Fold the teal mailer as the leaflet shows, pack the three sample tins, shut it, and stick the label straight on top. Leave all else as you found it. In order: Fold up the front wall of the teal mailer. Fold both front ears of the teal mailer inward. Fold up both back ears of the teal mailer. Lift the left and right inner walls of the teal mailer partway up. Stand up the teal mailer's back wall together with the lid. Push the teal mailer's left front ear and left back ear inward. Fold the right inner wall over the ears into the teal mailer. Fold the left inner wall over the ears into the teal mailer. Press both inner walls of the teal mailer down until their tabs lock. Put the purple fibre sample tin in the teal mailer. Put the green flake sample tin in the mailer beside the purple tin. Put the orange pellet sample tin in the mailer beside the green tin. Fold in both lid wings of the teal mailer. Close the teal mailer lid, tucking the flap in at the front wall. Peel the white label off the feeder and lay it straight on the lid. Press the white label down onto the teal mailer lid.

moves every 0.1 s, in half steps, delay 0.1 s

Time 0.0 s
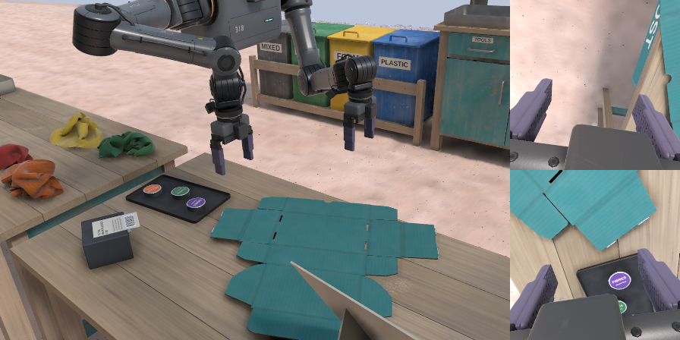C527 R476641542500600500432500427094e410544529 L565649580500600500433500426094e541624662

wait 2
R500498500 L500498500
R500492500e500492500 L500492500e500492500
R500480500e500480500 L500480500e500480500
R500468500e500468500 L500468500e500468500
R500460500e500462500 L500460500e500460500
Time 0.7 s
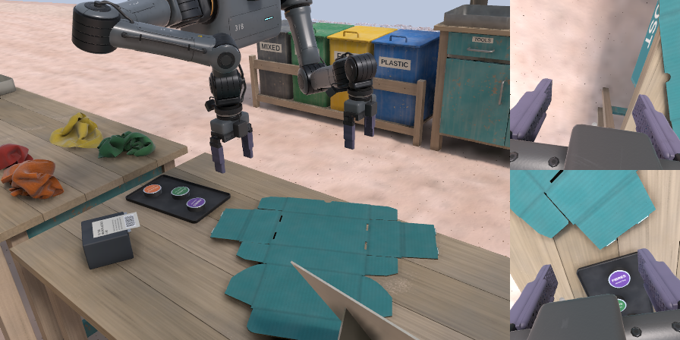C527 R476639542500600500432500427094e410542529 L565647580500600500433500426094e541622662

R500452500e498456500 L500452500e500456498
R500450500e498456502 L500450500e502456496
R500454498e498458500 L500454498e502458498
R500460500e500460500 L500460500e500460500
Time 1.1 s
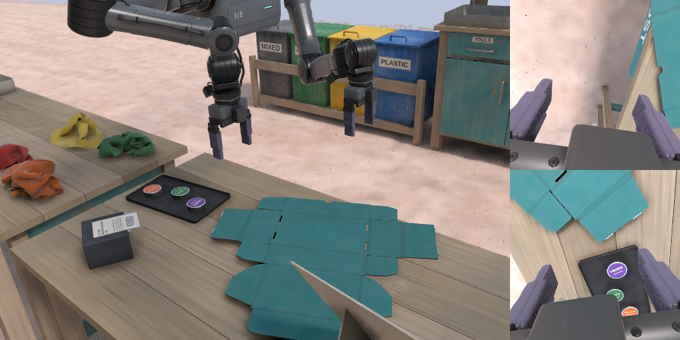C527 R476628542500600500432500427094e409533529 L565636580500600500433500426094e541613661

R500460500e500460500 L500460500e500460500
R500460500e500460500 L500460500e500460500
R500460500e502460500 L500462500e500460500
R500460500e502460500 L500460500e500460500
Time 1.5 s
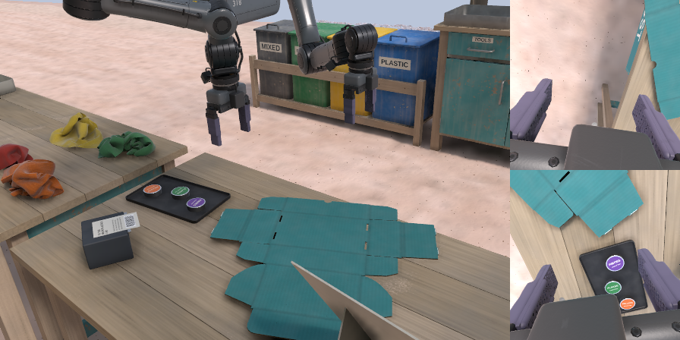C527 R476619542500600500432500427094e409524529 L565627580500600500432500426094e541604661

R500460500e500460500 L500460500e500460500
R500460500e500460500 L500458500e500460500
R500460500e500460500 L500460500e500460500
R500462500e502460500 L500462500e500460500
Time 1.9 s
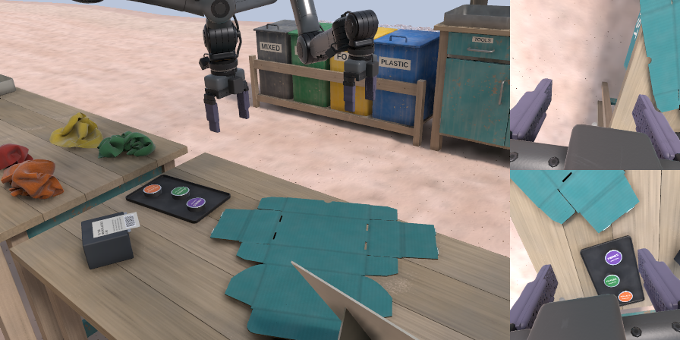C527 R476610542500600500432500427094e409515529 L565618580500600500433500426094e542595661

R500462500e502460500 L500462500e500460500
R500460500e500460500 L500460500e500460500
R500462500e500460500 L500462500e500460500
R500464500e502460500 L500464500e498460502
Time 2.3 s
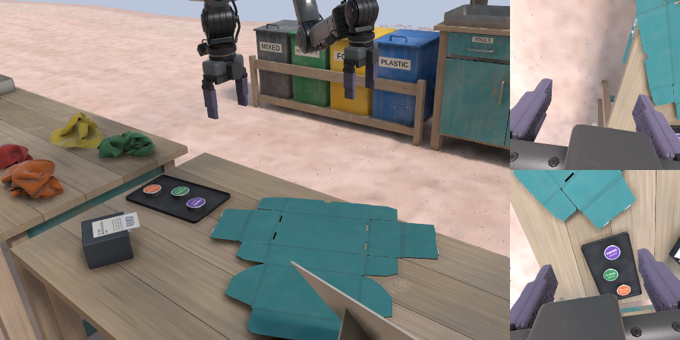C527 R476601542500600500432500427094e409506529 L565609580500600500432500426094e541586661

R500470500e504460498 L500470500e498460504
R500480500e504470498 L500480500e498470504
R500490500 L500492500
hold
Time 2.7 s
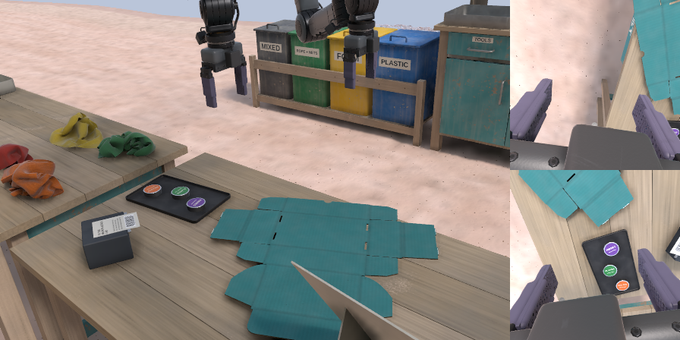C527 R476595542500600500432500427094e410498529 L565603580500600500432500426094e541578662

hold
hold
hold
hold
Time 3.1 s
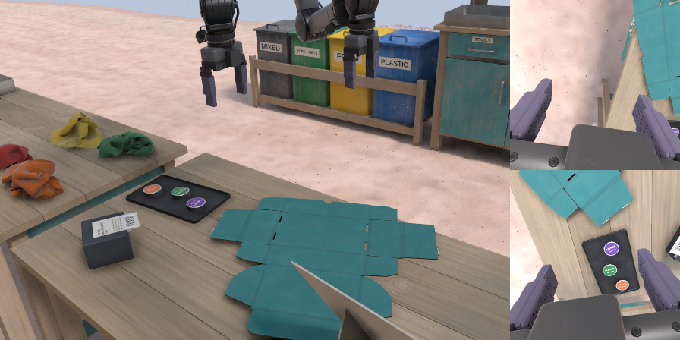C527 R476595542500600500432500427094e410498529 L565603580500600500433500426094e541578662

hold
Le510498502
hold
Le516498504
hold
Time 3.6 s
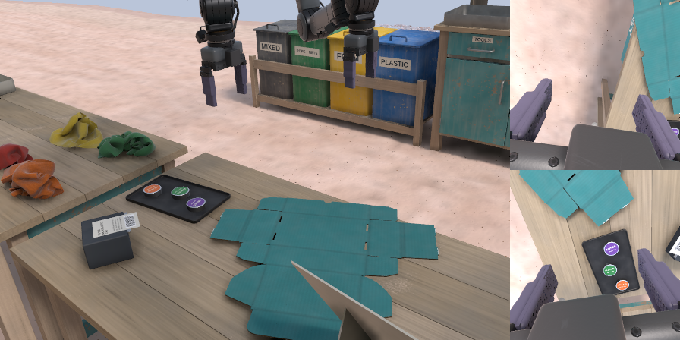C527 R476595542500600500432500427094e410498529 L565603580500600500432500426094e542578662

hold
hold
hold
B502502496
B505505489
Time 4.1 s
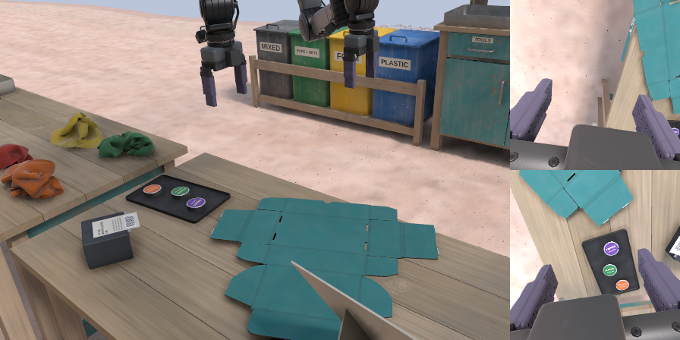C527 R476595542500600500432500427094e410498529 L565603580500600500432500426094e544578662

B509509480
B512512472
B515515465
B519518458
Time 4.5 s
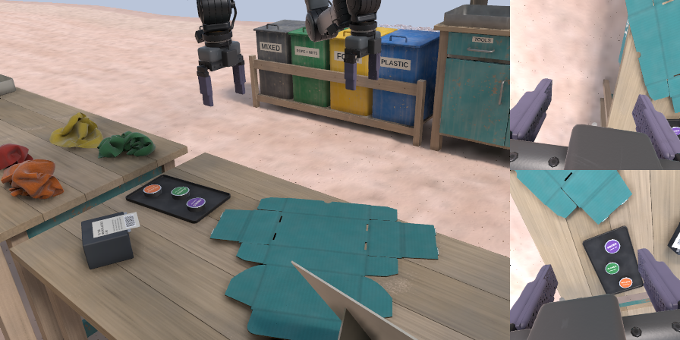C527 R474595543500600500427500432094e408498533 L565603574500600500428500431094e549578659

B523521451
B525523444
B528526439
B530528434
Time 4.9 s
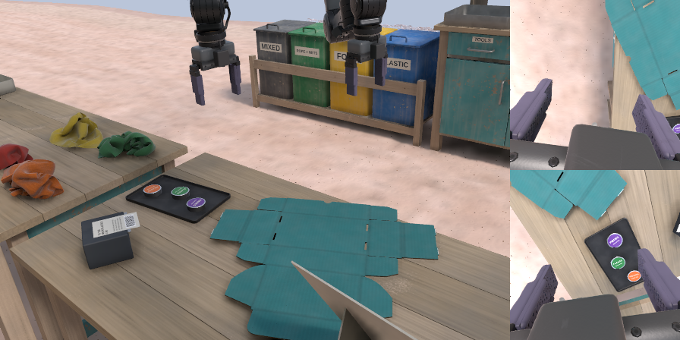C527 R470595545500600500417500444094e403498545 L565603561500600500418500443094e562578648

B532529429
B534530426
B536532423
B537533420
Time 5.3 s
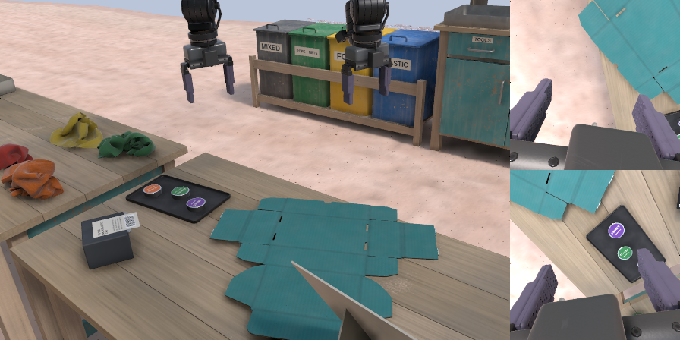C527 R465595549500600500407500463094e400498563 L561603544500600500407500463094e576578630

B537534419
B538534418
B538533418
B537532420
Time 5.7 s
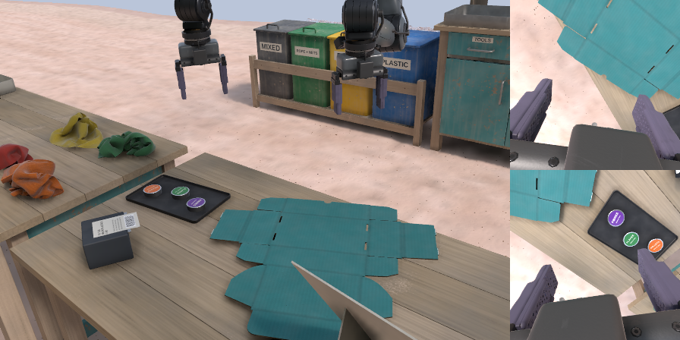C527 R461595554500600500401500488094e401498584 L553603526500600500401500487094e589578605

B536532422
B535531424
B533530427
B531529432
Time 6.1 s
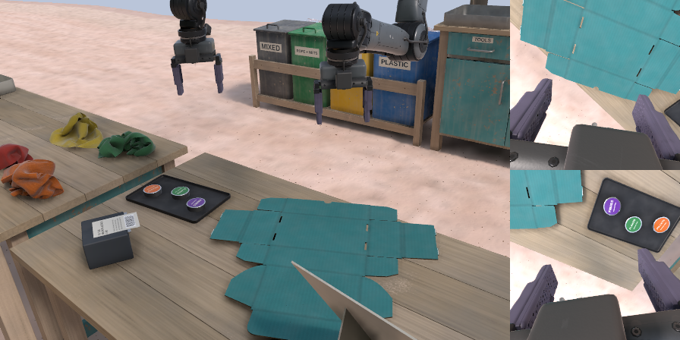C527 R457595560500600500401500512094e406498603 L540603510500600500401500511094e594578579

B529527437
B527524442
B523522448
B520519455
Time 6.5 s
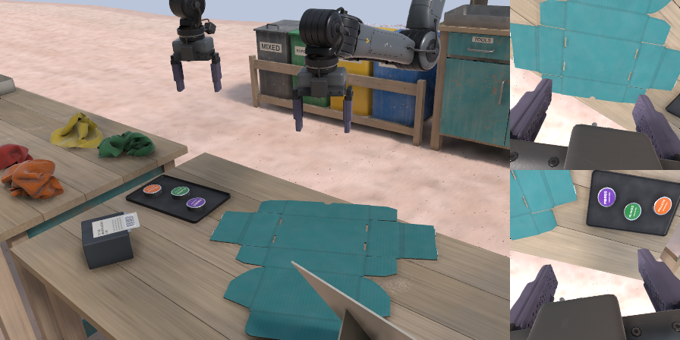C527 R456595565500600500405500530094e415498618 L528603501500600500404500530094e594578557

B517516461
B514513469
B510510477
B506507485
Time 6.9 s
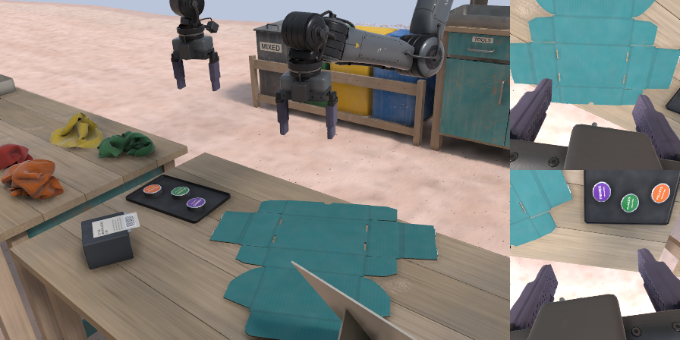C527 R456595569500600500409500541094e421498626 L520603496500600500408500540094e592578544

L500500502 B503503493
hold
hold
hold
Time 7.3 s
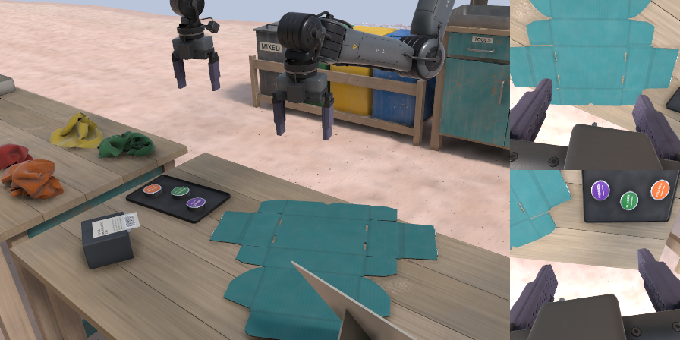C527 R456595569500600500409500542094e423498628 L519603496500600500409500542094e591578541

hold
hold
R515520482498488498466 L510516512500488500466
R531544459494474498500 L521534525500474502500
R545560447492464496500e494522428 L529548533500464502500
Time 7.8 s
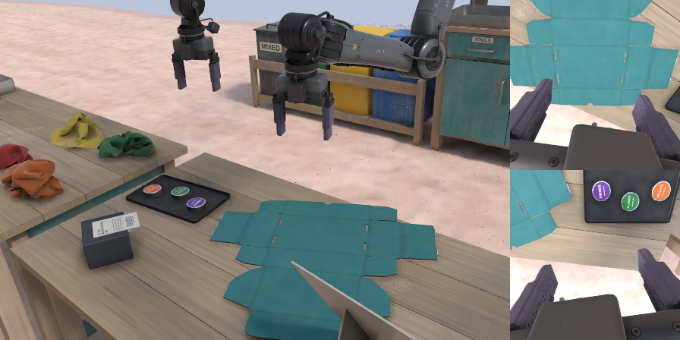C527 R457596568501600499408501539094e422498626 L519604497500600500408500538094e592578542

R550566439490460496500 L529552537498460502500
R552568435490460494500 L529554541498458500500
R552568435490458494500 L531556543500458502500
R552568437488458496500 L529556543500458502500
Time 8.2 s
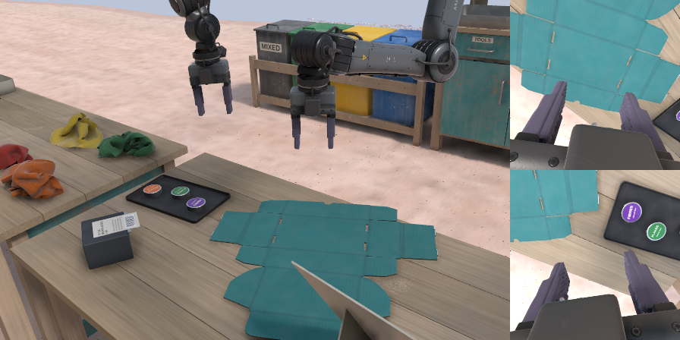C527 R468610555505600494401505511060e423504607 L526615505499600499400499510060e602583547

R554568436488458496500 L529556543500458502500
R554566434490458494500e526536421 L527556541500458502500
R556566434490458494500e534540421 L525556543500458502500
R556566436488458496500e538542427 L523556543498458502500
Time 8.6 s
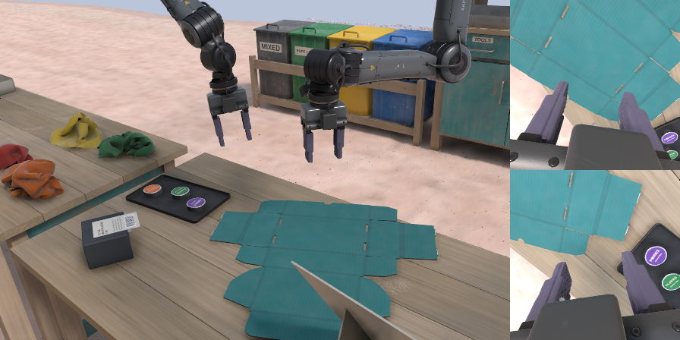C527 R480626541511599489403509478060e428512589 L532628515498600498403498477060e612585553

R558566438488458496500e542544431 L523556543498458502500
R558562438490458494500e548544433 L523556543500458502500
R558562436490458494500e550554445 L521556545500458502500
R560562436490458496500e555560454 L519554545500458502500
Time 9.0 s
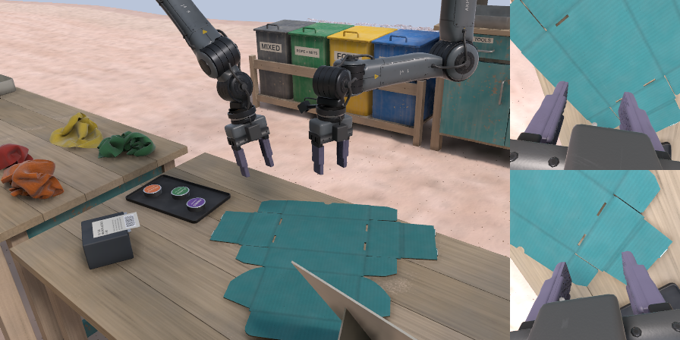C527 R493640527519597486415509447060e438522573 L537640524498600497415496447060e619586560

R562562440490458496500e565556448 L519556547500458502500
R564560438490460496500e573546446 L517556546498458502500
R562560438490460496500e581544448 L515556546498458502500
R562560438490458494500e591544449 L513556548498458502500
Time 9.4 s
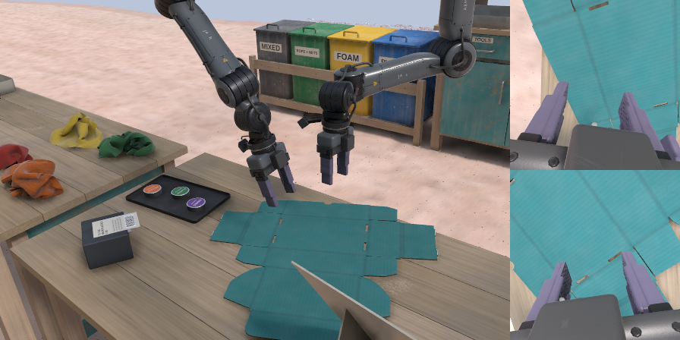C527 R507654514527595487437507423060e452534562 L541653535497600495437495423060e621586570

R562562438488458496500 L513556548500458502500
R558560440488460496500 L513554546500460502500
R557556446490464496500 L511552542498462502500
R535548463494476498500 L507542526498472500500
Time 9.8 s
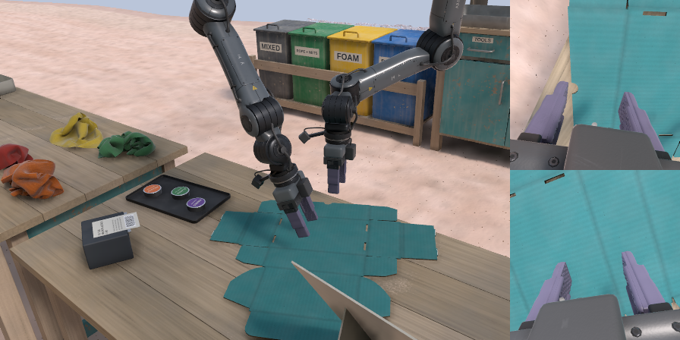C527 R521668501535593489465502406060e475545553 L544665545498600494464494407060e617584585

R512542484 L504532506500482500500
R494534494 L500526494500486500500
R494528500 L500526496500488500500
R498524502 L502522496500490500500e492498500
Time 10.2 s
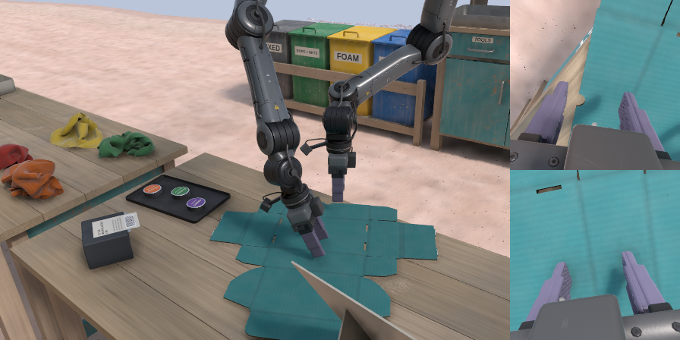C527 R526677496537593491475500403060e494555553 L545673548499600493481493402060e613583591

R500520500 L502516498500492500500e500502496
R500514498 L502508498e502502496
hold
L504500496
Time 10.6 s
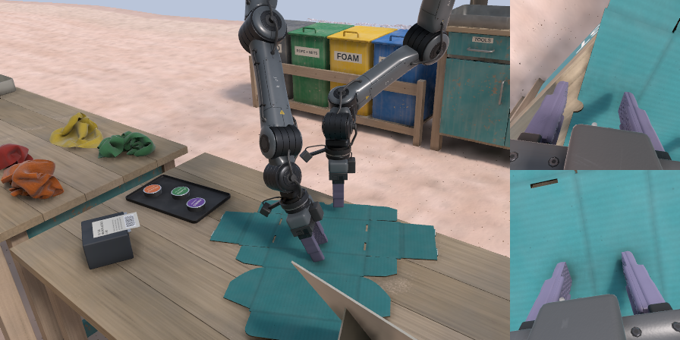C527 R526680496537593491475501403060e502559556 L545677548499600493487493401060e611582591

hold
hold
hold
hold
L506496496
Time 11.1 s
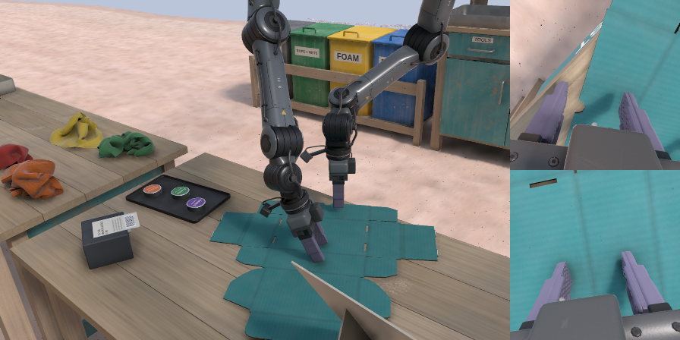C527 R526680495536593491475500403060e503559556 L545677548499600493487493401060e611583591

hold
L504498496
hold
hold
R500516506 L498514492500496500500
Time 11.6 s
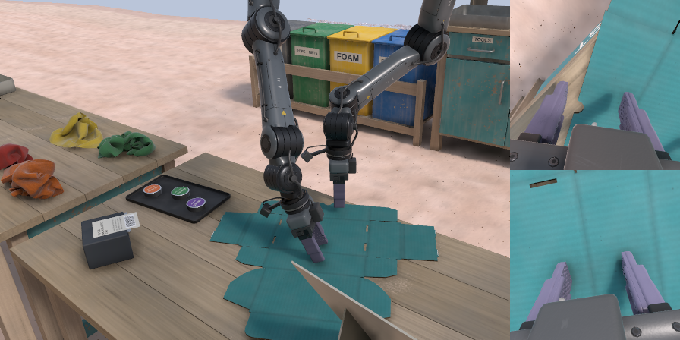C527 R526680495536593491475500403060e503559556 L545677547499600493487493401060e612583590

R502518506 L494526486500492500500e484502488
R502500498500500500500 L504496498500500500500e502500500
R502500498 L510482502
hold
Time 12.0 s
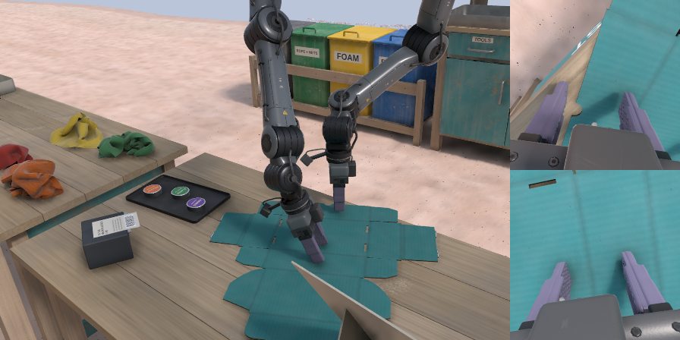C527 R526679494536593491475500403060e504559556 L546678546500600493488493401060e610583590

hold
hold
R499500518502502500500 L498502500
R503490526502500500500 L496502500500502500500
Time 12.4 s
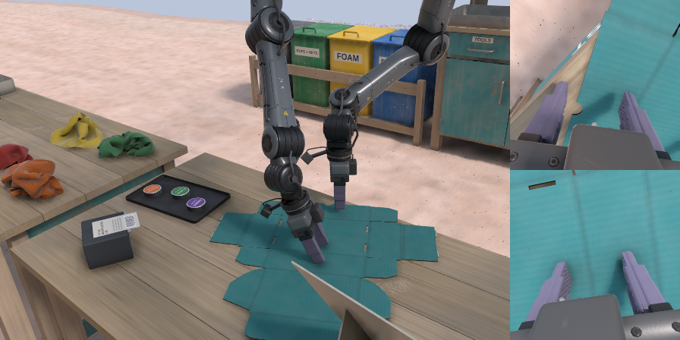C527 R526680494536593491475500403060e505560556 L545678546500600493488493401060e611583590

R505490540 L492500498
R507494546498500500500 L494500498
R507506536 L496502496
R504514518
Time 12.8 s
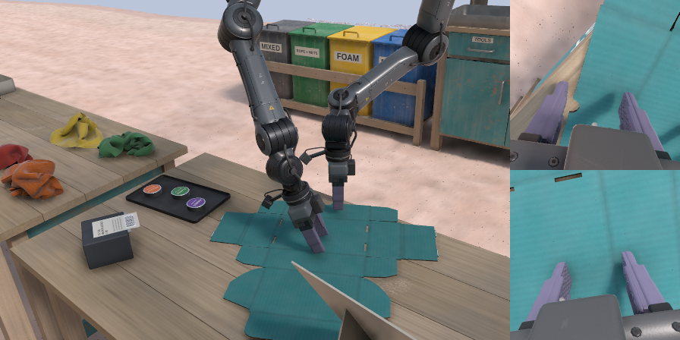C527 R527679504536593491475500403060e487556556 L544678546500600493487493401060e610583590

R504518502
R502520500
hold
hold
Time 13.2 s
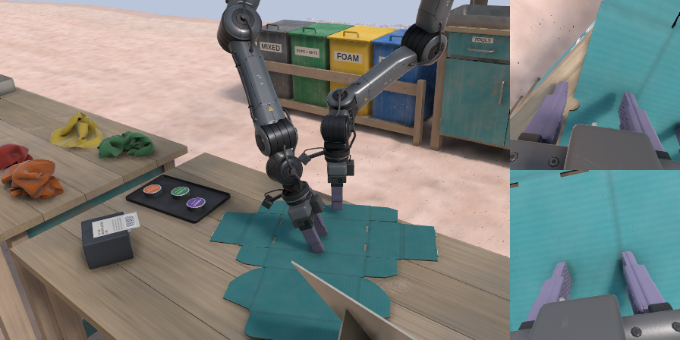C527 R527680505536593491475500403060e487556557 L544678546499600493487493401060e610582590

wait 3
L502500500
hold
L502500500
hold
hold
Le508502496
Le518506488
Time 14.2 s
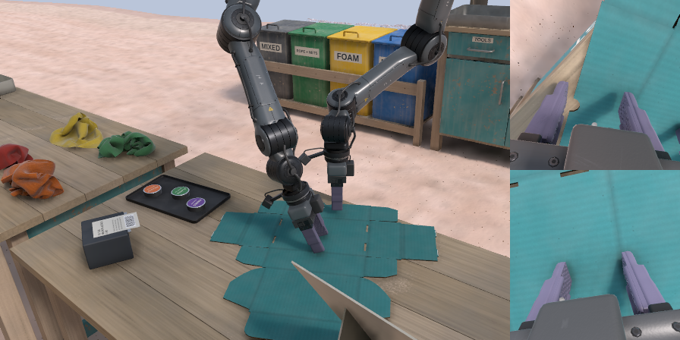C527 R527680505536593491475500403060e487556557 L544678546499600493487493401060e610583590

Le521508481
L504506500
L502518500500496500500
L502520498500494500500e492498498
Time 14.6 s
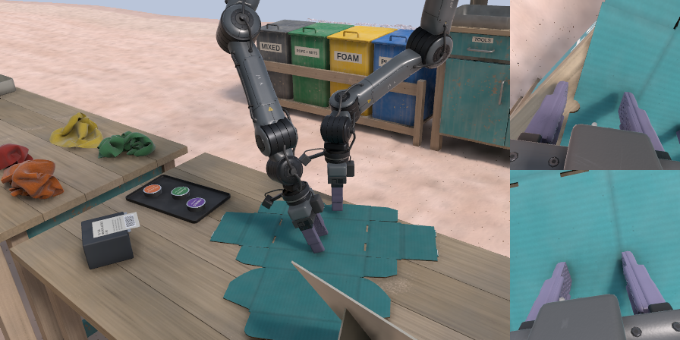C527 R527680505536593491475500403060e486557557 L544679546500600493487493401060e612584587

L500514494e496500494
R502520502 L500508486
R504520504 L497506478496500502500
L495504474
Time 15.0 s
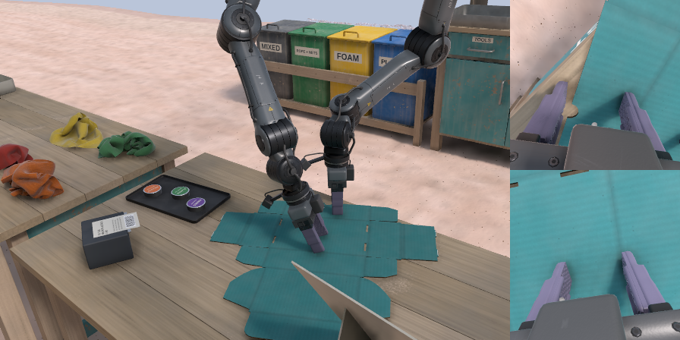C527 R527680505536593491475500403060e486556557 L544681546500600495489495401062e611584586

L495504474492498504500
L497502480492500512500
L498498486491502526500
L498496484487504536500
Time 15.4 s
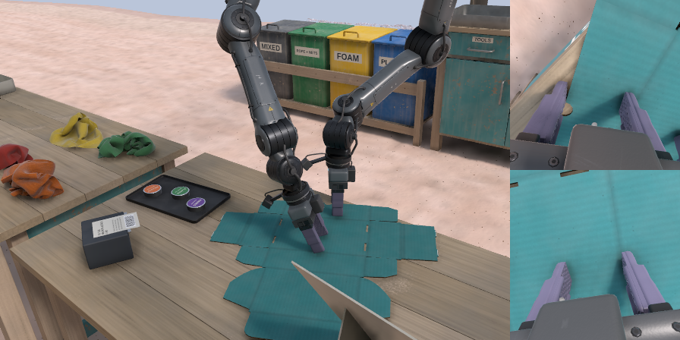C527 R527680505536593491475500403060e486556557 L543681544494600494489494401063e611584587

L496496484487506538500
L500496488485512530500
L498496492479520519500
L498492492472520509500
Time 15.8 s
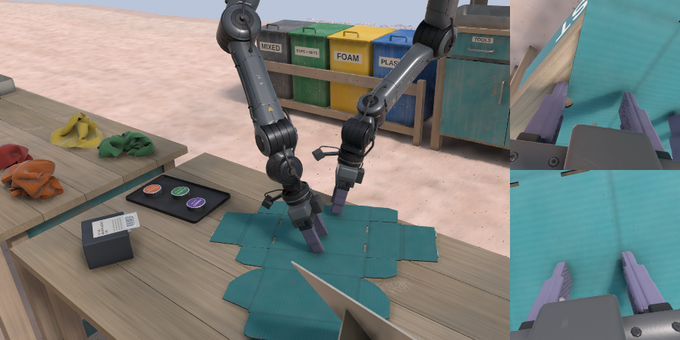C527 R527680504536593491475500403060e486557557 L542679543471595489484483403061e619581597

L498488490468516509500
L500478490466508509500
L500466486468502509500
L502466492480500503500
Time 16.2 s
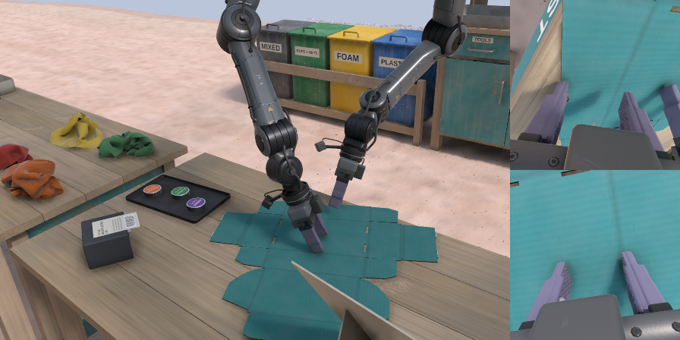C527 R527680504536593491475500403060e486557557 L541675542464589472477462410060e626580598

L506470488494498492500
L507474476506494484500
L515476466515492478500
L515482472515494480500
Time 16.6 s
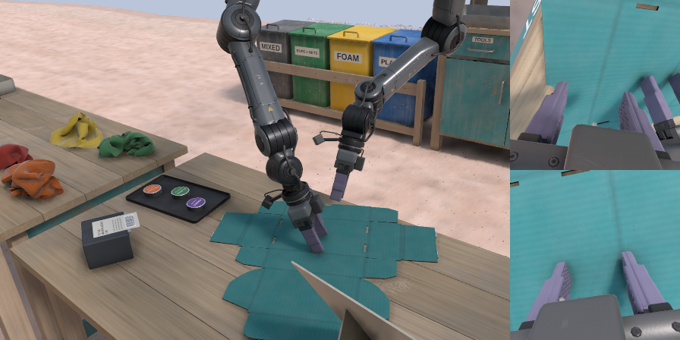C527 R527680504536593491475500403060e486557557 L542669538471591469476462410060e626579600

hold
L504500502502500496500
hold
L502500500
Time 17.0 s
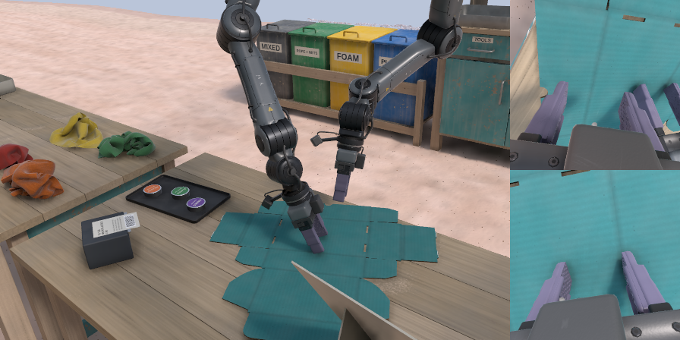C527 R527680504536593491475500403060e486557557 L544667535479594474475469408060e622581597

L502500514504496496500
L503502536510492492500
L503514548516490486500
L505532546521486479500e458506483
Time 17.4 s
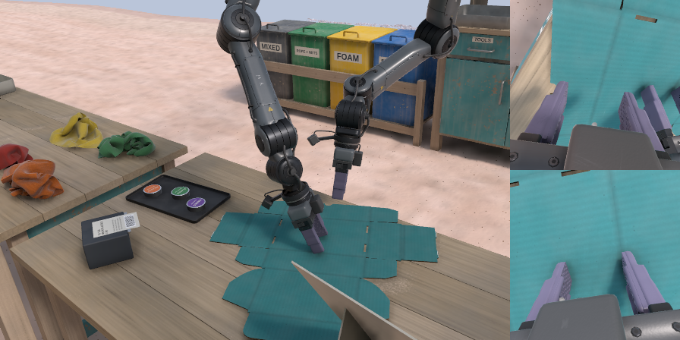C527 R527680504536593491475500403060e486557557 L544668540484596478478475406060e620581597

L501544532521486479500e457510465
L502550516518488484500e463512459
L506544506512490490500e475508467
L506534500506490496500e485504480
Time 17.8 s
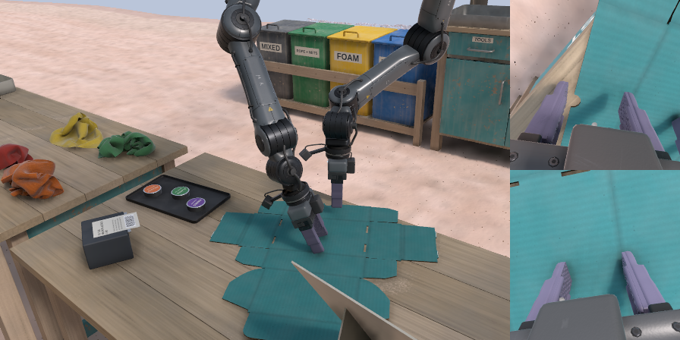C527 R527680504536593491475500403060e487557557 L544677545498600491485491402060e612582591

L504524498502492498500e490502488
L502516494
R506520510 L500508488
R506520512 L495506478e498504484
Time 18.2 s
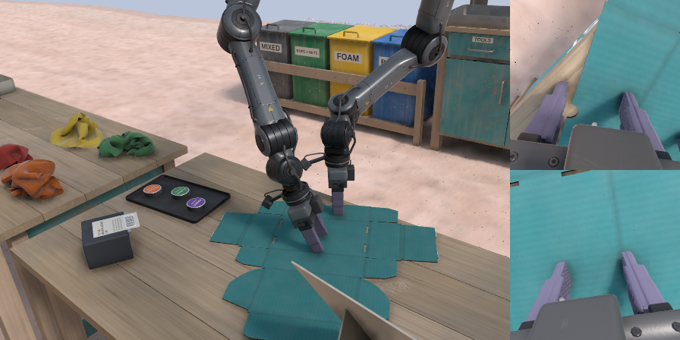C527 R527680504536593491475500403060e487557557 L544681545500600493489494401061e609583588

L495504474496500502500e502506484
L495504478492500504500e506502494
L498502484490500514500
L498498484491500526500
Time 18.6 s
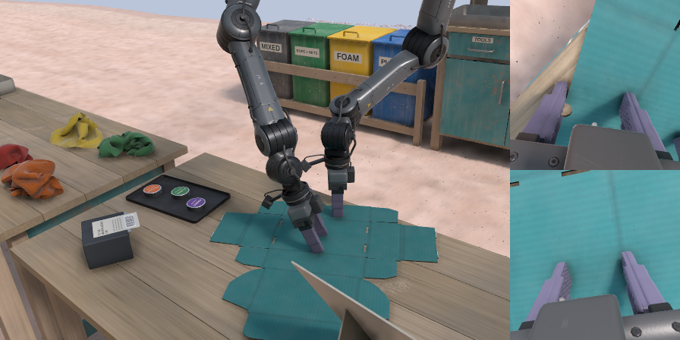C527 R527680504536593490475500403060e486556557 L543681543498600494489494401063e609584586

L498496484489502534500
L496496484487506538500
L494494484483512532500
L496494484477520519500
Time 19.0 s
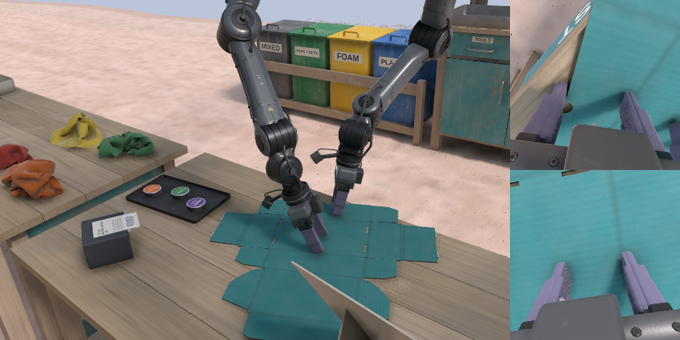C527 R527680504536593490475500403060e486556557 L543680543474596492487488402062e616581596

L496492486468520511500
L498486488464514509500
L498478486464508509500
L498468482468504509500e532494507
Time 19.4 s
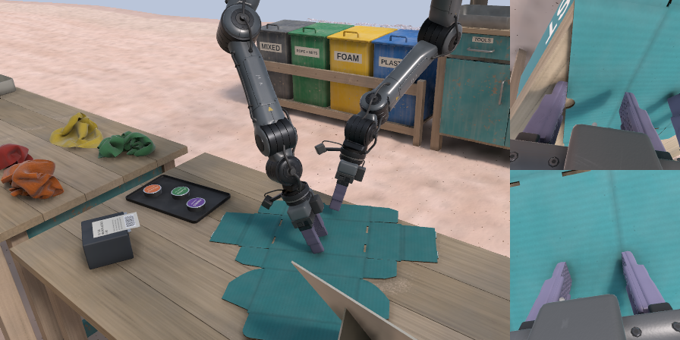C527 R527680504536593490474500403060e486556557 L542678543466591478476469408062e623580599

L499460478478500505500e520496505
L499460468488496496500e502500502
L503466460500494486500e482506491
L515478470511494476500
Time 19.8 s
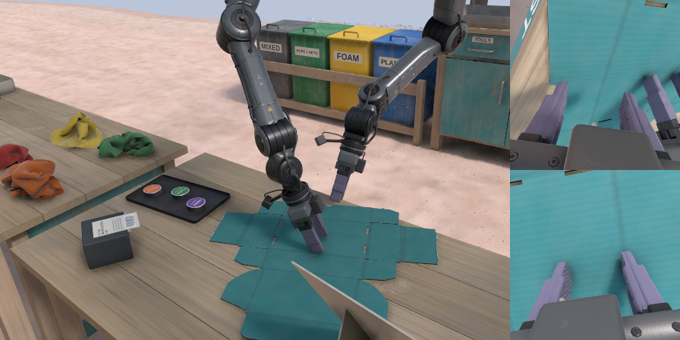C527 R527680504536593490474500403059e486557557 L542670538467589468476459412060e627579600

L515484476513494480500
L508492490508496490500
hold
hold
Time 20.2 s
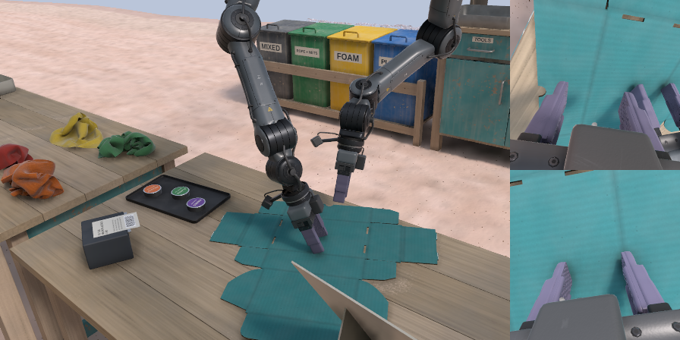C527 R527680504536593490474500403059e486557557 L544667534478594474476469408060e622581597

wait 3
L502502506
L502502508
hold
L504502504
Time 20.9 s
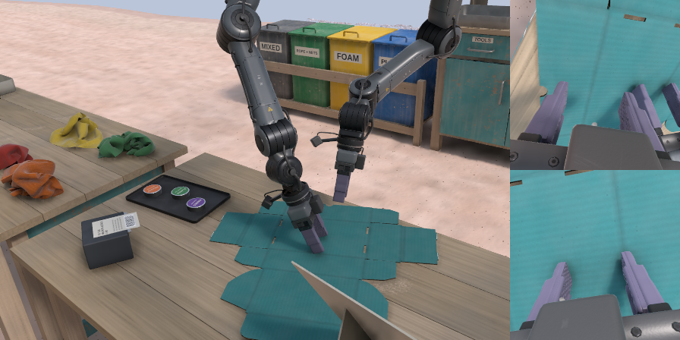C527 R527680504536593490474500403059e486557557 L544667534478594474475469408060e622581597

hold
hold
Le515506482
Le529512461
Le533512453
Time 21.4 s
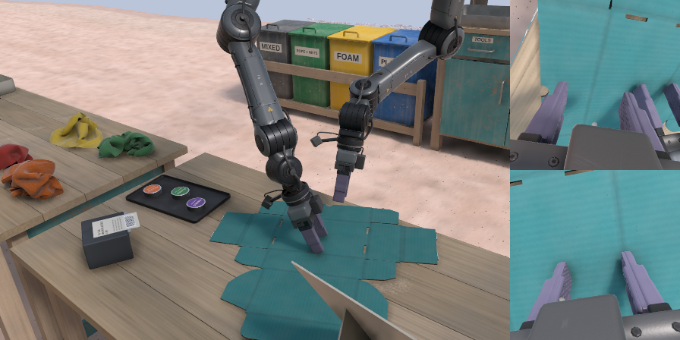C527 R527680504536593490474500403059e486557557 L544667535479594474475469408060e623581596

Le531510453
L504502516504498496500e519508465
L507502538512494490500e498504486
L505512550518490486500
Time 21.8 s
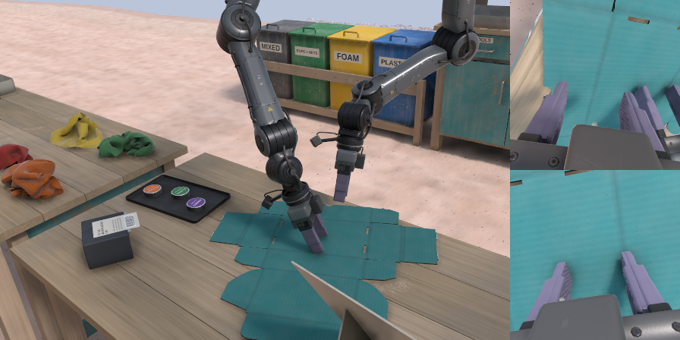C527 R527680504536593490474500403059e486557557 L544667536481595475476471407060e629583586

L507532546521488481500
L505546532521488479500
L504548518518488484500
L504544506512490490500
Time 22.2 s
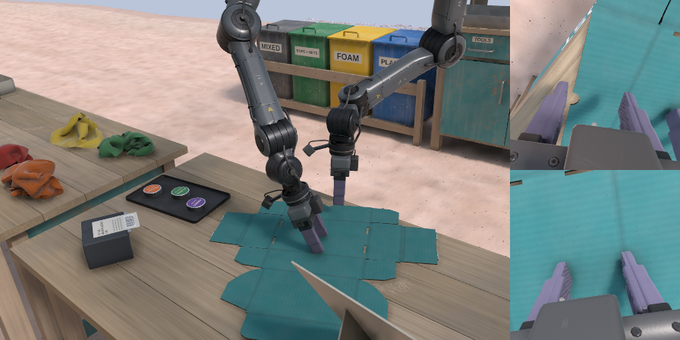C527 R527680504536593490474500403059e487557557 L545675544495599489482488402060e621584586

L504536502506492496500
L502524500502494498500
L502514498
L500508494500498500500
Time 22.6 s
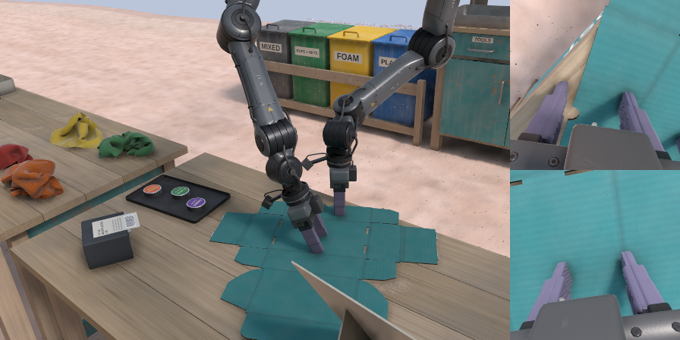C527 R527680504536593490474500403059e487557557 L545681544500600493487493401061e613584585

L498508486
L496508482
hold
hold
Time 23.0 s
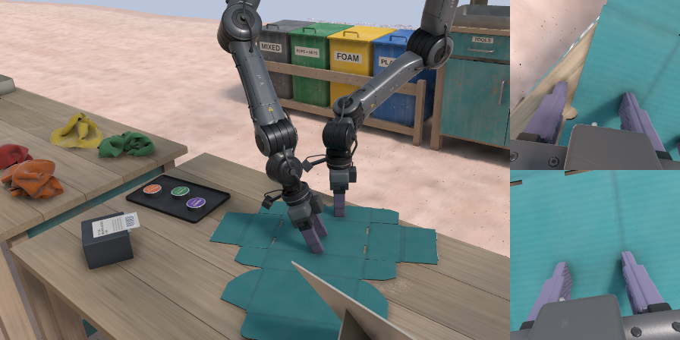C527 R527680504536593490474500403059e487556557 L545681543500600496487496401062e612584584

hold
L498504492490498502500
L498502492
L498502488490498502500
L496502484
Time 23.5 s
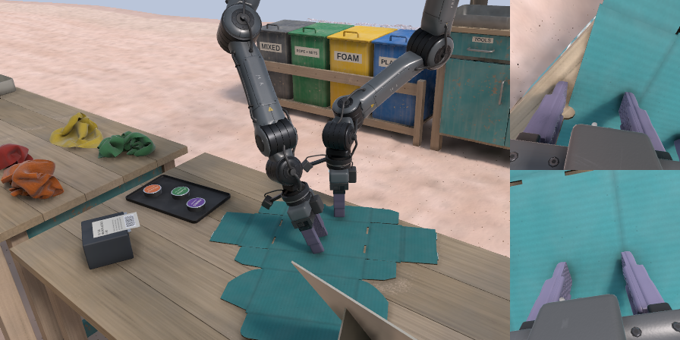C527 R527680504536593490474500403059e487557557 L545681543500600494487494401061e612584584

hold
hold
L498502488494498506500
L498502488492498510500
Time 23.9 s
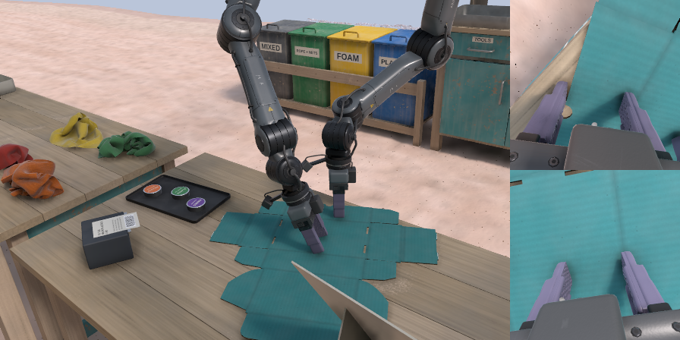C527 R527680504536593490474500403059e487557557 L544681542500600493487493401062e612584584

L496500488493500520500e527496521
L496498488493502530500
L496498488491504536500
L496496486489506534500
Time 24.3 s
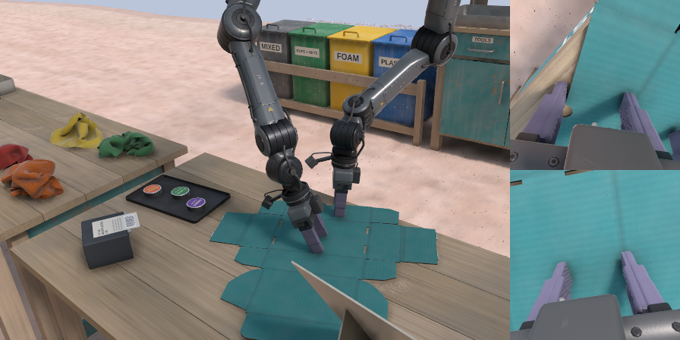C527 R527680504536593490474500403059e487556557 L544681542487599493487491401062e617583589

L500498486491504522500
L502502490
hold
hold
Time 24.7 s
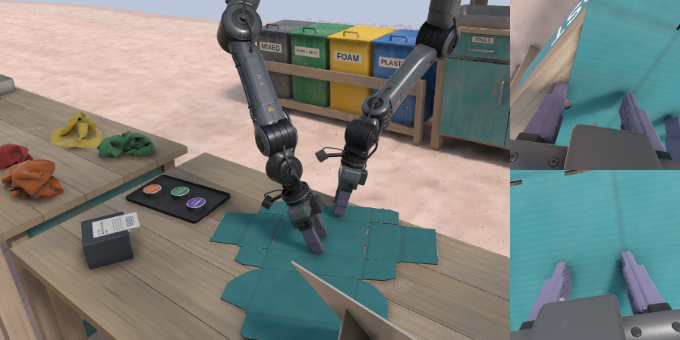C527 R527680504536593490474500403059e487557557 L544680542471595491486487402062e621581595

L514506502498496486500
L524508513499492470500
L518510515501492462500
L510510512501496464500
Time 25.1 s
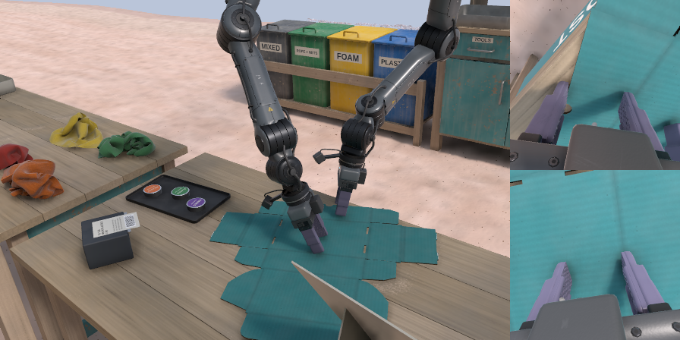C527 R527680504536593490474500403059e487557557 L545680542482598491487489401060e619582593

L506508502499498478500
L504508496
L502506490
L499506482
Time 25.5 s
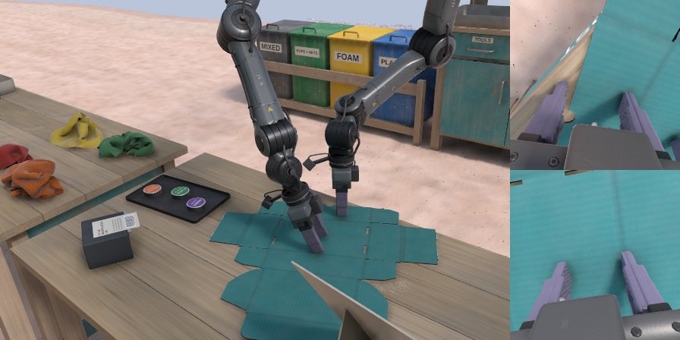C527 R527680504536593490474500403059e487557557 L546681543499600492487492401061e614584586

L497504478494500502500e498504486
L495504476e500504486
L498504482
hold
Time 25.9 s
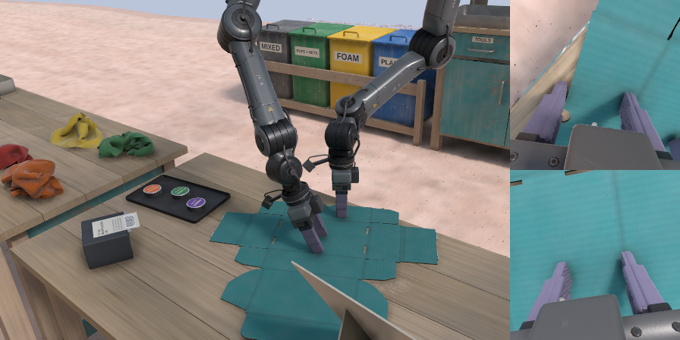C527 R527680504536593490474500403059e487556557 L546681541500600493487493401063e613584584

L498504482492498502500
hold
hold
L498500482490498504500
L498498482490498508500
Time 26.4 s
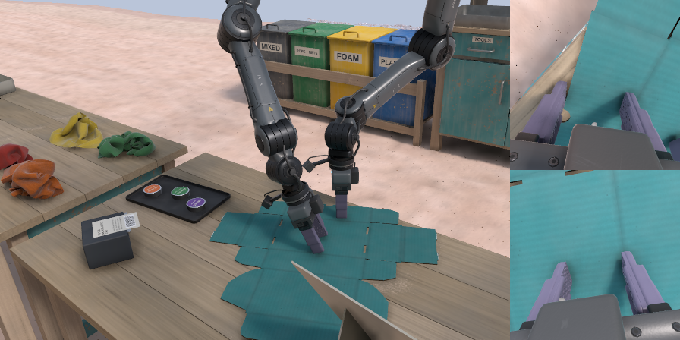C527 R527680504536593490474500403059e487556557 L546681541499600494487494401063e613584584

L498496482491500520500
L496492482491500532500
L495492480489502536507
L495492480489504534500
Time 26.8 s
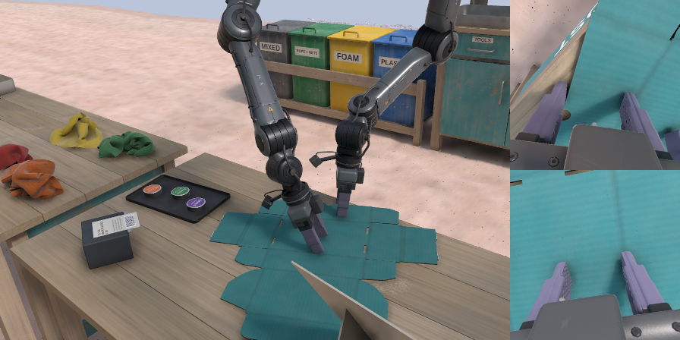C527 R527680504536593490474500403059e487556557 L546680541484598492487490401063e617583590

L496494482491502522500
L498496482492500510500
L498498482
hold
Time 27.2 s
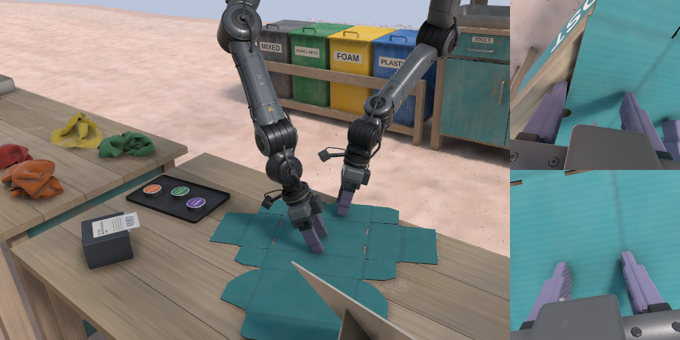C527 R527680504536593490474500403059e487557557 L546680541472595491485487402063e621581596

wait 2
L496496482484510504500
L494492484474520507500
L494488484468518509500
L498486484466512511500
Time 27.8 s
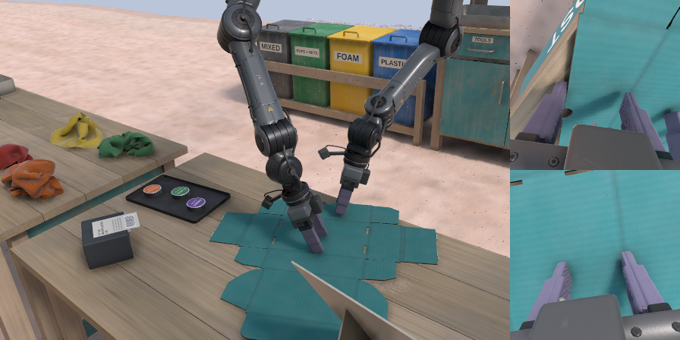C527 R527680504536593490474500403059e487557557 L545679541469594487478480405063e624581596

L498476482468504511500e534496503
L497466480472500509500
L495462476484498500500
L495464470496494490500
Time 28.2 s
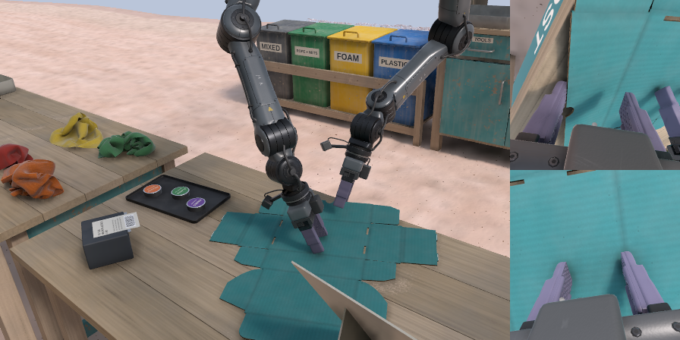C527 R527680504536593490474500403059e486557557 L545675541463588471474460412062e631580597

L497466462503492482500
L501472458509492480500
L501482466506494486500
hold
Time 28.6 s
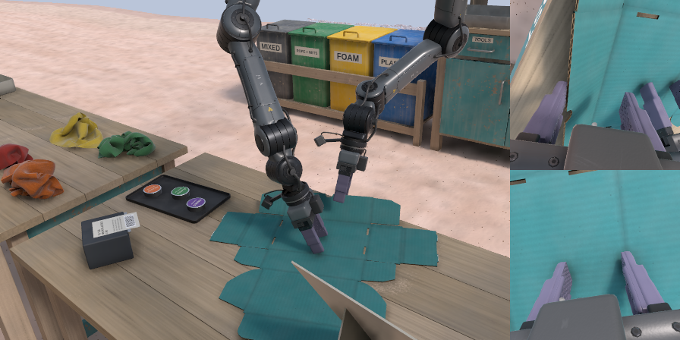C527 R527680504536593490474500403059e487557557 L544668536476594475473468409062e626581596

hold
hold
R508520516500498498483 L512502484512498488490
L521504473527498475500
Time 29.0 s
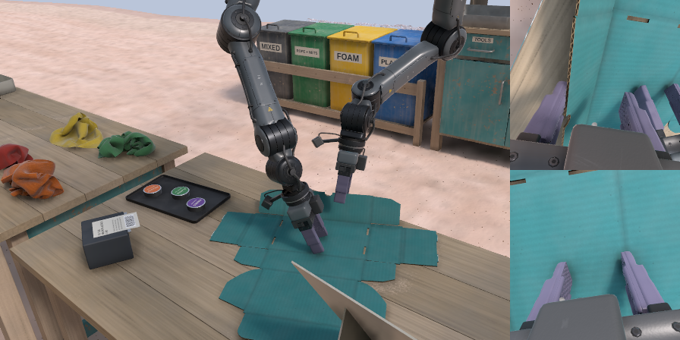C527 R527680504536593490474500403059e486557557 L544668534478594475473470409061e624581594

R508520516502498500500 L523504467533498471500
L525506469529498471460
L515502482517500482460
L508500492506500494462
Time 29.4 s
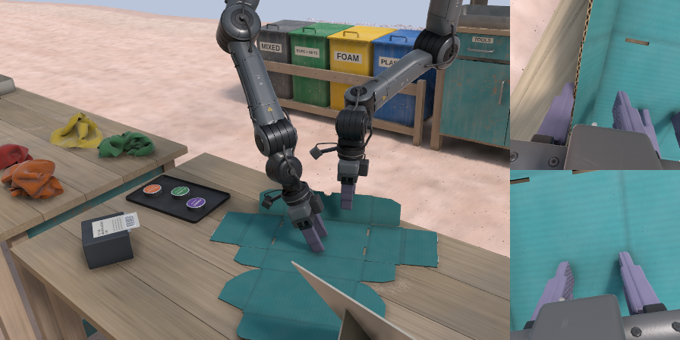C527 R527680504536593491475500403046e486556557 L549669529497600497471497404038e616585582

hold
hold
R506520510500500500507e520524515
Re523532523
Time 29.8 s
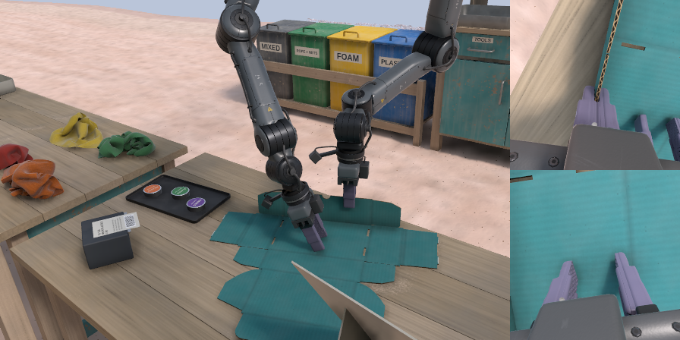C527 R527680504536593491475500403045e486557557 L549669527499600499470499405003e615585580

hold
Re525528519
Re529530521
R506520510500502498500e529526519
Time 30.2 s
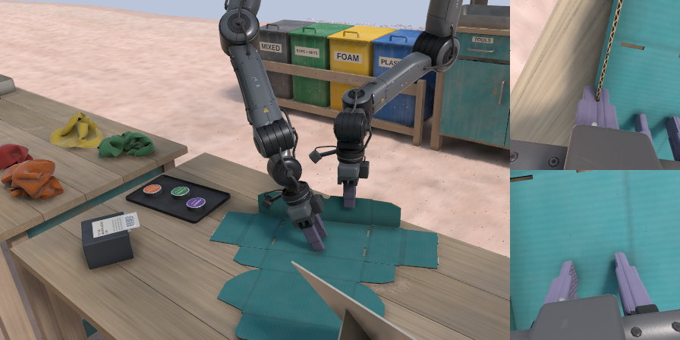C527 R527680504536593491476500403045e487560560 L549669527499600498470498405003e615585580

Re528524515
hold
Re528520511
hold
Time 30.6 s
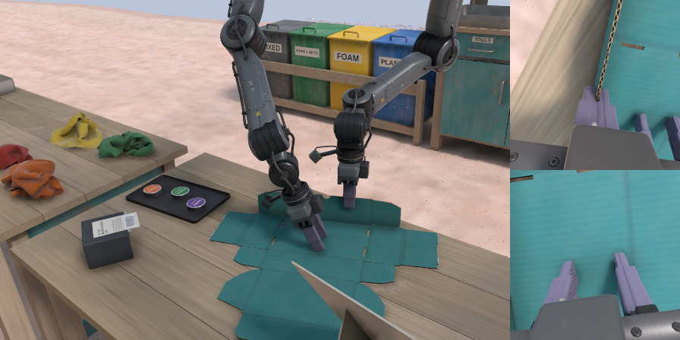C527 R527680504536593491476500403045e489564563 L549669527499600498470498405003e615585580

Re526518513
Re528518513
Re526516513
Re524516511
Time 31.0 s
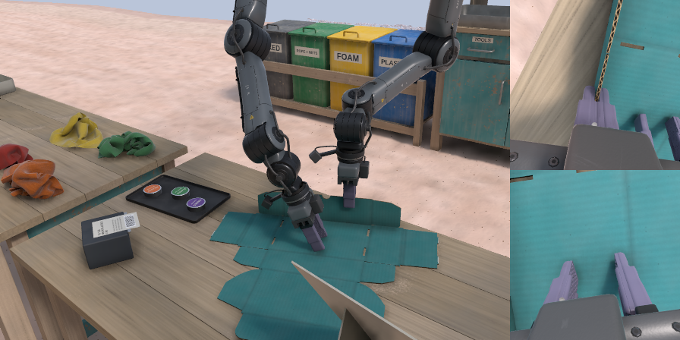C527 R527680504536593491476500403044e491567567 L549669527499600498470498405003e615585580

Re522516511
Re522514513
Re522514513
Re522516515
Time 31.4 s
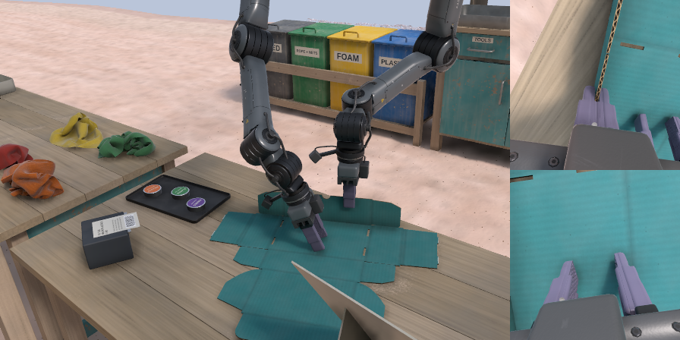C527 R527680504536593491476500403044e493570570 L549669527499600498470498405003e615585580

Re522516517
Re524516517
Re526514517
Re528514517
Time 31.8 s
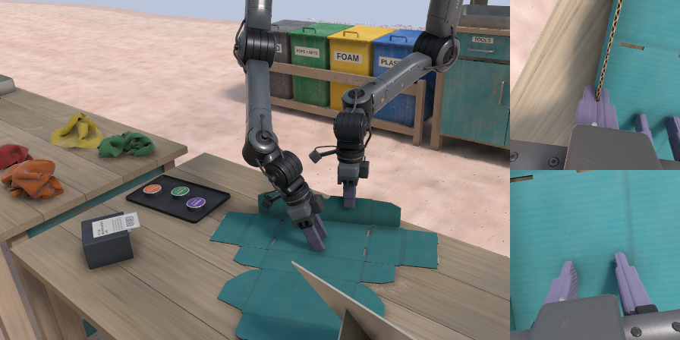C527 R527680504536593491476500403044e497574575 L549668527499600498470498405003e615585580

Re530512517
Re532512515
R506508514500500500500e529514523 L506502510502498498500
R504476518502492502500e519520539 L508502512498500500500
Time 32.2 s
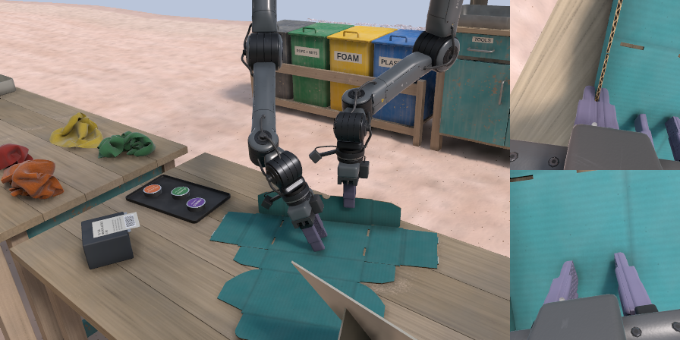C527 R527680504536593491476500403044e502577580 L549668527499600498470498405003e615585580

R499446526502474510500 L510502512490502502500
R485434534503450522500 L512504512478504507500
R481444551505430528500 L512504514470506511500e555492524
R482458557505422530500 L516506518464508513500e563488526
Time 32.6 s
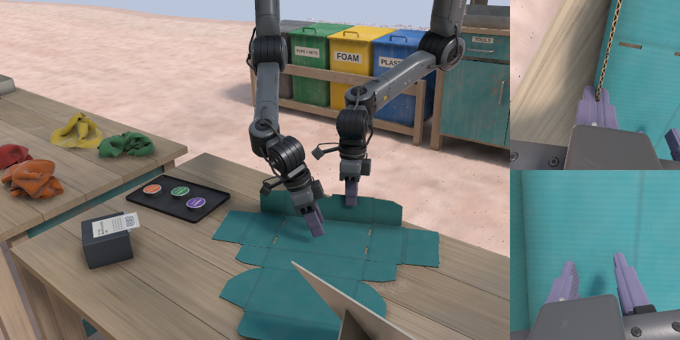C527 R526670510529596499495500400042e504581588 L551669529496599488469488406003e620585583

R482468557505420532500 L516508516462508515500e559486526
R480470557505420532500 L516510518460508517500e553486525
R478470557505420532500 L516510516460508517500e547486519
R478472557507420532500 L516512516462508517500
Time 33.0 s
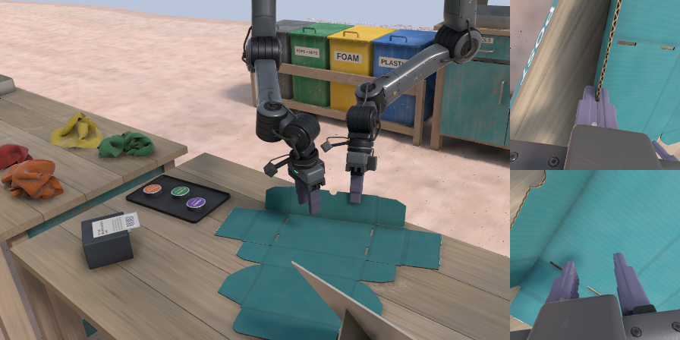C527 R521662522502599511551508414042e500582592 L554670532485590460467457416003e633582589

R478474557507420532500 L516512514464508517500
R478480559505420532500e475508545 L512510510472506513500
R478490561505422534500e451504547 L508508506482504508500
R478500561505422534500e429492530
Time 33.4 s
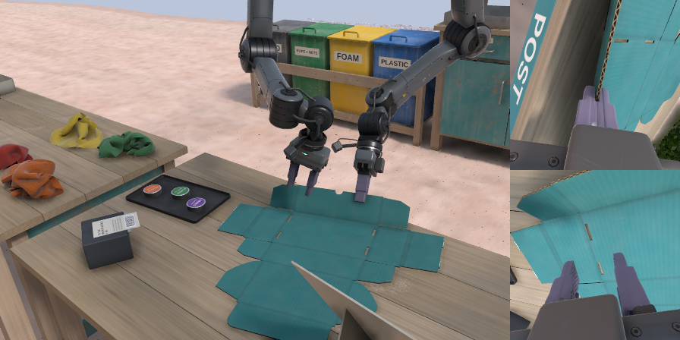C527 R516656534472596506587528458042e496583599 L558672535473574439469433432003e639580591

R478508559505424532500e416480504
R478516561505428528500
R480520561505432528500
R478522561505432528500
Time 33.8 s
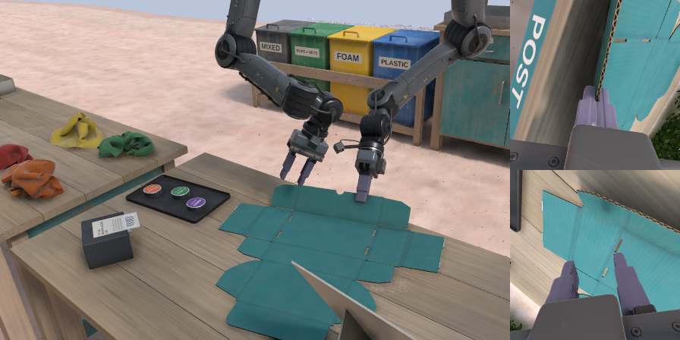C527 R511657547452586485586550511042e478580601 L558672535471572437470430435003e639580591

R480522559505434526500
R477526553505436526500
R479532547505438526500
R475536535505444524500
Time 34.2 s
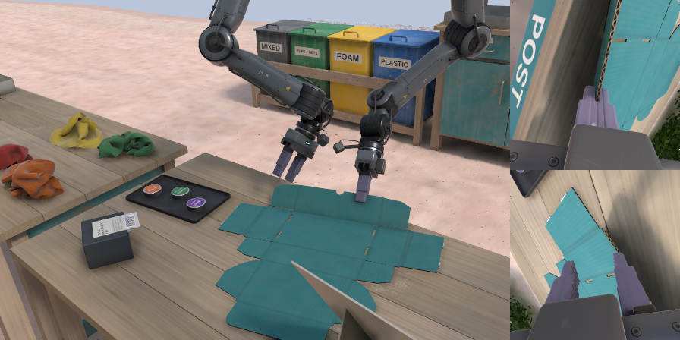C527 R506662560448576461558564550042e471571586 L558672535471572437470430435003e639580591

R474544507504462516500
R478546483502480508500
R487528480500492504500
R498510494
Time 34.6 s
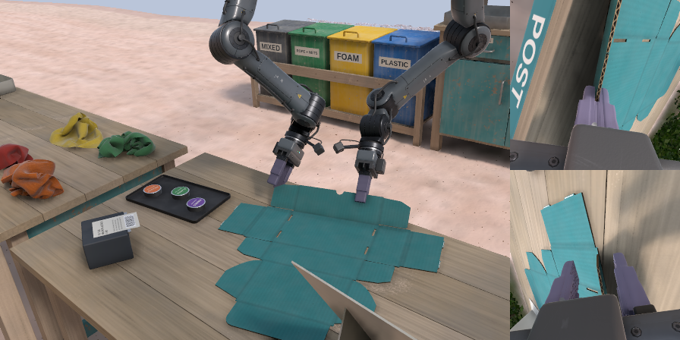C527 R500671562453571447531569565042e482567569 L558672535471572437470430435003e639580591

R500502502502500500500 L500502500500500500500
R502500500
R502500500500500500460 L500500500500500500521
R502500500500500500460
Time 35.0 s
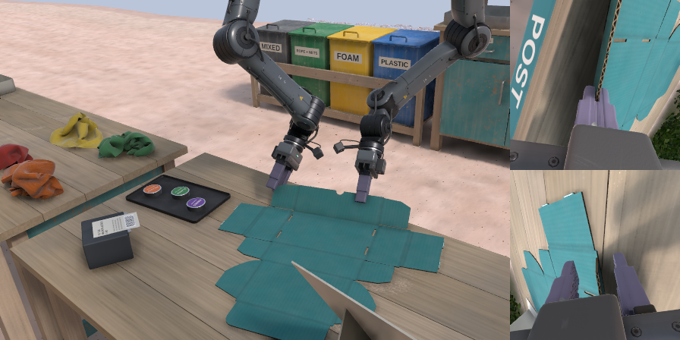C527 R500672561453570447530569565042e483566568 L558672535471572437470430435003e639580591

R502500500500500500460
R500500500500500500463
R500500500
hold
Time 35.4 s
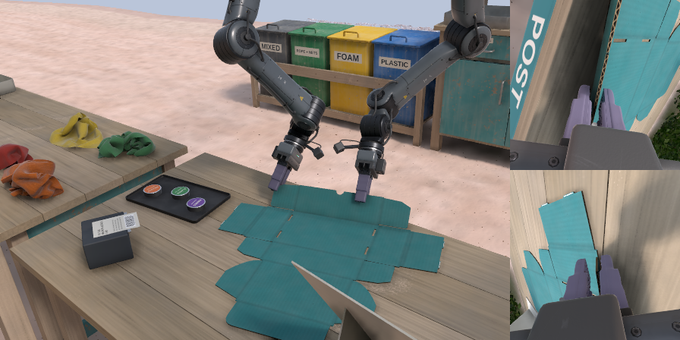C527 R500672561453570447530569565009e484566568 L558672535471572437470430435021e639580591

R502500500 L504502498
R506500502 L524502489498496496500
R510500504 L547500479496494492500
R508500504 L563500470496492490500
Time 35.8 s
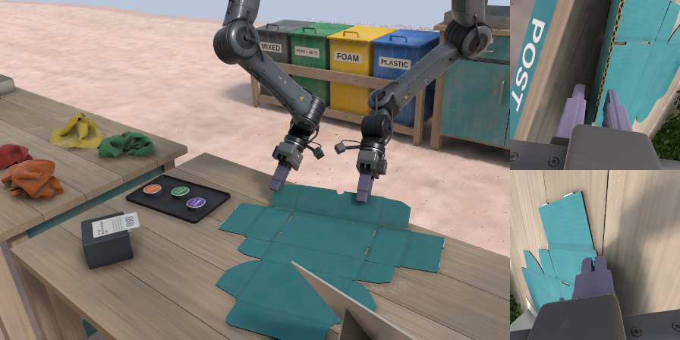C527 R500672562453570447530569566002e484567569 L560672534472572436470430435024e640580591

R504500502500498500500 L573502464496490490500e528494491
L573500464494490488500e526494489
L573500468494490488500e524494491
R500500500500500500500 L561502472496490490500
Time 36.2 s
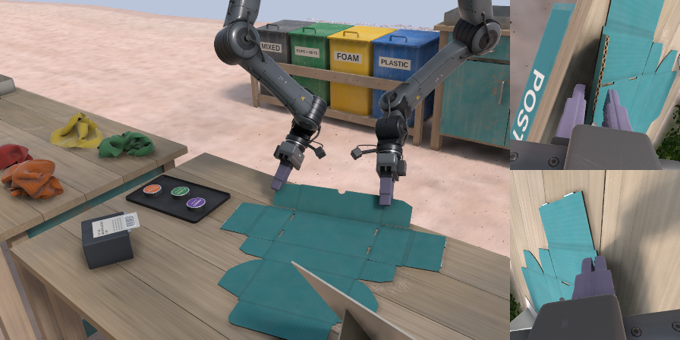C527 R501672562453570447529569566002e484567569 L575672527482571432468430436024e645578590

L545502479496494494500
L522500489
L508500496500498498500
hold
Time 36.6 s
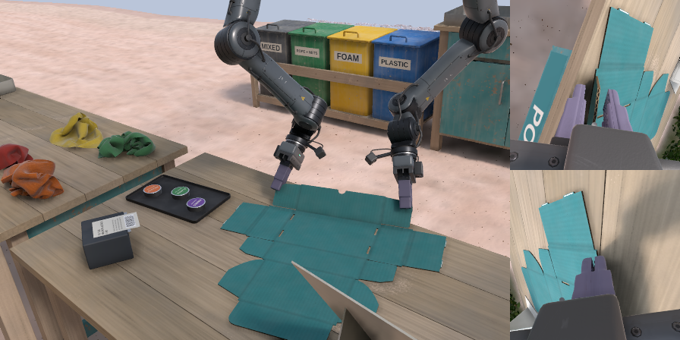C527 R501672562453570447529569566002e484567569 L585673523489570429468430436024e649577589

L498500500
hold
hold
L496500498
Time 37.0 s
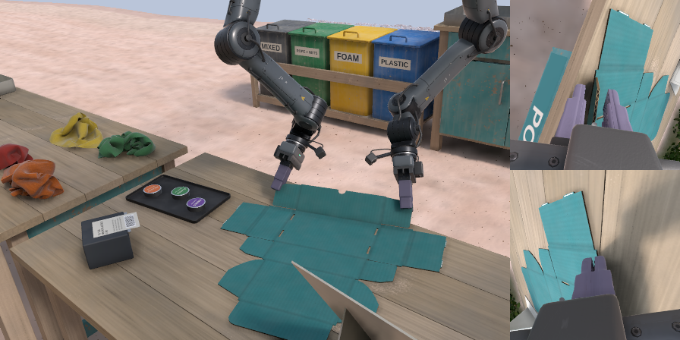C527 R501672562453570447529569566002e484567569 L585673523490570429468430436024e648578589

hold
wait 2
R502500500500500500534 L500500500500500500476
hold
hold
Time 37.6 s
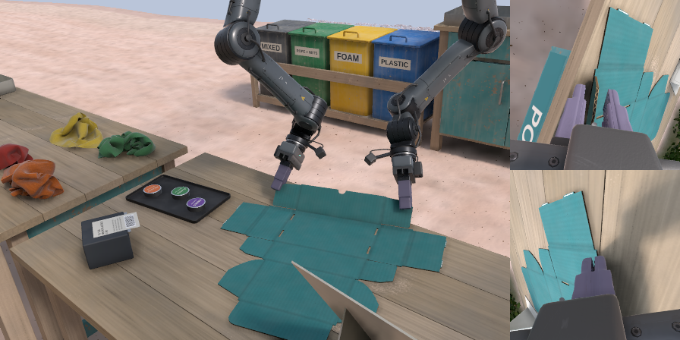C527 R501672562453570447529569566002e484567569 L585673523490570429468430436024e648578589

R500498500
hold
hold
hold
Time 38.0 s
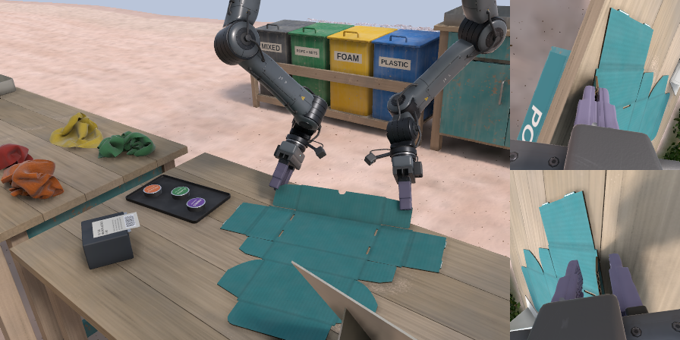C527 R501672562453570447529569566036e484567570 L585672523490570429468430436003e648578589

L500500500
hold
R500500502
R502494508500504498500
R511474526498518486500
R515456542497536474500
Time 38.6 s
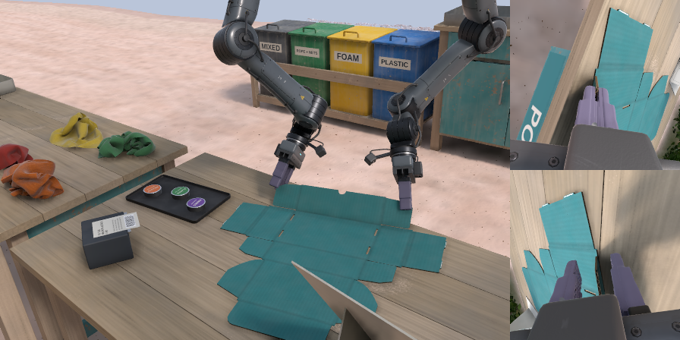C527 R502671563453571448533569565036e483567570 L585672523490570429468430436002e648578589

R509452542499558468500
R503456534501574464500e400506633
R495462524501576466500e414500642
R491468518501570470500e446500644
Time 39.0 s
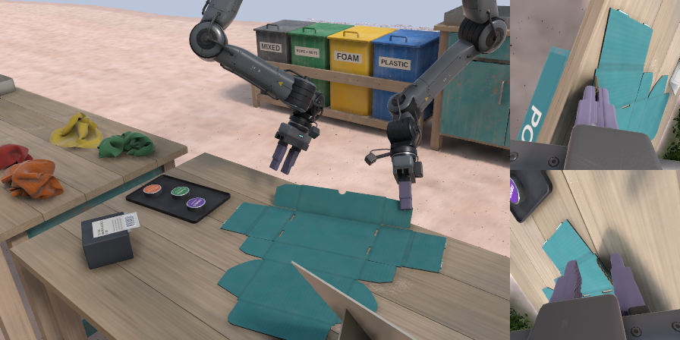C527 R504661572453583471573555540036e464569591 L585672523490570429468430436002e648578589

R494474514501564472500e476504645
R494478512501558476500e502508638
R494480512499556478500
R496482512497556478500
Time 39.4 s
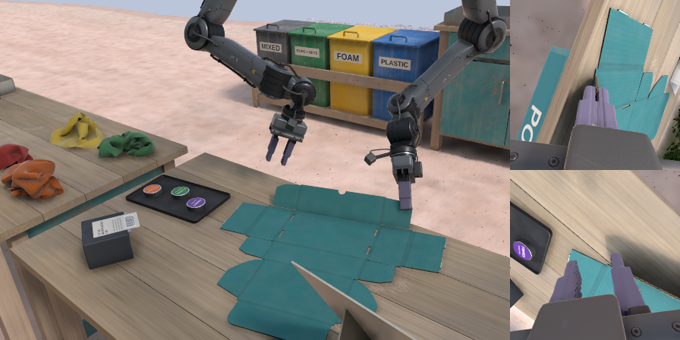C527 R502655575462592493592539500036e458571623 L585672523490570429468430436002e648578589

R494482512493570480500
R494482514490586482500
R494484516488592488500
R496488512484594494500
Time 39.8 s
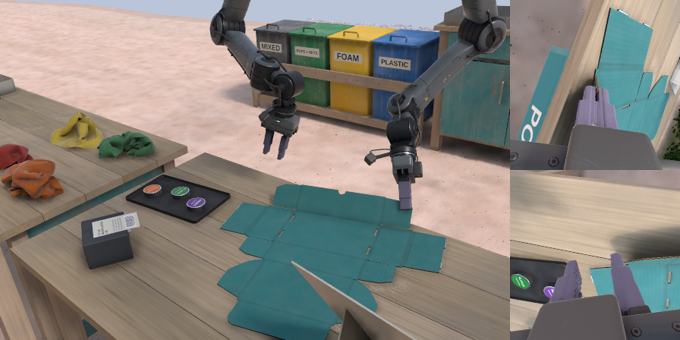C527 R501651578476597506582523447036e473573648 L585672523490570429468430436002e648578589

R500492506482594501500
R500494504482594504500
R502496504482594506500
R502498504482594508500
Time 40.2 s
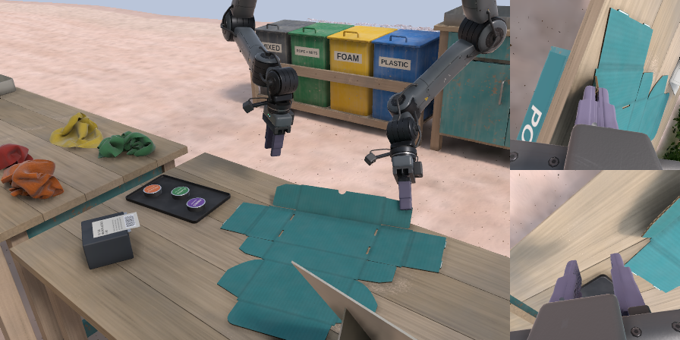C527 R501650580481598508525513404036e482573657 L585672523490570429468430436002e648578589

R502500502482592508500
R500500500482592508500
R500500500482594508500
R500500500484588508500
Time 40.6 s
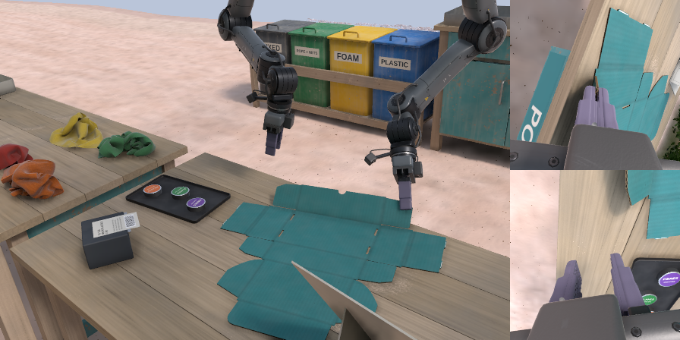C527 R501649580482598508456499410036e479572657 L585672523490570429468430436002e648578589

R500500500490554506500
hold
hold
hold
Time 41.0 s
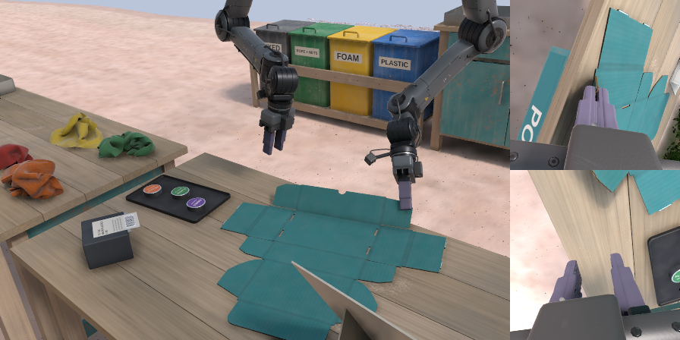C527 R501649580481598508429492430036e477572655 L585672523490570429468430436002e648578589

R500502498492540502500
R498502496484580506500
R498502496482592506500
R498504494480592507500
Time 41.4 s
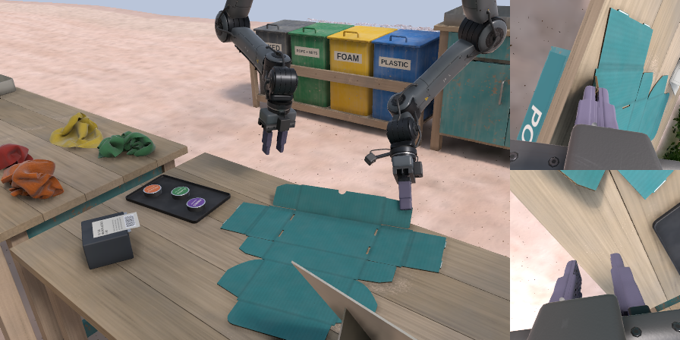C527 R501650580481598508408486463036e477572654 L585672523490570429468430436002e648578589

R502506494476592505500 L500500500
R502508492472590503500
R504512492468588499500e557506524
R504514488462588497500
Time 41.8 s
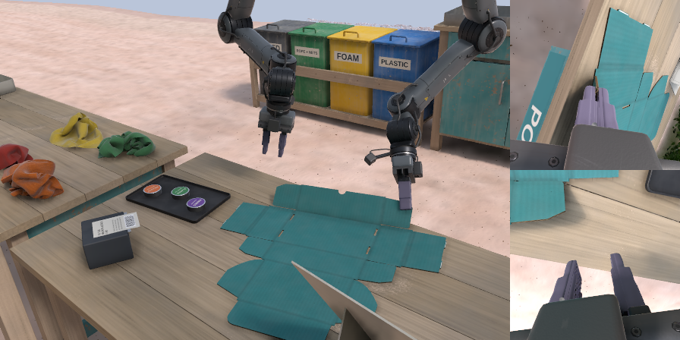C527 R501651578483599501407484533036e479573655 L585672523490570429468430436002e648578589

R508518488458586497500e622494555
R506520488452582499500e622482553
R504522486448578499500e609474543
R506522484446578498500e595476529
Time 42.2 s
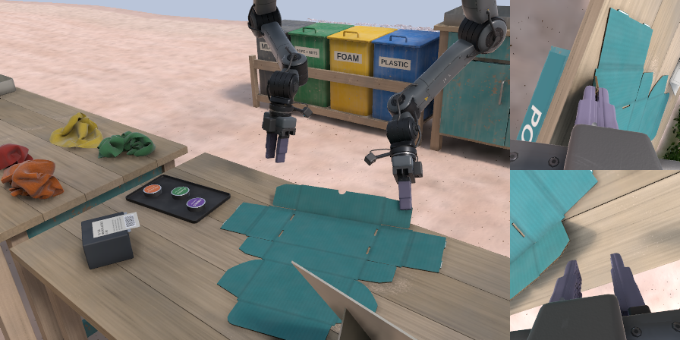C527 R503655575480596480447507585036e503572665 L585672523490570429468430436002e648578589

R507524480442578498500e582482512
R507528478442576498500
R503538470442572496500
R497550460442566496500
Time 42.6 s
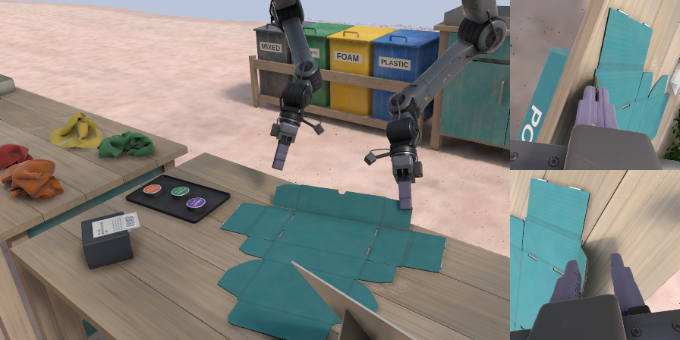C527 R504661571464583458502546589036e522568668 L585672523490570429468430436002e648578589

R491552456454548493500
R487544462468526493500
R487526478484510496500
hold
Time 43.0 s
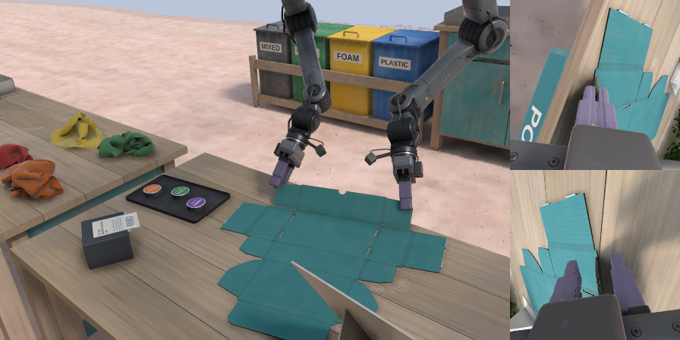C527 R501672562453570447529569566036e532573657 L585672523490570429468430436002e648578589

R500500498500500500500
R500500500
R502500500500500500464
R506500500
R510498500502500502500 L500500500500502500500
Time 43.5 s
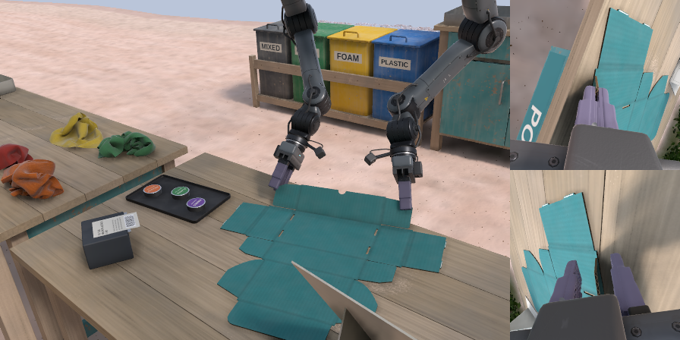C527 R501672562453570447529570565036e532574655 L585672523490570429468430436002e648578589

R506496498504496504500 L498498498498506496500
R500496496504490508500 L498494496496510490500
R494490490508480518500 L494490492492520482500
R496484482513470528500 L490484486485530474500
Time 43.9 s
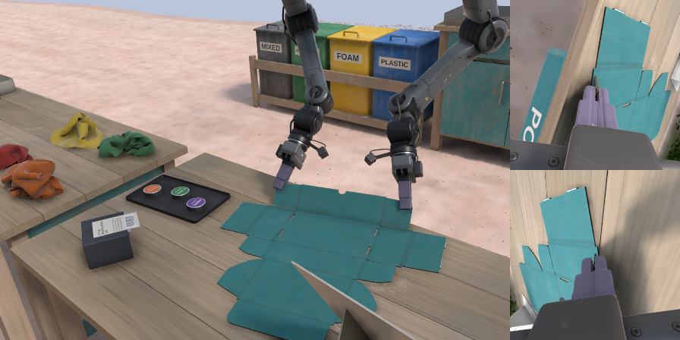C527 R503672562452570447526569567003e532574655 L585672523489569429465430438002e648578589

R497478474519456537500e460512501 L482478483481542463500
R503472466523444547500e448514501 L472474483477554453500
R511470460528436555500 L462472487472564445500
R521472457530430559500 L454474491470568441500
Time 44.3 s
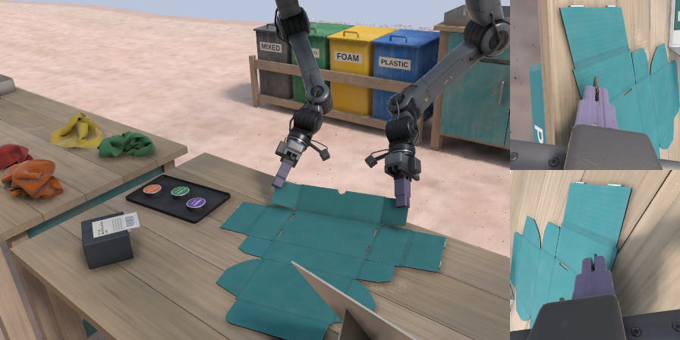C527 R502666556451563440483561578002e524576655 L581667519485563424429439464002e650579583

R533478457532426561500 L448478501468572439500e501506448
R543484457532424563500 L442484510468574437500
R551492463534422563500 L442490518468574437500
R557500470534422565500 L443498528468576437500
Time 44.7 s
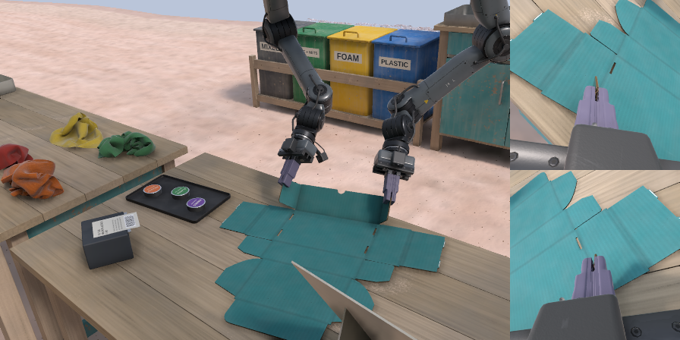C527 R508661547459556428423521561002e513579653 L571662518471556422404480522002e651580572

R561510480532422565500 L445506534468576435500
R562518486532424563500 L453514539468574437500e489504454
R560524496532426561500 L461522543470572437500
R554528502530430557500 L469526545472570439500
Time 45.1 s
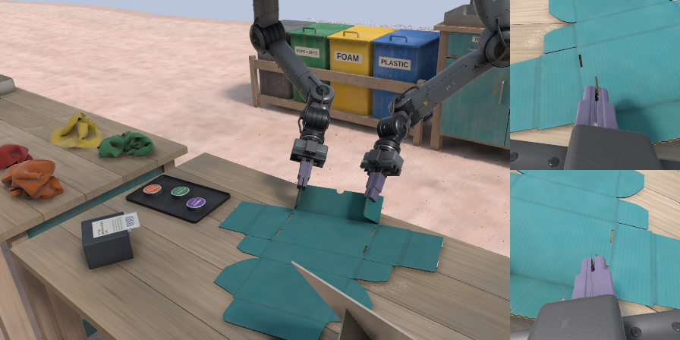C527 R520662542474557422406466507002e503581648 L560663524456557430436535568002e650580563

R546530509527436551500e465506471 L479526541474564445500
R540528511523444545500e471506473 L487526536479554453500
R528520509517462532500 L493520526485538468500
R516510504508480514500 L495514518494520482500
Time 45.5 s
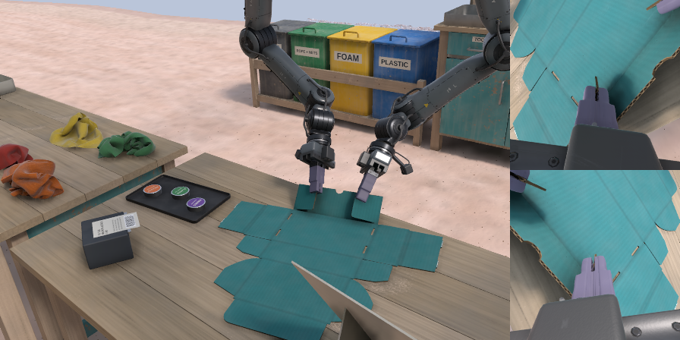C527 R529667545485564425437435457002e496582642 L556668532451564441493565576002e648580555

R504496494498506490500 L494500502504494506500
R490482484487532468500 L496488488517470528500
R476474485479552451500 L501476472525446549500
R464472487472568441500 L507470460530430563500e503502534
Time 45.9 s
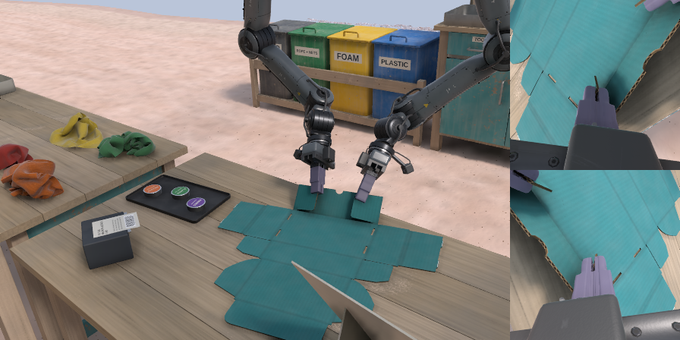C527 R529667544485564424433437460002e496582642 L556669532452565441492564577003e649580556

R454474495468574435500 L517476462532426567500e503500538
R452480501470572437500 L525480463532428563500e503500540
R460488507475558447500 L525486473525440551500e503502536
R472496509483544460500 L522492483519456537500
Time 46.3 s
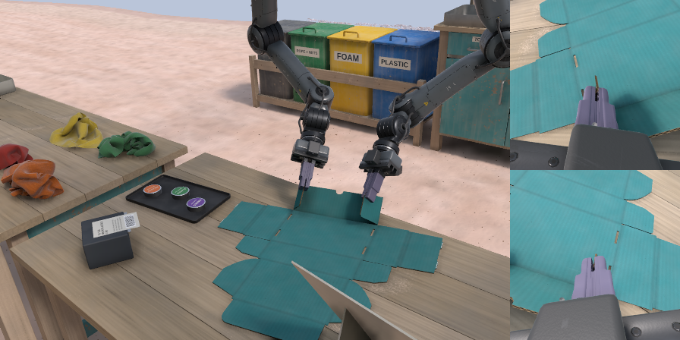C527 R519661542472557422405472513002e504581648 L561663523457557430430528566002e650580563

R486500506491524478500 L512496492511476522500
R498502504498510490500
hold
L498500502500498502500
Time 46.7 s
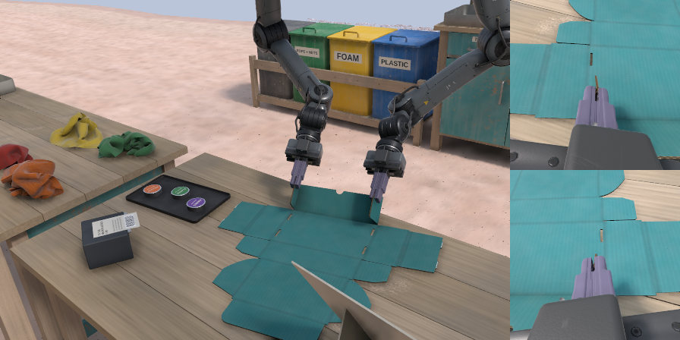C527 R514660543467555424406490534002e507580650 L564662521462556426415510552002e651580566

R504504500500502496540 L500498500500496502540
R500504502498508490540 L504494496504490508540
R496504504496514486540 L508492490506484514540
R496502506496516484540 L510494492506482516540
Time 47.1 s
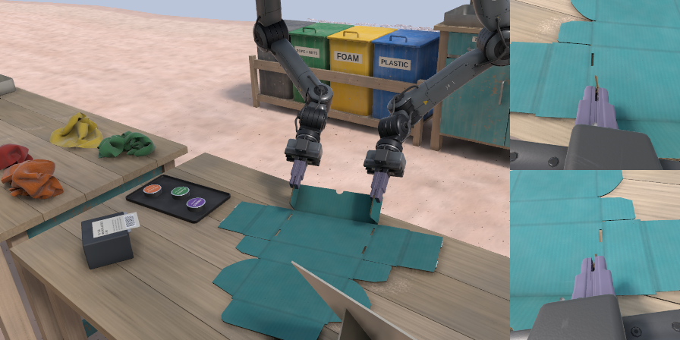C527 R514660543466555424407493536002e507580651 L564661520463556426413508549002e651580567

R494500504496514484540 L510492494506486512540
R486480490502508488540 L504478484508492504540
R477466473512502490530 L493468466514498498531
R463484453530498483500e463508477 L484486440532502487500
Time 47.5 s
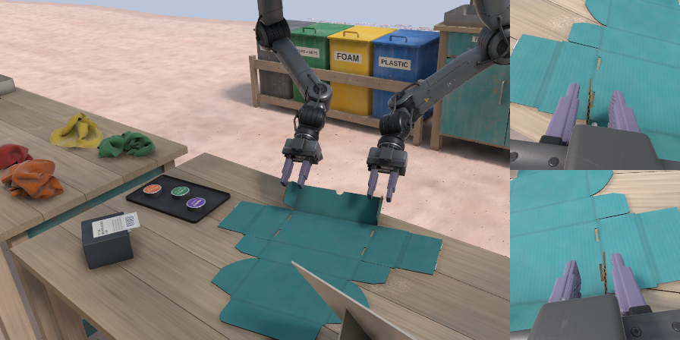C527 R512659544465557426410502544045e508580652 L566659518465557425409498541042e653580568

R450512441545496475500e457518449 L484512424547504479500
R450522439547496475500e464520437 L484520424549504477500
R457526451545496477500 L488524434545504477500e479504463
R461530461543496477500 L490528442543504479500e446522504
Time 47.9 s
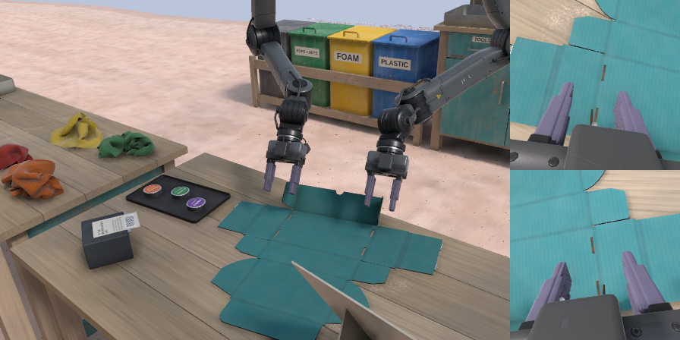C527 R503659532477580445410503543060e501582643 L562659503473580446409497542056e655578554

R455534455543494477500 L492534434545506479500e405538521
R451540449543492477500 L492540428545508479500e370536498
R450546443539488479500 L490548426541512481500
R452552443535484481500 L486552426538516485500
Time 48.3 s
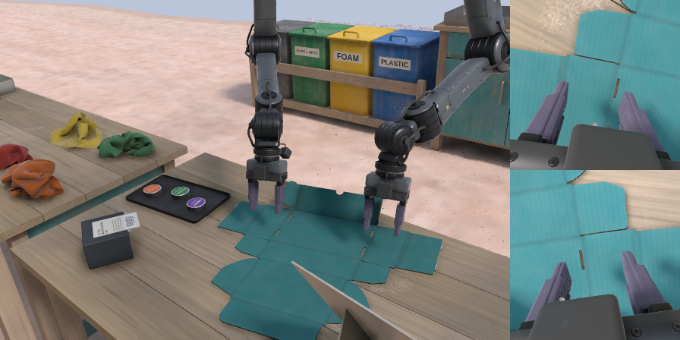C527 R493667522493596474409504541060e502586622 L561667489485596477410497544060e636584554

R459548449528486483500 L486548436530516487500
R467538459520488487500 L487538448522514491500
R483526480512492494500 L497526474514508494500
L502510494
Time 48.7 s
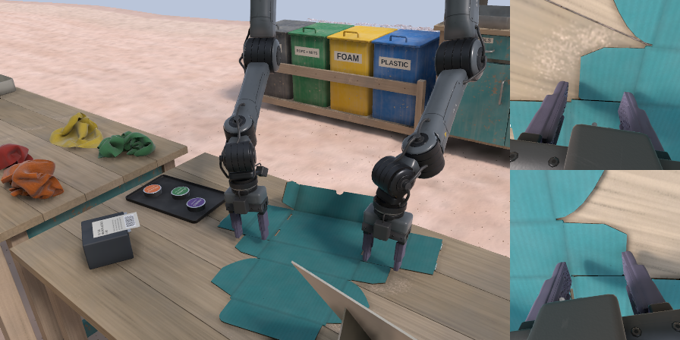C527 R483677510506600496406507532060e498582591 L558677475493600501415493553060e612580534

R502504508502500500500
R500502506
R496500498500500500500 L500500498
R490502502 L492502494500504500500
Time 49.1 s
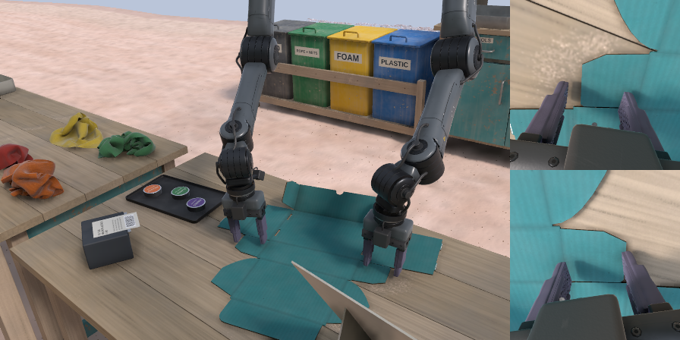C527 R483678510507600498405507531060e497580588 L558678474494600504416493554060e609578531

R480506511500502500500 L484506492500508500500
R482510510500500500500 L486510494500508502500
R494514504500498498500 L494514498500506502500
R506514500 L500514502
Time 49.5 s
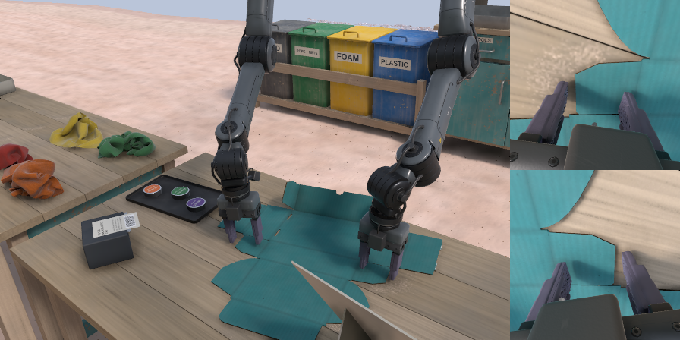C527 R480679511507600498405507531060e496580588 L555679473494600504418493557060e606576528

R508510496498498498500 L494508502502500502500
R510504494 L488504506
R516504490 L482504508
R520504487 L480504511
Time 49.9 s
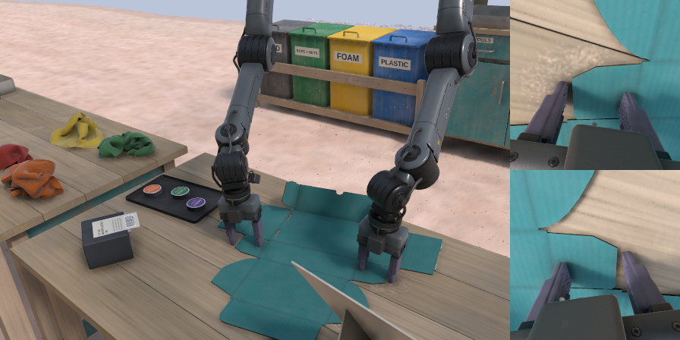C527 R481681511508600498405508531061e496579587 L555681473494600505419492558061e604575527

R516504492498500496500 L480502511502502504500
R516502492496498494500 L482500510502502508500
R516498492494496494500 L482498510500502510500
R516496492482498497500 L482496510492502516500
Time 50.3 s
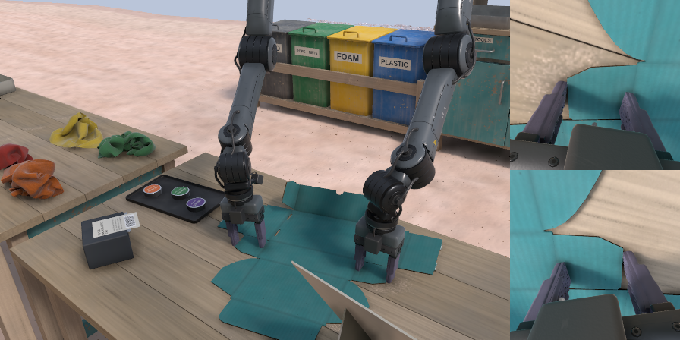C527 R482681510507600498406507532063e496579586 L554681473494600504418493557063e604575527

R516494492470500499500 L484494510485502524507
R518494496466500497507 L484492512483500530500
R518494494466502497500 L484492510483498530500
R516496492476502497500 L482494508489500522500
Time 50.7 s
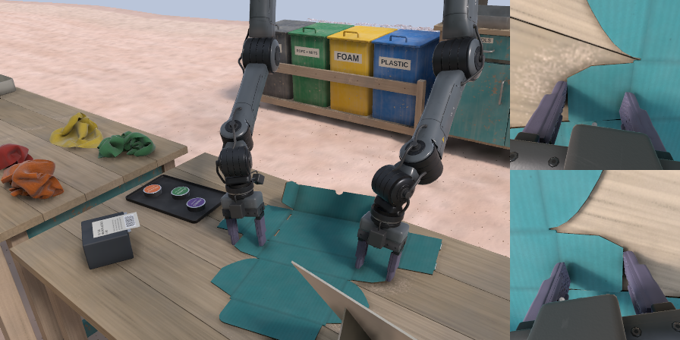C527 R482680510506598481406512532063e499583597 L554680474482598493418488556063e613580535

R516498492488498496500
L484498508500504506500
hold
hold
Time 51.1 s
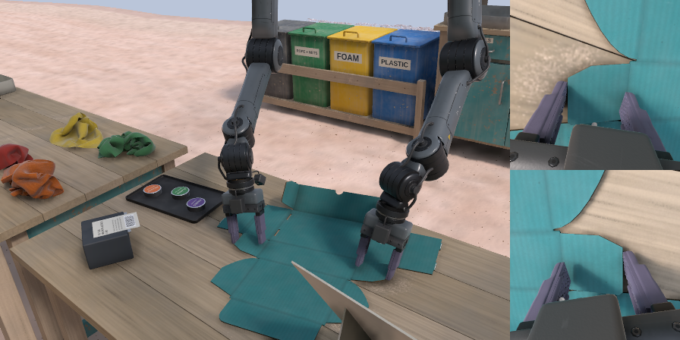C527 R482679510505596472407515533063e501585602 L553679474474596487418486556063e618582540

hold
R516498486494508490500 L480496505506492510500
R515494482492520484500 L478492503508480516500
R518486484494516484500 L478486505510482516500
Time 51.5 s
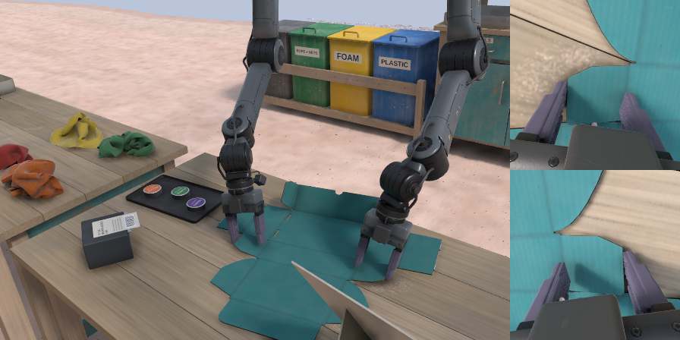C527 R482679509506595470409518538063e502585602 L553679473472595487415482550063e617582540

R520478487498508486500 L480480511510492512500
R524468487504500488500 L476468515510500504500
R532460485510496492500 L470460517512504496500
R541460479520494499500 L461462523514506484500
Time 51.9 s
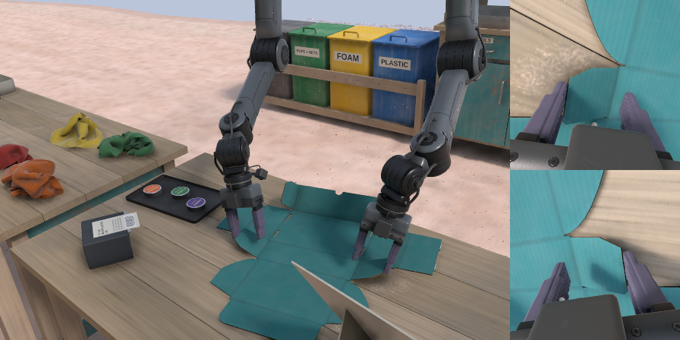C527 R483673507510595471413523545063e504585601 L551673473471595490412478543062e616583542

R549466475528494503500 L453466527513506474500
R551472473530496501500 L447472527515504474510
R555478470526496499500 L443478528515504480500
R555494470514498496500 L445494530512502492500
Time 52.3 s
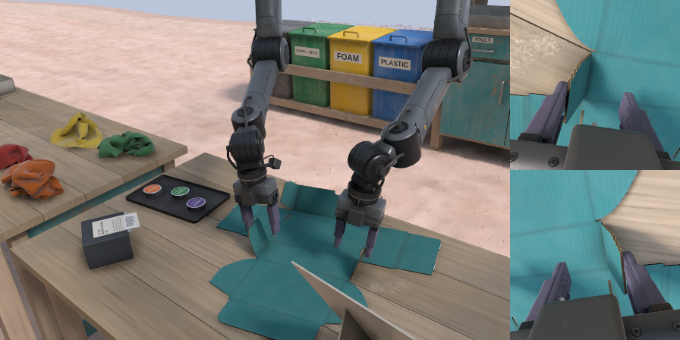C527 R493666502509599491411512545061e505583593 L541666478487599501411488544060e607581538

R553512473502498492500 L449512529508500502500
R544530483496500492500 L461532525506500508500
R530540485496500492500 L470540515504500510489
R516542494496500492500 L486540508504500508500
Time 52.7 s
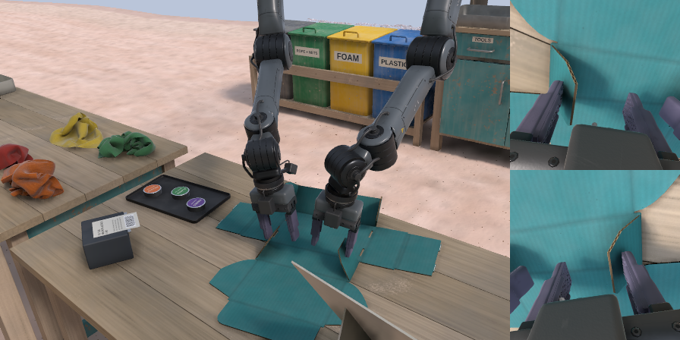C527 R503670497514599493412516544061e507579584 L531670484486599507412484544071e597577535

R506536496496500492500 L494536504504500508500
R500530502496500492500 L500530500502500508500
R498522500 L502522500502500506500
R500514502498500498500 L502514500
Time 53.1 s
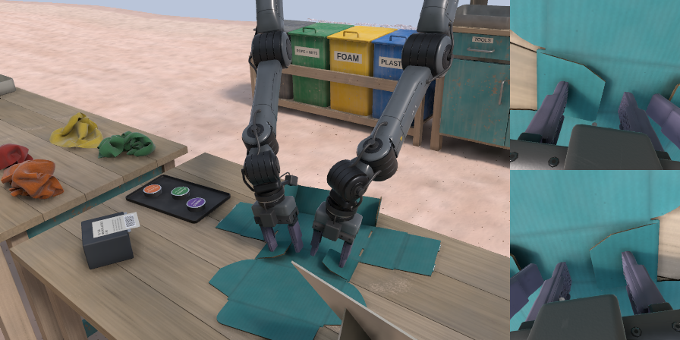C527 R505677496520598490413522544060e506576578 L529677484480598510413478544060e593575532

L500506500500500500500
R500496502502500502500 L500494500498500496500
R498484502504500506500 L500482500496500492500
R492464504506500512500 L508464496494500490500
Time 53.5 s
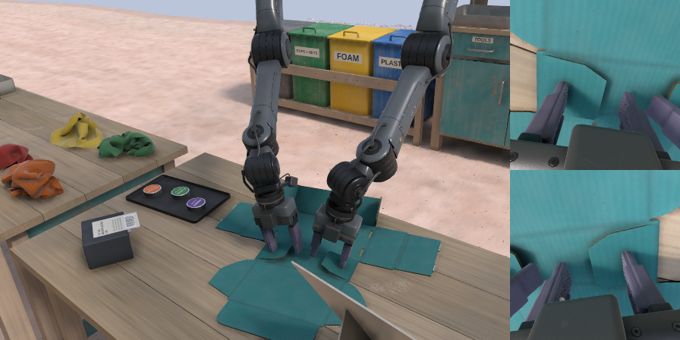C527 R505677496518598491412520544061e506576578 L529677484482598509412480544060e592574531

R482452510508500516500 L520452491492500486500
R465458519508500516500 L539458481492500484500
R453468531508500514500 L551468481492500484500
R468478557506500512500 L564478506494500486500
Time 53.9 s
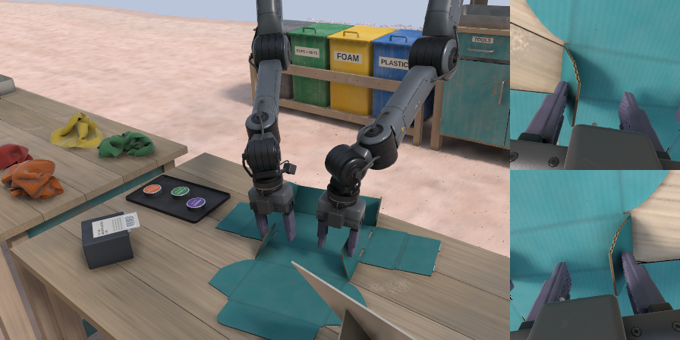C527 R499668500507600497411508545060e506579584 L535668481492600503411492544060e598578535

R492488582504500510500 L571488540496502490500
R489502602504498506500 L591502547
R467510601502494502500 L605510531500504498500
R443516594498492498500 L610516507502508502500
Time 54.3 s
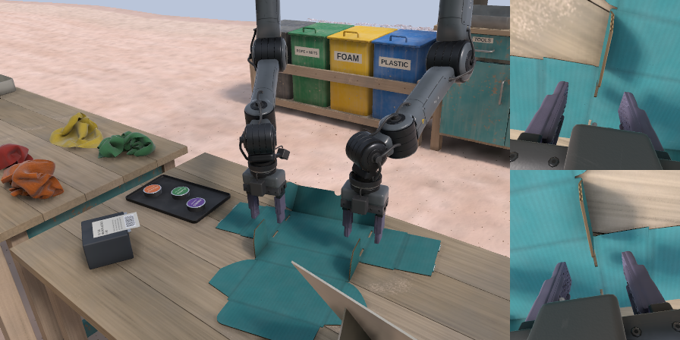C527 R494666518501600500410501544060e505585601 L553666488498600500411498546060e612583545

R432524590498490496500 L610524495502510504500
R432534586498490494500 L608534495502510504500
R438538582498490494500 L604538495504510504500
R452538571500492496500 L588538498504508504500
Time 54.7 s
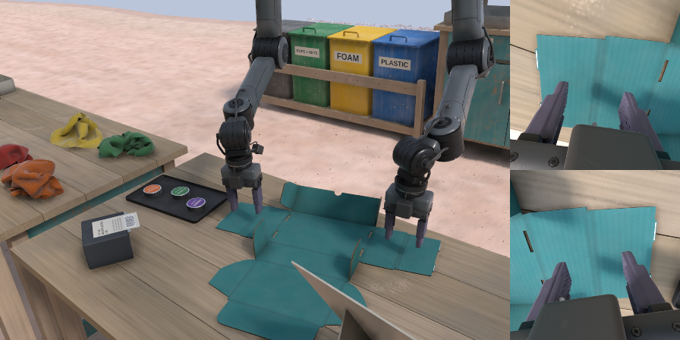C527 R479672537505600498407505537060e505586617 L577672488496600502415495552060e626585552

R463534553500494498500 L564534500502506502500
R481520527 L532520501
L510506498
hold
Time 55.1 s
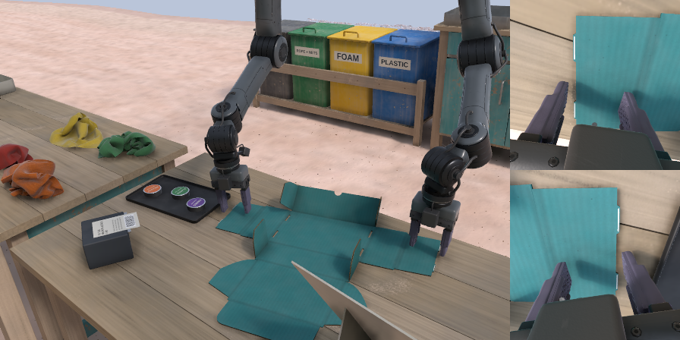C527 R473678546507600498406507533060e504586621 L588678489494600504417493555060e632584553

R500500500
R498502500
R496510498500496498500 L496510496500504502500
R494520494498494498500 L494520492500508502500
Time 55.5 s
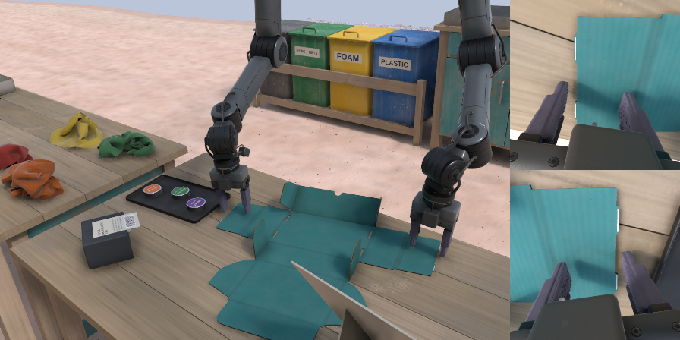C527 R473678546507600498406507533060e504586621 L588678488494600504417493555060e632584553

R498518492498496498500 L492518494502506502500
R506510496500498498500 L490510502
R514504494 L486504508
R520504491 L482504510500500502500
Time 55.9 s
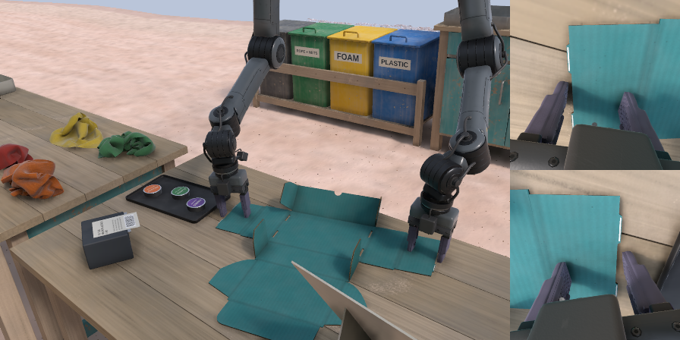C527 R472681545508600498405508531062e503586619 L587681488494600505419492558060e631584549

R520504491498500496500 L484504510502500504500
R518504494 L484502510
R518502494496498494500 L484500510500502506500
R518498494492496494500 L484498510498502510500
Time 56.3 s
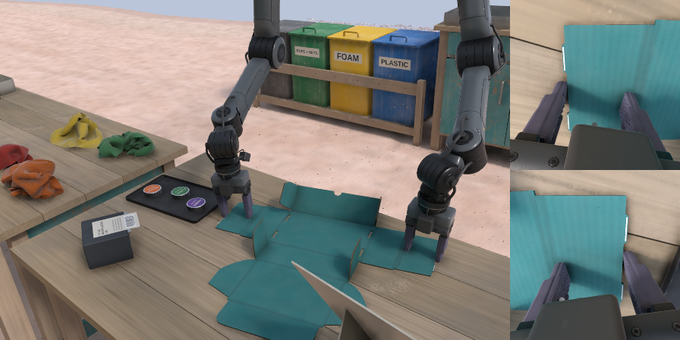C527 R473681545507600498406508532063e503586619 L586681488494600504418493557063e631584550

R518496494482498497500 L484496510493502518507
R518494492472500499507 L484494510485500526500
R518494494466500499500 L484494512481498531500
R518496492466502499500 L484494510483498528500e537496539
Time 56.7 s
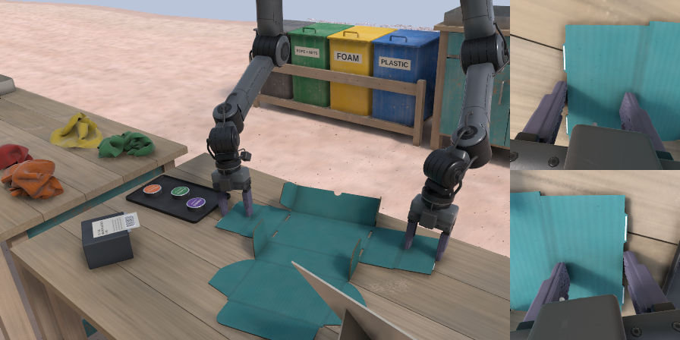C527 R474680544506598484406511532064e506586624 L585680488483598495418489556063e635584555

R516496492476500497500 L484496508491500520500
hold
R516500490 L482498506500504506500
hold
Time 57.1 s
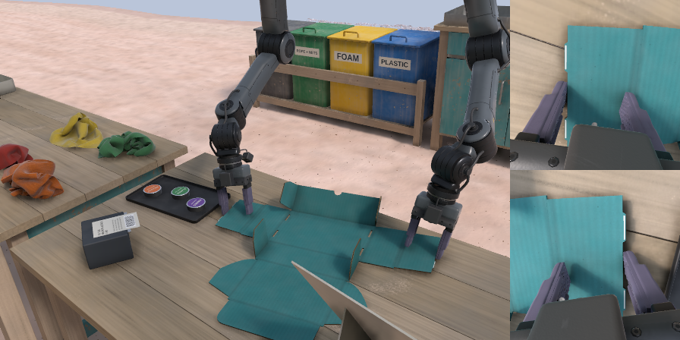C527 R474679545505596471407515533063e510586629 L585679488474596487418485555063e641583560

hold
hold
R516498490496508490500 L482500508506492510500
R516494486494520484500 L480494505510482516500
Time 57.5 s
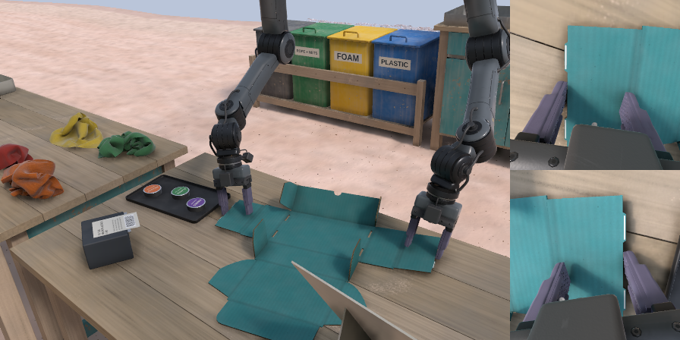C527 R474679544505596471407515534063e510586629 L585679488474596486417485554063e641583561

R516486486491516478500 L480484507513484520500
R518476488491508474500 L480474509517492522500
R522464487493500468500 L478466513523500523500
R530458485495496462500 L472460515527506525500
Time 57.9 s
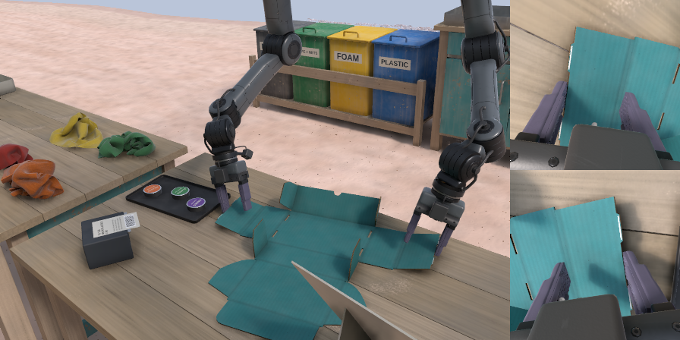C527 R474675543515593466415530544063e515586625 L584675488464593491414471542063e638584562

R538464483499492464500 L465464519529510521500
R539476481505490468500 L461474523530510513500
R535488481509488478500 L463488521526510505500
R539502477512490484500 L465500519520510499500
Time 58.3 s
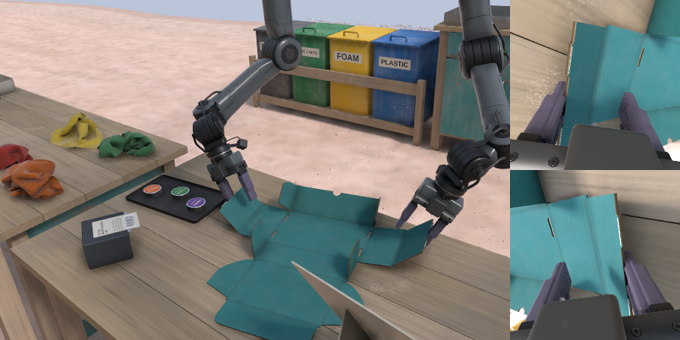C527 R480668540537588469422547540061e513586610 L578668491453588511421453539061e633584552

R538518483512492490500 L469518519514508498510
R540532483506494494500 L469532521508506498500
R538532485500496494500 L469532523506504500500
hold
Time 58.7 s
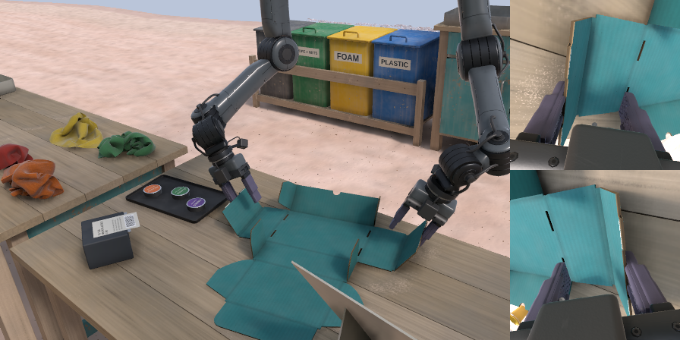C527 R482668538539590480420544541062e511585606 L575669492459589519420455540061e628583545

R532524493
L494504510502500506491
R504500498
hold
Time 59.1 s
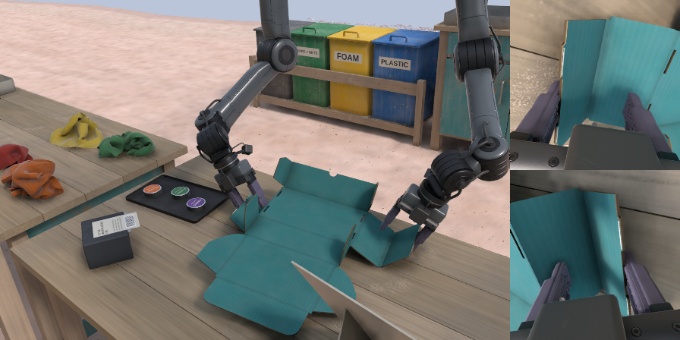C527 R486672537543588478422548539061e510586605 L571672494458588522422452540071e626583544

L498500502
hold
hold
R500500502500500500490 L504500500
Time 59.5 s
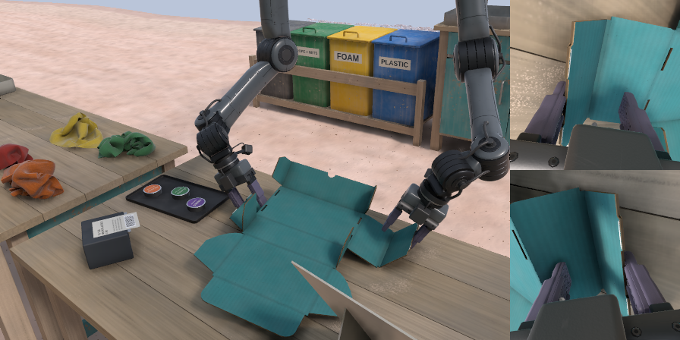C527 R486672537543588478422548539061e510585605 L571672494457588522422452540061e626583544

R498498502 L510498496
R498498502 L516498492
R500496500 L518498490
R502494500 L522498487
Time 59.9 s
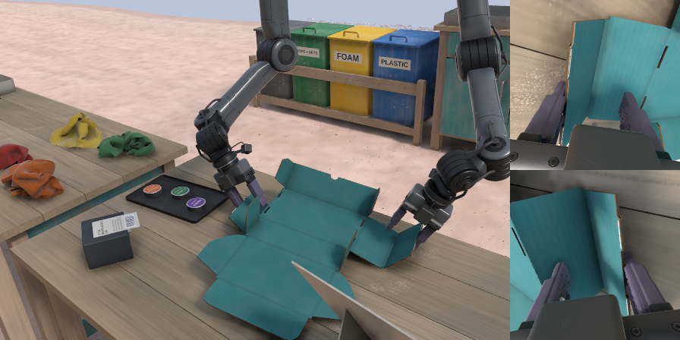C527 R486671537543588478422548539058e510585605 L574671493457588522422452540060e627583543

R502494498500500498460 L526496487
R502494498500500498460 L530494485
R502494498500500500463 L528494485
R500496500 L528494485
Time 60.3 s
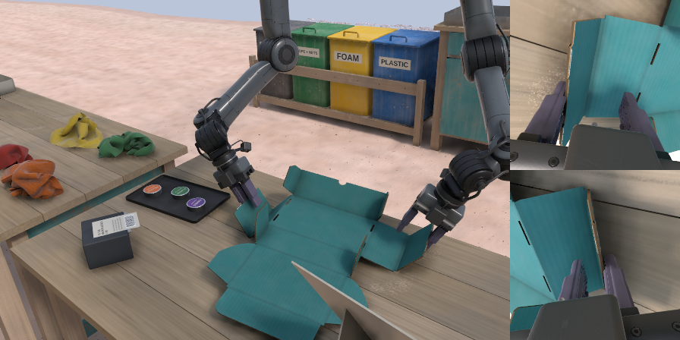C527 R486670537544587478422549539016e511585604 L580670490457587522422452540060e630582541

R498498502 L526492487
R494498504 L526478487
R490498504 L520462489498500498500
R484500506 L492446504494500486500
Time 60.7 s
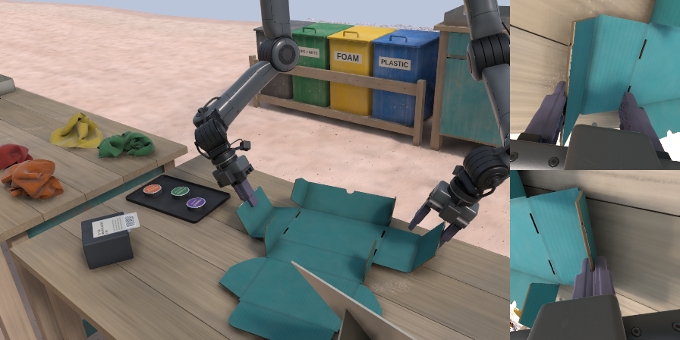C527 R485669538543587478422548540003e511585604 L586666487457588522422452540060e633581539

R480500511 L461438521487500474500e509508532
R478498513 L429456536485500472500e512502518
R486500506 L417480546487500476500e494504510
R492500502 L411496548489500478500e464510513
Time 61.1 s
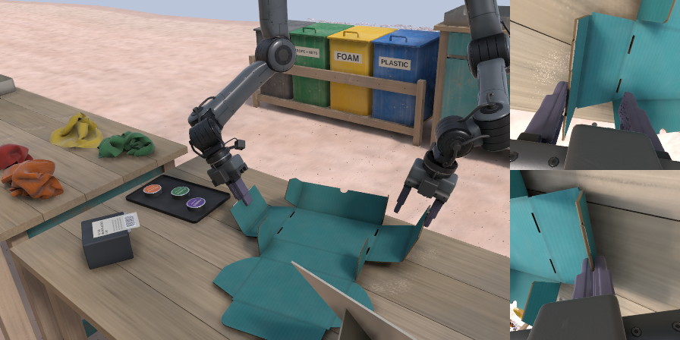C527 R481669539543587478422548540002e509585604 L576656492473595513415470543060e635582544

R496500502 L407504549489500480500e445514524
L409514547489500480500
L415526546489500480500
L429550538492500484500
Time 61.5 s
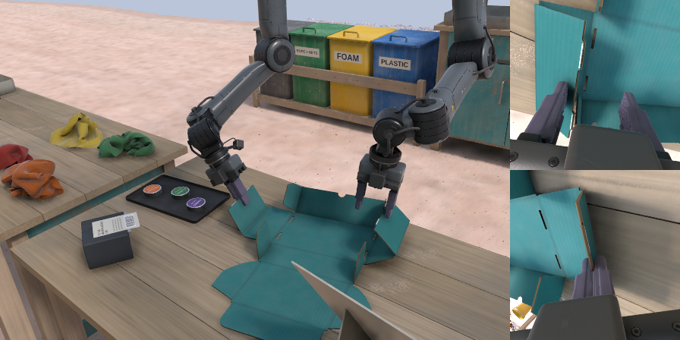C527 R480669540543588478422548540002e508585604 L556658502489599505411488544061e625584547

L441582532494500488500
R496500500500500500500 L500500498500500500500e502500500
L520472485500502506500
L506480492
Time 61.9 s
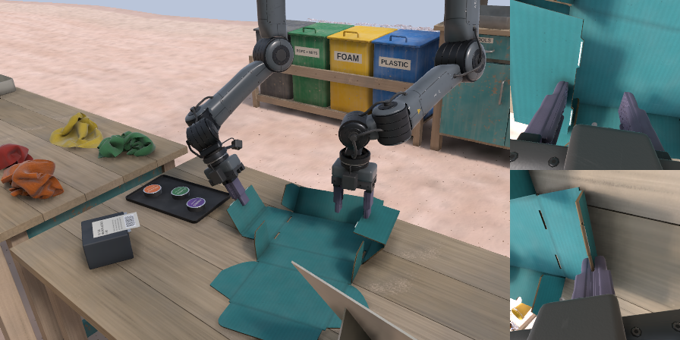C527 R479669540542588479422547540002e508585604 L549658505497600501410497544060e618584546

hold
hold
L502478500
L498448500500502500500
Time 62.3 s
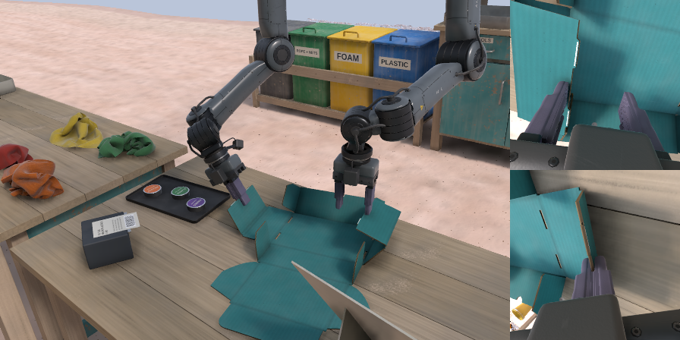C527 R480669540542588479422548540002e508585604 L548657506497600501411497545060e619584547

L484426502500502498500e430506572
R500500500 L478428505500500496500e424502578
L478482509500500496500
L482544506
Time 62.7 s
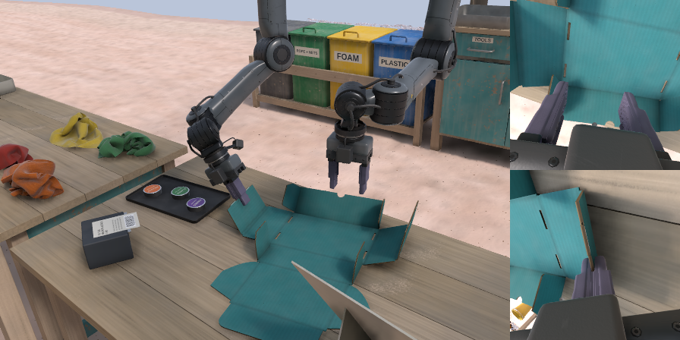C527 R480669540542588479422547540002e508585604 L543643507498600501411497545060e606585560

L492578502
L498592502
L502598500502500500500
L506594498
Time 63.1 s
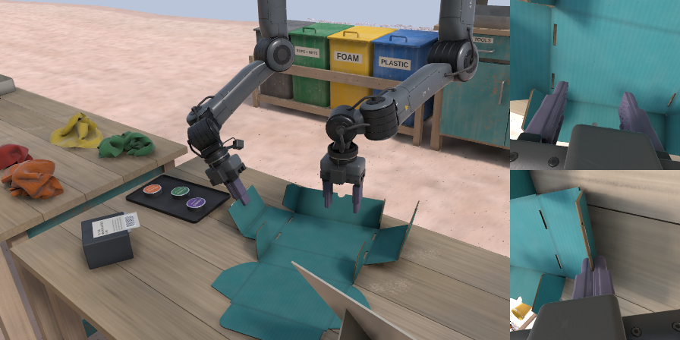C527 R480669540542588479422548540002e508585604 L541660508500600501411499545060e614583547

L506584496
L506570496
L502550498
L500534498
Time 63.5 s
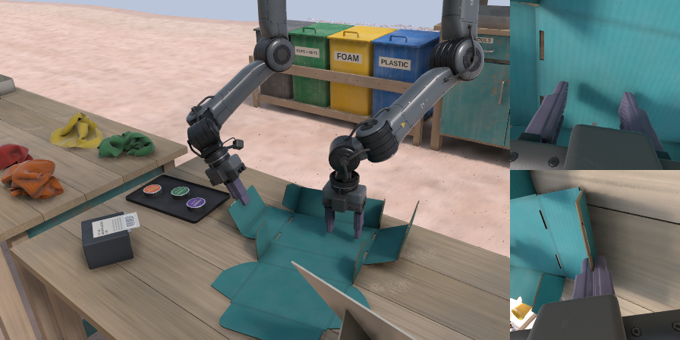C527 R480669540542588479422548540002e508585604 L542677507500600501411499545060e613581539

L500524500
R500498500 L500518500
R504490498500500502500 L500518500
R508482496502500506500 L502524500
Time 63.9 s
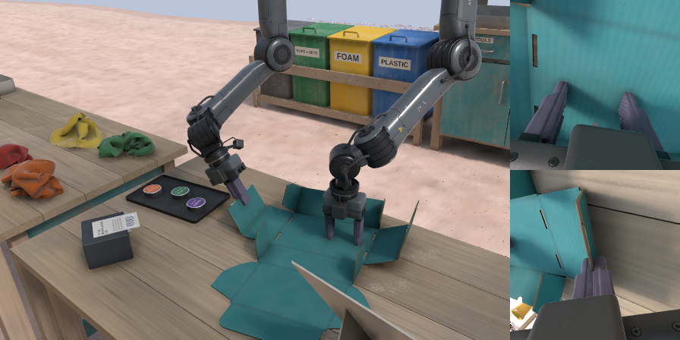C527 R480668540542588479421547540002e508585604 L542681507500600501411500545061e611580538

R512470494504500510500 L502524500
R518460492506500512500
R526454487508500516500
R532452483508500518500
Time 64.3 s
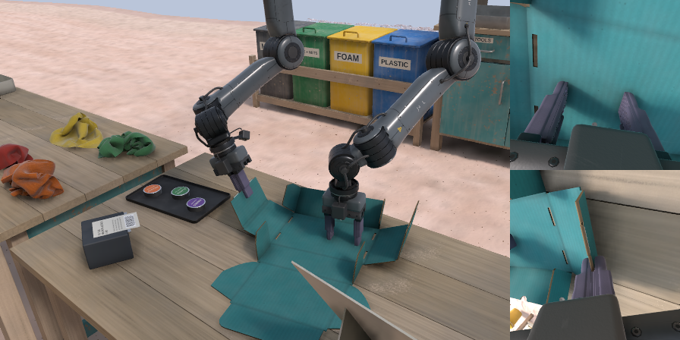C527 R483661538533593483417537542002e514584605 L542681507500600501411500545061e610580538

R537456479511500520500
R543460475511500522500
R549466473511500522500
R551472471511500520500
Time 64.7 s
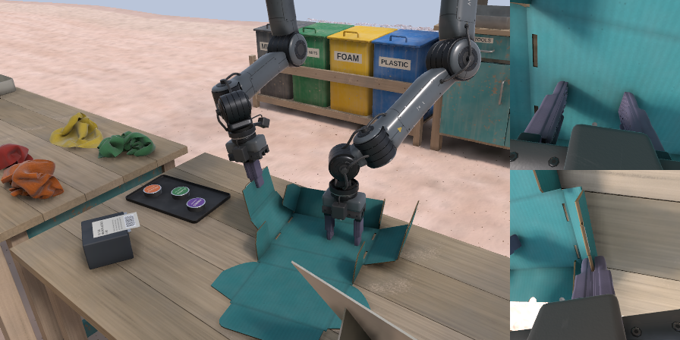C527 R492652534516598492412518545002e518585613 L542681507500600501411500545061e610580538

R553480471511500522500
R551488471511500522500
R545496473509500520500
R533500479506500516500
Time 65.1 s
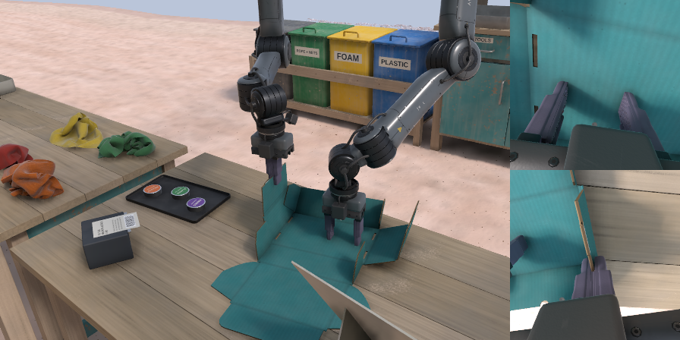C527 R503648528498600501411498546002e508586615 L542681507500600501411500545061e610580538

R500502498498500500500
R466502515490500482500
R445510526483500470500e557500520
R437516530481500467500e570496496
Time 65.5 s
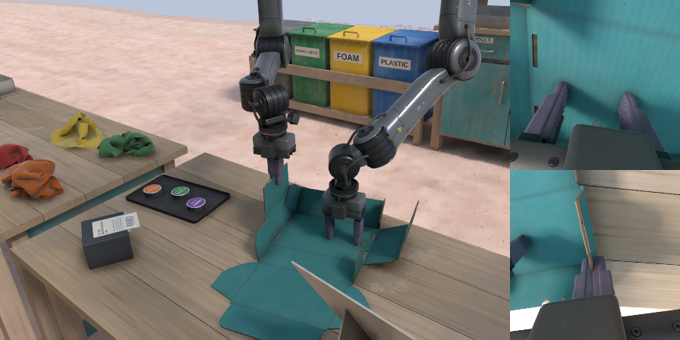C527 R501648529502600499411503545002e507586615 L542681507500600500411500545061e610580538

R441524530483502468500e563494474
R451530527485502472500e537494459
R468522517490502482500e511496466
R488510506
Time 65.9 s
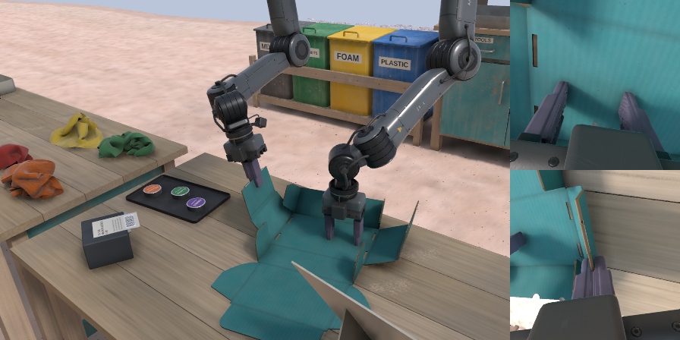C527 R489653535524596488414527543002e519585610 L542681507500600500411500545060e610581538

hold
hold
hold
Re484502500
Re466504503
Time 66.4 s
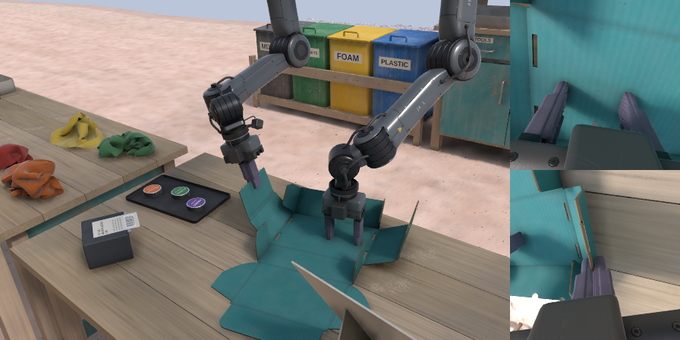C527 R488654535525596487414528543002e519585609 L542681507500600500411500545060e610581538

Re456504507
Re438504516
Re413504524
Re427502524
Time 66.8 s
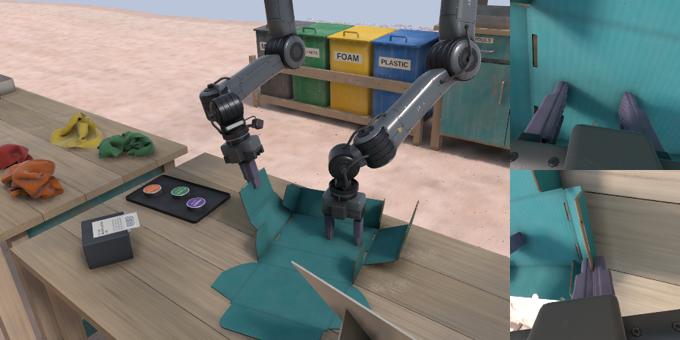C527 R489653535525596487414528543002e512585610 L542681507500600500411500545060e610581538

Re437498520
Re435494522
Re415490526
Re423488522
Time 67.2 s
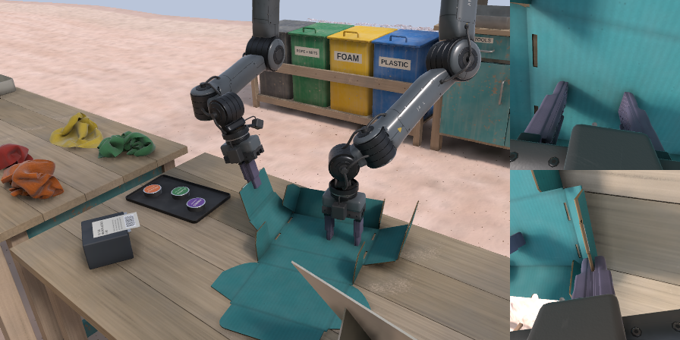C527 R489654535525596487414528543002e498585614 L542681507500600500411500545060e610581538

Re430486514
R500500498500500498500e430480512
Re434478508
Re434476504
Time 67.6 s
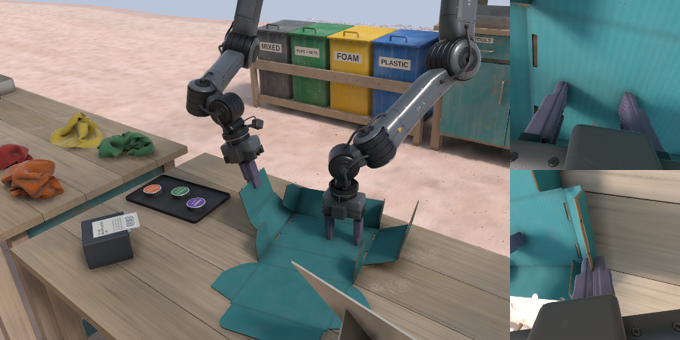C527 R489654535525596487415529543002e482582618 L542681507500600500411500545060e610581538

Re434474500
Re438470496
Re442468492
Re444466488
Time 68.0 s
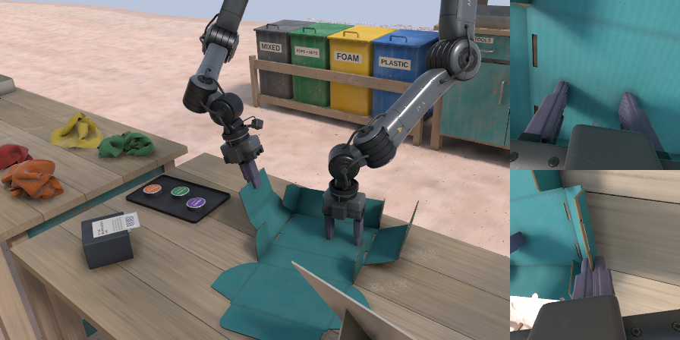C527 R489654536526596487415529543002e468576618 L542681507500600500411500545060e610581538

Re446466486
Re449464481
Re453464479
R500498498500500500524e457464477 L502524502500502502510
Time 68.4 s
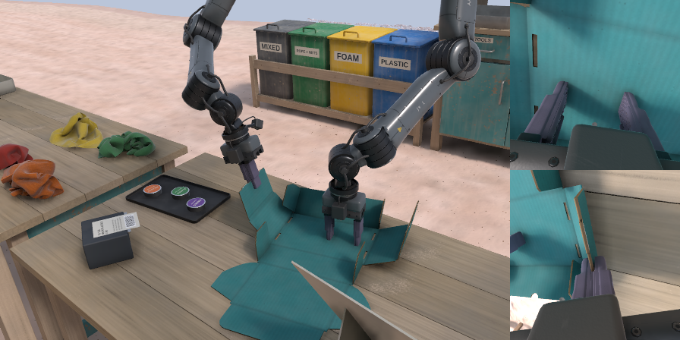C527 R489654536526596487415529543002e456568615 L542681507500600500411500545060e610580538

Re469474481
hold
hold
hold
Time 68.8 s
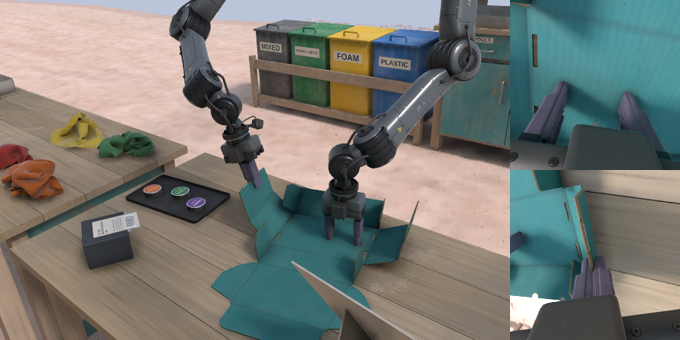C527 R489654536525596487415529543002e449563612 L542681507500600500411500545060e610581538

hold
hold
L504514502500522506500
L500498504498556510500
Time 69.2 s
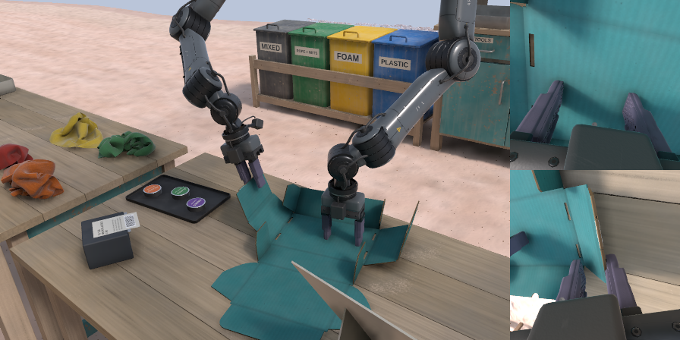C527 R489654535526596487415529543026e449563612 L541681507500600500411500545070e610581538

R494482500502500504500 L488490506498580514500
R484456496504500508500e484480488 L478486511498584516500e511480458
R471452477506500514500e485476460 L469488519496582514500
R463468449508500516500e500484426 L467496523496582514500
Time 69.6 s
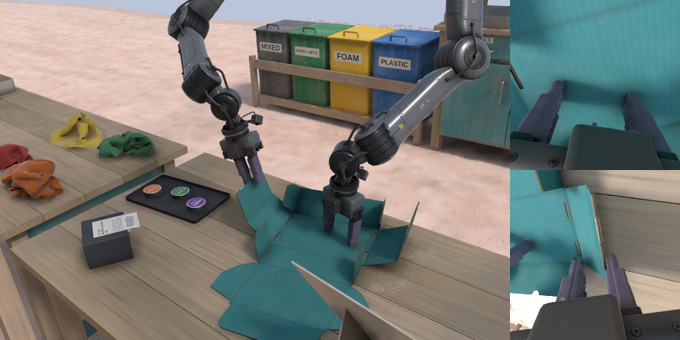C527 R487649535523597488414526544026e447561611 L539679509492600500444495583070e614579532

R462488425510498518500 L467498523496582512500
R462502417510498518500 L469498521496582512500
R466518419508500516500 L465498523496582514500
R470534421508500514500 L467500525496580512500
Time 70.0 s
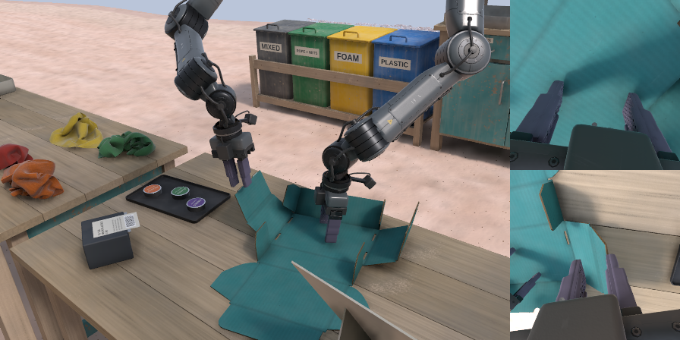C527 R479645521510599495411512544026e450559593 L532678514484599505504496600070e610574525

R476540431506500512500 L477508519498558508500
R480534443504500510500 L490520506498526504500
R487524466502500508500 L498528504500506502500
R496512488 L500526502
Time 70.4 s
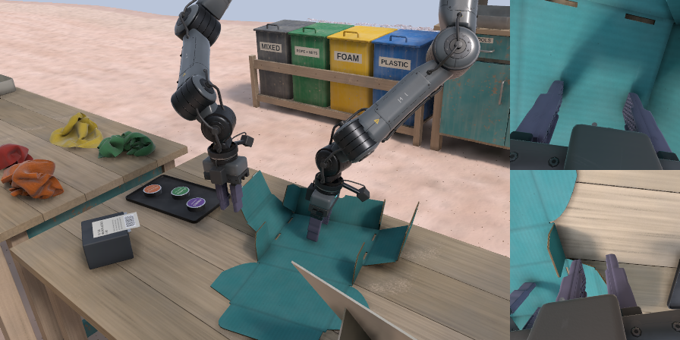C527 R473652505502600500411502545026e461557574 L526680517481598510545500589070e603572522

L502528502
L502530502
hold
hold
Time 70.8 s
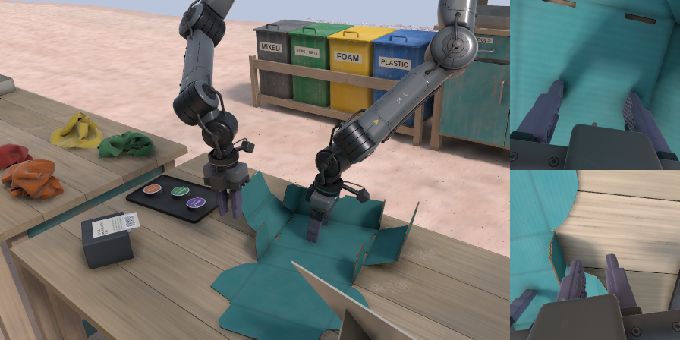C527 R473654504500600500411500545026e463556572 L526680517481598510545500589070e602572523

L498500502500500500500
hold
hold
hold
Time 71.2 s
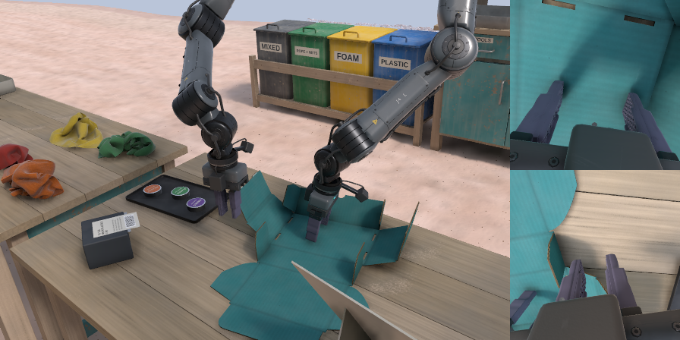C527 R473654504500600500411500545026e462557572 L526680517481598509545500589070e602572522

hold
R501514480500500500474 L500504500
R503526458498500502500 L500508500
R508534446496502502500 L500514500
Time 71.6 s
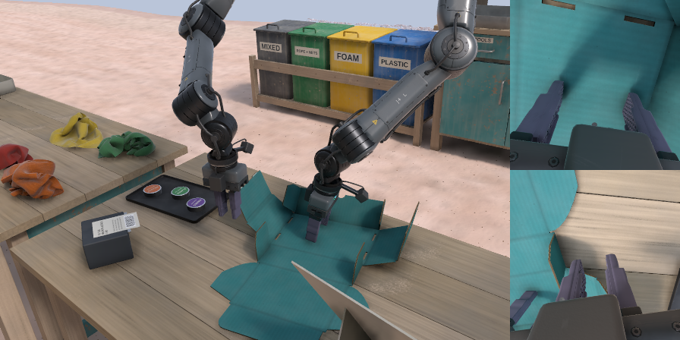C527 R473655502500600500411500545026e464556570 L526680517481598510545500589070e603572522

R509538450496502502500 L500518500
R515534462
R517528472
R519528477496500502500e573486462
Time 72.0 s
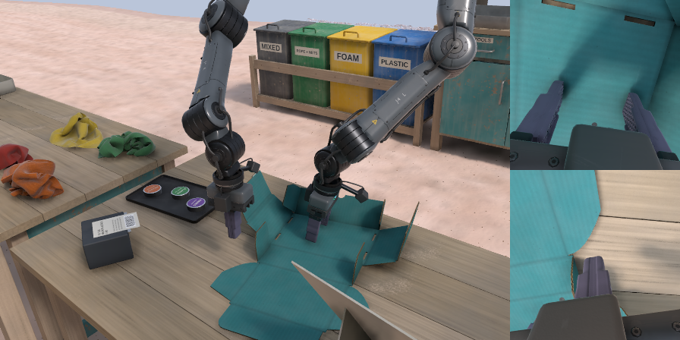C527 R476662492499600498411500546000e479553557 L526680517481598509545500589070e602572523

R530534485e544510495
R532542495e528532517
R530540499502500500500e527540525
R518530511e517536528
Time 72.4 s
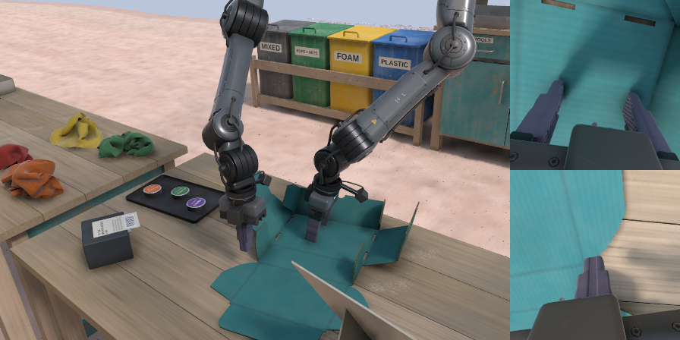C527 R483669488499600496411501545000e491554554 L526680517481598509545500589070e602572523

R506518514e501536532
R498502510496502502500e481542547
R504488516496502504500
R511478524492500504500
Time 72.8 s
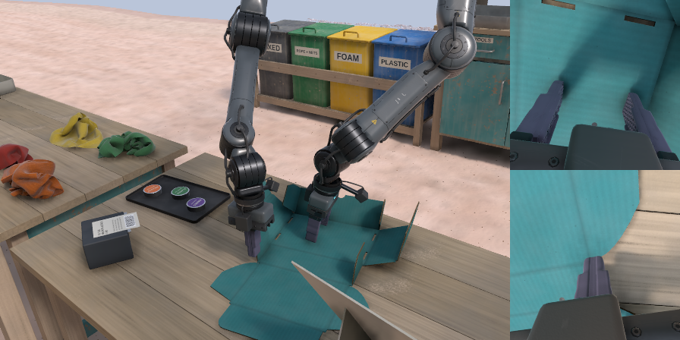C527 R486673490498600496411500546000e492562561 L526680517481598509545500589070e602572523

R515474530490500506500
R515472538488500506500
R519474541486500508500
R521478547484500508500
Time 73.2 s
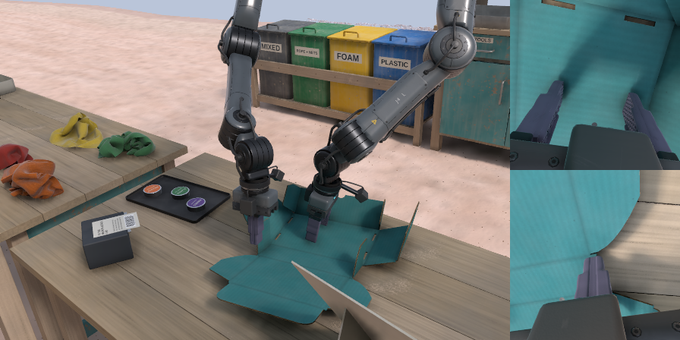C527 R488666493493599487411500546000e485573580 L526680517481598509545500589070e602572523

R525484549484500508500e468518579
R525490551486500508500
R527496551488500506500
R527504549488500506500
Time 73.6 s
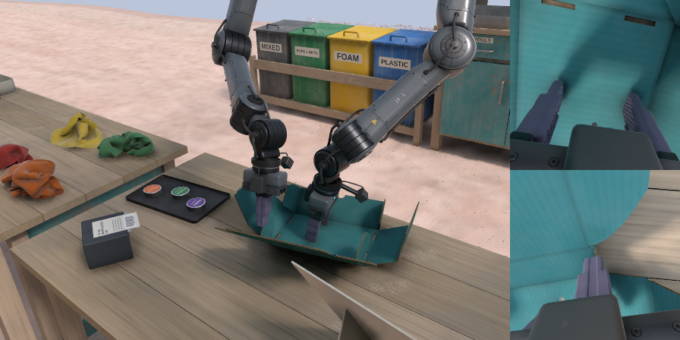C527 R492660501486595473411500546000e477577597 L526680517481598509545500589070e602572523

R525510547490498504500
R523516545492498502500
R519520541494500502500
R513524534496500502500
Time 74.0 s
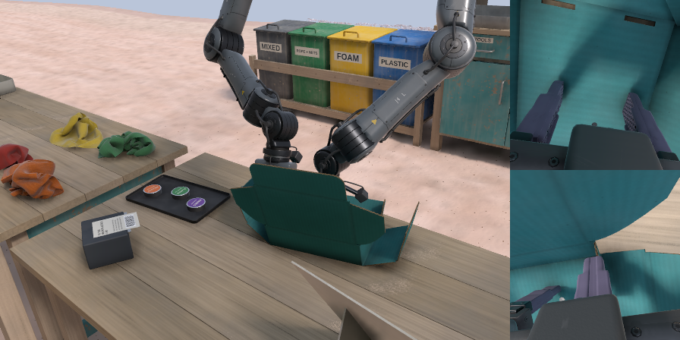C527 R498660511482592465411500545000e472577606 L526680517481598509545500589070e602572523

R509522524496500502500
hold
hold
R498512506
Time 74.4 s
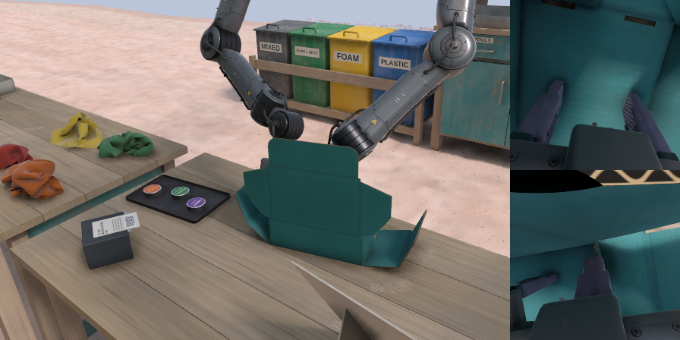C527 R500662515481590462411500546000e470576609 L526680517481598509545500589070e602572523

hold
L506506500
L520474499
L542438501500500500500
L560414504498500494500
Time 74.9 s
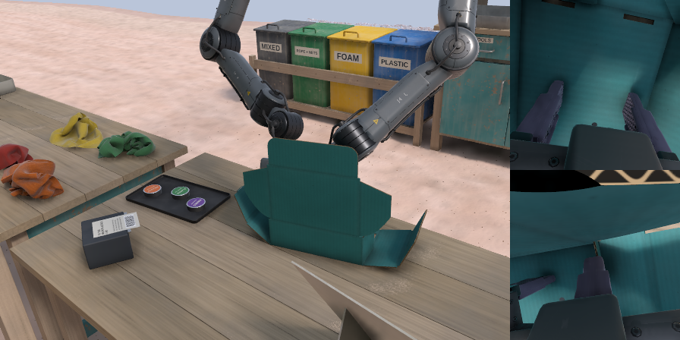C527 R500662515481590462411500546000e470577609 L527678517481598509545500589070e606572522

L576414510494500488500
L594428513489500480500
L610448509489500476500
L614470493491500480500
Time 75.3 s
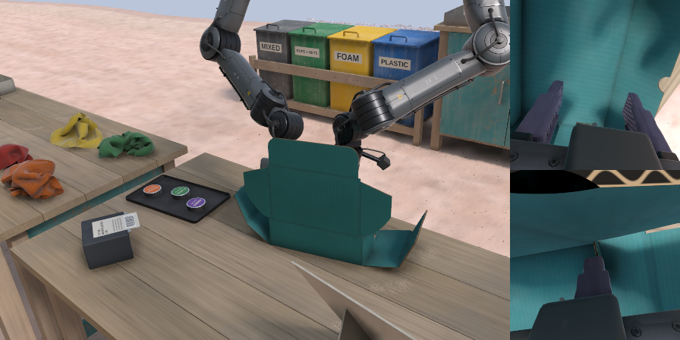C527 R500662515481590462411500546000e470576609 L544661519490599505545500589070e624570517

L605496479494500488500
L573524474498500494500
L533536473
L499524468
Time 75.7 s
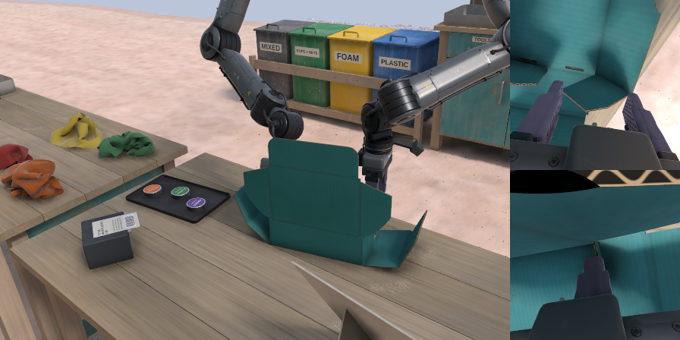C527 R500662515481590462411500546000e470576609 L564659516499600500545500589070e637567516

L481506465
L473502463
L473508465
L475514469
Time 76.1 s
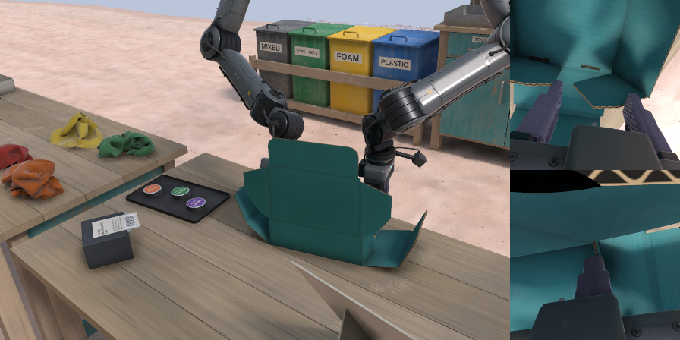C527 R500662515481590462411500546000e470576609 L562661508500600501546499589071e633566514

L479518471
L481522475
L487522478
L494520492
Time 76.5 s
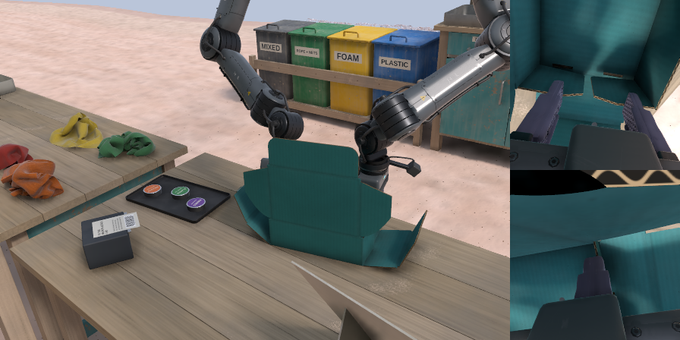C527 R500662515481590462411500546000e470576609 L557663500500600501546499589070e626566512

L496518496
hold
L498518498
hold
hold
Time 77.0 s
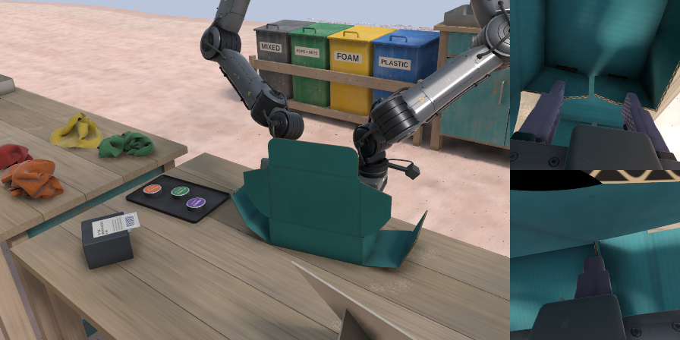C527 R500662515481590462411500546000e470576609 L557663499500600501546499589067e625566512

R502478512510500496540
R505446520518500492540
R489434526520500487540
R469442537524500487540e553524543
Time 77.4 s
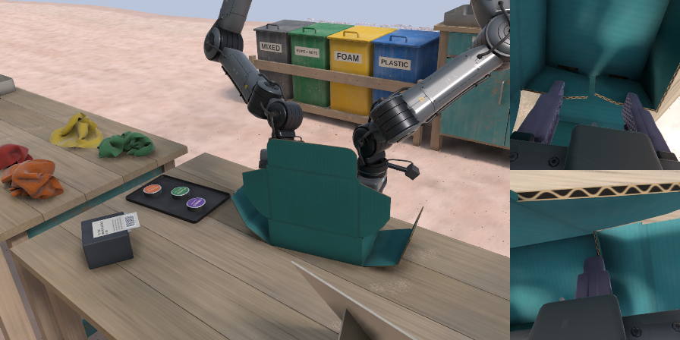C527 R501655518485594469411500546003e472578612 L556663499500600500546500589069e625566512

R447456549524500489540
R428474558524500489532
R416492570526502487500
R408498575526502487500
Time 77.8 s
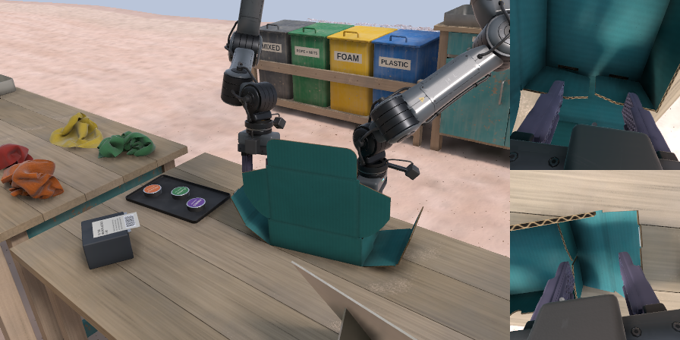C527 R489647529493599486411500545057e487583621 L556663499499600500546500589069e625566512

R410510575524500489500
R420534564516500494500
R435558544508500498500
R467586519
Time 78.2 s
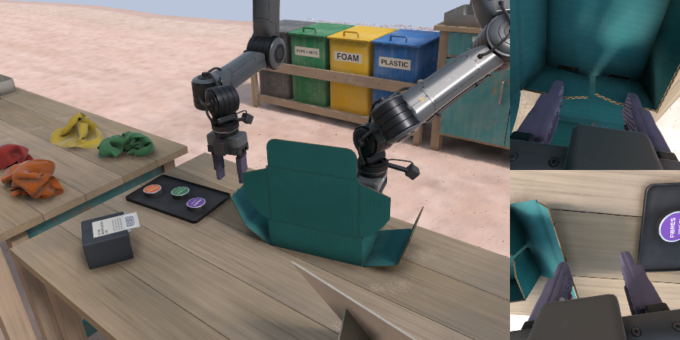C527 R471652543500600499411501546057e502585617 L556663499499600500546500589069e625566512

R506592498
R539560481
R561518466
R567490462
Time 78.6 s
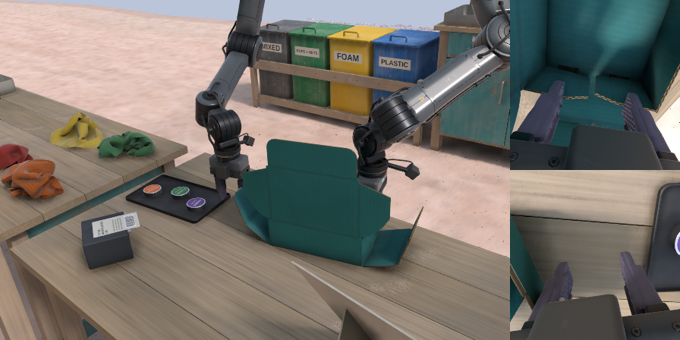C527 R474667541500600501411500546057e486583621 L556663499499600500546501589069e625566512

R563474466
R561468466
R563470466
R567478464
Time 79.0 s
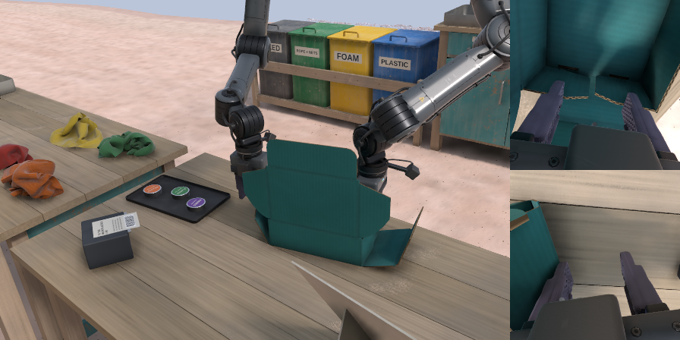C527 R489661534500600500411500546057e493584617 L556663499499600500546501589069e625566512

R567492464498500500500
R563514466492500504500
R561534468484500508500
R540550483472500517500e430486510
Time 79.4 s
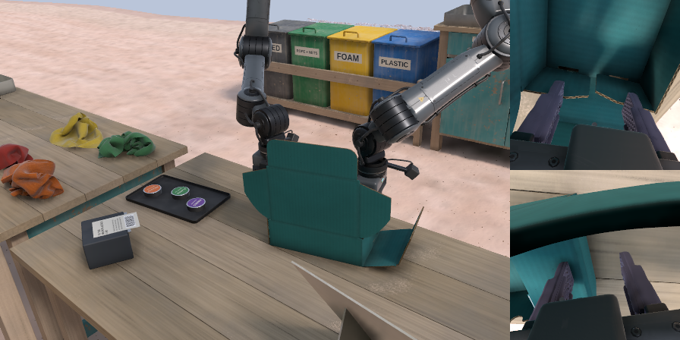C527 R503661526497600496411499546056e495584612 L556663498499600499545501589069e625566512

R514558500465500525500e424482518
R500558512463498527500e432482502
R492556514467498529500
R484548512479498519500
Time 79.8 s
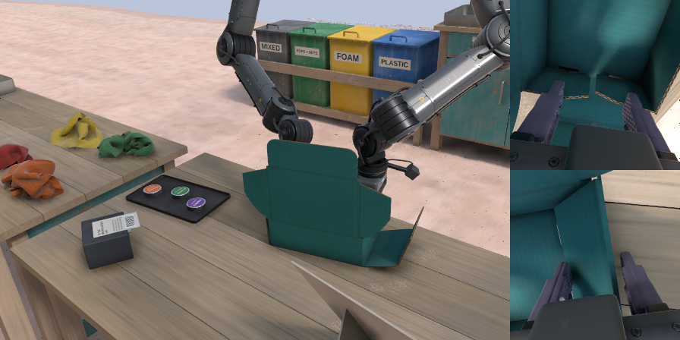C527 R507673525481594472411495546057e480581613 L556663498499600500545501589069e625566512

R488538506490498504500
R490522504
R492514504
hold
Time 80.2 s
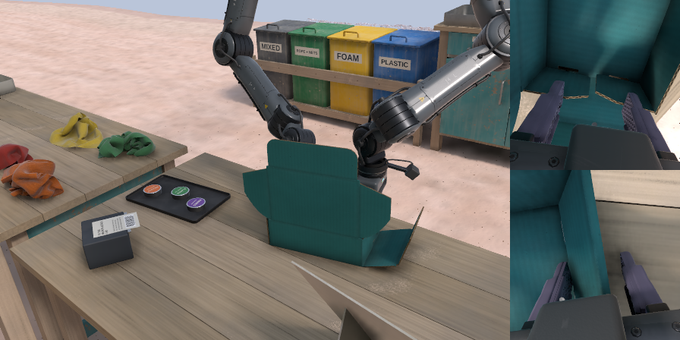C527 R506678526477591465411495546057e478580610 L556663498499600500545501589069e625566512

hold
R490510500498500500460 L506496510502476500487e506502502
R490506498496500498460 L510472514502450498500
R490502498494502496460 L516452512502432500500
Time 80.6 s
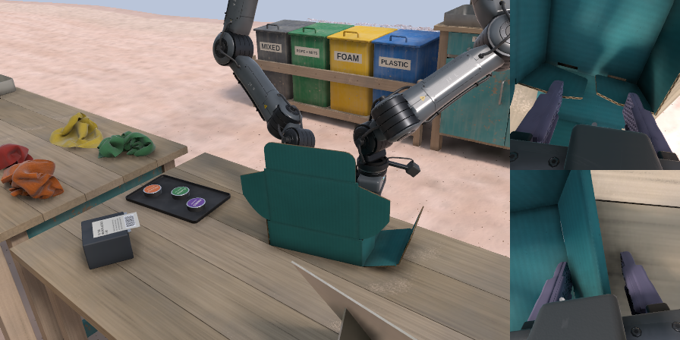C527 R506678526478591466411496546057e479580611 L557662499499600500534500594070e626566512

R492498500494502496460 L522444499500422500500
R498500502496500496460 L541460481500418498500
R500500502 L553478465502418500500
R502500500498498502500 L565488454502418500500
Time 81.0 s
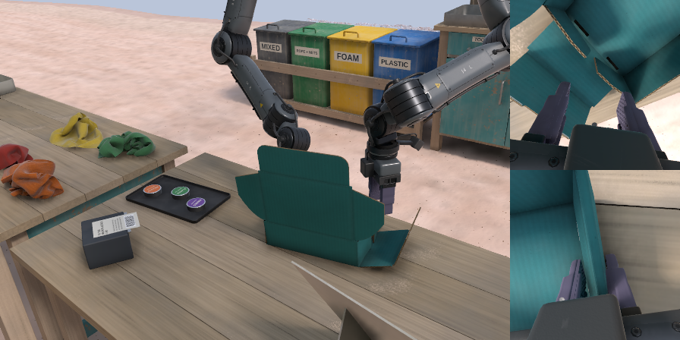C527 R505677526481591463412501547024e477580613 L563652498500600500476500597056e633567515

L567492450500420500500
L567494450500420498500
L569498450500422498500
L575520448500442500500
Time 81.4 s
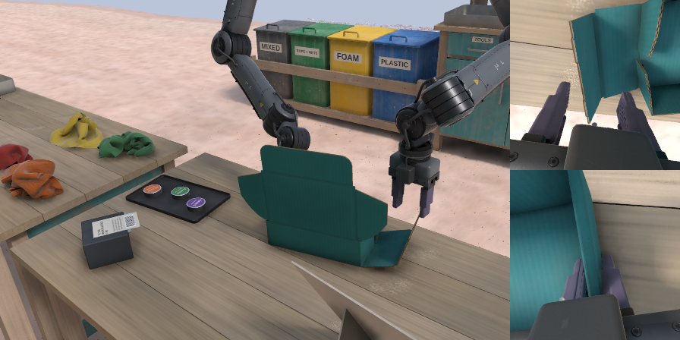C527 R505677526482591463411501546017e477580613 L578650487500600500424500565056e643566518

L573548454500466500500
L541582475500484500500
L498600500
L461568523
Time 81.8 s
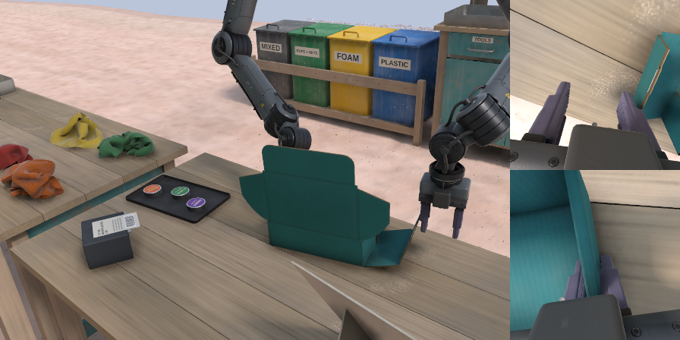C527 R505677525481591463411500546015e477580613 L590663480500600501411499545056e648566520

L441518532
L439480530
L445460530
L441460534
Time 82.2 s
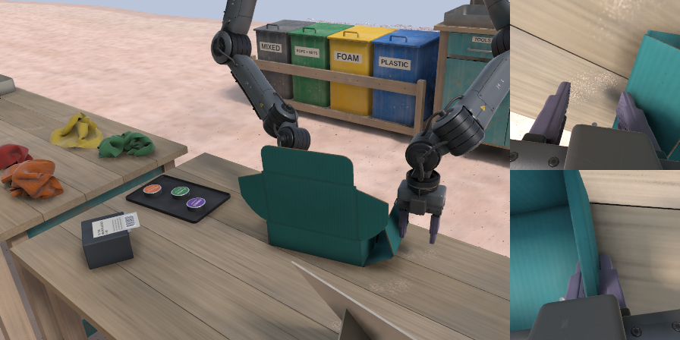C527 R505677526481591463411500546013e477580613 L579665485500600500411500546055e641570522

L435470536
L431482538e456510501
L433496538
L437516536492502504500
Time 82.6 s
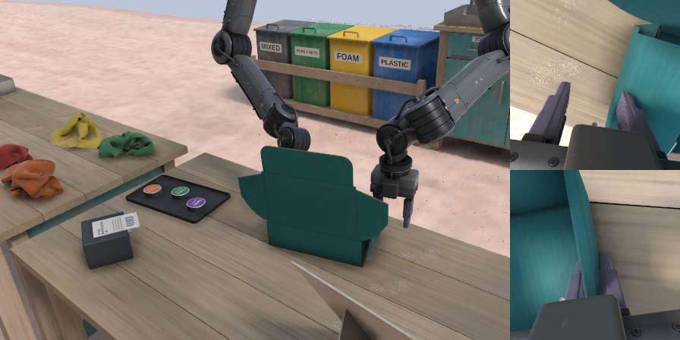C527 R505677526480591463411500546013e477580613 L565660493499600500411499546056e634572523

L447534531482500508500
L469550525472500513500e530498505
L488554514462502515500e546488493
L504554506458502513500e538486489
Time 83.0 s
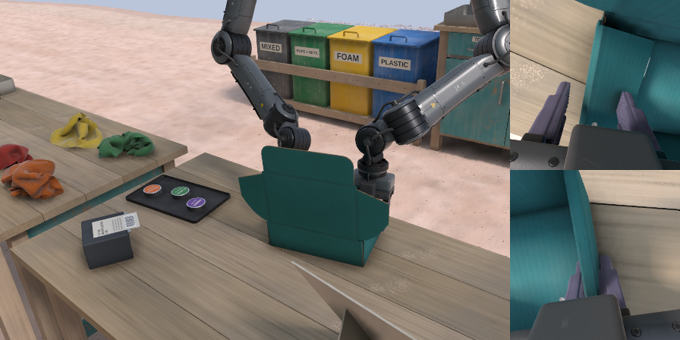C527 R505677526480591463411500546013e477580612 L555667498493599484411501546056e633574525

L510552504458502511500
R498500500 L512536498468502509500
L508516496
hold
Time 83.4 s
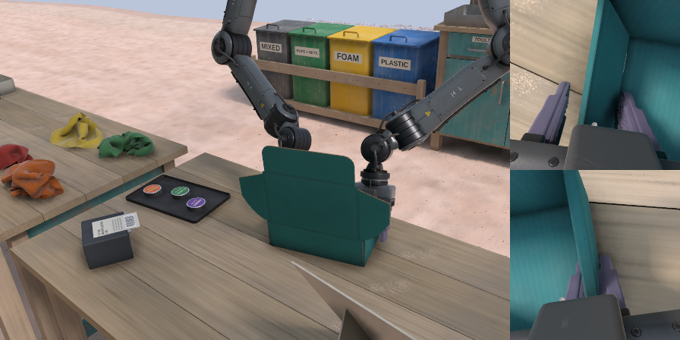C527 R505677526480591463411500546013e477580612 L556676499486591461411506546056e637572523

hold
L504502500500500500460
R502500502 L508506502500500504460
R504500502 L510512504502498506460
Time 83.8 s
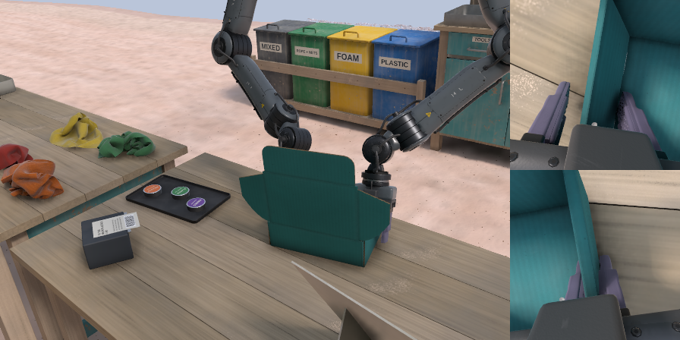C527 R505677525480591463411500546013e477580612 L557676498485591460411505546056e637572523

L510510502504498506500
R496500502 L508504498504500506460
R492498504 L510502494502500504468
R490500504
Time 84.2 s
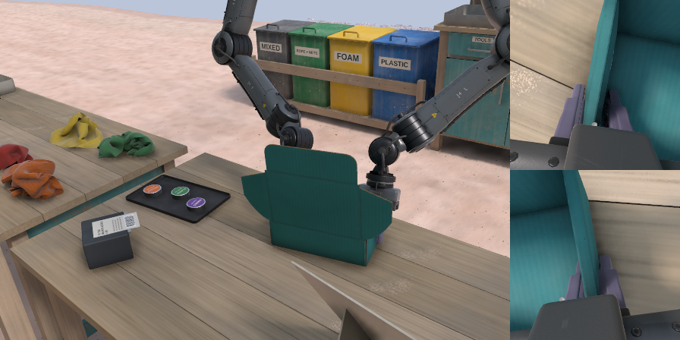C527 R506677526480590462411500546013e478580612 L558677499480591463411499545020e639571524

L506502498
hold
hold
hold
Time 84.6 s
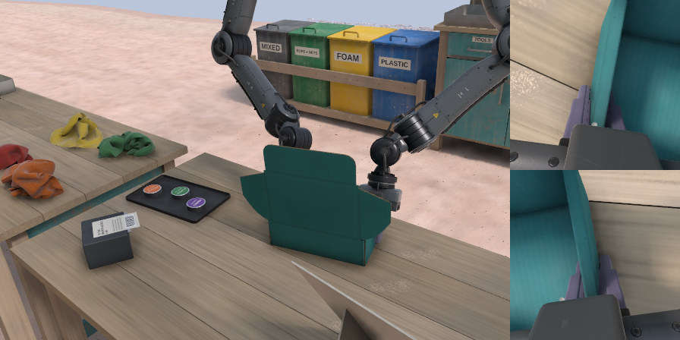C527 R506677526480591463411499546013e477580612 L558677499480591463411499545013e640571524

L504502498
hold
hold
hold
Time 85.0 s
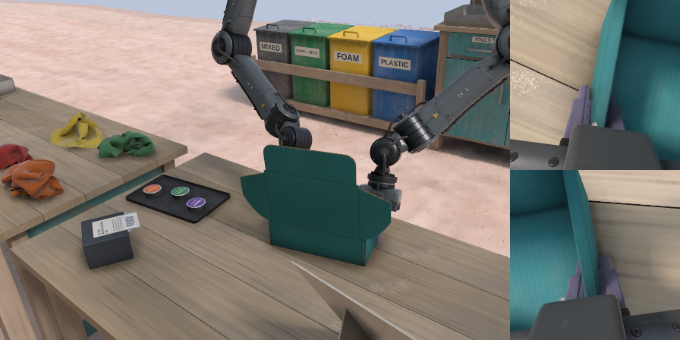C527 R506677526480591463411499546013e477580612 L558678499481591463411499546013e640571524

hold
hold
R498510506 L506510502
R500518510 L508518506
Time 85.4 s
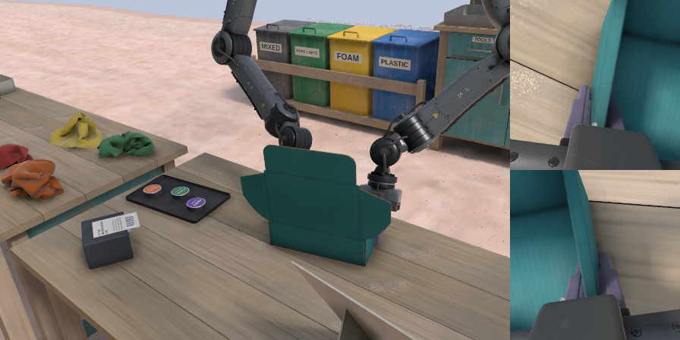C527 R506677526480591463411500546013e477580612 L558678499481591463411500545013e640571524

R502524512 L510526508
R502532512 L510534508
R502538512 L510540508
R502540512 L510542508
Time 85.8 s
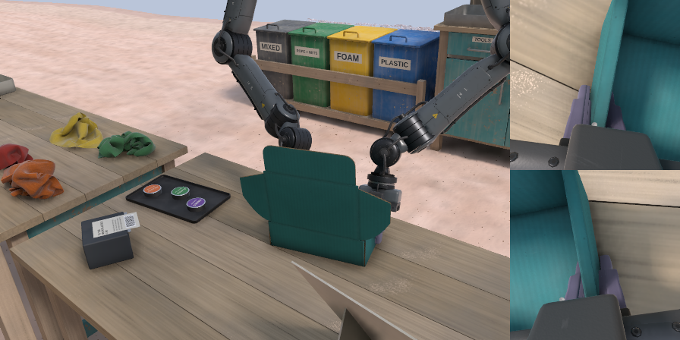C527 R506678526481591462411500546014e478580613 L558678499481591463411500545014e640571524

R502540512
R504502506500500500500 L504502506500500500500
hold
hold
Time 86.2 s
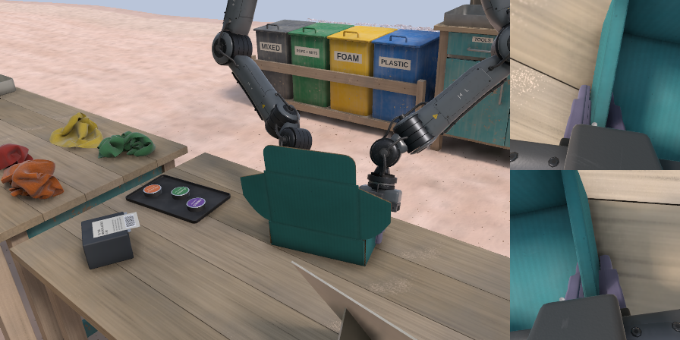C527 R506678527481591463411500546013e478581613 L559678499481591463411500545013e640572524

hold
hold
R500502500498500500506 L500502500500500502506
R498506502 L502506502
R498512506 L506512504498500502500
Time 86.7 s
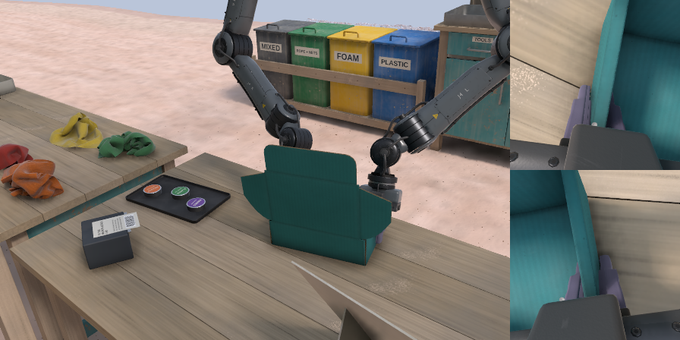C527 R506678527481591463411500546013e478580613 L559678499481591463411500545013e640572525

R498516508 L506516504
R496520508 L508520504
R496524508 L508524504
hold
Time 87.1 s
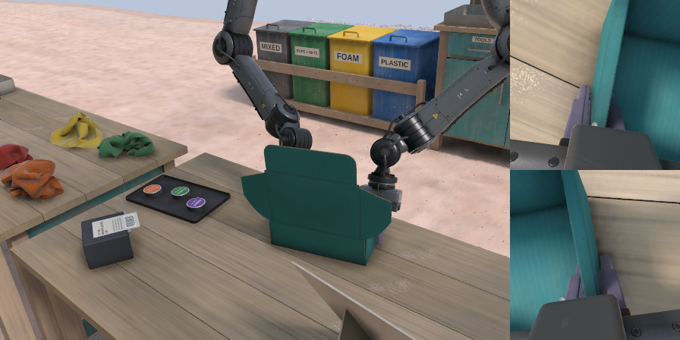C527 R506678527481591463411500546013e478580613 L559678499481591463411500545013e640572525

R496524508
hold
hold
hold
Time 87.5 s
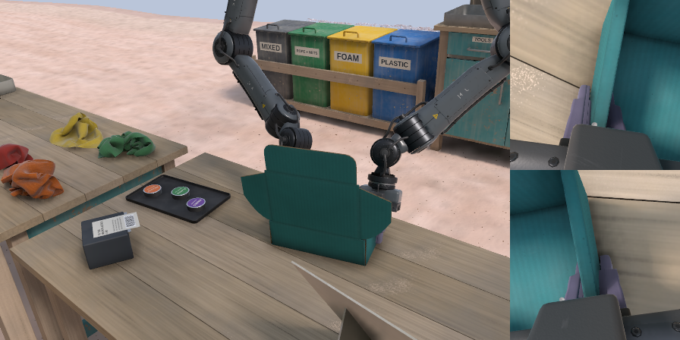C527 R506678527481591463411500546013e478580613 L559678499481591463411500545013e640572525

hold
hold
hold
R496524508498498502490 L508524506498502502490
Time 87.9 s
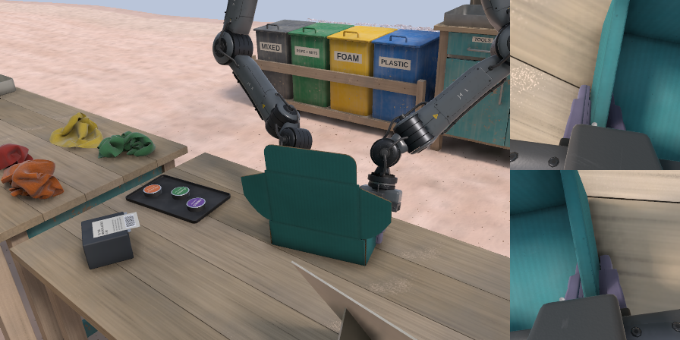C527 R506678527481591463411500546013e478580613 L559678499481591463411500545013e640572525

hold
R498524510
hold
L508526506
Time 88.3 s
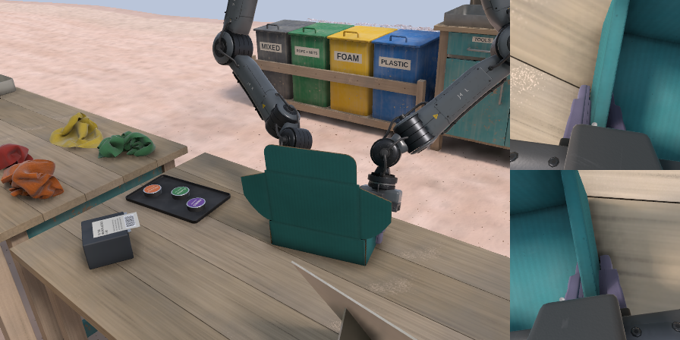C527 R506678527481591463411500546013e478580613 L559678499481591463411500545013e640572525

R498526508
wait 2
R494516506498500504506 L508516502496502498506
R492506504500500506500 L506506498494502496500
R492506504500500508500 L506506496
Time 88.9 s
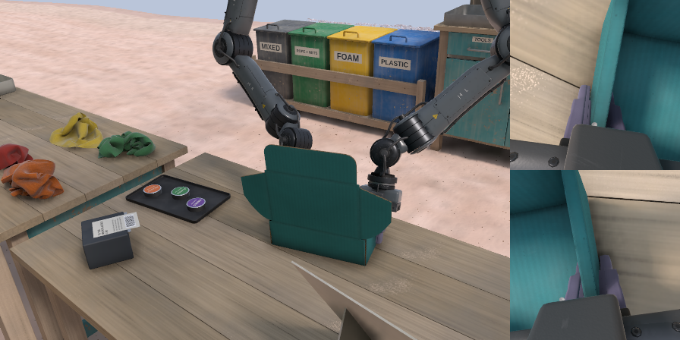C527 R506678527481591464411500546013e478581613 L559678499482591463411501546013e640572525

R492508502 L506508496494500496500
R492514502 L506514496
R492520502 L504520496
R494526502 L504526498
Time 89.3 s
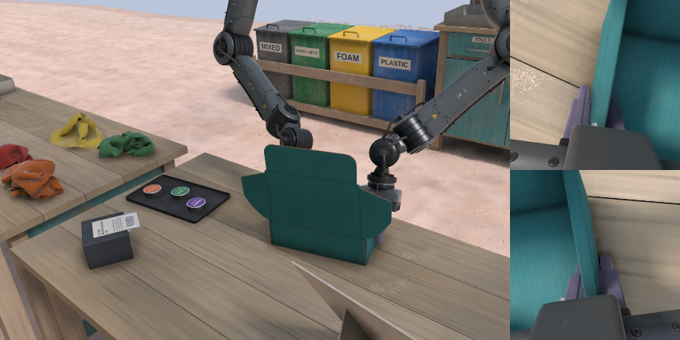C527 R506678527480591464411498546014e479581613 L559678499482591463411502546014e639572525

R494528502 L504528498
R494528502498500504506 L504528498496500498506
hold
hold
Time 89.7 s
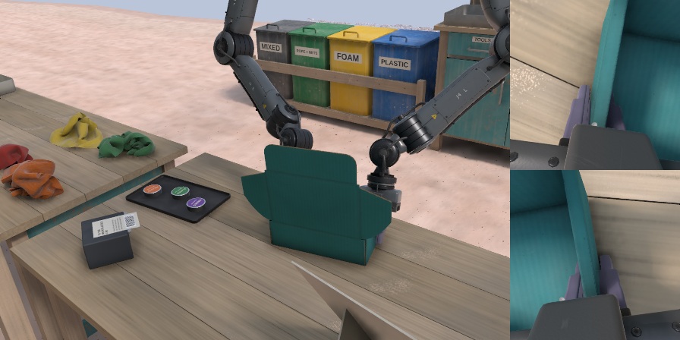C527 R506679527480591464411499546014e479580613 L559679499482591463411502546014e639572525

hold
hold
hold
hold
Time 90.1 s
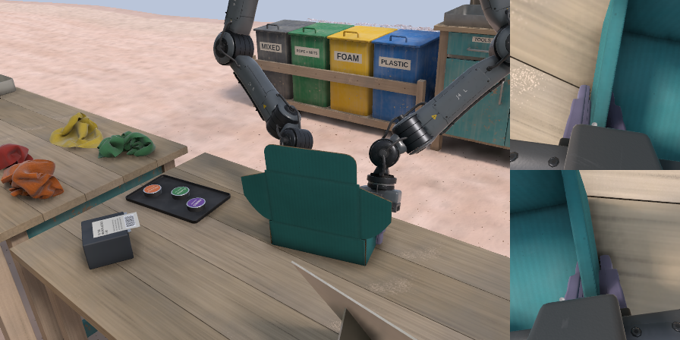C527 R506679527480591464411499546014e479581613 L559679499483591463411502546014e639572525

hold
hold
hold
hold
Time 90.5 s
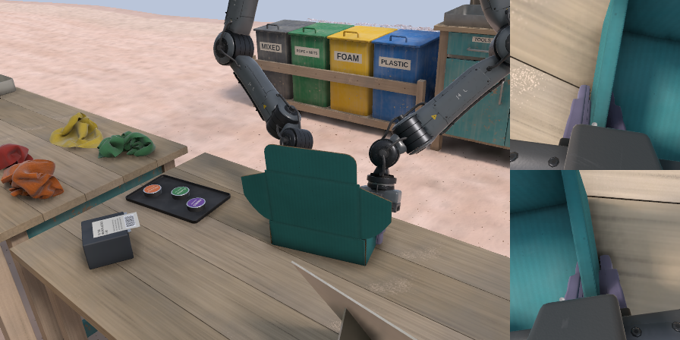C527 R506679527480591464411499546014e479581613 L559679499483591463411502546014e639572525

hold
hold
hold
hold
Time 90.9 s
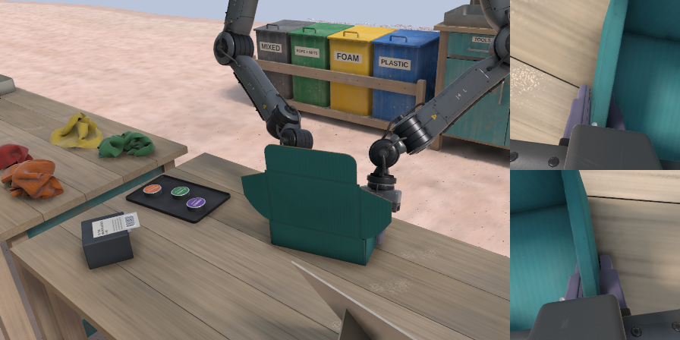C527 R506679527480591464411499546014e479581613 L559679499483591463411502546014e639572525

hold
hold
hold
hold
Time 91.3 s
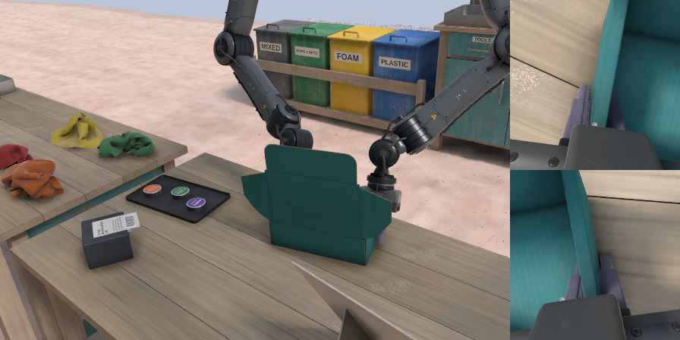C527 R506679527480591464411499546014e479581613 L559679499483591463411502546014e639572525

hold
hold
hold
hold
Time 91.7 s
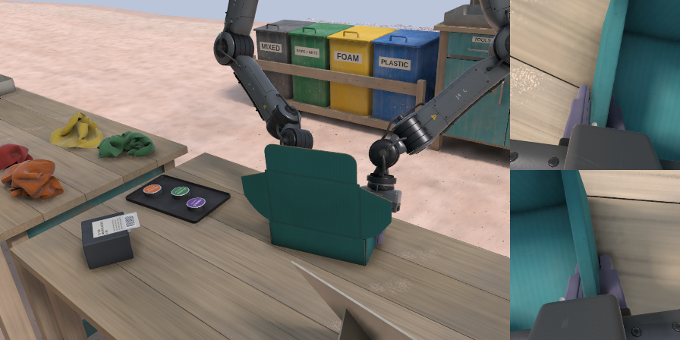C527 R506679527480591464411498546014e479581613 L559679499483591463411502546014e639572525

hold
hold
hold
hold
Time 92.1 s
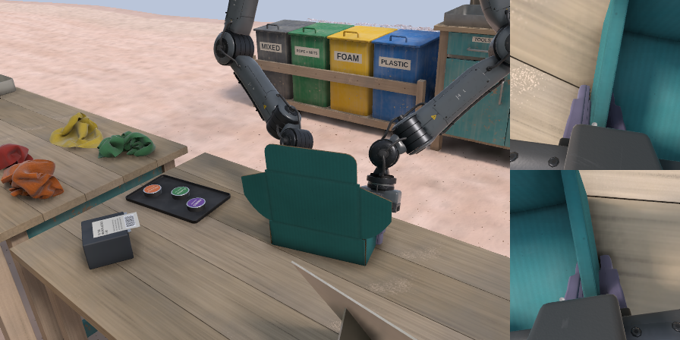C527 R506679527480591464411498546014e479581612 L559679499483591463411502546014e639572525

hold
R494524502498500504490 L504524498494500500490
R494524504
hold
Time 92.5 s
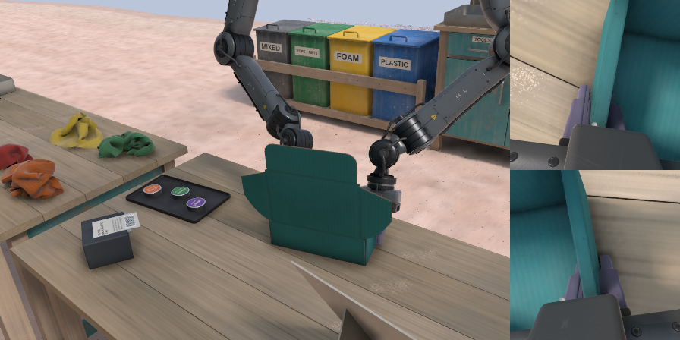C527 R506679527480591464411498546014e479581612 L559679499483591463411502546014e639572525

R494526504 L504526498
hold
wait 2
R492528502 L504526496
R492528500 L504528496
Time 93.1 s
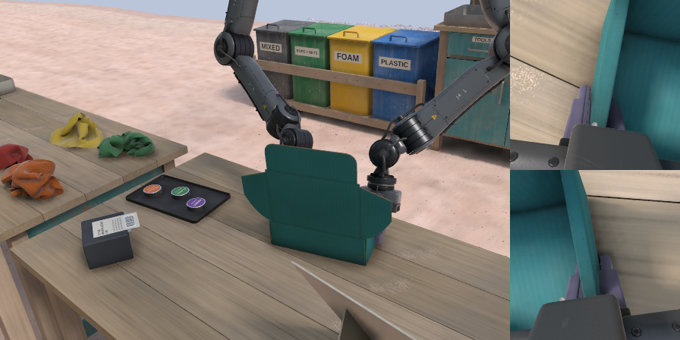C527 R506679527480591464411499546013e479581613 L559679499483591463411502545013e639572525

hold
hold
R492530500 L502530496
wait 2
R494530498498498506519 L502530496494500500519
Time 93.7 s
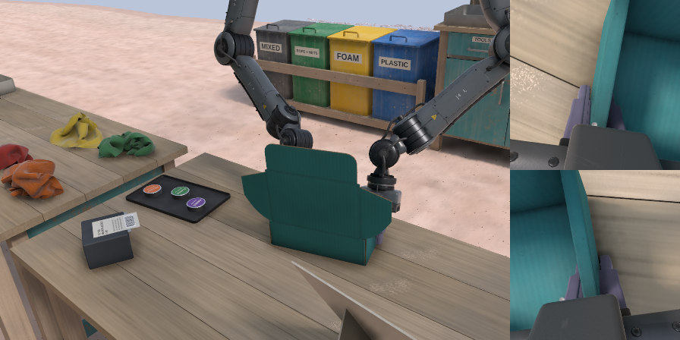C527 R506679527480591464411499546013e479581613 L559679499483591463411502545013e639572525

hold
L502528496494500498500
R494528498498500506500 Le474504501
R490526498498500510500 L502526494490500496500
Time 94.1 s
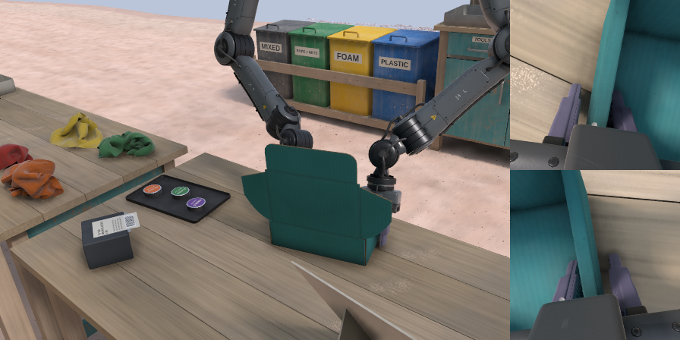C527 R506679527480592465411498545032e479581612 L559679499484592464411502545032e639572525

R488526500500500514500 L504526494488500492500
R488526500500502516500 L506526494488500490500
R486526500502502516500 L508528492488498490500
R486528502502502518500 L508528492488498488500
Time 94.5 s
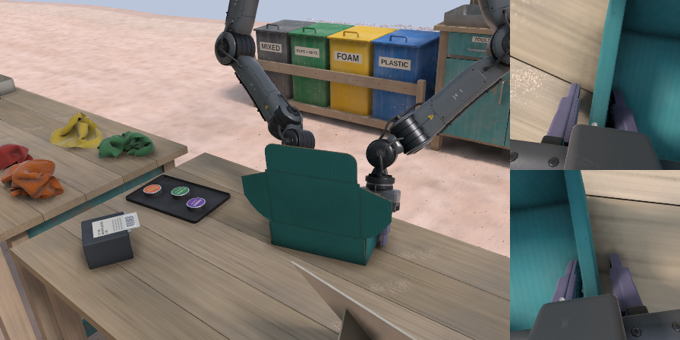C527 R506679527477591467411493544034e480580611 L560679499487591461412507547034e637572525

R484528502502504518500 L510528492488496488500
L510530492488496490500
hold
hold
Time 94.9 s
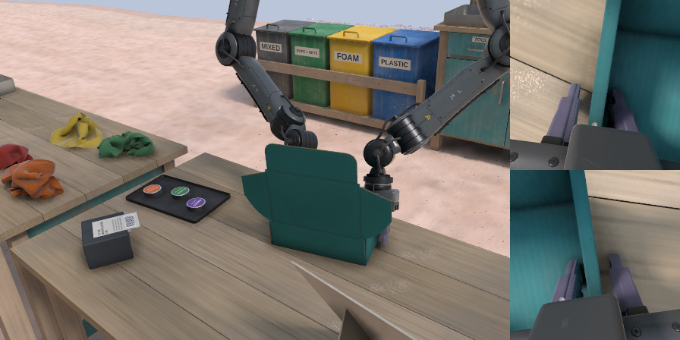C527 R505679527474591468410489543034e480580609 L560679499489591460413511548034e636572525

R486528504498506512467 L508530492490496494466
R488528506498506510500
R490530506498506508500 L508530492492496496500
R490528506496506508500 L506530494492496498500
R488528506496504506500 L506530494492496500500
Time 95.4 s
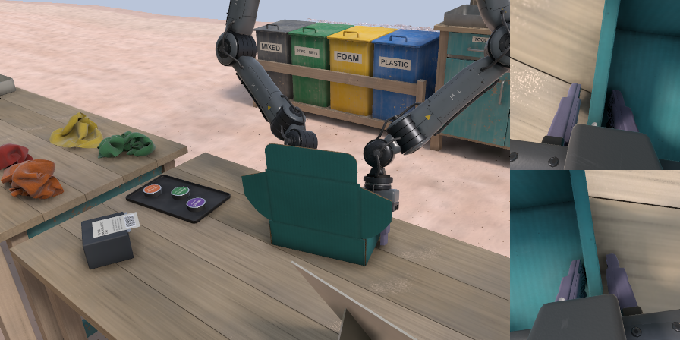C527 R506679527474591468411490544022e481580609 L559679499489591460413510548032e636572525

R492530506496502506500 L508530492494496500500
L504530496
R494530504498498508500 L504530496492502498500
R492530504498498508500
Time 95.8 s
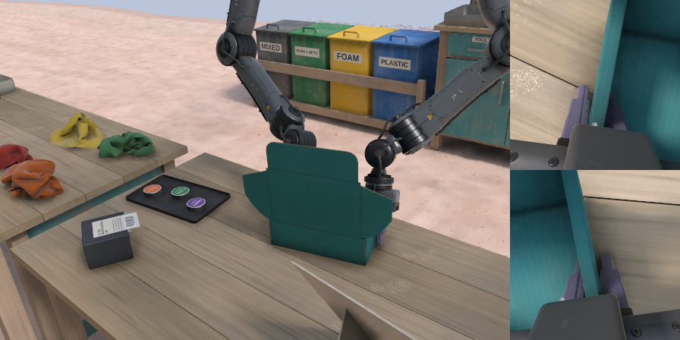C527 R505679527475591468412493547016e481581610 L559679499488591461411507545016e637572525

hold
hold
R494524502496498506500 L502524496494502500500
R496518500496498504500 L500518496494502502500
R496512500494498502500 L500512496494502502500
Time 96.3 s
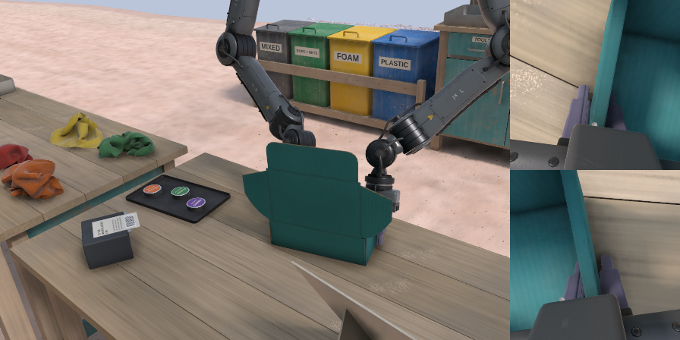C527 R505679527476591467412494547016e481581611 L559679499486591462411506545015e637572525

R498506498494498502500 L498506498496502504500
R498502498494498502500 L498502498496504504500
R498500498496498502500e490494494 L498500498496504502500
R498500498 L498500498496502500500
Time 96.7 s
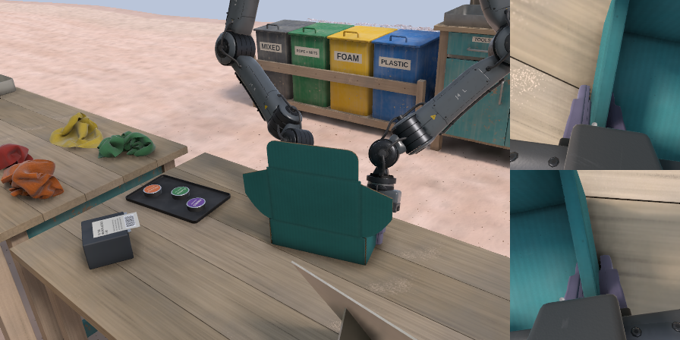C527 R506679527479591464412498547014e480581612 L559679499483591462411502545014e639572525

hold
hold
hold
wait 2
L500504500
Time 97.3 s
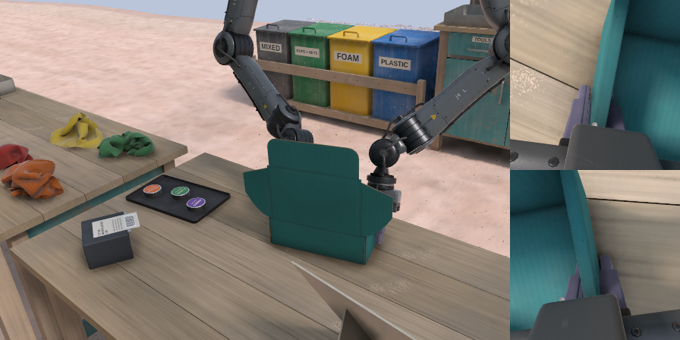C527 R506679526479591463412498547014e479580612 L559679499482590461411502545014e639572525

R498506502
hold
hold
R500504502500500502540 L500504500498502498540
R500504500498500502540 L498502500498502500540
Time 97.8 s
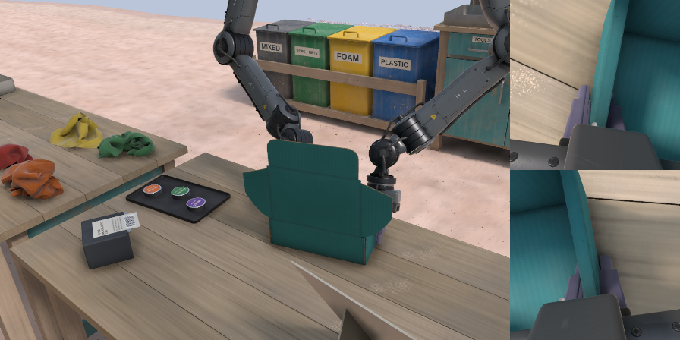C527 R506679526479591464411498546014e479580612 L559679499482591462411502545014e639572525

R500502500498500502540 L498500500498502502540
R502500500498500500540 L498500502500502502540
R502498502498500498540 L498498502500500502540
R504490504500500498540 L500492506500500502500
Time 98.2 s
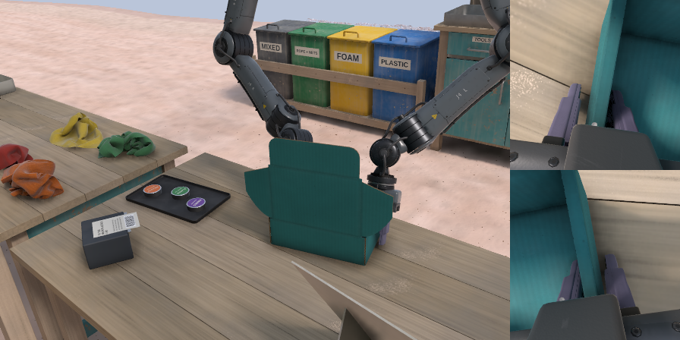C527 R506678526480591463412499547032e479580612 L558678499481591462411501546040e639572525

R504462504506500494534 L502470506498504502500
R504434506516500490500 L504448504494508502500e533476481
R498414512524500487500 L508432506492510502500e541470475
R487408518526500487500 L510424510492512502500e545466477
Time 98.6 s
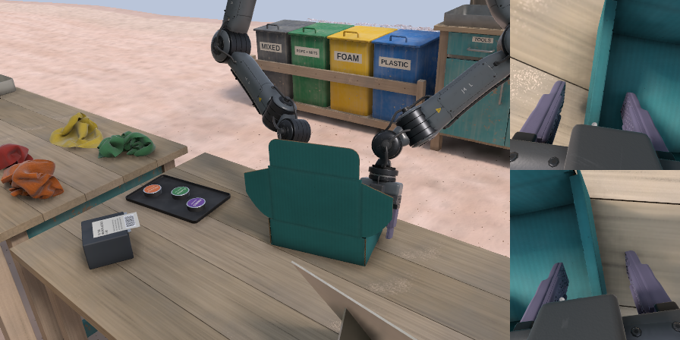C527 R507670528484594468412501547074e477580617 L559672500478590461413500549066e644569523

R449440533518500492500 L514420506492516502500e549460477
R411482548508502496500 L516420498492522504500e551452475
R395512555504504498500 L520438485490534508500
R397526553502508500500 L525456471490542510500
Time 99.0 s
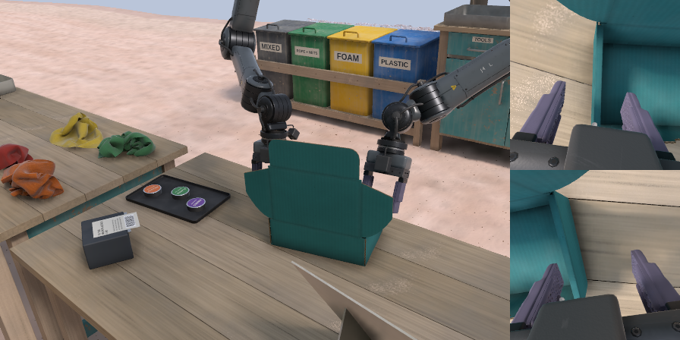C527 R496657534491598480412501547080e481580629 L562654501472587459420502559066e655560518

R401534551500510500500 L531470463490546508500
R399536551500510500500 L529478463492546508500
R397534551500510502500 L527482463492546510500
R399534549500510502500e469482519 L529482459492546510500
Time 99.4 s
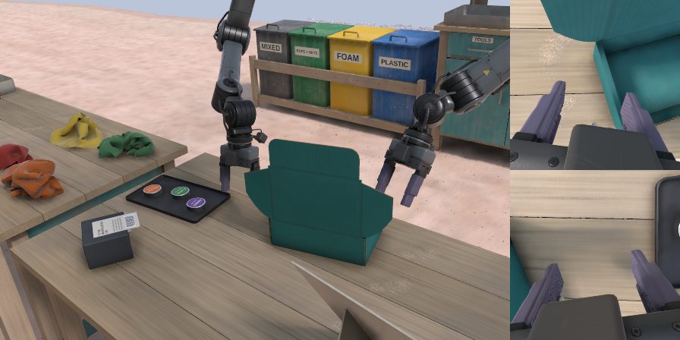C527 R474664545490598482415501553080e477577637 L568646494453582466444502583066e666547514

R401534549500510500500e468482513 L531484461492546508500
R401534549500510500500 L529484461492544508500
R417528542500508500500 L525486467494538508500
R439522532500506500500 L519488475496530506500
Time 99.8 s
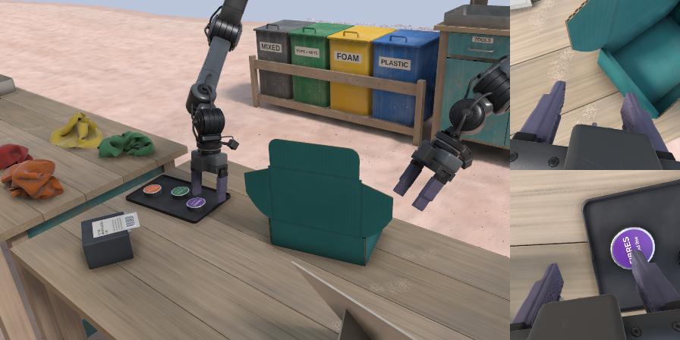C527 R451671556488598483419501559080e471574641 L574642486438576480475505597066e672538512

R466512517 L510494486498518504500
R488504504 L502498496
hold
hold
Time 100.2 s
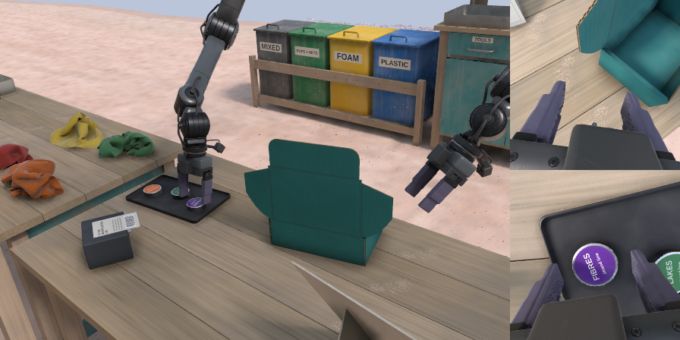C527 R443674560488598483421501561080e469573641 L577641482434574488489507599066e673535511

hold
hold
R502498500
L500500498
hold
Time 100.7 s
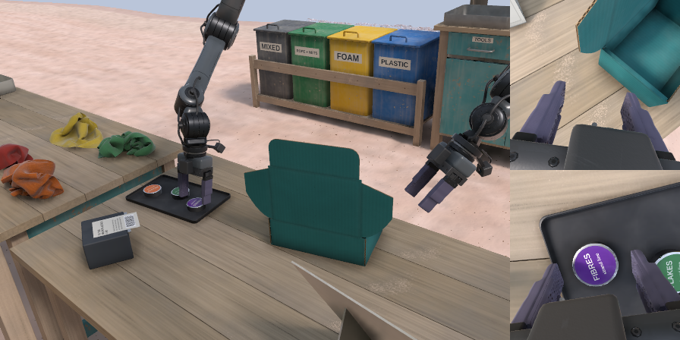C527 R443674560488598483421501561080e469573641 L577641482434574488489507599066e673535511

hold
R500500500
hold
R500510500500500500466
R502532500
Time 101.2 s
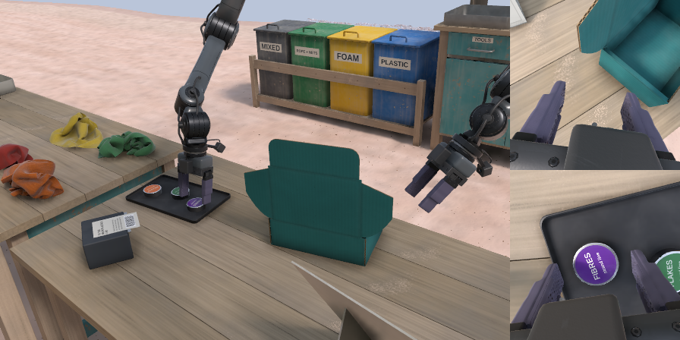C527 R443674560488598483421501561080e469573641 L577641482434574488489507599066e673535511

R502538500
R502526500 L500500500
hold
R500504500
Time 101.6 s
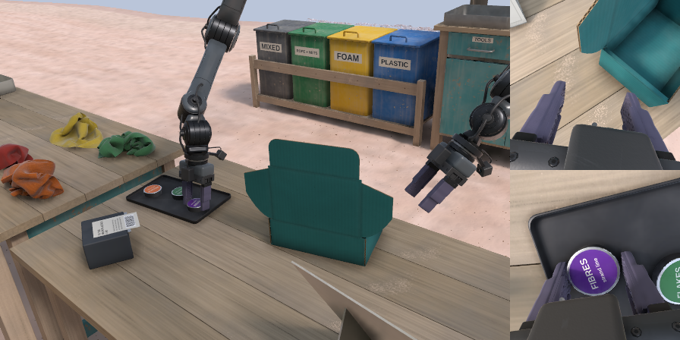C527 R443680560487598483421500561055e470574638 L577641482434574488489507599066e673535511

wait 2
R502502500
R502496500
R506478498500498500500
R510446494500496500500
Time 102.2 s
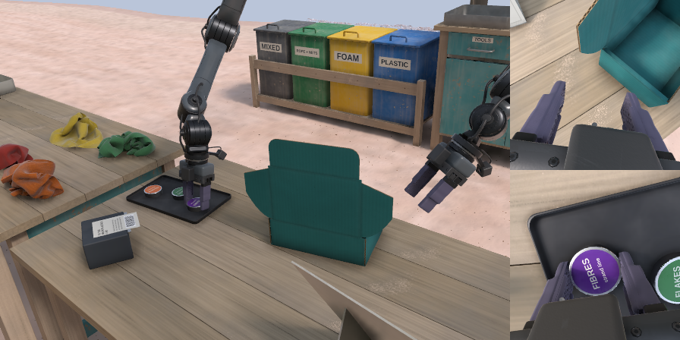C527 R443679560488598483421500561054e470574638 L577641482434574488489507599066e673535511

R527430481500494500500
R563440458500492500500
R592458439500490500500
R604470433500490500500e523520469
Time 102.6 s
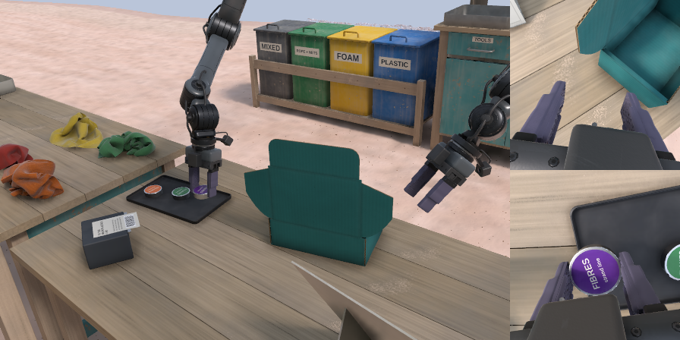C527 R453666553488598482418500557054e471573642 L577641482434574488489507599066e673535511

R602474435500490500500e523520463
R600474433500490500500e527522457
R604476433500492498500e529522451
R602476433500492498500
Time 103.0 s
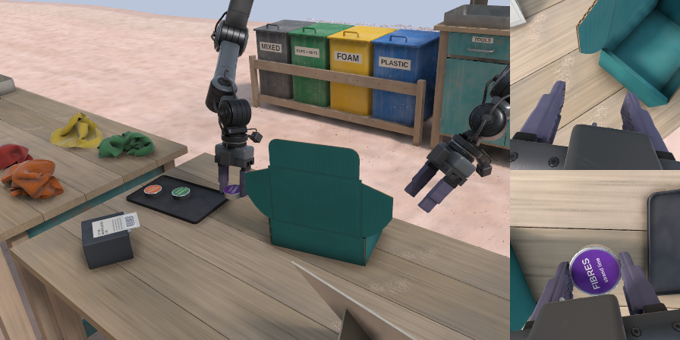C527 R476660539489598482414500550054e476578634 L577641482434574488489507599066e673535511

R602478433500492500500
R604484433
R606490433500498500500
R604496431
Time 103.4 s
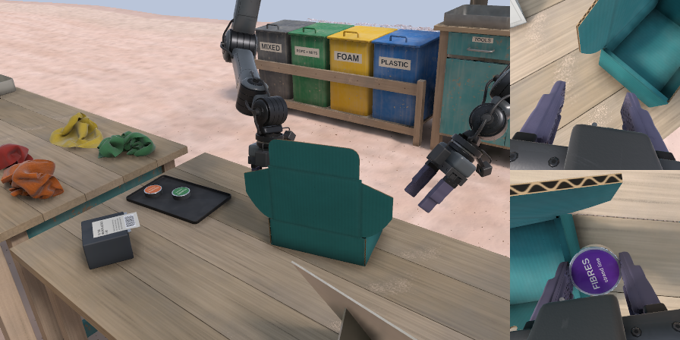C527 R499656525490598481412500547054e483582621 L577641482434574488489507599066e673535511

R604498431
R604496433
R604498433
R602506433
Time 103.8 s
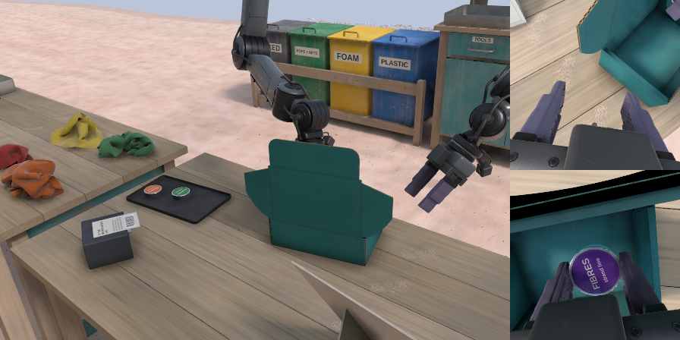C527 R523656510490598482412500547054e492583603 L577641482434574488489507599066e673535511

R584532442
R549574461e542476425
R517598478
R500592488
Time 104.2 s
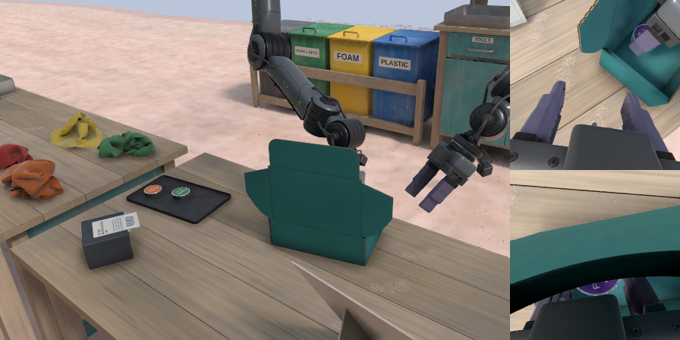C527 R538667500490598482412499547054e503578585 L577641482434574488489507599066e673535511

R498570494
R498540500
R498518502
hold
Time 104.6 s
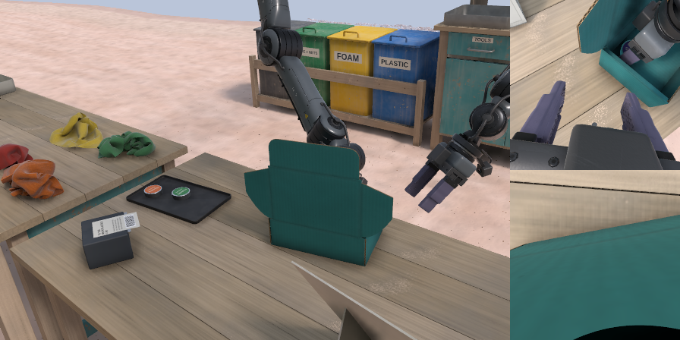C527 R538679498490598481412500547054e511574576 L577641482434574488489507599066e673535511

hold
hold
R500500500500500500526
hold
hold
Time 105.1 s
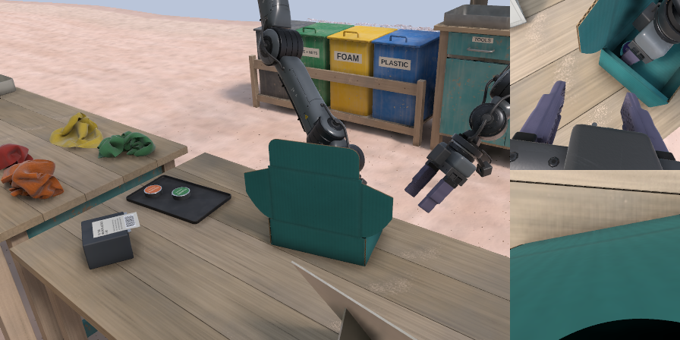C527 R537680498490598481412500547054e512574576 L577641482434574488489507599066e673535511

hold
hold
hold
R500496500
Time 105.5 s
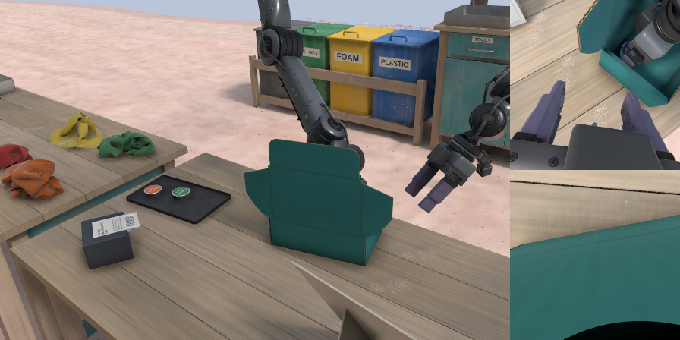C527 R537680498490598481412500547080e512574576 L577641482434574488489507599066e673535511

R502466504e469512521
R502430508
R494404516500498500500
R485394524
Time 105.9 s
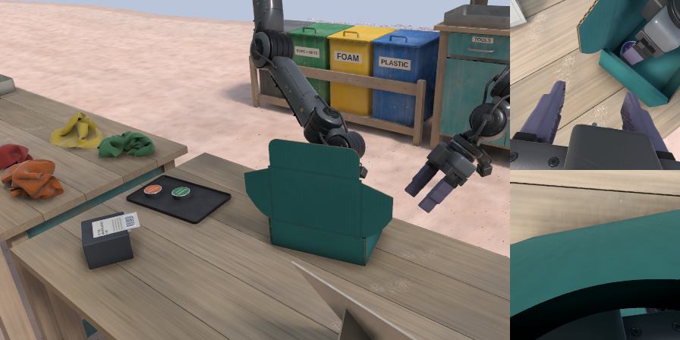C527 R538669499491598481411500546080e506576580 L577641482434574488489507599066e673535511

R451422545
R416464564
R396492577
R394502579
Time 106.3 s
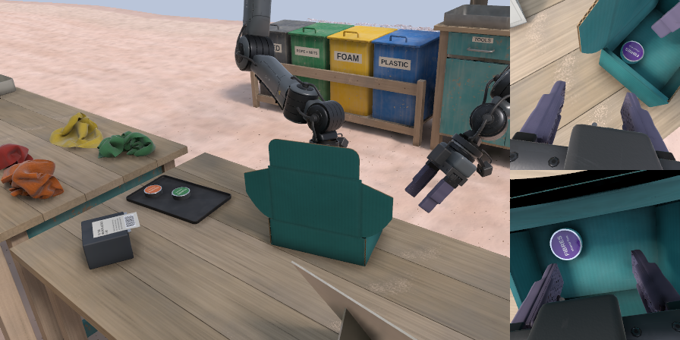C527 R528656508491598481411501546080e494582597 L577641482434574488489507599066e673535511

R396504577
R396504577e454492587
R396508577500502500500
R396510575500506500500
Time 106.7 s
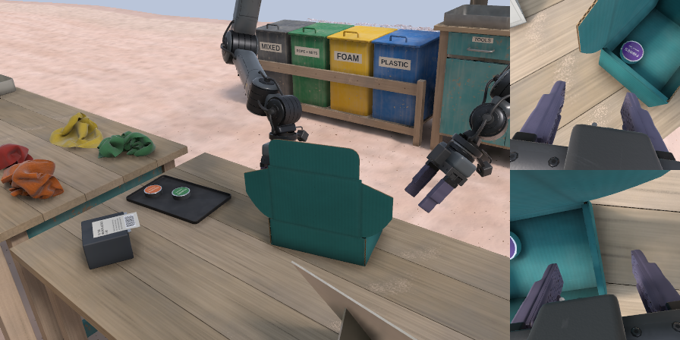C527 R502656527491598481411501546080e483582618 L577641482434574488489507599066e673535511

R400518575500512500500
R402524575500516500500
R400528575502518502500e470476559
R398528575502520502500e469474551
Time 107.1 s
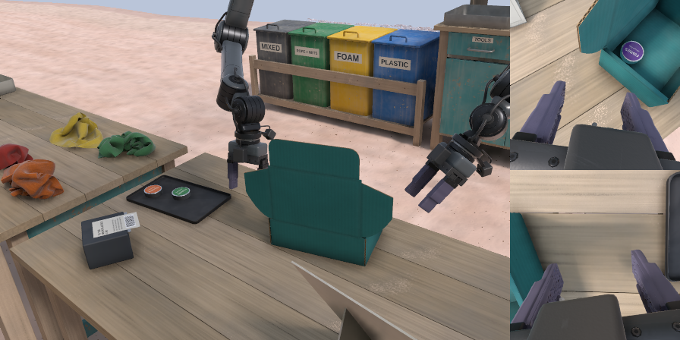C527 R479660543489598482416501554080e476578634 L577641482434574488489507599066e673535511

R398528573500520500500e473474547
R402528575500520500500e477474545
R402528575500520500500
R400526575500520500500
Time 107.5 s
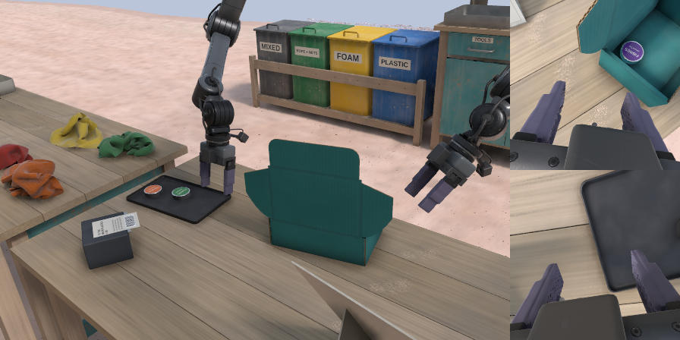C527 R457666559487598484425501566080e470572645 L577641482434574488489507599066e673535511

R400526575500520500500
R402526573500518500500
R418522560500516500500
R439516546500512502500
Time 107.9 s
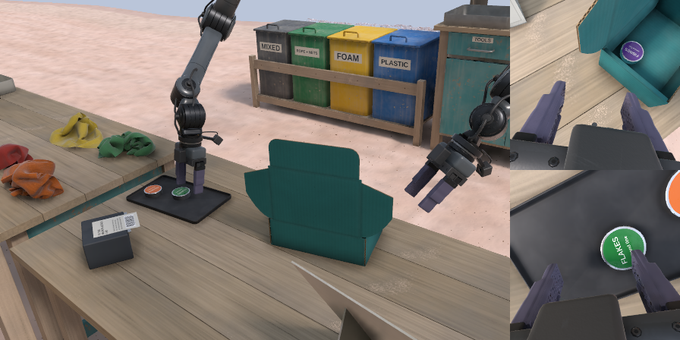C527 R435672575485598486435501576080e467568650 L577641482434574488489507599066e673535511

R467510525500508502500
hold
R500500500500500500500
hold
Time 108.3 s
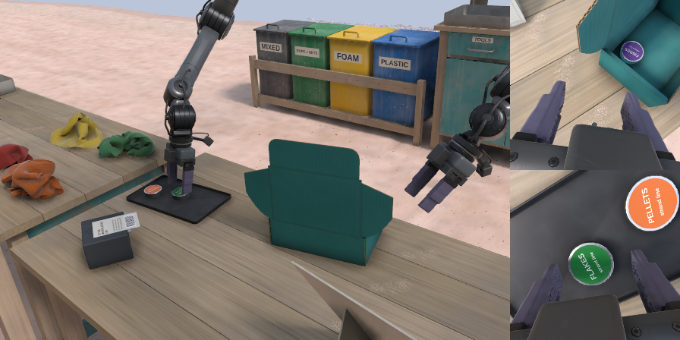C527 R429674579484598486439501579080e465567651 L577641482434574488489507599066e673535511

R500502500500500500466
R502520494
R506540490
R506534490
R502516496
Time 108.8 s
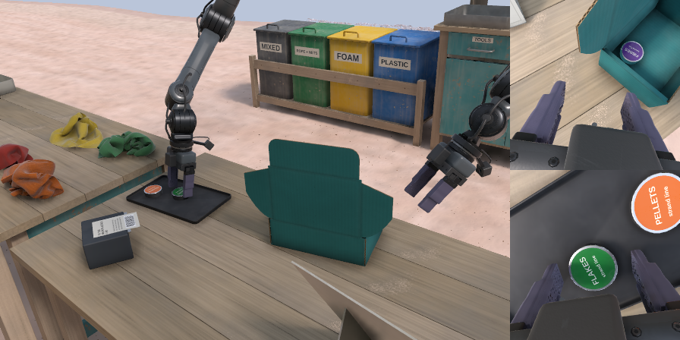C527 R429678578484598486439501579080e466568648 L577641482434574488489507599066e673535511

R500506502
hold
hold
hold
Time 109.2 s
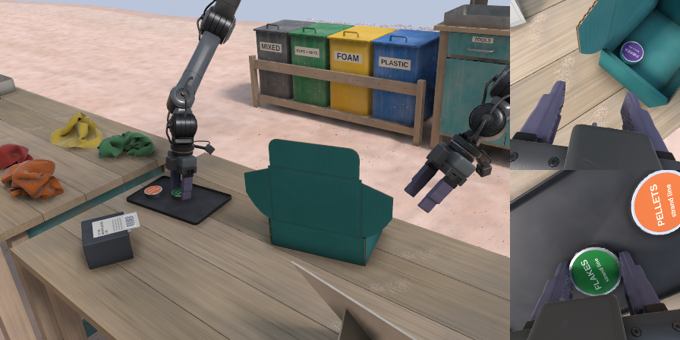C527 R429680578483598487439500579055e466569647 L577641482434574488489507599066e673535511

R504500500
R504492500
R508464496500494500500e487484518
R514436492502488500500
R543436473500486500500
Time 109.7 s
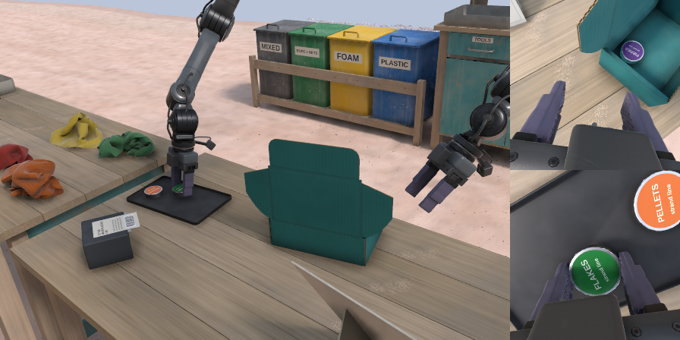C527 R431674577484598486436500577055e465568649 L577641482434574488489507599066e673535511

R579454452500484500500
R600470439500482498500
R602478437500482498500
R600482437500484500500
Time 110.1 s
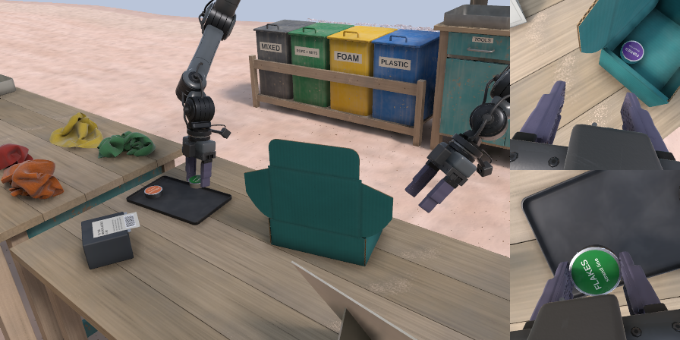C527 R448665567486598484427501569055e467567651 L577641482434574488489507599066e673535511

R602482437500484500500
R602482437500482500500e517522466
R602482437500482500500e515522460
R600482437500484500500
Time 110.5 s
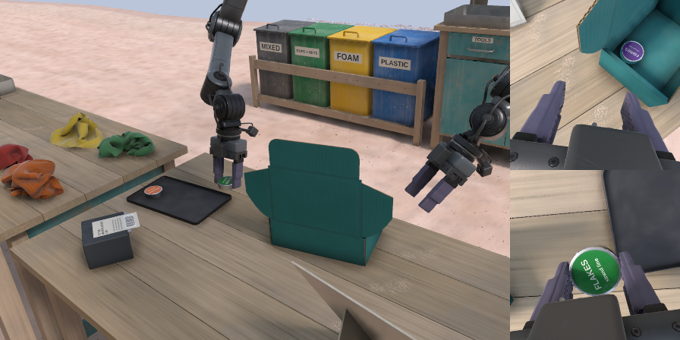C527 R471661554488598483419500559055e472573645 L577641482434574488489507599066e673535511

R602482437498484498500
R602482437498486498500
R600484437500486500500
R602490437
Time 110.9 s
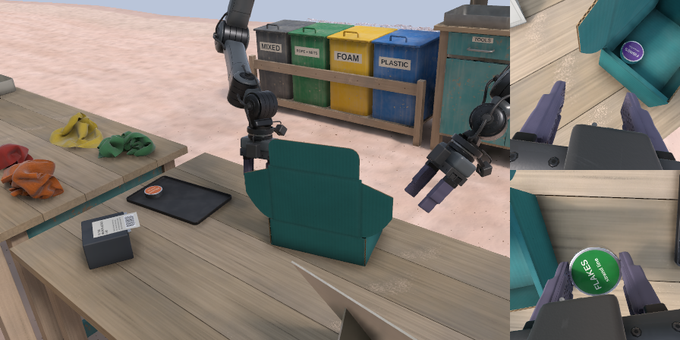C527 R493657540490598481413501549055e477578635 L577641482434574488489507599066e673535511

R602494437500496500500
R604496437
R602496437
R600504437e538504411
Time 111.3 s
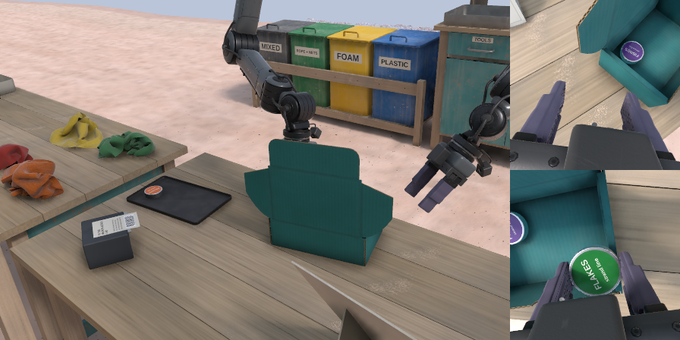C527 R516656527491598481411500546055e484582619 L577641482434574488489507599066e673535511

R594516441
R563552452
R529592471
R506598488
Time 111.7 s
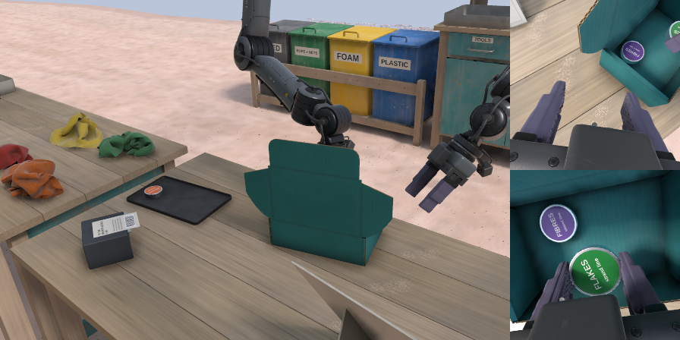C527 R534664515490598481411500546055e493582600 L577641482434574488489507599066e673535511

R498578494
R496552496
R498526498
R498510502
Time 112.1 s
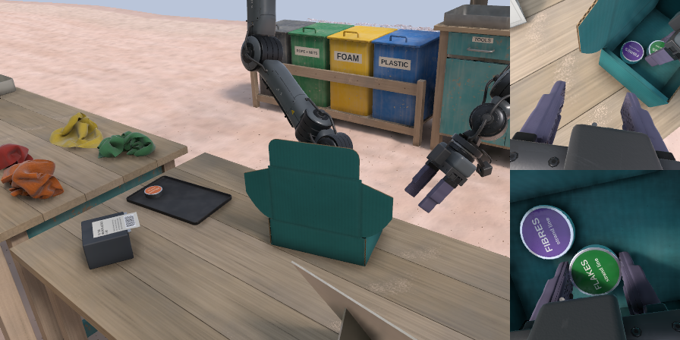C527 R533679514491598481411501546055e499581592 L577641482434574488489507599066e673535511

R500504502
hold
hold
R500498500500500500526
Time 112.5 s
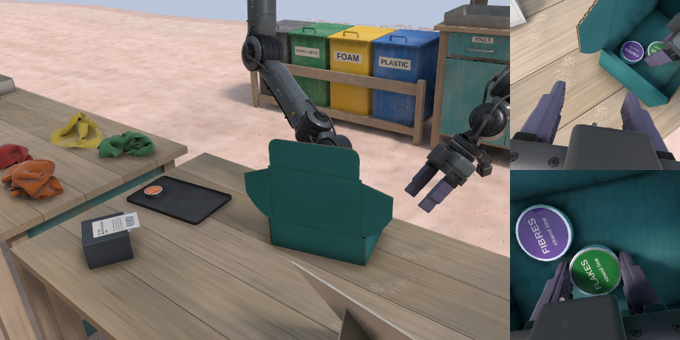C527 R533680514491598481411501546055e500581592 L577641482434574488489507599066e673535511

hold
hold
hold
hold
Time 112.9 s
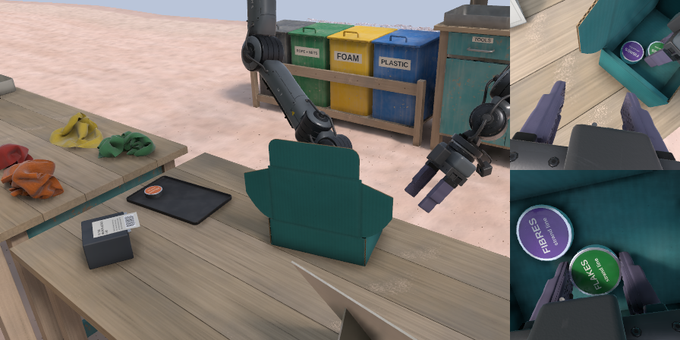C527 R533680514491598481411501546057e499581592 L577641482434574488489507599066e673535511

hold
hold
hold
R500496500
R502468502
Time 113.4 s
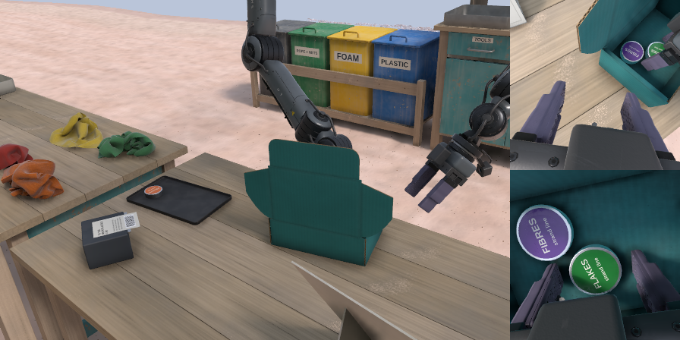C527 R533680514491598481411501546081e499581592 L577641482434574488489507599066e673535511

R502432508
R496404514
R487394522
R451422537e460504563
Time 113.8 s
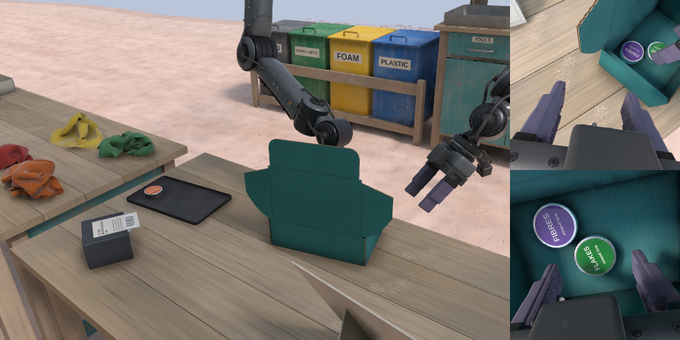C527 R534666516491598481411501546081e495582599 L577641482434574488489507599066e673535511

R413464552
R392490563
R392500565
R392506563
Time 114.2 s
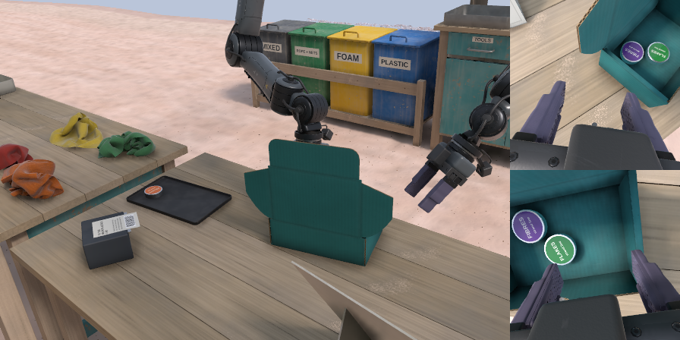C527 R517656526491598481411501546081e485582615 L577641482434574488489507599066e673535511

R392508561e464484573
R392512563500502500500e464480567
R392516563500504500500e468476561
R394518563500506500500e470474555
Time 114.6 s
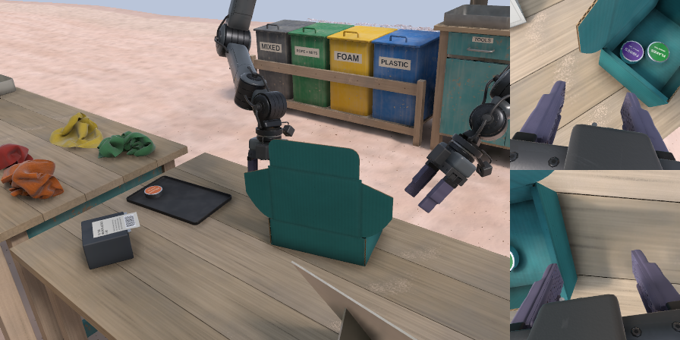C527 R493657539491598481412501547081e477579632 L577641482434574488489507599066e673535511

R394520561500506502500e467472547
R394522561500506502500e467470541
R394522561500506500500e467470535
R396522563500506500500e467470531
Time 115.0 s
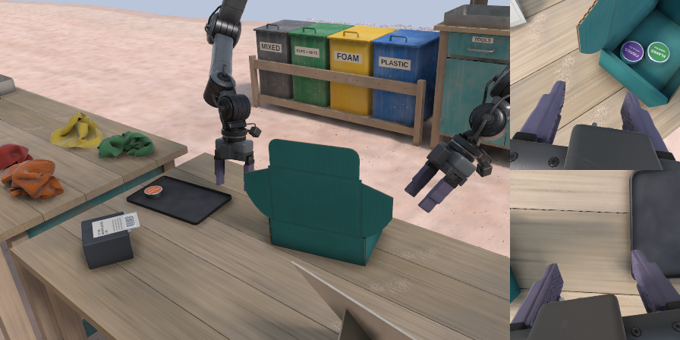C527 R470661552490598481414500550081e470572643 L577641482434574488489507599066e673535511

R394522561500508500500e467470525
R394522563500506500500
R394520561500506500500
R396520561502506500500
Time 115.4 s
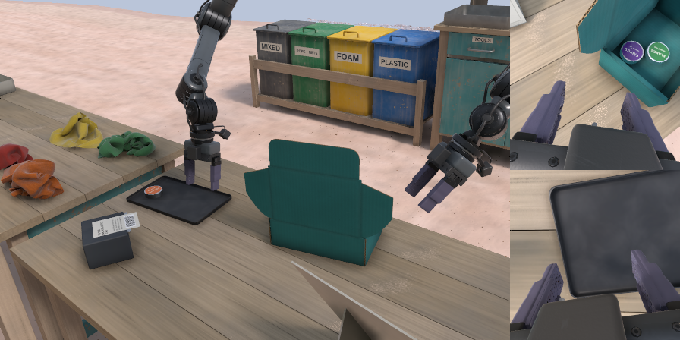C527 R446666565489598482416501554081e462566649 L577641482434574488489507599066e673535511

R396522561500506500500
R394522561500506502500
R398520561500506502500
R413516550500506500500
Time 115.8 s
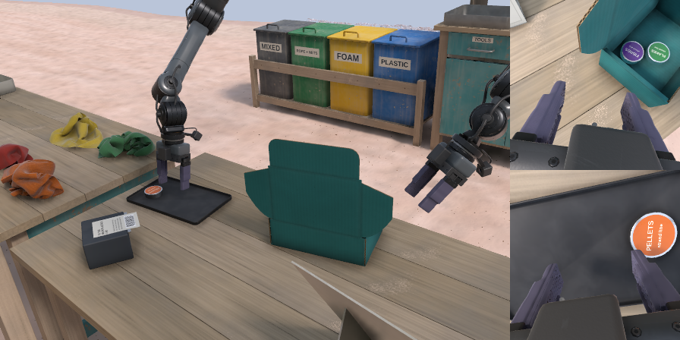C527 R422671578488598482419501558081e457561649 L577641482434574488489507599066e673535511

R435512538
R465506521
R488502506
hold
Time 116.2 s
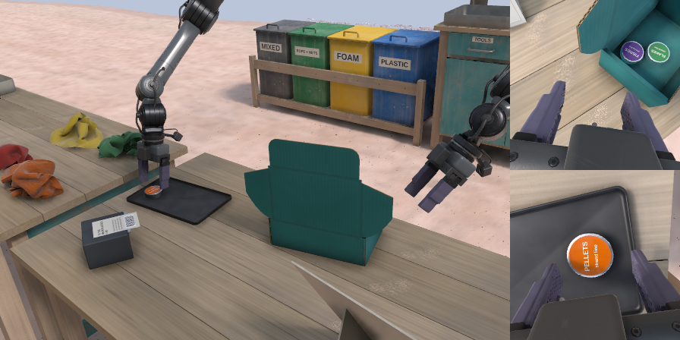C527 R408674587488598483420501560081e454560646 L577641482434574488489507599066e673535511

hold
R502522486500502500466
R501540476
R501530478
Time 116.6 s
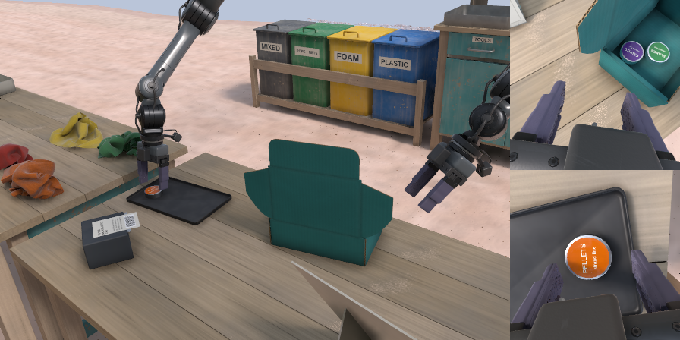C527 R407676586488598483421501561081e454561644 L577641483434574488489507599066e673535511

R500512494
hold
hold
R502504502
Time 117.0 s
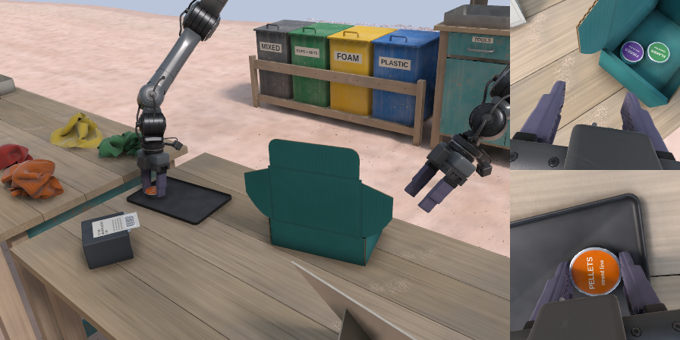C527 R407680583488598483421501561054e455564639 L577641482434574488489507599066e673535511

R502502502
R502498502502500500490
R502488500
R506460496500498500500
R518436488500496500500
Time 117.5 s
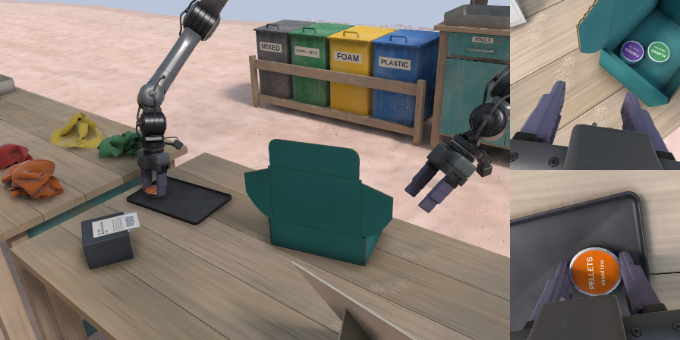C527 R408679583488598483421500561054e455563640 L577641482434574488489507599066e673535511

R547442469500494500500
R579462446500494500500
R598478433500494500500
R600484433500494500500e518518496
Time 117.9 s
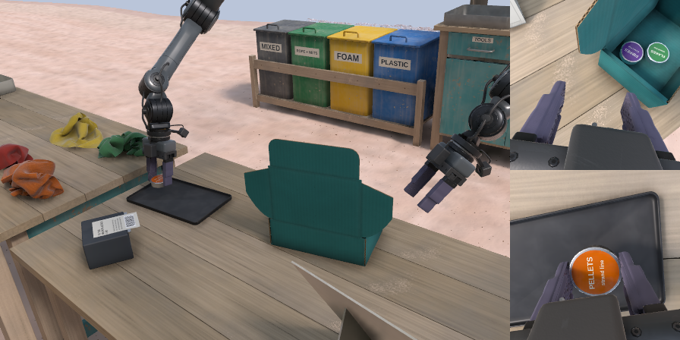C527 R418667577488598483418500558054e455561648 L577641482434574488489507599066e673535511

R598486433
R596484433498496498500
R598486433498494498500
R596486433500494500500
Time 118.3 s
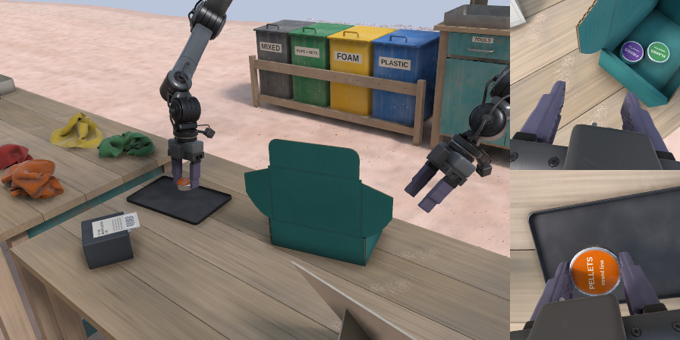C527 R440664562489598482416500555054e460566646 L577641482434574488489507599066e673535511

R596486433500494500500
R598486433500494500500
R598486433500494500500
R596484433500494500500
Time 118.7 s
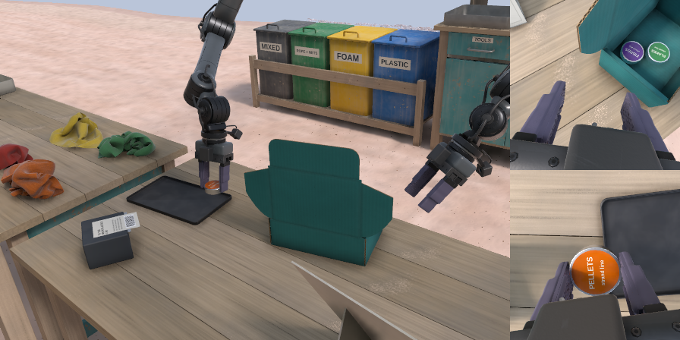C527 R462661548490598482414500551054e467573638 L577641482434574488489507599066e673535511

R596486433500494500500e530524445
R598486433500494500500e528520441
R598488433e532520439
R598490433500498498500e536518435
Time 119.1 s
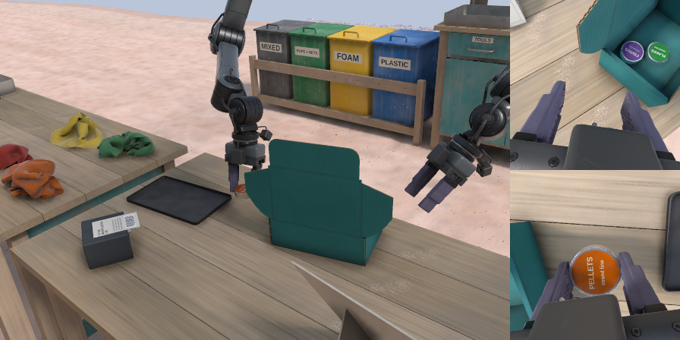C527 R484657534490598481412500547054e475578627 L577641482434574488489507599066e673535511

R598492435
R596496433
R596506435
R588520438
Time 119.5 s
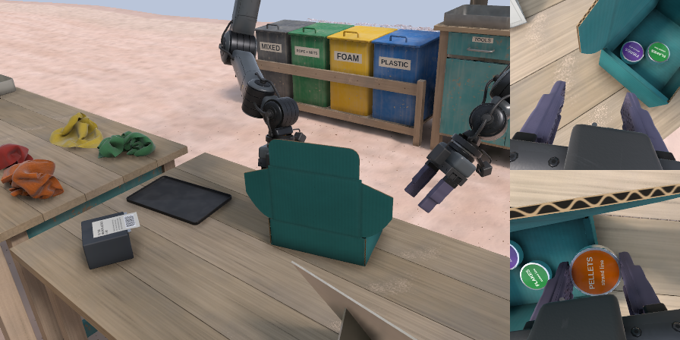C527 R505656520491598481411501547054e483582612 L577641482434574488489507599066e673535511

R557556452
R523590471
R502594488
R498576494498498500500
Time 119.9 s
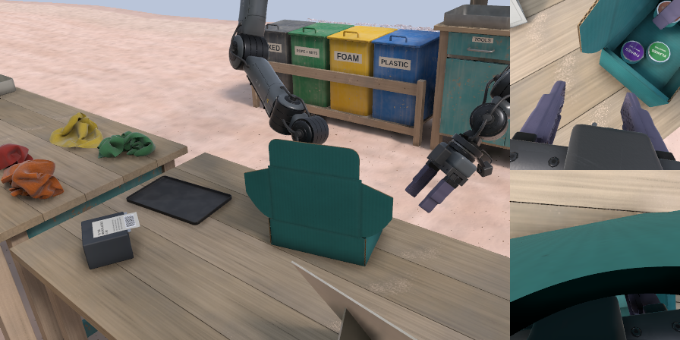C527 R519668509491598482412500547054e490580596 L577641482434574488489507599066e673535511

R498548498
R498524500500500500500
R498510502
hold
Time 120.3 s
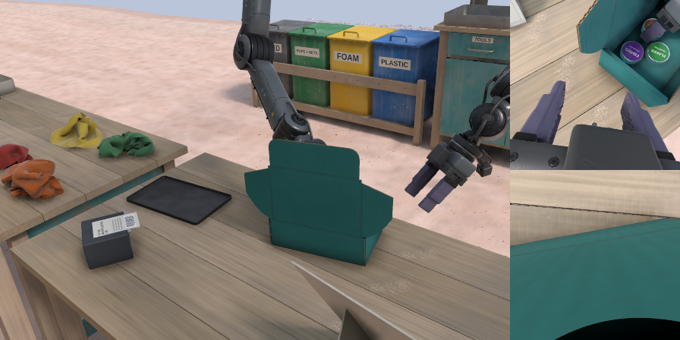C527 R518679508491598481411500546054e494579590 L577641482434574488489507599066e673535511

hold
R500500500
hold
R500500500500500500512
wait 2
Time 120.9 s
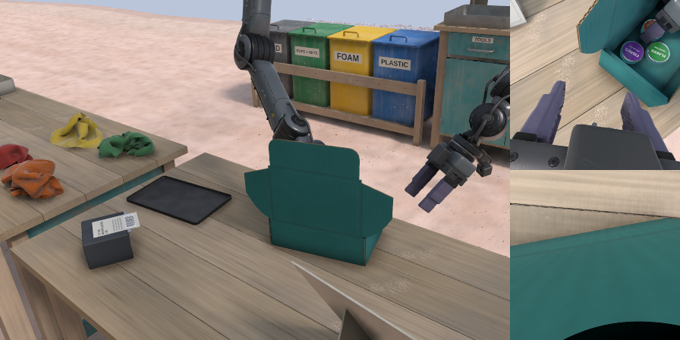C527 R518680508491598481411500546054e494579590 L577641482434574488489507599066e673535511

hold
hold
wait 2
R500498500
R500478500
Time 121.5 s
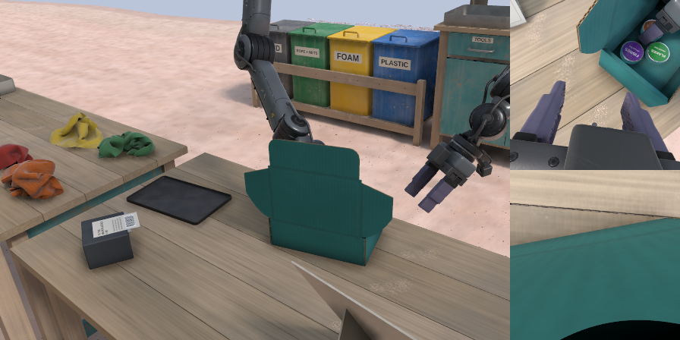C527 R518680508491598481411500546066e494579590 L577641482434574488489507599066e673535511

R502446502502500500500e479504521
R500416506502498498500e473506533
R496394508500496500500
R477400523488486508500e456504567
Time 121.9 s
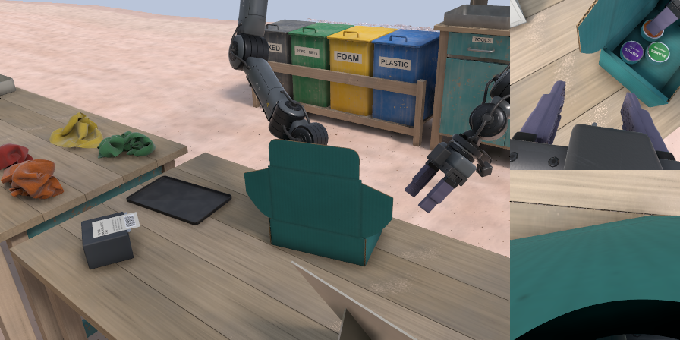C527 R518666509492598481411501545066e490580595 L577641482434574488489507599066e673535511

R453430545471470519500e398484591
R438458568457456523500e355454596
R428470576451446525500e348430590
R418470564455438519500e362412580
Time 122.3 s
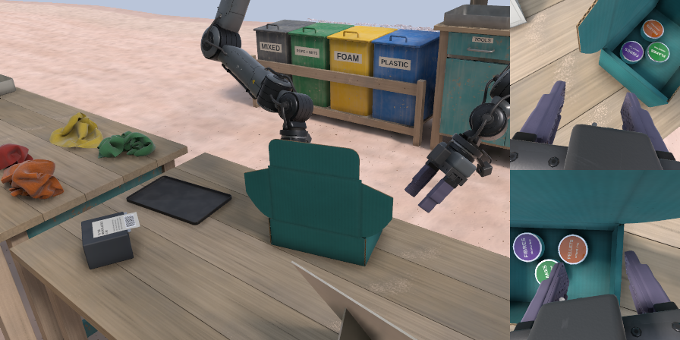C527 R508651520487589456402497521066e470576612 L577641482434574488489507599066e673535511

R407466547466430509500e374394568
R405460525478422501500e389386547 L492496494500508498500
R412460510488418494500e412394518 L482492485502524496500
R432464490498418494500 L469488473504540494500
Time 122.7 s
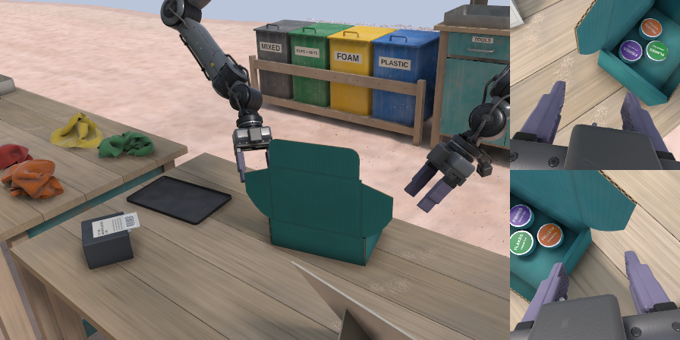C527 R489644528514576437405492469066e442555626 L576640482434574491494507600066e672535510

R451468467506418496500 L463488467506552492500e426494442
R477482449512420496500 L453496469506554492500e404498437
R502504434514426498500 L443516478506548492500
R522524437510444498500 L442536496506534494500
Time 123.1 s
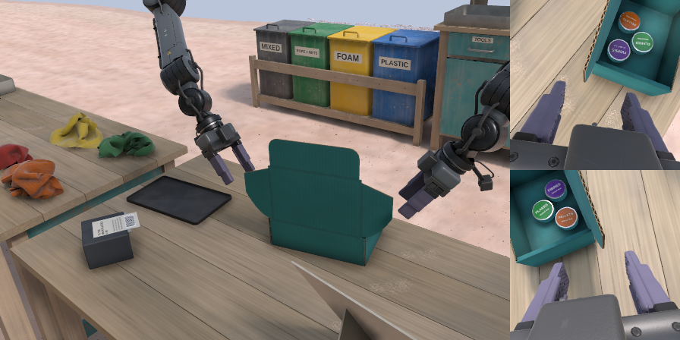C527 R481639520549577460439497421066e434543614 L567639475439578518531502595066e658534499

R535542457506472500500 L452546509502516496500
R531544481 L470542517
R518526496 L488524512
hold
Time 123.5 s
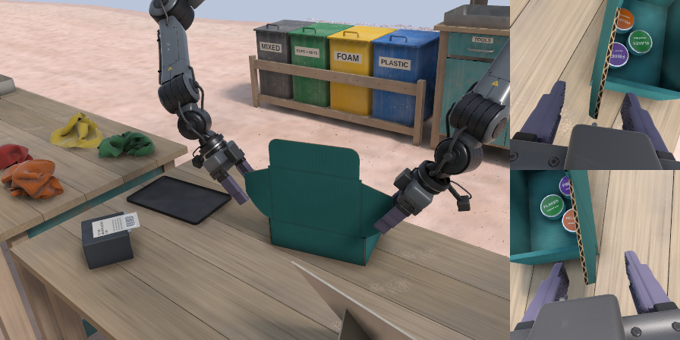C527 R487647513556579473456501410066e441548593 L558648477444579526542499591066e640540494

L500498496500500500500
hold
hold
hold
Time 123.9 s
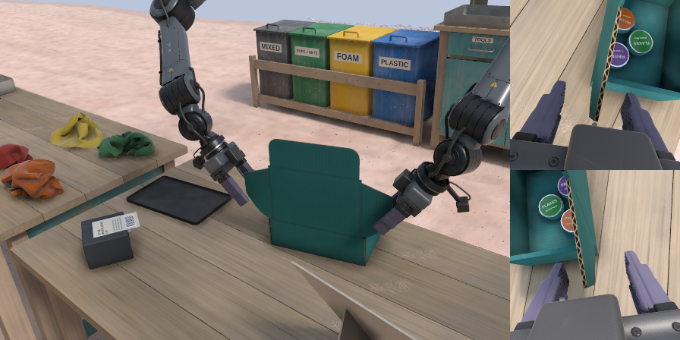C527 R487647512555579473455501411066e442549592 L557648477444579526542500591066e640541494

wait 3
R498500500500500500460 L500498500500500500460
R498500500500500500460 L500498500500500500460
R500500500500500500460 L500500500500500500460
hold
hold
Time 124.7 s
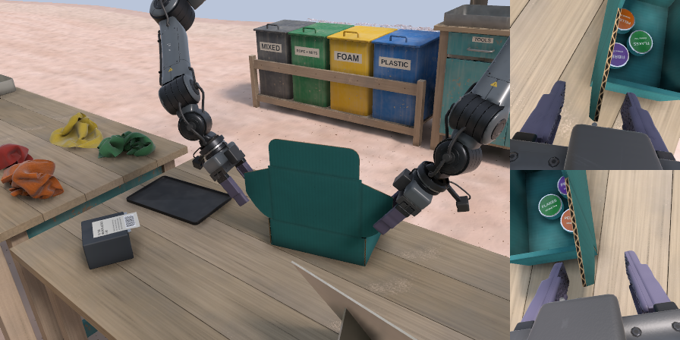C527 R487647512555579473455501411065e442548592 L557648477444579526542500591061e640541494

R500500500500500500460 L500500500500500500460
R500500500500500500460 L500500500500500500468
R500500500500500500471
hold
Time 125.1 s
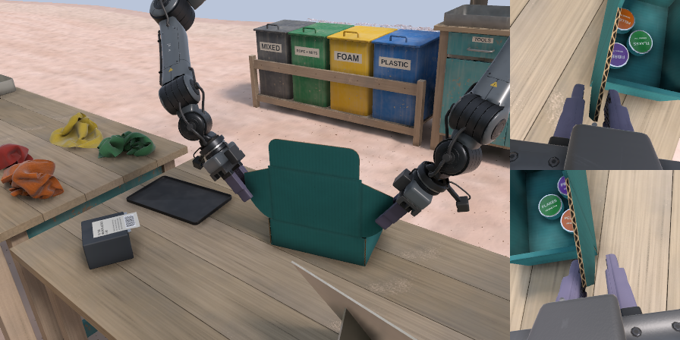C527 R487647512555579473455501411026e442549592 L557648477444579526542500591022e640541494

hold
hold
hold
R500500506498508500500 L498500502500496500497
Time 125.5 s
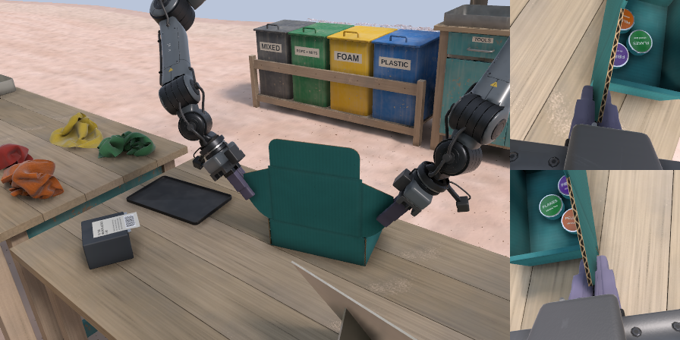C527 R487647512555579473455501411007e442549592 L558648477444579526542500591007e640541494

R502500518498524500500 L496500504498492500500
R509500528500540500500 L496502514498478500500
R515500526500554500500 L501502522500456500500
R523500521498564500500e502516578 L505500526500440500500
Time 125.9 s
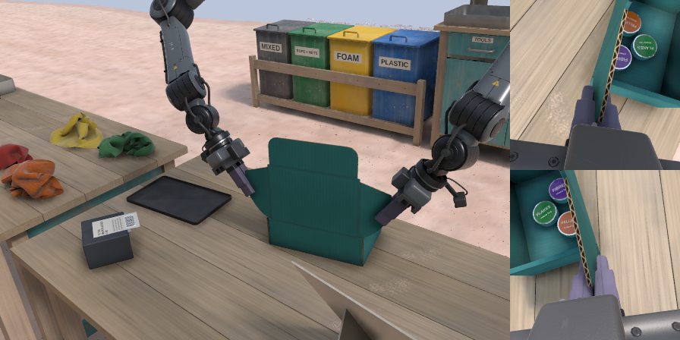C527 R487647516547579461437500423007e440550602 L557648478441579518530500595007e643542496

R528500517498570500500e512522568 L501500528500432500500
R532500513498572500500e524532555 L495500530500428502500
R536500509496574498500e537544543 L491500530498426504500
R538500507494574498500 L487500530496426504500
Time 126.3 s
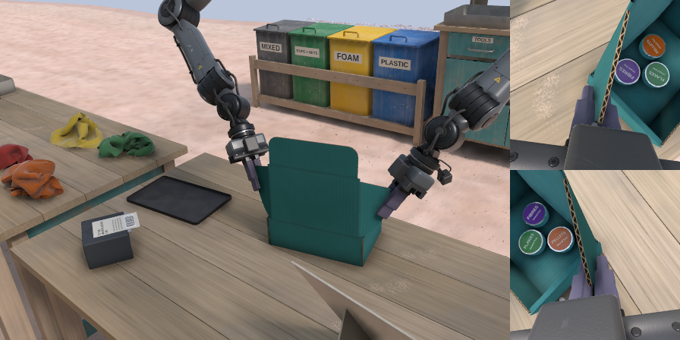C527 R493647520521579442406499466007e442555617 L558648484440579486478500598007e657546506

R538500503494572500500 L483500530496426504500e493550540
R538502499494570500500 L481502529496428506500e475556541
R538504495492570500500 L481504525496430508500e459566545
R536508495488566500500 L481506523494436512500e445568546
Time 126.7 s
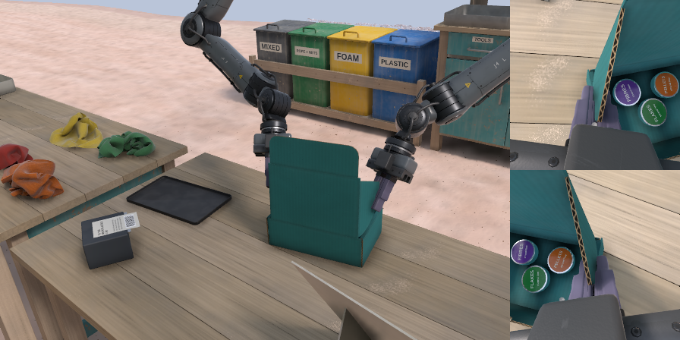C527 R500647521486576437402499520006e455568621 L555648490455576453430502571007e657556515

R532510495484558502500 L483508520490442514500e433564544
R528510499480544507500 L487510520486454514500
R522514503474530511500 L491512518478470517500
R516518508470516515500 L498516516473484519500
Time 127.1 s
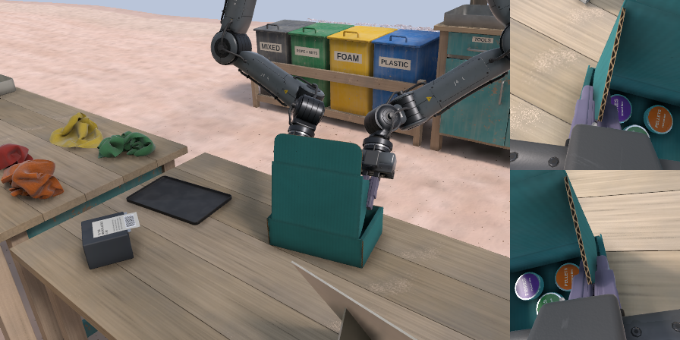C527 R506649521460567438418503556006e477579612 L552650494470567432408498538007e644570524

R510522510467502519500 L504520514467498519500
R504524512467492525500e561516518 L508522512462508517500
R500526514467484529500e567514526 L510522510458516515500
R498526514471482529500e570510516 L510522506460518511500
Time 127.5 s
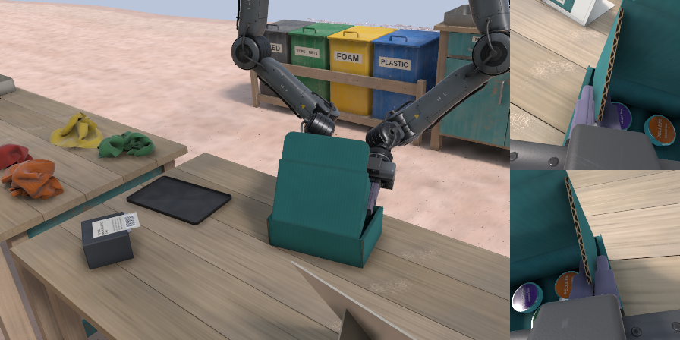C527 R507654524452543424417505555006e492584613 L553655496463543418408495539006e634577534

R498524510475486525500e574506498 L508518502464514509500
R500518506483490518500 L504514502474510507500e466522557
L502506502488504502500
L502502502
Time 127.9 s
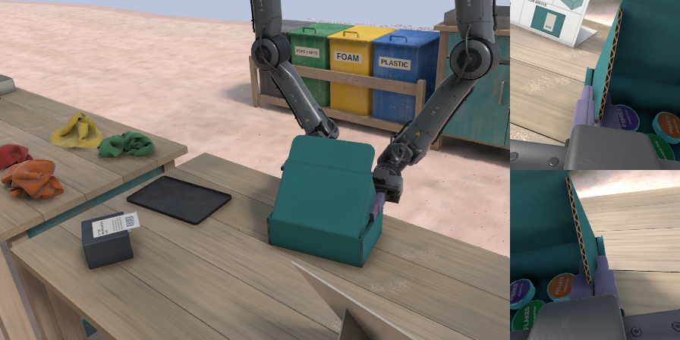C527 R507658525454521414412500547006e506585614 L555658497452522415413500549007e626582545

R502504500500500500500
hold
hold
L500500502498500500540
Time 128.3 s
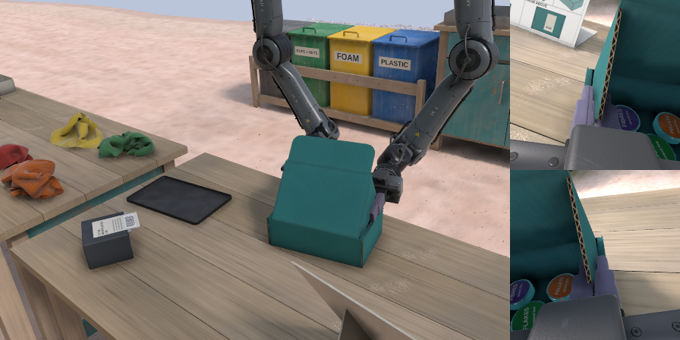C527 R507658525454521414412500547006e507585613 L555658497453522415413501549006e626582546

hold
hold
L502500502
L502500500500500500500
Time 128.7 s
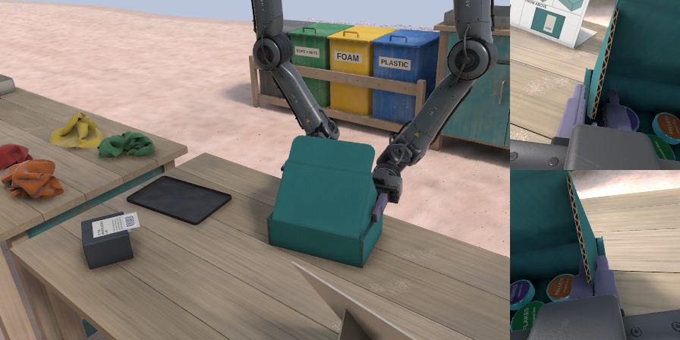C527 R507658525454521414412500547006e507585613 L554658497453521415413501549030e625583546

L502500500
hold
hold
Le506502506
hold
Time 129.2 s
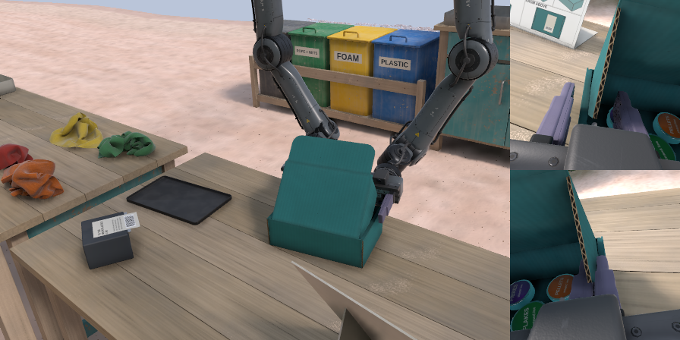C527 R507658525454521414412500547006e507585613 L555658497453521415413501549046e626583546

L508496516504500498500e524498505
L527488539508502496500e558492508
L544484557514506490500e592484503
L551476553519512481500e611466475
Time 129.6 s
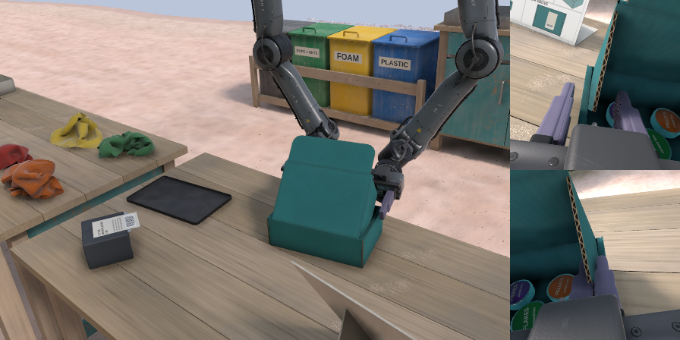C527 R507658525454521414412500547006e508585613 L557657501453525415413501549046e632582548

L553466537521520473500
L548458505521532463500
L539452477523544453500
L523440457515552448500
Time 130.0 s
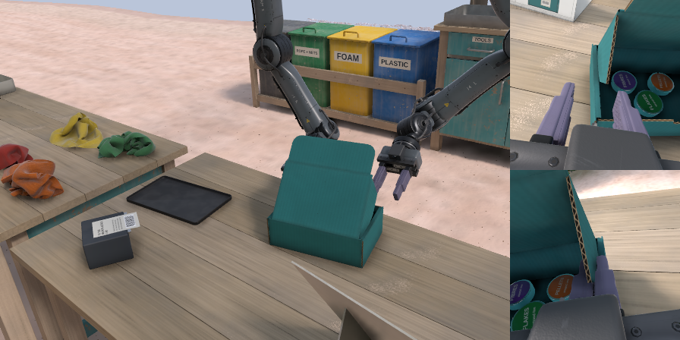C527 R507658526454521414412500547006e507585613 L568650509448547429422509562046e657571538

R500502500 L507432458504560446500
L491426460495564450500
L479420461487564454500
L459424473483566456500e490434440
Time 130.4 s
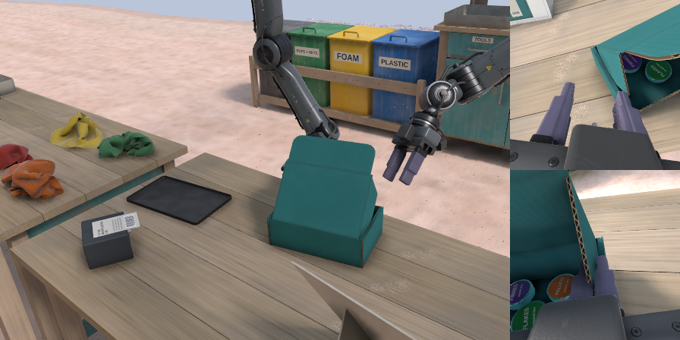C527 R507658526454521414412500547006e507585614 L570636500447572454462529588046e672546518

L444430486481566459500e464458439
L426450508479556467500e436494444
L409472535481546475500
L399484547483540480500
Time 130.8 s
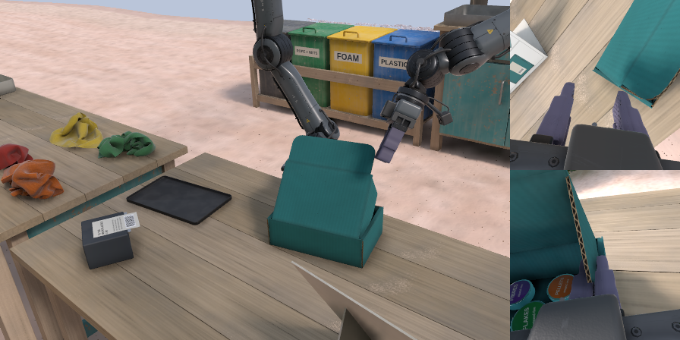C527 R507658526454521414412500547006e507585614 L559621497452581467516545588046e666537505

L407488545484536484500
L449500545492524488500
L495512542502508492500
L519526535510500494500
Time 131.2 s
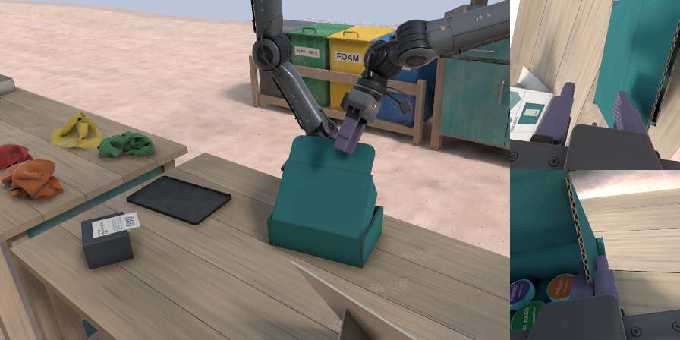C527 R507658526455521413411500546006e507585614 L540619507454584470543550575046e646544499

L519538529512500494500e496508504
L513548520512500490500
R500502500 L508558512510498488500
L502560500510496486500
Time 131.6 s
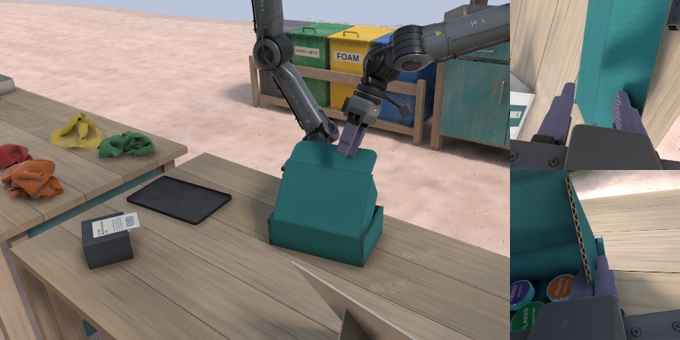C527 R507658526455520413411500546006e507585613 L543625513459588477546542578046e644547500

L496556490510496486500
L492550484510496486500
L489546480510496484500
L489540480508498486500
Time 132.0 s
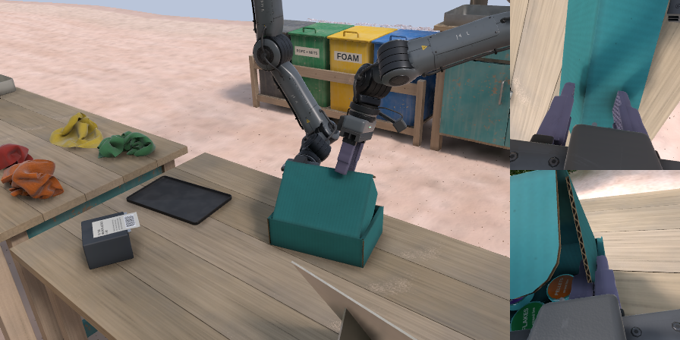C527 R507658526454521413411500546006e507585613 L543636512469593482547531582046e636551501

L487534480506498488500
L489528480504498492500
L490524482502498496500
L494516488502498498500
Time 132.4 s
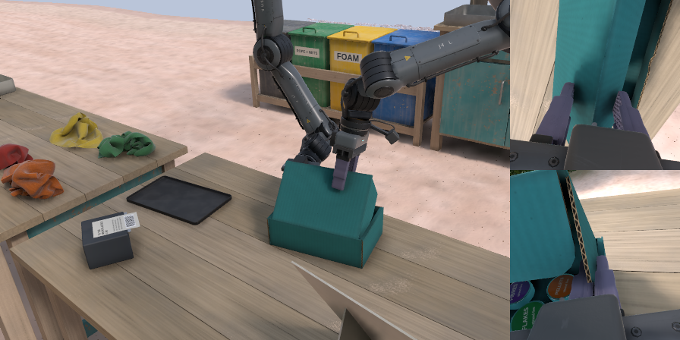C527 R507658525454521414412499547006e507585613 L540643508478597487549522584047e627554501

hold
hold
L500506498500500500497
L500506498500500500509
R500502502502500500540
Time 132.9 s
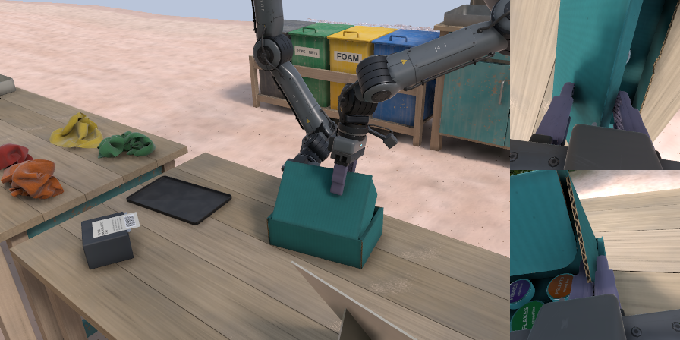C527 R507658525454521414412499547006e507585613 L540645507479597488549521585047e626554501

R500502502500500500540
R500502502500498498540
R500502500502498498540
R500502502502500500540
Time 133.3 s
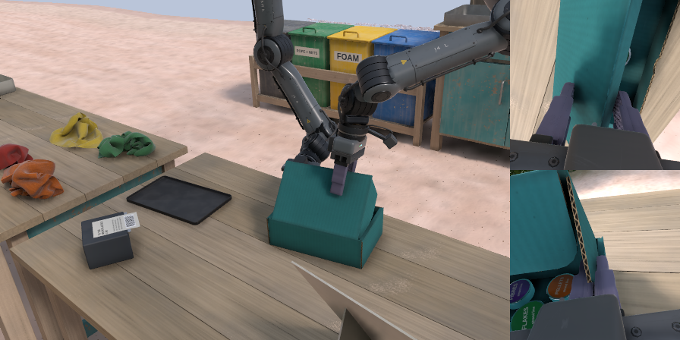C527 R507658525454521414412499547007e507585613 L540645507479597488549521585047e625554501

R498502502500500500540
R500500500500500500536
R500500498500500500500
hold
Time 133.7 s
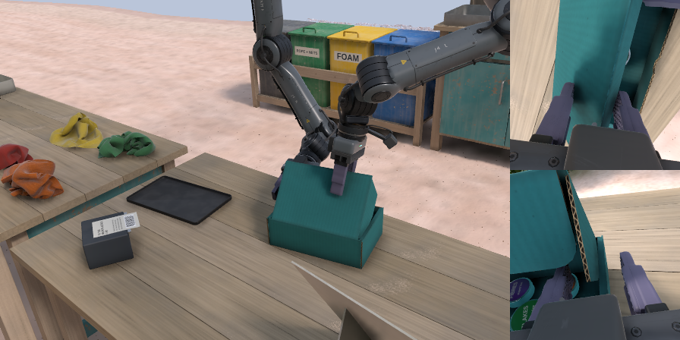C527 R507659526454521414412499547063e507585614 L540645507479597488549521585047e625554501

hold
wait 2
R500498502
R509494520502504496500
R521490543506508494500e499498552 L500504498500500502500
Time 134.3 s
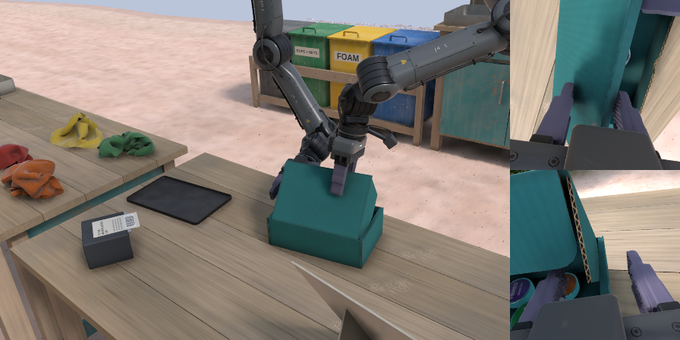C527 R507658526454521414412499547071e507585614 L540645507479597488549521585047e625554501

R530486563510506494500e498496576 L500504500
R530484569512502492500e492492582 L502506502498500504500
R500482570514500492500e471486593 L502512506496500508500
R462482567514500494500e451480599 L506518510492502512500
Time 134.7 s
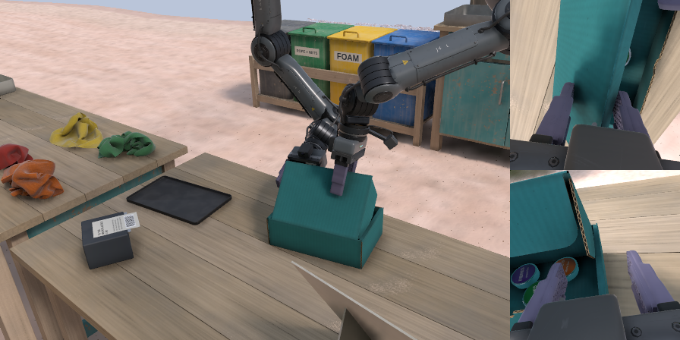C527 R513656538452530417413501550071e505584628 L540645507478597487549522584047e627554501

R423484536524498511500e440482564 L508526514490502516500
R404488497537494533500e438488514 L510530518491502520500
R397490471541492545500e441494482 L510532514489504520500
R397492473541492547500 L510534514489504518500
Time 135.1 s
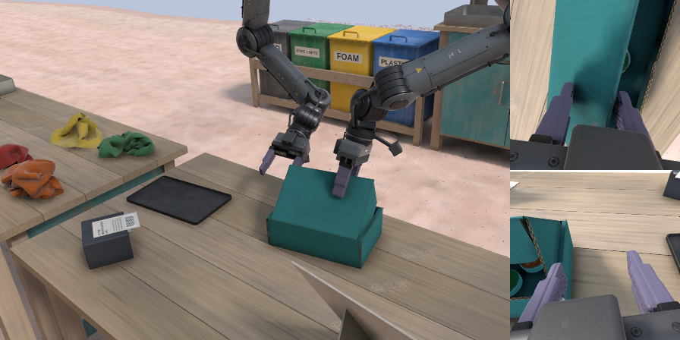C527 R498652545450541423413483547071e493581641 L541649510466592481547534581048e635555503

R395494475541492543500 L510530514490502512500
R393496475539494541500 L512524514494500506500
R395496473537494539500 L512520518502498496500
R399500475535494537500 L517518524514496484500
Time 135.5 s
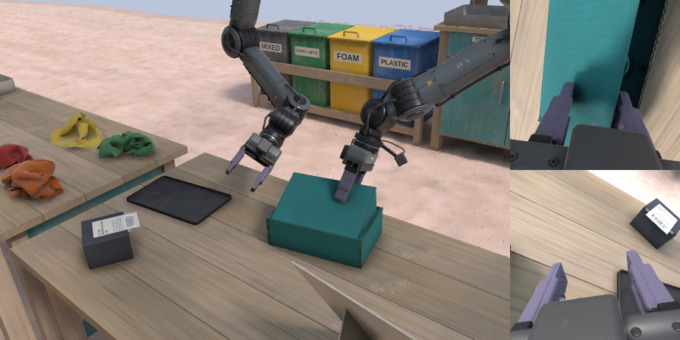C527 R475651538440544433424442531071e482580635 L542655512457587475545545577048e638556505

R395502477531494533500e459492463 L515514524521494473500e472510503
R395502475529494531500 L515516522523494463500
R395502475527496527500 L512520518525496459500
R397506477525496525500 L512526514527496459500
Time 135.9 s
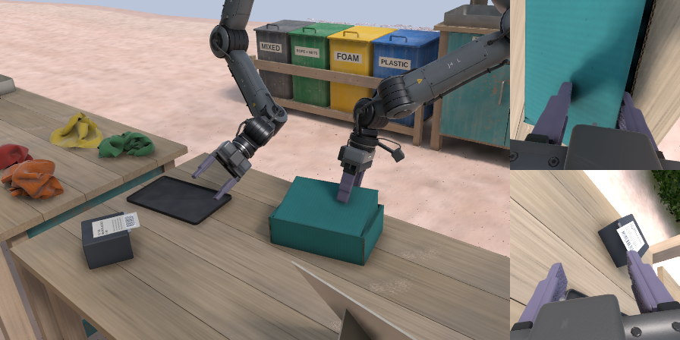C527 R452651532431541440442419511071e474578627 L545657516473595483548528583053e633559506

R397508477523496523500 L510528508527498463500
R397506475521496519500 L508528504527498467500
R413506478516496516500 L506526504525498475500
R430506484512498514500 L506524504522500483500
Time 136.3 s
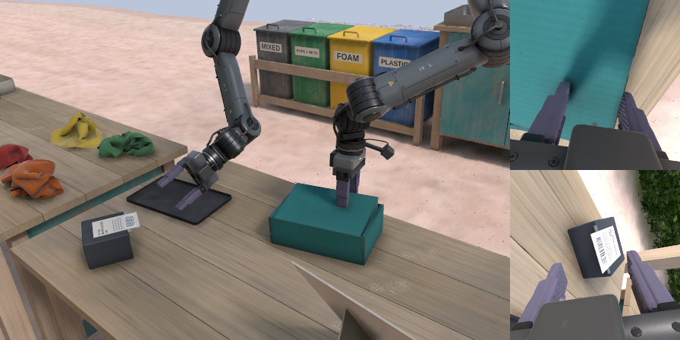C527 R430652526426538445458409494071e469576619 L545659518496600496550505586057e618562508

R462504491508498508500 L506520502
R488500496
hold
R502502500
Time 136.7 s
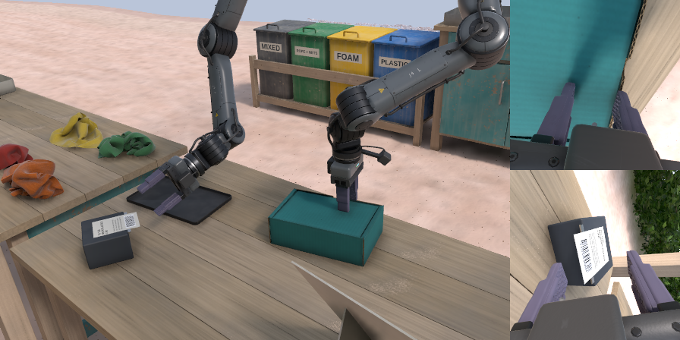C527 R419653524424536446465407488071e467575614 L546662518502600505550495586046e613563509

hold
R500502500500500500460 L502504500502498498476
R486522496500502500460 L502494496502498500500
R468546491500502500460 L500480492500500504500
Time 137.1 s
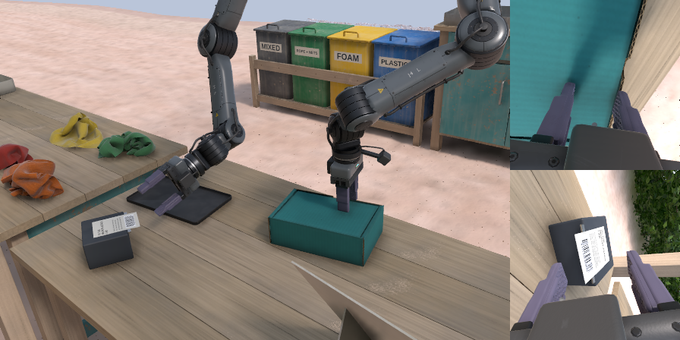C527 R419653524424536446464407488071e468575614 L546662518503600506550494586046e612563509

R460542485 L496468482500498506500
R456526485500500500460 L489466474500498508500
R462510489500500500460 L483472464500498508500
R476504493500500498469 L481480461502500508500
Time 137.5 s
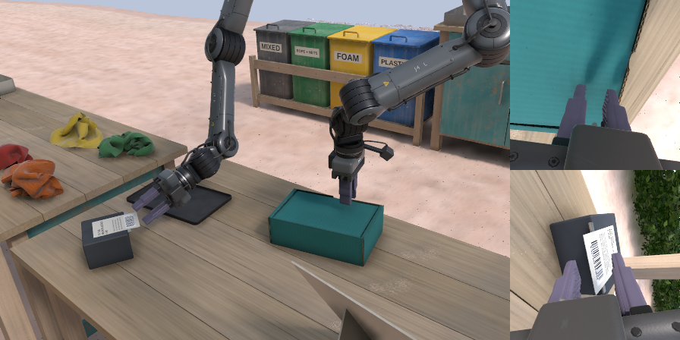C527 R411661521423536446465407489031e474577603 L545656515499600506549496587022e616561507

R488502498 L483486458502498508500
R496500500 L483488456500498508500
L483490456500498508500
L481490457500500508500
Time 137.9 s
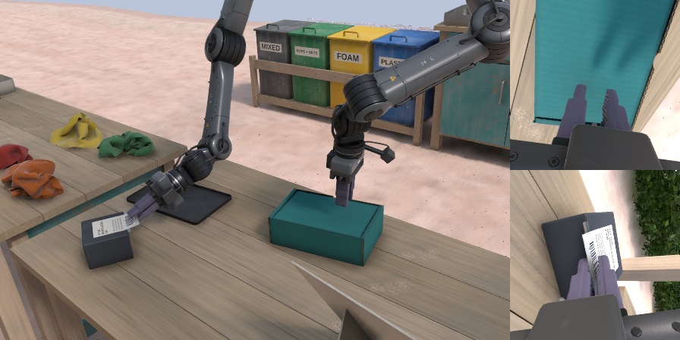C527 R408661520424536446464407489003e474576600 L541653506493600507549498587022e616558504

L485490462500500506500
L489492470500498504500
R502500500 L494496484
R502494500 L498500494500500502500
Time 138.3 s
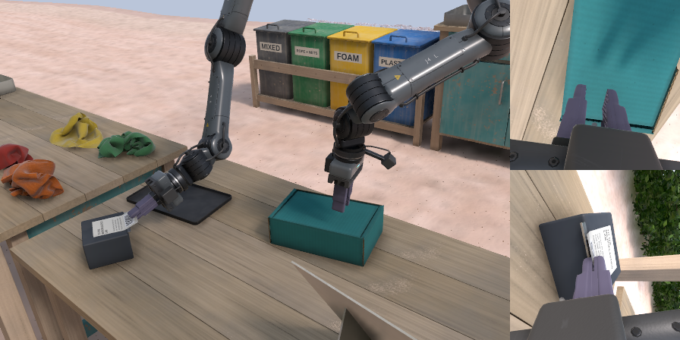C527 R407661520423535446465407489000e474576600 L538651497488599507548500588022e615556502

R494476498
R486456494
R492434494500498502500e439474552
R510422496500494502500e438468560
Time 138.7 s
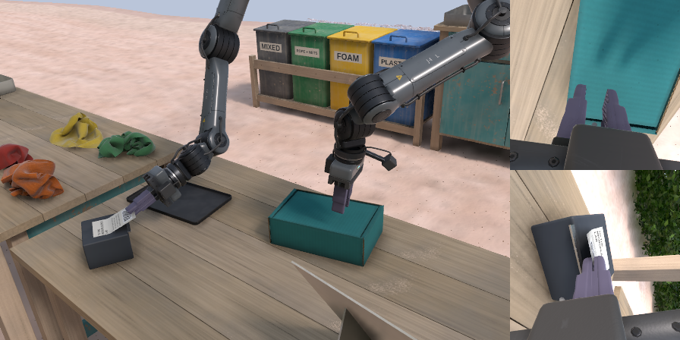C527 R406656519424536447464407489000e468575606 L538650496487599507548500588022e615556502

R544442505498488502500
R574472508496484504500
R586494508496484504500
R574498506498486502500
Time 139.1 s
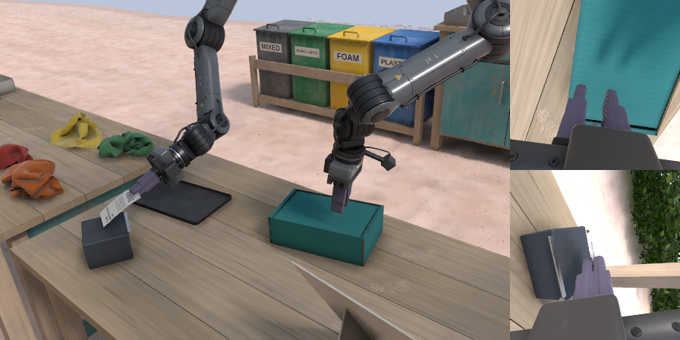C527 R415643520427534441466407487000e459570618 L537650497487599507548500588022e615556502

R544498503498490502500
hold
hold
hold
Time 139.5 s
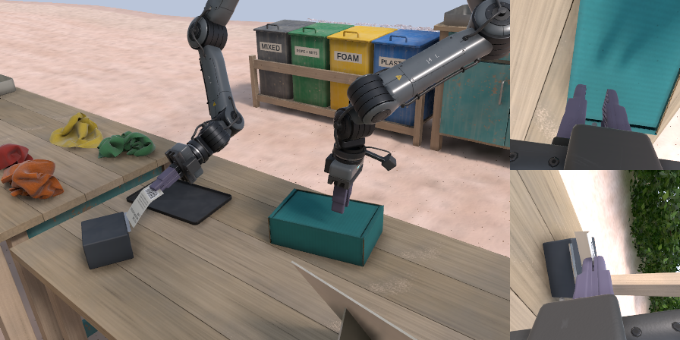C527 R425643521431533435469406486000e460571621 L538651497487599507548500588022e615556502

R534500503500494502500
R572500506498486502500
R600502511496480502500
R608500511496478504500e516510514
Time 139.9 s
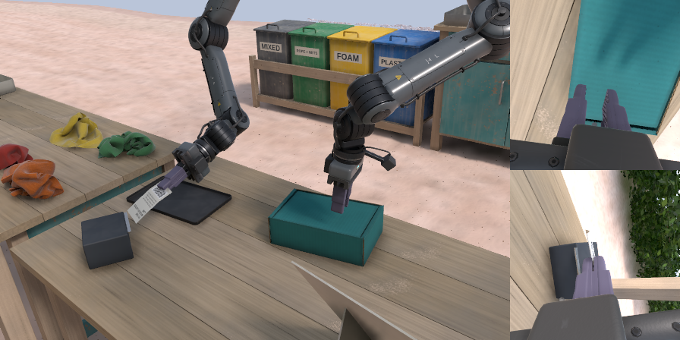C527 R433643522435532431470406485000e461572622 L538650496487599507548500588022e615556502

R612498511496478506500e520512509
R614498509496478506500e524514509
R614500509496478504500e528514507
R616500509496478504500e528514507
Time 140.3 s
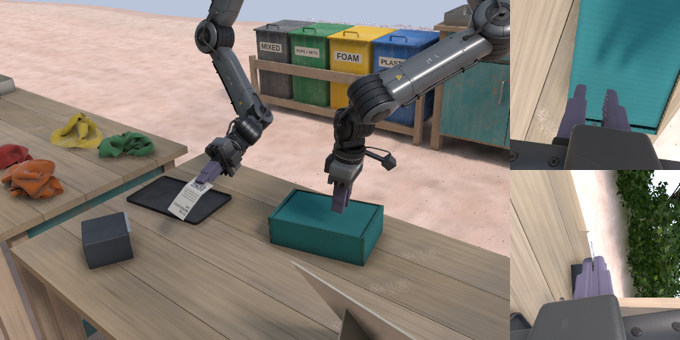C527 R457643524446528421476404483000e466574625 L538651497487599507548500588022e615556502

R614498511496478504500e530514505
R614498511496476504500
R614498511496476504500
R614498509496478504500
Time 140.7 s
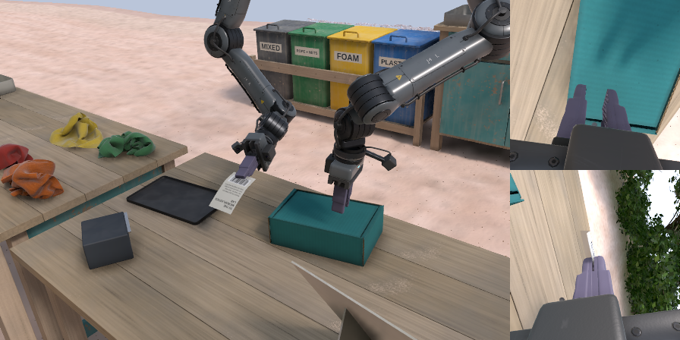C527 R483643527460524412482403482000e472577627 L538650496487599507548500588022e615556502

R616500507496478504500
R614502503496480504500e544516489
R612506491498486504500e557520476
R609514475498490502500
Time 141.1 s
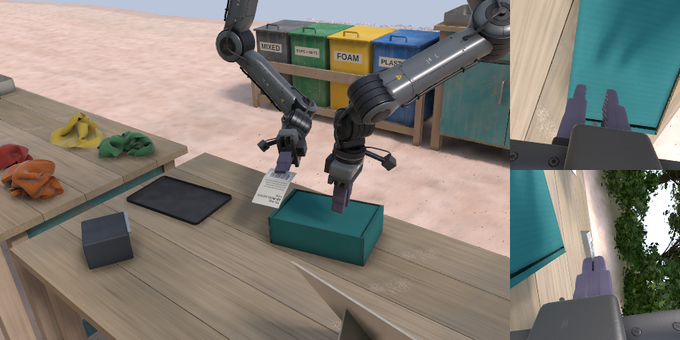C527 R508642529474521406488402482000e481581626 L538651497487599507548500588022e615556502

R599536467
R577554472
R546560483
R516556494
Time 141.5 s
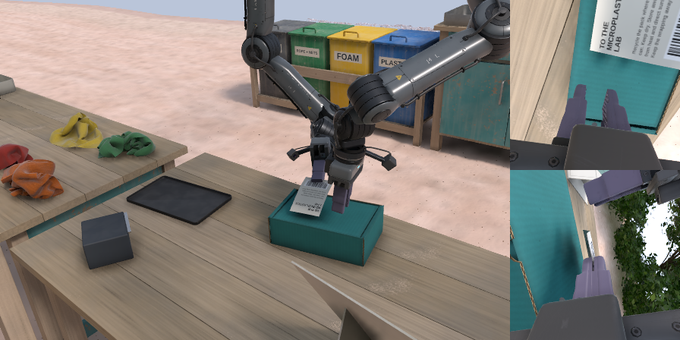C527 R529650524478519404490402483000e502585619 L538651496487599507548500588022e615556502

R500536502
hold
hold
hold
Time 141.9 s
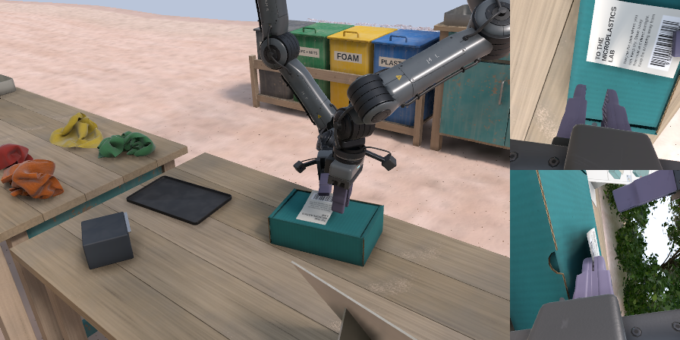C527 R532657523478519404490402483000e512585616 L538650497487599507548500588022e615556502

R498500498500500500514 L480506515
L459512529
L443518540
L443526540
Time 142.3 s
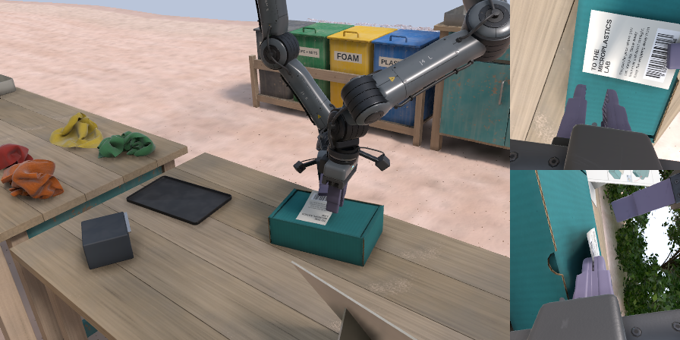C527 R531657523478519404490402482000e512585615 L533652499487599507548500588022e611557503

L457536533502500498500
L475542521
L490536508
R502498506502502498500 L498526502
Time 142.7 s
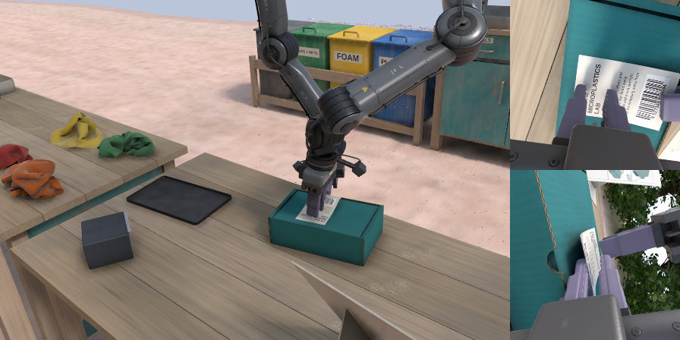C527 R531657523478519404490402482015e512585615 L524659506488599508548499588022e600560509

R509494530506508494500 L500514500
R510488562512516488500 L502514502496500502500
R494478582515522480500e468498581 L502514502490500506500e518504496
R472470589517526476500e461490597 L502512502488500508500
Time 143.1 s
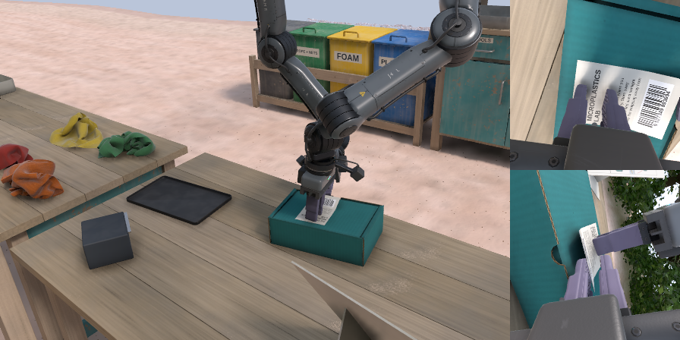C527 R533656530473525407484404479015e510585621 L523661506488599506548501588021e599560510

R448464583517528476500e457482599 L502514504492500506500
R436462572515526478500e461476595 L502512504
R438466556513522482500e466476575 L504496506502500500500
R453474543510516486500e480478555 L510482516506500498500
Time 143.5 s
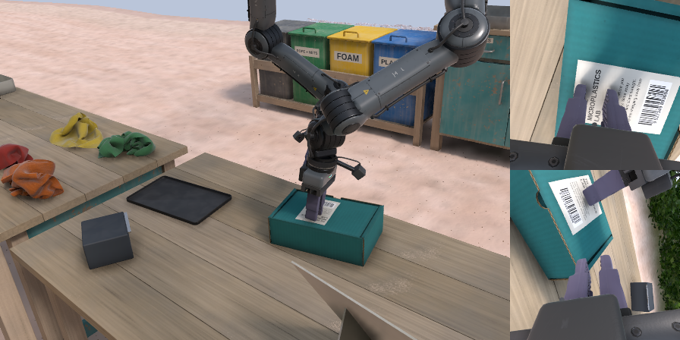C527 R523649547462543418462412471015e500581643 L523661506484599501548507587022e602561509

R477484521504510492500e493486530 L525480541508500496500
R494494506 L538492561508498496500
L531512551506500498500
L515524524504500498500
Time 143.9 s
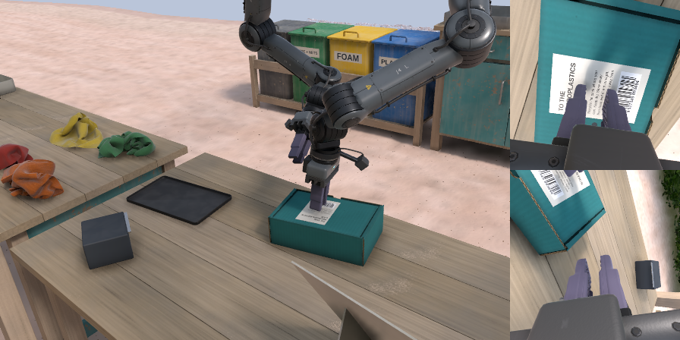C527 R516645553459550424454416471015e497578650 L528658515487599506548501588022e607562509

L502524506
L498516500
L500512500494500504500
L500512502486500508500
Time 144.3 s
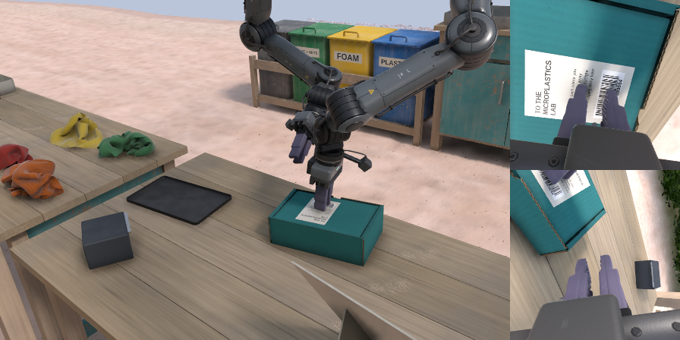C527 R516645553459550424454416471015e497578650 L530662518488599507548499588021e607563511

L500512502488500508500
L500512502494500504500
hold
hold
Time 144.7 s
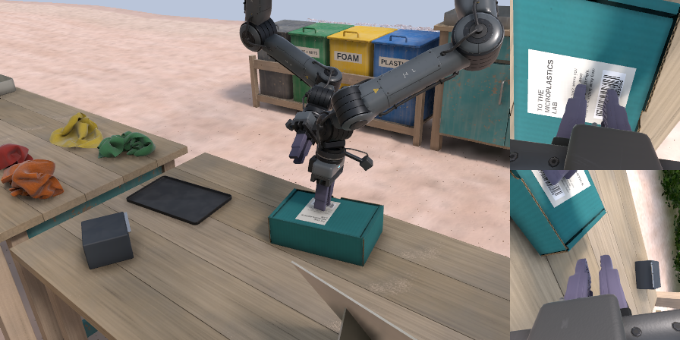C527 R516645553459549424454416471015e497578650 L530662518484599499548508588022e611564511

hold
R494496504500500500540 L504484502498496508540
R488492508500500500540 L510458500496490516540
R486490510502500500540 L532440489495486522540
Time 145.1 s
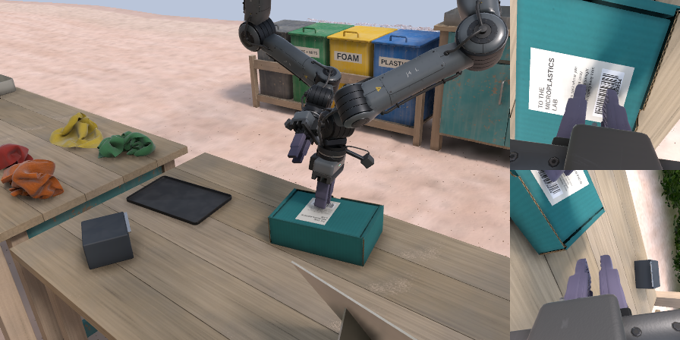C527 R515644553459549424454416471015e497578650 L530659518481598498545510588022e613564510

R482488508500500500540 L553438481493484524540
R482486508500500500540 L569450476495484522540
R482486510500500500533 L577464476497484520530
R482488510 L581468472495484522500e620454505
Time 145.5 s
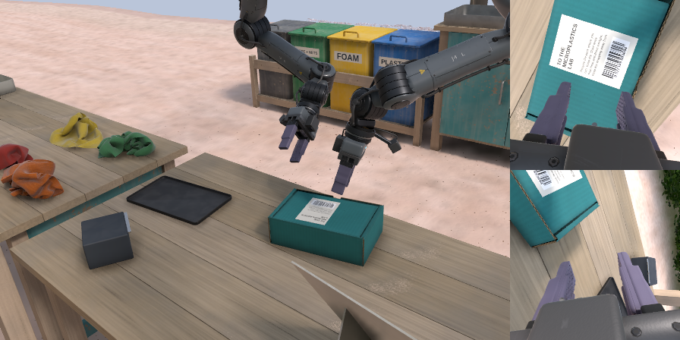C527 R512642555459550424454417470055e493576653 L542647514466593491532521592061e636559508

R482488510 L581470474495486520500
R484490508 L569474476497488518500
R486492508 L552482483496490514500
R492496504 L528492491
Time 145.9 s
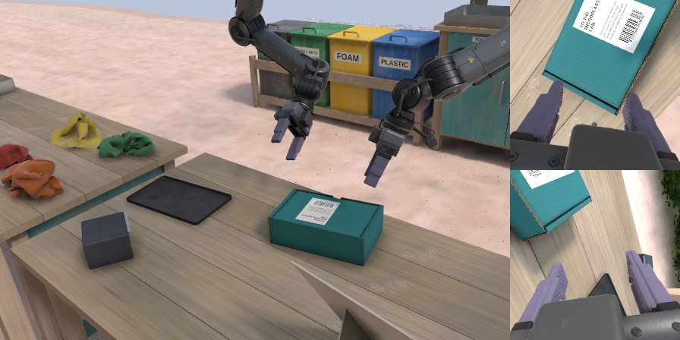C527 R508639557459550424454416470070e488574655 L559641509454587483519528594070e660549510

L508498498
L498500498500500502500
R500500500
hold
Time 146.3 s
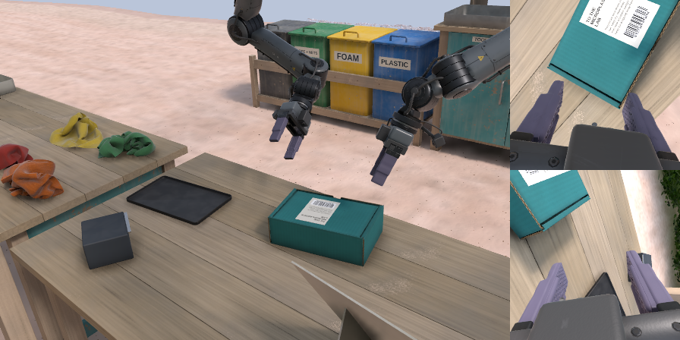C527 R507639558459550424454416470070e488574656 L561640508453586482517529594070e664547512

hold
hold
hold
hold
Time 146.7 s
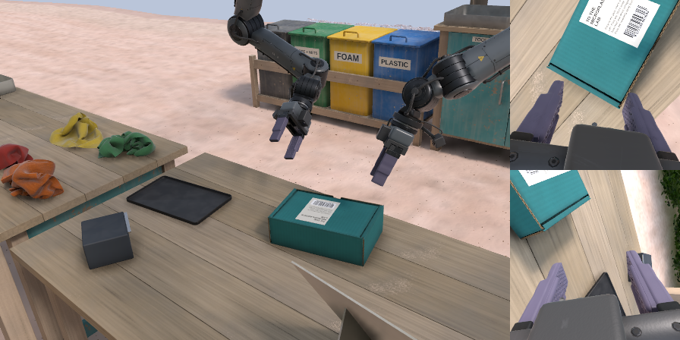C527 R507639558459550424454416470070e488574656 L561640508453586482517529594070e664547512

hold
hold
hold
hold
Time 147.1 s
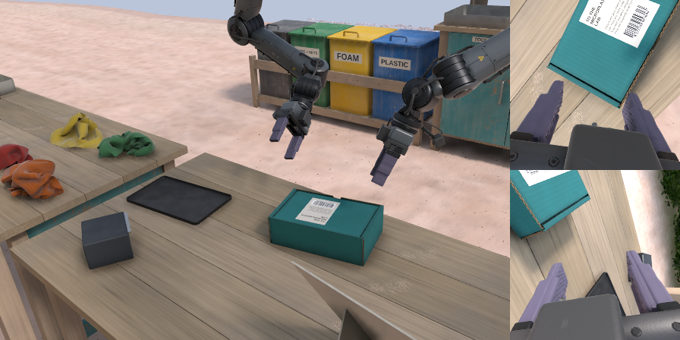C527 R507639558459550424454416470070e488574656 L561640508453586482517529594070e664547512

done
